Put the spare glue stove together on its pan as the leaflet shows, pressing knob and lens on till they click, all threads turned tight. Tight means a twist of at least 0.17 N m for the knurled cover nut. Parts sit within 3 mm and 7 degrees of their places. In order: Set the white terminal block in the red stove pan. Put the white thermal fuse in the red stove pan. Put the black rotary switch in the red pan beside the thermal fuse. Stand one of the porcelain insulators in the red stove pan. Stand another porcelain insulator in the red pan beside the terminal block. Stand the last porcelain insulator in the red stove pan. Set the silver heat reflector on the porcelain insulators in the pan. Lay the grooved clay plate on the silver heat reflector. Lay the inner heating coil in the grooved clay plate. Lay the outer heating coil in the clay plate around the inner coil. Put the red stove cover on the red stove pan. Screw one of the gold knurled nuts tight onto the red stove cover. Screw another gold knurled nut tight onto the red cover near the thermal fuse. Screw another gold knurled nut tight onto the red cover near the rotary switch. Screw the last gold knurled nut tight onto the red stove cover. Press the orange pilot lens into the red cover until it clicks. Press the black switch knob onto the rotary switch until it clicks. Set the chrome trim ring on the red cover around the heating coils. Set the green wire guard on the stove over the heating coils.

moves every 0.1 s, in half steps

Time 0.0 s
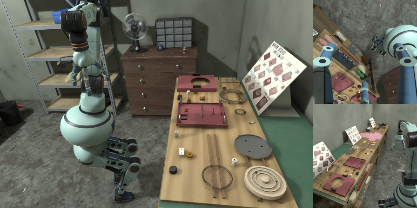C530 R424589451501600500480500598142t500418647i571541647m429541647e416533539

hold
R500494500
R498482500e496482500
R498468500e492464498
R498456500e490456498
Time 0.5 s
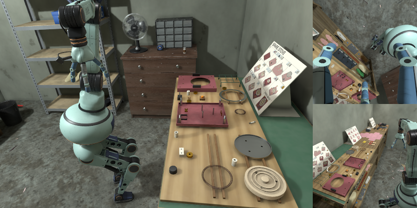C530 R424583451501600500480500598142t500418647i571541647m429541647e415529538

R498452498500498498500e492460498
R498456498e494460498
R498462500e494460498
R498464500502500498500e496462498
R500464500e496462498
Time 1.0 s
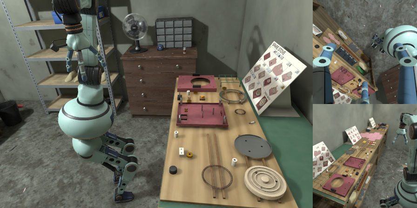C530 R423572451503600501479500598142t500418647i571541647m429541647e413518538

R500462500e496460500
R502466502500500498500e496458502
R502478502e498466502
hold
hold
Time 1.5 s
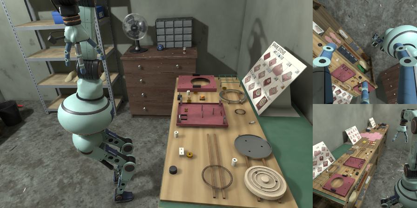C530 R424566451504600501479500598142t500418647i571541647m429541647e413509538

hold
hold
hold
hold
B501497499
B502494497
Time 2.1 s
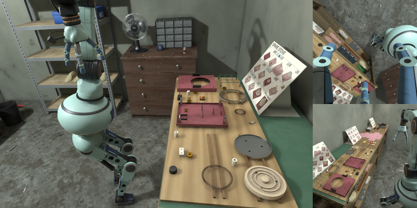C530 R424566451504600501479500598142t500418647i571541647m429541647e413509538

B503490494
B504487493
R500500498 B505483491
B506480489
B507477487
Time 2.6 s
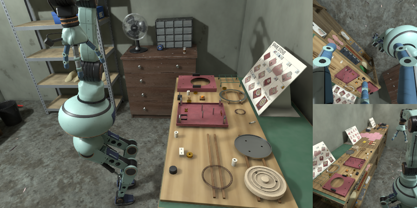C530 R425566442504600501482500598142t500418647i571541647m429541647e417509530

B508475486
B509472485
B510470484
B510468483
B510466481
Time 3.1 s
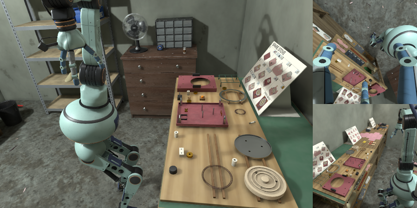C530 R427566428504600500488500599142t500418647i571541647m429541647e424509515

B511464480
B512463480
B512462479
B511462479
B511461479
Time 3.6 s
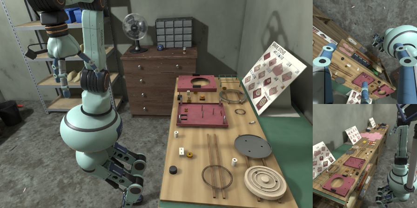C530 R428566407504600500496500600142t500418647i571541647m429541647e432509494

B512462479
B512462479
B511463480
B511464481
B511465481
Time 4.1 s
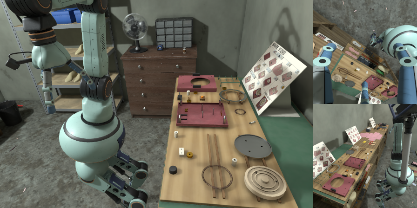C530 R428566384504600500504500600142t500418647i571541647m429541647e439509473

B510467482
B510469483
B509471484
B508474486
B507477487
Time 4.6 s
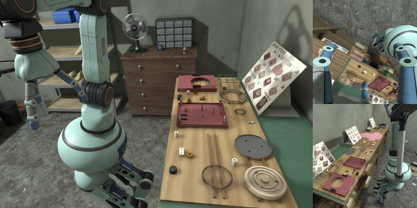C530 R426566369504600500510500600142t500418647i571541647m429541647e443509455

B507480489
B506482490
B505485492
B503489494
B502493496
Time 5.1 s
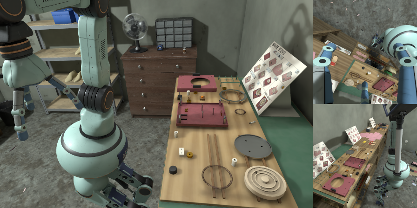C530 R425566360504600500513500599142t500418647i571541647m429541647e444509446

B501496498
hold
hold
hold
R516514509500486500500t500505500i495497500m505497500
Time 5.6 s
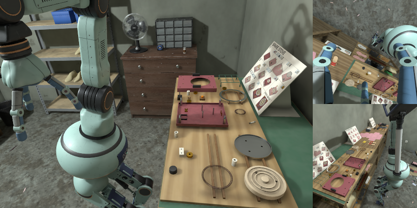C530 R425566360504600499512500599142t500418647i571541647m429541647e444509445

R533528516500470500500t500512500i490494500m510494500
R545538524498456500500t500511500i490494500m510494500
R551542527498446500500t500509499i491495499m509495499
R554544529498440500500t500506500i491495500m509495500
R551544527498438500500t500505500i490495500m510495500
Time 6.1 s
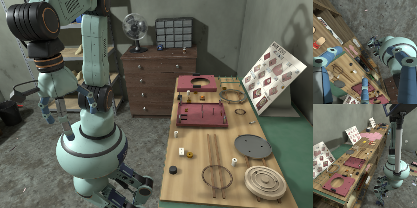C530 R437576366503600500471501596116t500433647i557533647m443533647e445509453

R549542526498436500500t500506500i490494500m510494500
R547540526498434500500t500507500i490494500m510494500
R547538526498434500500t500508500i490494500m510494500
R545536524498434500500t500508500i490494500m510494500
R545536522498434498500t500508500i490494500m510494500
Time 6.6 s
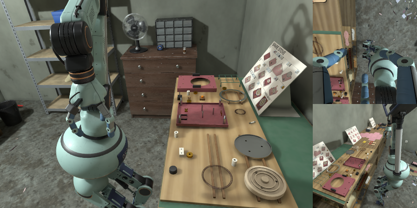C530 R451587373502600500419502559085t500444647i542524647m458524647e443510460

R543536522498436498500t500509500i490494500m510494500
R543536522500434500500t500509500i489494500m511494500
R541534522500434500500t500511500i489494500m511494500
R541534522498434500500t500512500i489494500m511494500
R541534522498434500500t500512500i495497500m505497500
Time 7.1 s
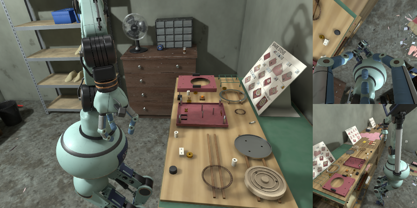C530 R464598380501600499400501493048t500461647i525514647m475514647e439509461

R541534522500434498500t500512500i495497500m505497500
R541534520500434498500t500513500
R541534520500434500500t500507498i489494496m511494496
R541532520500432500500t500504500i499499500m501499500
R541534522500432500500t500502500
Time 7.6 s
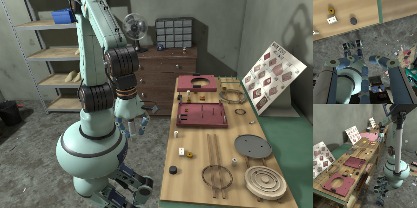C530 R476608386501600500425500434029t500474646i518510646m482510646e437509457

R541534522500434498500
R541534522500434498500
R543534522500434500500i501501500
R543536522500434500500
R543536522500432500500
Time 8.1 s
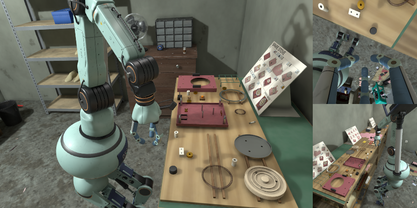C530 R486617391500600500473500404032t500476646i521512647m479512647e439508450

R545536524500434498500
R547538524500436498500
R547538524500436500500
R549538524500436500500
R551542527500434498500
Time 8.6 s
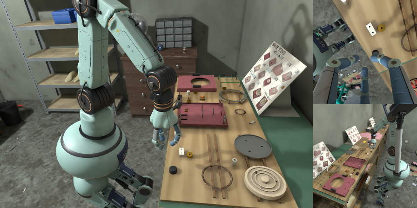C530 R501628399500600499541500409032t500476646i521512647m479512647e447510443

R551542527502438498500
R551542527502442500500
R551542525500446500500
R543536522500458500500
R533526518500470498500
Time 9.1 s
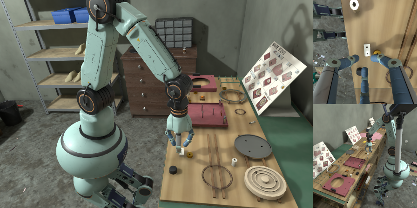C530 R514639406499600500579500439032t500476646i521512647m479512647e460514437

R518514509500484498500
hold
hold
hold
R498520502
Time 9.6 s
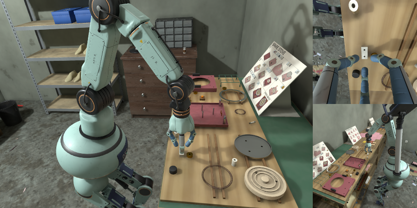C530 R515641406500600500582500443032t500476646i521512647m479512647e462515436

R498540504
R500542502
R500532500
R500516500
hold
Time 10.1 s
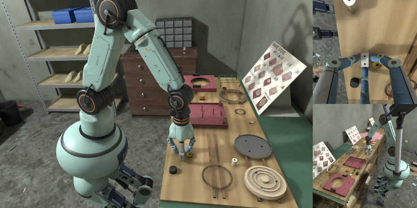C530 R515649407500600500582500442032t500476646i521512647m479512647e468517433

hold
Rt500505500i495497500m505497500
hold
Rt500505500i495497500m505497500
Rt500505500i495497500m505497500
Rt500505500i495497500m505497500
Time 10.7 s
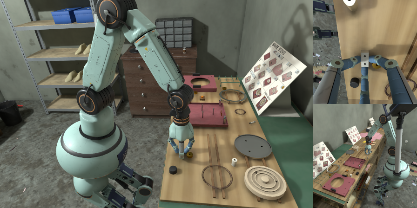C530 R515649407500600500582500442021t500481647i516509647m484509647e468517433

Rt500501500i498499499m502499499
Rt500505497i493496495m508496495
R500502500502498500500t500510495i487492492m514492492
Rt500513493i484490490m517491490
Rm515492492
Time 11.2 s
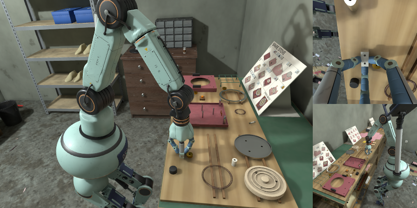C530 R515649407500600500582500443016t500483646i514509646m487507646e468517433

Rm513492492
hold
Ri485490492
R500496502
R500478502
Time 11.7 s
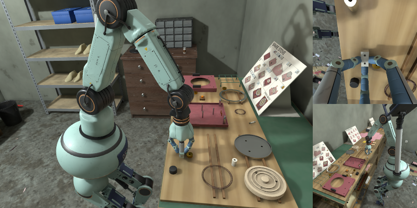C530 R515649407500600500582500443015t500483646i514508646m487507646e467517433

R504460506
R517442517
R532434534500502500500
R547442552i486489491
R559458565500502500500
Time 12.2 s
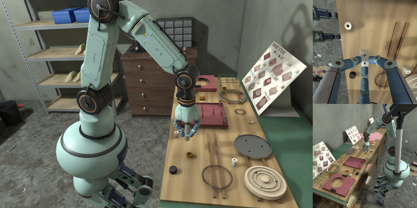C530 R523633416500600500582500442015t500483646i514508646m488507646e460514439

R568470571500502500500
R568480575
R570488577502502500500
R570494577502504500500
R570500577
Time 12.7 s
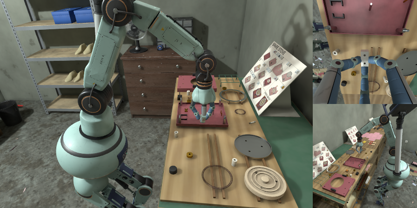C530 R541629435499600500580500441015t500483646i514508646m488507645e469517442

R570502577502502498500
R570504577502502498500
R570506575502502498500
R570512575502502498500i487488491m512493493
R568520573
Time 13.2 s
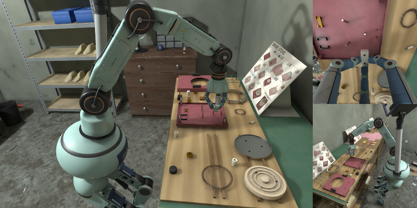C530 R562631458500600500579500439015t500483646i514508646m488507645e483525449

R559530565502502498500
R549536554
R532538534
R517536517
R506522506t500511495i489490493m509495495
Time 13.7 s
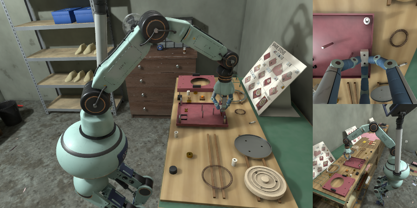C530 R571641469500600501579500438015t500483646i514508646m488507645e495536454

R502508500500500500500t500509496i491491495m507496497
R500500500
Ri491491494
hold
R500502498
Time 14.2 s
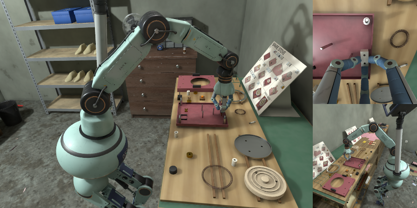C530 R571641469500600500579500438016t500483646i515508646m487507646e495536455

R500504496502502500500
R500506496502504500500
R500506496
R498506498500502500500
R500508500
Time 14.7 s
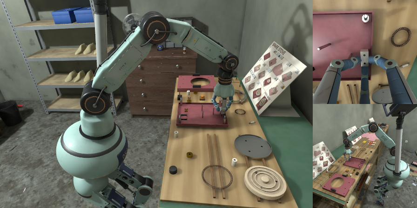C530 R571642468500600501577501437016t500483646i515508646m487507646e496536454

R500510500t500510495m506496497
R500510500
R500510500
R500510500
R500510500
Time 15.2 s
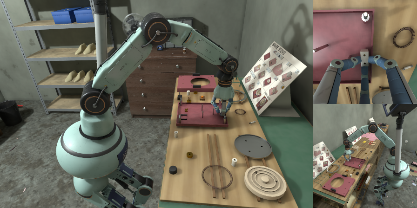C530 R571646468500600501577501436016t500483646i515508646m487507646e497537454

R500510500
R500500500t501512495i490490494m507495496
Rt501513494m508495495
Rt501512494i489489493
Rt501512494
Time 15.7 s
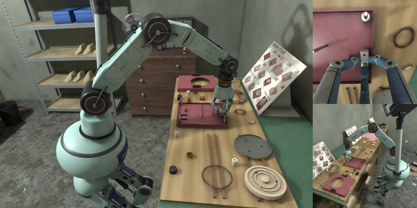C530 R571646468500600501577501436016t500483646i514508646m487507645e497538454

Rt501512494m508495496
hold
Rt501510495i490491494m506495497
Rt500504498i496496498m503498499
Rt500499500i501500500m499500500
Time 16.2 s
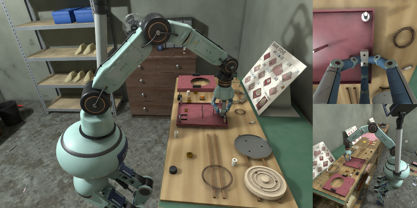C530 R571646468500600501577501436017t500482646i514508646m487507646e497538454

Rt500497500i503501500m498502500
Rt500497500i504502500m497502500
hold
Rm498501500
Ri503502501
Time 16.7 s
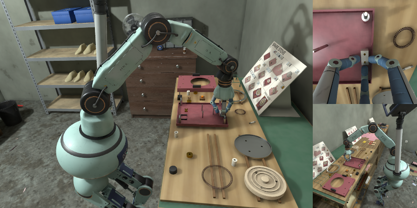C530 R571646468500600501577501436023t500479646i516509645m484509646e497538454

R500500500i503502501
R500490500
R500476500i504502502
R500462500i502501501m498502500
R500454500t500499500m497502500
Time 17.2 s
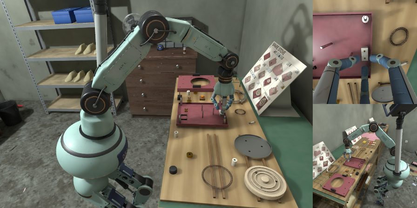C530 R571641468500600501577501436026t500479646i520511647m483509646e495536454

R500454500i500501500
R500458500m498501501
R500472500
hold
hold
R500500500
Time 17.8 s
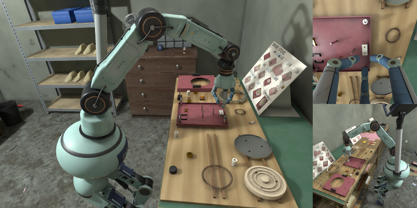C530 R571632468500600501577501436029t500478646i520511647m480511647e492533454

Rt500499501
Rt500493503i505503502m495503502
Rt500476506i520512505m480512505
Rt500459504i538522504m463522504
Rt500453498i543525498m457525498
Rt500467495i533519494m467519494
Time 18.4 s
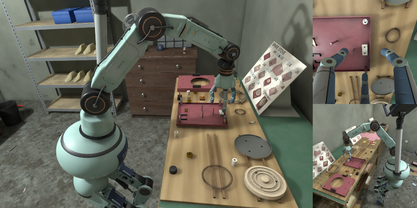C530 R571632468500600501577501436091t500445652i546527653m454526653e492533454

Rt500479495i518510495
Rt500490497
hold
Rt500504500i497498500m503498500
R512496493500510500500t500514500i489494500m511494500
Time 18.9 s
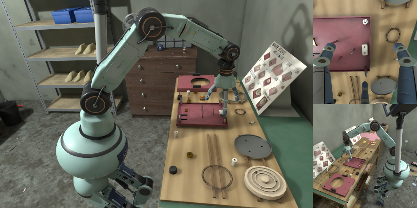C530 R571632468500600501577501436142t500417646i571541647m430541646e492533454

R527488487500522500500
R541488482500538500500t500510499i491495499m510494499
R545494478500552500500t500506500i491495500m510494500
R545498478500560500500t500505500i491495500m510494500
R545498478500564500500t500505500i490494500m511494500
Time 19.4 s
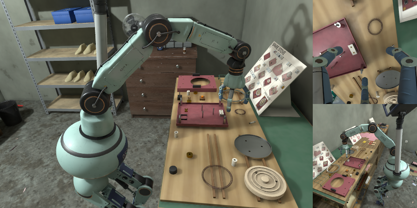C530 R582630463500600501547501412110t500434647i554531647m447530647e499539452

R545500480498562500500t500506500i491495500m510494500
R543502480498562498500t500508500i491494500m510494500
R543506480500564498500t500509500i490494500m511494497
R541510480500562500500t500509500i490494497m510494493
R543520480500562500500t500509500i490494493m511494489
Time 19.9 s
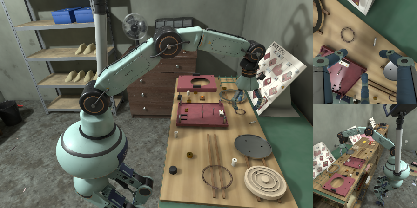C530 R593631457500600501488501401078t500446647i540523646m464521644e508551451

R543532480498560498500t500508500i490494489m511494489
R535546484498544498500t500511495i490494489m510494493
R527558489500524498500t500512491i490495492m509494496
R518556491500510498500t500512489i491495496m506497499
R508546496t500513491i492496499m505497500
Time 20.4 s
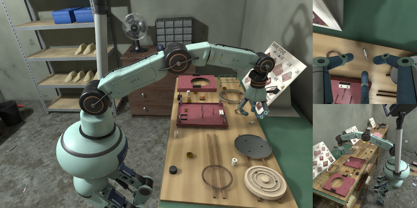C530 R602642454500600500455500411046t500462640i525515633m477513633e516566450

R502526500500500500500i495497500
Rt500507497i497498500
Rt500505499m501499500
Rt500505500
Rt500505500
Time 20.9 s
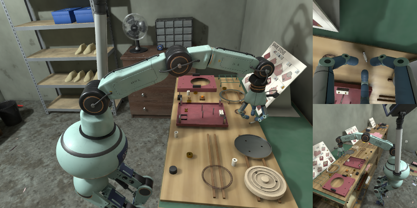C530 R602647453500600500454500411029t500476633i519511633m481511633e516568450

Rt500504498i497499498m503498498
R500508498500486500500t500502500i499500500m501500500
R498518496500470500500
R496524496500464500500i501500501
R498524496500468500500
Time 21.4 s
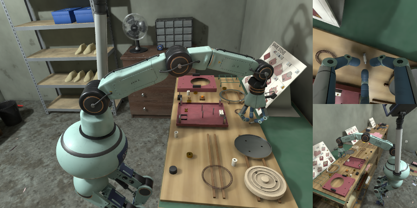C530 R602650453500600500471500404025t500479633i518510633m483510633e516568449

R498522498500480500500m499500500
R500520500
R500512500
hold
R500500500
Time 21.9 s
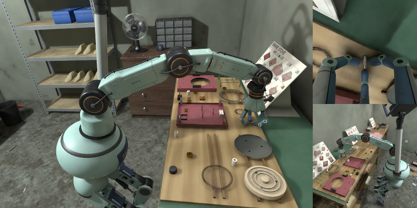C530 R601654452500600500480500402025t500479633i518510633m482510633e517569449

hold
Rt500504500i497498500m503498500
Rt500505500i495498500m505498500
Rt500505500i495498500m505498500
Rt500504500i495497500m505498500
Rt500504500i496497500m505497500
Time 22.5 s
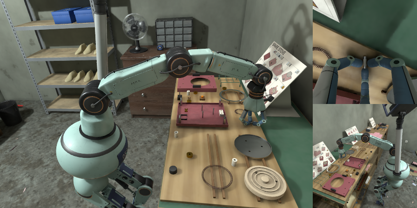C530 R601654452500600500480500402014t500485633i513508633m487508633e517569449

Rt500504500i496497500m504497500
Rt500505500i495497500m505497500
Rt500505500i495497500m505497500
Rt500501499i498499498m502498498
Rt500502496i495497495m505497495
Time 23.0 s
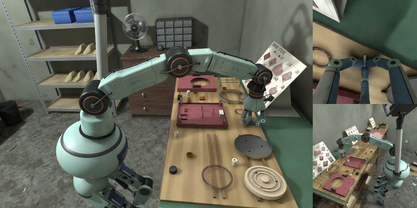C530 R601654452500600500480500402006t500489634i509505634m491505634e517569449

Rt500504495i493496493m507496493
hold
Ri494496495m506497496
hold
Rm505497497
hold
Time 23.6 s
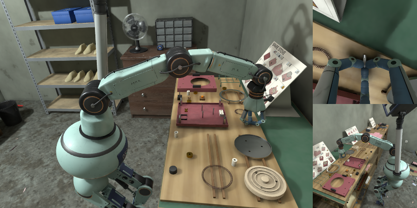C530 R601654452500600500480500402004t500489632i509505632m492505631e517569449

R500484500
R496462502500498500500
R484446509500490500500
R471440513500480500500
R461448518500460500500
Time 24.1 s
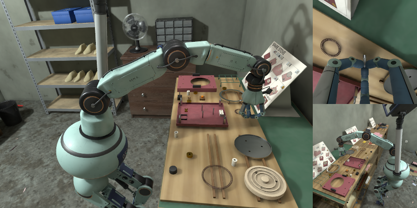C530 R598644454501600500487500401004t500489632i509505632m492504632e513560450

R457462520500442502500
R459476520500434502500i495495495
R459482520500432502500
R461486518500432502500
R461490518500432502500
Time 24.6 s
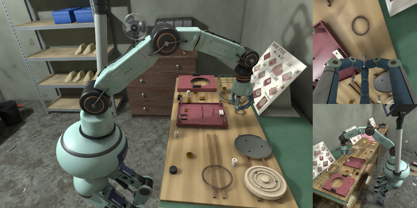C530 R588637459501600500540500409004t500489632i509505632m492504632e504546451

R463492518500430500500
R465494518500432500500
R465494518500432502500
R467496516498432502500
R467498516500430500500
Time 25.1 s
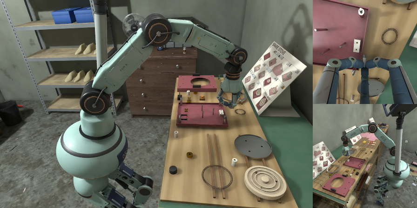C530 R577635464500600500591500459004t500489632i509505632m492504632e497538453

R467496518500432500500i495494495m504498497
R467496516500432502500
R467500516500430502500
R469500516500432500500
R467500516500432502500
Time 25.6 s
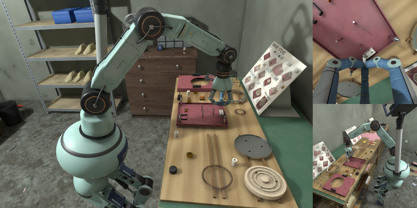C530 R568635469501600500597499524004t500489632i509505632m492504631e491532454

R467498516500432502500
R467500516500432500500
R469500516500432500500
R467502516500430502500
R467502516498430502500
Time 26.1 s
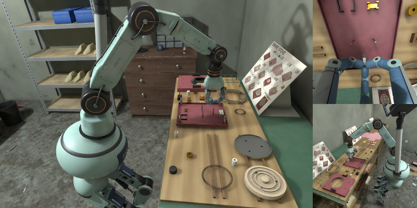C530 R559635473500600501562499578004t500489632i509505632m492504631e485527455

R467502518500432500500
R467502518500432500500t500505497i495493495m503498499
R465502516500432500500
R463504518500430502500
R463504518500432502500
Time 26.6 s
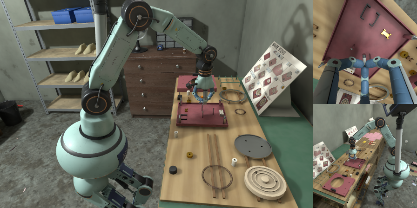C530 R549635478500600500501500600004t500489632i509504632m492505632e480523456

R463506518500432500500
R461508520500432500500
R457510520500432502500
R457512522500432502500
R455520522500438500500
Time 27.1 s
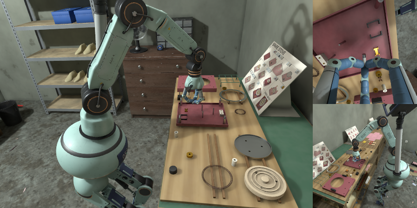C530 R539637483499600500445499584004t500489632i509504632m492505632e475520457

R455528522500450500500
R463534518500470500500
R477536511500488500500
R488526505t500503498i496496496m501499499
hold
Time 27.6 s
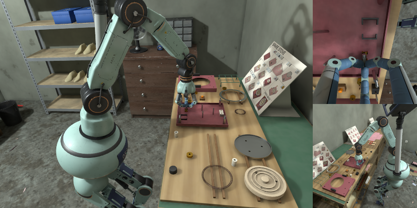C530 R530646488500600500421500562004t500489632i509504632m492505632e475521459

hold
Rt500504498
R502502500502504500500
R502504502502506500500
R500504502500508500500
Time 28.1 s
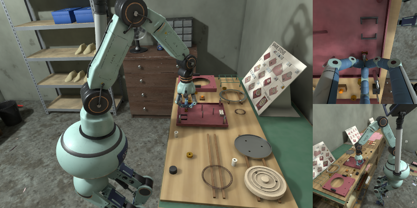C530 R530646488500600501423499564004t500489632i509505632m492505632e475521459

R500504502500508500500
R500508502
R500510500
R500510500
R500510500
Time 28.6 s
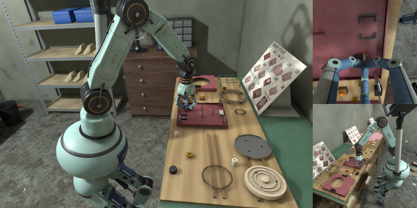C530 R530648488500600501425499567004t500489632i509505632m492505632e477522459

R500512500
R500510500
R500500500m502498498
hold
R500500500t500504498i495495496
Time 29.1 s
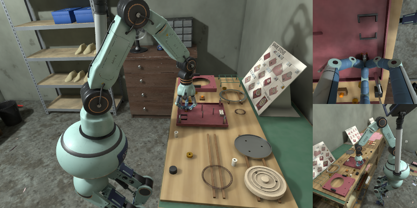C530 R530649488500600501425499567004t500489632i509505632m492505632e477522460

Rt500503498
hold
hold
Rt500502498i497497497m501499499
Rt500501500i500499500m501500500
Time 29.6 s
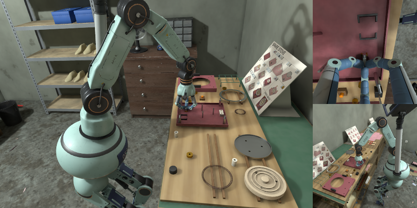C530 R530649488500600501425499567005t500489632i509505632m492505632e477522460

Rt500498500i502501500m499501500
Rt500496500i503502500m497502500
Rt500494500i505503500m493504500
Ri505503500
hold
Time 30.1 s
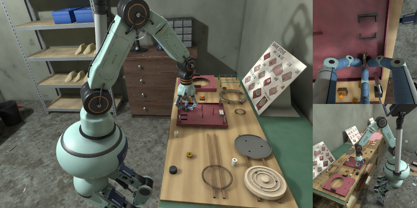C530 R530649488500600501425499567017t500483632i514508632m486508632e477522460

Ri502501501
R500496500
R500484500
R500472500
R500466500t500500501
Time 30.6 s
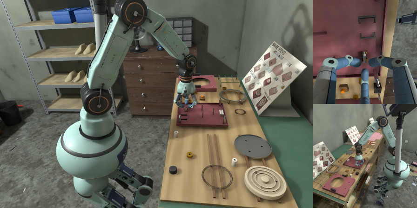C530 R530645488500600501425499567020t500482632i516509633m485509632e475521459

R500468500
hold
R500496500
hold
hold
R500484504t500499500i501501500m499501501
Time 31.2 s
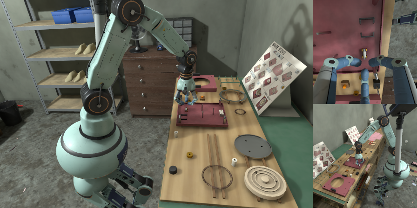C530 R530642488500600501425499566020t500482633i516509633m485509632e473519458

R499466512500502500500
R495460530500508500500
R490462551500516500500
R489472571500524500500
R488486581500530500500
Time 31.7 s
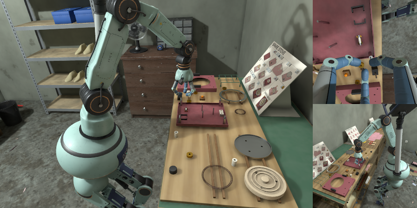C530 R528632499500600500433500575022t500481633i517510633m484510633e469518460

R488498587500532500500
R488506583500530500500
R492516573500524500500
R493524558502516500500
R494528538502508500500
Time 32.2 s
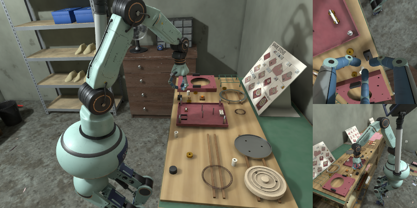C530 R525635520500600499454501589022t500481633i517510633m484510633e473522470

R497528520
R498518508
hold
hold
hold
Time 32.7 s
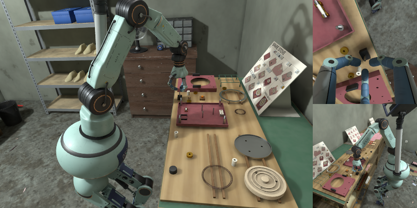C530 R525639522500600500455500589022t500481633i517510633m484510633e475524473

R500520498
R500540498
R500538500
R498528500
R498516500
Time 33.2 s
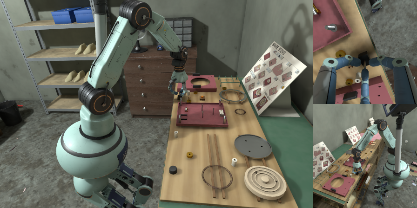C530 R525647522500600500455500589022t500481633i517510633m484510633e478526475

R500506500
hold
hold
Rt500506500i495497500m505497500
hold
hold
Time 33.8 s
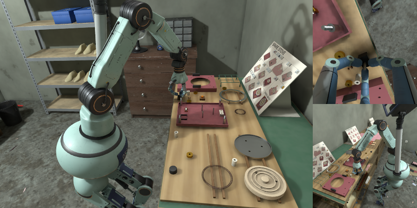C530 R525647522500600500455500589014t500486633i514508633m487508633e478527475

Rt500505499i495497499m505497499
Rt500505500i495497500m505497500
Rm505497500
Rt500505500i496497500m504497500
Rt500501499i498499498m502498498
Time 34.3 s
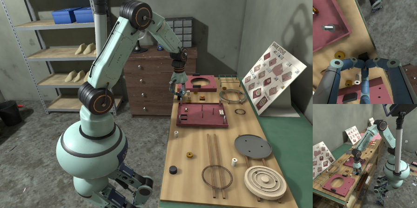C530 R525647522500600500455500589002t500492634i509505634m492505634e478527475

Rt500503497i494497495m505497495
Rt500506494i491495492m509495492
hold
hold
R500482498
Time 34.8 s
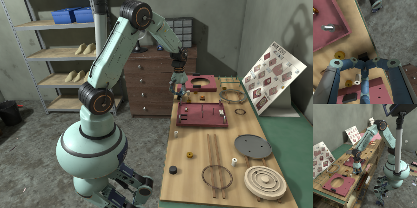C530 R525647522500600500455500589001t500492632i508505632m493504632e478527475

R500462496
R499442484500500502500t500505497
R500432468
R503436446498500506500
R502450424495500512500
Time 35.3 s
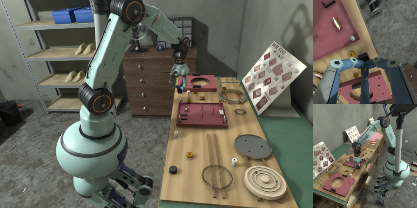C530 R525631513497600499454499589001t500492632i508505632m493504632e472520467

R504466412495500514500
R505482406495500516500
R503494402493500516500
R503502404493500516500
R505510404495500514500
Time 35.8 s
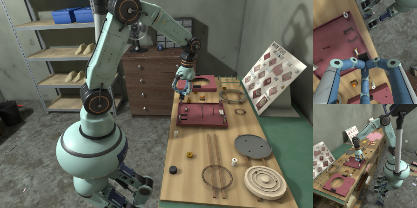C530 R525628489484599495455497589001t500492632i508505632m493504632e470518458

R505518408495500512500
R502530420495500510500
R503540440496500506500
R502542464
R499536482498500502500
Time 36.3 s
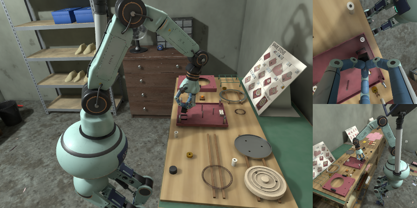C530 R526637470476597493455495589001t500492632i508505632m493504632e475520454

R500522494
hold
hold
hold
R500502500500498498500
R500506500504496500500
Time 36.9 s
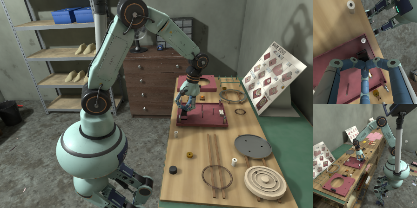C530 R526639469476597493455496589001t500492632i508505632m493504632e477521454

R500508500504496500500
R500510500502498500500
R500510500
R500510500
R500508500
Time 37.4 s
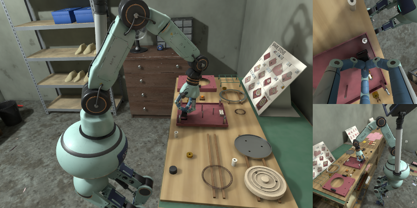C530 R526642469476597494453494588001t500492632i508505632m493504632e478522454

R500504504
R500502502506500500500
R500504496518502497500
R502504492520502497500
R504502494512500497500
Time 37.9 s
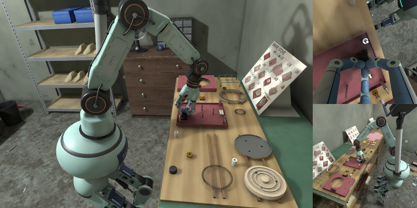C530 R526643469477597504454486588001t500492632i508505632m493504632e478522452

R502502496504500496500
R498502500499500488500
R494500500497500480500
R492500502497500478500
R494504502497500482500
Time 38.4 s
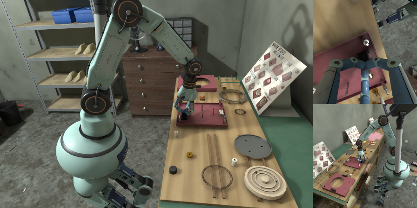C530 R526643469490599504452492587001t500492632i508505632m493504632e472519451

R496506500497500488500
R496508500500500490500
R496508500500500490500
R496506500498500492500
hold
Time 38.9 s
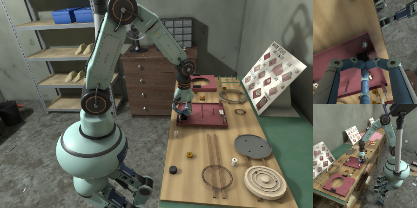C530 R525645469499600502452498587001t500492632i508504632m493504632e469517451

R502500500500500504500
hold
hold
hold
hold
hold
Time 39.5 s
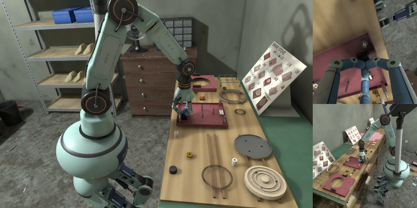C530 R525645469498600502452497588001t500492632i508504632m493504632e469517451

Rt500503498i495497497m505498497
R500500500500500502500t500501500i499499500m501500500
Rt500498500i501501500m499501500
Rt500496500i503502500m497502500
Rt500491500i507504499m493504499
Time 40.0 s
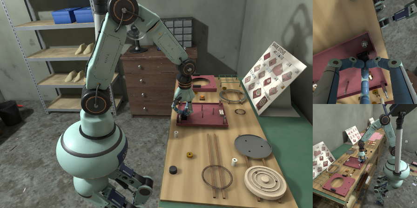C530 R525644469497600502452497588005t500490632i509506632m491505632e469517451

Rt500491500i509505500m491505500
Ri506503500m494503500
Ri502501501
Rm499500501
R500498500t500500501
R500492500
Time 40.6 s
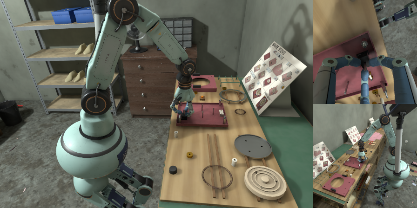C530 R525644469497600502452497588022t500481633i516509633m483509633e469517451

R500482500
R500480500
R500488500
hold
hold
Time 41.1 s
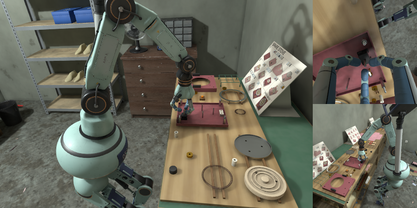C530 R525641469497600502452497588022t500481633i516509633m483509633e467516450

R498484494t500497500i503502500m498502500
R493466484500504500500
R486462465500512498500
R477468445498522498500
R472480429498532500500
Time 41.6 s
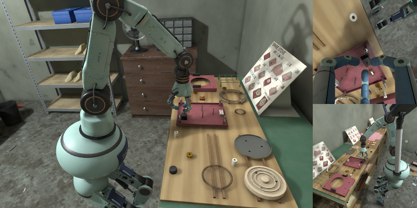C530 R521633460499600502463498593028t500478633i519511633m481511633e458513447

R470492421498538500500
R468502419496540498500
R470512423496538498500
R475524435498528500500
R479536449498520500500
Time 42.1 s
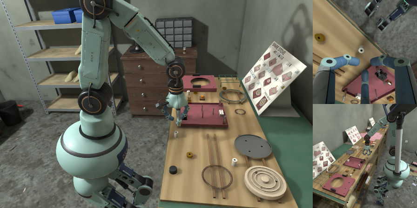C530 R513636440500600501494499600028t500478633i519511633m481511633e452511444

R488540469
R495536484
R498520496498500500500
R498506500
hold
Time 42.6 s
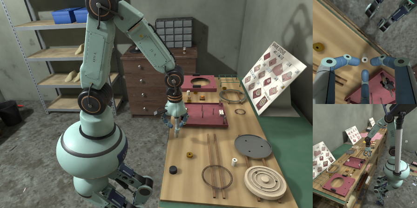C530 R512642436500600500497500600028t500478633i519511633m481511633e456512443

hold
R502518500
R502536500
R502536500
R500526500
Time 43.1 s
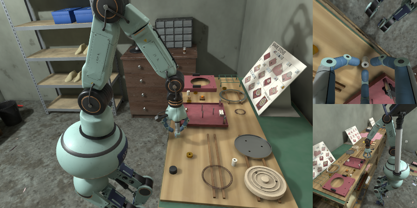C530 R513648436500600500497500600028t500478633i519511633m481511633e462514443

R498516500
hold
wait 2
Rt500506500i496497500m505497500
hold
Rt500506500i496497500
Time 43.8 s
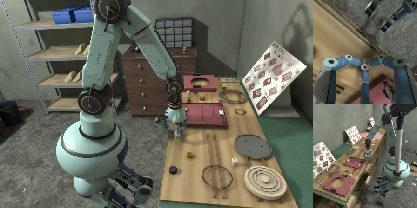C530 R512650436500600500497500600023t500481633i518510633m483510633e463514442

Rt500504500i495498500m505497500
Rt500504500i495498500m505497500
Rt500501500i495498500m501499500
Rt500501498i497498498m503498497
Rt500504496i494496495m507496494
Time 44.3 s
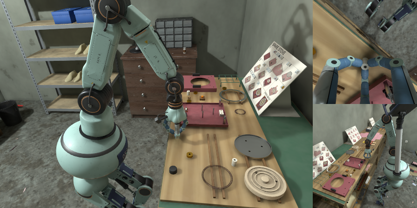C530 R512650436500600500497500600014t500485633i513507634m487508634e463514442

hold
hold
hold
hold
R502482500
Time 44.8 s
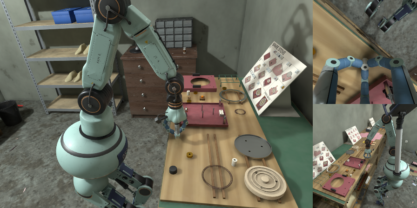C530 R512650436500600500497500600012t500486632i513507633m488507632e463515442

R504464502
R513452511500498500500
R525446525500494500500
R546452540500488500500
R561466551500484500500i493497495
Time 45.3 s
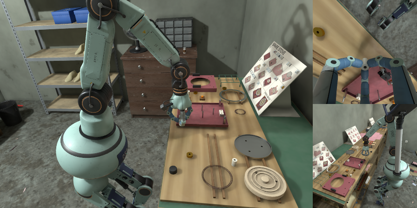C530 R520637443501600500491500600012t500486632i513507632m488507632e457512444

R569480557500480502500t500505497i492496494m507496495
R569492559502476502500t500504497i493497495m506497496
R571498561502476500500t500505497i493496495m507496495
R569500559502478498500i492496494m508496495
R561502553502482498500
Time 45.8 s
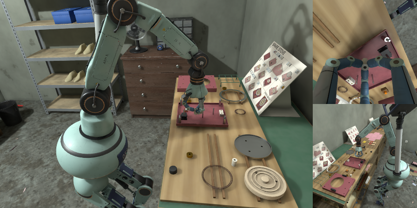C530 R538635458500600500471500596012t500486632i513507632m488507632e470517448

R552502545502486500500
R542502534500490500500
R529504527500494498500t500504498i494496496m507497496
R515504513t500503498i495497497m506498497
R504500504
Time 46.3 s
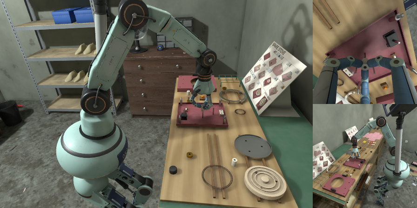C530 R548636467500600500464500593012t500486632i513507632m488507632e478522451

Rm505497497
Ri494497496
R500502500
R500504500
R500506500
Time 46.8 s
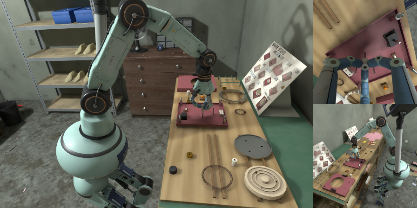C530 R548636467500600500464500593012t500486632i513507632m488507632e478522451

R502510500
R502512500
R500510500
R498510500
R500510500
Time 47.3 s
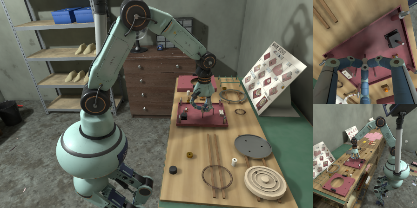C530 R548639467500600500464500593012t500486632i513507632m488507632e479523452

R500510500
R500510500
R500510500
R500510500
R500512500
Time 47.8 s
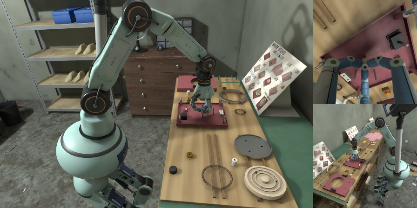C530 R548642467500600500464500593012t500486632i513507632m488507632e481524452

R500512500
R500510500
R500510500
R500510500
R500510500
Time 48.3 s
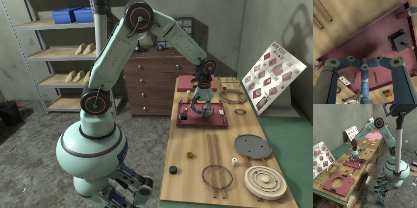C530 R548645467500600500464500593012t500486632i513507632m488507632e482525452

R500510500
R500510500
R500510500
R500510500
R500510500
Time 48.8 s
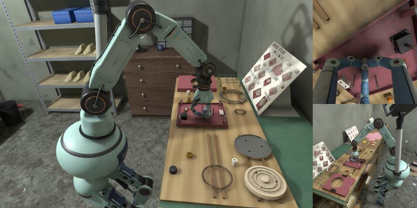C530 R548648467500600500464500593012t500486632i513507632m488507632e484526453

R500506500
R500500500
Rt500504498i494496496m507497496
hold
hold
hold
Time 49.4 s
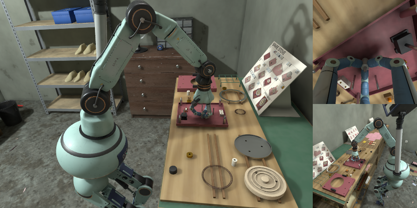C530 R548648467500600500464500593013t500486632i514507632m488507632e484526453

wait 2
Rt500502499i497498498m503499498
Rt500499500i500500501m500500501
Rt500497500i502501500m498501500
Rt500496500i504502500m496502500
Rt500494501i505504500m494504500
Rm494504500
Rm497502500
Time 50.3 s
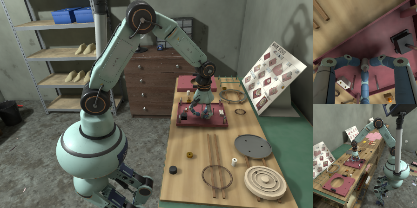C530 R548648467500600500464500593026t500479633i519510632m482511632e484526453

Rt500499500
R500498500
R500496500
R500490500
R500480500
R500482500
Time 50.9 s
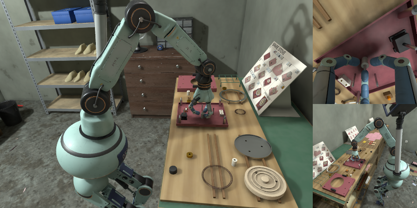C530 R548646467500600500464500593028t500478633i519511632m481511632e483525452

R500492500
hold
hold
R502482490
R505466476500502500500
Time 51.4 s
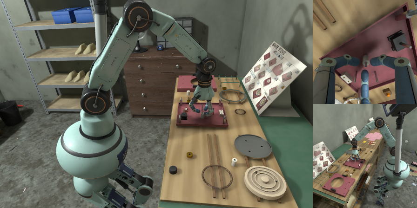C530 R548642465500600500464500593028t500478633i519511632m481511632e481524452

R510464451500508500500
R515468429500516500500
R518476413500522500500
R519484405500526500500
R517492403498528502500
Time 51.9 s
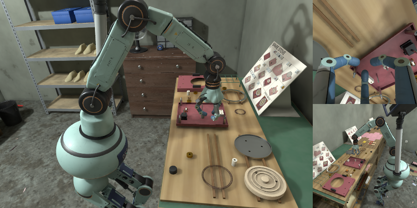C530 R552635443500600501482499598028t500478633i519511632m481511632e479523445

R519494403498530500500
R519498405498530500500
R519500403498532500500
R519502403500532500500
R519502403500530500500
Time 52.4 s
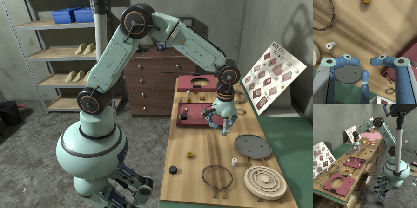C530 R557635416500600501512499599028t500478633i519511632m481511632e484526436

R519506403498528500500
R519510405498526500500
R518516415498522498500
R515520429498516498500
R512526449498508500500
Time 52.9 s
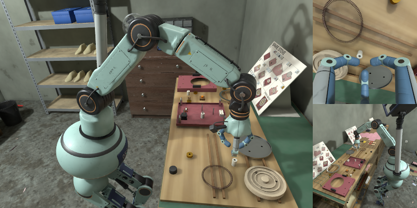C530 R562639393500600500531500595028t500478633i519511632m481511632e490534425

R509528470
R503518486
hold
hold
hold
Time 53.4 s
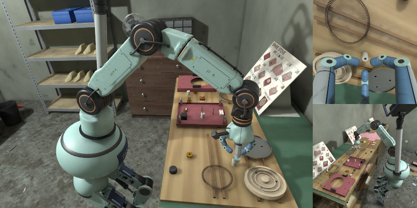C530 R563642391500600500531500595028t500478633i519511632m481511632e493537423

R500520500
R498538500
R500540500
R500530502
R500516502
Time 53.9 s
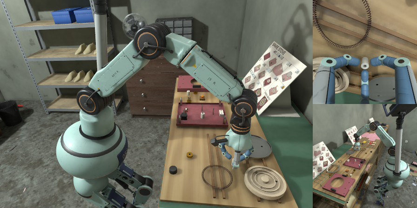C530 R562650391500600500531500595028t500478633i519511632m481511632e495540422

R500504500
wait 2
Rt500505500i496498500m504498500
hold
Rt500505500m504498500
Rt500504500i496498500m504498500
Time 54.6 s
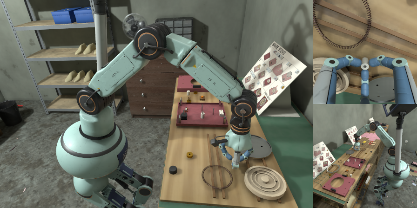C530 R562650391500600500531500595019t500483633i516509632m485509632e495540422

Rt500503500i496498500m504498500
Rt500504500i496498500m504498500
Rt500500499i499500500m500499500
Rt500502498i496498497m503498497
Rt500504496i493496494m507496494
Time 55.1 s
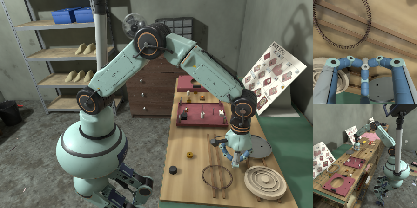C530 R562650391500600500531500595014t500485632i514508633m487507633e495540422

Rt500506496i492495494m509495494
Rm508496495
hold
hold
R500482500
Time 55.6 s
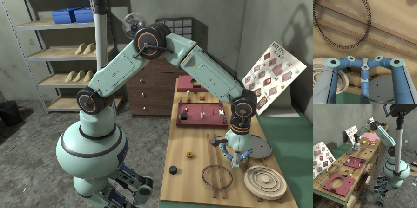C530 R562650391500600500531500595012t500486631i513507631m488507631e495540422

R500462506
R499448524500498500500
R498442544500494500500
R499450566500488500500
R500462584502482500500
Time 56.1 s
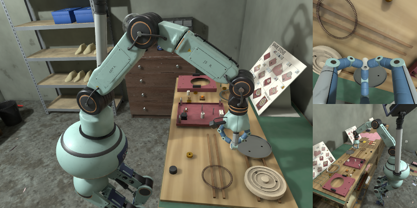C530 R562636402500600500525500597012t500486631i513507631m488507631e490533428

R499476592502476500500
R499484596500474500500
R501490596500474502500
R501494596502472502500
R501498594502472500500
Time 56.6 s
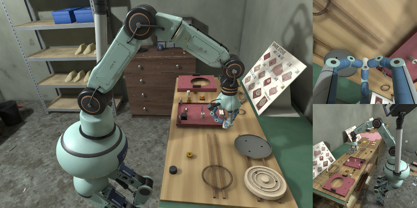C530 R562633426500600500503500600012t500486631i513507631m488507631e486528438

R499500596500470500500
R499500598500470500500
R501500596502474500500
R501502596502474500500
R499504592502476500500
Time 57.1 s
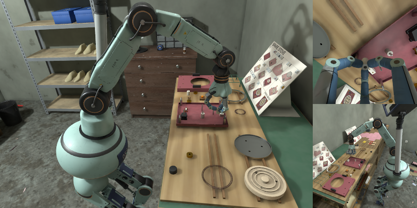C530 R562633456500600500473500596012t500486631i513507631m488507631e486527448

R498504586502480500500
R500506574500484500500
R501510558500490500500
R502510540502494500500
R501506520
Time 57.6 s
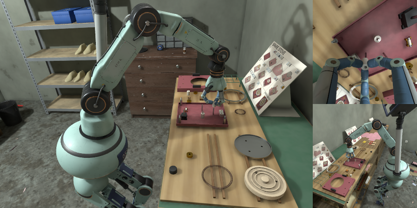C530 R562635472500600500463500593012t500486631i513507631m488507631e488529455

hold
hold
hold
R500502500
R500506500
R500510500
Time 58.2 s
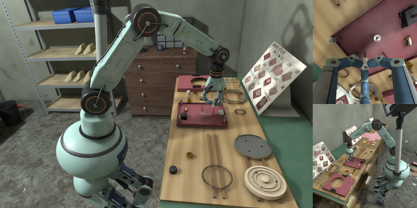C530 R562636472500600500463500593012t500486631i513507631m488507631e488529455

R500510500
R498510500
R498510500
R500510500
R502510500
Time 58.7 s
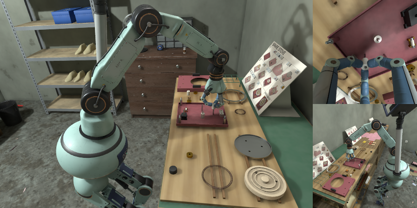C530 R562639472500600500463500593012t500486631i513507631m488507631e489530455

R502510500
R500510500
R500512500
R500512500
R500510500
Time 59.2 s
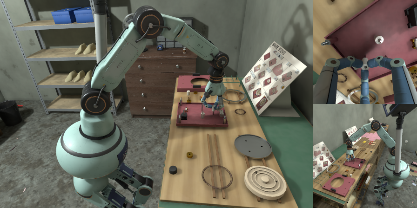C530 R562642472500600500463500593012t500486631i513507631m488507631e490531455

R500510500
R500510500
R500510500
R500510500
R500512500
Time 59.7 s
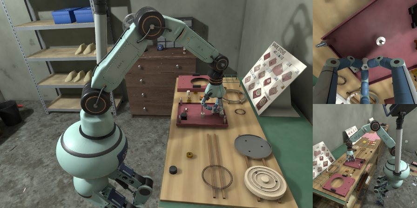C530 R562645472500600500463500593012t500486631i513507631m488507631e491532456

R500512500t500504498i493495495m508497495
R500512500
R500510500
R500510500
R500508500
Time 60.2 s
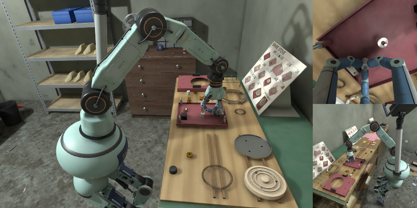C530 R562648472500600500463500593012t500486632i513507631m488507631e493534456

hold
R500500500
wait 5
Rt500502499i496498498m504499498
Rt500500499i499500500m501500500
Rt500498500i502501500m498501500
Rt500496500i504502500m496502500
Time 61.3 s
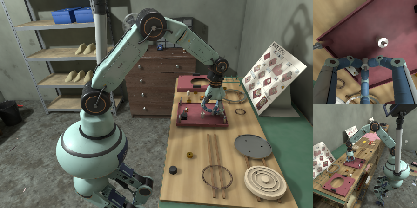C530 R562648472500600500463500593015t500484632i515508632m487507631e493534456

Rt500494501i505503500m494503500
Rt500494501i504503501m495503501
hold
Rt500499500
R500498500
R500496500
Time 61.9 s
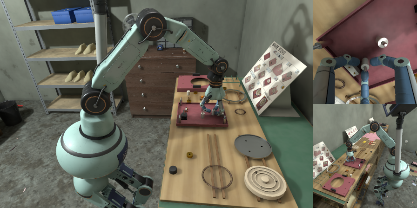C530 R562648472500600500463500593027t500478632i519511632m482511632e493534456

R500490500
R500482500
R500482500
R500490500
hold
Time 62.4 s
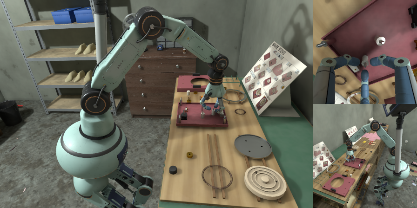C530 R562644472500600500463500593027t500478632i519511632m482511632e491532455

hold
R496482508
R491466520500502500500
R482462545500508500500
R475468567500516500500
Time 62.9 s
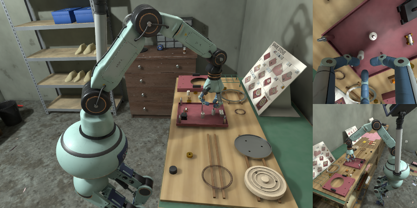C530 R561639476500600500465500593027t500478632i519511632m482511632e488530457

R468476582500524500500
R464484590500528500500
R466492592502530502500
R466496592502532502500
R464500590500532500500
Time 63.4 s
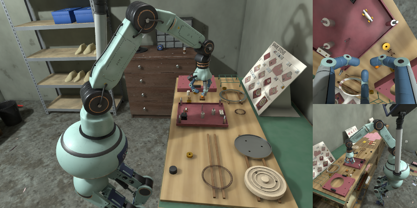C530 R552634499500600500489500599027t500478632i519511632m482511632e484528466

R465502592502532500500
R466506592502532500500
R466510590502528500500
R470518582502522500500
R475524567502516500500
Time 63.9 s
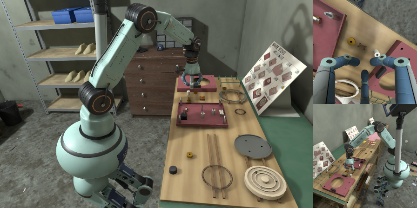C530 R542637526501600500519500598027t500478632i519511632m482511632e483531477

R482530547500510502500
R489528527
R497518512502500500500
hold
hold
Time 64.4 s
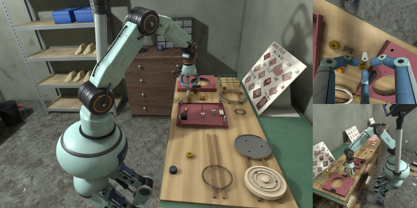C530 R539642534500600500523500597027t500478632i519511632m482511632e484534482

hold
R498520498
R498538498
R498538500
R500528500
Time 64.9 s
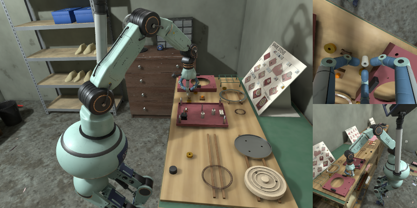C530 R539648533500600500523500597027t500478632i519511632m482511632e486536483

R500516500
R500506500
hold
hold
Rt500505500i496498500m504498500
hold
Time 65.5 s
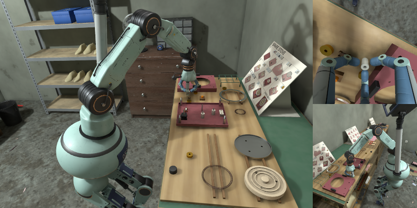C530 R539650533500600500523500597025t500479632i519510632m482510632e487537484

Rt500505500i496498500m504498500
Rt500504500i496498500m504498500
Rt500503500i496498500m504498500
Rt500504500i496498500m504497500
Rt500500499i498499499m501499499
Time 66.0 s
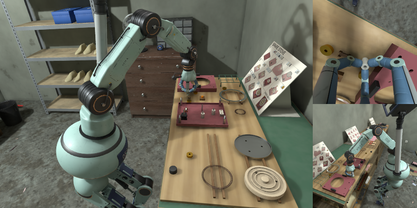C530 R539650533500600500523500597014t500485633i514508633m487508633e487537483

Rt500502497i495497496m504497496
Rt500505496i492495494m508496494
Rt500506496i492495494m509495494
Rm508496495
Rt500505497
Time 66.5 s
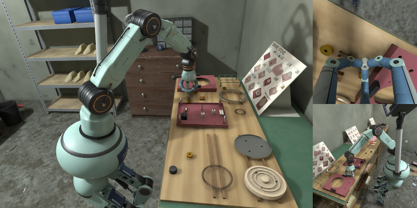C530 R539650533500600500523500597012t500486631i513507632m488507632e487537483

hold
hold
R500482498
R502462494
R505446474500504500500
R510442451500508500500
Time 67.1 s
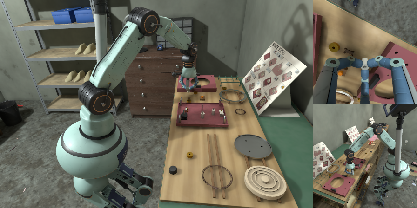C530 R539643531500600500524500597012t500486632i513507632m488507632e484534480

R514454427500516500500
R520470411500522500500
R521484405500526502500
R521494405498528502500
R521500403498528500500
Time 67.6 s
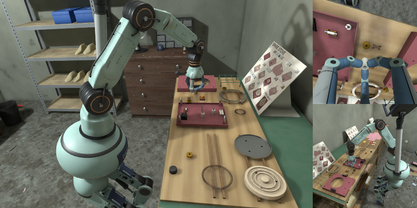C530 R544636510500600501542499591012t500486632i513507632m488507632e481526467

R519500405500526500500
R518500413500522500500
R516500423498518500500
R515502439498514500500
R510502457498508500500
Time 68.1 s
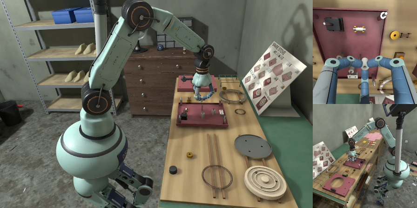C530 R549636485500600501561499579012t500486632i513507632m488507632e481524458

R505502476
hold
hold
hold
hold
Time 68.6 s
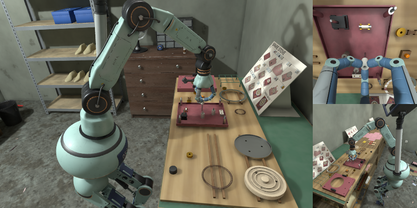C530 R550636482500600500562500579012t500486632i513507632m488507632e481524457

R500504502
R502510502
R502512500
R500510500
R498510500
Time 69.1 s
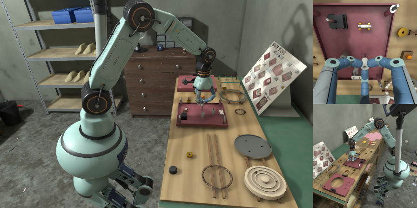C530 R550638482500600500562500579012t500486632i513507632m488507632e482525458

R500510500
R502510500
R500510500m506495495
R500510500
R500510500
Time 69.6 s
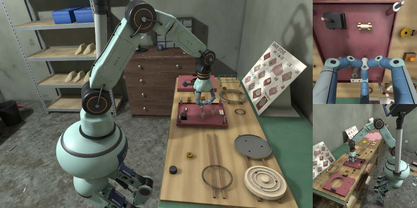C530 R550641482500600500562500579012t500486632i513507632m488506631e483526458

R500510500
R500510500
R500510500
R500510500
R500510500
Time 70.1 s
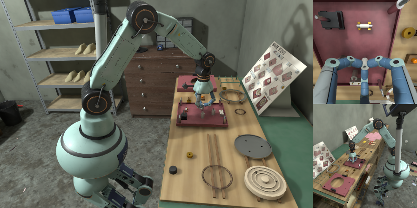C530 R550644482500600500562500579012t500486632i513507632m488506631e485527458

R500510500
R500510500
R500510500
R500510500
R500512500
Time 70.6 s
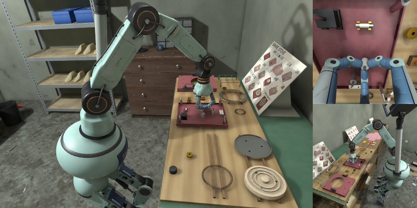C530 R550647482500600500562500579012t500486632i513507632m488506631e486528459

R500512500i493495494m507497496
R500508500
R500500500
hold
hold
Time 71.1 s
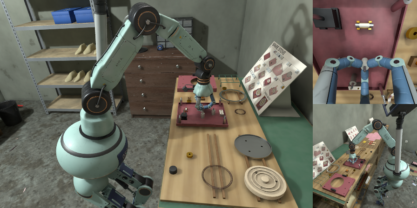C530 R550648482500600500562500579012t500486631i513507631m488507631e486529459

hold
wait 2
Ri493496496m506496497
Rt500502499i497498498m503498498
Rt500499500i501500500m499500500
Rt500497500i502501500m498501500
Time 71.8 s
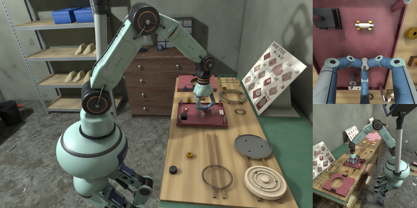C530 R550648482500600500562500579014t500485632i514507632m487507632e486529459

Rt500495500i504502500m496502500
Rt500494500i505503500m494504500
Rt500496501i504503501
Rm497502501
hold
R500498500
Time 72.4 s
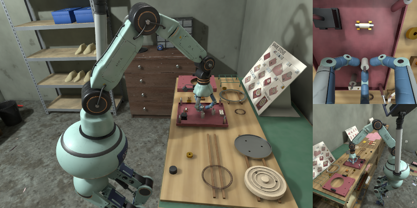C530 R550648482500600500562500579027t500478632i519510632m481511632e487529459

R500496500
R500488500
R500480500
R500482500
R500492500
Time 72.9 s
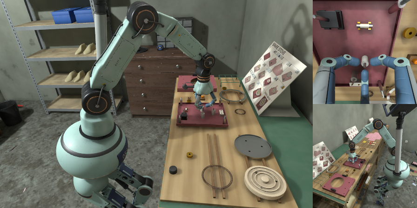C530 R550645482500600500562500579027t500478633i519510632m481511633e485527458

hold
hold
R502480496t500492500i507504500m493504500
R504456490t500487505i517510511m483510511
R513440475500502500500t500476513i523514513m477513513
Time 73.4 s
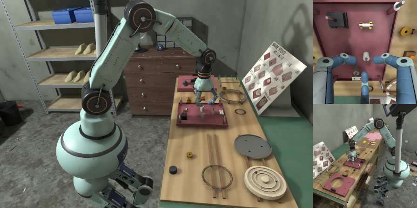C530 R550640481500600500562500579041t500472634i525514635m475515635e483526457

R524434457500506500500t500467512i531519511m469518511
R535442436500510500500t500465508i533520505m467519505
R540458422500514500500t500469503i529516501m472517501
R546470414500518502500t500480500m483510499
R548482414500518502500i507504499
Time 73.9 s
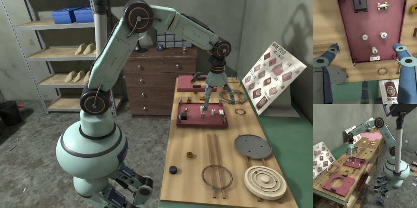C530 R561625461500600501571499570142t500423647i571540646m430541647e482524451

R550490411498518500500t500494499m498501500
R548494412498520498500
R548500412498520498500
R548504412498520500500
R548510412498518500500
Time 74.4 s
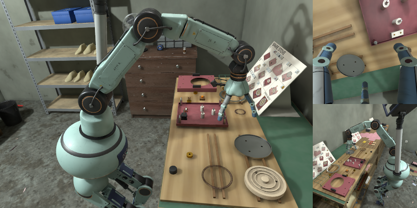C530 R575625436499600501583500556142t500418646i571541646m429541647e491532442

R548516412498518498500
R548526414500516498500
R544536420500514500500
R537548434498510498500
R528554453498504498500
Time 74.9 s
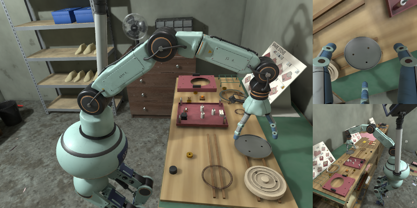C530 R586635415500600500589500545142t500418646i571541646m429541647e503546433

R515550475
R505542488
R502524496
hold
hold
hold
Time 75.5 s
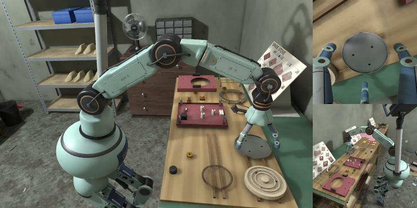C530 R587642412500600500589500545142t500418646i571541646m429541647e506552431

R500520500
R500540500
R500540500
R500530500
R500516500
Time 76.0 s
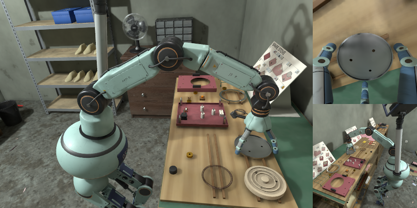C530 R587650412500600500589500545142t500418646i571541646m429541647e508554430

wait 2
Rt500506500i495497500m504497500
hold
Rt500505500i496497500m504498500
Rt500501500i500499500m503498500
Rt500498500m502499500
Rt500503502i493496502m505497502
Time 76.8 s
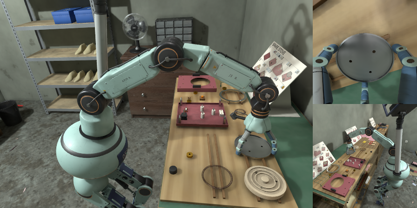C530 R587650412500600500589500545138t500423646i567538646m434538647e508555430

Rt500508502i487493503m509495503
Rt500512503i483491504m514492504
Ri485492503m514492503
R500502500m514492503
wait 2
R498482502
R496462504502502500500
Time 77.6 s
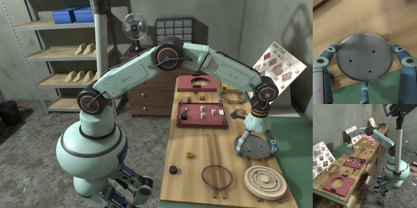C530 R587649412500600500589500545134t500424647i565537647m435537647e508554430

R489444519
R482432533500500500500
R469436556
R460452572
R454468580
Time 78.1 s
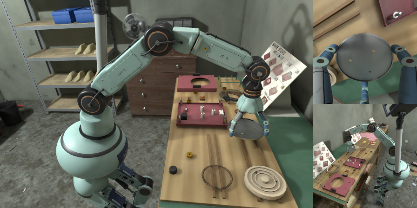C530 R581633424500600500590499545134t500424647i565537647m435537647e499540436

R452480584
R452488588
R452494588
R452500586
R450502587i486491503m514493503
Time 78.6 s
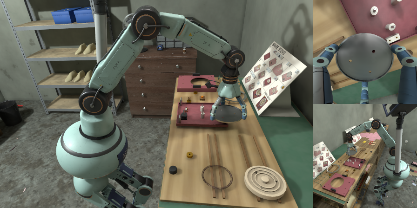C530 R568631448500600500590500544134t500424647i565537647m435537647e488529446

R450504587
R452506584
R458512576
R465518566
R474522547
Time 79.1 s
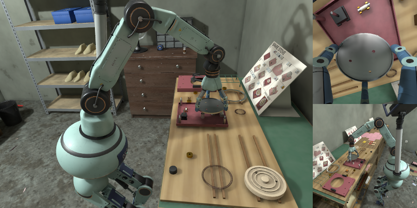C530 R555633470500600500590500544134t500424647i565537647m435537647e482525453

R484524531
R493516514
hold
hold
hold
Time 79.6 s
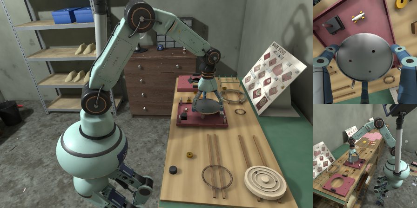C530 R553637474500600500590500544134t500424647i565537647m435537647e483525455

R500502500
R500506500498498500500
R500508500
R500508500
R500508500
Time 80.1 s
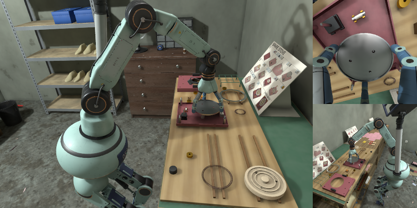C530 R553639474500600500589501545134t500424647i565537647m435537647e484526455

R500508500
R500508500
R500508500
R500508500
R500510500
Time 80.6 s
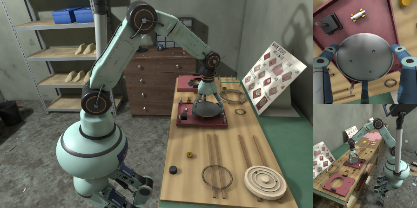C530 R553641474500600500589500545134t500424647i565537647m435537647e485527455

R500510500
R500508500
R500506500
hold
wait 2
R500500500
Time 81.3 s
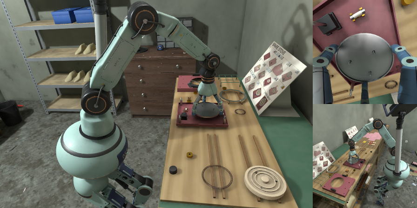C530 R553643474500600500589500545134t500424647i565537647m435537647e485527455

Rt499510502m513492503
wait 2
R500500500t499510502i485492503
Rt499510502
Rt499510502
Rt499510502i485491503
Rt499507502i490494503m510495503
R500502500t500502501i497498501m503499501
R500504500t500499500i501501500m499501500
Rt500497500i503502500m497501500
Rt500495500i505503500m497502500
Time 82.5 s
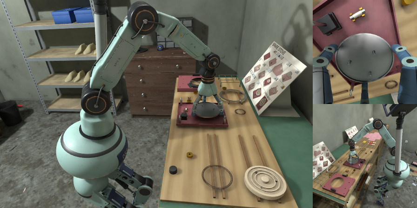C530 R553643474500600500589500545139t500421647i567538647m433538647e485527455

Rm497502500
Rm498502500
hold
Rm499501500
R500498500t500501500
R500494500
R500486500
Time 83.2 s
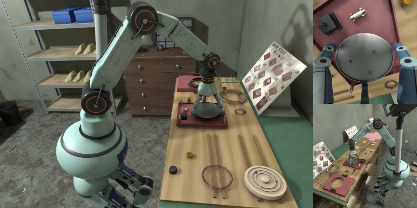C530 R553642474500600500589500545142t500418647i571541647m429541647e485527455

R500476500
R500470500
R500468500
R500480500
hold
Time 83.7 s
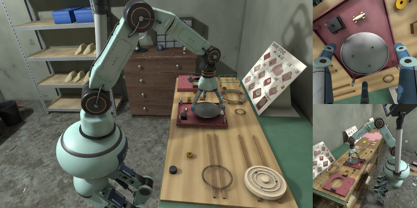C530 R553635474500600500589500545142t500418647i571541647m429541647e482525455

hold
hold
R503488482500498500500t500505500i495498500m505497500
R510478459500496500500
R517478433500490500500i496498500
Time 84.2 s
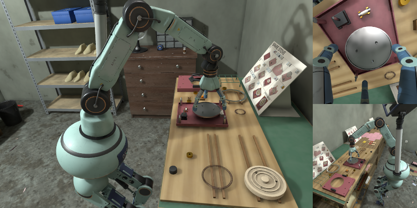C530 R555632468500600500588500548137t500423647i566539647m434538647e481524453

R522484413500484500500t500502501i496498502m502499501
R525490403500480500500t500512503i483490504m516491504
R525494399500476500500t500503501i494496502m505497502
R525498395498474500500t500511502i485491502m516491502
R525498397498474500500t500494498i510505497m492505497
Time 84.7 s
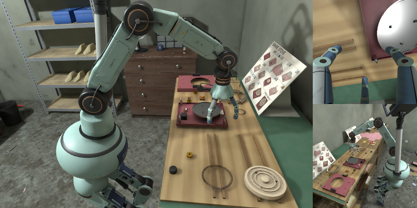C530 R562630440500600500576500566111t500432650i553531650m446531650e484526444

R527498397498472500500
R527500399498470500500t500492497
R525500399500470500500i505503498m495503498
R527500397500470500500
R527502395498470500500
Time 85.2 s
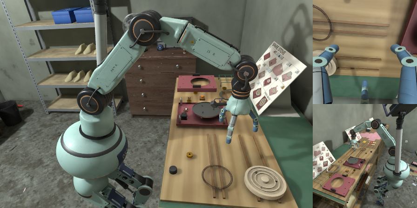C530 R568630414500600501556499583135t500424647i565537647m435538647e490532433

R525502397498472498500
R525502397498474498500
R527504399498474500500
R527510399498476500500
R527516399500478500500
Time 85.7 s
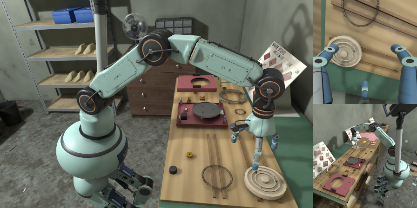C530 R575631385500600500533500594135t500424646i566538647m434538647e498545420

R524522409500482498500
R518530423498488498500
R514534449498494498500
R509534472
R503522488
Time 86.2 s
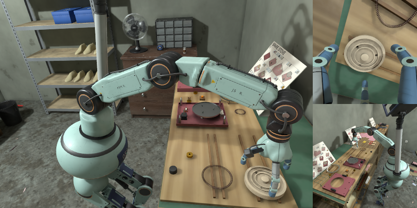C530 R579639368500600501523499597135t500424646i566538647m434538647e504561409

hold
hold
hold
R500520500
R500538502
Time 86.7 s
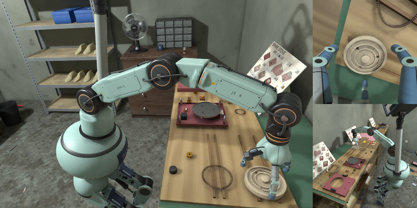C530 R579643367500600500524500597135t500424646i566538647m434538647e504561409

R502540502
R500528500
R500516500
hold
R500500500
hold
Rt500506500i496498500m504498500
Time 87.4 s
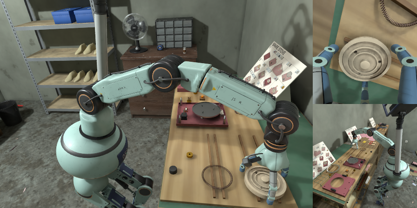C530 R580648367501600500524500597135t500424646i566538647m434538647e505564409

hold
Rt500505500i496498500m504498500
Rt500502500i496498500m503498500
Rt500501500i496498500m503498500
Rt500502500i496498500m503498500
Rt500503500i501500500m504498500
Rt500501500i499500500m500499500
Rt500505501i490494501m508495501
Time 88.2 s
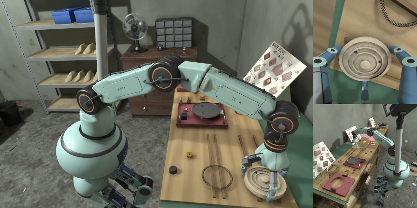C530 R580648367501600500524500597122t500431646i560535646m441534647e505564409

Rt500513502i480488502m518490502
Rt500518502i474485501m525486501
Rt500518501
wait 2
R500480500
R498458506
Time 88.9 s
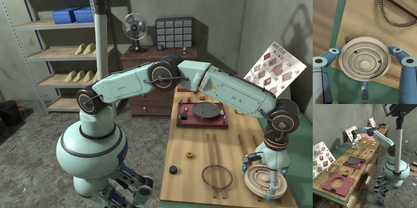C530 R580647367500600500524500597118t500433647i558533647m442533647e505563409

R493438524
R488428545
R481436567
R476452587
R475468597
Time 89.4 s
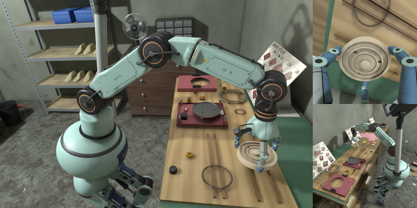C530 R575631385501600500524500597118t500433647i558533647m442533647e499546418

R475480599
R475488599
R473492601502500502500
R473496601
R475498601
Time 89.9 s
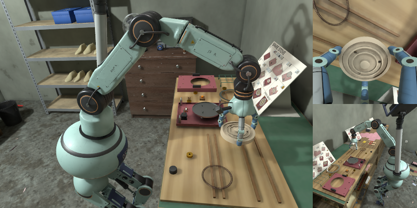C530 R568629413500600500524500597118t500433647i558533647m442533647e490533432

R475498601
R473498599
R475498599
R475498601
R473500601
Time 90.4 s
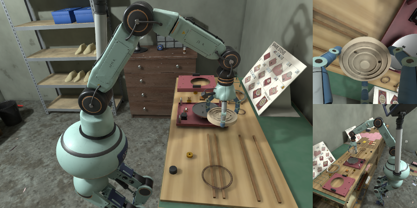C530 R561629441500600500524500597118t500433647i558533647m442533647e484526443

R473500599
R475502599
R475506597
R478510591
R482514577
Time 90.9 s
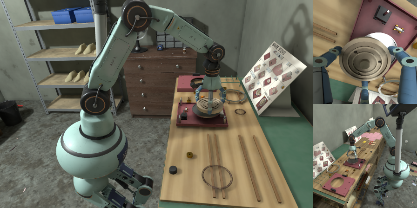C530 R555630465500600500524500597118t500433647i558533647m442533647e480523451

R487520555
R490522535
R495514516
hold
Rt500517501m525488501
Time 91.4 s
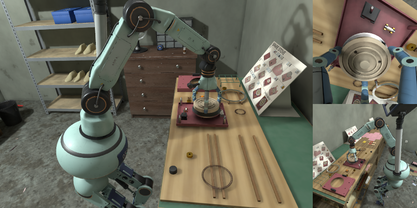C530 R553635474500600500524500597118t500433647i558533647m442533647e482524454

hold
hold
R502502500
R502506500498500498500
R500508500
R500508502
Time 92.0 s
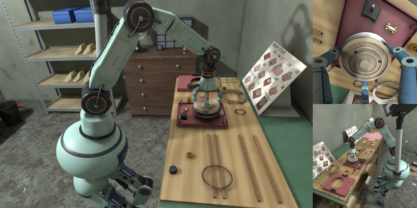C530 R553636474501600499524500597118t500433647i558533647m443533647e482525455

R500508500
R500508500i474487501
R500508500
R500508500
R498508500
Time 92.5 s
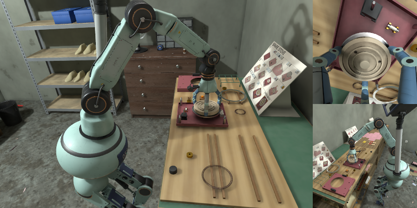C530 R553639474500600499524500597118t500433647i558533647m442534647e483526455

R498508500
R500508500
R500508500
R500498500
hold
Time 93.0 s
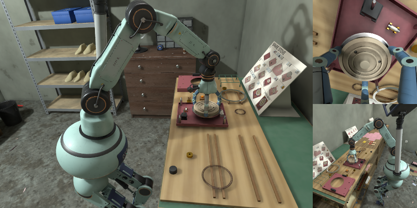C530 R553640474500600500524500597118t500433647i558534647m442534647e484526455

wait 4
R500500500t500511501i483492501m516491501
Rt500503501i496498501m504498501
Rt500498500i501501500m499501500
Rt500497500i503502500m497502500
Rt500495500i504503500m496503500
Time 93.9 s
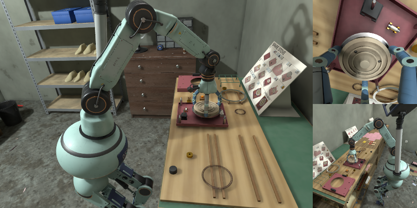C530 R553640474500600500524500597124t500430647i560535647m440535647e484526455

Rt500495500i505503500m495503500
Ri504502500m498501500
Rt500500499
Ri499499500
R500498500
R500492500
R500484500
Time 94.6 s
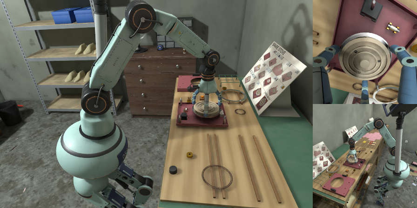C530 R553639474500600499524500597130t500427646i564537647m437537647e483526455

R500476500
R500470500
R500470500
R500482500
hold
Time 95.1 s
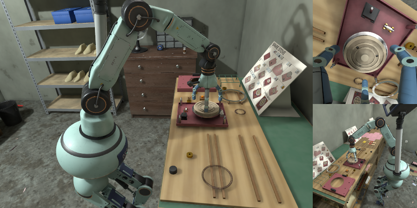C530 R553632474501600499524500597130t500427646i563537647m437537647e480524454

hold
R514490503500498500500t500508501i493496500m506496500
R532480506500496500500t500512501i490494500m509495500
R555482513500490500500t500510500i490494500m509495499
R573488518500484500500t500506500i490494500m509495500
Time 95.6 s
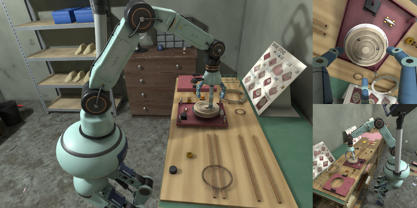C530 R560629475501600499520500598110t500437647i555531647m445532647e484526455

R585492522500480500500t500504500i490494500m510494500
R591498522500476500500t500504500i490494500m510494500
R593506521500474500500t500506500i490494500m510494500
R591516522500476500500t500508500i490494497m510494498
R583534520500478498500t500509500i490494493m510494494
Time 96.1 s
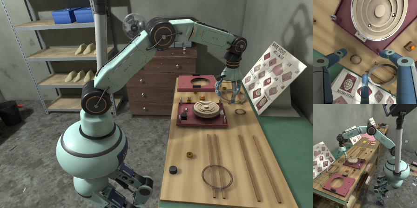C530 R584630481499600500498500600082t500445647i540523646m459524646e503545461

R573552518500482498500t500508500i490494489m510494490
R553562513502490498500t500509498i490494489m511494488
R532564506502496498500t500512492i490495493m510494492
R516554503t500512489i491495496m510495495
R508542502t500512488i492496498m508495498
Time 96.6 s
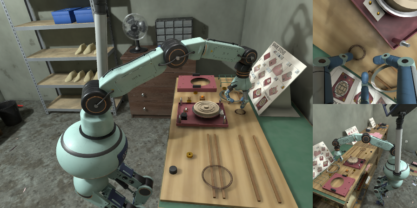C530 R597645484499600500488500599046t500463640i524514633m476514633e514566464

R502522500t500510492i495497499m505497499
R500508500t500508497i496498500m504497500
Rt500506499i496498500m504498500
Rt500505500
Rt500504500
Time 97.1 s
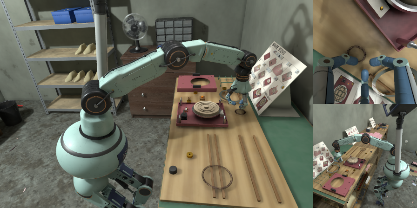C530 R597648484500600500489500599027t500475632i517510632m483510632e514567464

R500502500
R500516498t500505498i495497497m505497497
R500528498t500504500i500500501m500500501
R500528500t500504498i495497497m505497497
R500522500t500501501i502501501m498501501
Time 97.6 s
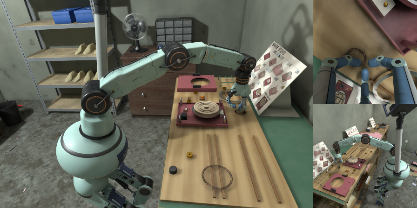C530 R597653484500600500489500599018t500481632i514508632m486508632e515568464

R500512500m498501501
hold
Ri502501501
hold
Rt500505500i496498500m504498500
Ri496498500
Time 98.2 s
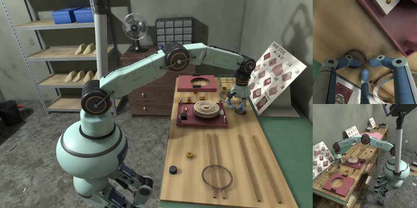C530 R597654484500600500489500599020t500482633i515509632m484509633e515569464

Rt500505500i496498500m504497500
Rt500504500i496498500m504497500
Rt500504500i496498500m504497500
Rt500504500i496497500m504498500
Rt500500499i499499499m501499499
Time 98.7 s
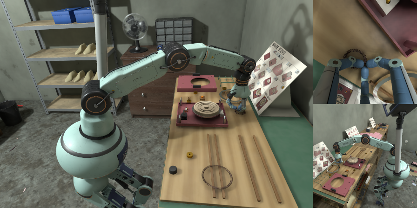C530 R597654484500600500489500599008t500489633i510507633m490506633e515569464

R500502500t500502497i496497496m504497496
Rt500505496i494495494m507496494
Rt500506496i493495494m507495494
Rm506495495
Rt500504498i496497497m502496498
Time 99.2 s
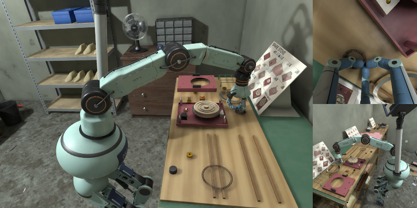C530 R597654484500600500489500599006t500488632i509506632m492506632e515569465

hold
hold
R500482500m501495498
R498462500
R490440498
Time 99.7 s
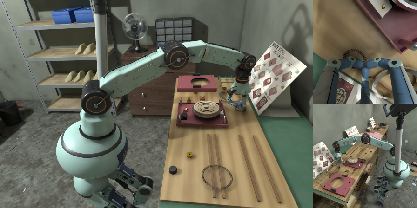C530 R597649484500600500489500599006t500488632i509506632m492506632e514567464

R478428497
R458428494506504502500
R435436491512508501500
R417454488514512501500
R407474489516512503500t500506496i496495496m502494497
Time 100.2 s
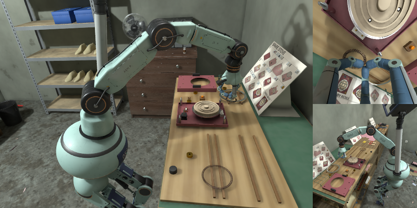C530 R581633482500600509495491599006t500488633i509506632m492506632e502544459

R405490491518512503500i495495496m503494496
R405500489518512503500m503493496
R411502488514510503500
R425504492512508501500i495495495
R444506493508506502500
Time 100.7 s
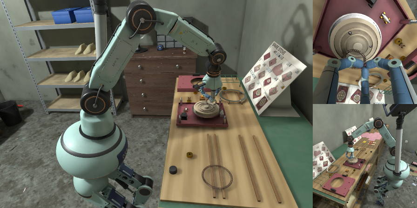C530 R559632480501598522504478597006t500488633i509506632m492506632e484526452

R458506494i497495496m502494497
R478504497502500502500t500505497i498496497m501494498
R494502500m500495498
hold
Rt500505496
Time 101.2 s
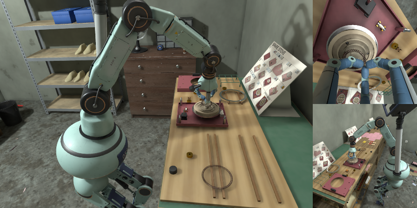C530 R554633480501597524506476597006t500488633i509506632m491506632e481524451

hold
R500504502
R502508504t500506496m502495498
R502510502
R502510500
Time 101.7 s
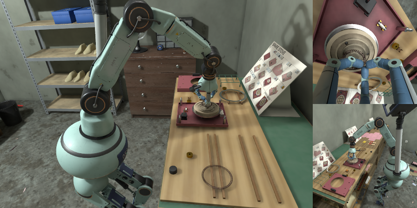C530 R554635480501597524506476597006t500487632i509506632m491505632e482524452

R500510500i497495497m502494497
R500510500
R500508500
R500508500
R500510500
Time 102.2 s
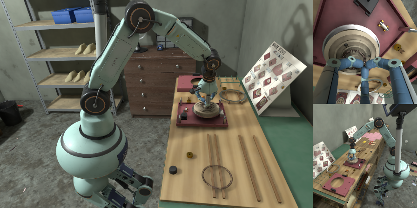C530 R554637480501597524506476597006t500487632i509506632m491505632e483525452

R500510500
Rt500507496
R500500500i496494496m503493496
hold
hold
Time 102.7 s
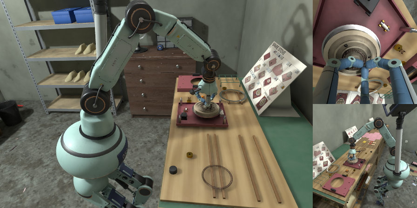C530 R554638480501597524506476597006t500487632i509506632m491505632e483525452

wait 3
Rt500505496i498496497m502496497
Rt500502499i499498499m501498499
Rt500499500i501501500m499501500
Rt500497500i503502500m497502500
Rt500495500i504502500m496502500
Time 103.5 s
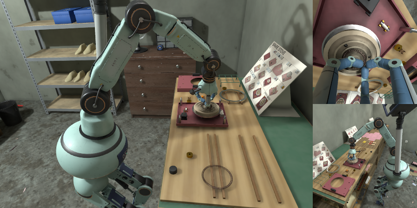C530 R554638480501597524506476597008t500487632i510506632m490506632e483525452

hold
hold
Rt500498501
R500500500t500498501
R500498500
R500494500
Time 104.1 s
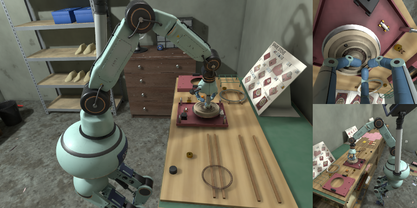C530 R554638480501597524506476597016t500482632i513508632m487508632e483525452

R500486500t500499501
R500480500t500501500i501500500m499501500
R500486500
hold
Rt500501500
R500500500
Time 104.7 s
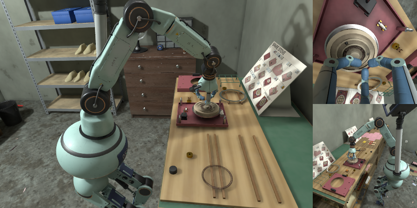C530 R554635480501597524506476597016t500483632i514508632m486508632e482524452

R500498498t500494500i506504500m494503500
R499484486500502500500t500483503i516510504m484509504
R496470468t500480509i525515514m475514514
R493468440496506502500t500469513i531518514m469518514
R490474416494512502500t500467510i530517509m470517509
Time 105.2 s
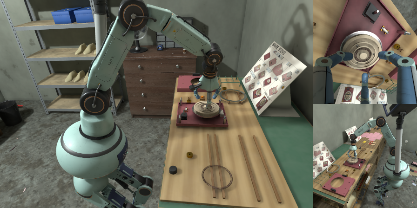C530 R553629473501597523508477597069t500460642i538522645m462522645e478522449

R489484404494514504500t500474505i520511502
R489490398494516504500
R491494396492518504500t500495499m496502499
R489496394490520504500t500497499
R489498396490522504500
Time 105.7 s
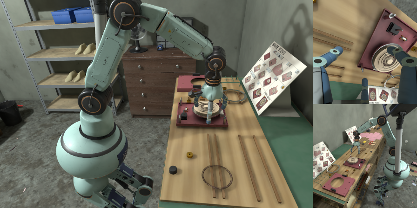C530 R550626442501599516527484595117t500433647i557533647m442533647e474520442

R489500396490522504500t500499500
R489500394490522502500
R489502396488522503500
R489502396488522503500
R491502396490520502500
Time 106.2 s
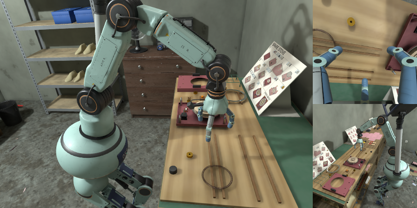C530 R547627415501600509545492589117t500433647i557533647m442533646e474520435

R491504396490520502500
R489510396490520502500
R489518398492518500500
R491526402492514500500
R492538416494510500500
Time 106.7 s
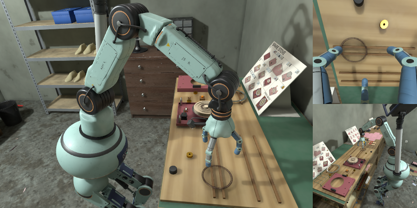C530 R543631384500600501560499580117t500433647i557533647m442533646e478525425

R495548434496508500500
R498548460
R499540482
R500524494
R500508498
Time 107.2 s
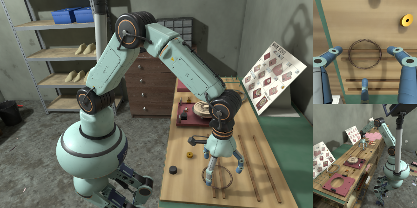C530 R543641376500600500562500578117t500433647i557533647m442533646e483530419

hold
hold
R500518502
R500536502
R500536500
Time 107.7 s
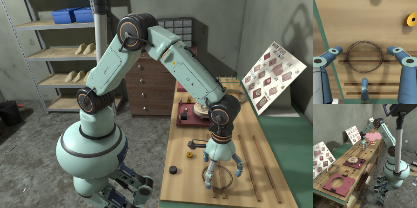C530 R543646376500600500562500578117t500433647i557533647m442533646e484532418

R500526500
R500516500
hold
R500500500
hold
Rt500506500i496498500m505497500
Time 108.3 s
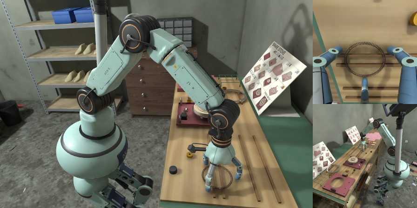C530 R543649376500600500562500578117t500433647i557533647m442533646e485533417

hold
Ri496498500m505497500
Rt500502500i496497500m505497500
Ri496497500m505497500
Rt500502500i496497500m505497500
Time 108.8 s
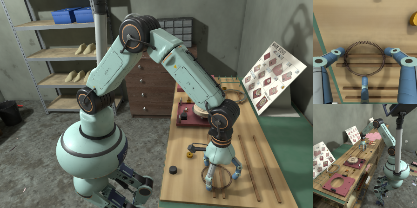C530 R543649376500600500562500578102t500439646i551529646m450528646e485533417

Rt500503500i495498500m505497500
Rt500499500i499500500m502499500
Rt500503500i494497500m506497500
Rt500507500i489494500m511494500
Rt500510500i487493500m513493500
Rm513493500
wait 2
R500480502
R500458508
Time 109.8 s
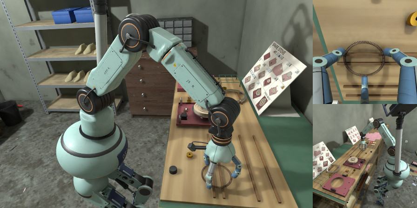C530 R543646377500600500562500578099t500440646i550528646m451528646e485533417

R501442524
R504436546500498500500
R507442568
R510454586500498500500
R511470596
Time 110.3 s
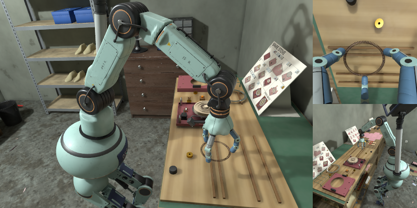C530 R544632391500600499561500579099t500440646i550528646m451528646e478524427

R511480602502498500500
R511488602502496500500
R511494602
R511498602502498500500
R511500602502496502500
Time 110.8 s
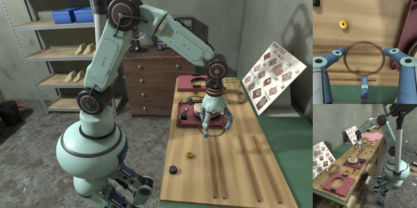C530 R548629422500600499559500581099t500440646i550528646m451528646e474520438

R511500602
R511500602502496500500
R511500602
R511502602502498500500
R513504601502496500500
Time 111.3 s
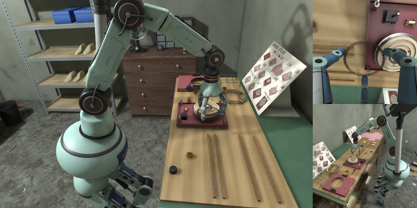C530 R550629448500600500557501582099t500440646i550528646m451528646e476520446

R513506597
R511510592
R508510580
R507516560502498500500
R506518540i489493500m512492500
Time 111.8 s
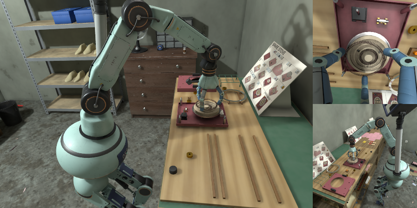C530 R553633472499600500555500583099t500440646i550528646m451528646e481524453

R503512520
hold
hold
hold
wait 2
R500502500
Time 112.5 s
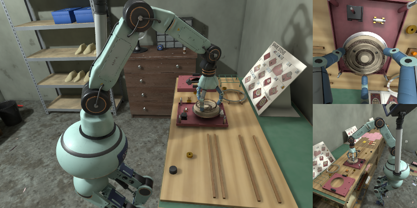C530 R553634474500600500555500583099t500440646i550528646m451527647e482524454

R502504502498500498500
R502504502
R502504502
R502506502
R500510502
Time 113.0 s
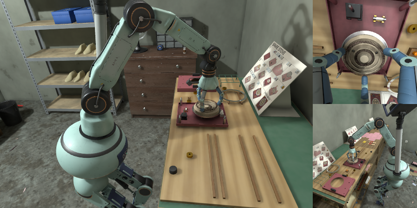C530 R554635474500600499555500583099t500440646i550528646m451527647e482525455

R500510500
R500510500
R500510500
R500500500
hold
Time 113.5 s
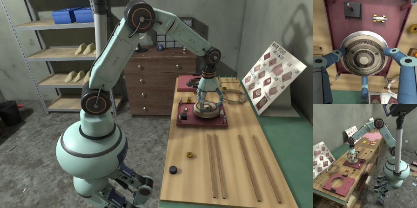C530 R554637474500600500555500583099t500440646i550528646m451527647e483525455

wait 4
Rt500508500i491495500m509494499
Rt500503500i497498500m503498500
Rt500499500i501500500m499500500
Rt500497500i503501500m498501500
Rt500495500i504502500m496502500
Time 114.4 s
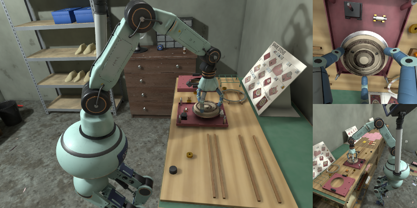C530 R554636474500600500555500583104t500437646i552528646m449528647e483525455

Rt500495500i506504500m493505500
Rt500498500i504504500m495504500
Ri502502500
Rt500501500i500501500
Rt500501500
R500498500
R500482500
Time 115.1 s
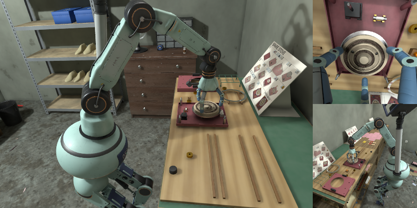C530 R554636474500600499555500583113t500435646i556532646m444532647e483525455

R500466500
R500472500
hold
R500500500
hold
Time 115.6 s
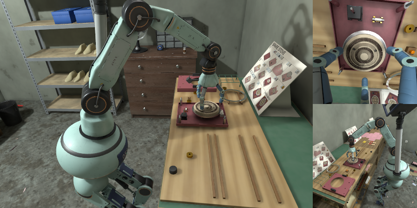C530 R554631474500600500555500583113t500435646i556532646m444532647e481524454

hold
Rt500498501i502501501m498501501
Rt500492502i506504501m493504501
Rt500487501i511506501m489507501
Rt500488500i512507500m488507500
Rt500491499i508505499m492505499
hold
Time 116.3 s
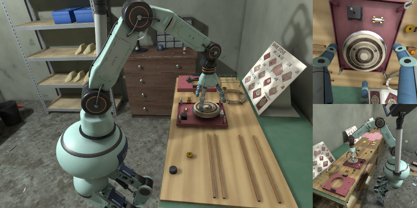C530 R554631474500600500555500583142t500420647i570540647m430540647e481524454

hold
hold
R493500516498500500500t500504500i496497500m504498500
R484502535498498500500t500512500i490494500m510494500
R475504553496496502500i490494500
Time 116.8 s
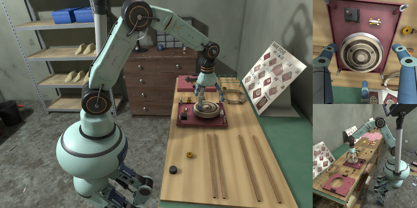C530 R552632478500600499555501584137t500423647i566538647m434538647e480524456

R469504566496494502500t500510499i491495499m509495499
R464506576496492504500t500506500i491495500m509495500
R462508582494492504500t500506500i490494500m509495500
R462512582494492504500t500505500i489494500m510494500
R464518578496492504500t500506500i490494500m509494500
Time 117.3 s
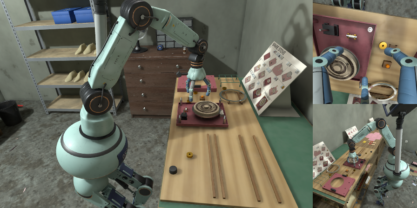C530 R542634499497600493549507587105t500436647i550529647m448530647e480525465

R469528566498494504500t500507500i490494500m510494500
R477536551498496502500t500508500i490494500m510494500
R488540531t500509500i490494500m510494500
R493536514t500509500i490494500m510494500
R498520504t500509500i490494500m511494500
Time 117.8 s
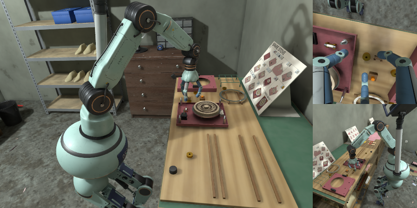C530 R537643511496599491546510588074t500449647i536520647m463521647e483529473

Rt500511500i489494500m511494500
Rt500512500i489494500m511494500
Rt500512500i490495500m511494500
Rt500513500i495497500m505497500
Rt500513500i497498500m504498500
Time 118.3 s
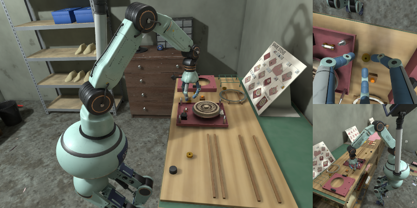C530 R537644511496600491546510588040t500466647i521513647m478513647e483529473

Rt500503499i495497498m506497498
Rt500503500i499499500m502499500
Rt500508497i492495496m509495496
Rt500519493i481489489m519489489
Rt500501500i499500500m500499500
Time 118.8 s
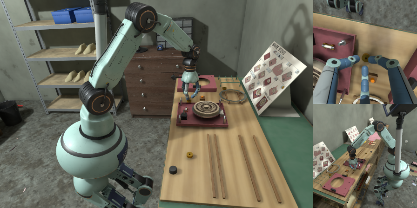C530 R537644511496600491546510588015t500481644i512507643m488507643e483529473

Rt500496503i508505504m492505504
hold
hold
R500516500
R500530502
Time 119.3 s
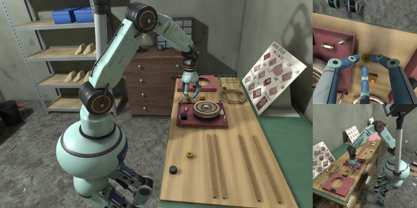C530 R537645511496600491546510588029t500477647i519511646m481511647e484530473

R500530502m499500500
R500522500
R500514500
hold
hold
Rt500506500i496498500m504498500
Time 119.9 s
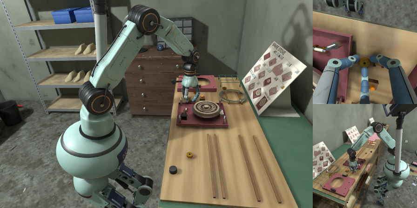C530 R537650511496600491546510588030t500477647i520511646m480511647e486532474

hold
Rt500506500i496498500m505498500
Ri496498500m502499500
Rt500503498i497498498m503498498
Rt500506497i493496496m508495496
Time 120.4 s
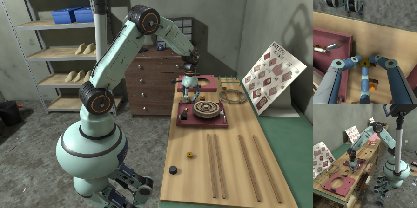C530 R537650511496600491546510588022t500482647i516510647m483510647e485532474

Rt500509495i489494494m512493494
Rt500509496
Ri490494495
hold
Ri491493495
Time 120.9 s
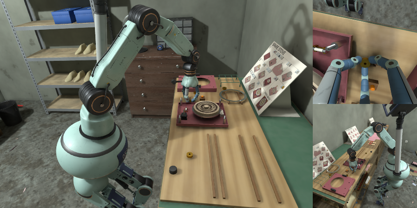C530 R537650511496600491546510588020t500483646i515510646m484509646e486532474

hold
hold
R492500502
R486498507
R483498511
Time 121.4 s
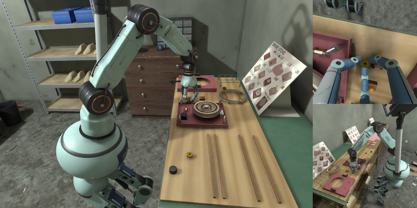C530 R535650512496600491546510588020t500483646i516509646m484509646e485532475

R483500511
R482500509
R484500509
hold
R498500502
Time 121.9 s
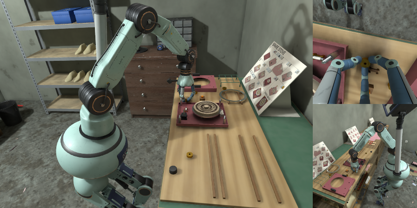C530 R531650514496600491546510588020t500483646i516509646m484509646e483531475

hold
hold
R500498500t500504499i495497498m506497498
Rt500501500i499500500m501500500
Rt500498500i502501500m498501500
Rt500496500i503502500m497502500
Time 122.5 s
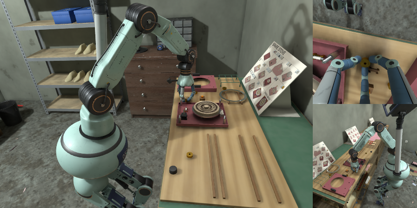C530 R531650514496600491546510588023t500481647i517510646m482510647e483530475

Rt500497499
hold
Rt500498500i501500500
hold
Ri501500500
R500498500
R500490500
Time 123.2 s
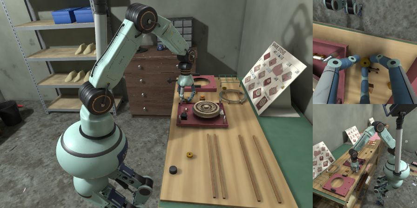C530 R531649514496600491546510588029t500478646i520511646m480511647e483530475

R500480500
R500464500
R498446500
R498450500
R500474500
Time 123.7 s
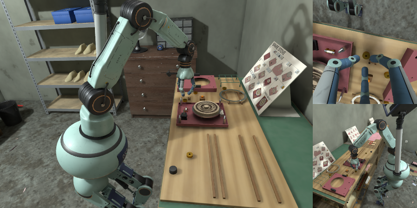C530 R531639514496600491546509588029t500477646i520511646m480511647e479526472

hold
hold
hold
B500501500
B500503500
B500507500
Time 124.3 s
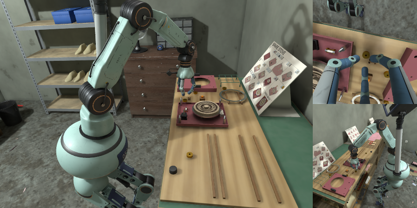C530 R531639514496600491546510588029t500477646i520511646m480511647e479526473

B499511500
B499514500
B499518500
B499521500
B499524500
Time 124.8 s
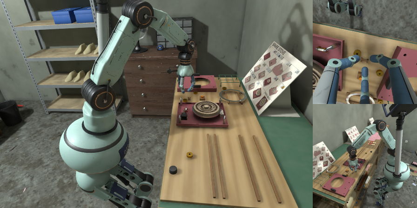C530 R532639522496600491546510588029t500477646i520511646m480511647e480526481

B499526500
B499529500
B499531500
B499533500
B498535500
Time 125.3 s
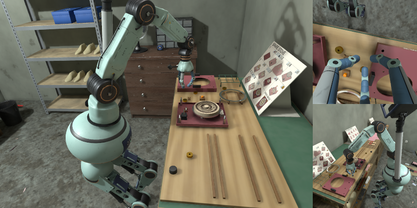C530 R534639539496600491546510588029t500477646i520511646m480511647e482526498

B498536500
B498537500
B499538500
B499538500
B498538500
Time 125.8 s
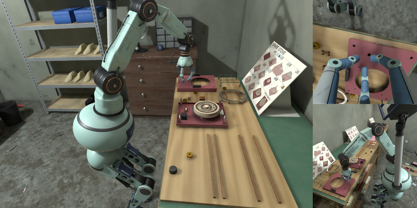C530 R536639558496600491546510588029t500477646i520511646m480511647e484526518

B498538500
R498500500 B498537501
B498536501
B499535500
B499533500
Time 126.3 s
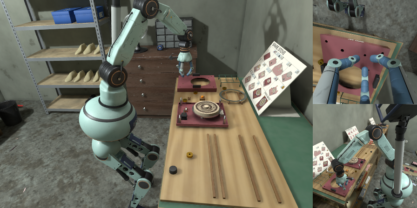C530 R538639580496600491546510588029t500477646i520511646m480511647e486526538

B499531500
B499528500
B499525500
B499523500
B499520500
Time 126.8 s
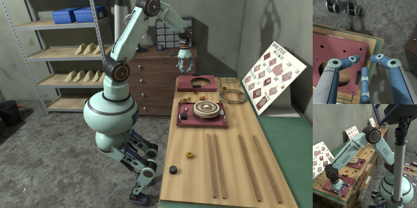C530 R540639594496600491546510588029t500477646i520511646m480511647e488526553

B499517500
B499513500
B499510500
B500506500
hold
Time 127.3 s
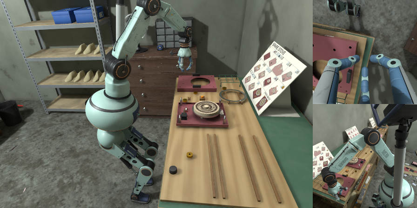C530 R541639602496600491546510588029t500477646i520511646m480511647e488526560

hold
hold
hold
hold
hold
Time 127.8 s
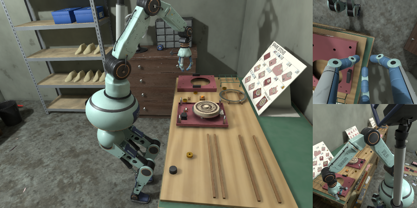C530 R541639602496600491546510588029t500477646i520511646m480511647e488526560

hold
R516498491490494502500t500493500i506504500m494504500
R533498482480486503500
R543500478474478505500t500494500m495503500
R547500478468474508500
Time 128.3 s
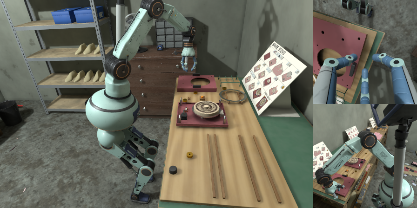C530 R547638598495598479536522591042t500471647i525515646m475515647e493530563

R547498476464474510500
R545498478467476512500
R541500478472480509500
R535500480478484507500
R519500489488492505500
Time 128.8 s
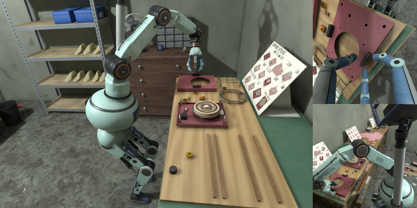C530 R558638591493588452514548587043t500470647i526515646m474515647e502543572

R506500498
hold
hold
R500524500498498500500
R500544500
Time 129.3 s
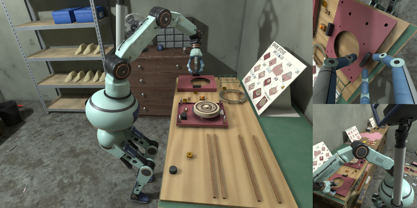C530 R559641590493586450512550586043t500470647i526515646m474515647e503545573

R500544500
R498534500502500500500
R498518500
R500506500
hold
hold
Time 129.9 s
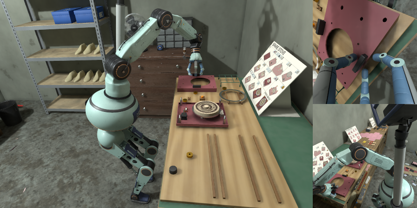C530 R559647591493587451512550586043t500470647i526515646m474515647e505548574

Rt500506500i496497500m506496500
Rt500512500i490494500m511493500
Rt500512500
Rt500505500i496497500m506497499
Rt500499499i496497500m504496499
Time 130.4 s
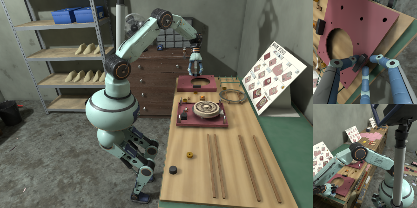C530 R559647591493587451512550586027t500477648i518512647m483512648e505548574

Rt500513494i487491493m515489492
Rt500524488i475484484m526483482
Rt500532482i470481475m531479473
Rt500530483i479483481m522482479
Rt500528485i482485485m519483484
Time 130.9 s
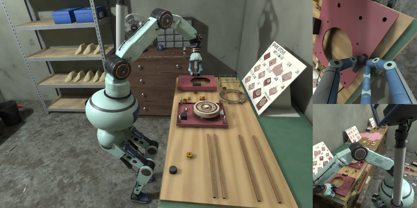C530 R559647591493587451512549586011t500480646i506508641m496509642e505547574

Rt500527486i483485486m518484485
Rt500526486
Ri484485487m517484486
R500498498t500524488i486486489m515485488
R500486498t500523488i486487489m514485488
R500468496t500522489i487487490m513486489
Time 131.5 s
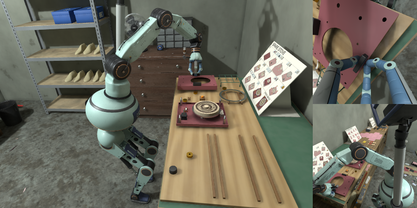C530 R559646590493587451512549586011t500480647i506509642m496509642e504547573

R497444488t500520490i489488491m512486490
R497430472t500519490i490489492m511487491
R495432448t500519491i491489493m510488492
R492442426t500518491m509488492
R490456412i492490494m508488493
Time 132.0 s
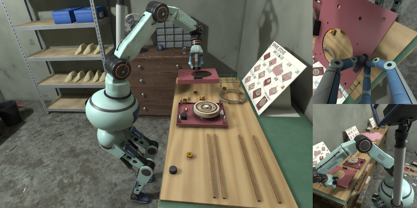C530 R558630579493587452512549586011t500480647i506509642m496509642e498535564

R489470404500500500500t500517492m508489493
R489480402i493491494
R489486402500500500500i493491495m507489494
R491492400500500500500t500516492
R491496400500500500500i494491495
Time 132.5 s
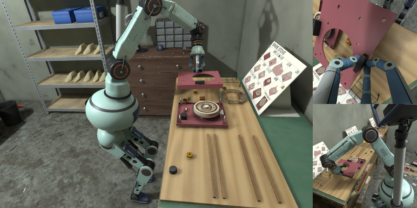C530 R555625555494588454512547588011t500480647i507509642m496509642e490525549

R489498400500500500500
R489498400500500500500m506490494
R489498398500500500500
R489500398500500500500
R489502402
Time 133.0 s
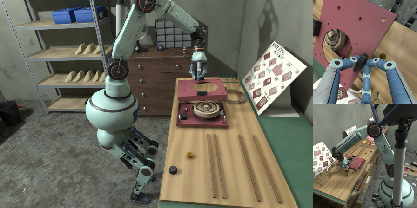C530 R552625527494590456512544589012t500480647i507509642m496509642e484520538

R489504404500500500500t500517491i492490494m508489493
R492506412t500518491
R492508424m509488493
R495512444
R496516462
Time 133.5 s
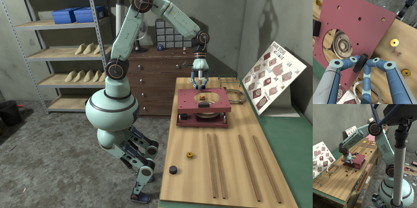C530 R550628502494590458513543590011t500480647i507509642m496509642e483519531

R499510482
Rt500517492m508489493
hold
Ri493491495m507489494
hold
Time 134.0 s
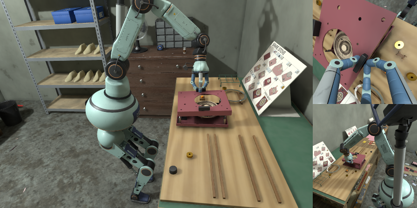C530 R550629500494590457513543589011t500480647i507509642m496509642e483519531

R500506500498502502500
R500512500498504502500t500516492i494491495m506490494
R500516500500506502500
R500514500500506502500t500516493m506490495
R500516500t500516492i493491495m507489494
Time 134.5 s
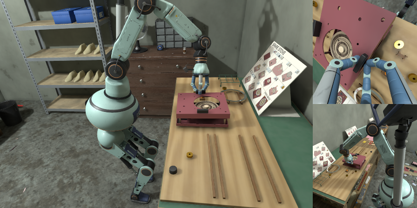C530 R549632500491590458515543589012t500480647i507509642m496509642e486521530

R502518502
R500512502
R500502500
hold
hold
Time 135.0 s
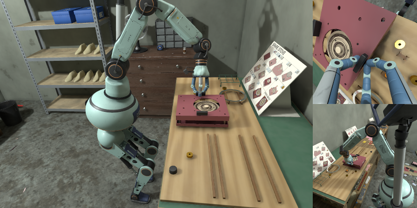C530 R550635500491590458516543589012t500480647i507509642m496509642e488522530

hold
R500502500496500502500
R500504500
R500506502
R500508502
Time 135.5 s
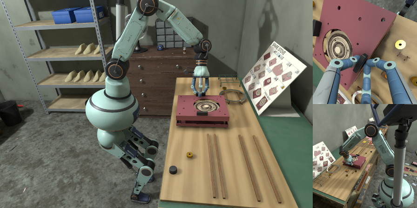C530 R550636500490590457515544589012t500480647i507509642m496509642e489523530

R500510500
R500510500
R500508500
R500508500
R500508500
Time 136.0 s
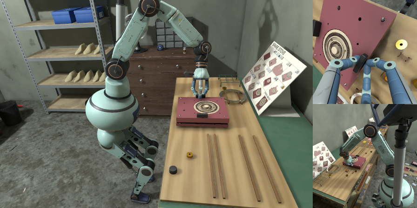C530 R550639500490590457515544589012t500480647i507509642m496509642e491524530

R500508500
R500508500
R500508500
hold
R500498500
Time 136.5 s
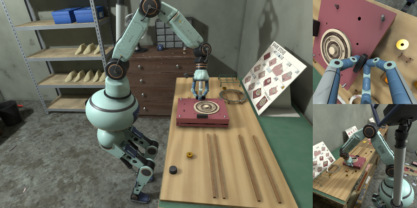C530 R550641500490590457515544589011t500480647i507508642m496509642e492525530

Rt500518492i492491495m508489494
hold
hold
hold
hold
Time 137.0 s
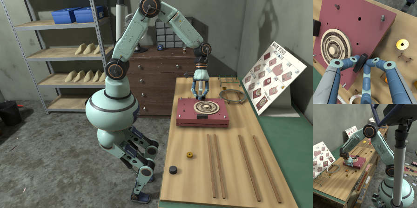C530 R550641500490590457515544589011t500480647i507509642m496509642e492524530

Ri492491494m509491493
R498502500500500500500t500515493i495493496m506493495
Rt500504496i505499500m495499500
R500500500t500494499i515505504m483506504
R500500500t500491499i518507504m480508504
Rt500490500i518507504m479507504
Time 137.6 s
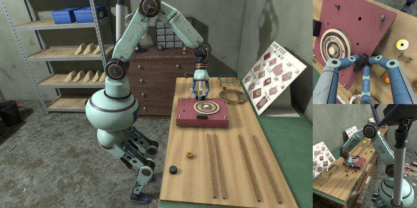C530 R550641500490590458515543589029t500475646i518512645m483513645e492524530

Rt500494501i509503502m489502502
Rt500499501i503501501m496500501
Rt500501500m500499500
hold
R500496500
R500490500
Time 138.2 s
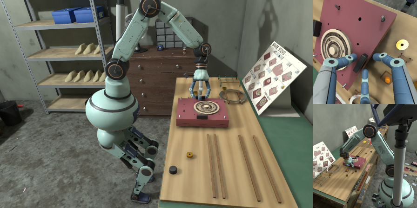C530 R550640500490590457515544589044t500470646i526515647m473515647e491524530

R500480500
R500482500
hold
R500498500
hold
Rt500499500
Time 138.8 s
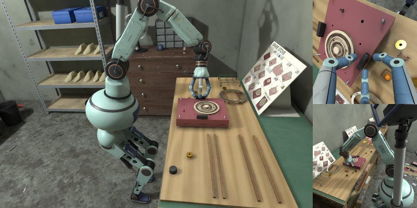C530 R550637500490590457515544589044t500470646i526515647m473515647e490523530

R506492506
R517480515502502500500
R532476530506504498500
R546480546512508493500
R559486557516510491500
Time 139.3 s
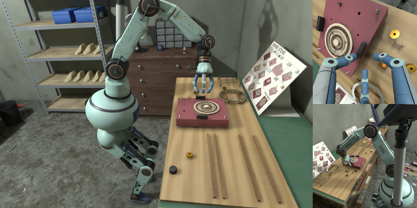C530 R556633506491592462519539590045t500469646i526515647m473515647e491524532

R565492563520512491500
R567496565522514491500
R567498563523516489500
R567500563523516489500
R565504561524514491500
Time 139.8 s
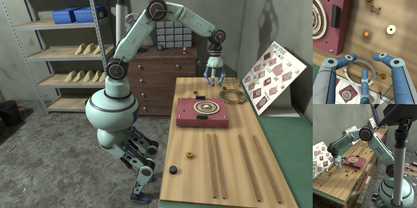C530 R575632524495598481535519592045t500469646i526515647m473515647e499530534

R565512563524514493500
R567518563522514493500
R561528557518512493500
R548538546512508495500
R532542530508504498500
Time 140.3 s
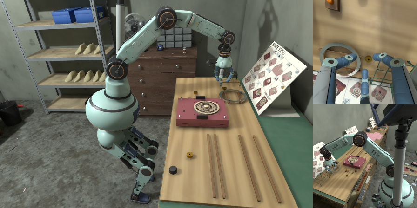C530 R592638541499600498545502589045t500469646i526515647m473515647e511542537

R519542517
R508530508
R502512502500500498500
hold
hold
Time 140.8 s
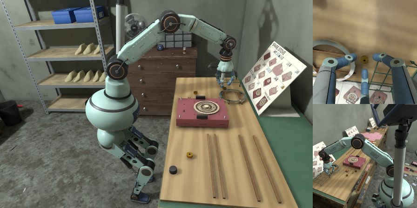C530 R594644543500600500546500589045t500469646i526515647m473515647e514546537

R500502500
R500516498500502500500
R500530498
R502530498500502500500
R500522500
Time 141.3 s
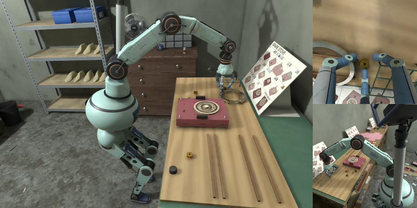C530 R594649543500600500547500588045t500469646i526515647m473515647e515548537

R500512500
hold
hold
Rt500504500i495497500m505497500
hold
Rt500504500i495497500
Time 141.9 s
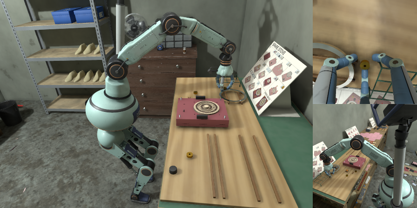C530 R594650543500600500547500588038t500472646i523514647m476513647e516549537

Rt500504501i495497500m505497500
Rt500504500i495497500m505497500
Rt500505500i495497500m505497500
Rt500506500i495497500m505497500
Rt500505500i495497500m505497500
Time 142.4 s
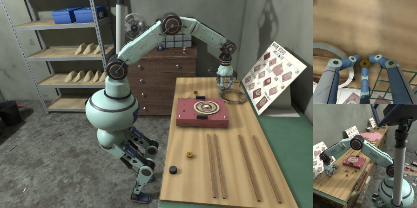C530 R594650543500600500547500588024t500479647i517510647m482510647e516549537

Rt500505500i495497500m503499500
Rt500501500i497499499m503499499
Rt500504498i493496496m507496496
Rt500507496i489494494m511494494
Rt500509495i488493493m513493493
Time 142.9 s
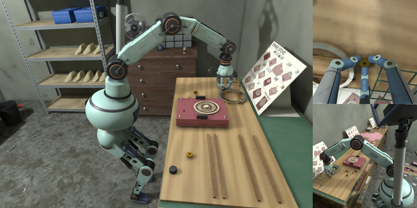C530 R594651543500600500547500588020t500481647i515508647m484509647e516549537

Rt500509496
hold
hold
R494500502
R486500503
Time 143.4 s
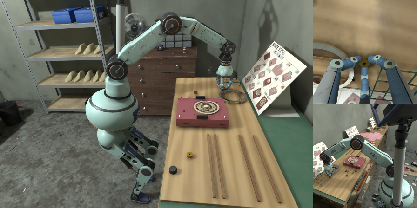C530 R594651543500600500547500588019t500482646i514508647m484508647e516548537

R482498503
R484498505
hold
hold
hold
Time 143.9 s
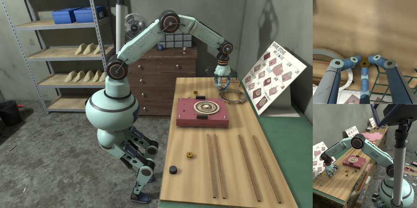C530 R591650544500600500547500588019t500482646i515508647m484508647e514546538

Rt500504498i494497497m506497497
Rt500499500i499500500m501500500
Rt500498500i502501500m498501500
Rt500496500i503502500m497502500
Rt500490500i510506499m491506499
Rt500490500i511506499m490506499
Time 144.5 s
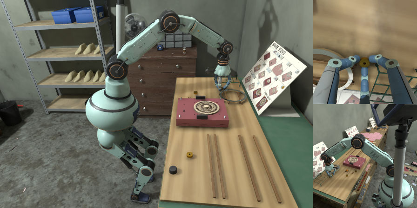C530 R591650544500600500547500588029t500476646i519511647m480511647e514546538

Ri508505500m493505500
Rm497502500
hold
hold
R500498500
R500496500
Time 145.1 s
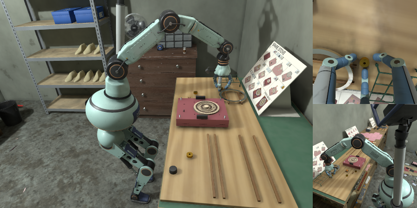C530 R591650544500600500547500588045t500469646i526515647m474515646e514546538

R500490500
R500482500
R500468500
R498454500
R498458500
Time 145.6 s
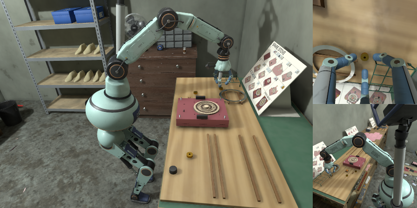C530 R591642544500600500547500588045t500469646i526515647m474515646e511543538

R500478500
hold
hold
hold
Rt500498501i502501501m498501501
Rt500485504i513507504m487508504
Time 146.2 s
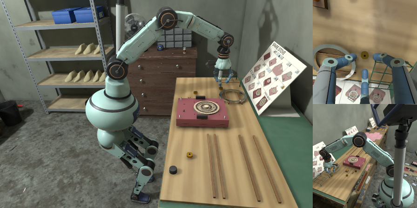C530 R591640544500600500547500588046t500469647i527515647m474515646e511542538

Rt500469504i529516504m471517504
Rt500460501i538522500m462522500
Rt500466497i532519496m468518496
Rt500480496
Rt500488497
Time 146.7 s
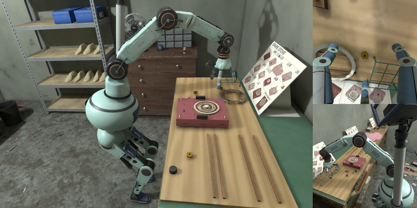C530 R591640544500600500547500588142t500421648i569540647m431540647e511542537

Rt500494498m497502499
Rt500497499
Rt500501500
R500508500500502500500t500514500i490494500m510494500
R500522500500508500500t500513500
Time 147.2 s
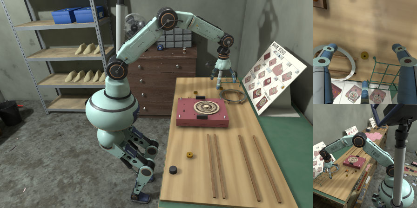C530 R591642544500600500549500587134t500425647i565538648m435538647e511542537

R502532498500512500500t500511499i491495499m509495499
R502532498500512500500t500507499i492495499m509495499
R502524500500508500500t500506500i491495500m510494500
Rt500505500i490494500m511494500
R500502500t500505500i490494500m511494500
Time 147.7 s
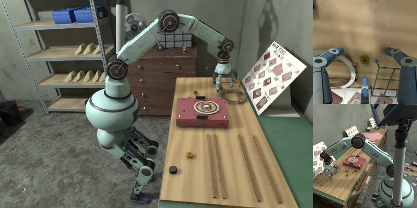C530 R591648544500600500555500584104t500437646i551529647m450529647e513545538

Rt500507500i490494500m511494500
Rt500508500i490494500m511494500
Rt500509500i490494497m511494495
Rt500509500i490494493m510494491
Rt500509500i490494489m511493487
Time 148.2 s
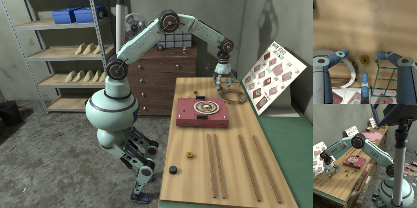C530 R591648544500600500555500584069t500449646i535520642m467519640e513545538

Rt500510498i489494489m510494491
Rt500512493i490494493m510494495
Rt500512489i492495496m503498498
Rt500512489i498499499m504498499
Rt500510493i497499500
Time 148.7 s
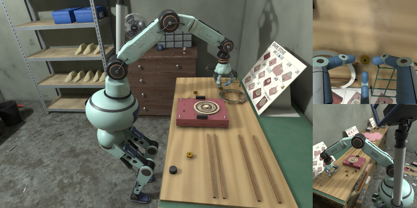C530 R591648544500600500555500584042t500466636i523513633m477513633e513545538

Rt500508497i498499500
Ri499500500m500499500
Rt500498501i493496496m506496497
R498510500t500496500i499500499m501500500
R498524500t500505498i497498499m503499499
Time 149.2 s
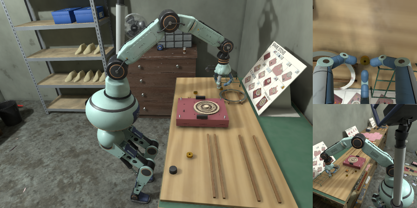C530 R591648544500600500555500584032t500471634i519511631m481511631e513545538

R500530500t500504499i503501502m498502502
R502526500m498501501
R500518500i502501501
hold
R500500500500500498500
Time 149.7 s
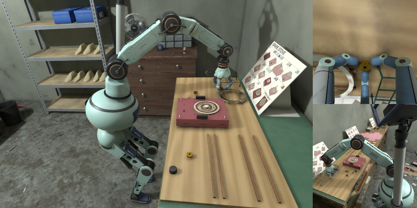C530 R591654543500600500555500584033t500475633i521512633m479512633e515548538

hold
R500500500t500502500i499500500m501499500
Rt500506500i496498500m504497500
hold
Rt500504500i496497500m504498500
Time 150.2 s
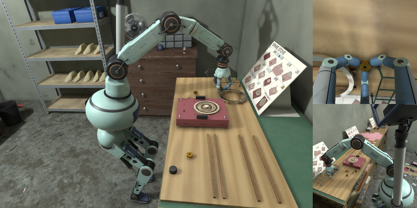C530 R591654543500600500555500584025t500480633i518511633m482510633e515547538

Rt500503500i496497500m504498500
Rt500503500i496497500m504498500
Rt500499499i499500499m501499499
Rt500502497i494497496m506497496
Rt500506495i489494492m510494492
Rt500509495i488493491m512494491
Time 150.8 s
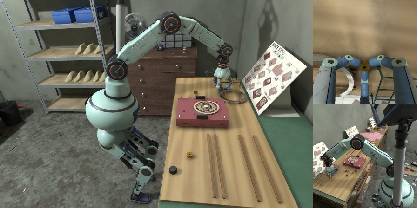C530 R591654543500600500555500584020t500482631i515509632m485508632e515547538

Rt500508496m511494493
Ri489494493
hold
hold
R498482496
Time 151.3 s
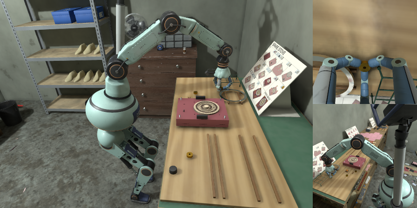C530 R591654543500600500555500584019t500482632i515508631m485508631e515547538

R497466488500498500500
R490462468500482500500
R483464449500462500500
R481470437500450502500
R481474437500444502500
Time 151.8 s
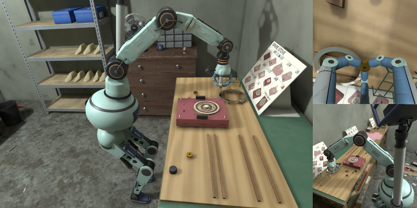C530 R588645533500600500533500594019t500482632i515508631m485508631e510541533

R481480439500442500500
R483482439500440500500
R483484441498440500500
R483484443498440500500
R483484443500438502500
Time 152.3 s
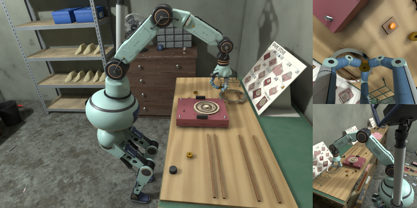C530 R583640517501600500476500597019t500482632i515508631m485508631e505536526

R483486443500440502500
R481486439498440500500
R481484439498442500500i490493493
R481484439500446500500
R483486441500450500500
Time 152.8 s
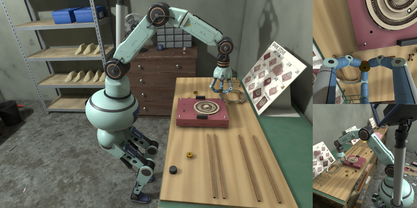C530 R578636502500600501432500573019t500482632i515508631m485508631e502534520

R486488451500462502500
R488490463498474502500
R493494478498486500500
hold
hold
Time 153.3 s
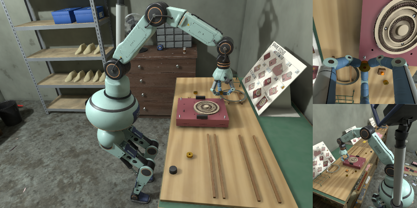C530 R575633491500600500415500553019t500482632i515508631m485508631e500533517

hold
hold
hold
R502504500
R502508498
R500510498
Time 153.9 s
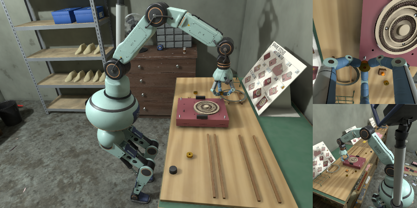C530 R575634491500600500415500553019t500482632i515508631m485508631e500534517

R500510500
R500510500
R500512500
R500512500
R500510500
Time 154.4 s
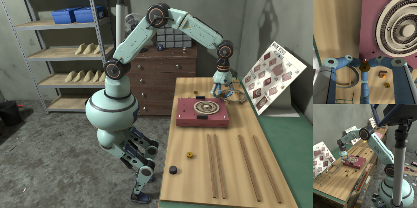C530 R575637491500600500415500553019t500482632i515508631m485508631e501535516

R500510500
R500510500
R500510500
R500512500
R500512500
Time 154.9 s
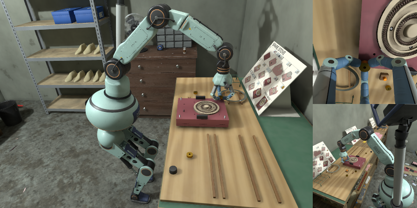C530 R575640491500600500415500553019t500482632i515508631m485508631e502536516

R500510500
R500510500
R500512500
R500500500
hold
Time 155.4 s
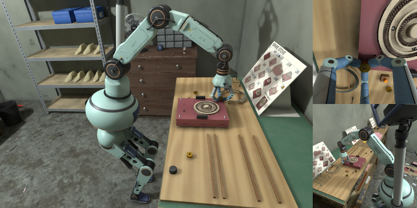C530 R575641491500600500415500553018t500482631i515508631m485508631e503536516

hold
hold
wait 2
R502502500500546500500
R502502500500592500500
R502502500500608500500
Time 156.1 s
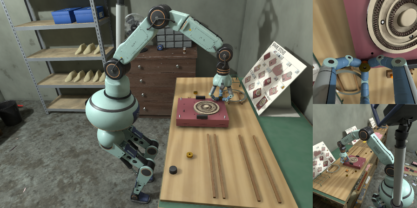C530 R575641491500600500438500578018t500482631i516508631m485508631e503536516

R502502500500610500500
R502502500500610500500
R502502500500610500500
R500502500500608500500
R500502500500610498500
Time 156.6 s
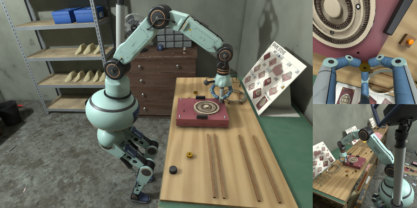C530 R576642491500600500536500593018t500482631i516507631m486508631e503536516

R502502498500610498500
R500502498500608500500t500508495i489495494m509493494
R500502500502608500500
R500502500502610500500
R500502498500610500500
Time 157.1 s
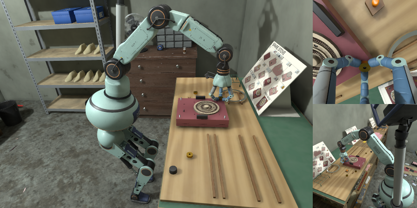C530 R575642491500600500599500516018t500482631i515508631m485508631e503536516

R500502498500610500500
R500502500500608500500
R500502500500610500500
R500502500500610500500
R500502500500610500500
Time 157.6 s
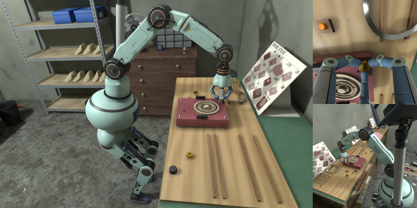C530 R575642491500600500564500423018t500482631i515508631m485508631e503536516

R500502500500610498500
R500502500500610498500
R500502500500610500500
R500502500500608500500
R500502500500610500500
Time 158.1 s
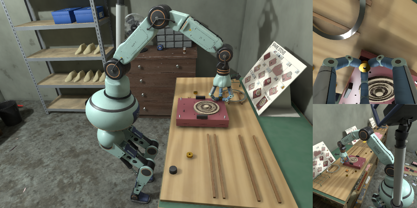C530 R575642491500600500475500403018t500482631i515508631m485508631e503536516

R500502500500608500500
R500502500500608500500
R500502500500610500500
R500502500500608500500
R500502500500600500500
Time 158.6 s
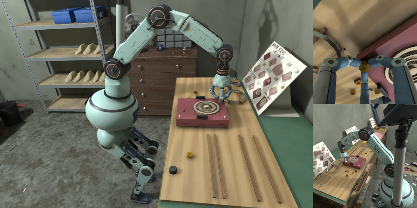C530 R575642491500600500402500483018t500482631i515508631m485508631e503536516

R500502500500564500500
hold
hold
hold
R500502500500496500500t500504498i495496497m505497497
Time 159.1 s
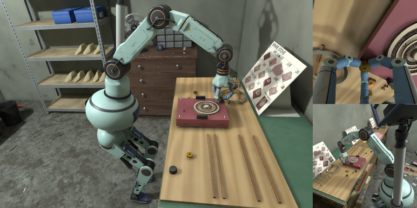C530 R575642491500600501401500511018t500482631i515508631m485508631e503536516

R500502500500494500500t500499500i499500500m501500500
R500502500500488500500t500498500i502501500m498501500
R500502500500474500500t500496500i503502500m497502500
R502502500500438500500
R502500500500402500500i502501500
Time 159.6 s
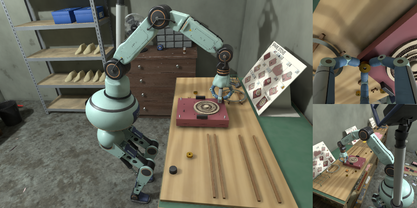C530 R575642491500600500403500475026t500478631i518510632m482509632e503536516

R500498500500388500500i502501500m498501500
R498498500500386500500t500499501m498501501
R500500500500386500500i501501501m499502501
R500500500500386500500
R500500500500384500500
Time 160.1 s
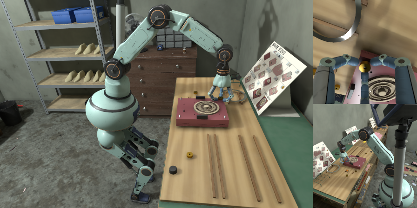C530 R575642491500600500478500403030t500477632i520511633m480511632e503536516

R500500500500386500500m499500500
R500500500500384500500m499500500
R500500500500384500500
R500500500500384502500
R500498500500384502500
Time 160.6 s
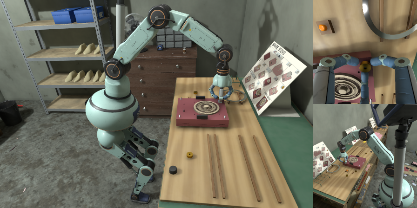C530 R575642491500600500577500437030t500477632i520511633m480511632e503536516

R502500500500386500500
R500500500500386500500
R500500500500384500500
R500498500500386500500
R500500500500386500500
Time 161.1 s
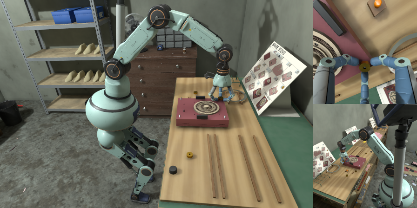C530 R575641491500600500592499540030t500477632i520511633m480512632e503536516

R500500500500386500500
R500500500500386500500
R500500500498386500500
R500500500498384500500
R500500500500384502500
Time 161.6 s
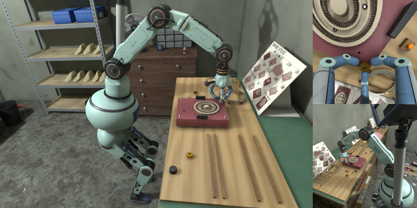C530 R575641491500600500506500600030t500477632i520511633m480512632e503536516

R500500500500384502500
R500500500500386500500
R500498500500384500500
R500498500500394500500
R500500500500432500500
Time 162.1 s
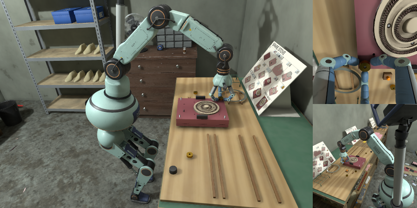C530 R575641491500600500418500557030t500477632i520511633m480512632e503536516

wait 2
R500500500500500500500
hold
Rt500505500i496498500m504498500
R500500500500502500500
R500498500500506500500i496497500m504498500
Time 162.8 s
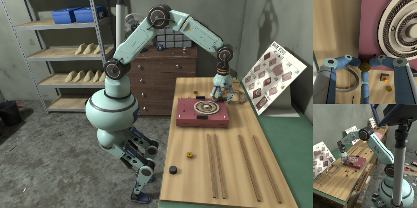C530 R575641491500600500416500554023t500481632i517510633m483510633e503536516

R500498500500512500500t500503500i496497500m504498500
R500500500500524500500t500498500i499500500m504498500
R500500500500558500500t500500499i497499498m502499499
R500500500500590500500t500504497i493497495m505496495
R500500500500604500500t500507496i489495493m509494493
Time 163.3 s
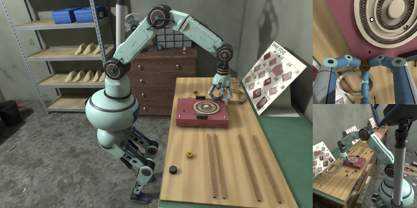C530 R575641491500600500455500589020t500481632i516508632m485509632e503536516

R500500500500606500500t500507496i489494493m510493493
R500498500500606500500
R500498500500608500500m509494494
R500498500500610500500
R500498500500608500500
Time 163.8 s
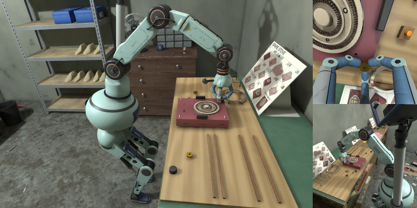C530 R575641491500600500553500585019t500482632i515508632m485509632e503536516

R500498500500606500500
R500500500500606500500
R500500500500608500500
R500498500500606500500
R498498500500608500500
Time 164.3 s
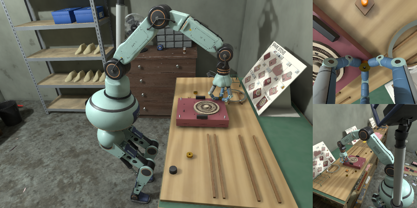C530 R575641491500600500600500499019t500482632i515508632m485509632e503536516

R498500500500608500500
R500500500500608500500
R500498500500606500500
R498498500500606498500
R498500500500606498500
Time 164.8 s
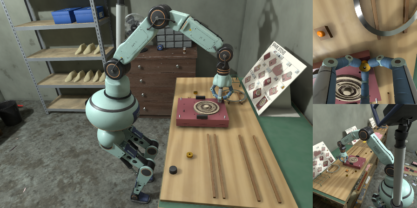C530 R575641491500600500551500414019t500482632i515508632m485509632e503536516

R498498500500608500500
R500498500500608500500
R500500502500606500500
R500500502500608500500
R500500500500606500500
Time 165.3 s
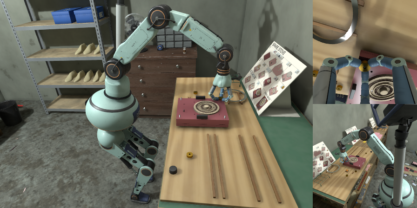C530 R575642491500600501453501412019t500482631i515508632m485509632e503536516

R500498500500606500500
R500498502500608500500
R500500502498608500500i489496493m509495494
R500500500498608500500
R500498500500600500500
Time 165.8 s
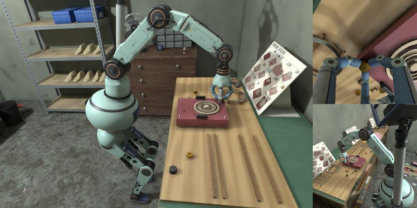C530 R575642491500600500401500484019t500482631i515508632m485509632e503536516

R500498500500560500500
R500500500500520500500
Rt500505497i491496494m508496495
R500498500500500500500t500504498i493497496m506497497
Rt500503499i495498497m505497498
R500500502500498500500t500501499i498499499m502499499
R500500502500494500500t500499500i501500500m499500500
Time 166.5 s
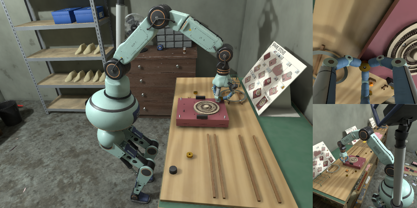C530 R575641491500600501401500511020t500482632i516509633m485510633e503536516

R500500500500488500500t500497500i502501500m498501500
R500500500500476500500t500496500i503502500m497502500
R500500500500440500500m497502499
R500500500500404500500i502502500
R500500500500388500500i502501500m498501500
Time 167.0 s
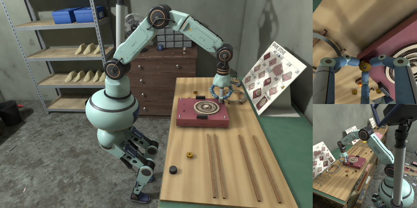C530 R575641491500600500406500466028t500477632i519511633m481512632e503536516

R500500500500384500500
R500500500500384500500
R500500500500384500500t500500501
R500500500500384500500
R500500500500384500500
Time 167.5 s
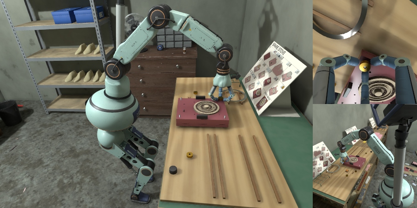C530 R575641491500600500478500403030t500477632i520511633m480512632e503536516

R500500500500386500500
R500500500500386502500
R500500500500384502500
R500500500500384500500
R500500500500384500500
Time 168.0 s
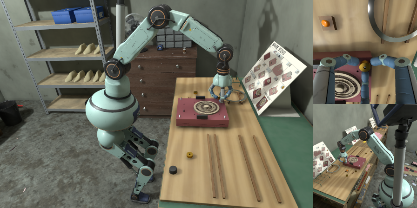C530 R575641491500600500583500445030t500477633i520511633m480512632e503536516

R500498500500384500500
R500500500500384500500
R500500500500384500500
R500500500500386502500
R500500500500386502500
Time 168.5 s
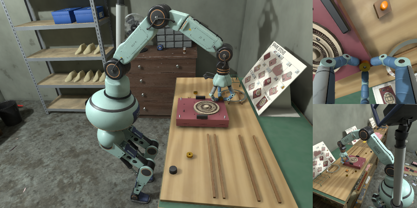C530 R575641491500600500587500550030t500477633i520511633m480512632e503536516

R500500500500386500500
R500500500500384500500
R500500500500384500500
R500500500500386500500
R500500500500384500500
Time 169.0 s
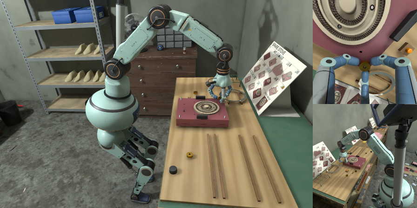C530 R575641491500600500496500600030t500477633i520511633m480512632e503536516

R500500500500384500500
R500500500500386500500
R500498500500394500500
R500500500500432500500
R500500500
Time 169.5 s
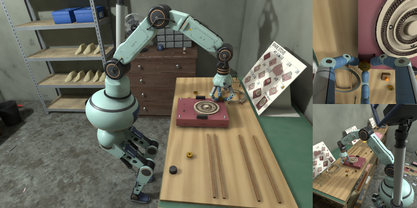C530 R575641491500600501418500557030t500477633i520511633m480512632e503536516

hold
R500500500500500500500
hold
Rt500505500i495498500m504497501
R500500500500502500500
R500500500500506500500t500505500i495497500m504497500
R500500500500512500500t500501500i495497500m505497500
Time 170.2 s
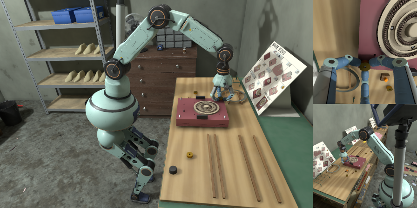C530 R575641491500600501417500555022t500481633i516510633m483510633e503536516

R500500500500524500500t500499499i499499499m501499499
R500500500500558500500t500502497i495497496m505497496
R500502500500590500500t500506496i491495493m509494493
R500500500500602500500t500508495i489495492m511493492
R500500500500606500500t500507496
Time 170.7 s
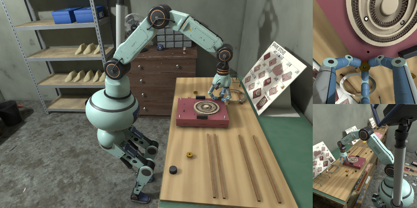C530 R575641491500600501464499593019t500482632i515508632m485509632e503536516

R500500500500608500500
R500498500500608500500i490495494m509494494
R500498500500608500500
R500498500500608500500
R500498500500608500500
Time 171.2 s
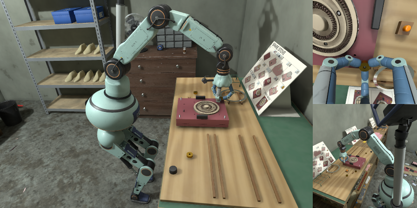C530 R575641491500600500553500584019t500482632i515508632m485509632e503536516

R500500500500606500500
R500500500500608500500
R500498500500606500500
R498498500500606500500
R498500500500606500500
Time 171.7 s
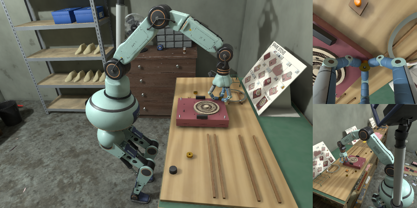C530 R575642491500600500599500488019t500482631i515508632m485509632e503536516

R500500500500606500500
R500498500500608500500
R498498500500606498500t500506497m509493493
R498500500500606498500
R500500500500608500500
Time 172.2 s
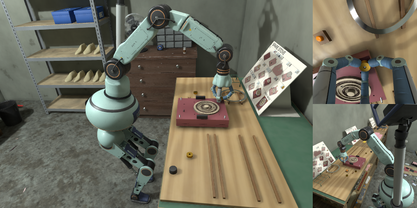C530 R575642491500600500542500409019t500482632i515508632m485509632e503536516

R500500500500606500500
R500500502500608500500
R500498502500606500500
R500500502500608500500
R500500502500608500500
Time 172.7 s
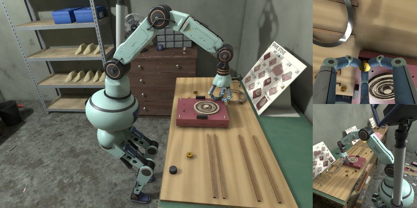C530 R575642491500600501444500417019t500482632i515508632m485508632e503536516

R500498500500606500500
R500500500498606500500
R500500502498606500500
R500500502500598500500
R500500500500562500500
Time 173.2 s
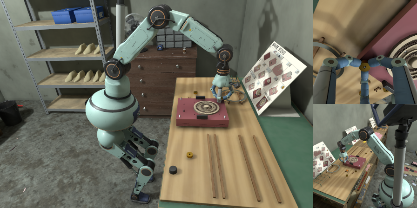C530 R575642491500600501400500501019t500482632i515508632m485508632e503536516

hold
Rt500505498i491497495m508494495
R500500500500500500500t500504498i493497496m506495496
Rt500503498i495498497m505496497
R502500500500498500500t500501499i498499499m502499499
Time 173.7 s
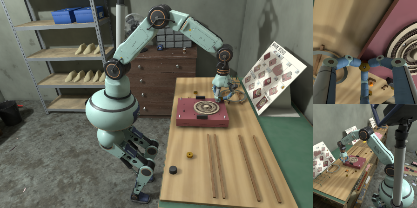C530 R575642491500600500401500511019t500482632i515509632m484508632e503536516

R502500500500494500500t500499500i501500500m500501500
R500500500500488500500t500497500i503501500m498502500
R500500500500476500500t500496500i504501500m497502500
R500500500500440500500
R500500500500406500500i502501500m498501500
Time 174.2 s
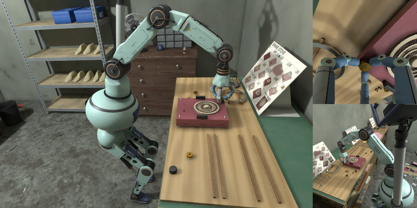C530 R575642491500600500401500486027t500478632i519510632m481510633e503536516

R500500500500390500500i501501500
R500500500500388500500i501501500m499501500
R500500500500388500500i501501500
R500500500500388500500t500500501
R500500500500388500500
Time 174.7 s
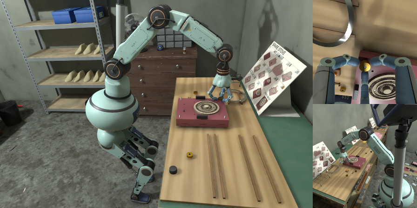C530 R575642491500600500464500407030t500477632i520511632m480511633e503536516

R500500500500388500500
R500500500500388500500
R500500500500388502500
R500498500500388502500
R500500500500386500500
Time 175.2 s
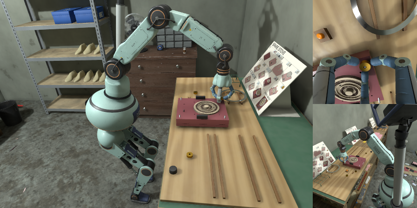C530 R575641491500600500564500423030t500477633i520511632m480512633e503536516

R500500500500388500500
R500500500500390500500
R500500500500388500500
R500500500500386502500
R500500500500388502500
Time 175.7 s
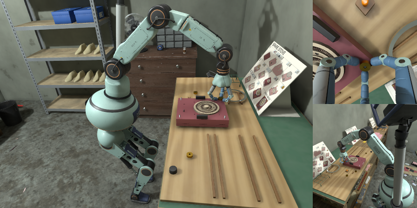C530 R575641491500600500598500520030t500477633i520511632m480512633e503536516

R500500500500388500500
R500500500500388500500
R500500500500388500500
R500500500500386500500
R500498500500396500500
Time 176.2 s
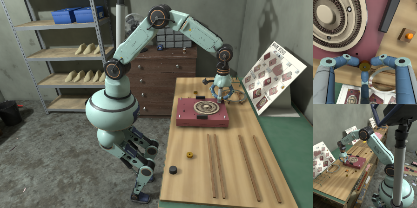C530 R575641491500600500529500596030t500477633i520511632m480512633e503536516

R500500500500436500500
R500500500
hold
hold
R500500500500502500500t500505500i496498500m504497500
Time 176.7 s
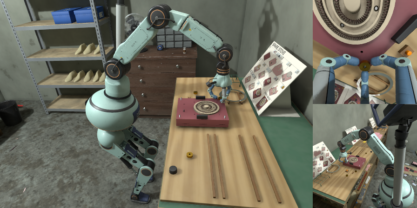C530 R575641491500600500501500600030t500477633i520511632m480512633e503536516

R500502500500506500500
R500502500500512500500t500505500i496498500m504498500
R500500500500522500500t500504500i496498500m505498500
R500500500500548500500t500498500i496498500m501500500
R500500502500574500500t500501498i496498498m504497497
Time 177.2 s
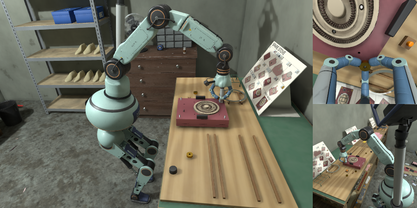C530 R575641491500600500530500595022t500481633i516509633m484510633e503536516

R500500502500586500500t500506495i491495493m509493493
R500500500500588500500t500512493i486493489m515490489
R500500500500588500500t500512492i485493489m515491488
R500500500500588500500t500511493
R500498500500590500500i486493490m514491489
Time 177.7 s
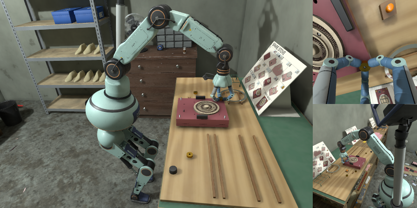C530 R575642491500600500591500542018t500483632i515508631m485509632e503536516

R500498500500588500500t500510494
R500498500500588500500
R500498500500588500500
R500498500500588500500
R500498500500588498500
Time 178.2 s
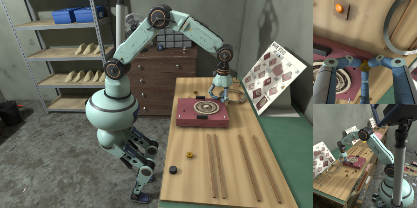C530 R575642491499600500592501460018t500483632i515508631m485509632e503536516

R500500500500590498500
R500498500500588500500
R500498500500588500500
R500500500500588500500
R500498500500590500500i485494490m513489489
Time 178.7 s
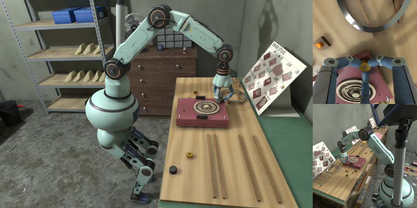C530 R575642491500600500538500408018t500483632i516507631m486510632e503536516

R500498500500588500500
R500500500500588498500t500509494i486496491m511489491
R500500500500584498500t500510493i484496490m512487489
R498498500500566500500i484499491m510484490
R498498500500542500500t500510494m510484489
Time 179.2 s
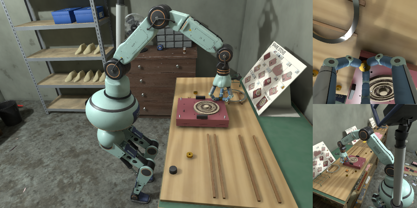C530 R575642491500600501461501408018t500483632i517504631m487510632e503536516

R500500500500532500500i483500491
R500500500500494500500
R500500500500482500500
hold
hold
hold
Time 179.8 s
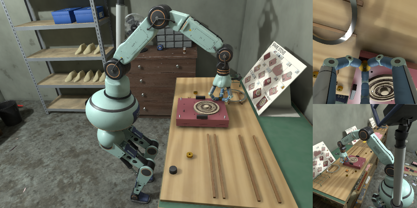C530 R575642491500600501461501408018t500483632i515506631m486509632e503536516

R500500500500532500500i484498490m511486489
R500500500500558500500
R500500500500542500500
hold
R500500500500504500500
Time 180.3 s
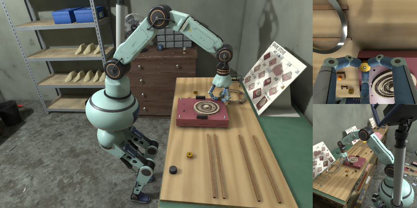C530 R575642491500600501438501422018t500482632i516506631m486509632e503536516

Ri483499490m510485489
hold
Rt500508495i489497493m510491493
Rt500503498i495500498m503496498
Rt500499500i501500500m499500500
Rt500497500i502502500m497501500
R500500500t500496500i503503500m496501500
hold
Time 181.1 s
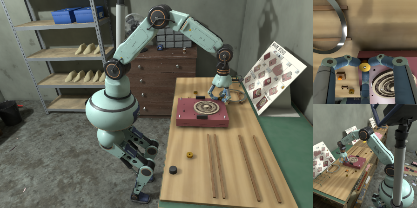C530 R575642491500600501437501422024t500479632i518508632m483511632e503536516

hold
Rt500499500i501502500m498500500
hold
R500498500i500502500
R500494500i500502501
R500486500i500501501
R500480500
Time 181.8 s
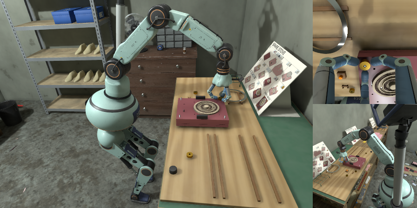C530 R575640491500600501437501422030t500477632i520512632m481511632e502535516

R500486500m499500500
hold
hold
R493486510500492500500t500499501i501501500m499501501
R485474523500480500500
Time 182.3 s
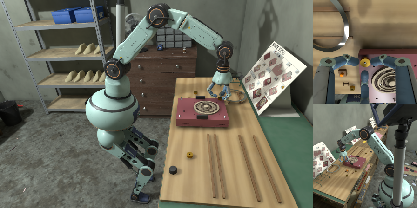C530 R575638491500600501437501422030t500477632i520512633m480511632e501534517

R480476535500462500500t500499500m499501500
R476484541500446500500
R476490541500438500500
R478494539500434500500
R478496537500434500500
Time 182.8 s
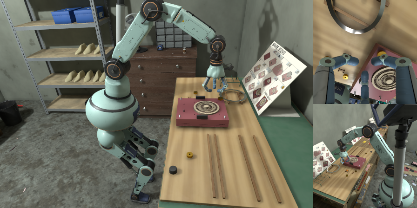C530 R569633501501600500478500402033t500476632i521512633m479512632e494527522

R478498535500434502500
R480498533500434502500
R482500533500434500500
R482500533500434500500
R480500533500434500500
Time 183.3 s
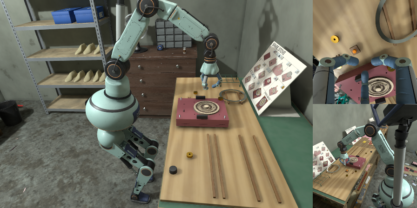C530 R563633512500600500546500411033t500476632i521512633m479512632e490523526

R480500533500434502500
R480502533500434502500
R482504535500434500500
R480506535500434500500
R480508535500436502500
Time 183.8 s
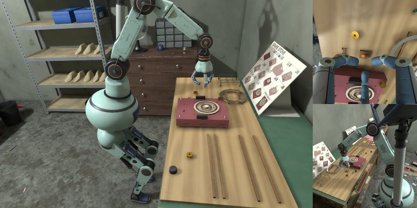C530 R558633522500600500590499456033t500476632i521512633m479512632e485521529

R480510535500436502500
R478516539502434500500
R476522539502438500500
R478534537500450500500
R482546533500466500500
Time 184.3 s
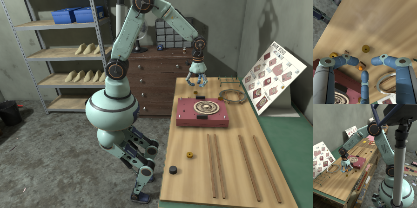C530 R551639532500600500599500513033t500476632i521512633m479512632e484520532

R489548523500484500500
R495540510
R498522504
R498508500
hold
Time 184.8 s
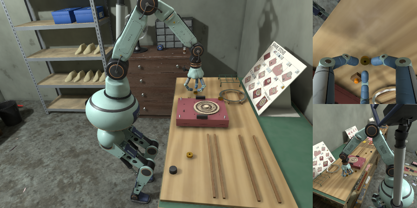C530 R550647535500600500598500520033t500476632i521512633m479512632e488522533

R500500500
R500502500
R502514500
R504526498
R504528498
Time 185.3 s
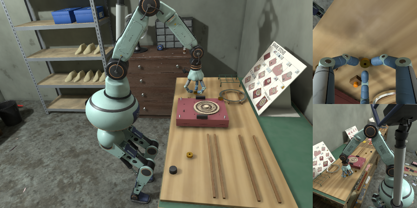C530 R550651535500600500598500520033t500476632i521512633m479512632e490523533

R502522500
R498512500
hold
hold
hold
Rt500505500i496497500m504498500
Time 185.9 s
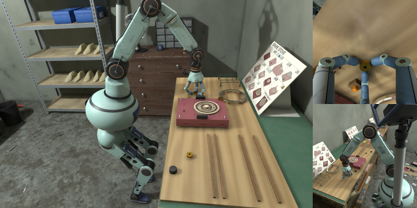C530 R550654535500600500598500520033t500476632i521512633m479512632e492525533

hold
Rt500505500i496497500m504497500
Rt500503500i495497500m504497500
Rt500503500i495498500m504497500
Rt500498500i500500499m502499500
Rt500502498i495497496m504498497
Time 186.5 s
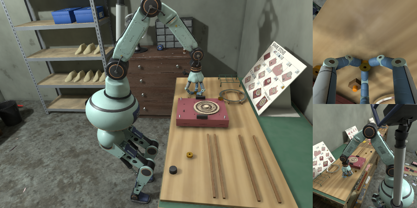C530 R550653535500600500598500520021t500481633i516509634m484509633e492525533

Rt500505496i491495493m509495494
Rt500506496
Rt500505497i492496495m508496495
Ri492496496
hold
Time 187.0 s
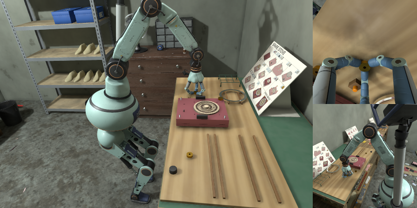C530 R550654535500600500598500520019t500482631i515508632m485508632e492525533

hold
R498482494500496500500
R491466488500488500500
R481466475500468502500
R474472463500446502500
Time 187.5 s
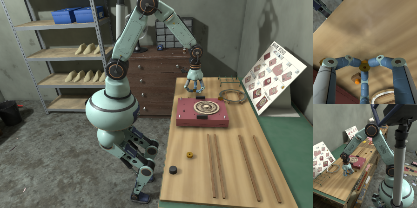C530 R549649533500600500596500527019t500482631i515508632m485508632e487522532

R474478461500436500500t500505497i492495495m508496495
R474480463500434500500t500506497i491494494m509495494
R474482465498434500500t500507496i489494493m510494493
R476484465498432500500
R476486467498432502500m510494493
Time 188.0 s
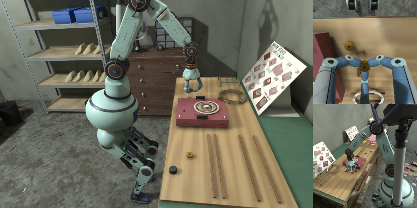C530 R542643523501600500563499577019t500482631i515508632m485508631e479517529

R476488467500432502500
R478488467500432500500
R478486469498432500500
R476486469498430500500
R478486467500432502500
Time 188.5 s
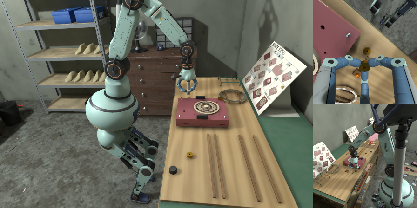C530 R535639513501600500496500600019t500482631i515508632m485508631e473515528

R476486465500432502500
R476488465498432500500
R474486463498434500500
R474484463500436500500
R474484463500446500500
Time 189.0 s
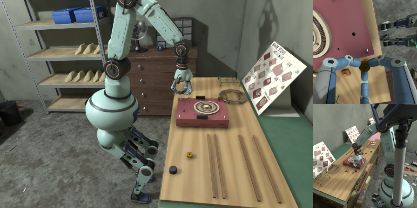C530 R528635503500600501438500578019t500482631i515508632m485508631e468513527

R478486469498458502500
R487494483498476502500
Rt500506497i491494494m508495495
R500500500t500505497i493495495m506496496
R500500500500500500500
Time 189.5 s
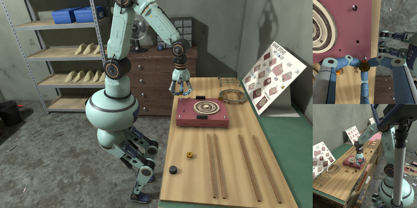C530 R525633498500600500423500564019t500482632i515507632m485508631e466512527

hold
hold
hold
R500504502
R498508502
R498508502
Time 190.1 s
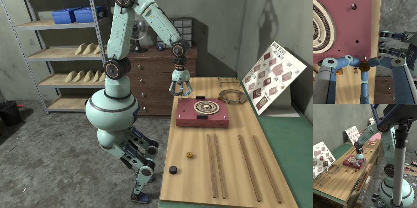C530 R525634499500600500423500564019t500482632i515507632m485508631e466512527

R500510500
R500510500
R500510500
R500510500
R500510500
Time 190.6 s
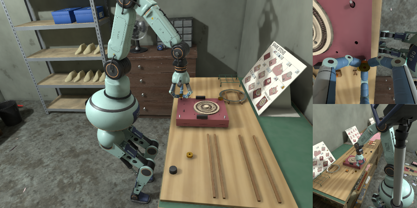C530 R524637499500600500423500564019t500482632i515507632m485508631e468513526

R500510500
R500510500
R500510500
R500510500
R500510500
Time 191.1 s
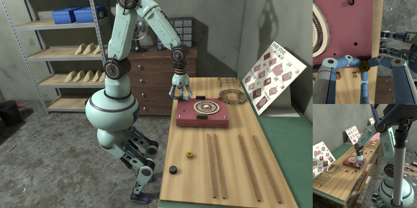C530 R524640499500600500423500564019t500482632i515507632m485508631e470514525

R500510500
R500510500
R500510500t500506497i491495495m508495496
R500500500t500507497i490495494m509495495
R500498500i490494494
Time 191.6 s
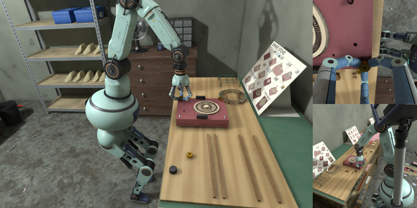C530 R524641499500600500423500564019t500482631i515508631m485508631e471514525

hold
Rt500507496m509494494
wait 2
R500500500500546500500t500505498i493496496m506496497
R502500500500592500500
R502502502500606500500t500505497i492496496m507495496
R502502500500610500500t500506497i491495495m508494495
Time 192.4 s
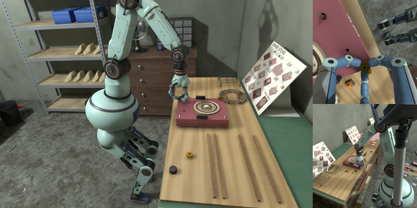C530 R524641499500600500458500591019t500482632i516507632m485508631e471514525

R500502500500610500500t500507496i489494493m509494494
R500502500500608500500t500508496
R502502500500608500500
R502502500500608500500
R502502500500610500500
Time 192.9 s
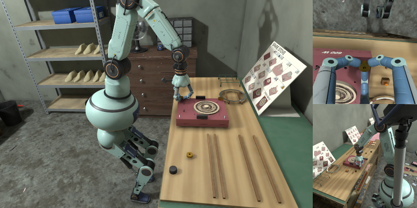C530 R525641499500600500557500582019t500482631i515507632m485508631e471514525

R502502500500610500500
R500502500500608500500
R500502500500610500500
R502502500502610500500
R500502500502608500500
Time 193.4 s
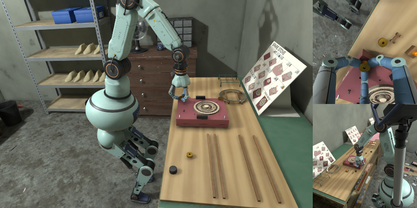C530 R525641499500600501598500481018t500482631i515507631m485508631e471514525

R500502500500610500500
R500502500500610500500
R500502500500610500500
R500502500500608500500
R500502500500608500500
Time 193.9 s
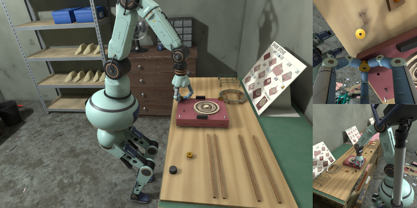C530 R525641498500600501533501406018t500482631i515507631m485508631e471514525

R500502500500610500500
R500502500500610500500
R500502500500608500500
R500502500500608500500
R500502500500610500500
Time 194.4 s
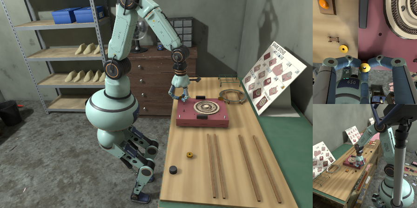C530 R524641498500600501444501417018t500482631i515507631m485508631e471514525

R500502500500608500500
R500502500500610502500m509493494
R500502502500608502500
R500502502498602500500
R500502500498564500500
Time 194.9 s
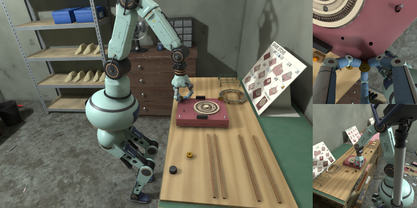C530 R524641498500600500401500515018t500482631i515507631m485508631e471514525

R500502500500522500500
hold
hold
R500502500500496500500t500504498i495497497m505496497
R500502500500494500500t500501500i499500500m501500500
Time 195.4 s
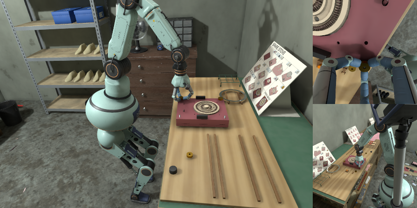C530 R524641498500600500403500524018t500482631i515507631m485508631e471514525

R500502500500488500500t500498500i502501500m498501500
R500502500500474500500t500496500i503502500m497502500
R500502500500438500500
R502500500500402500500m498501500
R502500500500386500500i502501500
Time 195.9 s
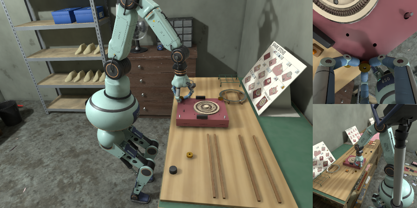C530 R524641499500600500401500489026t500478632i518509632m482509631e471514525

R500500500500384500500i502501500m499501500
R500500500500386500500t500499501i501502501m499502501
R500500500500386500500
R500500500500386500500
R500498500500386500500
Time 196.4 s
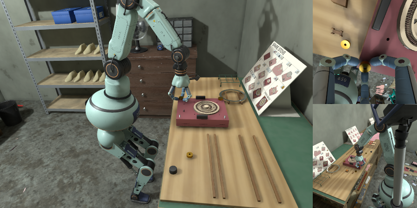C530 R525641499500600500475500403030t500477632i520512633m480511632e471514525

R500498500500386500500
R500500500500384500500
R500500500500384500500
R500500500500382500500i501500500
R500500500500384500500
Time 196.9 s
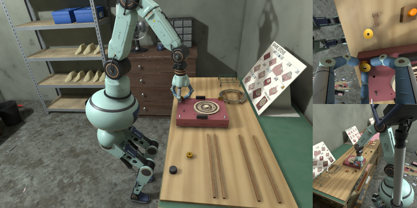C530 R525641499500600500567500426030t500477632i520512633m480511632e471514525

R500500500500386500500
R500500500500386500500
R500500500500386502500
R500498500500382502500
R502498500500384500500
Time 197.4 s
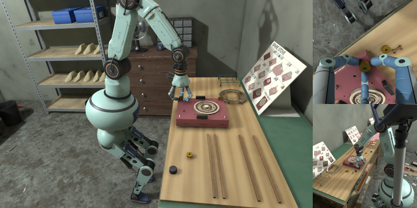C530 R524641499499600500593500537030t500477633i521512633m480511632e471514525

R502500500500386500500
R500500500500386500500
R500500500500386500500
R500500500500386500500
R500500500500386500500
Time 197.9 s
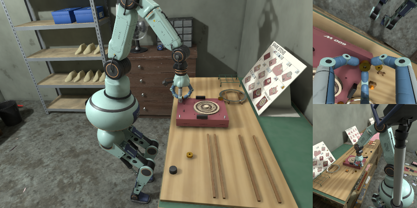C530 R525641499500600500510500600030t500477633i521512633m480511632e471514525

R500500500500384500500
R500500500500384500500
R500498500500394500500
R500498500500434500500
R500500500500476500500
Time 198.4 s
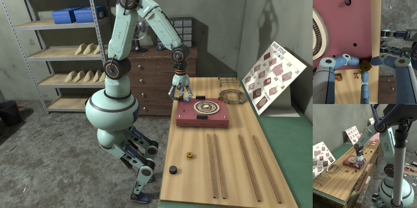C530 R525641499500600500425500566030t500477633i521512633m480511632e471514525

hold
hold
R500500500500502500500t500505500i495498500m504498500
R500498500500506500500
R500498500500512500500t500505500i495497500m504498500
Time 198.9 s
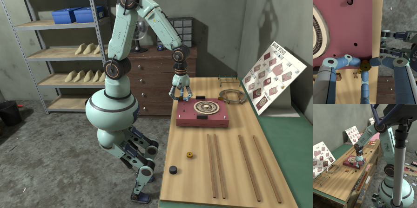C530 R525640499500600500426500567023t500481633i517510633m483510632e471514525

R500500500500524500500t500504500i495497500m504498500
R500500500500558500500t500499500i500500499m502499500
R500500500500590500500t500501498i495498496m503497497
R500502500500604500500t500504496i491496493m507495494
R500502500500606500500t500507495i488494492m510493492
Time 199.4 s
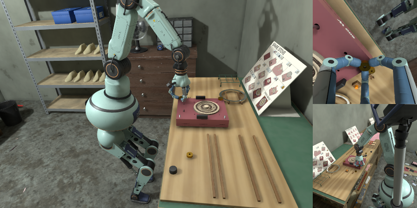C530 R525641499500600500488500599020t500482632i516509632m485509631e471514525

R500500500500608500500m509494494
R500498500500606500500i490495494
R500498500500606500500t500506497
R500498500500608500500
R500498500500608500500
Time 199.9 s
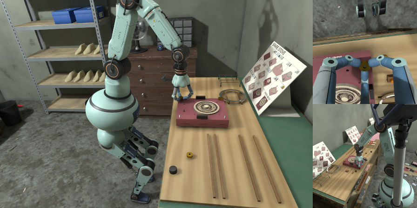C530 R525641499500600500578500562019t500482632i515508632m485508631e471514525

R500500500500608500500
R500500500500608500500
R500498500500606500500
R500498502500606500500
R500500502500608500500
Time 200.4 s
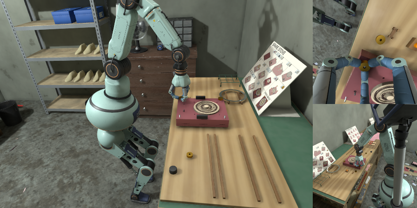C530 R525641499500600500594500465019t500482632i515508632m485508632e471514525

R500500500500608500500
R500498500500606500500
R500498502500606500500
R500500502500606500500
R502500502500608500500
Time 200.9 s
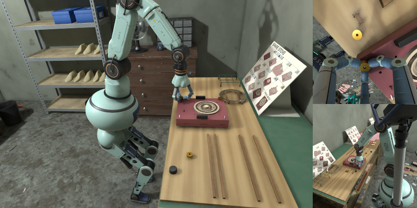C530 R525641498500600501520501402019t500482632i515509632m485509632e471514525

R502500502500608500500
R500500500500608500500
R500500500498606500500
R502500502498606500500
R502498502500608500500
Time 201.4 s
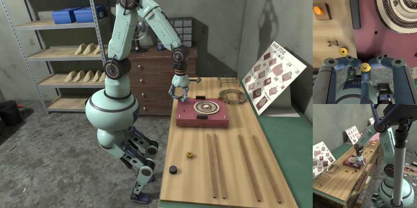C530 R525641499500600501426500432019t500483631i515509632m485509632e471514525

R502500500500606500500
R502500500498606500500i491495495m509493494
R502500502498606500500
R502500500500602500500
R502500500500562500500
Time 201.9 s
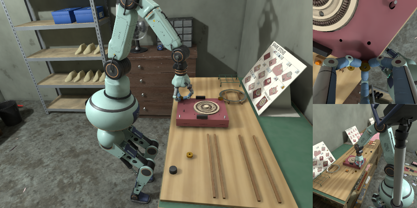C530 R525641499500600501402500521019t500483631i515509632m485508632e471514525

R502500500500522500500
hold
hold
R502500500500496500500t500503498i495497497m505497497
R502500500500494500500t500499500i499500500m501500500
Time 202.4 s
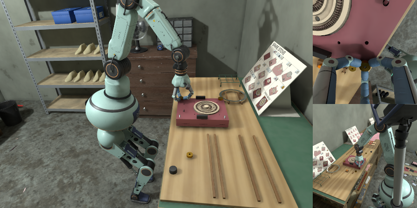C530 R525641499500600501403500524019t500482632i516509632m485509632e471514525

R502500500500488500500t500498500i502501500m498501500
R502500500500474500500t500496500i503502500m497502500
R500500500500438500500t500496500i503501500m497502500
R500500500500402500500m498501500
R500500500500388500500t500499500i502501500
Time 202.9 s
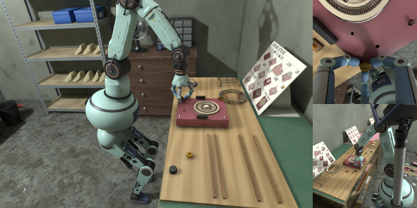C530 R525641499500600500405500468028t500478632i519511633m481511632e471514525

R500500500500384500500m499501500
R500500500500386500500t500499501
R500500500500384500500
R500500500500386500500
R500500500500386500500m499500500
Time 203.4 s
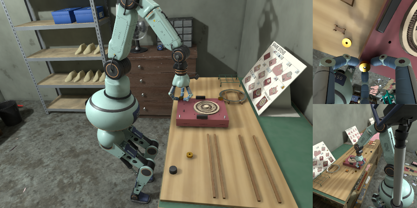C530 R525641499500600500485500401030t500477633i520512633m480512632e471514525

R500500500502384500500
R500500500502384500500
R500500500500386500500
R500500500500386500500
R500500500500384500500
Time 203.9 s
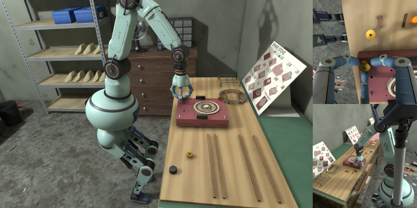C530 R525641499500600501582500443031t500476633i520512633m480512632e471514525

R500500500500386500500
R500498500500386500500
R500498500500384500500
R500500500500384500500
R500500500500386500500
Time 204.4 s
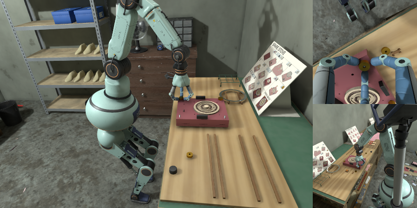C530 R525641499500600501588500548031t500476633i520512633m480512632e471514525

R500500500500386500500
R500500500500386500500
R500500500498384500500
R500500500498386500500
R500500500500384500500
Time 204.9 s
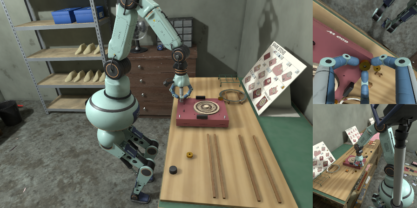C530 R525641499500600500509500600031t500476633i520512633m480512632e471514525

R500500500500386500500
R500500500500384500500
R500500500500392500500
R500500500500434500500
R500500500500478500500
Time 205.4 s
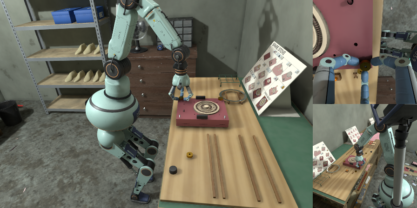C530 R525641499500600500424500565031t500476633i520512633m480512632e471514525

hold
hold
R500500500500504500500t500505500i496497500m504498500
R500500500500506500500
R500500500500512500500t500505500i496497500m504498500
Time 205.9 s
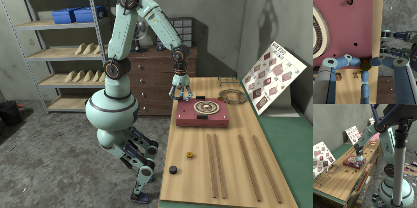C530 R525641499500600500426500567024t500481633i518510633m483510632e471514525

R500500500500524500500t500504500i499500500m504498500
R500500500500556500500t500501500m504498500
R500500500500590500500t500499500i498499499m500499500
R500500500500604500500t500502497i493497496m504497497
R500502500500608500500t500506495i489494493m507495494
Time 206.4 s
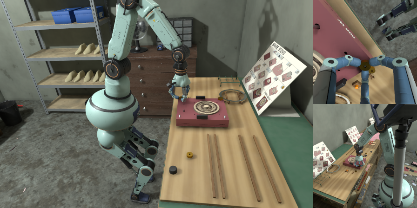C530 R525641499500600500487500599021t500482632i517509633m485509632e471514525

R500502500500608500500t500508495i488494492m510494493
R500500500500608500500i489494493
R500498500500606500500
R500498500500608500500m508495494
R500500500500606500500i490495494
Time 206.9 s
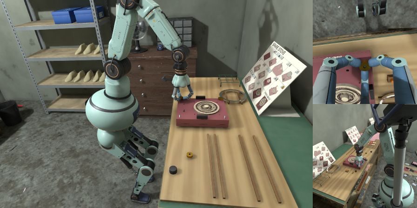C530 R525641498500600500571500570019t500482632i516508632m485508631e471514525

R500500502500608500500
R500498502500608500500
R500498500500606500500
R500500500500606500500
R500500502500608500500
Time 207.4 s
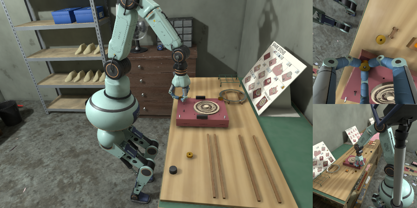C530 R525641498499600500597501475019t500482632i515509632m485508631e471514525

R502498502500608500500
R502498502500608500500
R500500500500606498500i492494495m510495494
R500500500500606500500
R502498502500608500500
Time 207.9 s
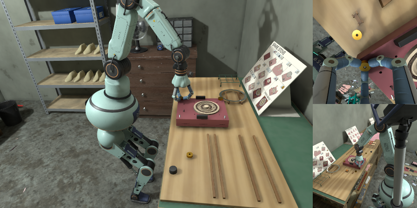C530 R525641499500600501519501402019t500482632i515509632m485509631e471514525

R502500502498606500500
R502500500498608500500
R502500500500606500500
R502500500500606500500
R502500500500606500500
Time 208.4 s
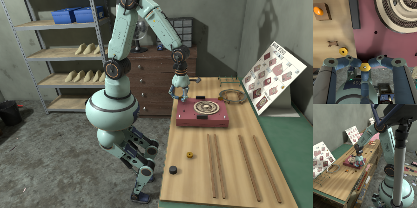C530 R525641499500600501426500433019t500483632i515509632m485509632e471514525

R502500500500606500500
R502500500500606500500
R502500500498606500500
R502500500498600500500
R502500500500562500500
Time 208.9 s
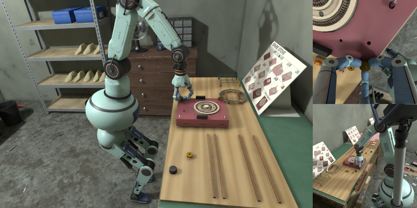C530 R525641499500600500402500521019t500483632i516509632m485509631e471514525

hold
R500500500500502500500
R500500500500500500500
hold
Rt500505497i493495495m507495495
R502500500500498500500t500502499i497498498m502498498
R502500500500494500500t500499500i501500500m499500500
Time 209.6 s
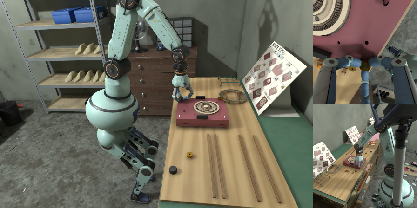C530 R525641499500600500403500524019t500483632i516509632m485509632e471514525

R500500500500488500500t500497500i502501500m497502500
R500500500500476500500t500495500i503502500m497502500
R500500500500440500500
R500500500500406500500t500498500i502501500
R500500500500392500500m498501500
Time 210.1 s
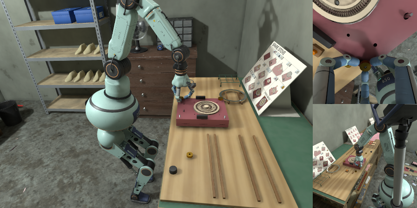C530 R525641499500600500401500490028t500478632i519511633m482511632e471514525

R500500500500388500500t500499501i501501500m498501501
R500500500500388500500
R500500500500388500500
R500500500500386500500
R500500500500388500500
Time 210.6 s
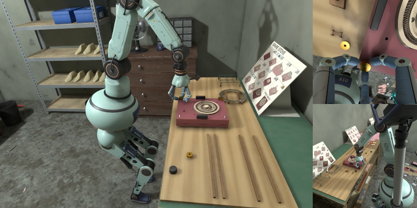C530 R525641499500600500472500404031t500477633i521512633m480512633e471514525

R500500500500390500500
R500500500500386500500
R500500500500386502500
R500500500500388502500
R500500500500388500500
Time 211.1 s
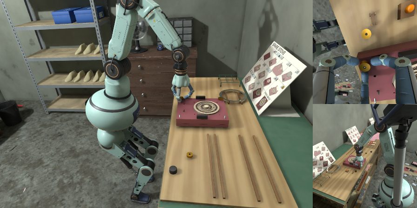C530 R525641499500600500562500422031t500477633i521512633m480512633e471514525

R500500500502388500500
R500500500500388500500
R500500500500390500500
R500500500500388500500
R500500500500386500500
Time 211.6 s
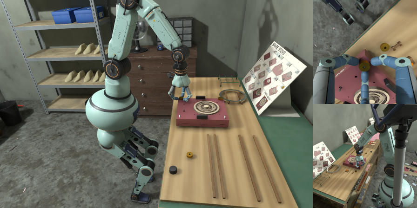C530 R525641499500600500599500517031t500477633i521512633m480512633e471514525

R500500500500388500500
R500500500500388500500
R500500500500388500500
R500500500498396500500
R500500500498436500500
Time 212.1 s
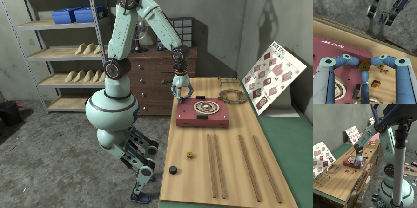C530 R525641499500600501533499594031t500477633i521512633m480512633e471514525

R500500500500478500500
hold
hold
R500500500500504500500t500506500i495497500m504497500
R500500500500506500500
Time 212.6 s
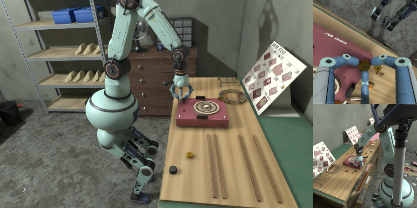C530 R525641499500600500515500599031t500477633i520512633m480512633e471514525

R500500500500512500500m504497500
R500500500500522500500t500499500i495497500m505497500
R500500500500548500500i500500499
R500500500500576500500t500502498i496498497m503499498
R500502500500586500500t500507495i490496493m508495493
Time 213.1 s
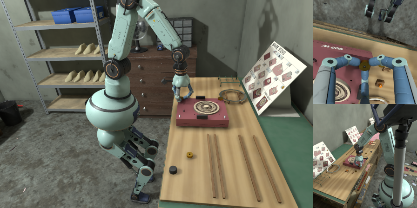C530 R525641499500600500543500590022t500480633i517509633m485509634e471514525

R500502500500586500500t500512493i485492490m513491489
R500500500500588500500t500512493i484492489m514491489
R500498500500588500500
R500498500500588500500
R500498500500588500500
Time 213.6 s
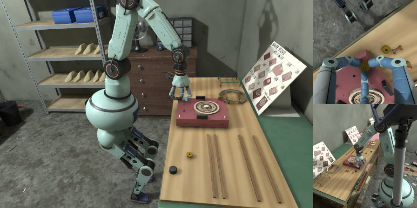C530 R525641499500600500598500520018t500482632i515508632m485508632e471514525

R500498500500586500500m514491489
R500500500500588500500
R500500500500590500500
R500498500500588498500
R500498502500588498500
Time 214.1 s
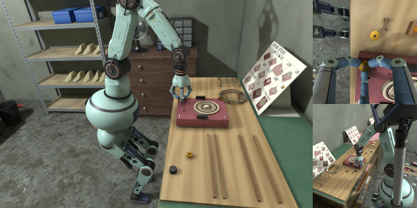C530 R525641498500600500581500441018t500482632i514509632m485508632e471514525

R500500502500588500500
R500500502500586500500i487491490m515491489
R500498502500588500500
R500498502500588500500
R502500502500588500500
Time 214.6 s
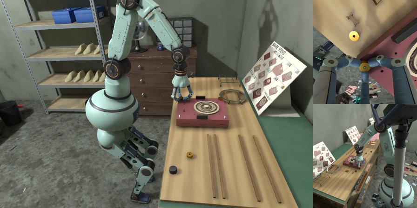C530 R525641498500600501509501400018t500482632i515507632m486509632e471514525

R502500502500588500500
R500500502500590500500t500510494i485495490m513487489
R500500502498588500500m511484489
R502498502498588500500i484498491
R502498500500588500500
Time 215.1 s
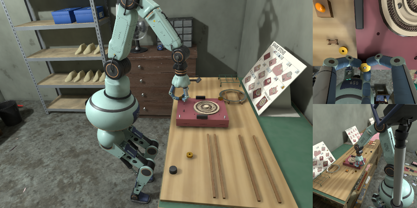C530 R525641498500600500432500427018t500483631i516503631m488513632e471514525

R500500502500584500500i484500491m510482488
R500500502500564500500i484502492m509480488
R500500502500500500500
Ri484504493m508478488
R500500502
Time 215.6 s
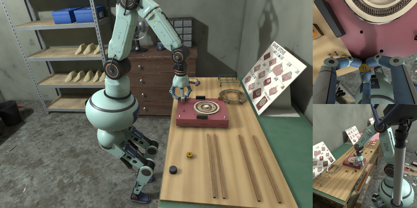C530 R525641498500600501412500453017t500483631i515503631m488514632e471514525

Ri484504492m508478487
hold
Ri484504493
R500500504500510500500
R500500504500526500500
R500500502500526500500i484505493m509478487
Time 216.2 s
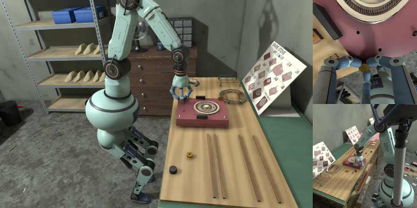C530 R525641498500600501408500461017t500483631i514504631m487513632e471514525

hold
Ri488498493
hold
Ri494492495
hold
R504500502498510500500
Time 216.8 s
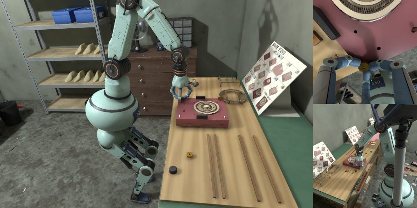C530 R524641498500600501406501465017t500481632i508513631m488511631e471514525

R504500502498522500500
R504500500500520500500t500512493i494492495
hold
Rt500513492i493491493m511487489
hold
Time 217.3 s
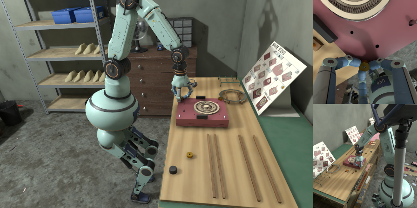C530 R525641499501600501403501477018t500482632i510513631m483500631e471514525

R502500498500502502500i492488493m514495491
R502500498500524500500
R502500496500558500500t500511493i492486492m515497491
R502500496500556500500
R502500496500528500500
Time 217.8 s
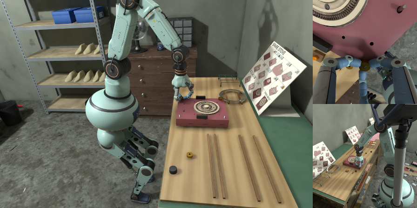C530 R525641499500600500400500507018t500482631i514510632m484504631e471514525

hold
hold
R502502496500522500500
R502502496500540500500
R502500496500528500500i488490491m515493489
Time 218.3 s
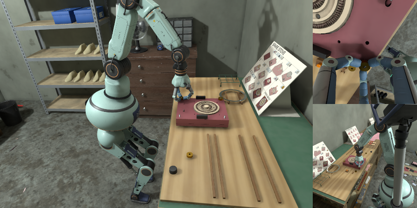C530 R525641499500600500402500521018t500482631i515508632m484505631e471514525

R502502496500510500500
hold
R500500496t500510494m515495490
R500500498500500500500
hold
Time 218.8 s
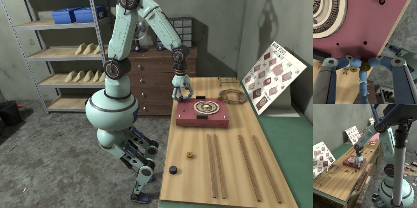C530 R525641499500600500405500530018t500483631i516507632m484504631e471514525

hold
Ri486491490m516495490
R500500500500500500500
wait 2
Ri485491489m515496490
Rt500509495i485491490m514495491
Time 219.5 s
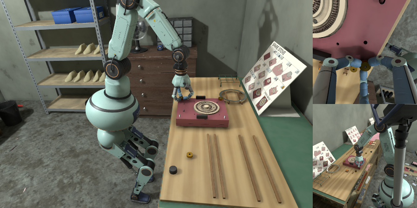C530 R525641499500600499405500530018t500483631i517507632m485505631e471514525

R500500496502498500500t500504498i492495496m507498496
R500500496502494500500t500499500i500500501m500499500
R500502496502490498500t500498500i502501500m499501500
R500502496500484498500t500496500i504502500m497502500
R500502496500456500500
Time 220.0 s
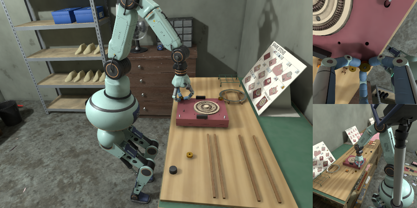C530 R525641498501600500402501518025t500479632i519509633m480506632e471514525

R500500498500418500500i503501500
R500500498500396500500m500501499
R498500500500390500500
R498500500500390500500m501501499
R500500500500392500500i500501500m500502500
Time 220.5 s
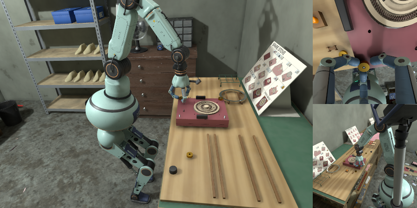C530 R525641498500600500431501428028t500478632i521509633m480507631e471514525

R500500498500390500500t500499500m499503501
R500498498500392502500i500502500
R500498500500420502500t500499501m499502501
R500500500500464500500m500501501
Ri499500500m500501501
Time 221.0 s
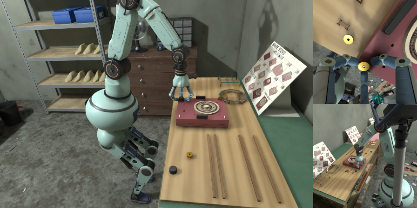C530 R525641498500600500491500400031t500477632i521511633m479510632e471514525

hold
Rt500501500m501501500
Rt500505500i495498500m505498500
R500500500500504500500m505498500
R500500500500510500500t500499500i495498500m505498500
R500500500500516500500i495497500m505498500
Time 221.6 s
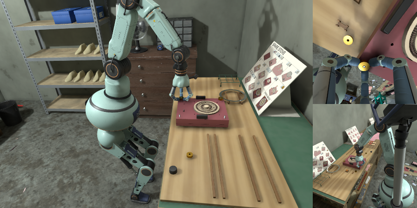C530 R525641498500600500488500401023t500479633i516509633m484509633e471514525

R500500500500522500500t500499499i498499500m504497500
R500500500500528500500t500501499i499499499m501499499
R500500500500530500500t500506497i493496495m507496495
R500502500500530500500t500509495i488494491m511493491
R500500500500530500500
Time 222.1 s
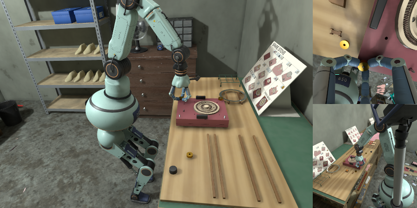C530 R524641498500600500463500407019t500479632i514507632m487509632e471514525

R500500500500530500500t500508496i489495493
R500500500500530500500m508492493
R500498500500530500500t500508496m508491493
R500498500500532500500m508490493
R500498502500532500500t500510495i488496493m509489492
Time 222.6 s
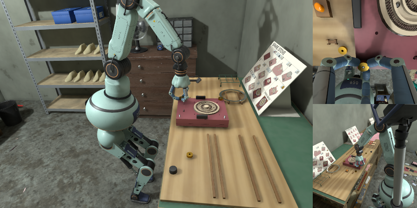C530 R524641498500600501436500423018t500479632i514506631m489511632e471514525

R500498502500526500500t500511493i486496491m510487490
R500500500500500500500i485496490
Rt500511493m509485490
Rm509484490
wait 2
Ri487496492m510486490
R500500500500498500500t500505497i493499496m505494496
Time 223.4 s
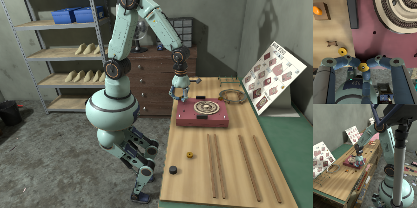C530 R525641498500600501434501425017t500480632i513506631m489511631e471514525

R500500500500496500500t500499500i499500500m500500501
R500498502500490500500t500498500i502501500m498501500
R500500502500480500500t500496500i503502500m496502500
R500500502500460500500i503502499
R500498502500444500500
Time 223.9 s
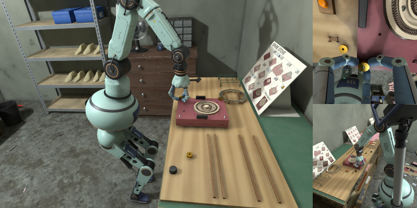C530 R525641498500600501449501414025t500476632i517508631m486513632e471514525

R500498502500438500500t500501500
R498500502500438500500
R500500502500462500500
hold
hold
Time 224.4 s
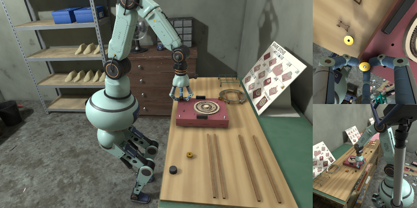C530 R525641499499600501488501401026t500477632i518508631m485514632e471514525

hold
R498500500500502500500t500506501i496500502m501494501
R498500500500506500500
R500500500500512500500i501502501m502495501
R500500500500518500500t500500499i498500499m500499499
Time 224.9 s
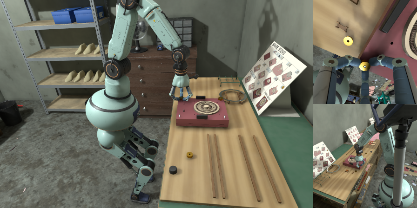C530 R524641499499600501481501402022t500481633i518509633m485510634e471514525

R500502500500524500500t500504497i492496495m506496495
R500502500500528500500t500508495i487493492m511493492
R500500500500530500500t500508495i487493492m511493492
R500498500500530500500t500508495i487494492
R500498500500530500500t500509495i485494491m511492492
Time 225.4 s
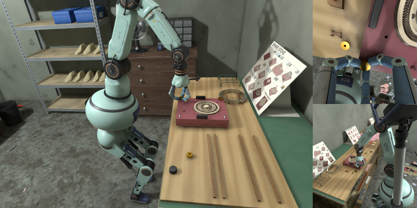C530 R524641499500600501456501410019t500482632i517506632m488511632e471514525

R500500500500530500500t500510494i483494489m512490490
R500500500500490500500t500511493i482494488
Ri482495489m511488490
Rm512488490
hold
hold
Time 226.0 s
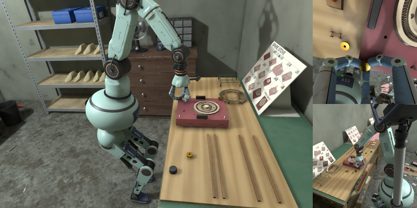C530 R525641499500600501457501410018t500482632i516506632m487511632e471514525

R498500500500540500500
R498500500500572500500
R498500502500552500500i483496489m511487489
hold
Ri483497490m509484490
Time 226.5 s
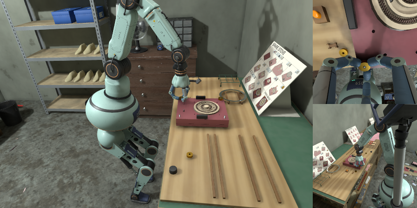C530 R524641499500600501429501430018t500482632i516506632m489512631e471514525

hold
R500498500500506500500
R500498500500532500500
R500500500500554500500
R500500500500540500500
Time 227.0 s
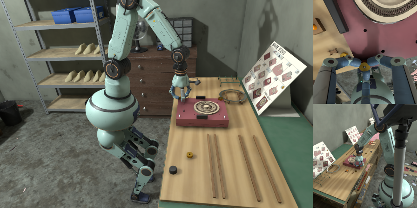C530 R525641499500600501414501449018t500482632i516504632m488511632e471514525

R498500500500516500500
Ri482500490m510484489
hold
R498500502500504500500
R498500502500526500500i482502490m509483489
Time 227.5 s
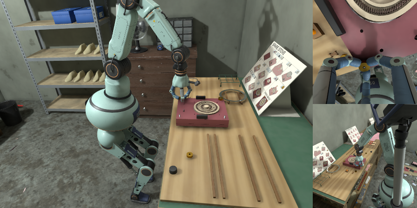C530 R525641499500600501412501453018t500482632i516504631m488512632e471514525

R498500502500544500500
R498500502500532500500
Ri486496491m507482490
R500500502498504500500
Rt500513492i491491493m506482491
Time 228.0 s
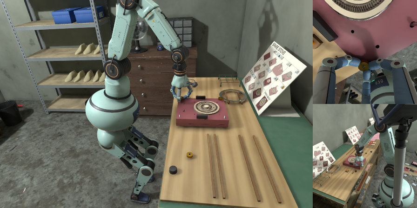C530 R524641499500600501404501473017t500480632i510512631m490511631e471514525

hold
R502498502500500500500t500510494i493493495m506488493
R504498502500498500500t500504498i497498498m502496498
R504500500500496500500t500499500i500501500m499500500
R502500500500488500500t500497500i502502500m497501500
R502500500500476500500t500495500i504502500m495501500
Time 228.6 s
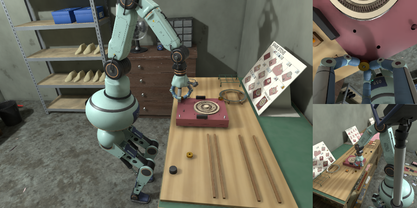C530 R524641499501600501406501466022t500478633i512513631m489513631e471514525

R502500500500448500500
R502500500500422500500t500499500
R502498500500410500500t500501500i503500500m497501500
R502498500500406500500i504499501m496500501
R502500500500406500500i504498501m496499501
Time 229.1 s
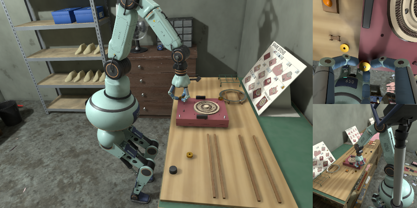C530 R525641499500600501448501415028t500476633i516514631m484514631e471514525

R502500500500414500500i504498501m496498501
R500500500500446500500
R500500500
hold
R500500500500500500500
hold
Rt500506500i496498500m504498500
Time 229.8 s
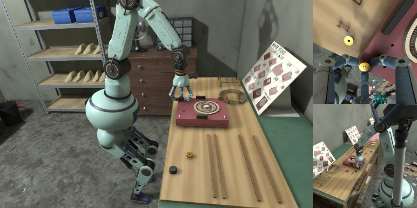C530 R525641499500600501488501401030t500476633i520512632m480512632e471514525

R500500500500502500500
R500500500500506500500t500505500i496497500m504498500
R500500500500512500500t500499500i496497500m504497500
R500500500500518500500i496497500m500499500
R500500500500524500500t500502498i497498498m503498498
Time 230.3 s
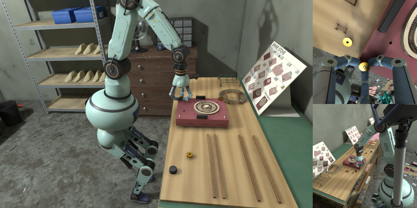C530 R525641499500600501477501403022t500480633i516508633m484510633e471514525

R500502500500528500500t500507496i491495493m509494493
R500502500500530500500t500512493i486493489m515491489
R500500500500532500500t500508496i489495493m510493493
R500498500500530500500i489496493m510492493
R500498500500528500500t500508495i487496492m510490492
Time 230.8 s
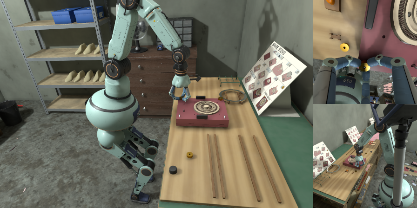C530 R525641499500600501453501412019t500482632i516506631m486511632e471514525

R500500502500522500500t500510494i485496491m511488491
R500498502500514500500m512487490
R500498502500512500500i484498490
R500500500500500500500
hold
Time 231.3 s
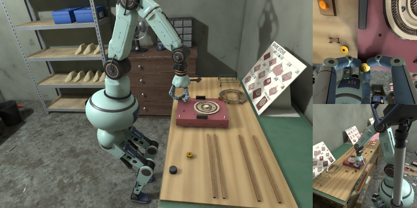C530 R525641499500600502444501417018t500483631i515505631m487512631e472514525

Ri484499491m511485490
hold
hold
R500500502500536500500i484499491m511484489
R498500502500568500500
R500500502500552500500
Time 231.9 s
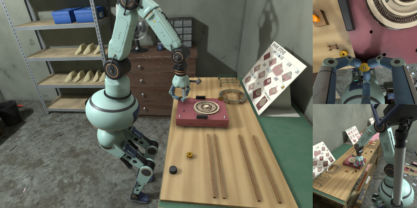C530 R525641499500600502422501437018t500482632i514507631m487511631e471514525

Rt500510493i485498491m509483489
hold
hold
R500500502500520500500
R500500502500536500500
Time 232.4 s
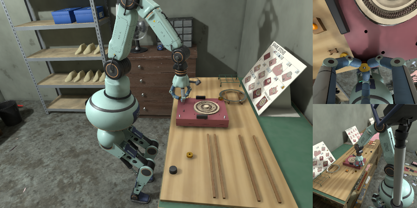C530 R525641498500600502415501447018t500482631i514506631m486511631e471514525

R500500502500526500500
hold
R500500502498504500500t500510494i484501491m509482489
hold
hold
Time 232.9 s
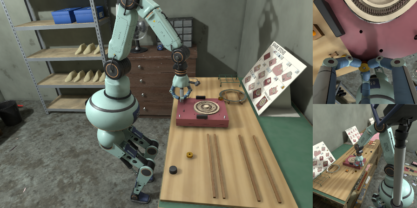C530 R525641498500600501411501454018t500482631i512510631m487511631e471514525

R500498502500512500500
R502500502500520500500i488495493
R502500502500514500500
hold
hold
R500500500500500500500t500511493i489494493m508482489
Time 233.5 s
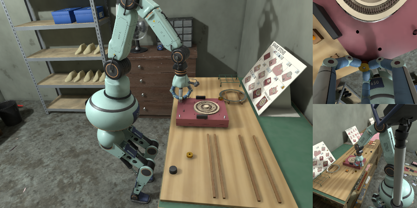C530 R525641498500600502408501462018t500482631i512510631m487512631e471514525

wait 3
R500500500500500500500
hold
hold
Ri490494494m508482490
Rt500511493i491495494m509484490
R502500502t500506497i495497497m505494496
R504500502500504500500t500500499i500501500m500501500
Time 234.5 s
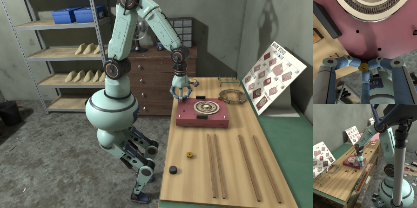C530 R524641498501600502408501461018t500481632i512509631m487511631e471514525

R504498502t500498500i501501500m498501500
R502500502t500495500i503502500m496500500
R500500502498502500500
Rt500498500m497499500
hold
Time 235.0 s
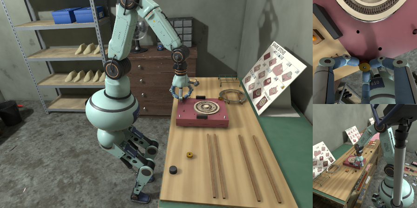C530 R525641499501600501407501463026t500477632i515512632m484513632e471514525

hold
hold
R500496500i503501500m499500500
R500490500t500500501i504500501m498500501
R500480500m498499501
R500482500
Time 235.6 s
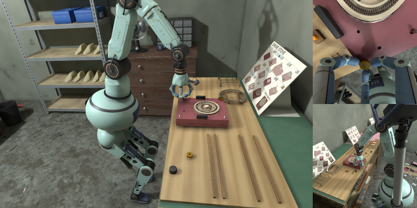C530 R525639499501600501407501463029t500477632i519512632m481512632e469513526

R500492500i501500500
Ri501500500
hold
Rt500499500i501500500m499501500
R502492502500492500500i501501500
R502480506500480500500
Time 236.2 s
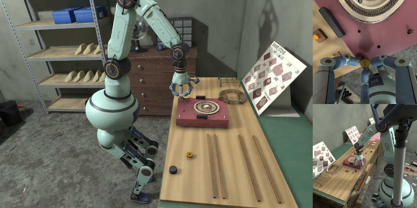C530 R525638499501600501408501462031t500476633i520512632m480512633e468513526

R504476510500462500500m499500500
R505482514500444500500i501500500
R505492514500434500500
R507494512500430500500
R507496512500430500500
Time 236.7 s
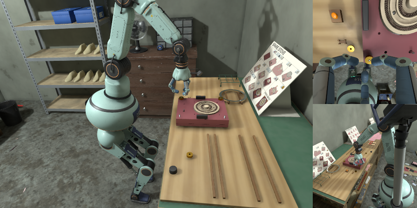C530 R526633502500600501441501420033t500476633i521512632m479512633e466512528

R505496512500430500500
R505498512500432500500
R505498512502430500500
R504500510502430500500
R504500510500432500500
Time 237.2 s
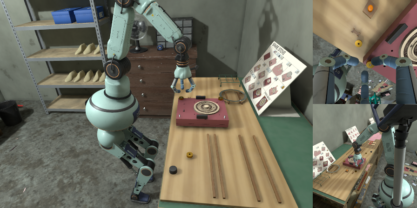C530 R528632505500600501504501400033t500476633i521512632m479512633e466512528

R507500512500430500500
R505500512500430500500
R504502510500430500500
R504502510500430500500
R504504510500430500500
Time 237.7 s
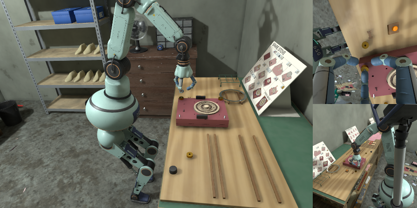C530 R529632508499600501560501420033t500476633i521512632m479512633e466512529

R504506510500430500500
R504506510500430500500
R504508510500430500500
R504510510500430500500
R504510508500430500500
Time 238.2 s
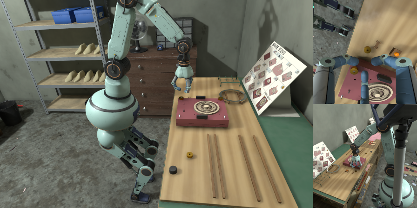C530 R530635511499600500598501481033t500476633i521512632m479512633e468513529

R502510508500430500500
R502512508500430500500
R504522508500438500500
R504536508500452500500
R504544508500470500500
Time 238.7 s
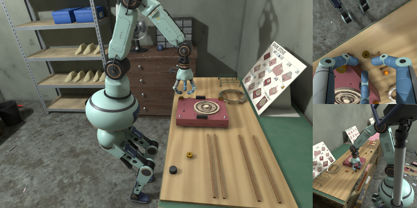C530 R531640513499600500592501540033t500476633i521512632m479512633e473514528

R502546506
R500532502
R500514500
hold
hold
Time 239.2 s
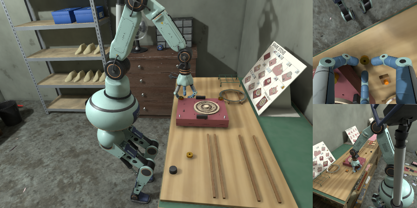C530 R532647514499600500590501544033t500476633i521512632m479512633e478517527

R500514500
R500528500
R502530500
R500522500
R500512500
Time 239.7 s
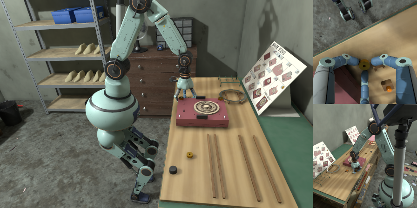C530 R532653514499600500590501544033t500476633i521512632m479512633e482519526

hold
R500500500
hold
R500500500500498500500t500505500i496498500m504497500
hold
Ri496498500m505498500
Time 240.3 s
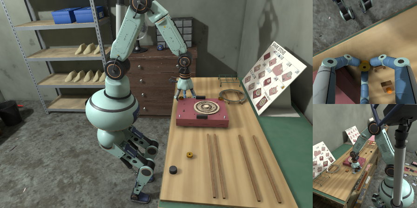C530 R532653514499600500589501545025t500480633i518511632m482510633e482519526

Rt500503500i496498500m505498500
Rt500503500i496498500m505498500
Rt500499500i499500500m501499499
Rt500502498i495497497m505497496
Rt500506495i491494493m510494492
Rt500509494i488493491m513493491
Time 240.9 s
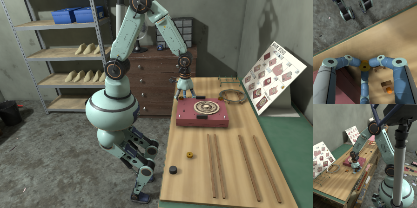C530 R532653514499600500589501545020t500481632i516509632m485509632e482519526

Rt500507496i491495494m510495494
Rt500505497i493496496m507496496
hold
hold
R500480500
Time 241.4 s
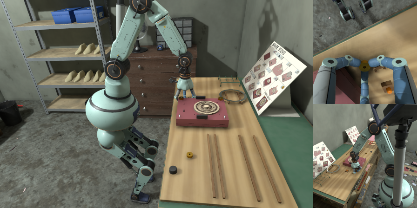C530 R532653514499600500589501545020t500481632i516509631m485508632e482519526

R498458498
R496436490
R495422480500498500500
R492422466500478500500i493495495m508496495
R490432452500456500500t500506496i491494494m509495494
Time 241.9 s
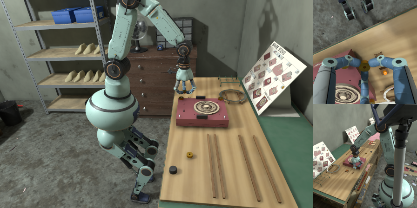C530 R530636509500600500586500551020t500481631i516509631m485508632e469513528

R487448443500446502500t500507496i490494493m510495493
R485464437498442502500m511494493
R485476435498438500500
R485484435498438500500
R485492433498436502500
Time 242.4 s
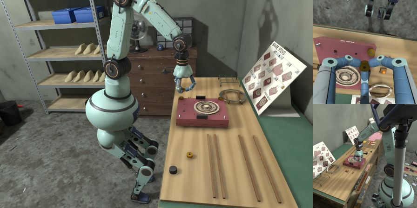C530 R526626492501600500546500589019t500481631i515508631m485508631e464512527

R487498433498436502500
R485500433498436502500
R485502435498438500500
R485504431498438500500
R484508427498440500500
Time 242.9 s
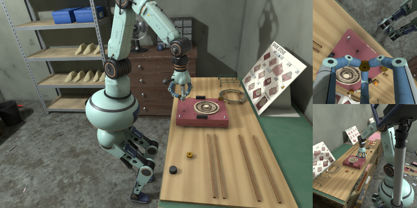C530 R522626473501600500487500599019t500481631i515508631m485508631e468513521

R484514429500448500500
R485518435498456500500
R488524453498474500500
R493528470498488500500
R497518486t500506497i492494495m509496495
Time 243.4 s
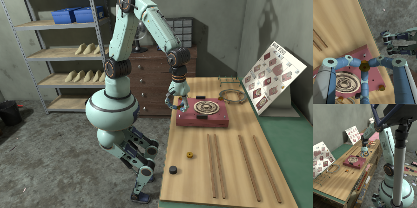C530 R519632458501600500456501590019t500481631i515508631m485508631e473517512

R500506496t500505497i494495496m507497496
hold
Ri493496496
Rm507496496
R498504502
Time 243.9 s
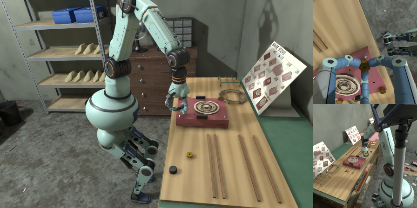C530 R519633458501600499455501590019t500481631i516508631m485508632e473517512

R498508502
R500510502
R500510500
R500510500
R500510500
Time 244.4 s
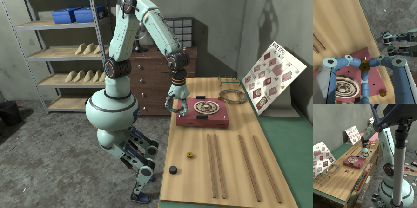C530 R518635458501600499456501590020t500481631i516508631m485508632e474518511

R500510500
R500510500
R500512500
R500512500
R500510500
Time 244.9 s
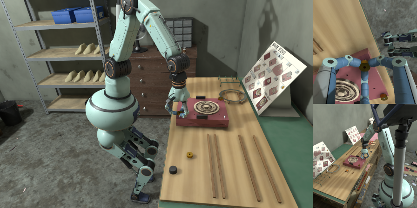C530 R518639458501600499456501590020t500481631i516508631m485508632e475519510

R500510500
R500510500
R500510500
R500510500
R500512500
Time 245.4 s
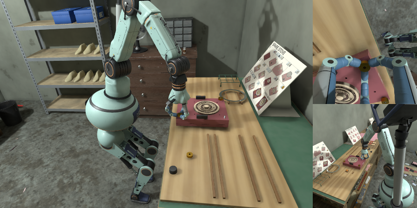C530 R518641458501600499456501590019t500481631i516508631m485508632e476520509

Ri492495495m508495495
R500498500t500506497i491494495m509495494
hold
Ri491495495
hold
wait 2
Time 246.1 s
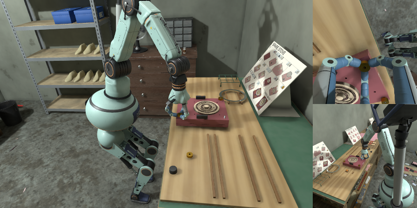C530 R518641458501600499455501590019t500481631i516508631m485508631e476520509

R502500500500546498500t500505498i494496496m506496496
R502500500500592498500
R502500500502608500500i493496496m507495496
R502502500502610500500t500506497i491495495m508494495
R502502500500610498500t500508496i490495494m509494494
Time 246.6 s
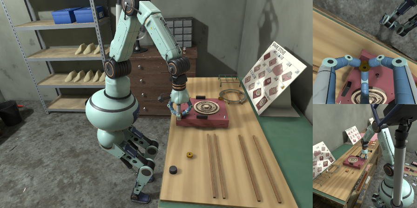C530 R519641458501600499530501595019t500481631i516508631m485508631e476520509

R500500500500610498500i490494494m510494494
R500500500502608498500
R500502498502608500500m510494493
R500502500502610500500
R500500500500610498500
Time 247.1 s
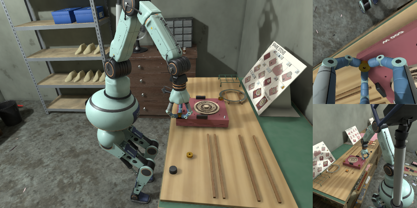C530 R519641458500600499598500522019t500481631i515508631m485508632e476520509

R500500500500610498500
R500502500502608498500
R500502500502608498500
R500502500502610500500
R500502500500610500500
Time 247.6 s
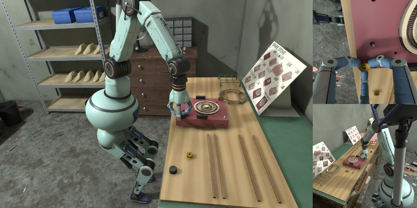C530 R518641457500600500568500427019t500481631i515508631m485508632e477520508

R500500500500610498500
R500500500500610498500
R500502500500610498500
R500502502500610498500
R500502502500608498500
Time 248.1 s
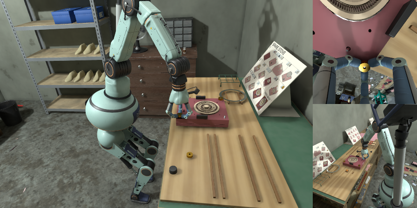C530 R518641457501600499471500404019t500482631i515508631m485508632e476520509

R500502502502608498500
R500502502502612498500
R500502502500610500500
R500502502500610500500
R502502502502608498500
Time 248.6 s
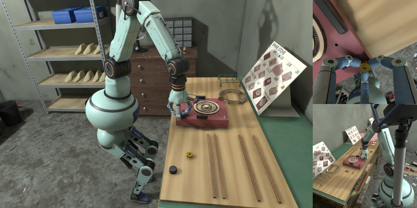C530 R518641458501600499403501477019t500482631i516508631m485508631e476520509

R502502502502610498500
R502502502500610500500
R502502502500602500500
R502502500500564500500
R500502500500522500500
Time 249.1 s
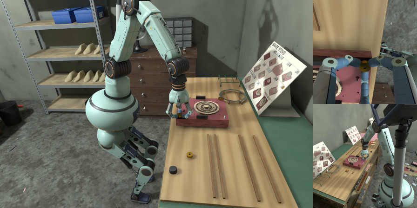C530 R518641458501600499421502562019t500482631i516508631m486508631e476520509

hold
hold
Rt500504498i495497497m505496497
R500502500500494500500t500499500i499500500m501500500
R500502500500486500500t500498500i502501500m498501500
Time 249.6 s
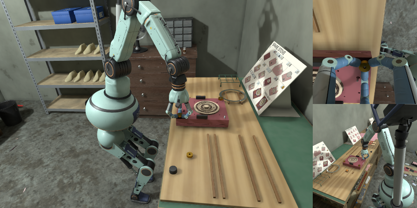C530 R518641458501600499421502561021t500480632i516509631m485508632e476520509

R500502500500474500500t500496500i503502500m497502500
R502502500500438502500
R502500500500402502500
R500498500500388502500m498502500
R498498500500386500500m498501500
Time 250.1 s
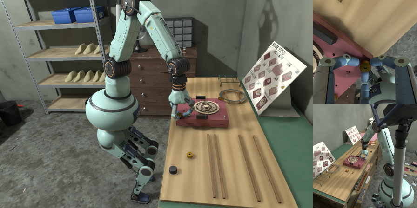C530 R518641458501600499400501500027t500477632i519510631m482510632e476520509

R500500500500384500500t500500501i501501501m498501501
R500500500498384500500
R500500500498386502500t500500501m499501501
R500500500500384502500
R500500500500386502500
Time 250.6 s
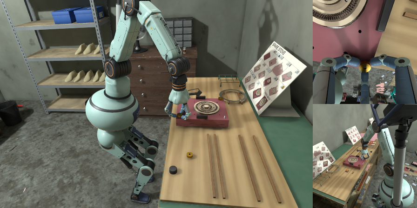C530 R518641458501600500466500406029t500478632i520511632m480512633e476520509

R498502500500386500500
R500500500498384500500t500499500
R500498500498386502500
R500498500500386502500
R500500500500384502500
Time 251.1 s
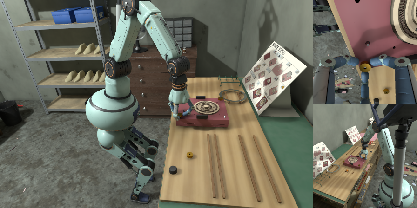C530 R518641458501600500568499427030t500477633i520511632m480512633e476520509

R500500498498386500500
R502500500498386500500
R500500500500386502500
R500500500500384502500
R500500500498384502500
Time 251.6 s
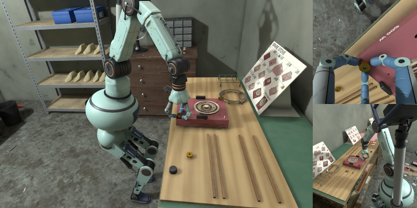C530 R518641458501600499596499527030t500477633i520511632m480512633e476520509

R500500500498386502500
R500500500498384502500
R500500500500386500500
R500498500500384502500
R500498500498384502500
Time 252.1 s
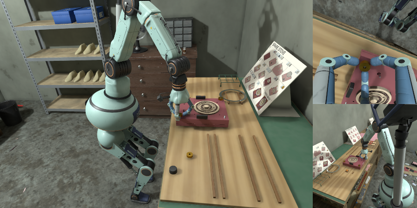C530 R518641458501600499530501595030t500477633i520511632m480512633e476520509

R500500500498384500500
R500500500500394500500
R500500500500436500500
R500500500500478500500
hold
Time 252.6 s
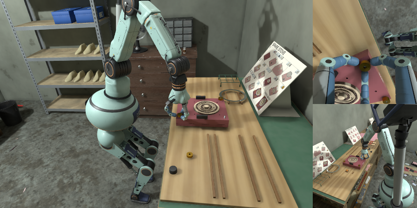C530 R518641458501600499458501591030t500477633i520511632m480512633e476520509

hold
R500500500500504500500t500505500i496498500m504497500
R500498500500506500500
R500498500500512500500t500505500i496498500m504497500
R500500500500524500500t500504500i496498500m505498500
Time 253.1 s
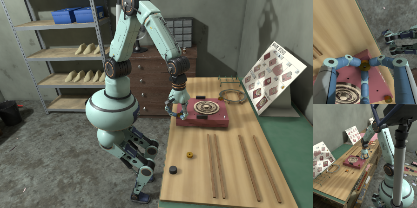C530 R518641458501600499465501594022t500481633i517509633m483509633e476520509

R500500500500558500500t500499500i499500500m501500500
R500500500500590500500t500502498i496498497m504498497
R500500500500604498500t500505496i491496494m508495494
R500500500502606498500t500508495i489494492m511493492
R500500500502608498500m510494493
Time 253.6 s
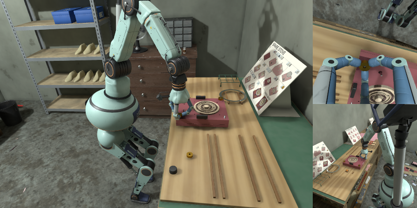C530 R518641458501600499549500587019t500482632i516508632m485509632e476520509

R500500500502608500500i490495494
R500498500502608500500t500506496
R500500500500608500500
R500500500500608498500
R500498500502606498500
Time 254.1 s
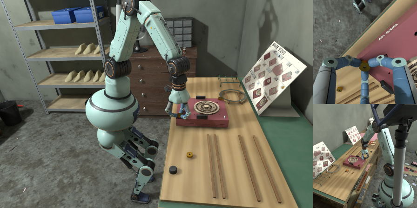C530 R518641458501600499600499503019t500482632i516508632m485509632e476520509

R500498500502606498500
R500500500500608498500
R500500500500608500500
R500498500502606500500
R500498500502608498500
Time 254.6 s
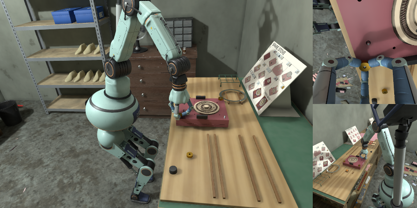C530 R518641457500600500563499422019t500482631i515508632m485509632e476520509

R500500502500606498500
R500500502500608498500t500506497m509493494
R500498500502608498500
R500498500502610498500
R502500502500608500500
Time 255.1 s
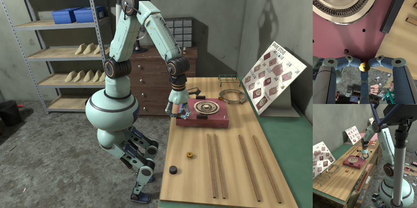C530 R518641457501600500456500410019t500482632i515509632m485508632e476520509

R502500502500606500500
R500500500500608498500
R500500500500608498500
R502500500502608498500
R502500500502606498500
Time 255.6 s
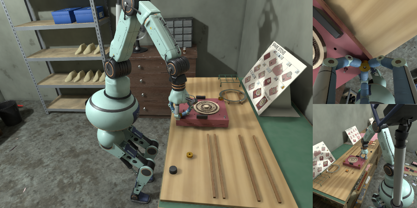C530 R518641458502600500400502490019t500482632i515509632m484508632e476520509

R502500500500608500500
R502500500500606500500
R502500500502600500500
R502500500500562500500
R502500500500520500500
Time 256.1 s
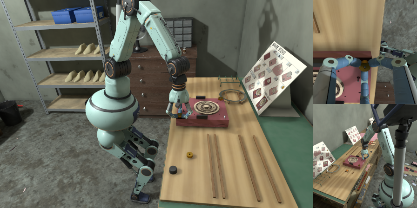C530 R518641458501600499422501563019t500482632i515509632m485508632e476520509

hold
hold
Rt500504497i493495495m508496495
R500500500500494500500t500501499i498498498m503498498
R500500500500486500500t500499500i501500500m499500500
R502500500498474500500t500497500i502502500m497501500
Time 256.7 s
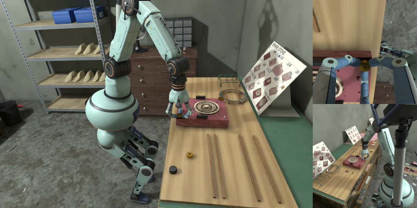C530 R518641458501600499421501562020t500481632i516509632m484508632e476520509

R502500500498438500500t500496500i503502500m497502500
R500500500500402502500
R500500498500388502500
R500500500498386502500i501500500m498501500
R500500500498384500500m499502500
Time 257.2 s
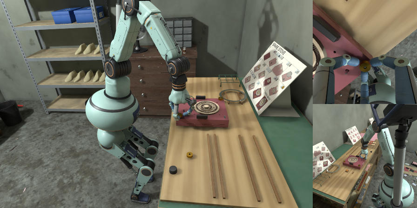C530 R518641458501600499402501479028t500477632i519511632m481510632e476520509

R500500500500384500500i501501500
R498500500500384502500
R500500500498384502500
R500500500498386500500
R500500500500384502500
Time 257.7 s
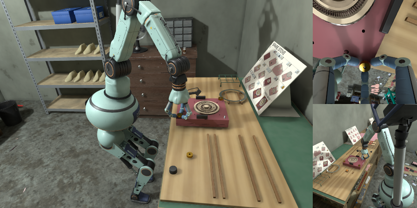C530 R518641458501600499475499403030t500477632i520512632m480511632e476520509

R500498500500384502500
R500500500500384502500
R500500500498386500500
R500500500498384500500
R500500500498386502500
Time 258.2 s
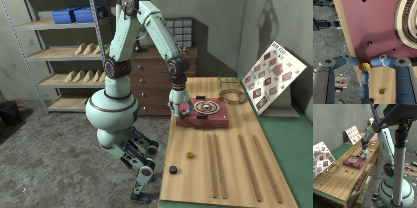C530 R518641458501600499575498434030t500477632i520512632m480511632e476520509

R500500500500384502500
R500500500500384502500
R500500500498384502500
R500500500498384502500
R500500500500384502500
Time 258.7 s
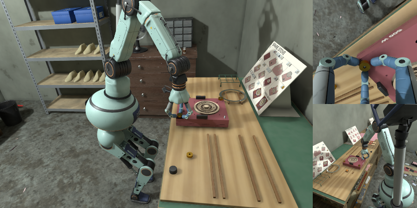C530 R518641458501600499596500527030t500477632i520512632m480511632e476520509

R500500500500384500500
R500500500498386500500
R500498500498386502500
R500498500498386502500
R500500500498384500500
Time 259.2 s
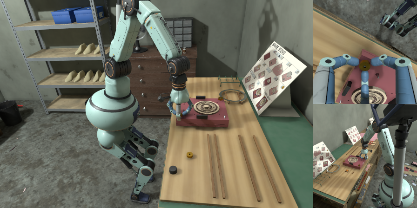C530 R518641458501600499519501598030t500477632i520512632m480511632e476520509

R500500500500394500500
R500500500500434502500
R500500500500478500500
hold
R500500500500500500500
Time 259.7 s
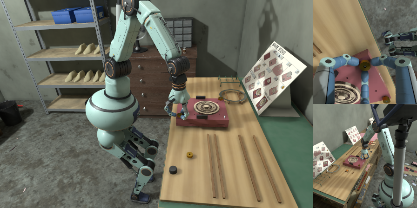C530 R518641458501600499458501591030t500477632i520512632m480511632e476520509

Rt500505500i496497500m504498500
R500502500500502500500
R500502500500506500500m504498500
R500500500500512500500t500503500i496498500m504497500
R500500500500524500500t500498500i501500500m502499500
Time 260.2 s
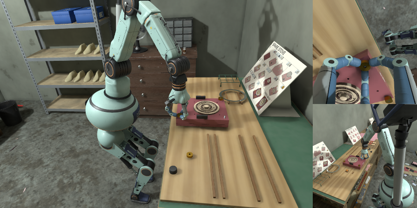C530 R518641458501600499465501594021t500481632i517510633m484509633e476520509

R500500500500558500500t500501499i496498498m503498498
R500500500500590500500t500504497i492496495m507496495
R500500500502604498500t500506497i491496495m507495495
R500500500502608498500i491496495m507494495
R500500500500608500500t500506497i491496494m508494494
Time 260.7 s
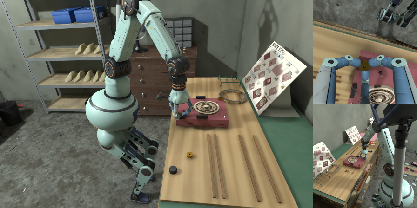C530 R518641458501600499550500587019t500482632i515509632m485509632e476520509

R500500500500608500500i491495494
R500500500502606498500m509494493
R500500500502606498500t500506496
R500500500502608498500m509494494
R500500500502606498500
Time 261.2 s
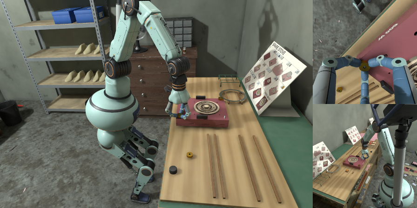C530 R518641458501600499600499502019t500482631i515508632m485509632e476520509

R500500500502606500500
R500500500502606500500
R500500500500608498500
R500498500500606498500
R500498500502608498500
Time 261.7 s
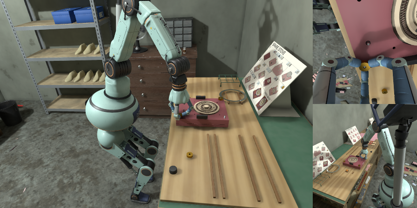C530 R518641457501600499563499422019t500482631i515508632m485509632e476520509

R500500500502606498500
R500500502500606500500
R500500502500606500500
R500500500502608498500
R500500500502608498500
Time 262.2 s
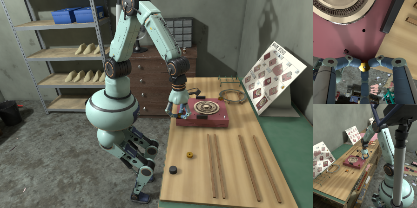C530 R518641457501600500457500410019t500482631i515508632m485509632e476520509

R500500502500606500500
R502500502500608500500
R502500500502608498500
R500498500502608498500
R502500500500608498500
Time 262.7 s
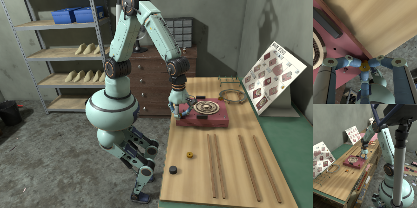C530 R518641458501600500400501490019t500482631i515508632m485509632e476520509

R502500500500606500500
R502498500500608500500
R502500500500600500500
R500500500500562498500
hold
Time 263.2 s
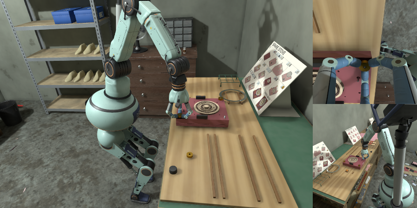C530 R518641458502600499423502564019t500482631i515508632m485509632e476520509

Rt500504498i493496495m507494495
R502500500500500500500t500503499i495497497m505495496
hold
Rt500503499i496497497m504497497
R502500500500498500500t500501499i498499499m502499499
R500500500500494500500t500499500i500501500m499500500
R500500500500488502500t500497500i502501500m497501500
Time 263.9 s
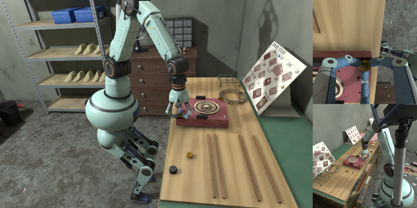C530 R518641458502600499422502562021t500481632i516509632m484509632e476520509

R500500500500476502500t500496500i503501500m497502500
R502500500500442500500
R500500500500406500500t500499500m499501500
R500500500498392502500i501501500m498501500
R500500500498390502500
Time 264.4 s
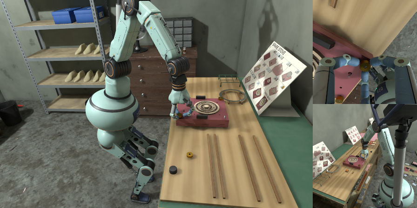C530 R518641458501600499400501503028t500477632i519510632m481511632e476520509

R500500500500390502500t500499500
R498500500500390500500t500499501
R500500500500388500500i501501501m500500501
R500500500498388502500
R500500500498390502500
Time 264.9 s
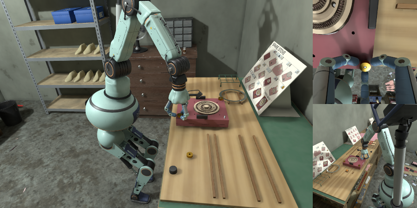C530 R518641458501600499449500414030t500477632i520512633m480511633e476520509

R500500500500390500500
R500500500500388500500
R500500500498390502500
R500500500498390502500
R500500500500390502500
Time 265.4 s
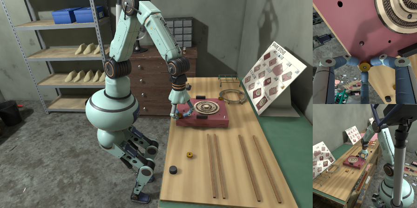C530 R518641458501600499541499409030t500477633i520512633m480511633e476520509

R500500498500390502500
R500500498498390500500
R500500500498388500500
R500498502498390502500
R500500500500388502500
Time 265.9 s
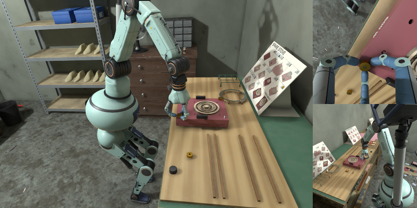C530 R518641458501600499600499491030t500477633i520512633m480511633e476520509

R500500500500390502500
R500500500498390502500
R500500500498396500500
R500500500500434500500
hold
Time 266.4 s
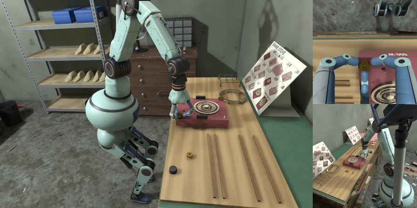C530 R518641458501600499563500578030t500477633i520512633m480511633e476520509

hold
hold
R500500500500502500500t500505500i495497500m505497500
R500500500500506500500
R500500500500512500500t500505500m505497500
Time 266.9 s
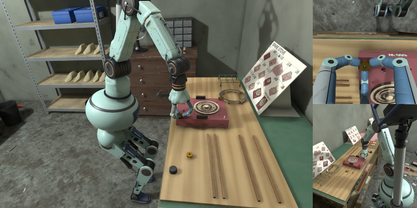C530 R518641458501600499562500578022t500481633i517510633m484509633e476520509

R500500500500522500500t500504500i495497500m505497500
R500500500500548500500t500501498i496498497m504498497
R500500500500574500500t500505495i490495492m510494492
R500502500500584498500t500510492i485492487m515491487
R500500500500588498500i484492488m515491488
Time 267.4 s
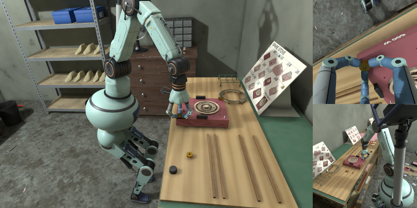C530 R518641458501600499592500538019t500482631i515508632m485508632e476520509

R500498500502586500500i485492490
R500498500502586500500
R500498500500588498500
R500498500500588498500
R500498500502586498500
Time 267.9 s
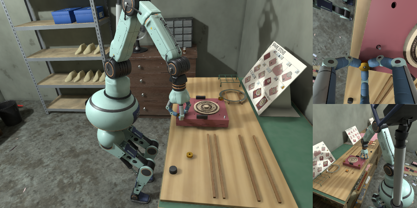C530 R518641457501600499590499457018t500482631i515508632m485508632e476520509

R500498500502588500500
R500498500500588500500
R500498502500588498500
R500498502500588498500
R500498500502586500500
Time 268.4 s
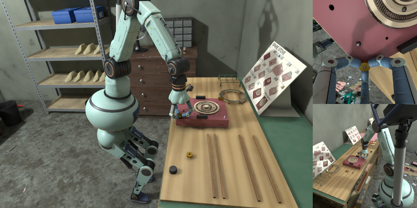C530 R518641457501600499521499402018t500482631i515508632m486509632e476520509

R500498502502586500500
R500498502500588498500
R500498500500588498500t500509495m513490490
R502498500500588500500
R500500502502588500500i483497489m512487489
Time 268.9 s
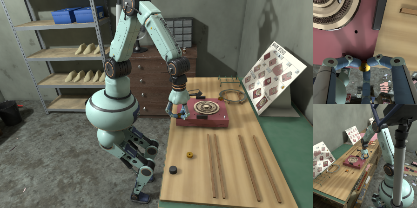C530 R518641457501600499449500414018t500482631i516505632m488512632e476520508

R500500502502586498500i484498490m511484489
R500498502500588498500
R500498502500584500500i484500490m510483489
R500498504500562500500i484501491m509481489
R500498502500542500500
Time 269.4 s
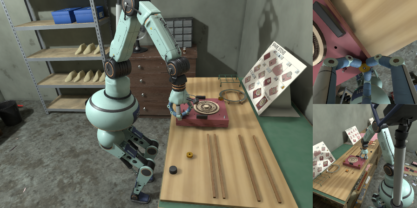C530 R518641457501600500403501475017t500483631i515503631m489514631e476520508

R500500500500480500500i484503491m508479489
hold
Rt500509494i484504491m508479488
hold
hold
R500500504500498500500t500505497i493499496m506489494
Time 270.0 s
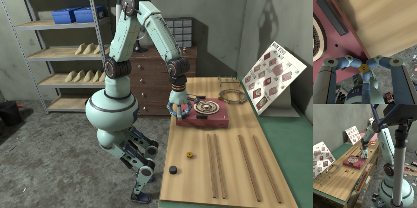C530 R518641457502600500407501463017t500482631i513505631m486513632e476520508

R500500504500494500500t500500501i500499500m501500500
R500500502498488500500t500498500i502501500m499501500
R500500502498480500500t500496500i503503500m497501500
R500500502500458500500t500495500i503503500m496501500
R500500502500438502500t500497500
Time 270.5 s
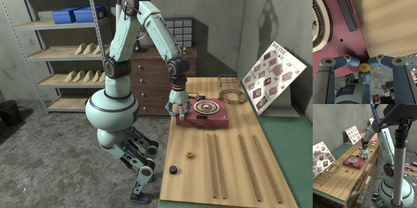C530 R519641457502600500416501446025t500478632i517506631m484515632e476520508

R500500502498432502500t500499500i502502500m498500500
R500498502500436500500i502503500m498498500
R500498502500460500500t500500501i502504501
R500500500500486500500m498498500
hold
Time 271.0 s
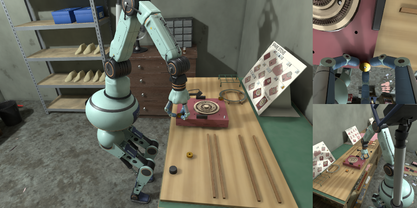C530 R518641458501600500447501415029t500477632i520511632m481513632e476520509

Rt500499500
Rt500505500i496498500m503497500
R500500500500502500500
R500500500500506500500i496498500m504497500
R500500500500512500500t500504500i496498500m504497500
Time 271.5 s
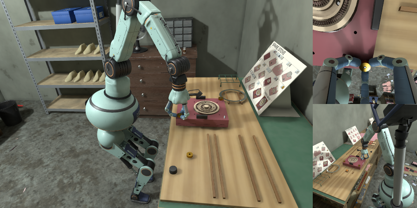C530 R518641458501600500444501417022t500481633i517509633m483510633e476520509

R500500500500518500500t500500499i498499499m502498499
R500500500500524500500t500505496i492496494m508495494
R500502500500528500500t500509493i486493489m513492489
R500500500500530500500t500510493i485492488m515491488
R500498500500530500500i486493490m513491490
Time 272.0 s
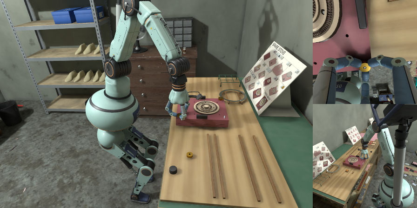C530 R518641458501600500428501431018t500483631i515507631m485510631e476520509

R500498500500530500500t500509495m512491491
R500498500500528500500i485495491
R502498500500522500500m511489492
R500500500500500500500
Ri484497491m510487491
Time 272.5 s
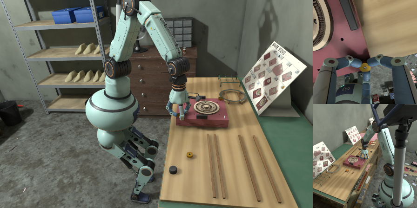C530 R518642458501600500417501445018t500483631i516505631m487512631e476520509

hold
hold
hold
R500500500500506500500
R500500500500534500500i483498491m509487491
R500500500500560500500
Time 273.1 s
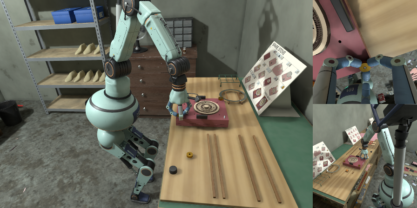C530 R518642458501600500409501458018t500483631i515505631m486512631e476520509

R500500500500546500500
Ri484500491m509484490
hold
Ri484502491m508482490
R498500504500502500500
R498500504500510500500i484503491m507481490
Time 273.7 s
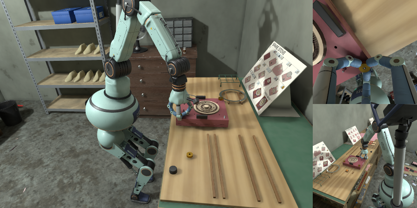C530 R518642457501600500404501471018t500483631i515504631m487513631e476520508

R500500504500518500500
hold
Rt500509494i484504491m507480489
hold
hold
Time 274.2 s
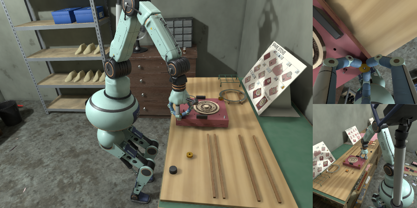C530 R518642457501600500403501478018t500483631i515504631m486513631e476520508

R500500502500500500500i483505492m507479489
hold
hold
R500500502
Rt500507496i493497495m507490494
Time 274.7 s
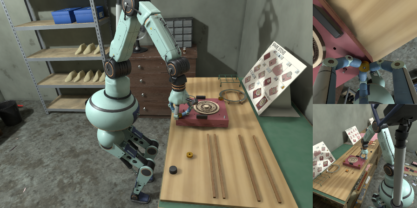C530 R518642458501600500403501477019t500482631i508515630m482503630e476520508

R502500502498504500500t500502500i502494500m504504500
R500498502t500498501i505494501m502510502
Rt500496500i506496500m499509501
Rt500496500i505497500m498506500
Rt500497499i503498499m499505499
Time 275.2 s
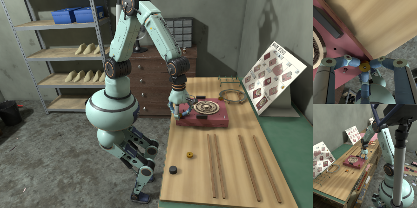C530 R518641458501600499402501479026t500479632i515512631m481512632e476520509

Ri502497500m501503500
Ri502497500
Ri502496499
R500498500i502497499
R500492500i501499500
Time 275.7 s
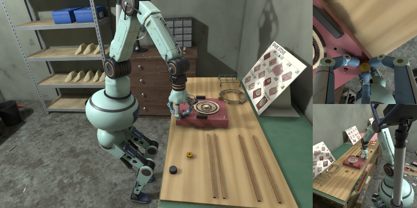C530 R518641458501600499402501479027t500477631i518508631m483514631e476520509

R500482500
R500480500i499501500
R500488500t500500501i501502501m499499501
Ri501503501m498498501
Rt500499501i502503501m498498501
Rm498499500
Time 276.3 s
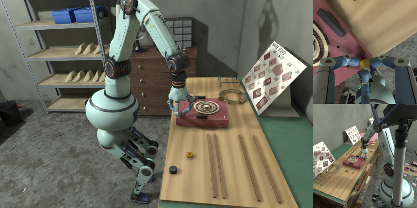C530 R518638458501600499402501479029t500477632i519511632m481512632e475519510

R500498494500498500500t500498501i502501501m498500500
R501490480500490500500
R504484462500476500500
R505486448500460502500i501501500
R505492442500448502500
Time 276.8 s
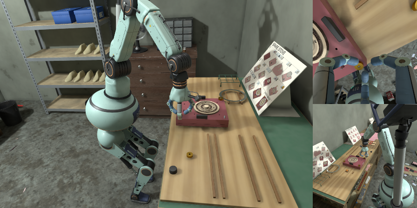C530 R519635450501600499408501462032t500475633i521512633m479512632e476520507

R505496442500442502500
R505498446500440500500
R505498448498438500500
R503498448498436500500
R504500450500438500500
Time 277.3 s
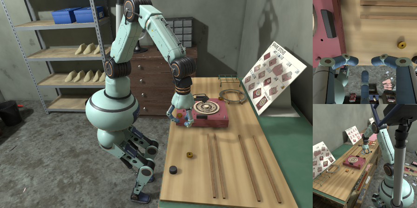C530 R520635436500600500439500421033t500475633i522512633m479512632e479525498

R506500450500440500500
R506502450498440500500
R503504448500438502500
R503506446500438502500
R505508446500440500500
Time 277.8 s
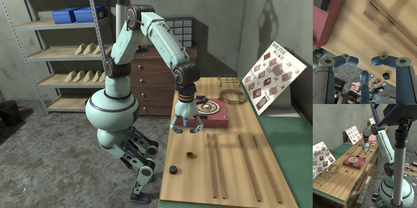C530 R521635422500600500494500400033t500475633i522512633m479512632e481533488

R505514444500440500500
R505522442498444500500
R505534446498458500500
R504540458500472500500
R503542474
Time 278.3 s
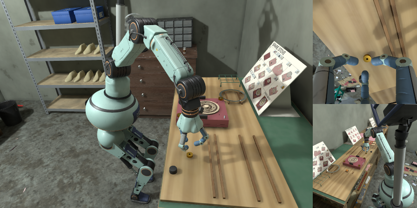C530 R522643406500600500543501410033t500475633i522512633m479512632e484544476

R501532488
R500516496498500498500
R500504500
hold
hold
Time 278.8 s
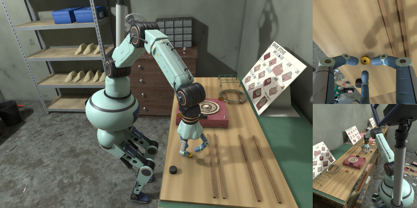C530 R523647405500600500544500410033t500475633i522512633m479512632e485547475

R500516500
R500532500
R500532500
R498524500
R500512500
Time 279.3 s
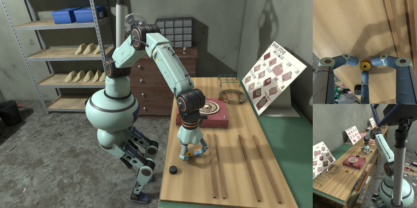C530 R523653405500600500544500410033t500475633i522512633m479512632e486549473

R500504500
hold
hold
Rt500506500i496498500m504497500
hold
Ri496498500m504497500
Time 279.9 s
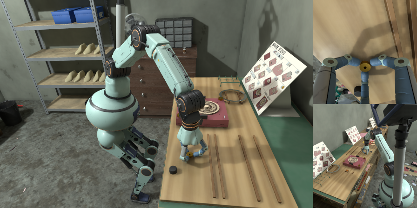C530 R522654405500600500544500410026t500480633i519511633m482511633e486549473

Rt500504500i496497500m504498500
Ri496497500m504498500
Rt500499499i499500499m501500499
Rt500502497i495497496m505497496
Rt500506495i491495493m510494493
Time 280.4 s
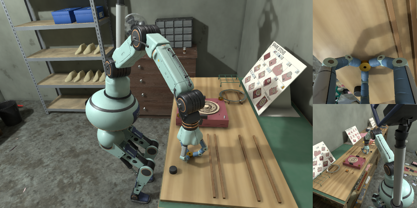C530 R522654405500600500544500410021t500481632i516509632m484509632e486549473

Ri490494493m510494493
Rt500505498i493496496m508496496
hold
hold
R504484504500496500500t500505497
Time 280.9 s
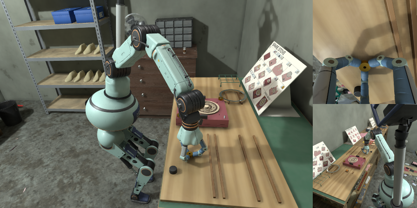C530 R522654405500600500544500410019t500482632i516509631m485508632e486549473

R511470511500490500500
R523468523500470500500
R532476530500450502500
R536480532500440502500i493496496m508496495
R536484532500436500500t500506496i491495495m509495494
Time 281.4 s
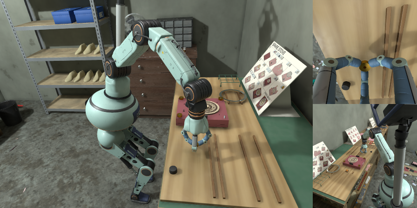C530 R530646412500600500576500435019t500482632i516509631m485508632e488545478

R532488530500434500500t500507496i490494494m511494493
R530488531502434500500m511494492
R529488529502436500500t500507496
R529490527500436500500
R527490527500434500500
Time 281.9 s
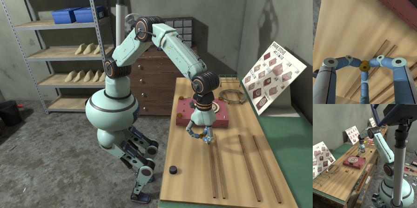C530 R538643420500600500600500492019t500482632i516509631m485508631e490543483

R525490527500434500500
R525490527500436500500
R525490525502436500500
R527492525502434500500
R527492525500434500500
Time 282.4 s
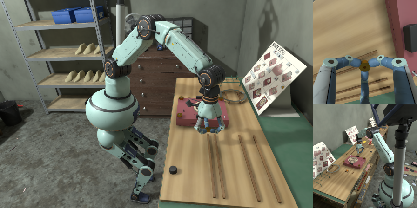C530 R545641426500600500588499547019t500482632i516509631m485508631e493542487

R525492525500436500500
R525490525500436500500
R525490525500436500500
R527490527500434500500
R527490525500434500500
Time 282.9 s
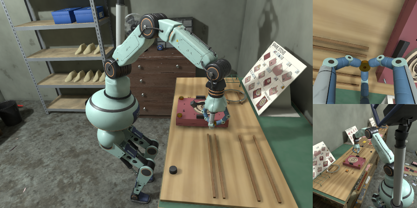C530 R552639433500600500544500590019t500482632i516509631m485508631e495541490

R527492525500436500500
R527492527500436500500
R529490529500436500500
R530488531502436500500
R532490530502436500500
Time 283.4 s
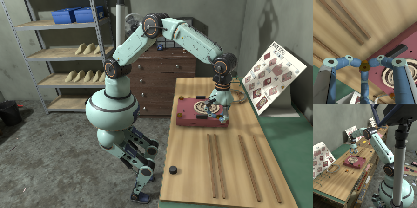C530 R561636442500600501478499597019t500482632i516509631m485508631e498542494

R534490530500438500500
R534488532500442500500
R532488530500450500500
R527492527500458500500
R515496515500478500500
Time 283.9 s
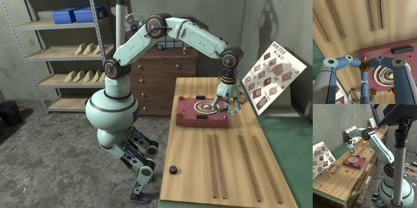C530 R569633449500600500437499578019t500482632i516509631m485508631e501543497

hold
hold
hold
R500502500
R498506502
R498508504i490493494m510494494
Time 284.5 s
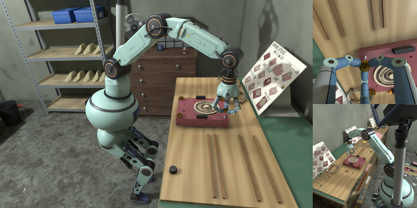C530 R569634450500600501435499576019t500482632i516509631m485508631e502543498

R498508502
R500510500
R500512500
R500510500
R500510500
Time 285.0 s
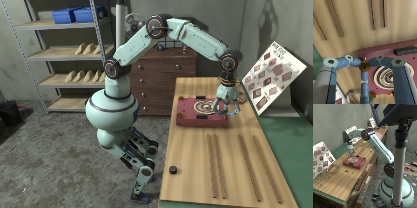C530 R569636450500600501435499576019t500482632i516508632m485508631e502543498

R500510500
R500510500
R500510500
R500510500
R500510500
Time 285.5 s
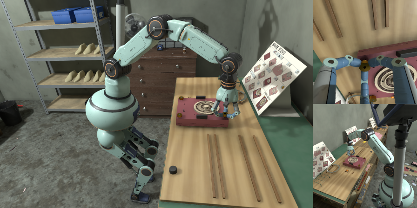C530 R569639450500600501435499576019t500482632i516508632m485508631e503544497

R500510500
R500510500
R500510500
R500510500
R500510500
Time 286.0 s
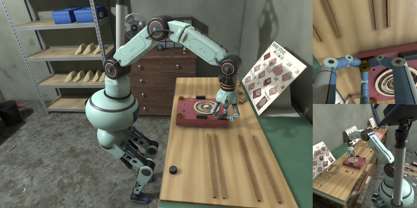C530 R569642450500600500435500576019t500482631i516508631m485508631e503545497

R500510500
R500500500
hold
hold
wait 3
R502500500500546500500
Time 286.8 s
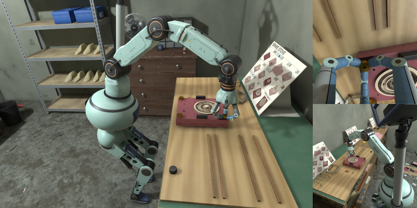C530 R569641450500600500435499576019t500482631i516508631m485508631e503545497

R502500500500592500500
R500502500500608500500i489494493
R500502500500608500500
R502502500500608500500
R502502500500608500500
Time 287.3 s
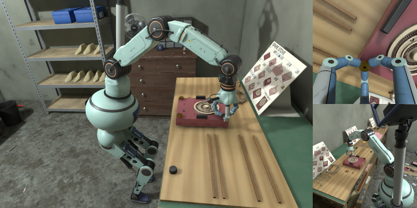C530 R569641450500600501526499597019t500482631i516508631m485508631e503545497

R500502500500608500500
R500502500500610500500
R500502500500608500500
R500502500500608500500
R500502500500608500500
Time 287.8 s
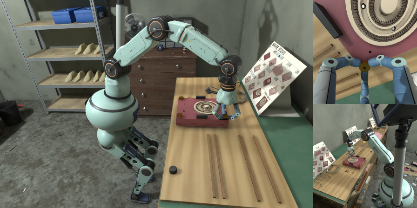C530 R569641450500600500596500527019t500482632i516508631m485508631e503545497

R500502500500608500500
R500502500500610500500
R500502500500610500500
R500502500500610500500
R500502500500608500500
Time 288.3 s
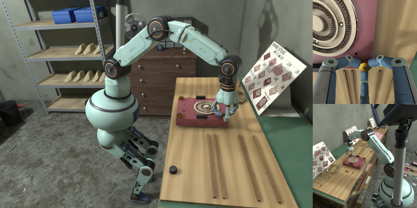C530 R569642450500600500572500431019t500482631i516508631m485508631e503545497

R500502500500610500500
R500502502500608500500m509493494
R500502502500608500500
R500502502500608500500
R500502502498610502500
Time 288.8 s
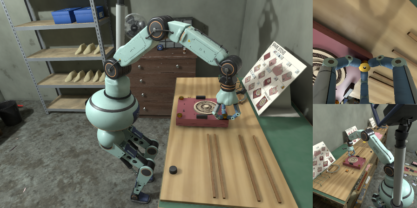C530 R569642450500600501477501403019t500482631i515508631m485507631e503545497

R500502502498610502500
R500502502500610500500
R500502502500608498500
R502502502498608500500
R502502502500610500500
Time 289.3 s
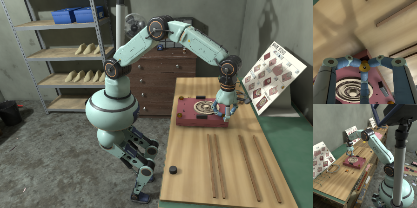C530 R569642450500600501408500461019t500482631i515508631m485507631e503545497

R502502502500606500500
R502502500500600500500
R502502500500564500500
hold
hold
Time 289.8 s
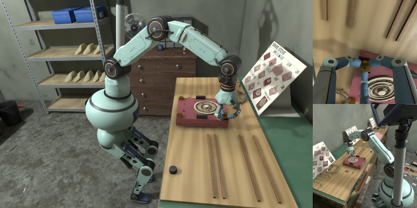C530 R569642450500600501408500539019t500482631i515508631m485507631e503545497

hold
Rt500504498i495497497m505497497
R500502500500494500500t500501500i499500500m501500500
R500502500500486500500t500498500i502501500m498501500
R502502500500474500500t500496500i503502500m497502500
R502502500500438500500i503501500
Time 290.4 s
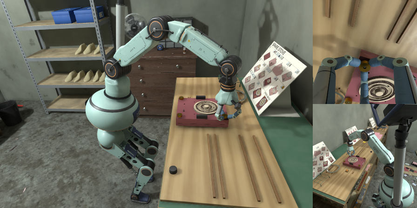C530 R569642450500600501404500529023t500480632i517510632m483508632e503545497

R500500500500404500500m498501500
R500500500500390500500
R500500500500384500500i501501500m499501500
R500500500500384500500t500499501m499502501
R500498500500386500500i501501501
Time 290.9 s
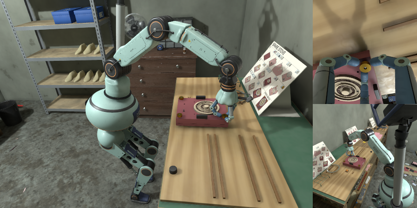C530 R569642450499600501425500433028t500477632i520511632m481510632e503546497

R500498500500386500500
R500500500500386500500m499501500
R500500500502384500500
R500500500502386500500
R500500500500384500500
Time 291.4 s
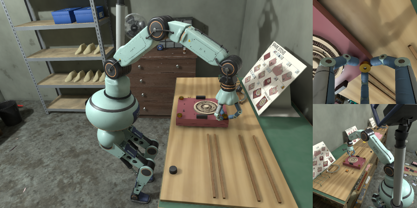C530 R569642450500600501525501403030t500477633i520511633m480512632e503545497

R500498500500384500500
R500498500500386500500
R500500498500386500500
R500500500500386500500
R500500500500384500500
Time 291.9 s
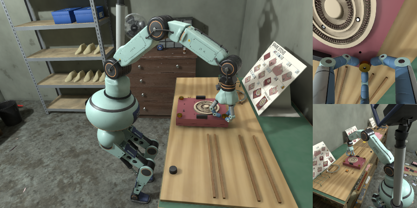C530 R569642450500600500597500478030t500477633i520511633m480512632e503545497

R500500500500382502500
R500500500500386502500
R500500500500384500500
R500498500502384500500
R500498500502384500500
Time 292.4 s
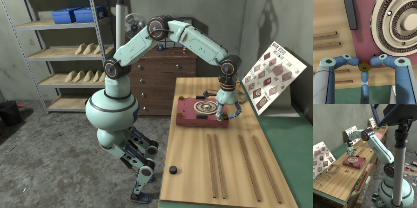C530 R569641450500600501563500578030t500477633i520511633m480512632e503545497

R500500500500386500500
R500500500500386500500
R500500500500384500500
R500500500500386500500
R500500500500392500500
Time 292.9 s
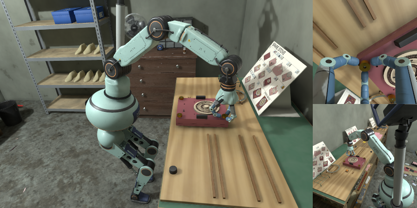C530 R569641450500600501470499595030t500477633i520511633m480512632e503545497

R500500500500434500500
R498500500500478500500
hold
R500500500
Rt500505500i495498500m504498500
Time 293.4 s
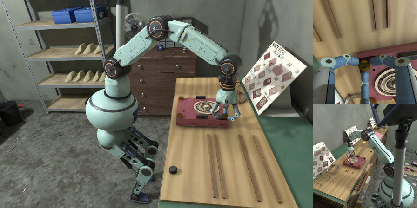C530 R569641450500600501435499576030t500477633i520511633m480512632e503545497

R500498500500502500500
R500498500500506500500t500505500i495498500m504498500
R500500500500512500500t500499500i495497500m504498500
R500500502500524500500i500500499m504498500
R500500502500558500500t500500499i499499499m501499500
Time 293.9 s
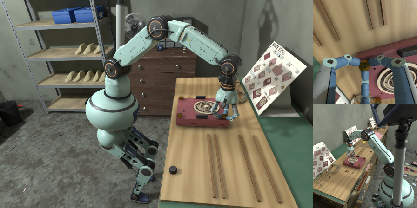C530 R569641450500600501448499585022t500479633i517509633m485509633e503545497

R502500500500590500500t500505497i494498496m504498497
R500500498500604500500t500508496i490495494m506495495
R500500500500606500500t500509495i488493492m509493493
R500500500498608500500
R500500500498606500500
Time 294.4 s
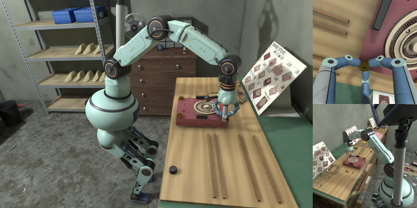C530 R569641450500600500534500594019t500481632i514509632m486509632e503545497

R500498500500606500500i491494494
R500498500500606500500
R500500498500608500500
R498500500500606500500
R498500500500608500500m508492493
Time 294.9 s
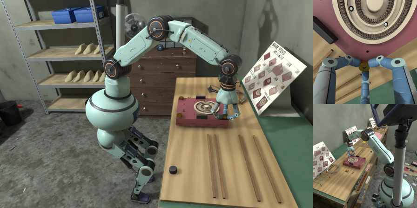C530 R569641450500600500599500510019t500481632i514509632m486510632e503545497

R498500500500608500500
R498498500500606500500
R498500500500608500500
R498500502500608500500
R498500502500606500500
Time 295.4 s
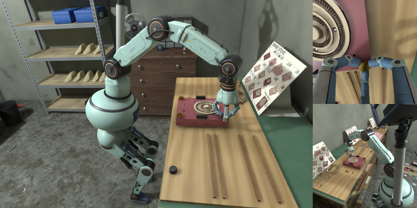C530 R569641450499600501561501421019t500481632i514509632m485510632e503546497

R498500502500606500500
R498500502498608500500i491493494m508491493
R498500504498608500500
R498500504500608500500
R500500504500606500500
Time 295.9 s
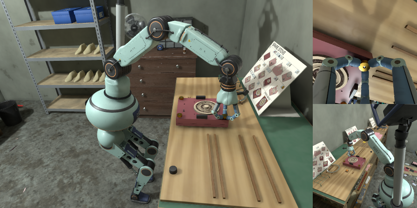C530 R569641450499600501463500407019t500481632i514509632m485509632e503545497

R500500504500606500500
R500500504500606500500
R500500504500608500500
R502500504498606500500
R502500504498608500500
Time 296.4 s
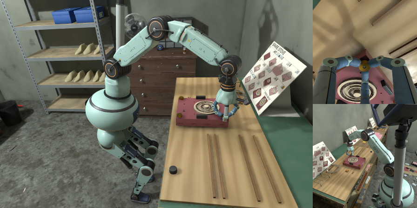C530 R569641450500600501404500472019t500481632i514509632m485509632e503545497

R502500502500606500500
R502500502500600500500
R502500502500562500500
Ri492493494m507491493
R502500502500502500500
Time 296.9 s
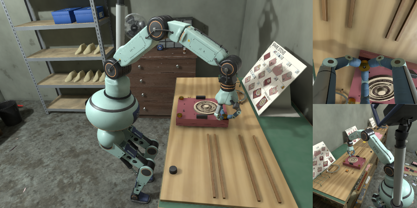C530 R569642450500600501408500540019t500481632i514509632m485508631e503545497

hold
Rt500506497i493495495m506494495
R502500500500496500500t500502499i497498499m502498499
R502500500500494500500t500499500i501501500m499501500
R502500502500488500500t500497500i503501500m497501500
R502500502500474500500t500496500i503502500m496502500
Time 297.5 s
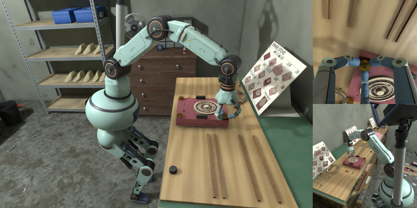C530 R569641450500600501406500533024t500479632i517510633m483510632e503545497

R502500500500438500500m497501500
R502500500500404500500t500499500
R500500500500388500500i502501500
R498500500500384500500
R500500500502384500500m499501500
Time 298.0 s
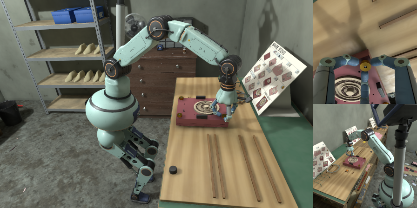C530 R569641450500600500418500443029t500477632i519512633m481511632e503545497

R500500500502384502500
R500500500500384500500
R500500500500384500500
R500500500500384500500
R500500500502386500500
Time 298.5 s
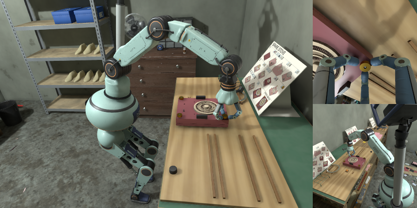C530 R569641450500600500514500401030t500477632i520512633m480512632e503545497

R500500500502386500500
R500500500500386500500
R500500500500386500500
R500500500500384500500
R500500498500386500500
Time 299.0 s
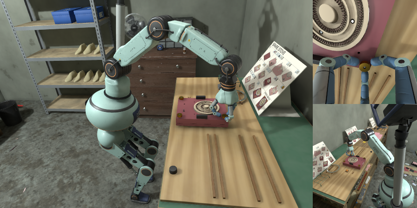C530 R569641450500600500595500467030t500477632i520512633m480512632e503545497

R500498500500384500500
R500498500500384500500
R500500500500386500500
R500500500500384500500
R500500500500384502500
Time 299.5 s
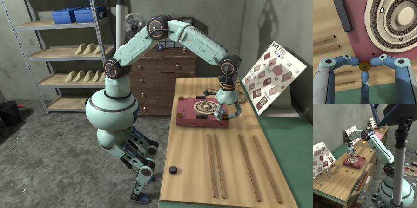C530 R569641450500600500579500561030t500477632i520512633m480512632e503545497

R500500500500384502500
R500500500502384500500
R500500500502384500500
R500500500500386500500
R500500502500386500500
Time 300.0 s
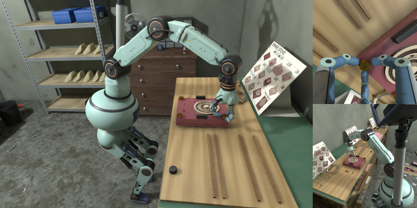C530 R569641450500600501470499595030t500477632i520512633m480512632e503545497

R500500500500392500500
R500500500500432500500
hold
hold
R498500500500500500500
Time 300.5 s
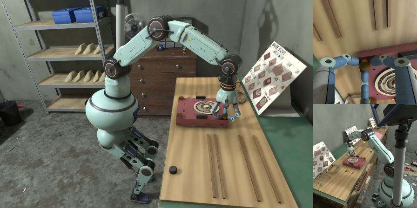C530 R569641450499600501435499576030t500477632i520512633m480512632e503545497

hold
hold
R502500500500502500500t500505500i496497499m504498500
R502500500500506500500
R500502500500512500500i496497500
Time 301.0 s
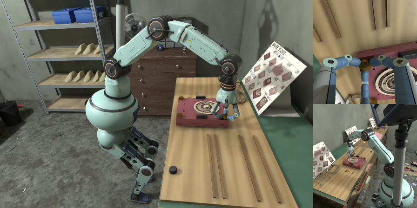C530 R569641450499600501437499578023t500481633i517510633m483510632e503545497

R498502500500524500500t500499500i500499500m504498500
R500500500500558500500i501500500m504498501
R500500500500590500500i499500499m499500500
R500500500500604500500t500503498i494497497m503498497
R500500500498606500500t500507497i490495495m507495494
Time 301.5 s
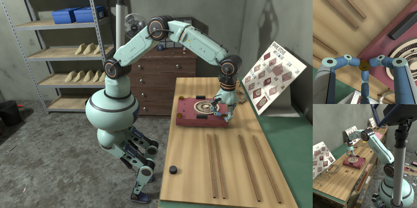C530 R569641450500600501493499600022t500479632i516509632m484510632e503545497

R500500500498608500500t500509496i489494494m510494493
R500500500500608500500t500507496
R500500500500606500500
R500500500500608500500m509493494
R500500500500606500500
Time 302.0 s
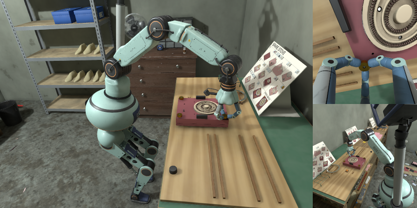C530 R569641450500600500581500558019t500481632i514508631m485510632e503545497

R500500500500606500500
R498500500498608500500
R498500500498608500500
R498500500500608500500
R498500500500606500500
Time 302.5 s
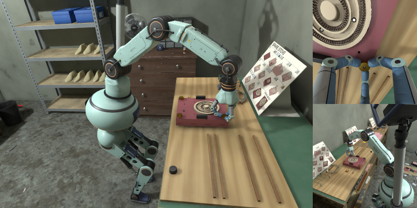C530 R569641450499600500592501461019t500482631i514508632m485510632e503545497

R498500502500608500500
R498500502500606500500
R498500502500608500500
R498500502498606500500
R498500502498606500500i490496494
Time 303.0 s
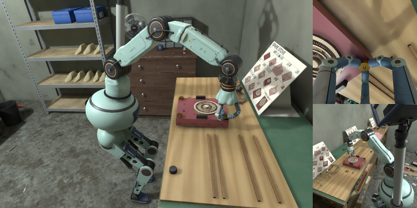C530 R569642450499600500504500400019t500482631i515508632m485510632e503546497

R500500502500606500500
R500500502500608500500
R500500504500608500500
R500500504498608500500
R500500502498606500500
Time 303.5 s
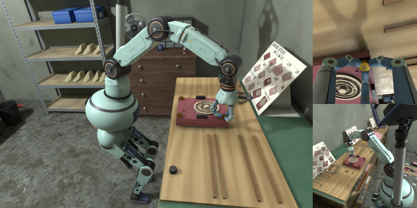C530 R569642450499600501417500444019t500482631i514509632m485510632e503546497

R500500502500608500500
R500500502500608500500
R502500502498608500500
R502500502498600500500
R502500502500562500500
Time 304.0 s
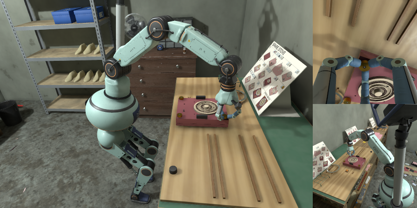C530 R569642450500600501407499536019t500482631i514509632m485509632e503545497

R502500502500522500500
hold
hold
R502500502500496500500t500504498i492497495m506495496
R502500502500494500500t500502500i497499499m502498499
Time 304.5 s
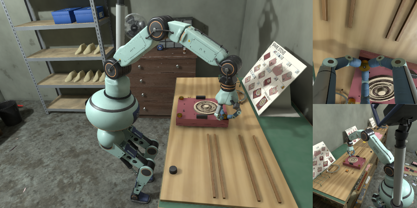C530 R569642450500600501408499539019t500482631i515509632m485509632e503545497

R502500502500486500500t500499500i501500500m499500500
R502500500500474500500t500497500i502501500m497502500
R502500500500440500500t500496500i503502500m497502500
R500500500500404500500t500497500
R500500500502390500500t500499500
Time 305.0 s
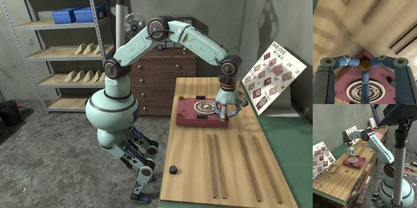C530 R569642450499600501401500484027t500477632i518511632m482512632e503545497

R500500500502386500500i502500500m499500500
R500502500500388500500m498500500
R500500500500390500500t500499500
R500500500502388500500
R500500500502388500500i501501500
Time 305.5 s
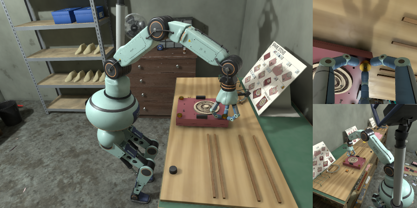C530 R569642450499600501467501405030t500477632i520511632m480512632e503546497

R500500500500388500500
R500500500500388500500
R500500500502388500500t500500501
R500500500502388500500
R500500500500388500500
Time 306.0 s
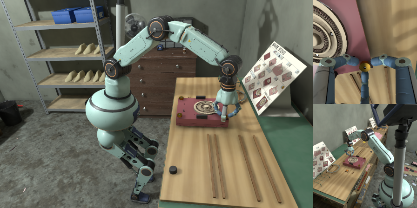C530 R569642450499600501567501426031t500476633i521512632m480512632e503546497

R500500500500388500500
R500500500500386500500
R500500500502388500500
R500500500502388500500
R500500500500388500500
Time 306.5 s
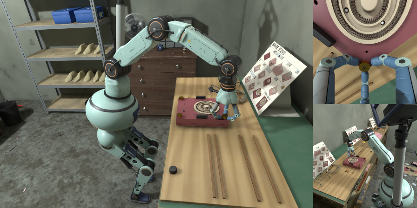C530 R569642450500600501599500513031t500477633i521512632m480512632e503545497

R500500500500386500500
R500500500500388500500
R500500500500388500500
R500500500500396500500
R500500500500436500500
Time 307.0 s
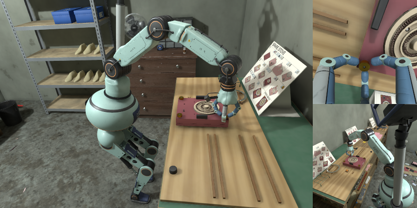C530 R569642450500600500532500595031t500477633i521512632m480512632e503545497

R500500500500478500500
hold
hold
R500500500500502500500t500505500i496498500m504498500
R500498500500506500500
R500498500500512500500t500505500i496498500m504498500
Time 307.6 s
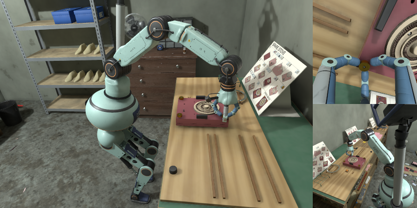C530 R569642450500600501529500596027t500479633i519511632m482511632e503545497

R500500500500524500500t500499499i496497500m504497500
R500500500500550500500t500498499i496497500m500499500
R500500500500574500500t500500499i500499500
R500500500500586500500t500505498i494497496m506496496
R500502500500588500500t500510495i489495491m512493491
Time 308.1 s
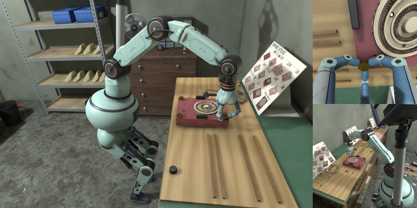C530 R569641450500600501574500567022t500480632i516508633m484510633e503545497

R500502500500590500500t500512493i484492488m516490488
R500500500500588500500i486493490
R498498500500588500500
R498498500500590500500m513489490
R498498500500588500500
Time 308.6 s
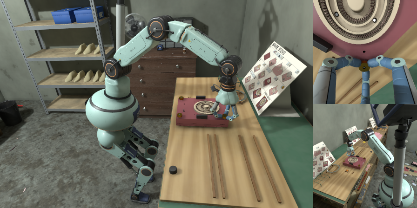C530 R569642450500600501600500498018t500482631i514507631m486511631e503545497

R498498500500588500500m513488490
R498498500500588500500
R498498500500588500500
R498500502500588500500
R498500502498588500500
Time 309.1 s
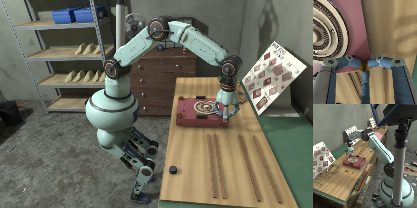C530 R569642450500600501558501418018t500482631i514508631m486511632e503546497

R498498502500588500500
R498498502500588500500
R498500502500588500500
R498500502500588500500
R498500504500588500500i487494491m512487489
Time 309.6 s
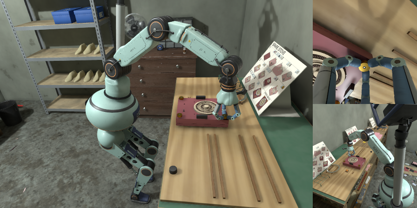C530 R569642450500600501486501401018t500482631i514507631m486511632e503546497

R500500504498588500500
R500500504498590500500
R500500504500588500500
R500500502500588500500
R500500502500590500500
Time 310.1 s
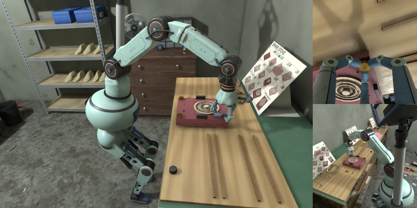C530 R569642450499600501412500452018t500482631i515508631m485508632e503546497

R500500502500588500500
R502500502500588500500
R502500502498590500500
R502500502498582500500
R500500502500550500500i484497491
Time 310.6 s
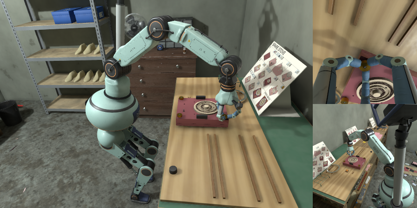C530 R569642450500600500405500532018t500482631i517504631m487510631e503545497

R500500500500500500500
Ri482500491m510486490
hold
hold
hold
R500500500500504500500
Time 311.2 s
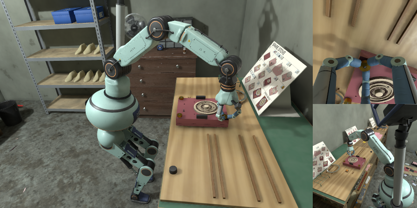C530 R569642450500600500405500531018t500482631i517505631m487510631e503545497

R500500500500516500500i482500491
R500500500500528500500
R500500500500522500500
Ri482501491m509484490
hold
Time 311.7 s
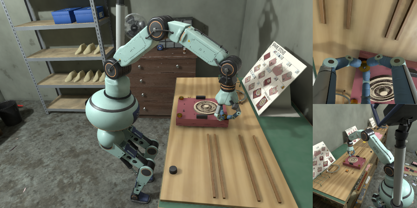C530 R569642450500600501410500544018t500482631i516504631m487512631e503545497

Ri483503492
Rt500508495i488499494m510490493
R502500502500500500500t500503498i495500498m503495498
R502500504500496500500t500499500i501500500m499500500
R502500502500488500500t500497500i502502500m497501500
R500502502500476500500t500496500i503503500m496501500
R500502502500442500500
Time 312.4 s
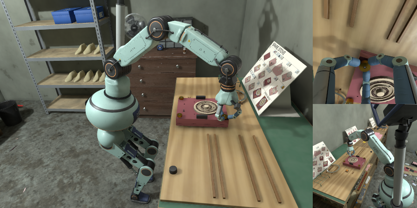C530 R569642450500600501404500529025t500479631i519506632m484513632e503545497

R500500502500408500500
R502498500500396500500
R502498500500392500500
R500500500500392500500
R500500500502390500500i500502500m498499500
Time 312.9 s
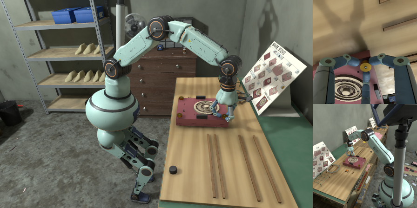C530 R569642450500600501424500435028t500477631i520507632m483514632e503545497

R500498500502392500500
R500500500500400500500t500499501i500503501
R500500500500438500500m498499501
Ri500502501
hold
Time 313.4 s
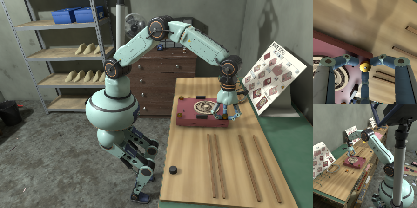C530 R569642450500600501474501404030t500477632i520511633m480512633e503546497

R498500500500500500500
hold
R500500500
Rt500505500i495498500m504497500
R500500500500502500500
R500500500500506500500t500505500i495497500m505497500
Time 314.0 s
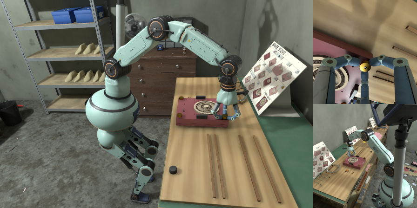C530 R569642450500600501473501404024t500480632i517510633m482510633e503545497

R500500500500512500500t500504500i500500499m501500499
R500502500500518500500t500501500i500500499m500500499
R500502500500524500500t500502498i492496496m507496496
R500500500500528500500t500506495i486493492m513492492
R500500500500530500500t500508494i484492490m515491490
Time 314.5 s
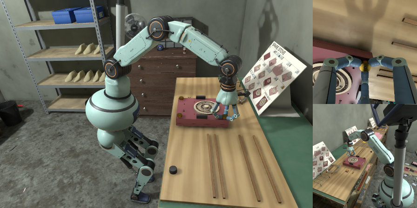C530 R569642450500600501456501410020t500483632i516508632m484509632e503546497

R500500502500530500500t500506496i487494492m512493492
R500498502500530500500t500507496i486494491m513492492
R500498502500530500500t500508495i484495490m513491491
R500498502500530500500t500509494i482495488m513489489
R502498502500528500500
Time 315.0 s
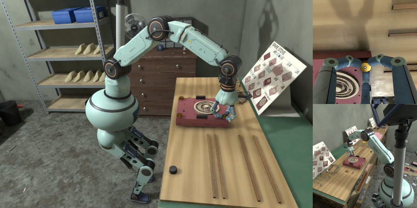C530 R569642450500600501434501425018t500483631i517506632m487511632e503545497

R502498500500522500500m512487490
R500500500500496500500i481497489m511486490
hold
hold
hold
Ri481498489m511486490
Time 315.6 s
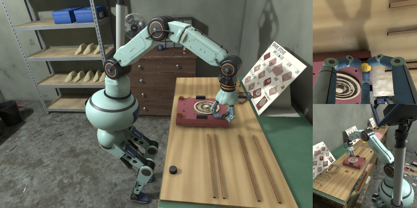C530 R569642450500600501430501429018t500483631i516505632m486511632e503546497

R500500502500504500500
R500500502500522500500
R500500500500538500500i480499489m510485489
R500500500500530500500
R498500502500514500500
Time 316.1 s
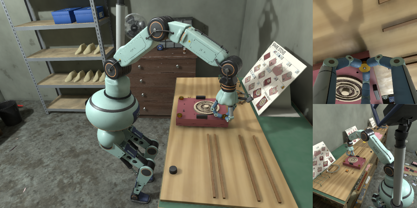C530 R569642450500600501418501443018t500483631i515505631m486512632e503546496

Ri482501490m510482489
hold
R498500504500502500500
R498500504500510500500i481502490m510482489
R498500504500520500500
R498500504500516500500m509481488
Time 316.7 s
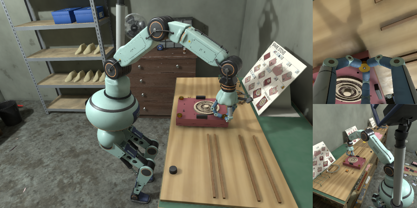C530 R569642450500600501414501450018t500483631i515505632m486512632e503546496

hold
hold
R500500502500500500500i482502490m509480488
Ri487496492
hold
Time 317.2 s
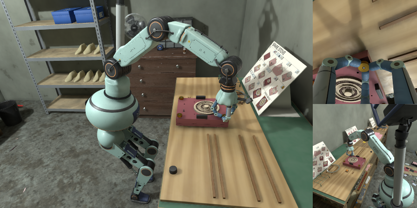C530 R569642449500600501413501451018t500482631i508513630m486510632e503546496

Ri493491494m509482489
R500500500500500500500i494490494
Ri494488494m513491491
Rt500511493i494487493m513498493
Ri495486493m514500493
Ri495485493m514501493
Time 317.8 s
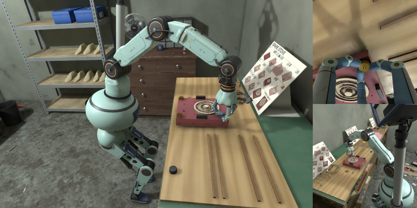C530 R569642450500600501413501451018t500482631i508514631m482498630e503546496

Ri495484493m515501493
Ri495483492m515502493
Ri496482492
Ri496481492m516503493
R500500498t500507496i496488495m509499496
R502500500500502500500t500502499i498497499m502500499
R502500502t500499500i500501500m499500500
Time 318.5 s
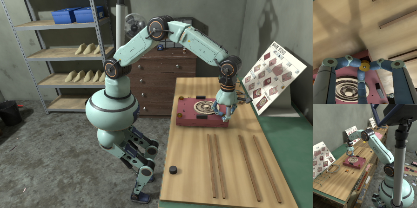C530 R569642450500600501412501452019t500481631i509514631m482499631e503545497

Rt500497500i502502500m497502500
R502500502500500500500t500495500i507502500m495504500
Rt500494501i510499501m496509501
R500500500t500498501i510498501m499509502
Ri506496501m501507501
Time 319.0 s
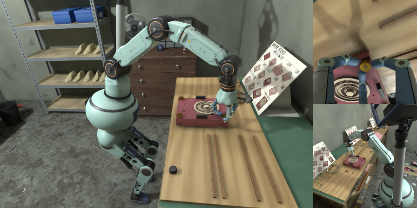C530 R569642450500600501412501452031t500475632i518515632m478507632e503545497

Ri502497500m501504500
R500498500i500498500m501503500
R500492500
R500484500
R500480500
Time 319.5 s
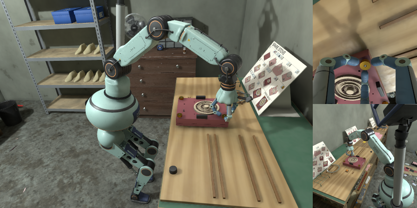C530 R569640450500600501412501452031t500476632i520512632m480511632e503545497

R500486500
hold
hold
R497486514500498500500t500502500i498499500m502499500
R494472534500496500500t500502499i497498499m503499499
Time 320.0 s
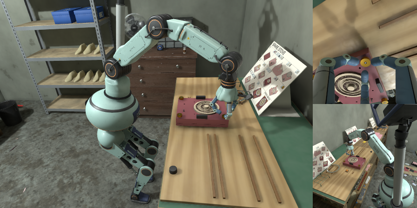C530 R569637451500600501413501452030t500477632i520512632m480511632e502543498

R487472561500486500500t500507496i491494494m510495494
R484480581500476500500t500503499i496497498m504498498
R483486595500470500500t500507497i492495495m508495495
R481492599500466500500t500497503i504502504m495502504
R481496599500462502500i505503504
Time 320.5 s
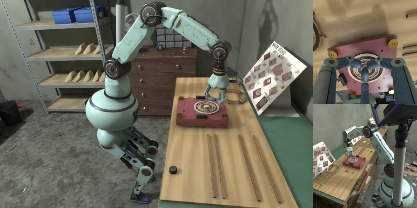C530 R565632473501600500426501433014t500483630i512507629m488507628e495531511

R481498601500460502500
R481502601502460500500
R481506601502460500500
R481512599500464500500
R481520597500468500500
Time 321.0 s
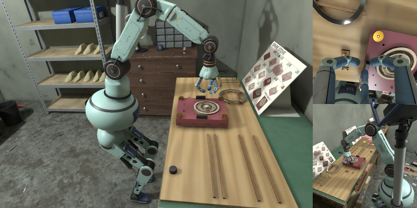C530 R560633501500600500456500410026t500479633i518510633m482510633e488523523

R484530585502476500500
R487540569502484502500
R492542542502492502500
R497540522
R500524508
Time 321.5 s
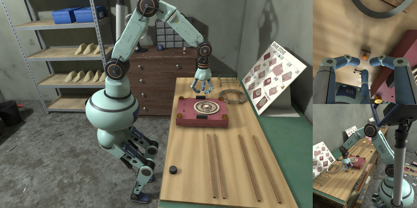C530 R557643517500600500468500405026t500479633i518510633m482510633e490524527

R500508502
hold
hold
R502516498
R502530498
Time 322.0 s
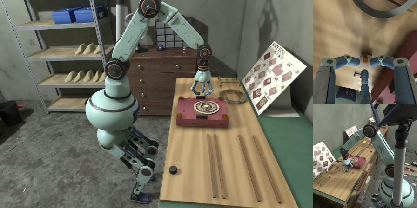C530 R557647517500600501468500405026t500479633i518510633m482510633e492525527

R502530500
R500522500
R498512500
R500504500
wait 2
Rt500506500i496497500m504498500
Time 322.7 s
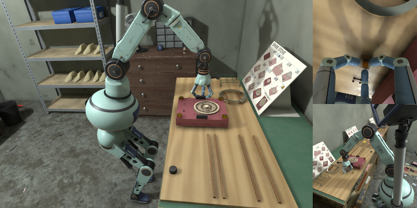C530 R557651517500600501468500405026t500479633i518510633m482510633e494527527

hold
Rt500506500i495497500m505498500
Rt500504500i495498500m505498500
Rt500504500i495498500m504497500
Rt500504500i495497500m504497500
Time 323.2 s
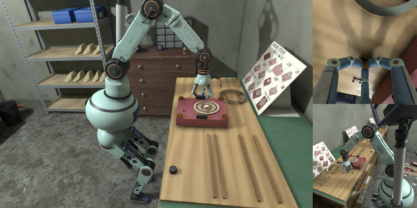C530 R557651517500600501468500405011t500487633i512507633m488507633e494527527

Rt500502500i499500500m500499500
Rt500506495i491495493m509495493
Rt500513489i483490483m518490484
Rt500517485i477486476m523487477
Ri478487478
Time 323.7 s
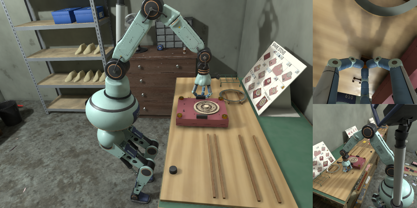C530 R557651517500600501468500405008t500489632i510506632m489506632e494527527

hold
hold
R500482500
R498462498
R492444492
R483432483500504500500
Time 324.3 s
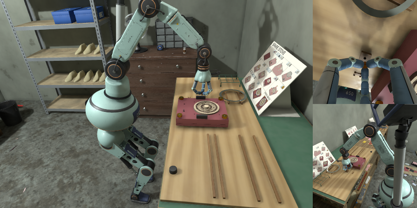C530 R556643517500600501468501405008t500489632i510506632m489507632e490524527

R466434468500514500500
R451448450500524500500
R443466439500530502500
R437484435500532502500
R437496435500532502500
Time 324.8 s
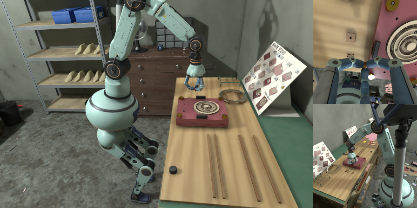C530 R543631503501600501447501415008t500489632i510506632m489507632e476516525

R437502435500532502500
R441508441500526502500
R449514448498520500500
R466520464498512500500
R479522477500506502500
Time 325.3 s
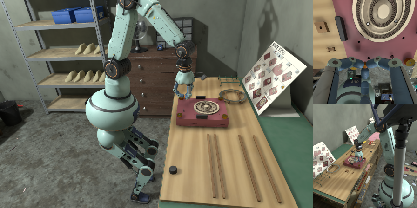C530 R529633488501600501430502428008t500489632i510506632m489507632e471514523

R489516489
hold
hold
R500500500498500500500
hold
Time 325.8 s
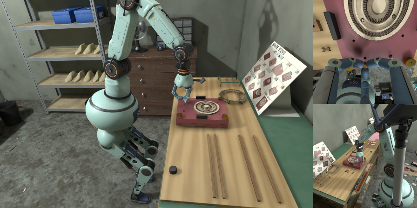C530 R527635487500600501429501429008t500489632i510506632m489507632e472515522

hold
hold
R502504502
R504508500
R504510500
R502510500
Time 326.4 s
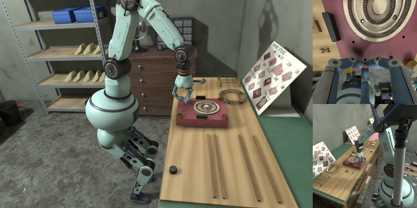C530 R528637487500600501429501429008t500489632i510506632m489507632e473515522

R500512500
R500512500
R500510500
R500510500
R500510500
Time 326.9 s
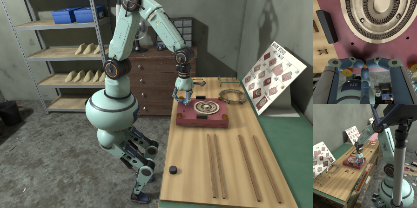C530 R528640487500600501429500429008t500489632i510506632m489507632e475516521

R500512500
R500512500
R500512500t500516488m523488478
R500518500
R500520500
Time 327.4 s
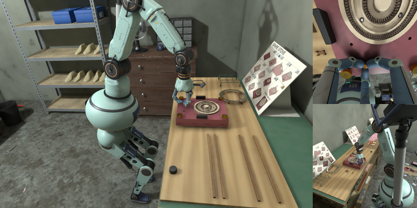C530 R528641487500600501429501429008t500489632i510507632m489507632e476517520

R502500500t500516487m523486479
hold
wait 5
R500500502
hold
R502498502
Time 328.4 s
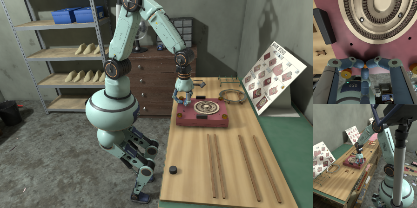C530 R528641487500600501429500429008t500489632i510506632m489507632e475517520

R502496502
hold
R500500500
hold
R500500502
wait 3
Rt500514488i480488481m520488481
Rt500506495i491494493m509494493
Rt500499500i501500500m499500500
Rt500497500i502501500m498501500
Rt500495500i504503500m496503500
Rt500490501i508504500m492504500
Rt500493500i508504500m494503500
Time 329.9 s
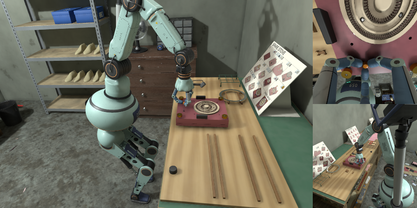C530 R528641487500600501429501429018t500483632i514509633m485509632e475517520

Ri504502500
Rt500499500
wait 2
R502498500
R502494500
R500488500
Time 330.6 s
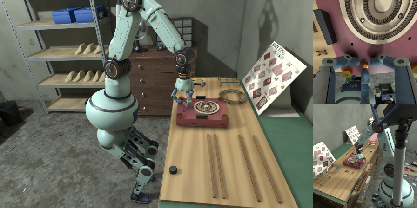C530 R528641487500600501429501429027t500479633i519511633m481511632e475516520

R498480500
R500484500
R500494500
hold
R500500500
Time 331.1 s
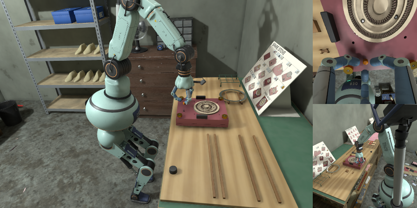C530 R528638487500600501429501429027t500479633i519511633m481511632e473515521

R500498498t500497500i503501500m497502500
R497490486500502500500t500494500i505503500m495503500
R493480470
R487478447500506500500
R482480423500510500500
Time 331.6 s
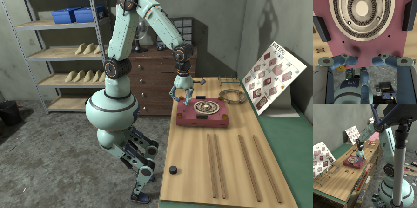C530 R526634478500600501427501432038t500473633i523514633m477514633e472515520

R479488407500514500500
R479492401498516500500
R477494399498518502500
R477496399498520502500
R477500399498520500500
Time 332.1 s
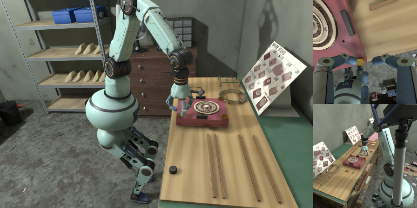C530 R520632453500600501418501443038t500473633i524514633m477514633e475519509

R479500399498520500500
R479500399498520500500
R477500399498522500500
R477500399498522500500
R477502399498520500500
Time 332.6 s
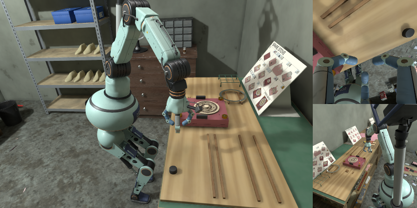C530 R513632425501600501408501461038t500473633i524514633m477514633e477527492

R477506399498518500500
R479510399498518500500
R479516401498516500500
R477526403498516500500
R482536417498512500500
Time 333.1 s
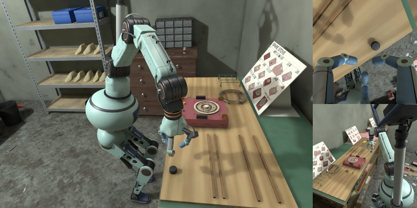C530 R506637395500600501402501478038t500473633i524514633m477514633e477542473

R487546435498506500500
R492548456
R497544478
R500526492
R500510498
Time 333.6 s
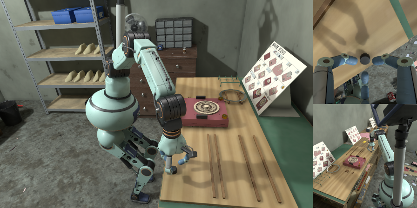C530 R505647387500600500402500480038t500473633i524514633m477514633e477553464

hold
hold
R500518502
R500534502
R500534500
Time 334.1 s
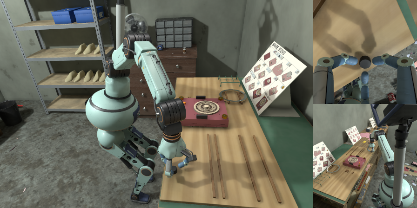C530 R505652387500600500402500480038t500473633i524514633m477514633e477555463

R500526500
R500514500
hold
R500500500
hold
Rt500507500i496497500m504497500
hold
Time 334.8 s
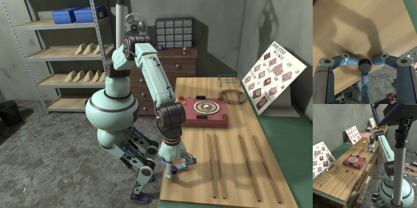C530 R505654387500600500402500480036t500474633i523513633m477513633e477556463

Ri496497500m504498500
Rt500503500i495498500m504498500
Rt500502500i495498500m504498500
Rt500500498i496498498m503498498
Rt500506495i490494493m510494493
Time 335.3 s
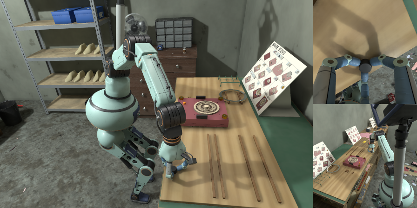C530 R505654387500600500402500480026t500479632i519510633m481510633e477556463

Rt500511492i483490487m517491487
Rt500512492i482490486m518491486
Rt500510494i484492489m516492490
Ri485492490m514492491
hold
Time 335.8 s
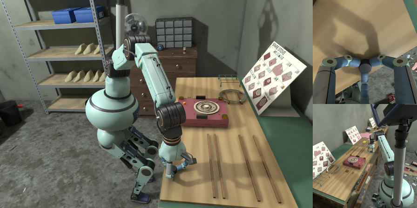C530 R505654387500600500402500480024t500480631i518509632m482509631e477556463

hold
R500482504
R503466512
R508458536500498500500
R515460559500494500500
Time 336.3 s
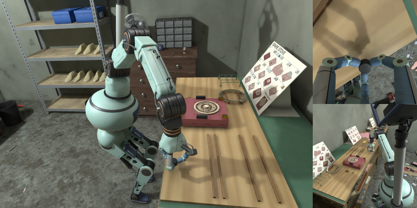C530 R506647392501600500402500478024t500480631i518509632m482509631e477550466

R518464577500488500500
R520470587502486500500i484492489m515492490
R523476591502484500500t500512493i482491487m517491488
R523480593502482502500
R521482595502480502500
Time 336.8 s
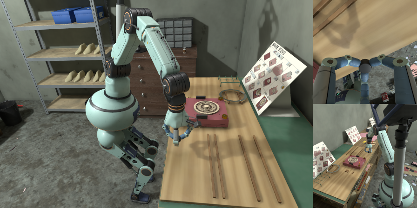C530 R512640417500600500407500464024t500481631i518509632m483510631e479534483

R523484593502480500500t500511493
R523486593502480500500
R523486595502480500500
R523484595502480500500
R521486593502482500500
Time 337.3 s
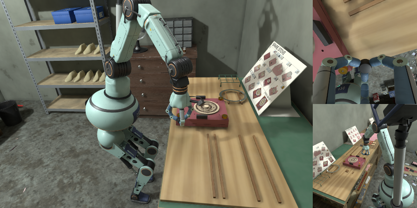C530 R518636443500600500415500447024t500480631i518509632m483510631e477523501

R521486591502482500500
R523486591502482500500
R520488583502486500500
R518488571500490500500
R513490555500492500500
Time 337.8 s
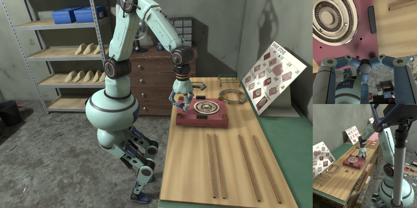C530 R524632465500600499423500436024t500480631i518509632m483510631e474517514

R508494540502494500500
R505498520
R502500506
hold
hold
R500502500
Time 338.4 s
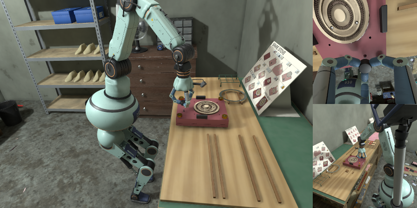C530 R525632469500600500425500434024t500480631i518509632m483510631e473516517

R502506500
R502510502i482490487m516490488
R502510502
R500510500
R500512498
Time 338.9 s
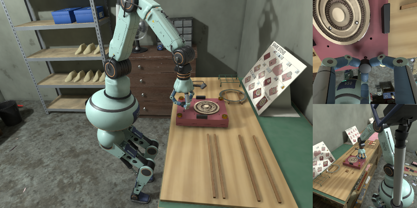C530 R525634470500600500425500434024t500480631i518509632m482510631e474517516

R500512500
R500510500
R500510500
R500512500
R500512500
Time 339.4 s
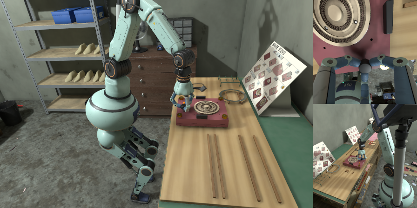C530 R525637469500600500425500434024t500480631i518509632m482510631e475518515

R500510500
R500510500
R500512500
R500512500
R500510500
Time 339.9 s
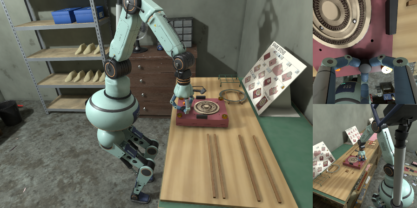C530 R525641469500600500425500434024t500480631i518509632m482510631e477519514

R500510500
R500512500
R500516500
R500520500
R500520500
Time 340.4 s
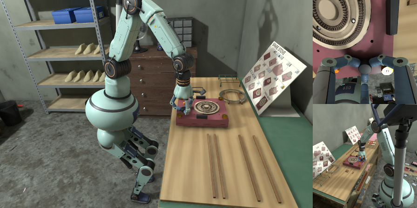C530 R525642469501600500424500434024t500480631i518509631m482509630e477519513

hold
hold
R502500500500500500500
R502500500
hold
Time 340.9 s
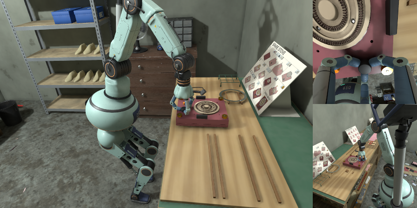C530 R525642469500600500424500435024t500480631i518509631m482509630e477519513

hold
R500500500
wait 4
R500506500t500506497i490495495m509495495
R500512502t500501500i499500500m501500500
R500516502t500498500i502501500m498501500
Rt500496500i503502500m496502500
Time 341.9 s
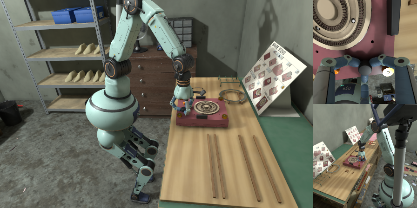C530 R525643469501600500424500434026t500480630i519510630m481510630e478519513

Rt500494501i504502501m496502501
hold
Rt500495502i504502502m496502502
hold
Rt500496503i504502503m495503503
Rt500496503i505502503
Rt500496503m495503503
R500506500t500496503i505502503m495503503
R500500500t500496503
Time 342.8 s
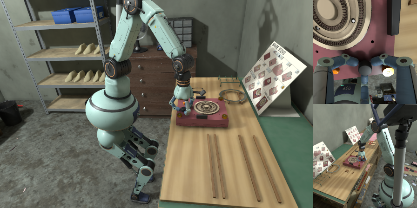C530 R525643469501600500424501435033t500475630i522511630m478512630e478519513

R500490500t500496503i504502503m496502503
R500476500
R500462500t500501500i500501500m501499500
R498454502i498501499
R498452500m502500500
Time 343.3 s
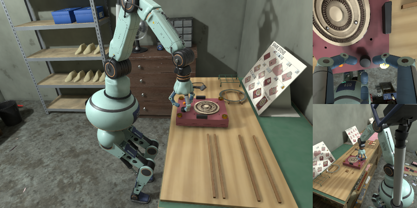C530 R525635470501600500424500434040t500472633i525513632m475513632e474517516

R500464500i499500500
hold
hold
hold
Rt500496503i503502503m497502503
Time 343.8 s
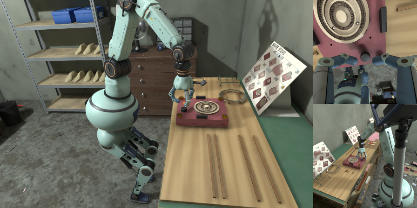C530 R525630470501600500424500434039t500473632i524513632m476514632e472516518

Rt500477509i519512510m481511510
Rt500447508i546527510m454527510
Rt500434496i562536496m438536496
Rt500444485i552530485m447530485
Rt500469486i530517484m470517484
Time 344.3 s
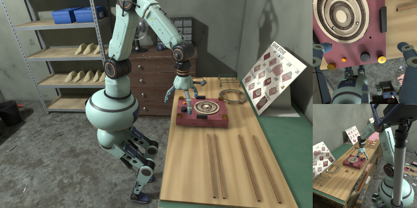C530 R525630470501600500424500434142t500404635i584548638m416548638e472516518

Rt500487492i512507491
hold
hold
R516496509500498502500t500512510i488493508m511494508
R537494522500494502500
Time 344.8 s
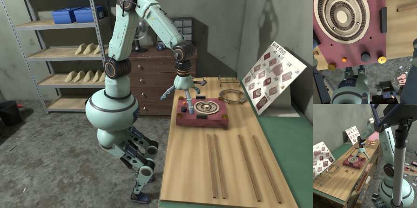C530 R525630470501600500425500434142t500392628i596555629m405555629e472516518

R558496535500490500500t500512509i490494507m511494507
R570496545500486500500t500511508i491495507m508495506
R579498550500482500500t500504503i496498503
R583498552502480498500t500503502i496498503
R585500552502478498500t500500499
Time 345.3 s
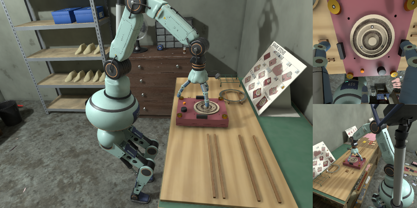C530 R543629481499600499434499425142t500408641i580547640m419546640e481519519

R585500552500476500500t500507503i490494506m510495505
R587500552500476500500t500502502i497498502m503499502
R585500554502476498500t500508504i488493506m514492506
R585500554502476498500t500499500i502501499m498501499
R585500552500476498500t500508503i488493505m511493505
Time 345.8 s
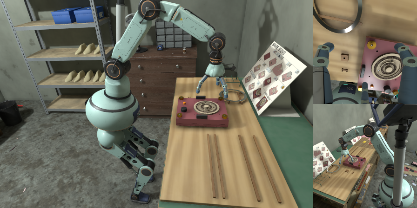C530 R569629497499600500454500411142t500415644i571541645m430541645e494527520

R585504552500478500500t500496498i506503497m493504497
R585510552502478500500
R583516550502480498500
R581522550500482498500
R570530545500488498500
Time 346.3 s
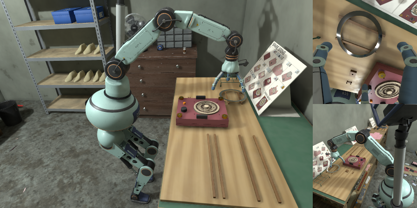C530 R590632510499600500472500404142t500411642i576544643m424544643e510542524

R556538535500492498500
R535540520
R518536509
R506520502
hold
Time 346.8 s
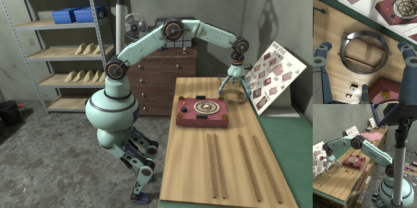C530 R601642517499600500477500403142t500411642i577544642m423544643e518553526

R500500500
hold
R500502500
R498518500
R498536502502500500500
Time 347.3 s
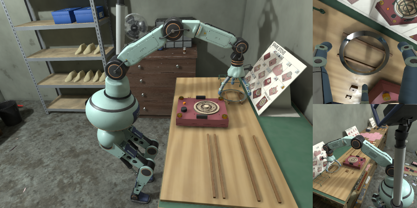C530 R601643517500600500477500403142t500411642i577544642m423544643e518553526

R498538502
R500530500
R500516500
hold
R500500500
hold
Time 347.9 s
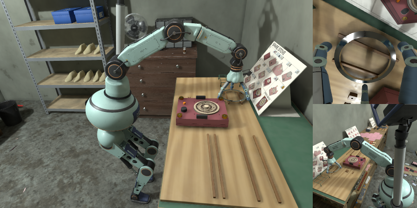C530 R601650517500600501477501403142t500411642i577544642m423544643e519555526

Rt500505504i497499502m504498503
hold
Rt500505503i497499502m505497503
Rt500504501i497498502m506497502
Rt500503501i497498502m505497501
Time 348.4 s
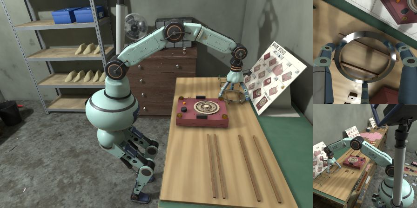C530 R601650517500600501477501403142t500418646i573542645m429541646e519555526

Ri497498502m504498501
Rt500502500i497498501m505497500
Rt500504500i497498501m501499500
Rt500501501i498499501m503498502
Rt500505503i493496504m509495504
Rt500510504i487493505m516491505
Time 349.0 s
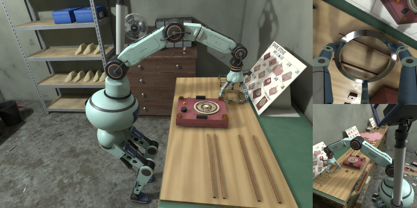C530 R601649517500600501477501403142t500419647i572541646m432540647e519555526

Rt500511503i486492505m516491504
Rm515491504
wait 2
R500484500
R498464498
R490444491
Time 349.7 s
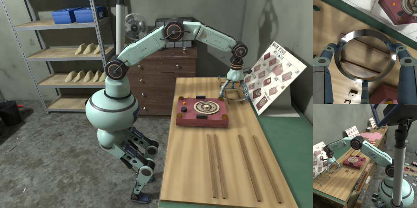C530 R601646517500600501477501403142t500420647i571541647m433539647e518553526

R477432481500502500500
R462432466500508500500
R450442452500514502500
R439458445500518502500
R433472439500520502500
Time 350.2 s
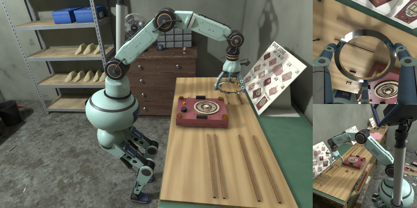C530 R589630507500600501468501405142t500420647i571541647m433539647e507539522

R431484437500522502500
R431492435500524500500
R429496433500524500500
R429500435500522502500
R433504437498520502500
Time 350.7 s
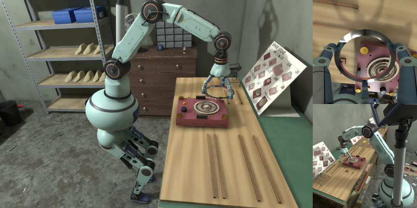C530 R572627490501600501449501414142t500420647i571541647m433539647e495529517

R433508437498520502500
R437512443500516502500
R447516451500512500500
R464522466
R479524481500502502500
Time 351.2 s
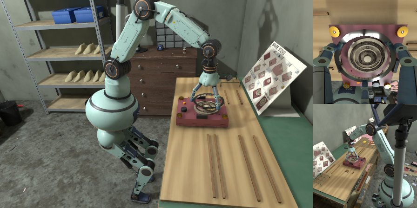C530 R555631475501600501437501422142t500420647i571541647m433539647e488525513

R490516491
hold
R500498500498500500500
hold
R500500500
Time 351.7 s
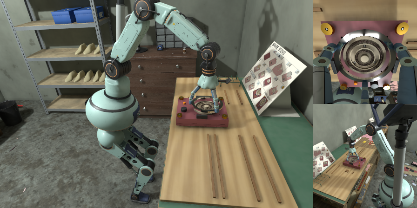C530 R553633473500600501437500423142t500420647i571541647m433539647e489526512

hold
R498504502
R496506504
R498508502
R500510500
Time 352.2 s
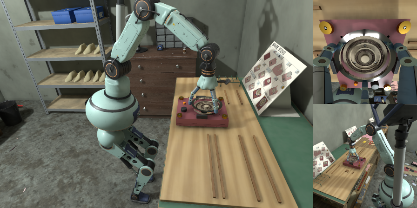C530 R553634474500600501437500423142t500420647i571541647m433539647e489526512

R500510500
R500508500
R500508502
R500510502t501511503i488494504m514491504
R500510500
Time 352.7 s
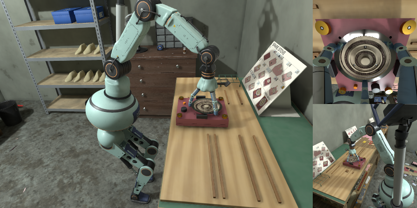C530 R553637474500600501437500423142t500420647i571541647m433539647e490527512

R500510498
R500510500
R500508500
R500500500
hold
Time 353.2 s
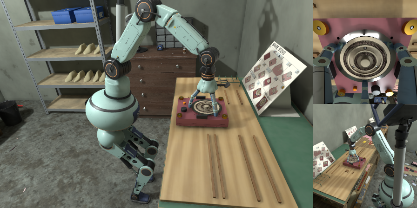C530 R553639474500600501437500423142t500420647i571541647m433539647e491527511

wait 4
Rt501509503i489493504m513492504
Rt500504501i495497502m506496502
Rt500499500i501500500m499500500
Rt500498499i502502499m498501500
Rt500496498i504503497m496502499
Rt500495497i504503497m494504497
Rt500495498i503501498m494504497
Rt500498499m496502498
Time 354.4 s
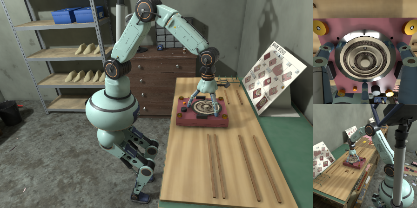C530 R553639474500600501437500423142t500414644i576544644m426543645e491527511

hold
Ri499500500
hold
R500498500
R500496500
R500488500
R500480500
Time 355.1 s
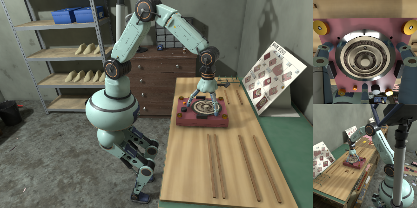C530 R553637474500600501437500423142t500413644i575544644m425544644e490527512

R500482500
hold
hold
R507486512t500503502i500500501m503498502
R517472529500498500500t500504502i497498502m506497503
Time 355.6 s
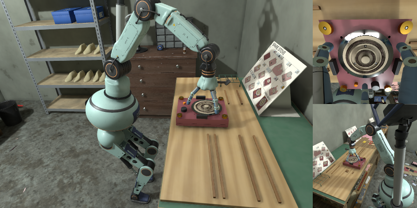C530 R553634475500600501437500423142t500414644i575544644m425543644e489526513

R533472550498494500500t500514505i484490506m519489507
R543478568500490500500t500504502i493496503m507496503
R552484580500488500500t500497499i502501499m496502498
R554490583500486500500
R554494587502484498500
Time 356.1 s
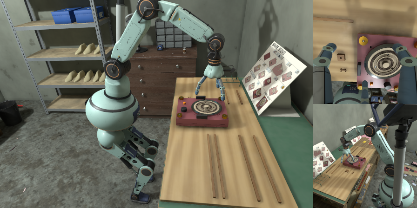C530 R566628494500600499444499417142t500417646i570541646m430540647e492526520

R554496585502482498500
R556498587500482500500
R556500587500482500500
R554500585502482500500
R554500585502482500500
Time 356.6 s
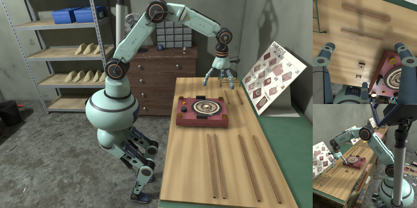C530 R581628518499600500460499409142t500416646i572542645m428542646e501532527

R556500587500482498500
R554502585500482498500
R554504587502482498500
R556506585502482498500
R556510585500484500500
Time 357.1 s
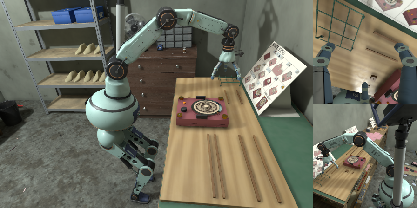C530 R595628539500600500474500403142t500416646i572542645m428542646e512543537

R554516583500486500500
R548522576502490498500
R539528562502492498500
R526534541
R515534521
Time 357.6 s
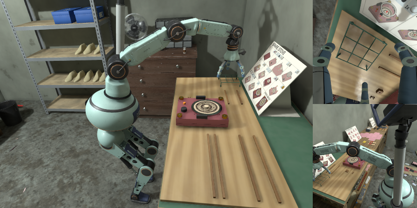C530 R607634559500600500485500401142t500416646i572542645m428542646e522561546

R506520510
hold
hold
hold
hold
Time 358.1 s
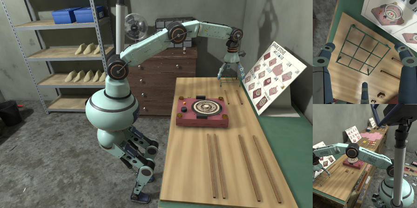C530 R609638561500600500485500401142t500416646i572542645m428542646e523563547

hold
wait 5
R502520500
R502540500500498502500
R502542500
R500532500
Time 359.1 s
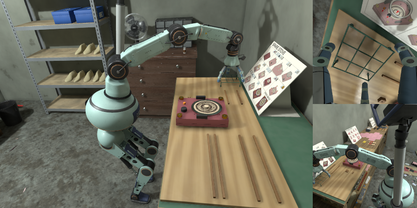C530 R609644561499600500486500401142t500416646i572542645m428542646e524566547

R500516500
hold
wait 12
Rt500502500i498499501m502499501
Rt500508501i493496501m507496501
hold
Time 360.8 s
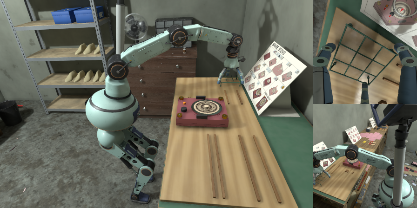C530 R609646561500600500486500401142t500419646i570540646m430540646e525566547

Rt500506501i494497501
Rt500500501i498499501m501499501
Rt500503502i493496503m507496503
Rt500505502i490494503m510495503
Ri491495503
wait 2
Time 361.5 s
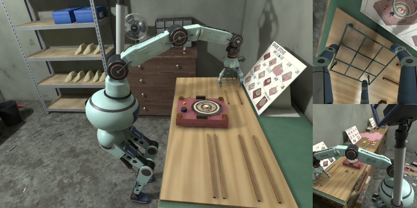C530 R609646561500600500486500401135t500424648i566537647m434537647e525566547

R498480500i491496502
R496458496
R489436485
R483424471
R470426451
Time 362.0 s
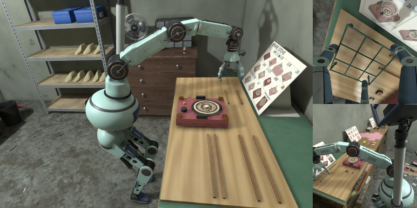C530 R607634558500600500486500401135t500424648i566537647m434537647e521558545

R459440434
R450454420
R446468415
R446480413500502502500
R446488413
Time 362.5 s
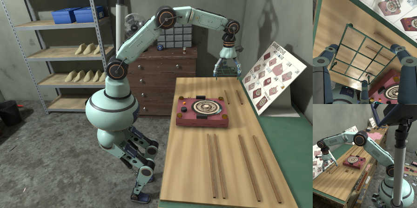C530 R593622536500600501485501401135t500424648i566537647m434537647e508539534

R446496413
R446498411
R446498411
R446500413
R446500413
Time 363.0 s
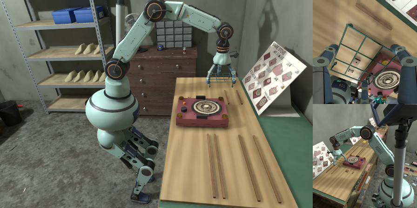C530 R578622512500600501485501401135t500424648i566537647m434537647e497529525

R446500411
R446502411498500500500
R446502413
R446506413
R448510414i491497502
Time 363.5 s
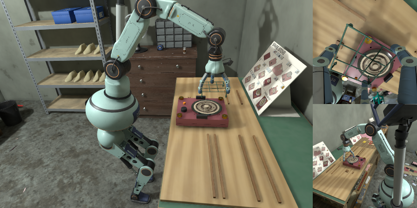C530 R563622487500600501485501401135t500424648i566537647m434537647e489524518

R452516422
R459520432
R472524453
R483528473
R491518486
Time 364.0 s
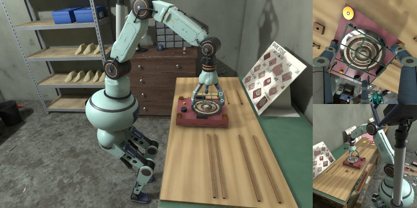C530 R553628471500600501485501401135t500424648i565537647m434537647e487525512

hold
hold
hold
hold
R500500500
R500504502500502500500
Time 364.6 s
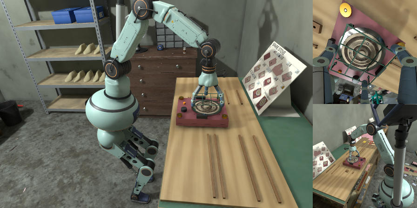C530 R553629471500600500485500401135t500424648i565537647m434537647e487525512

R500508504
R500508502502500500500
R500508500
R500510500
R500510500
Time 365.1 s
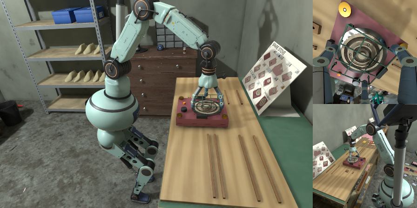C530 R553631471500600501484501401135t500424648i565537647m434537647e488525512

R500510500
R500510500
R500510500t500503501i490497503m510497503
R500508500
R500508500
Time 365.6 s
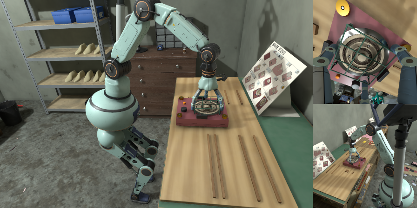C530 R553634471500600501484501401136t500423648i565538647m434537647e489526511

R500508500
R500508500
R500508500
R500506500
hold
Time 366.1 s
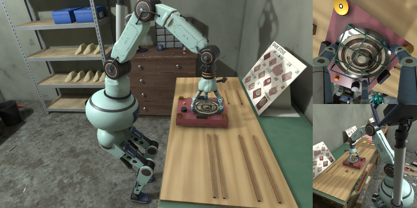C530 R553636471500600501484501401136t500423648i565538647m434537647e490527511

R500500500
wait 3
Ri490496502
hold
Rt500502501i494497502m507498502
Rt500501500i499500500m502499500
Rt500499500i501501500m499501500
Rt500496500i503502500m497502500
Rt500494499i505503500m495503500
Ri505503499m495503499
Rm497502499
Rt500499499
R500498500
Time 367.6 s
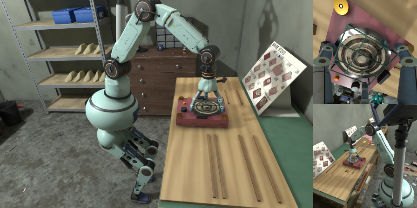C530 R553636471500600501484501401142t500417646i573541646m427542646e490527511

R500496500
R500492500
R500484500
R500472500
R500454500
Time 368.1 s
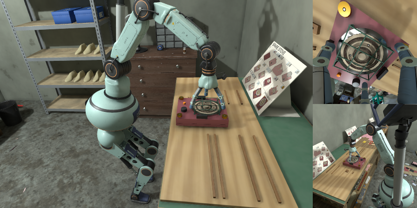C530 R553631471500600501484501401142t500416646i573542646m427542646e488525512

R500442500
R500436500
R500434500
R500434500
R498436500
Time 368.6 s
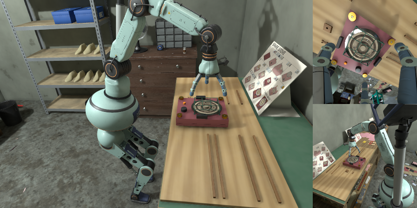C530 R553613471500600501484501401142t500416646i573542646m427542646e483521515

R500436500
R500444500
R500470500
R500492500
hold
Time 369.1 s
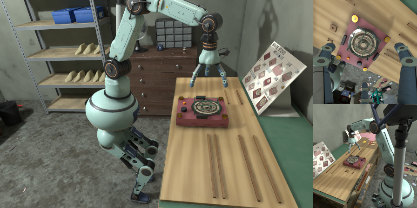C530 R553603471500600501484501401142t500416646i573542646m427542646e480520516

hold
hold
hold
hold
hold
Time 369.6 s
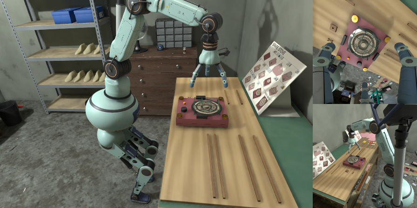C530 R553603471500600501484501401142t500416646i573542646m427542646e480520516

done
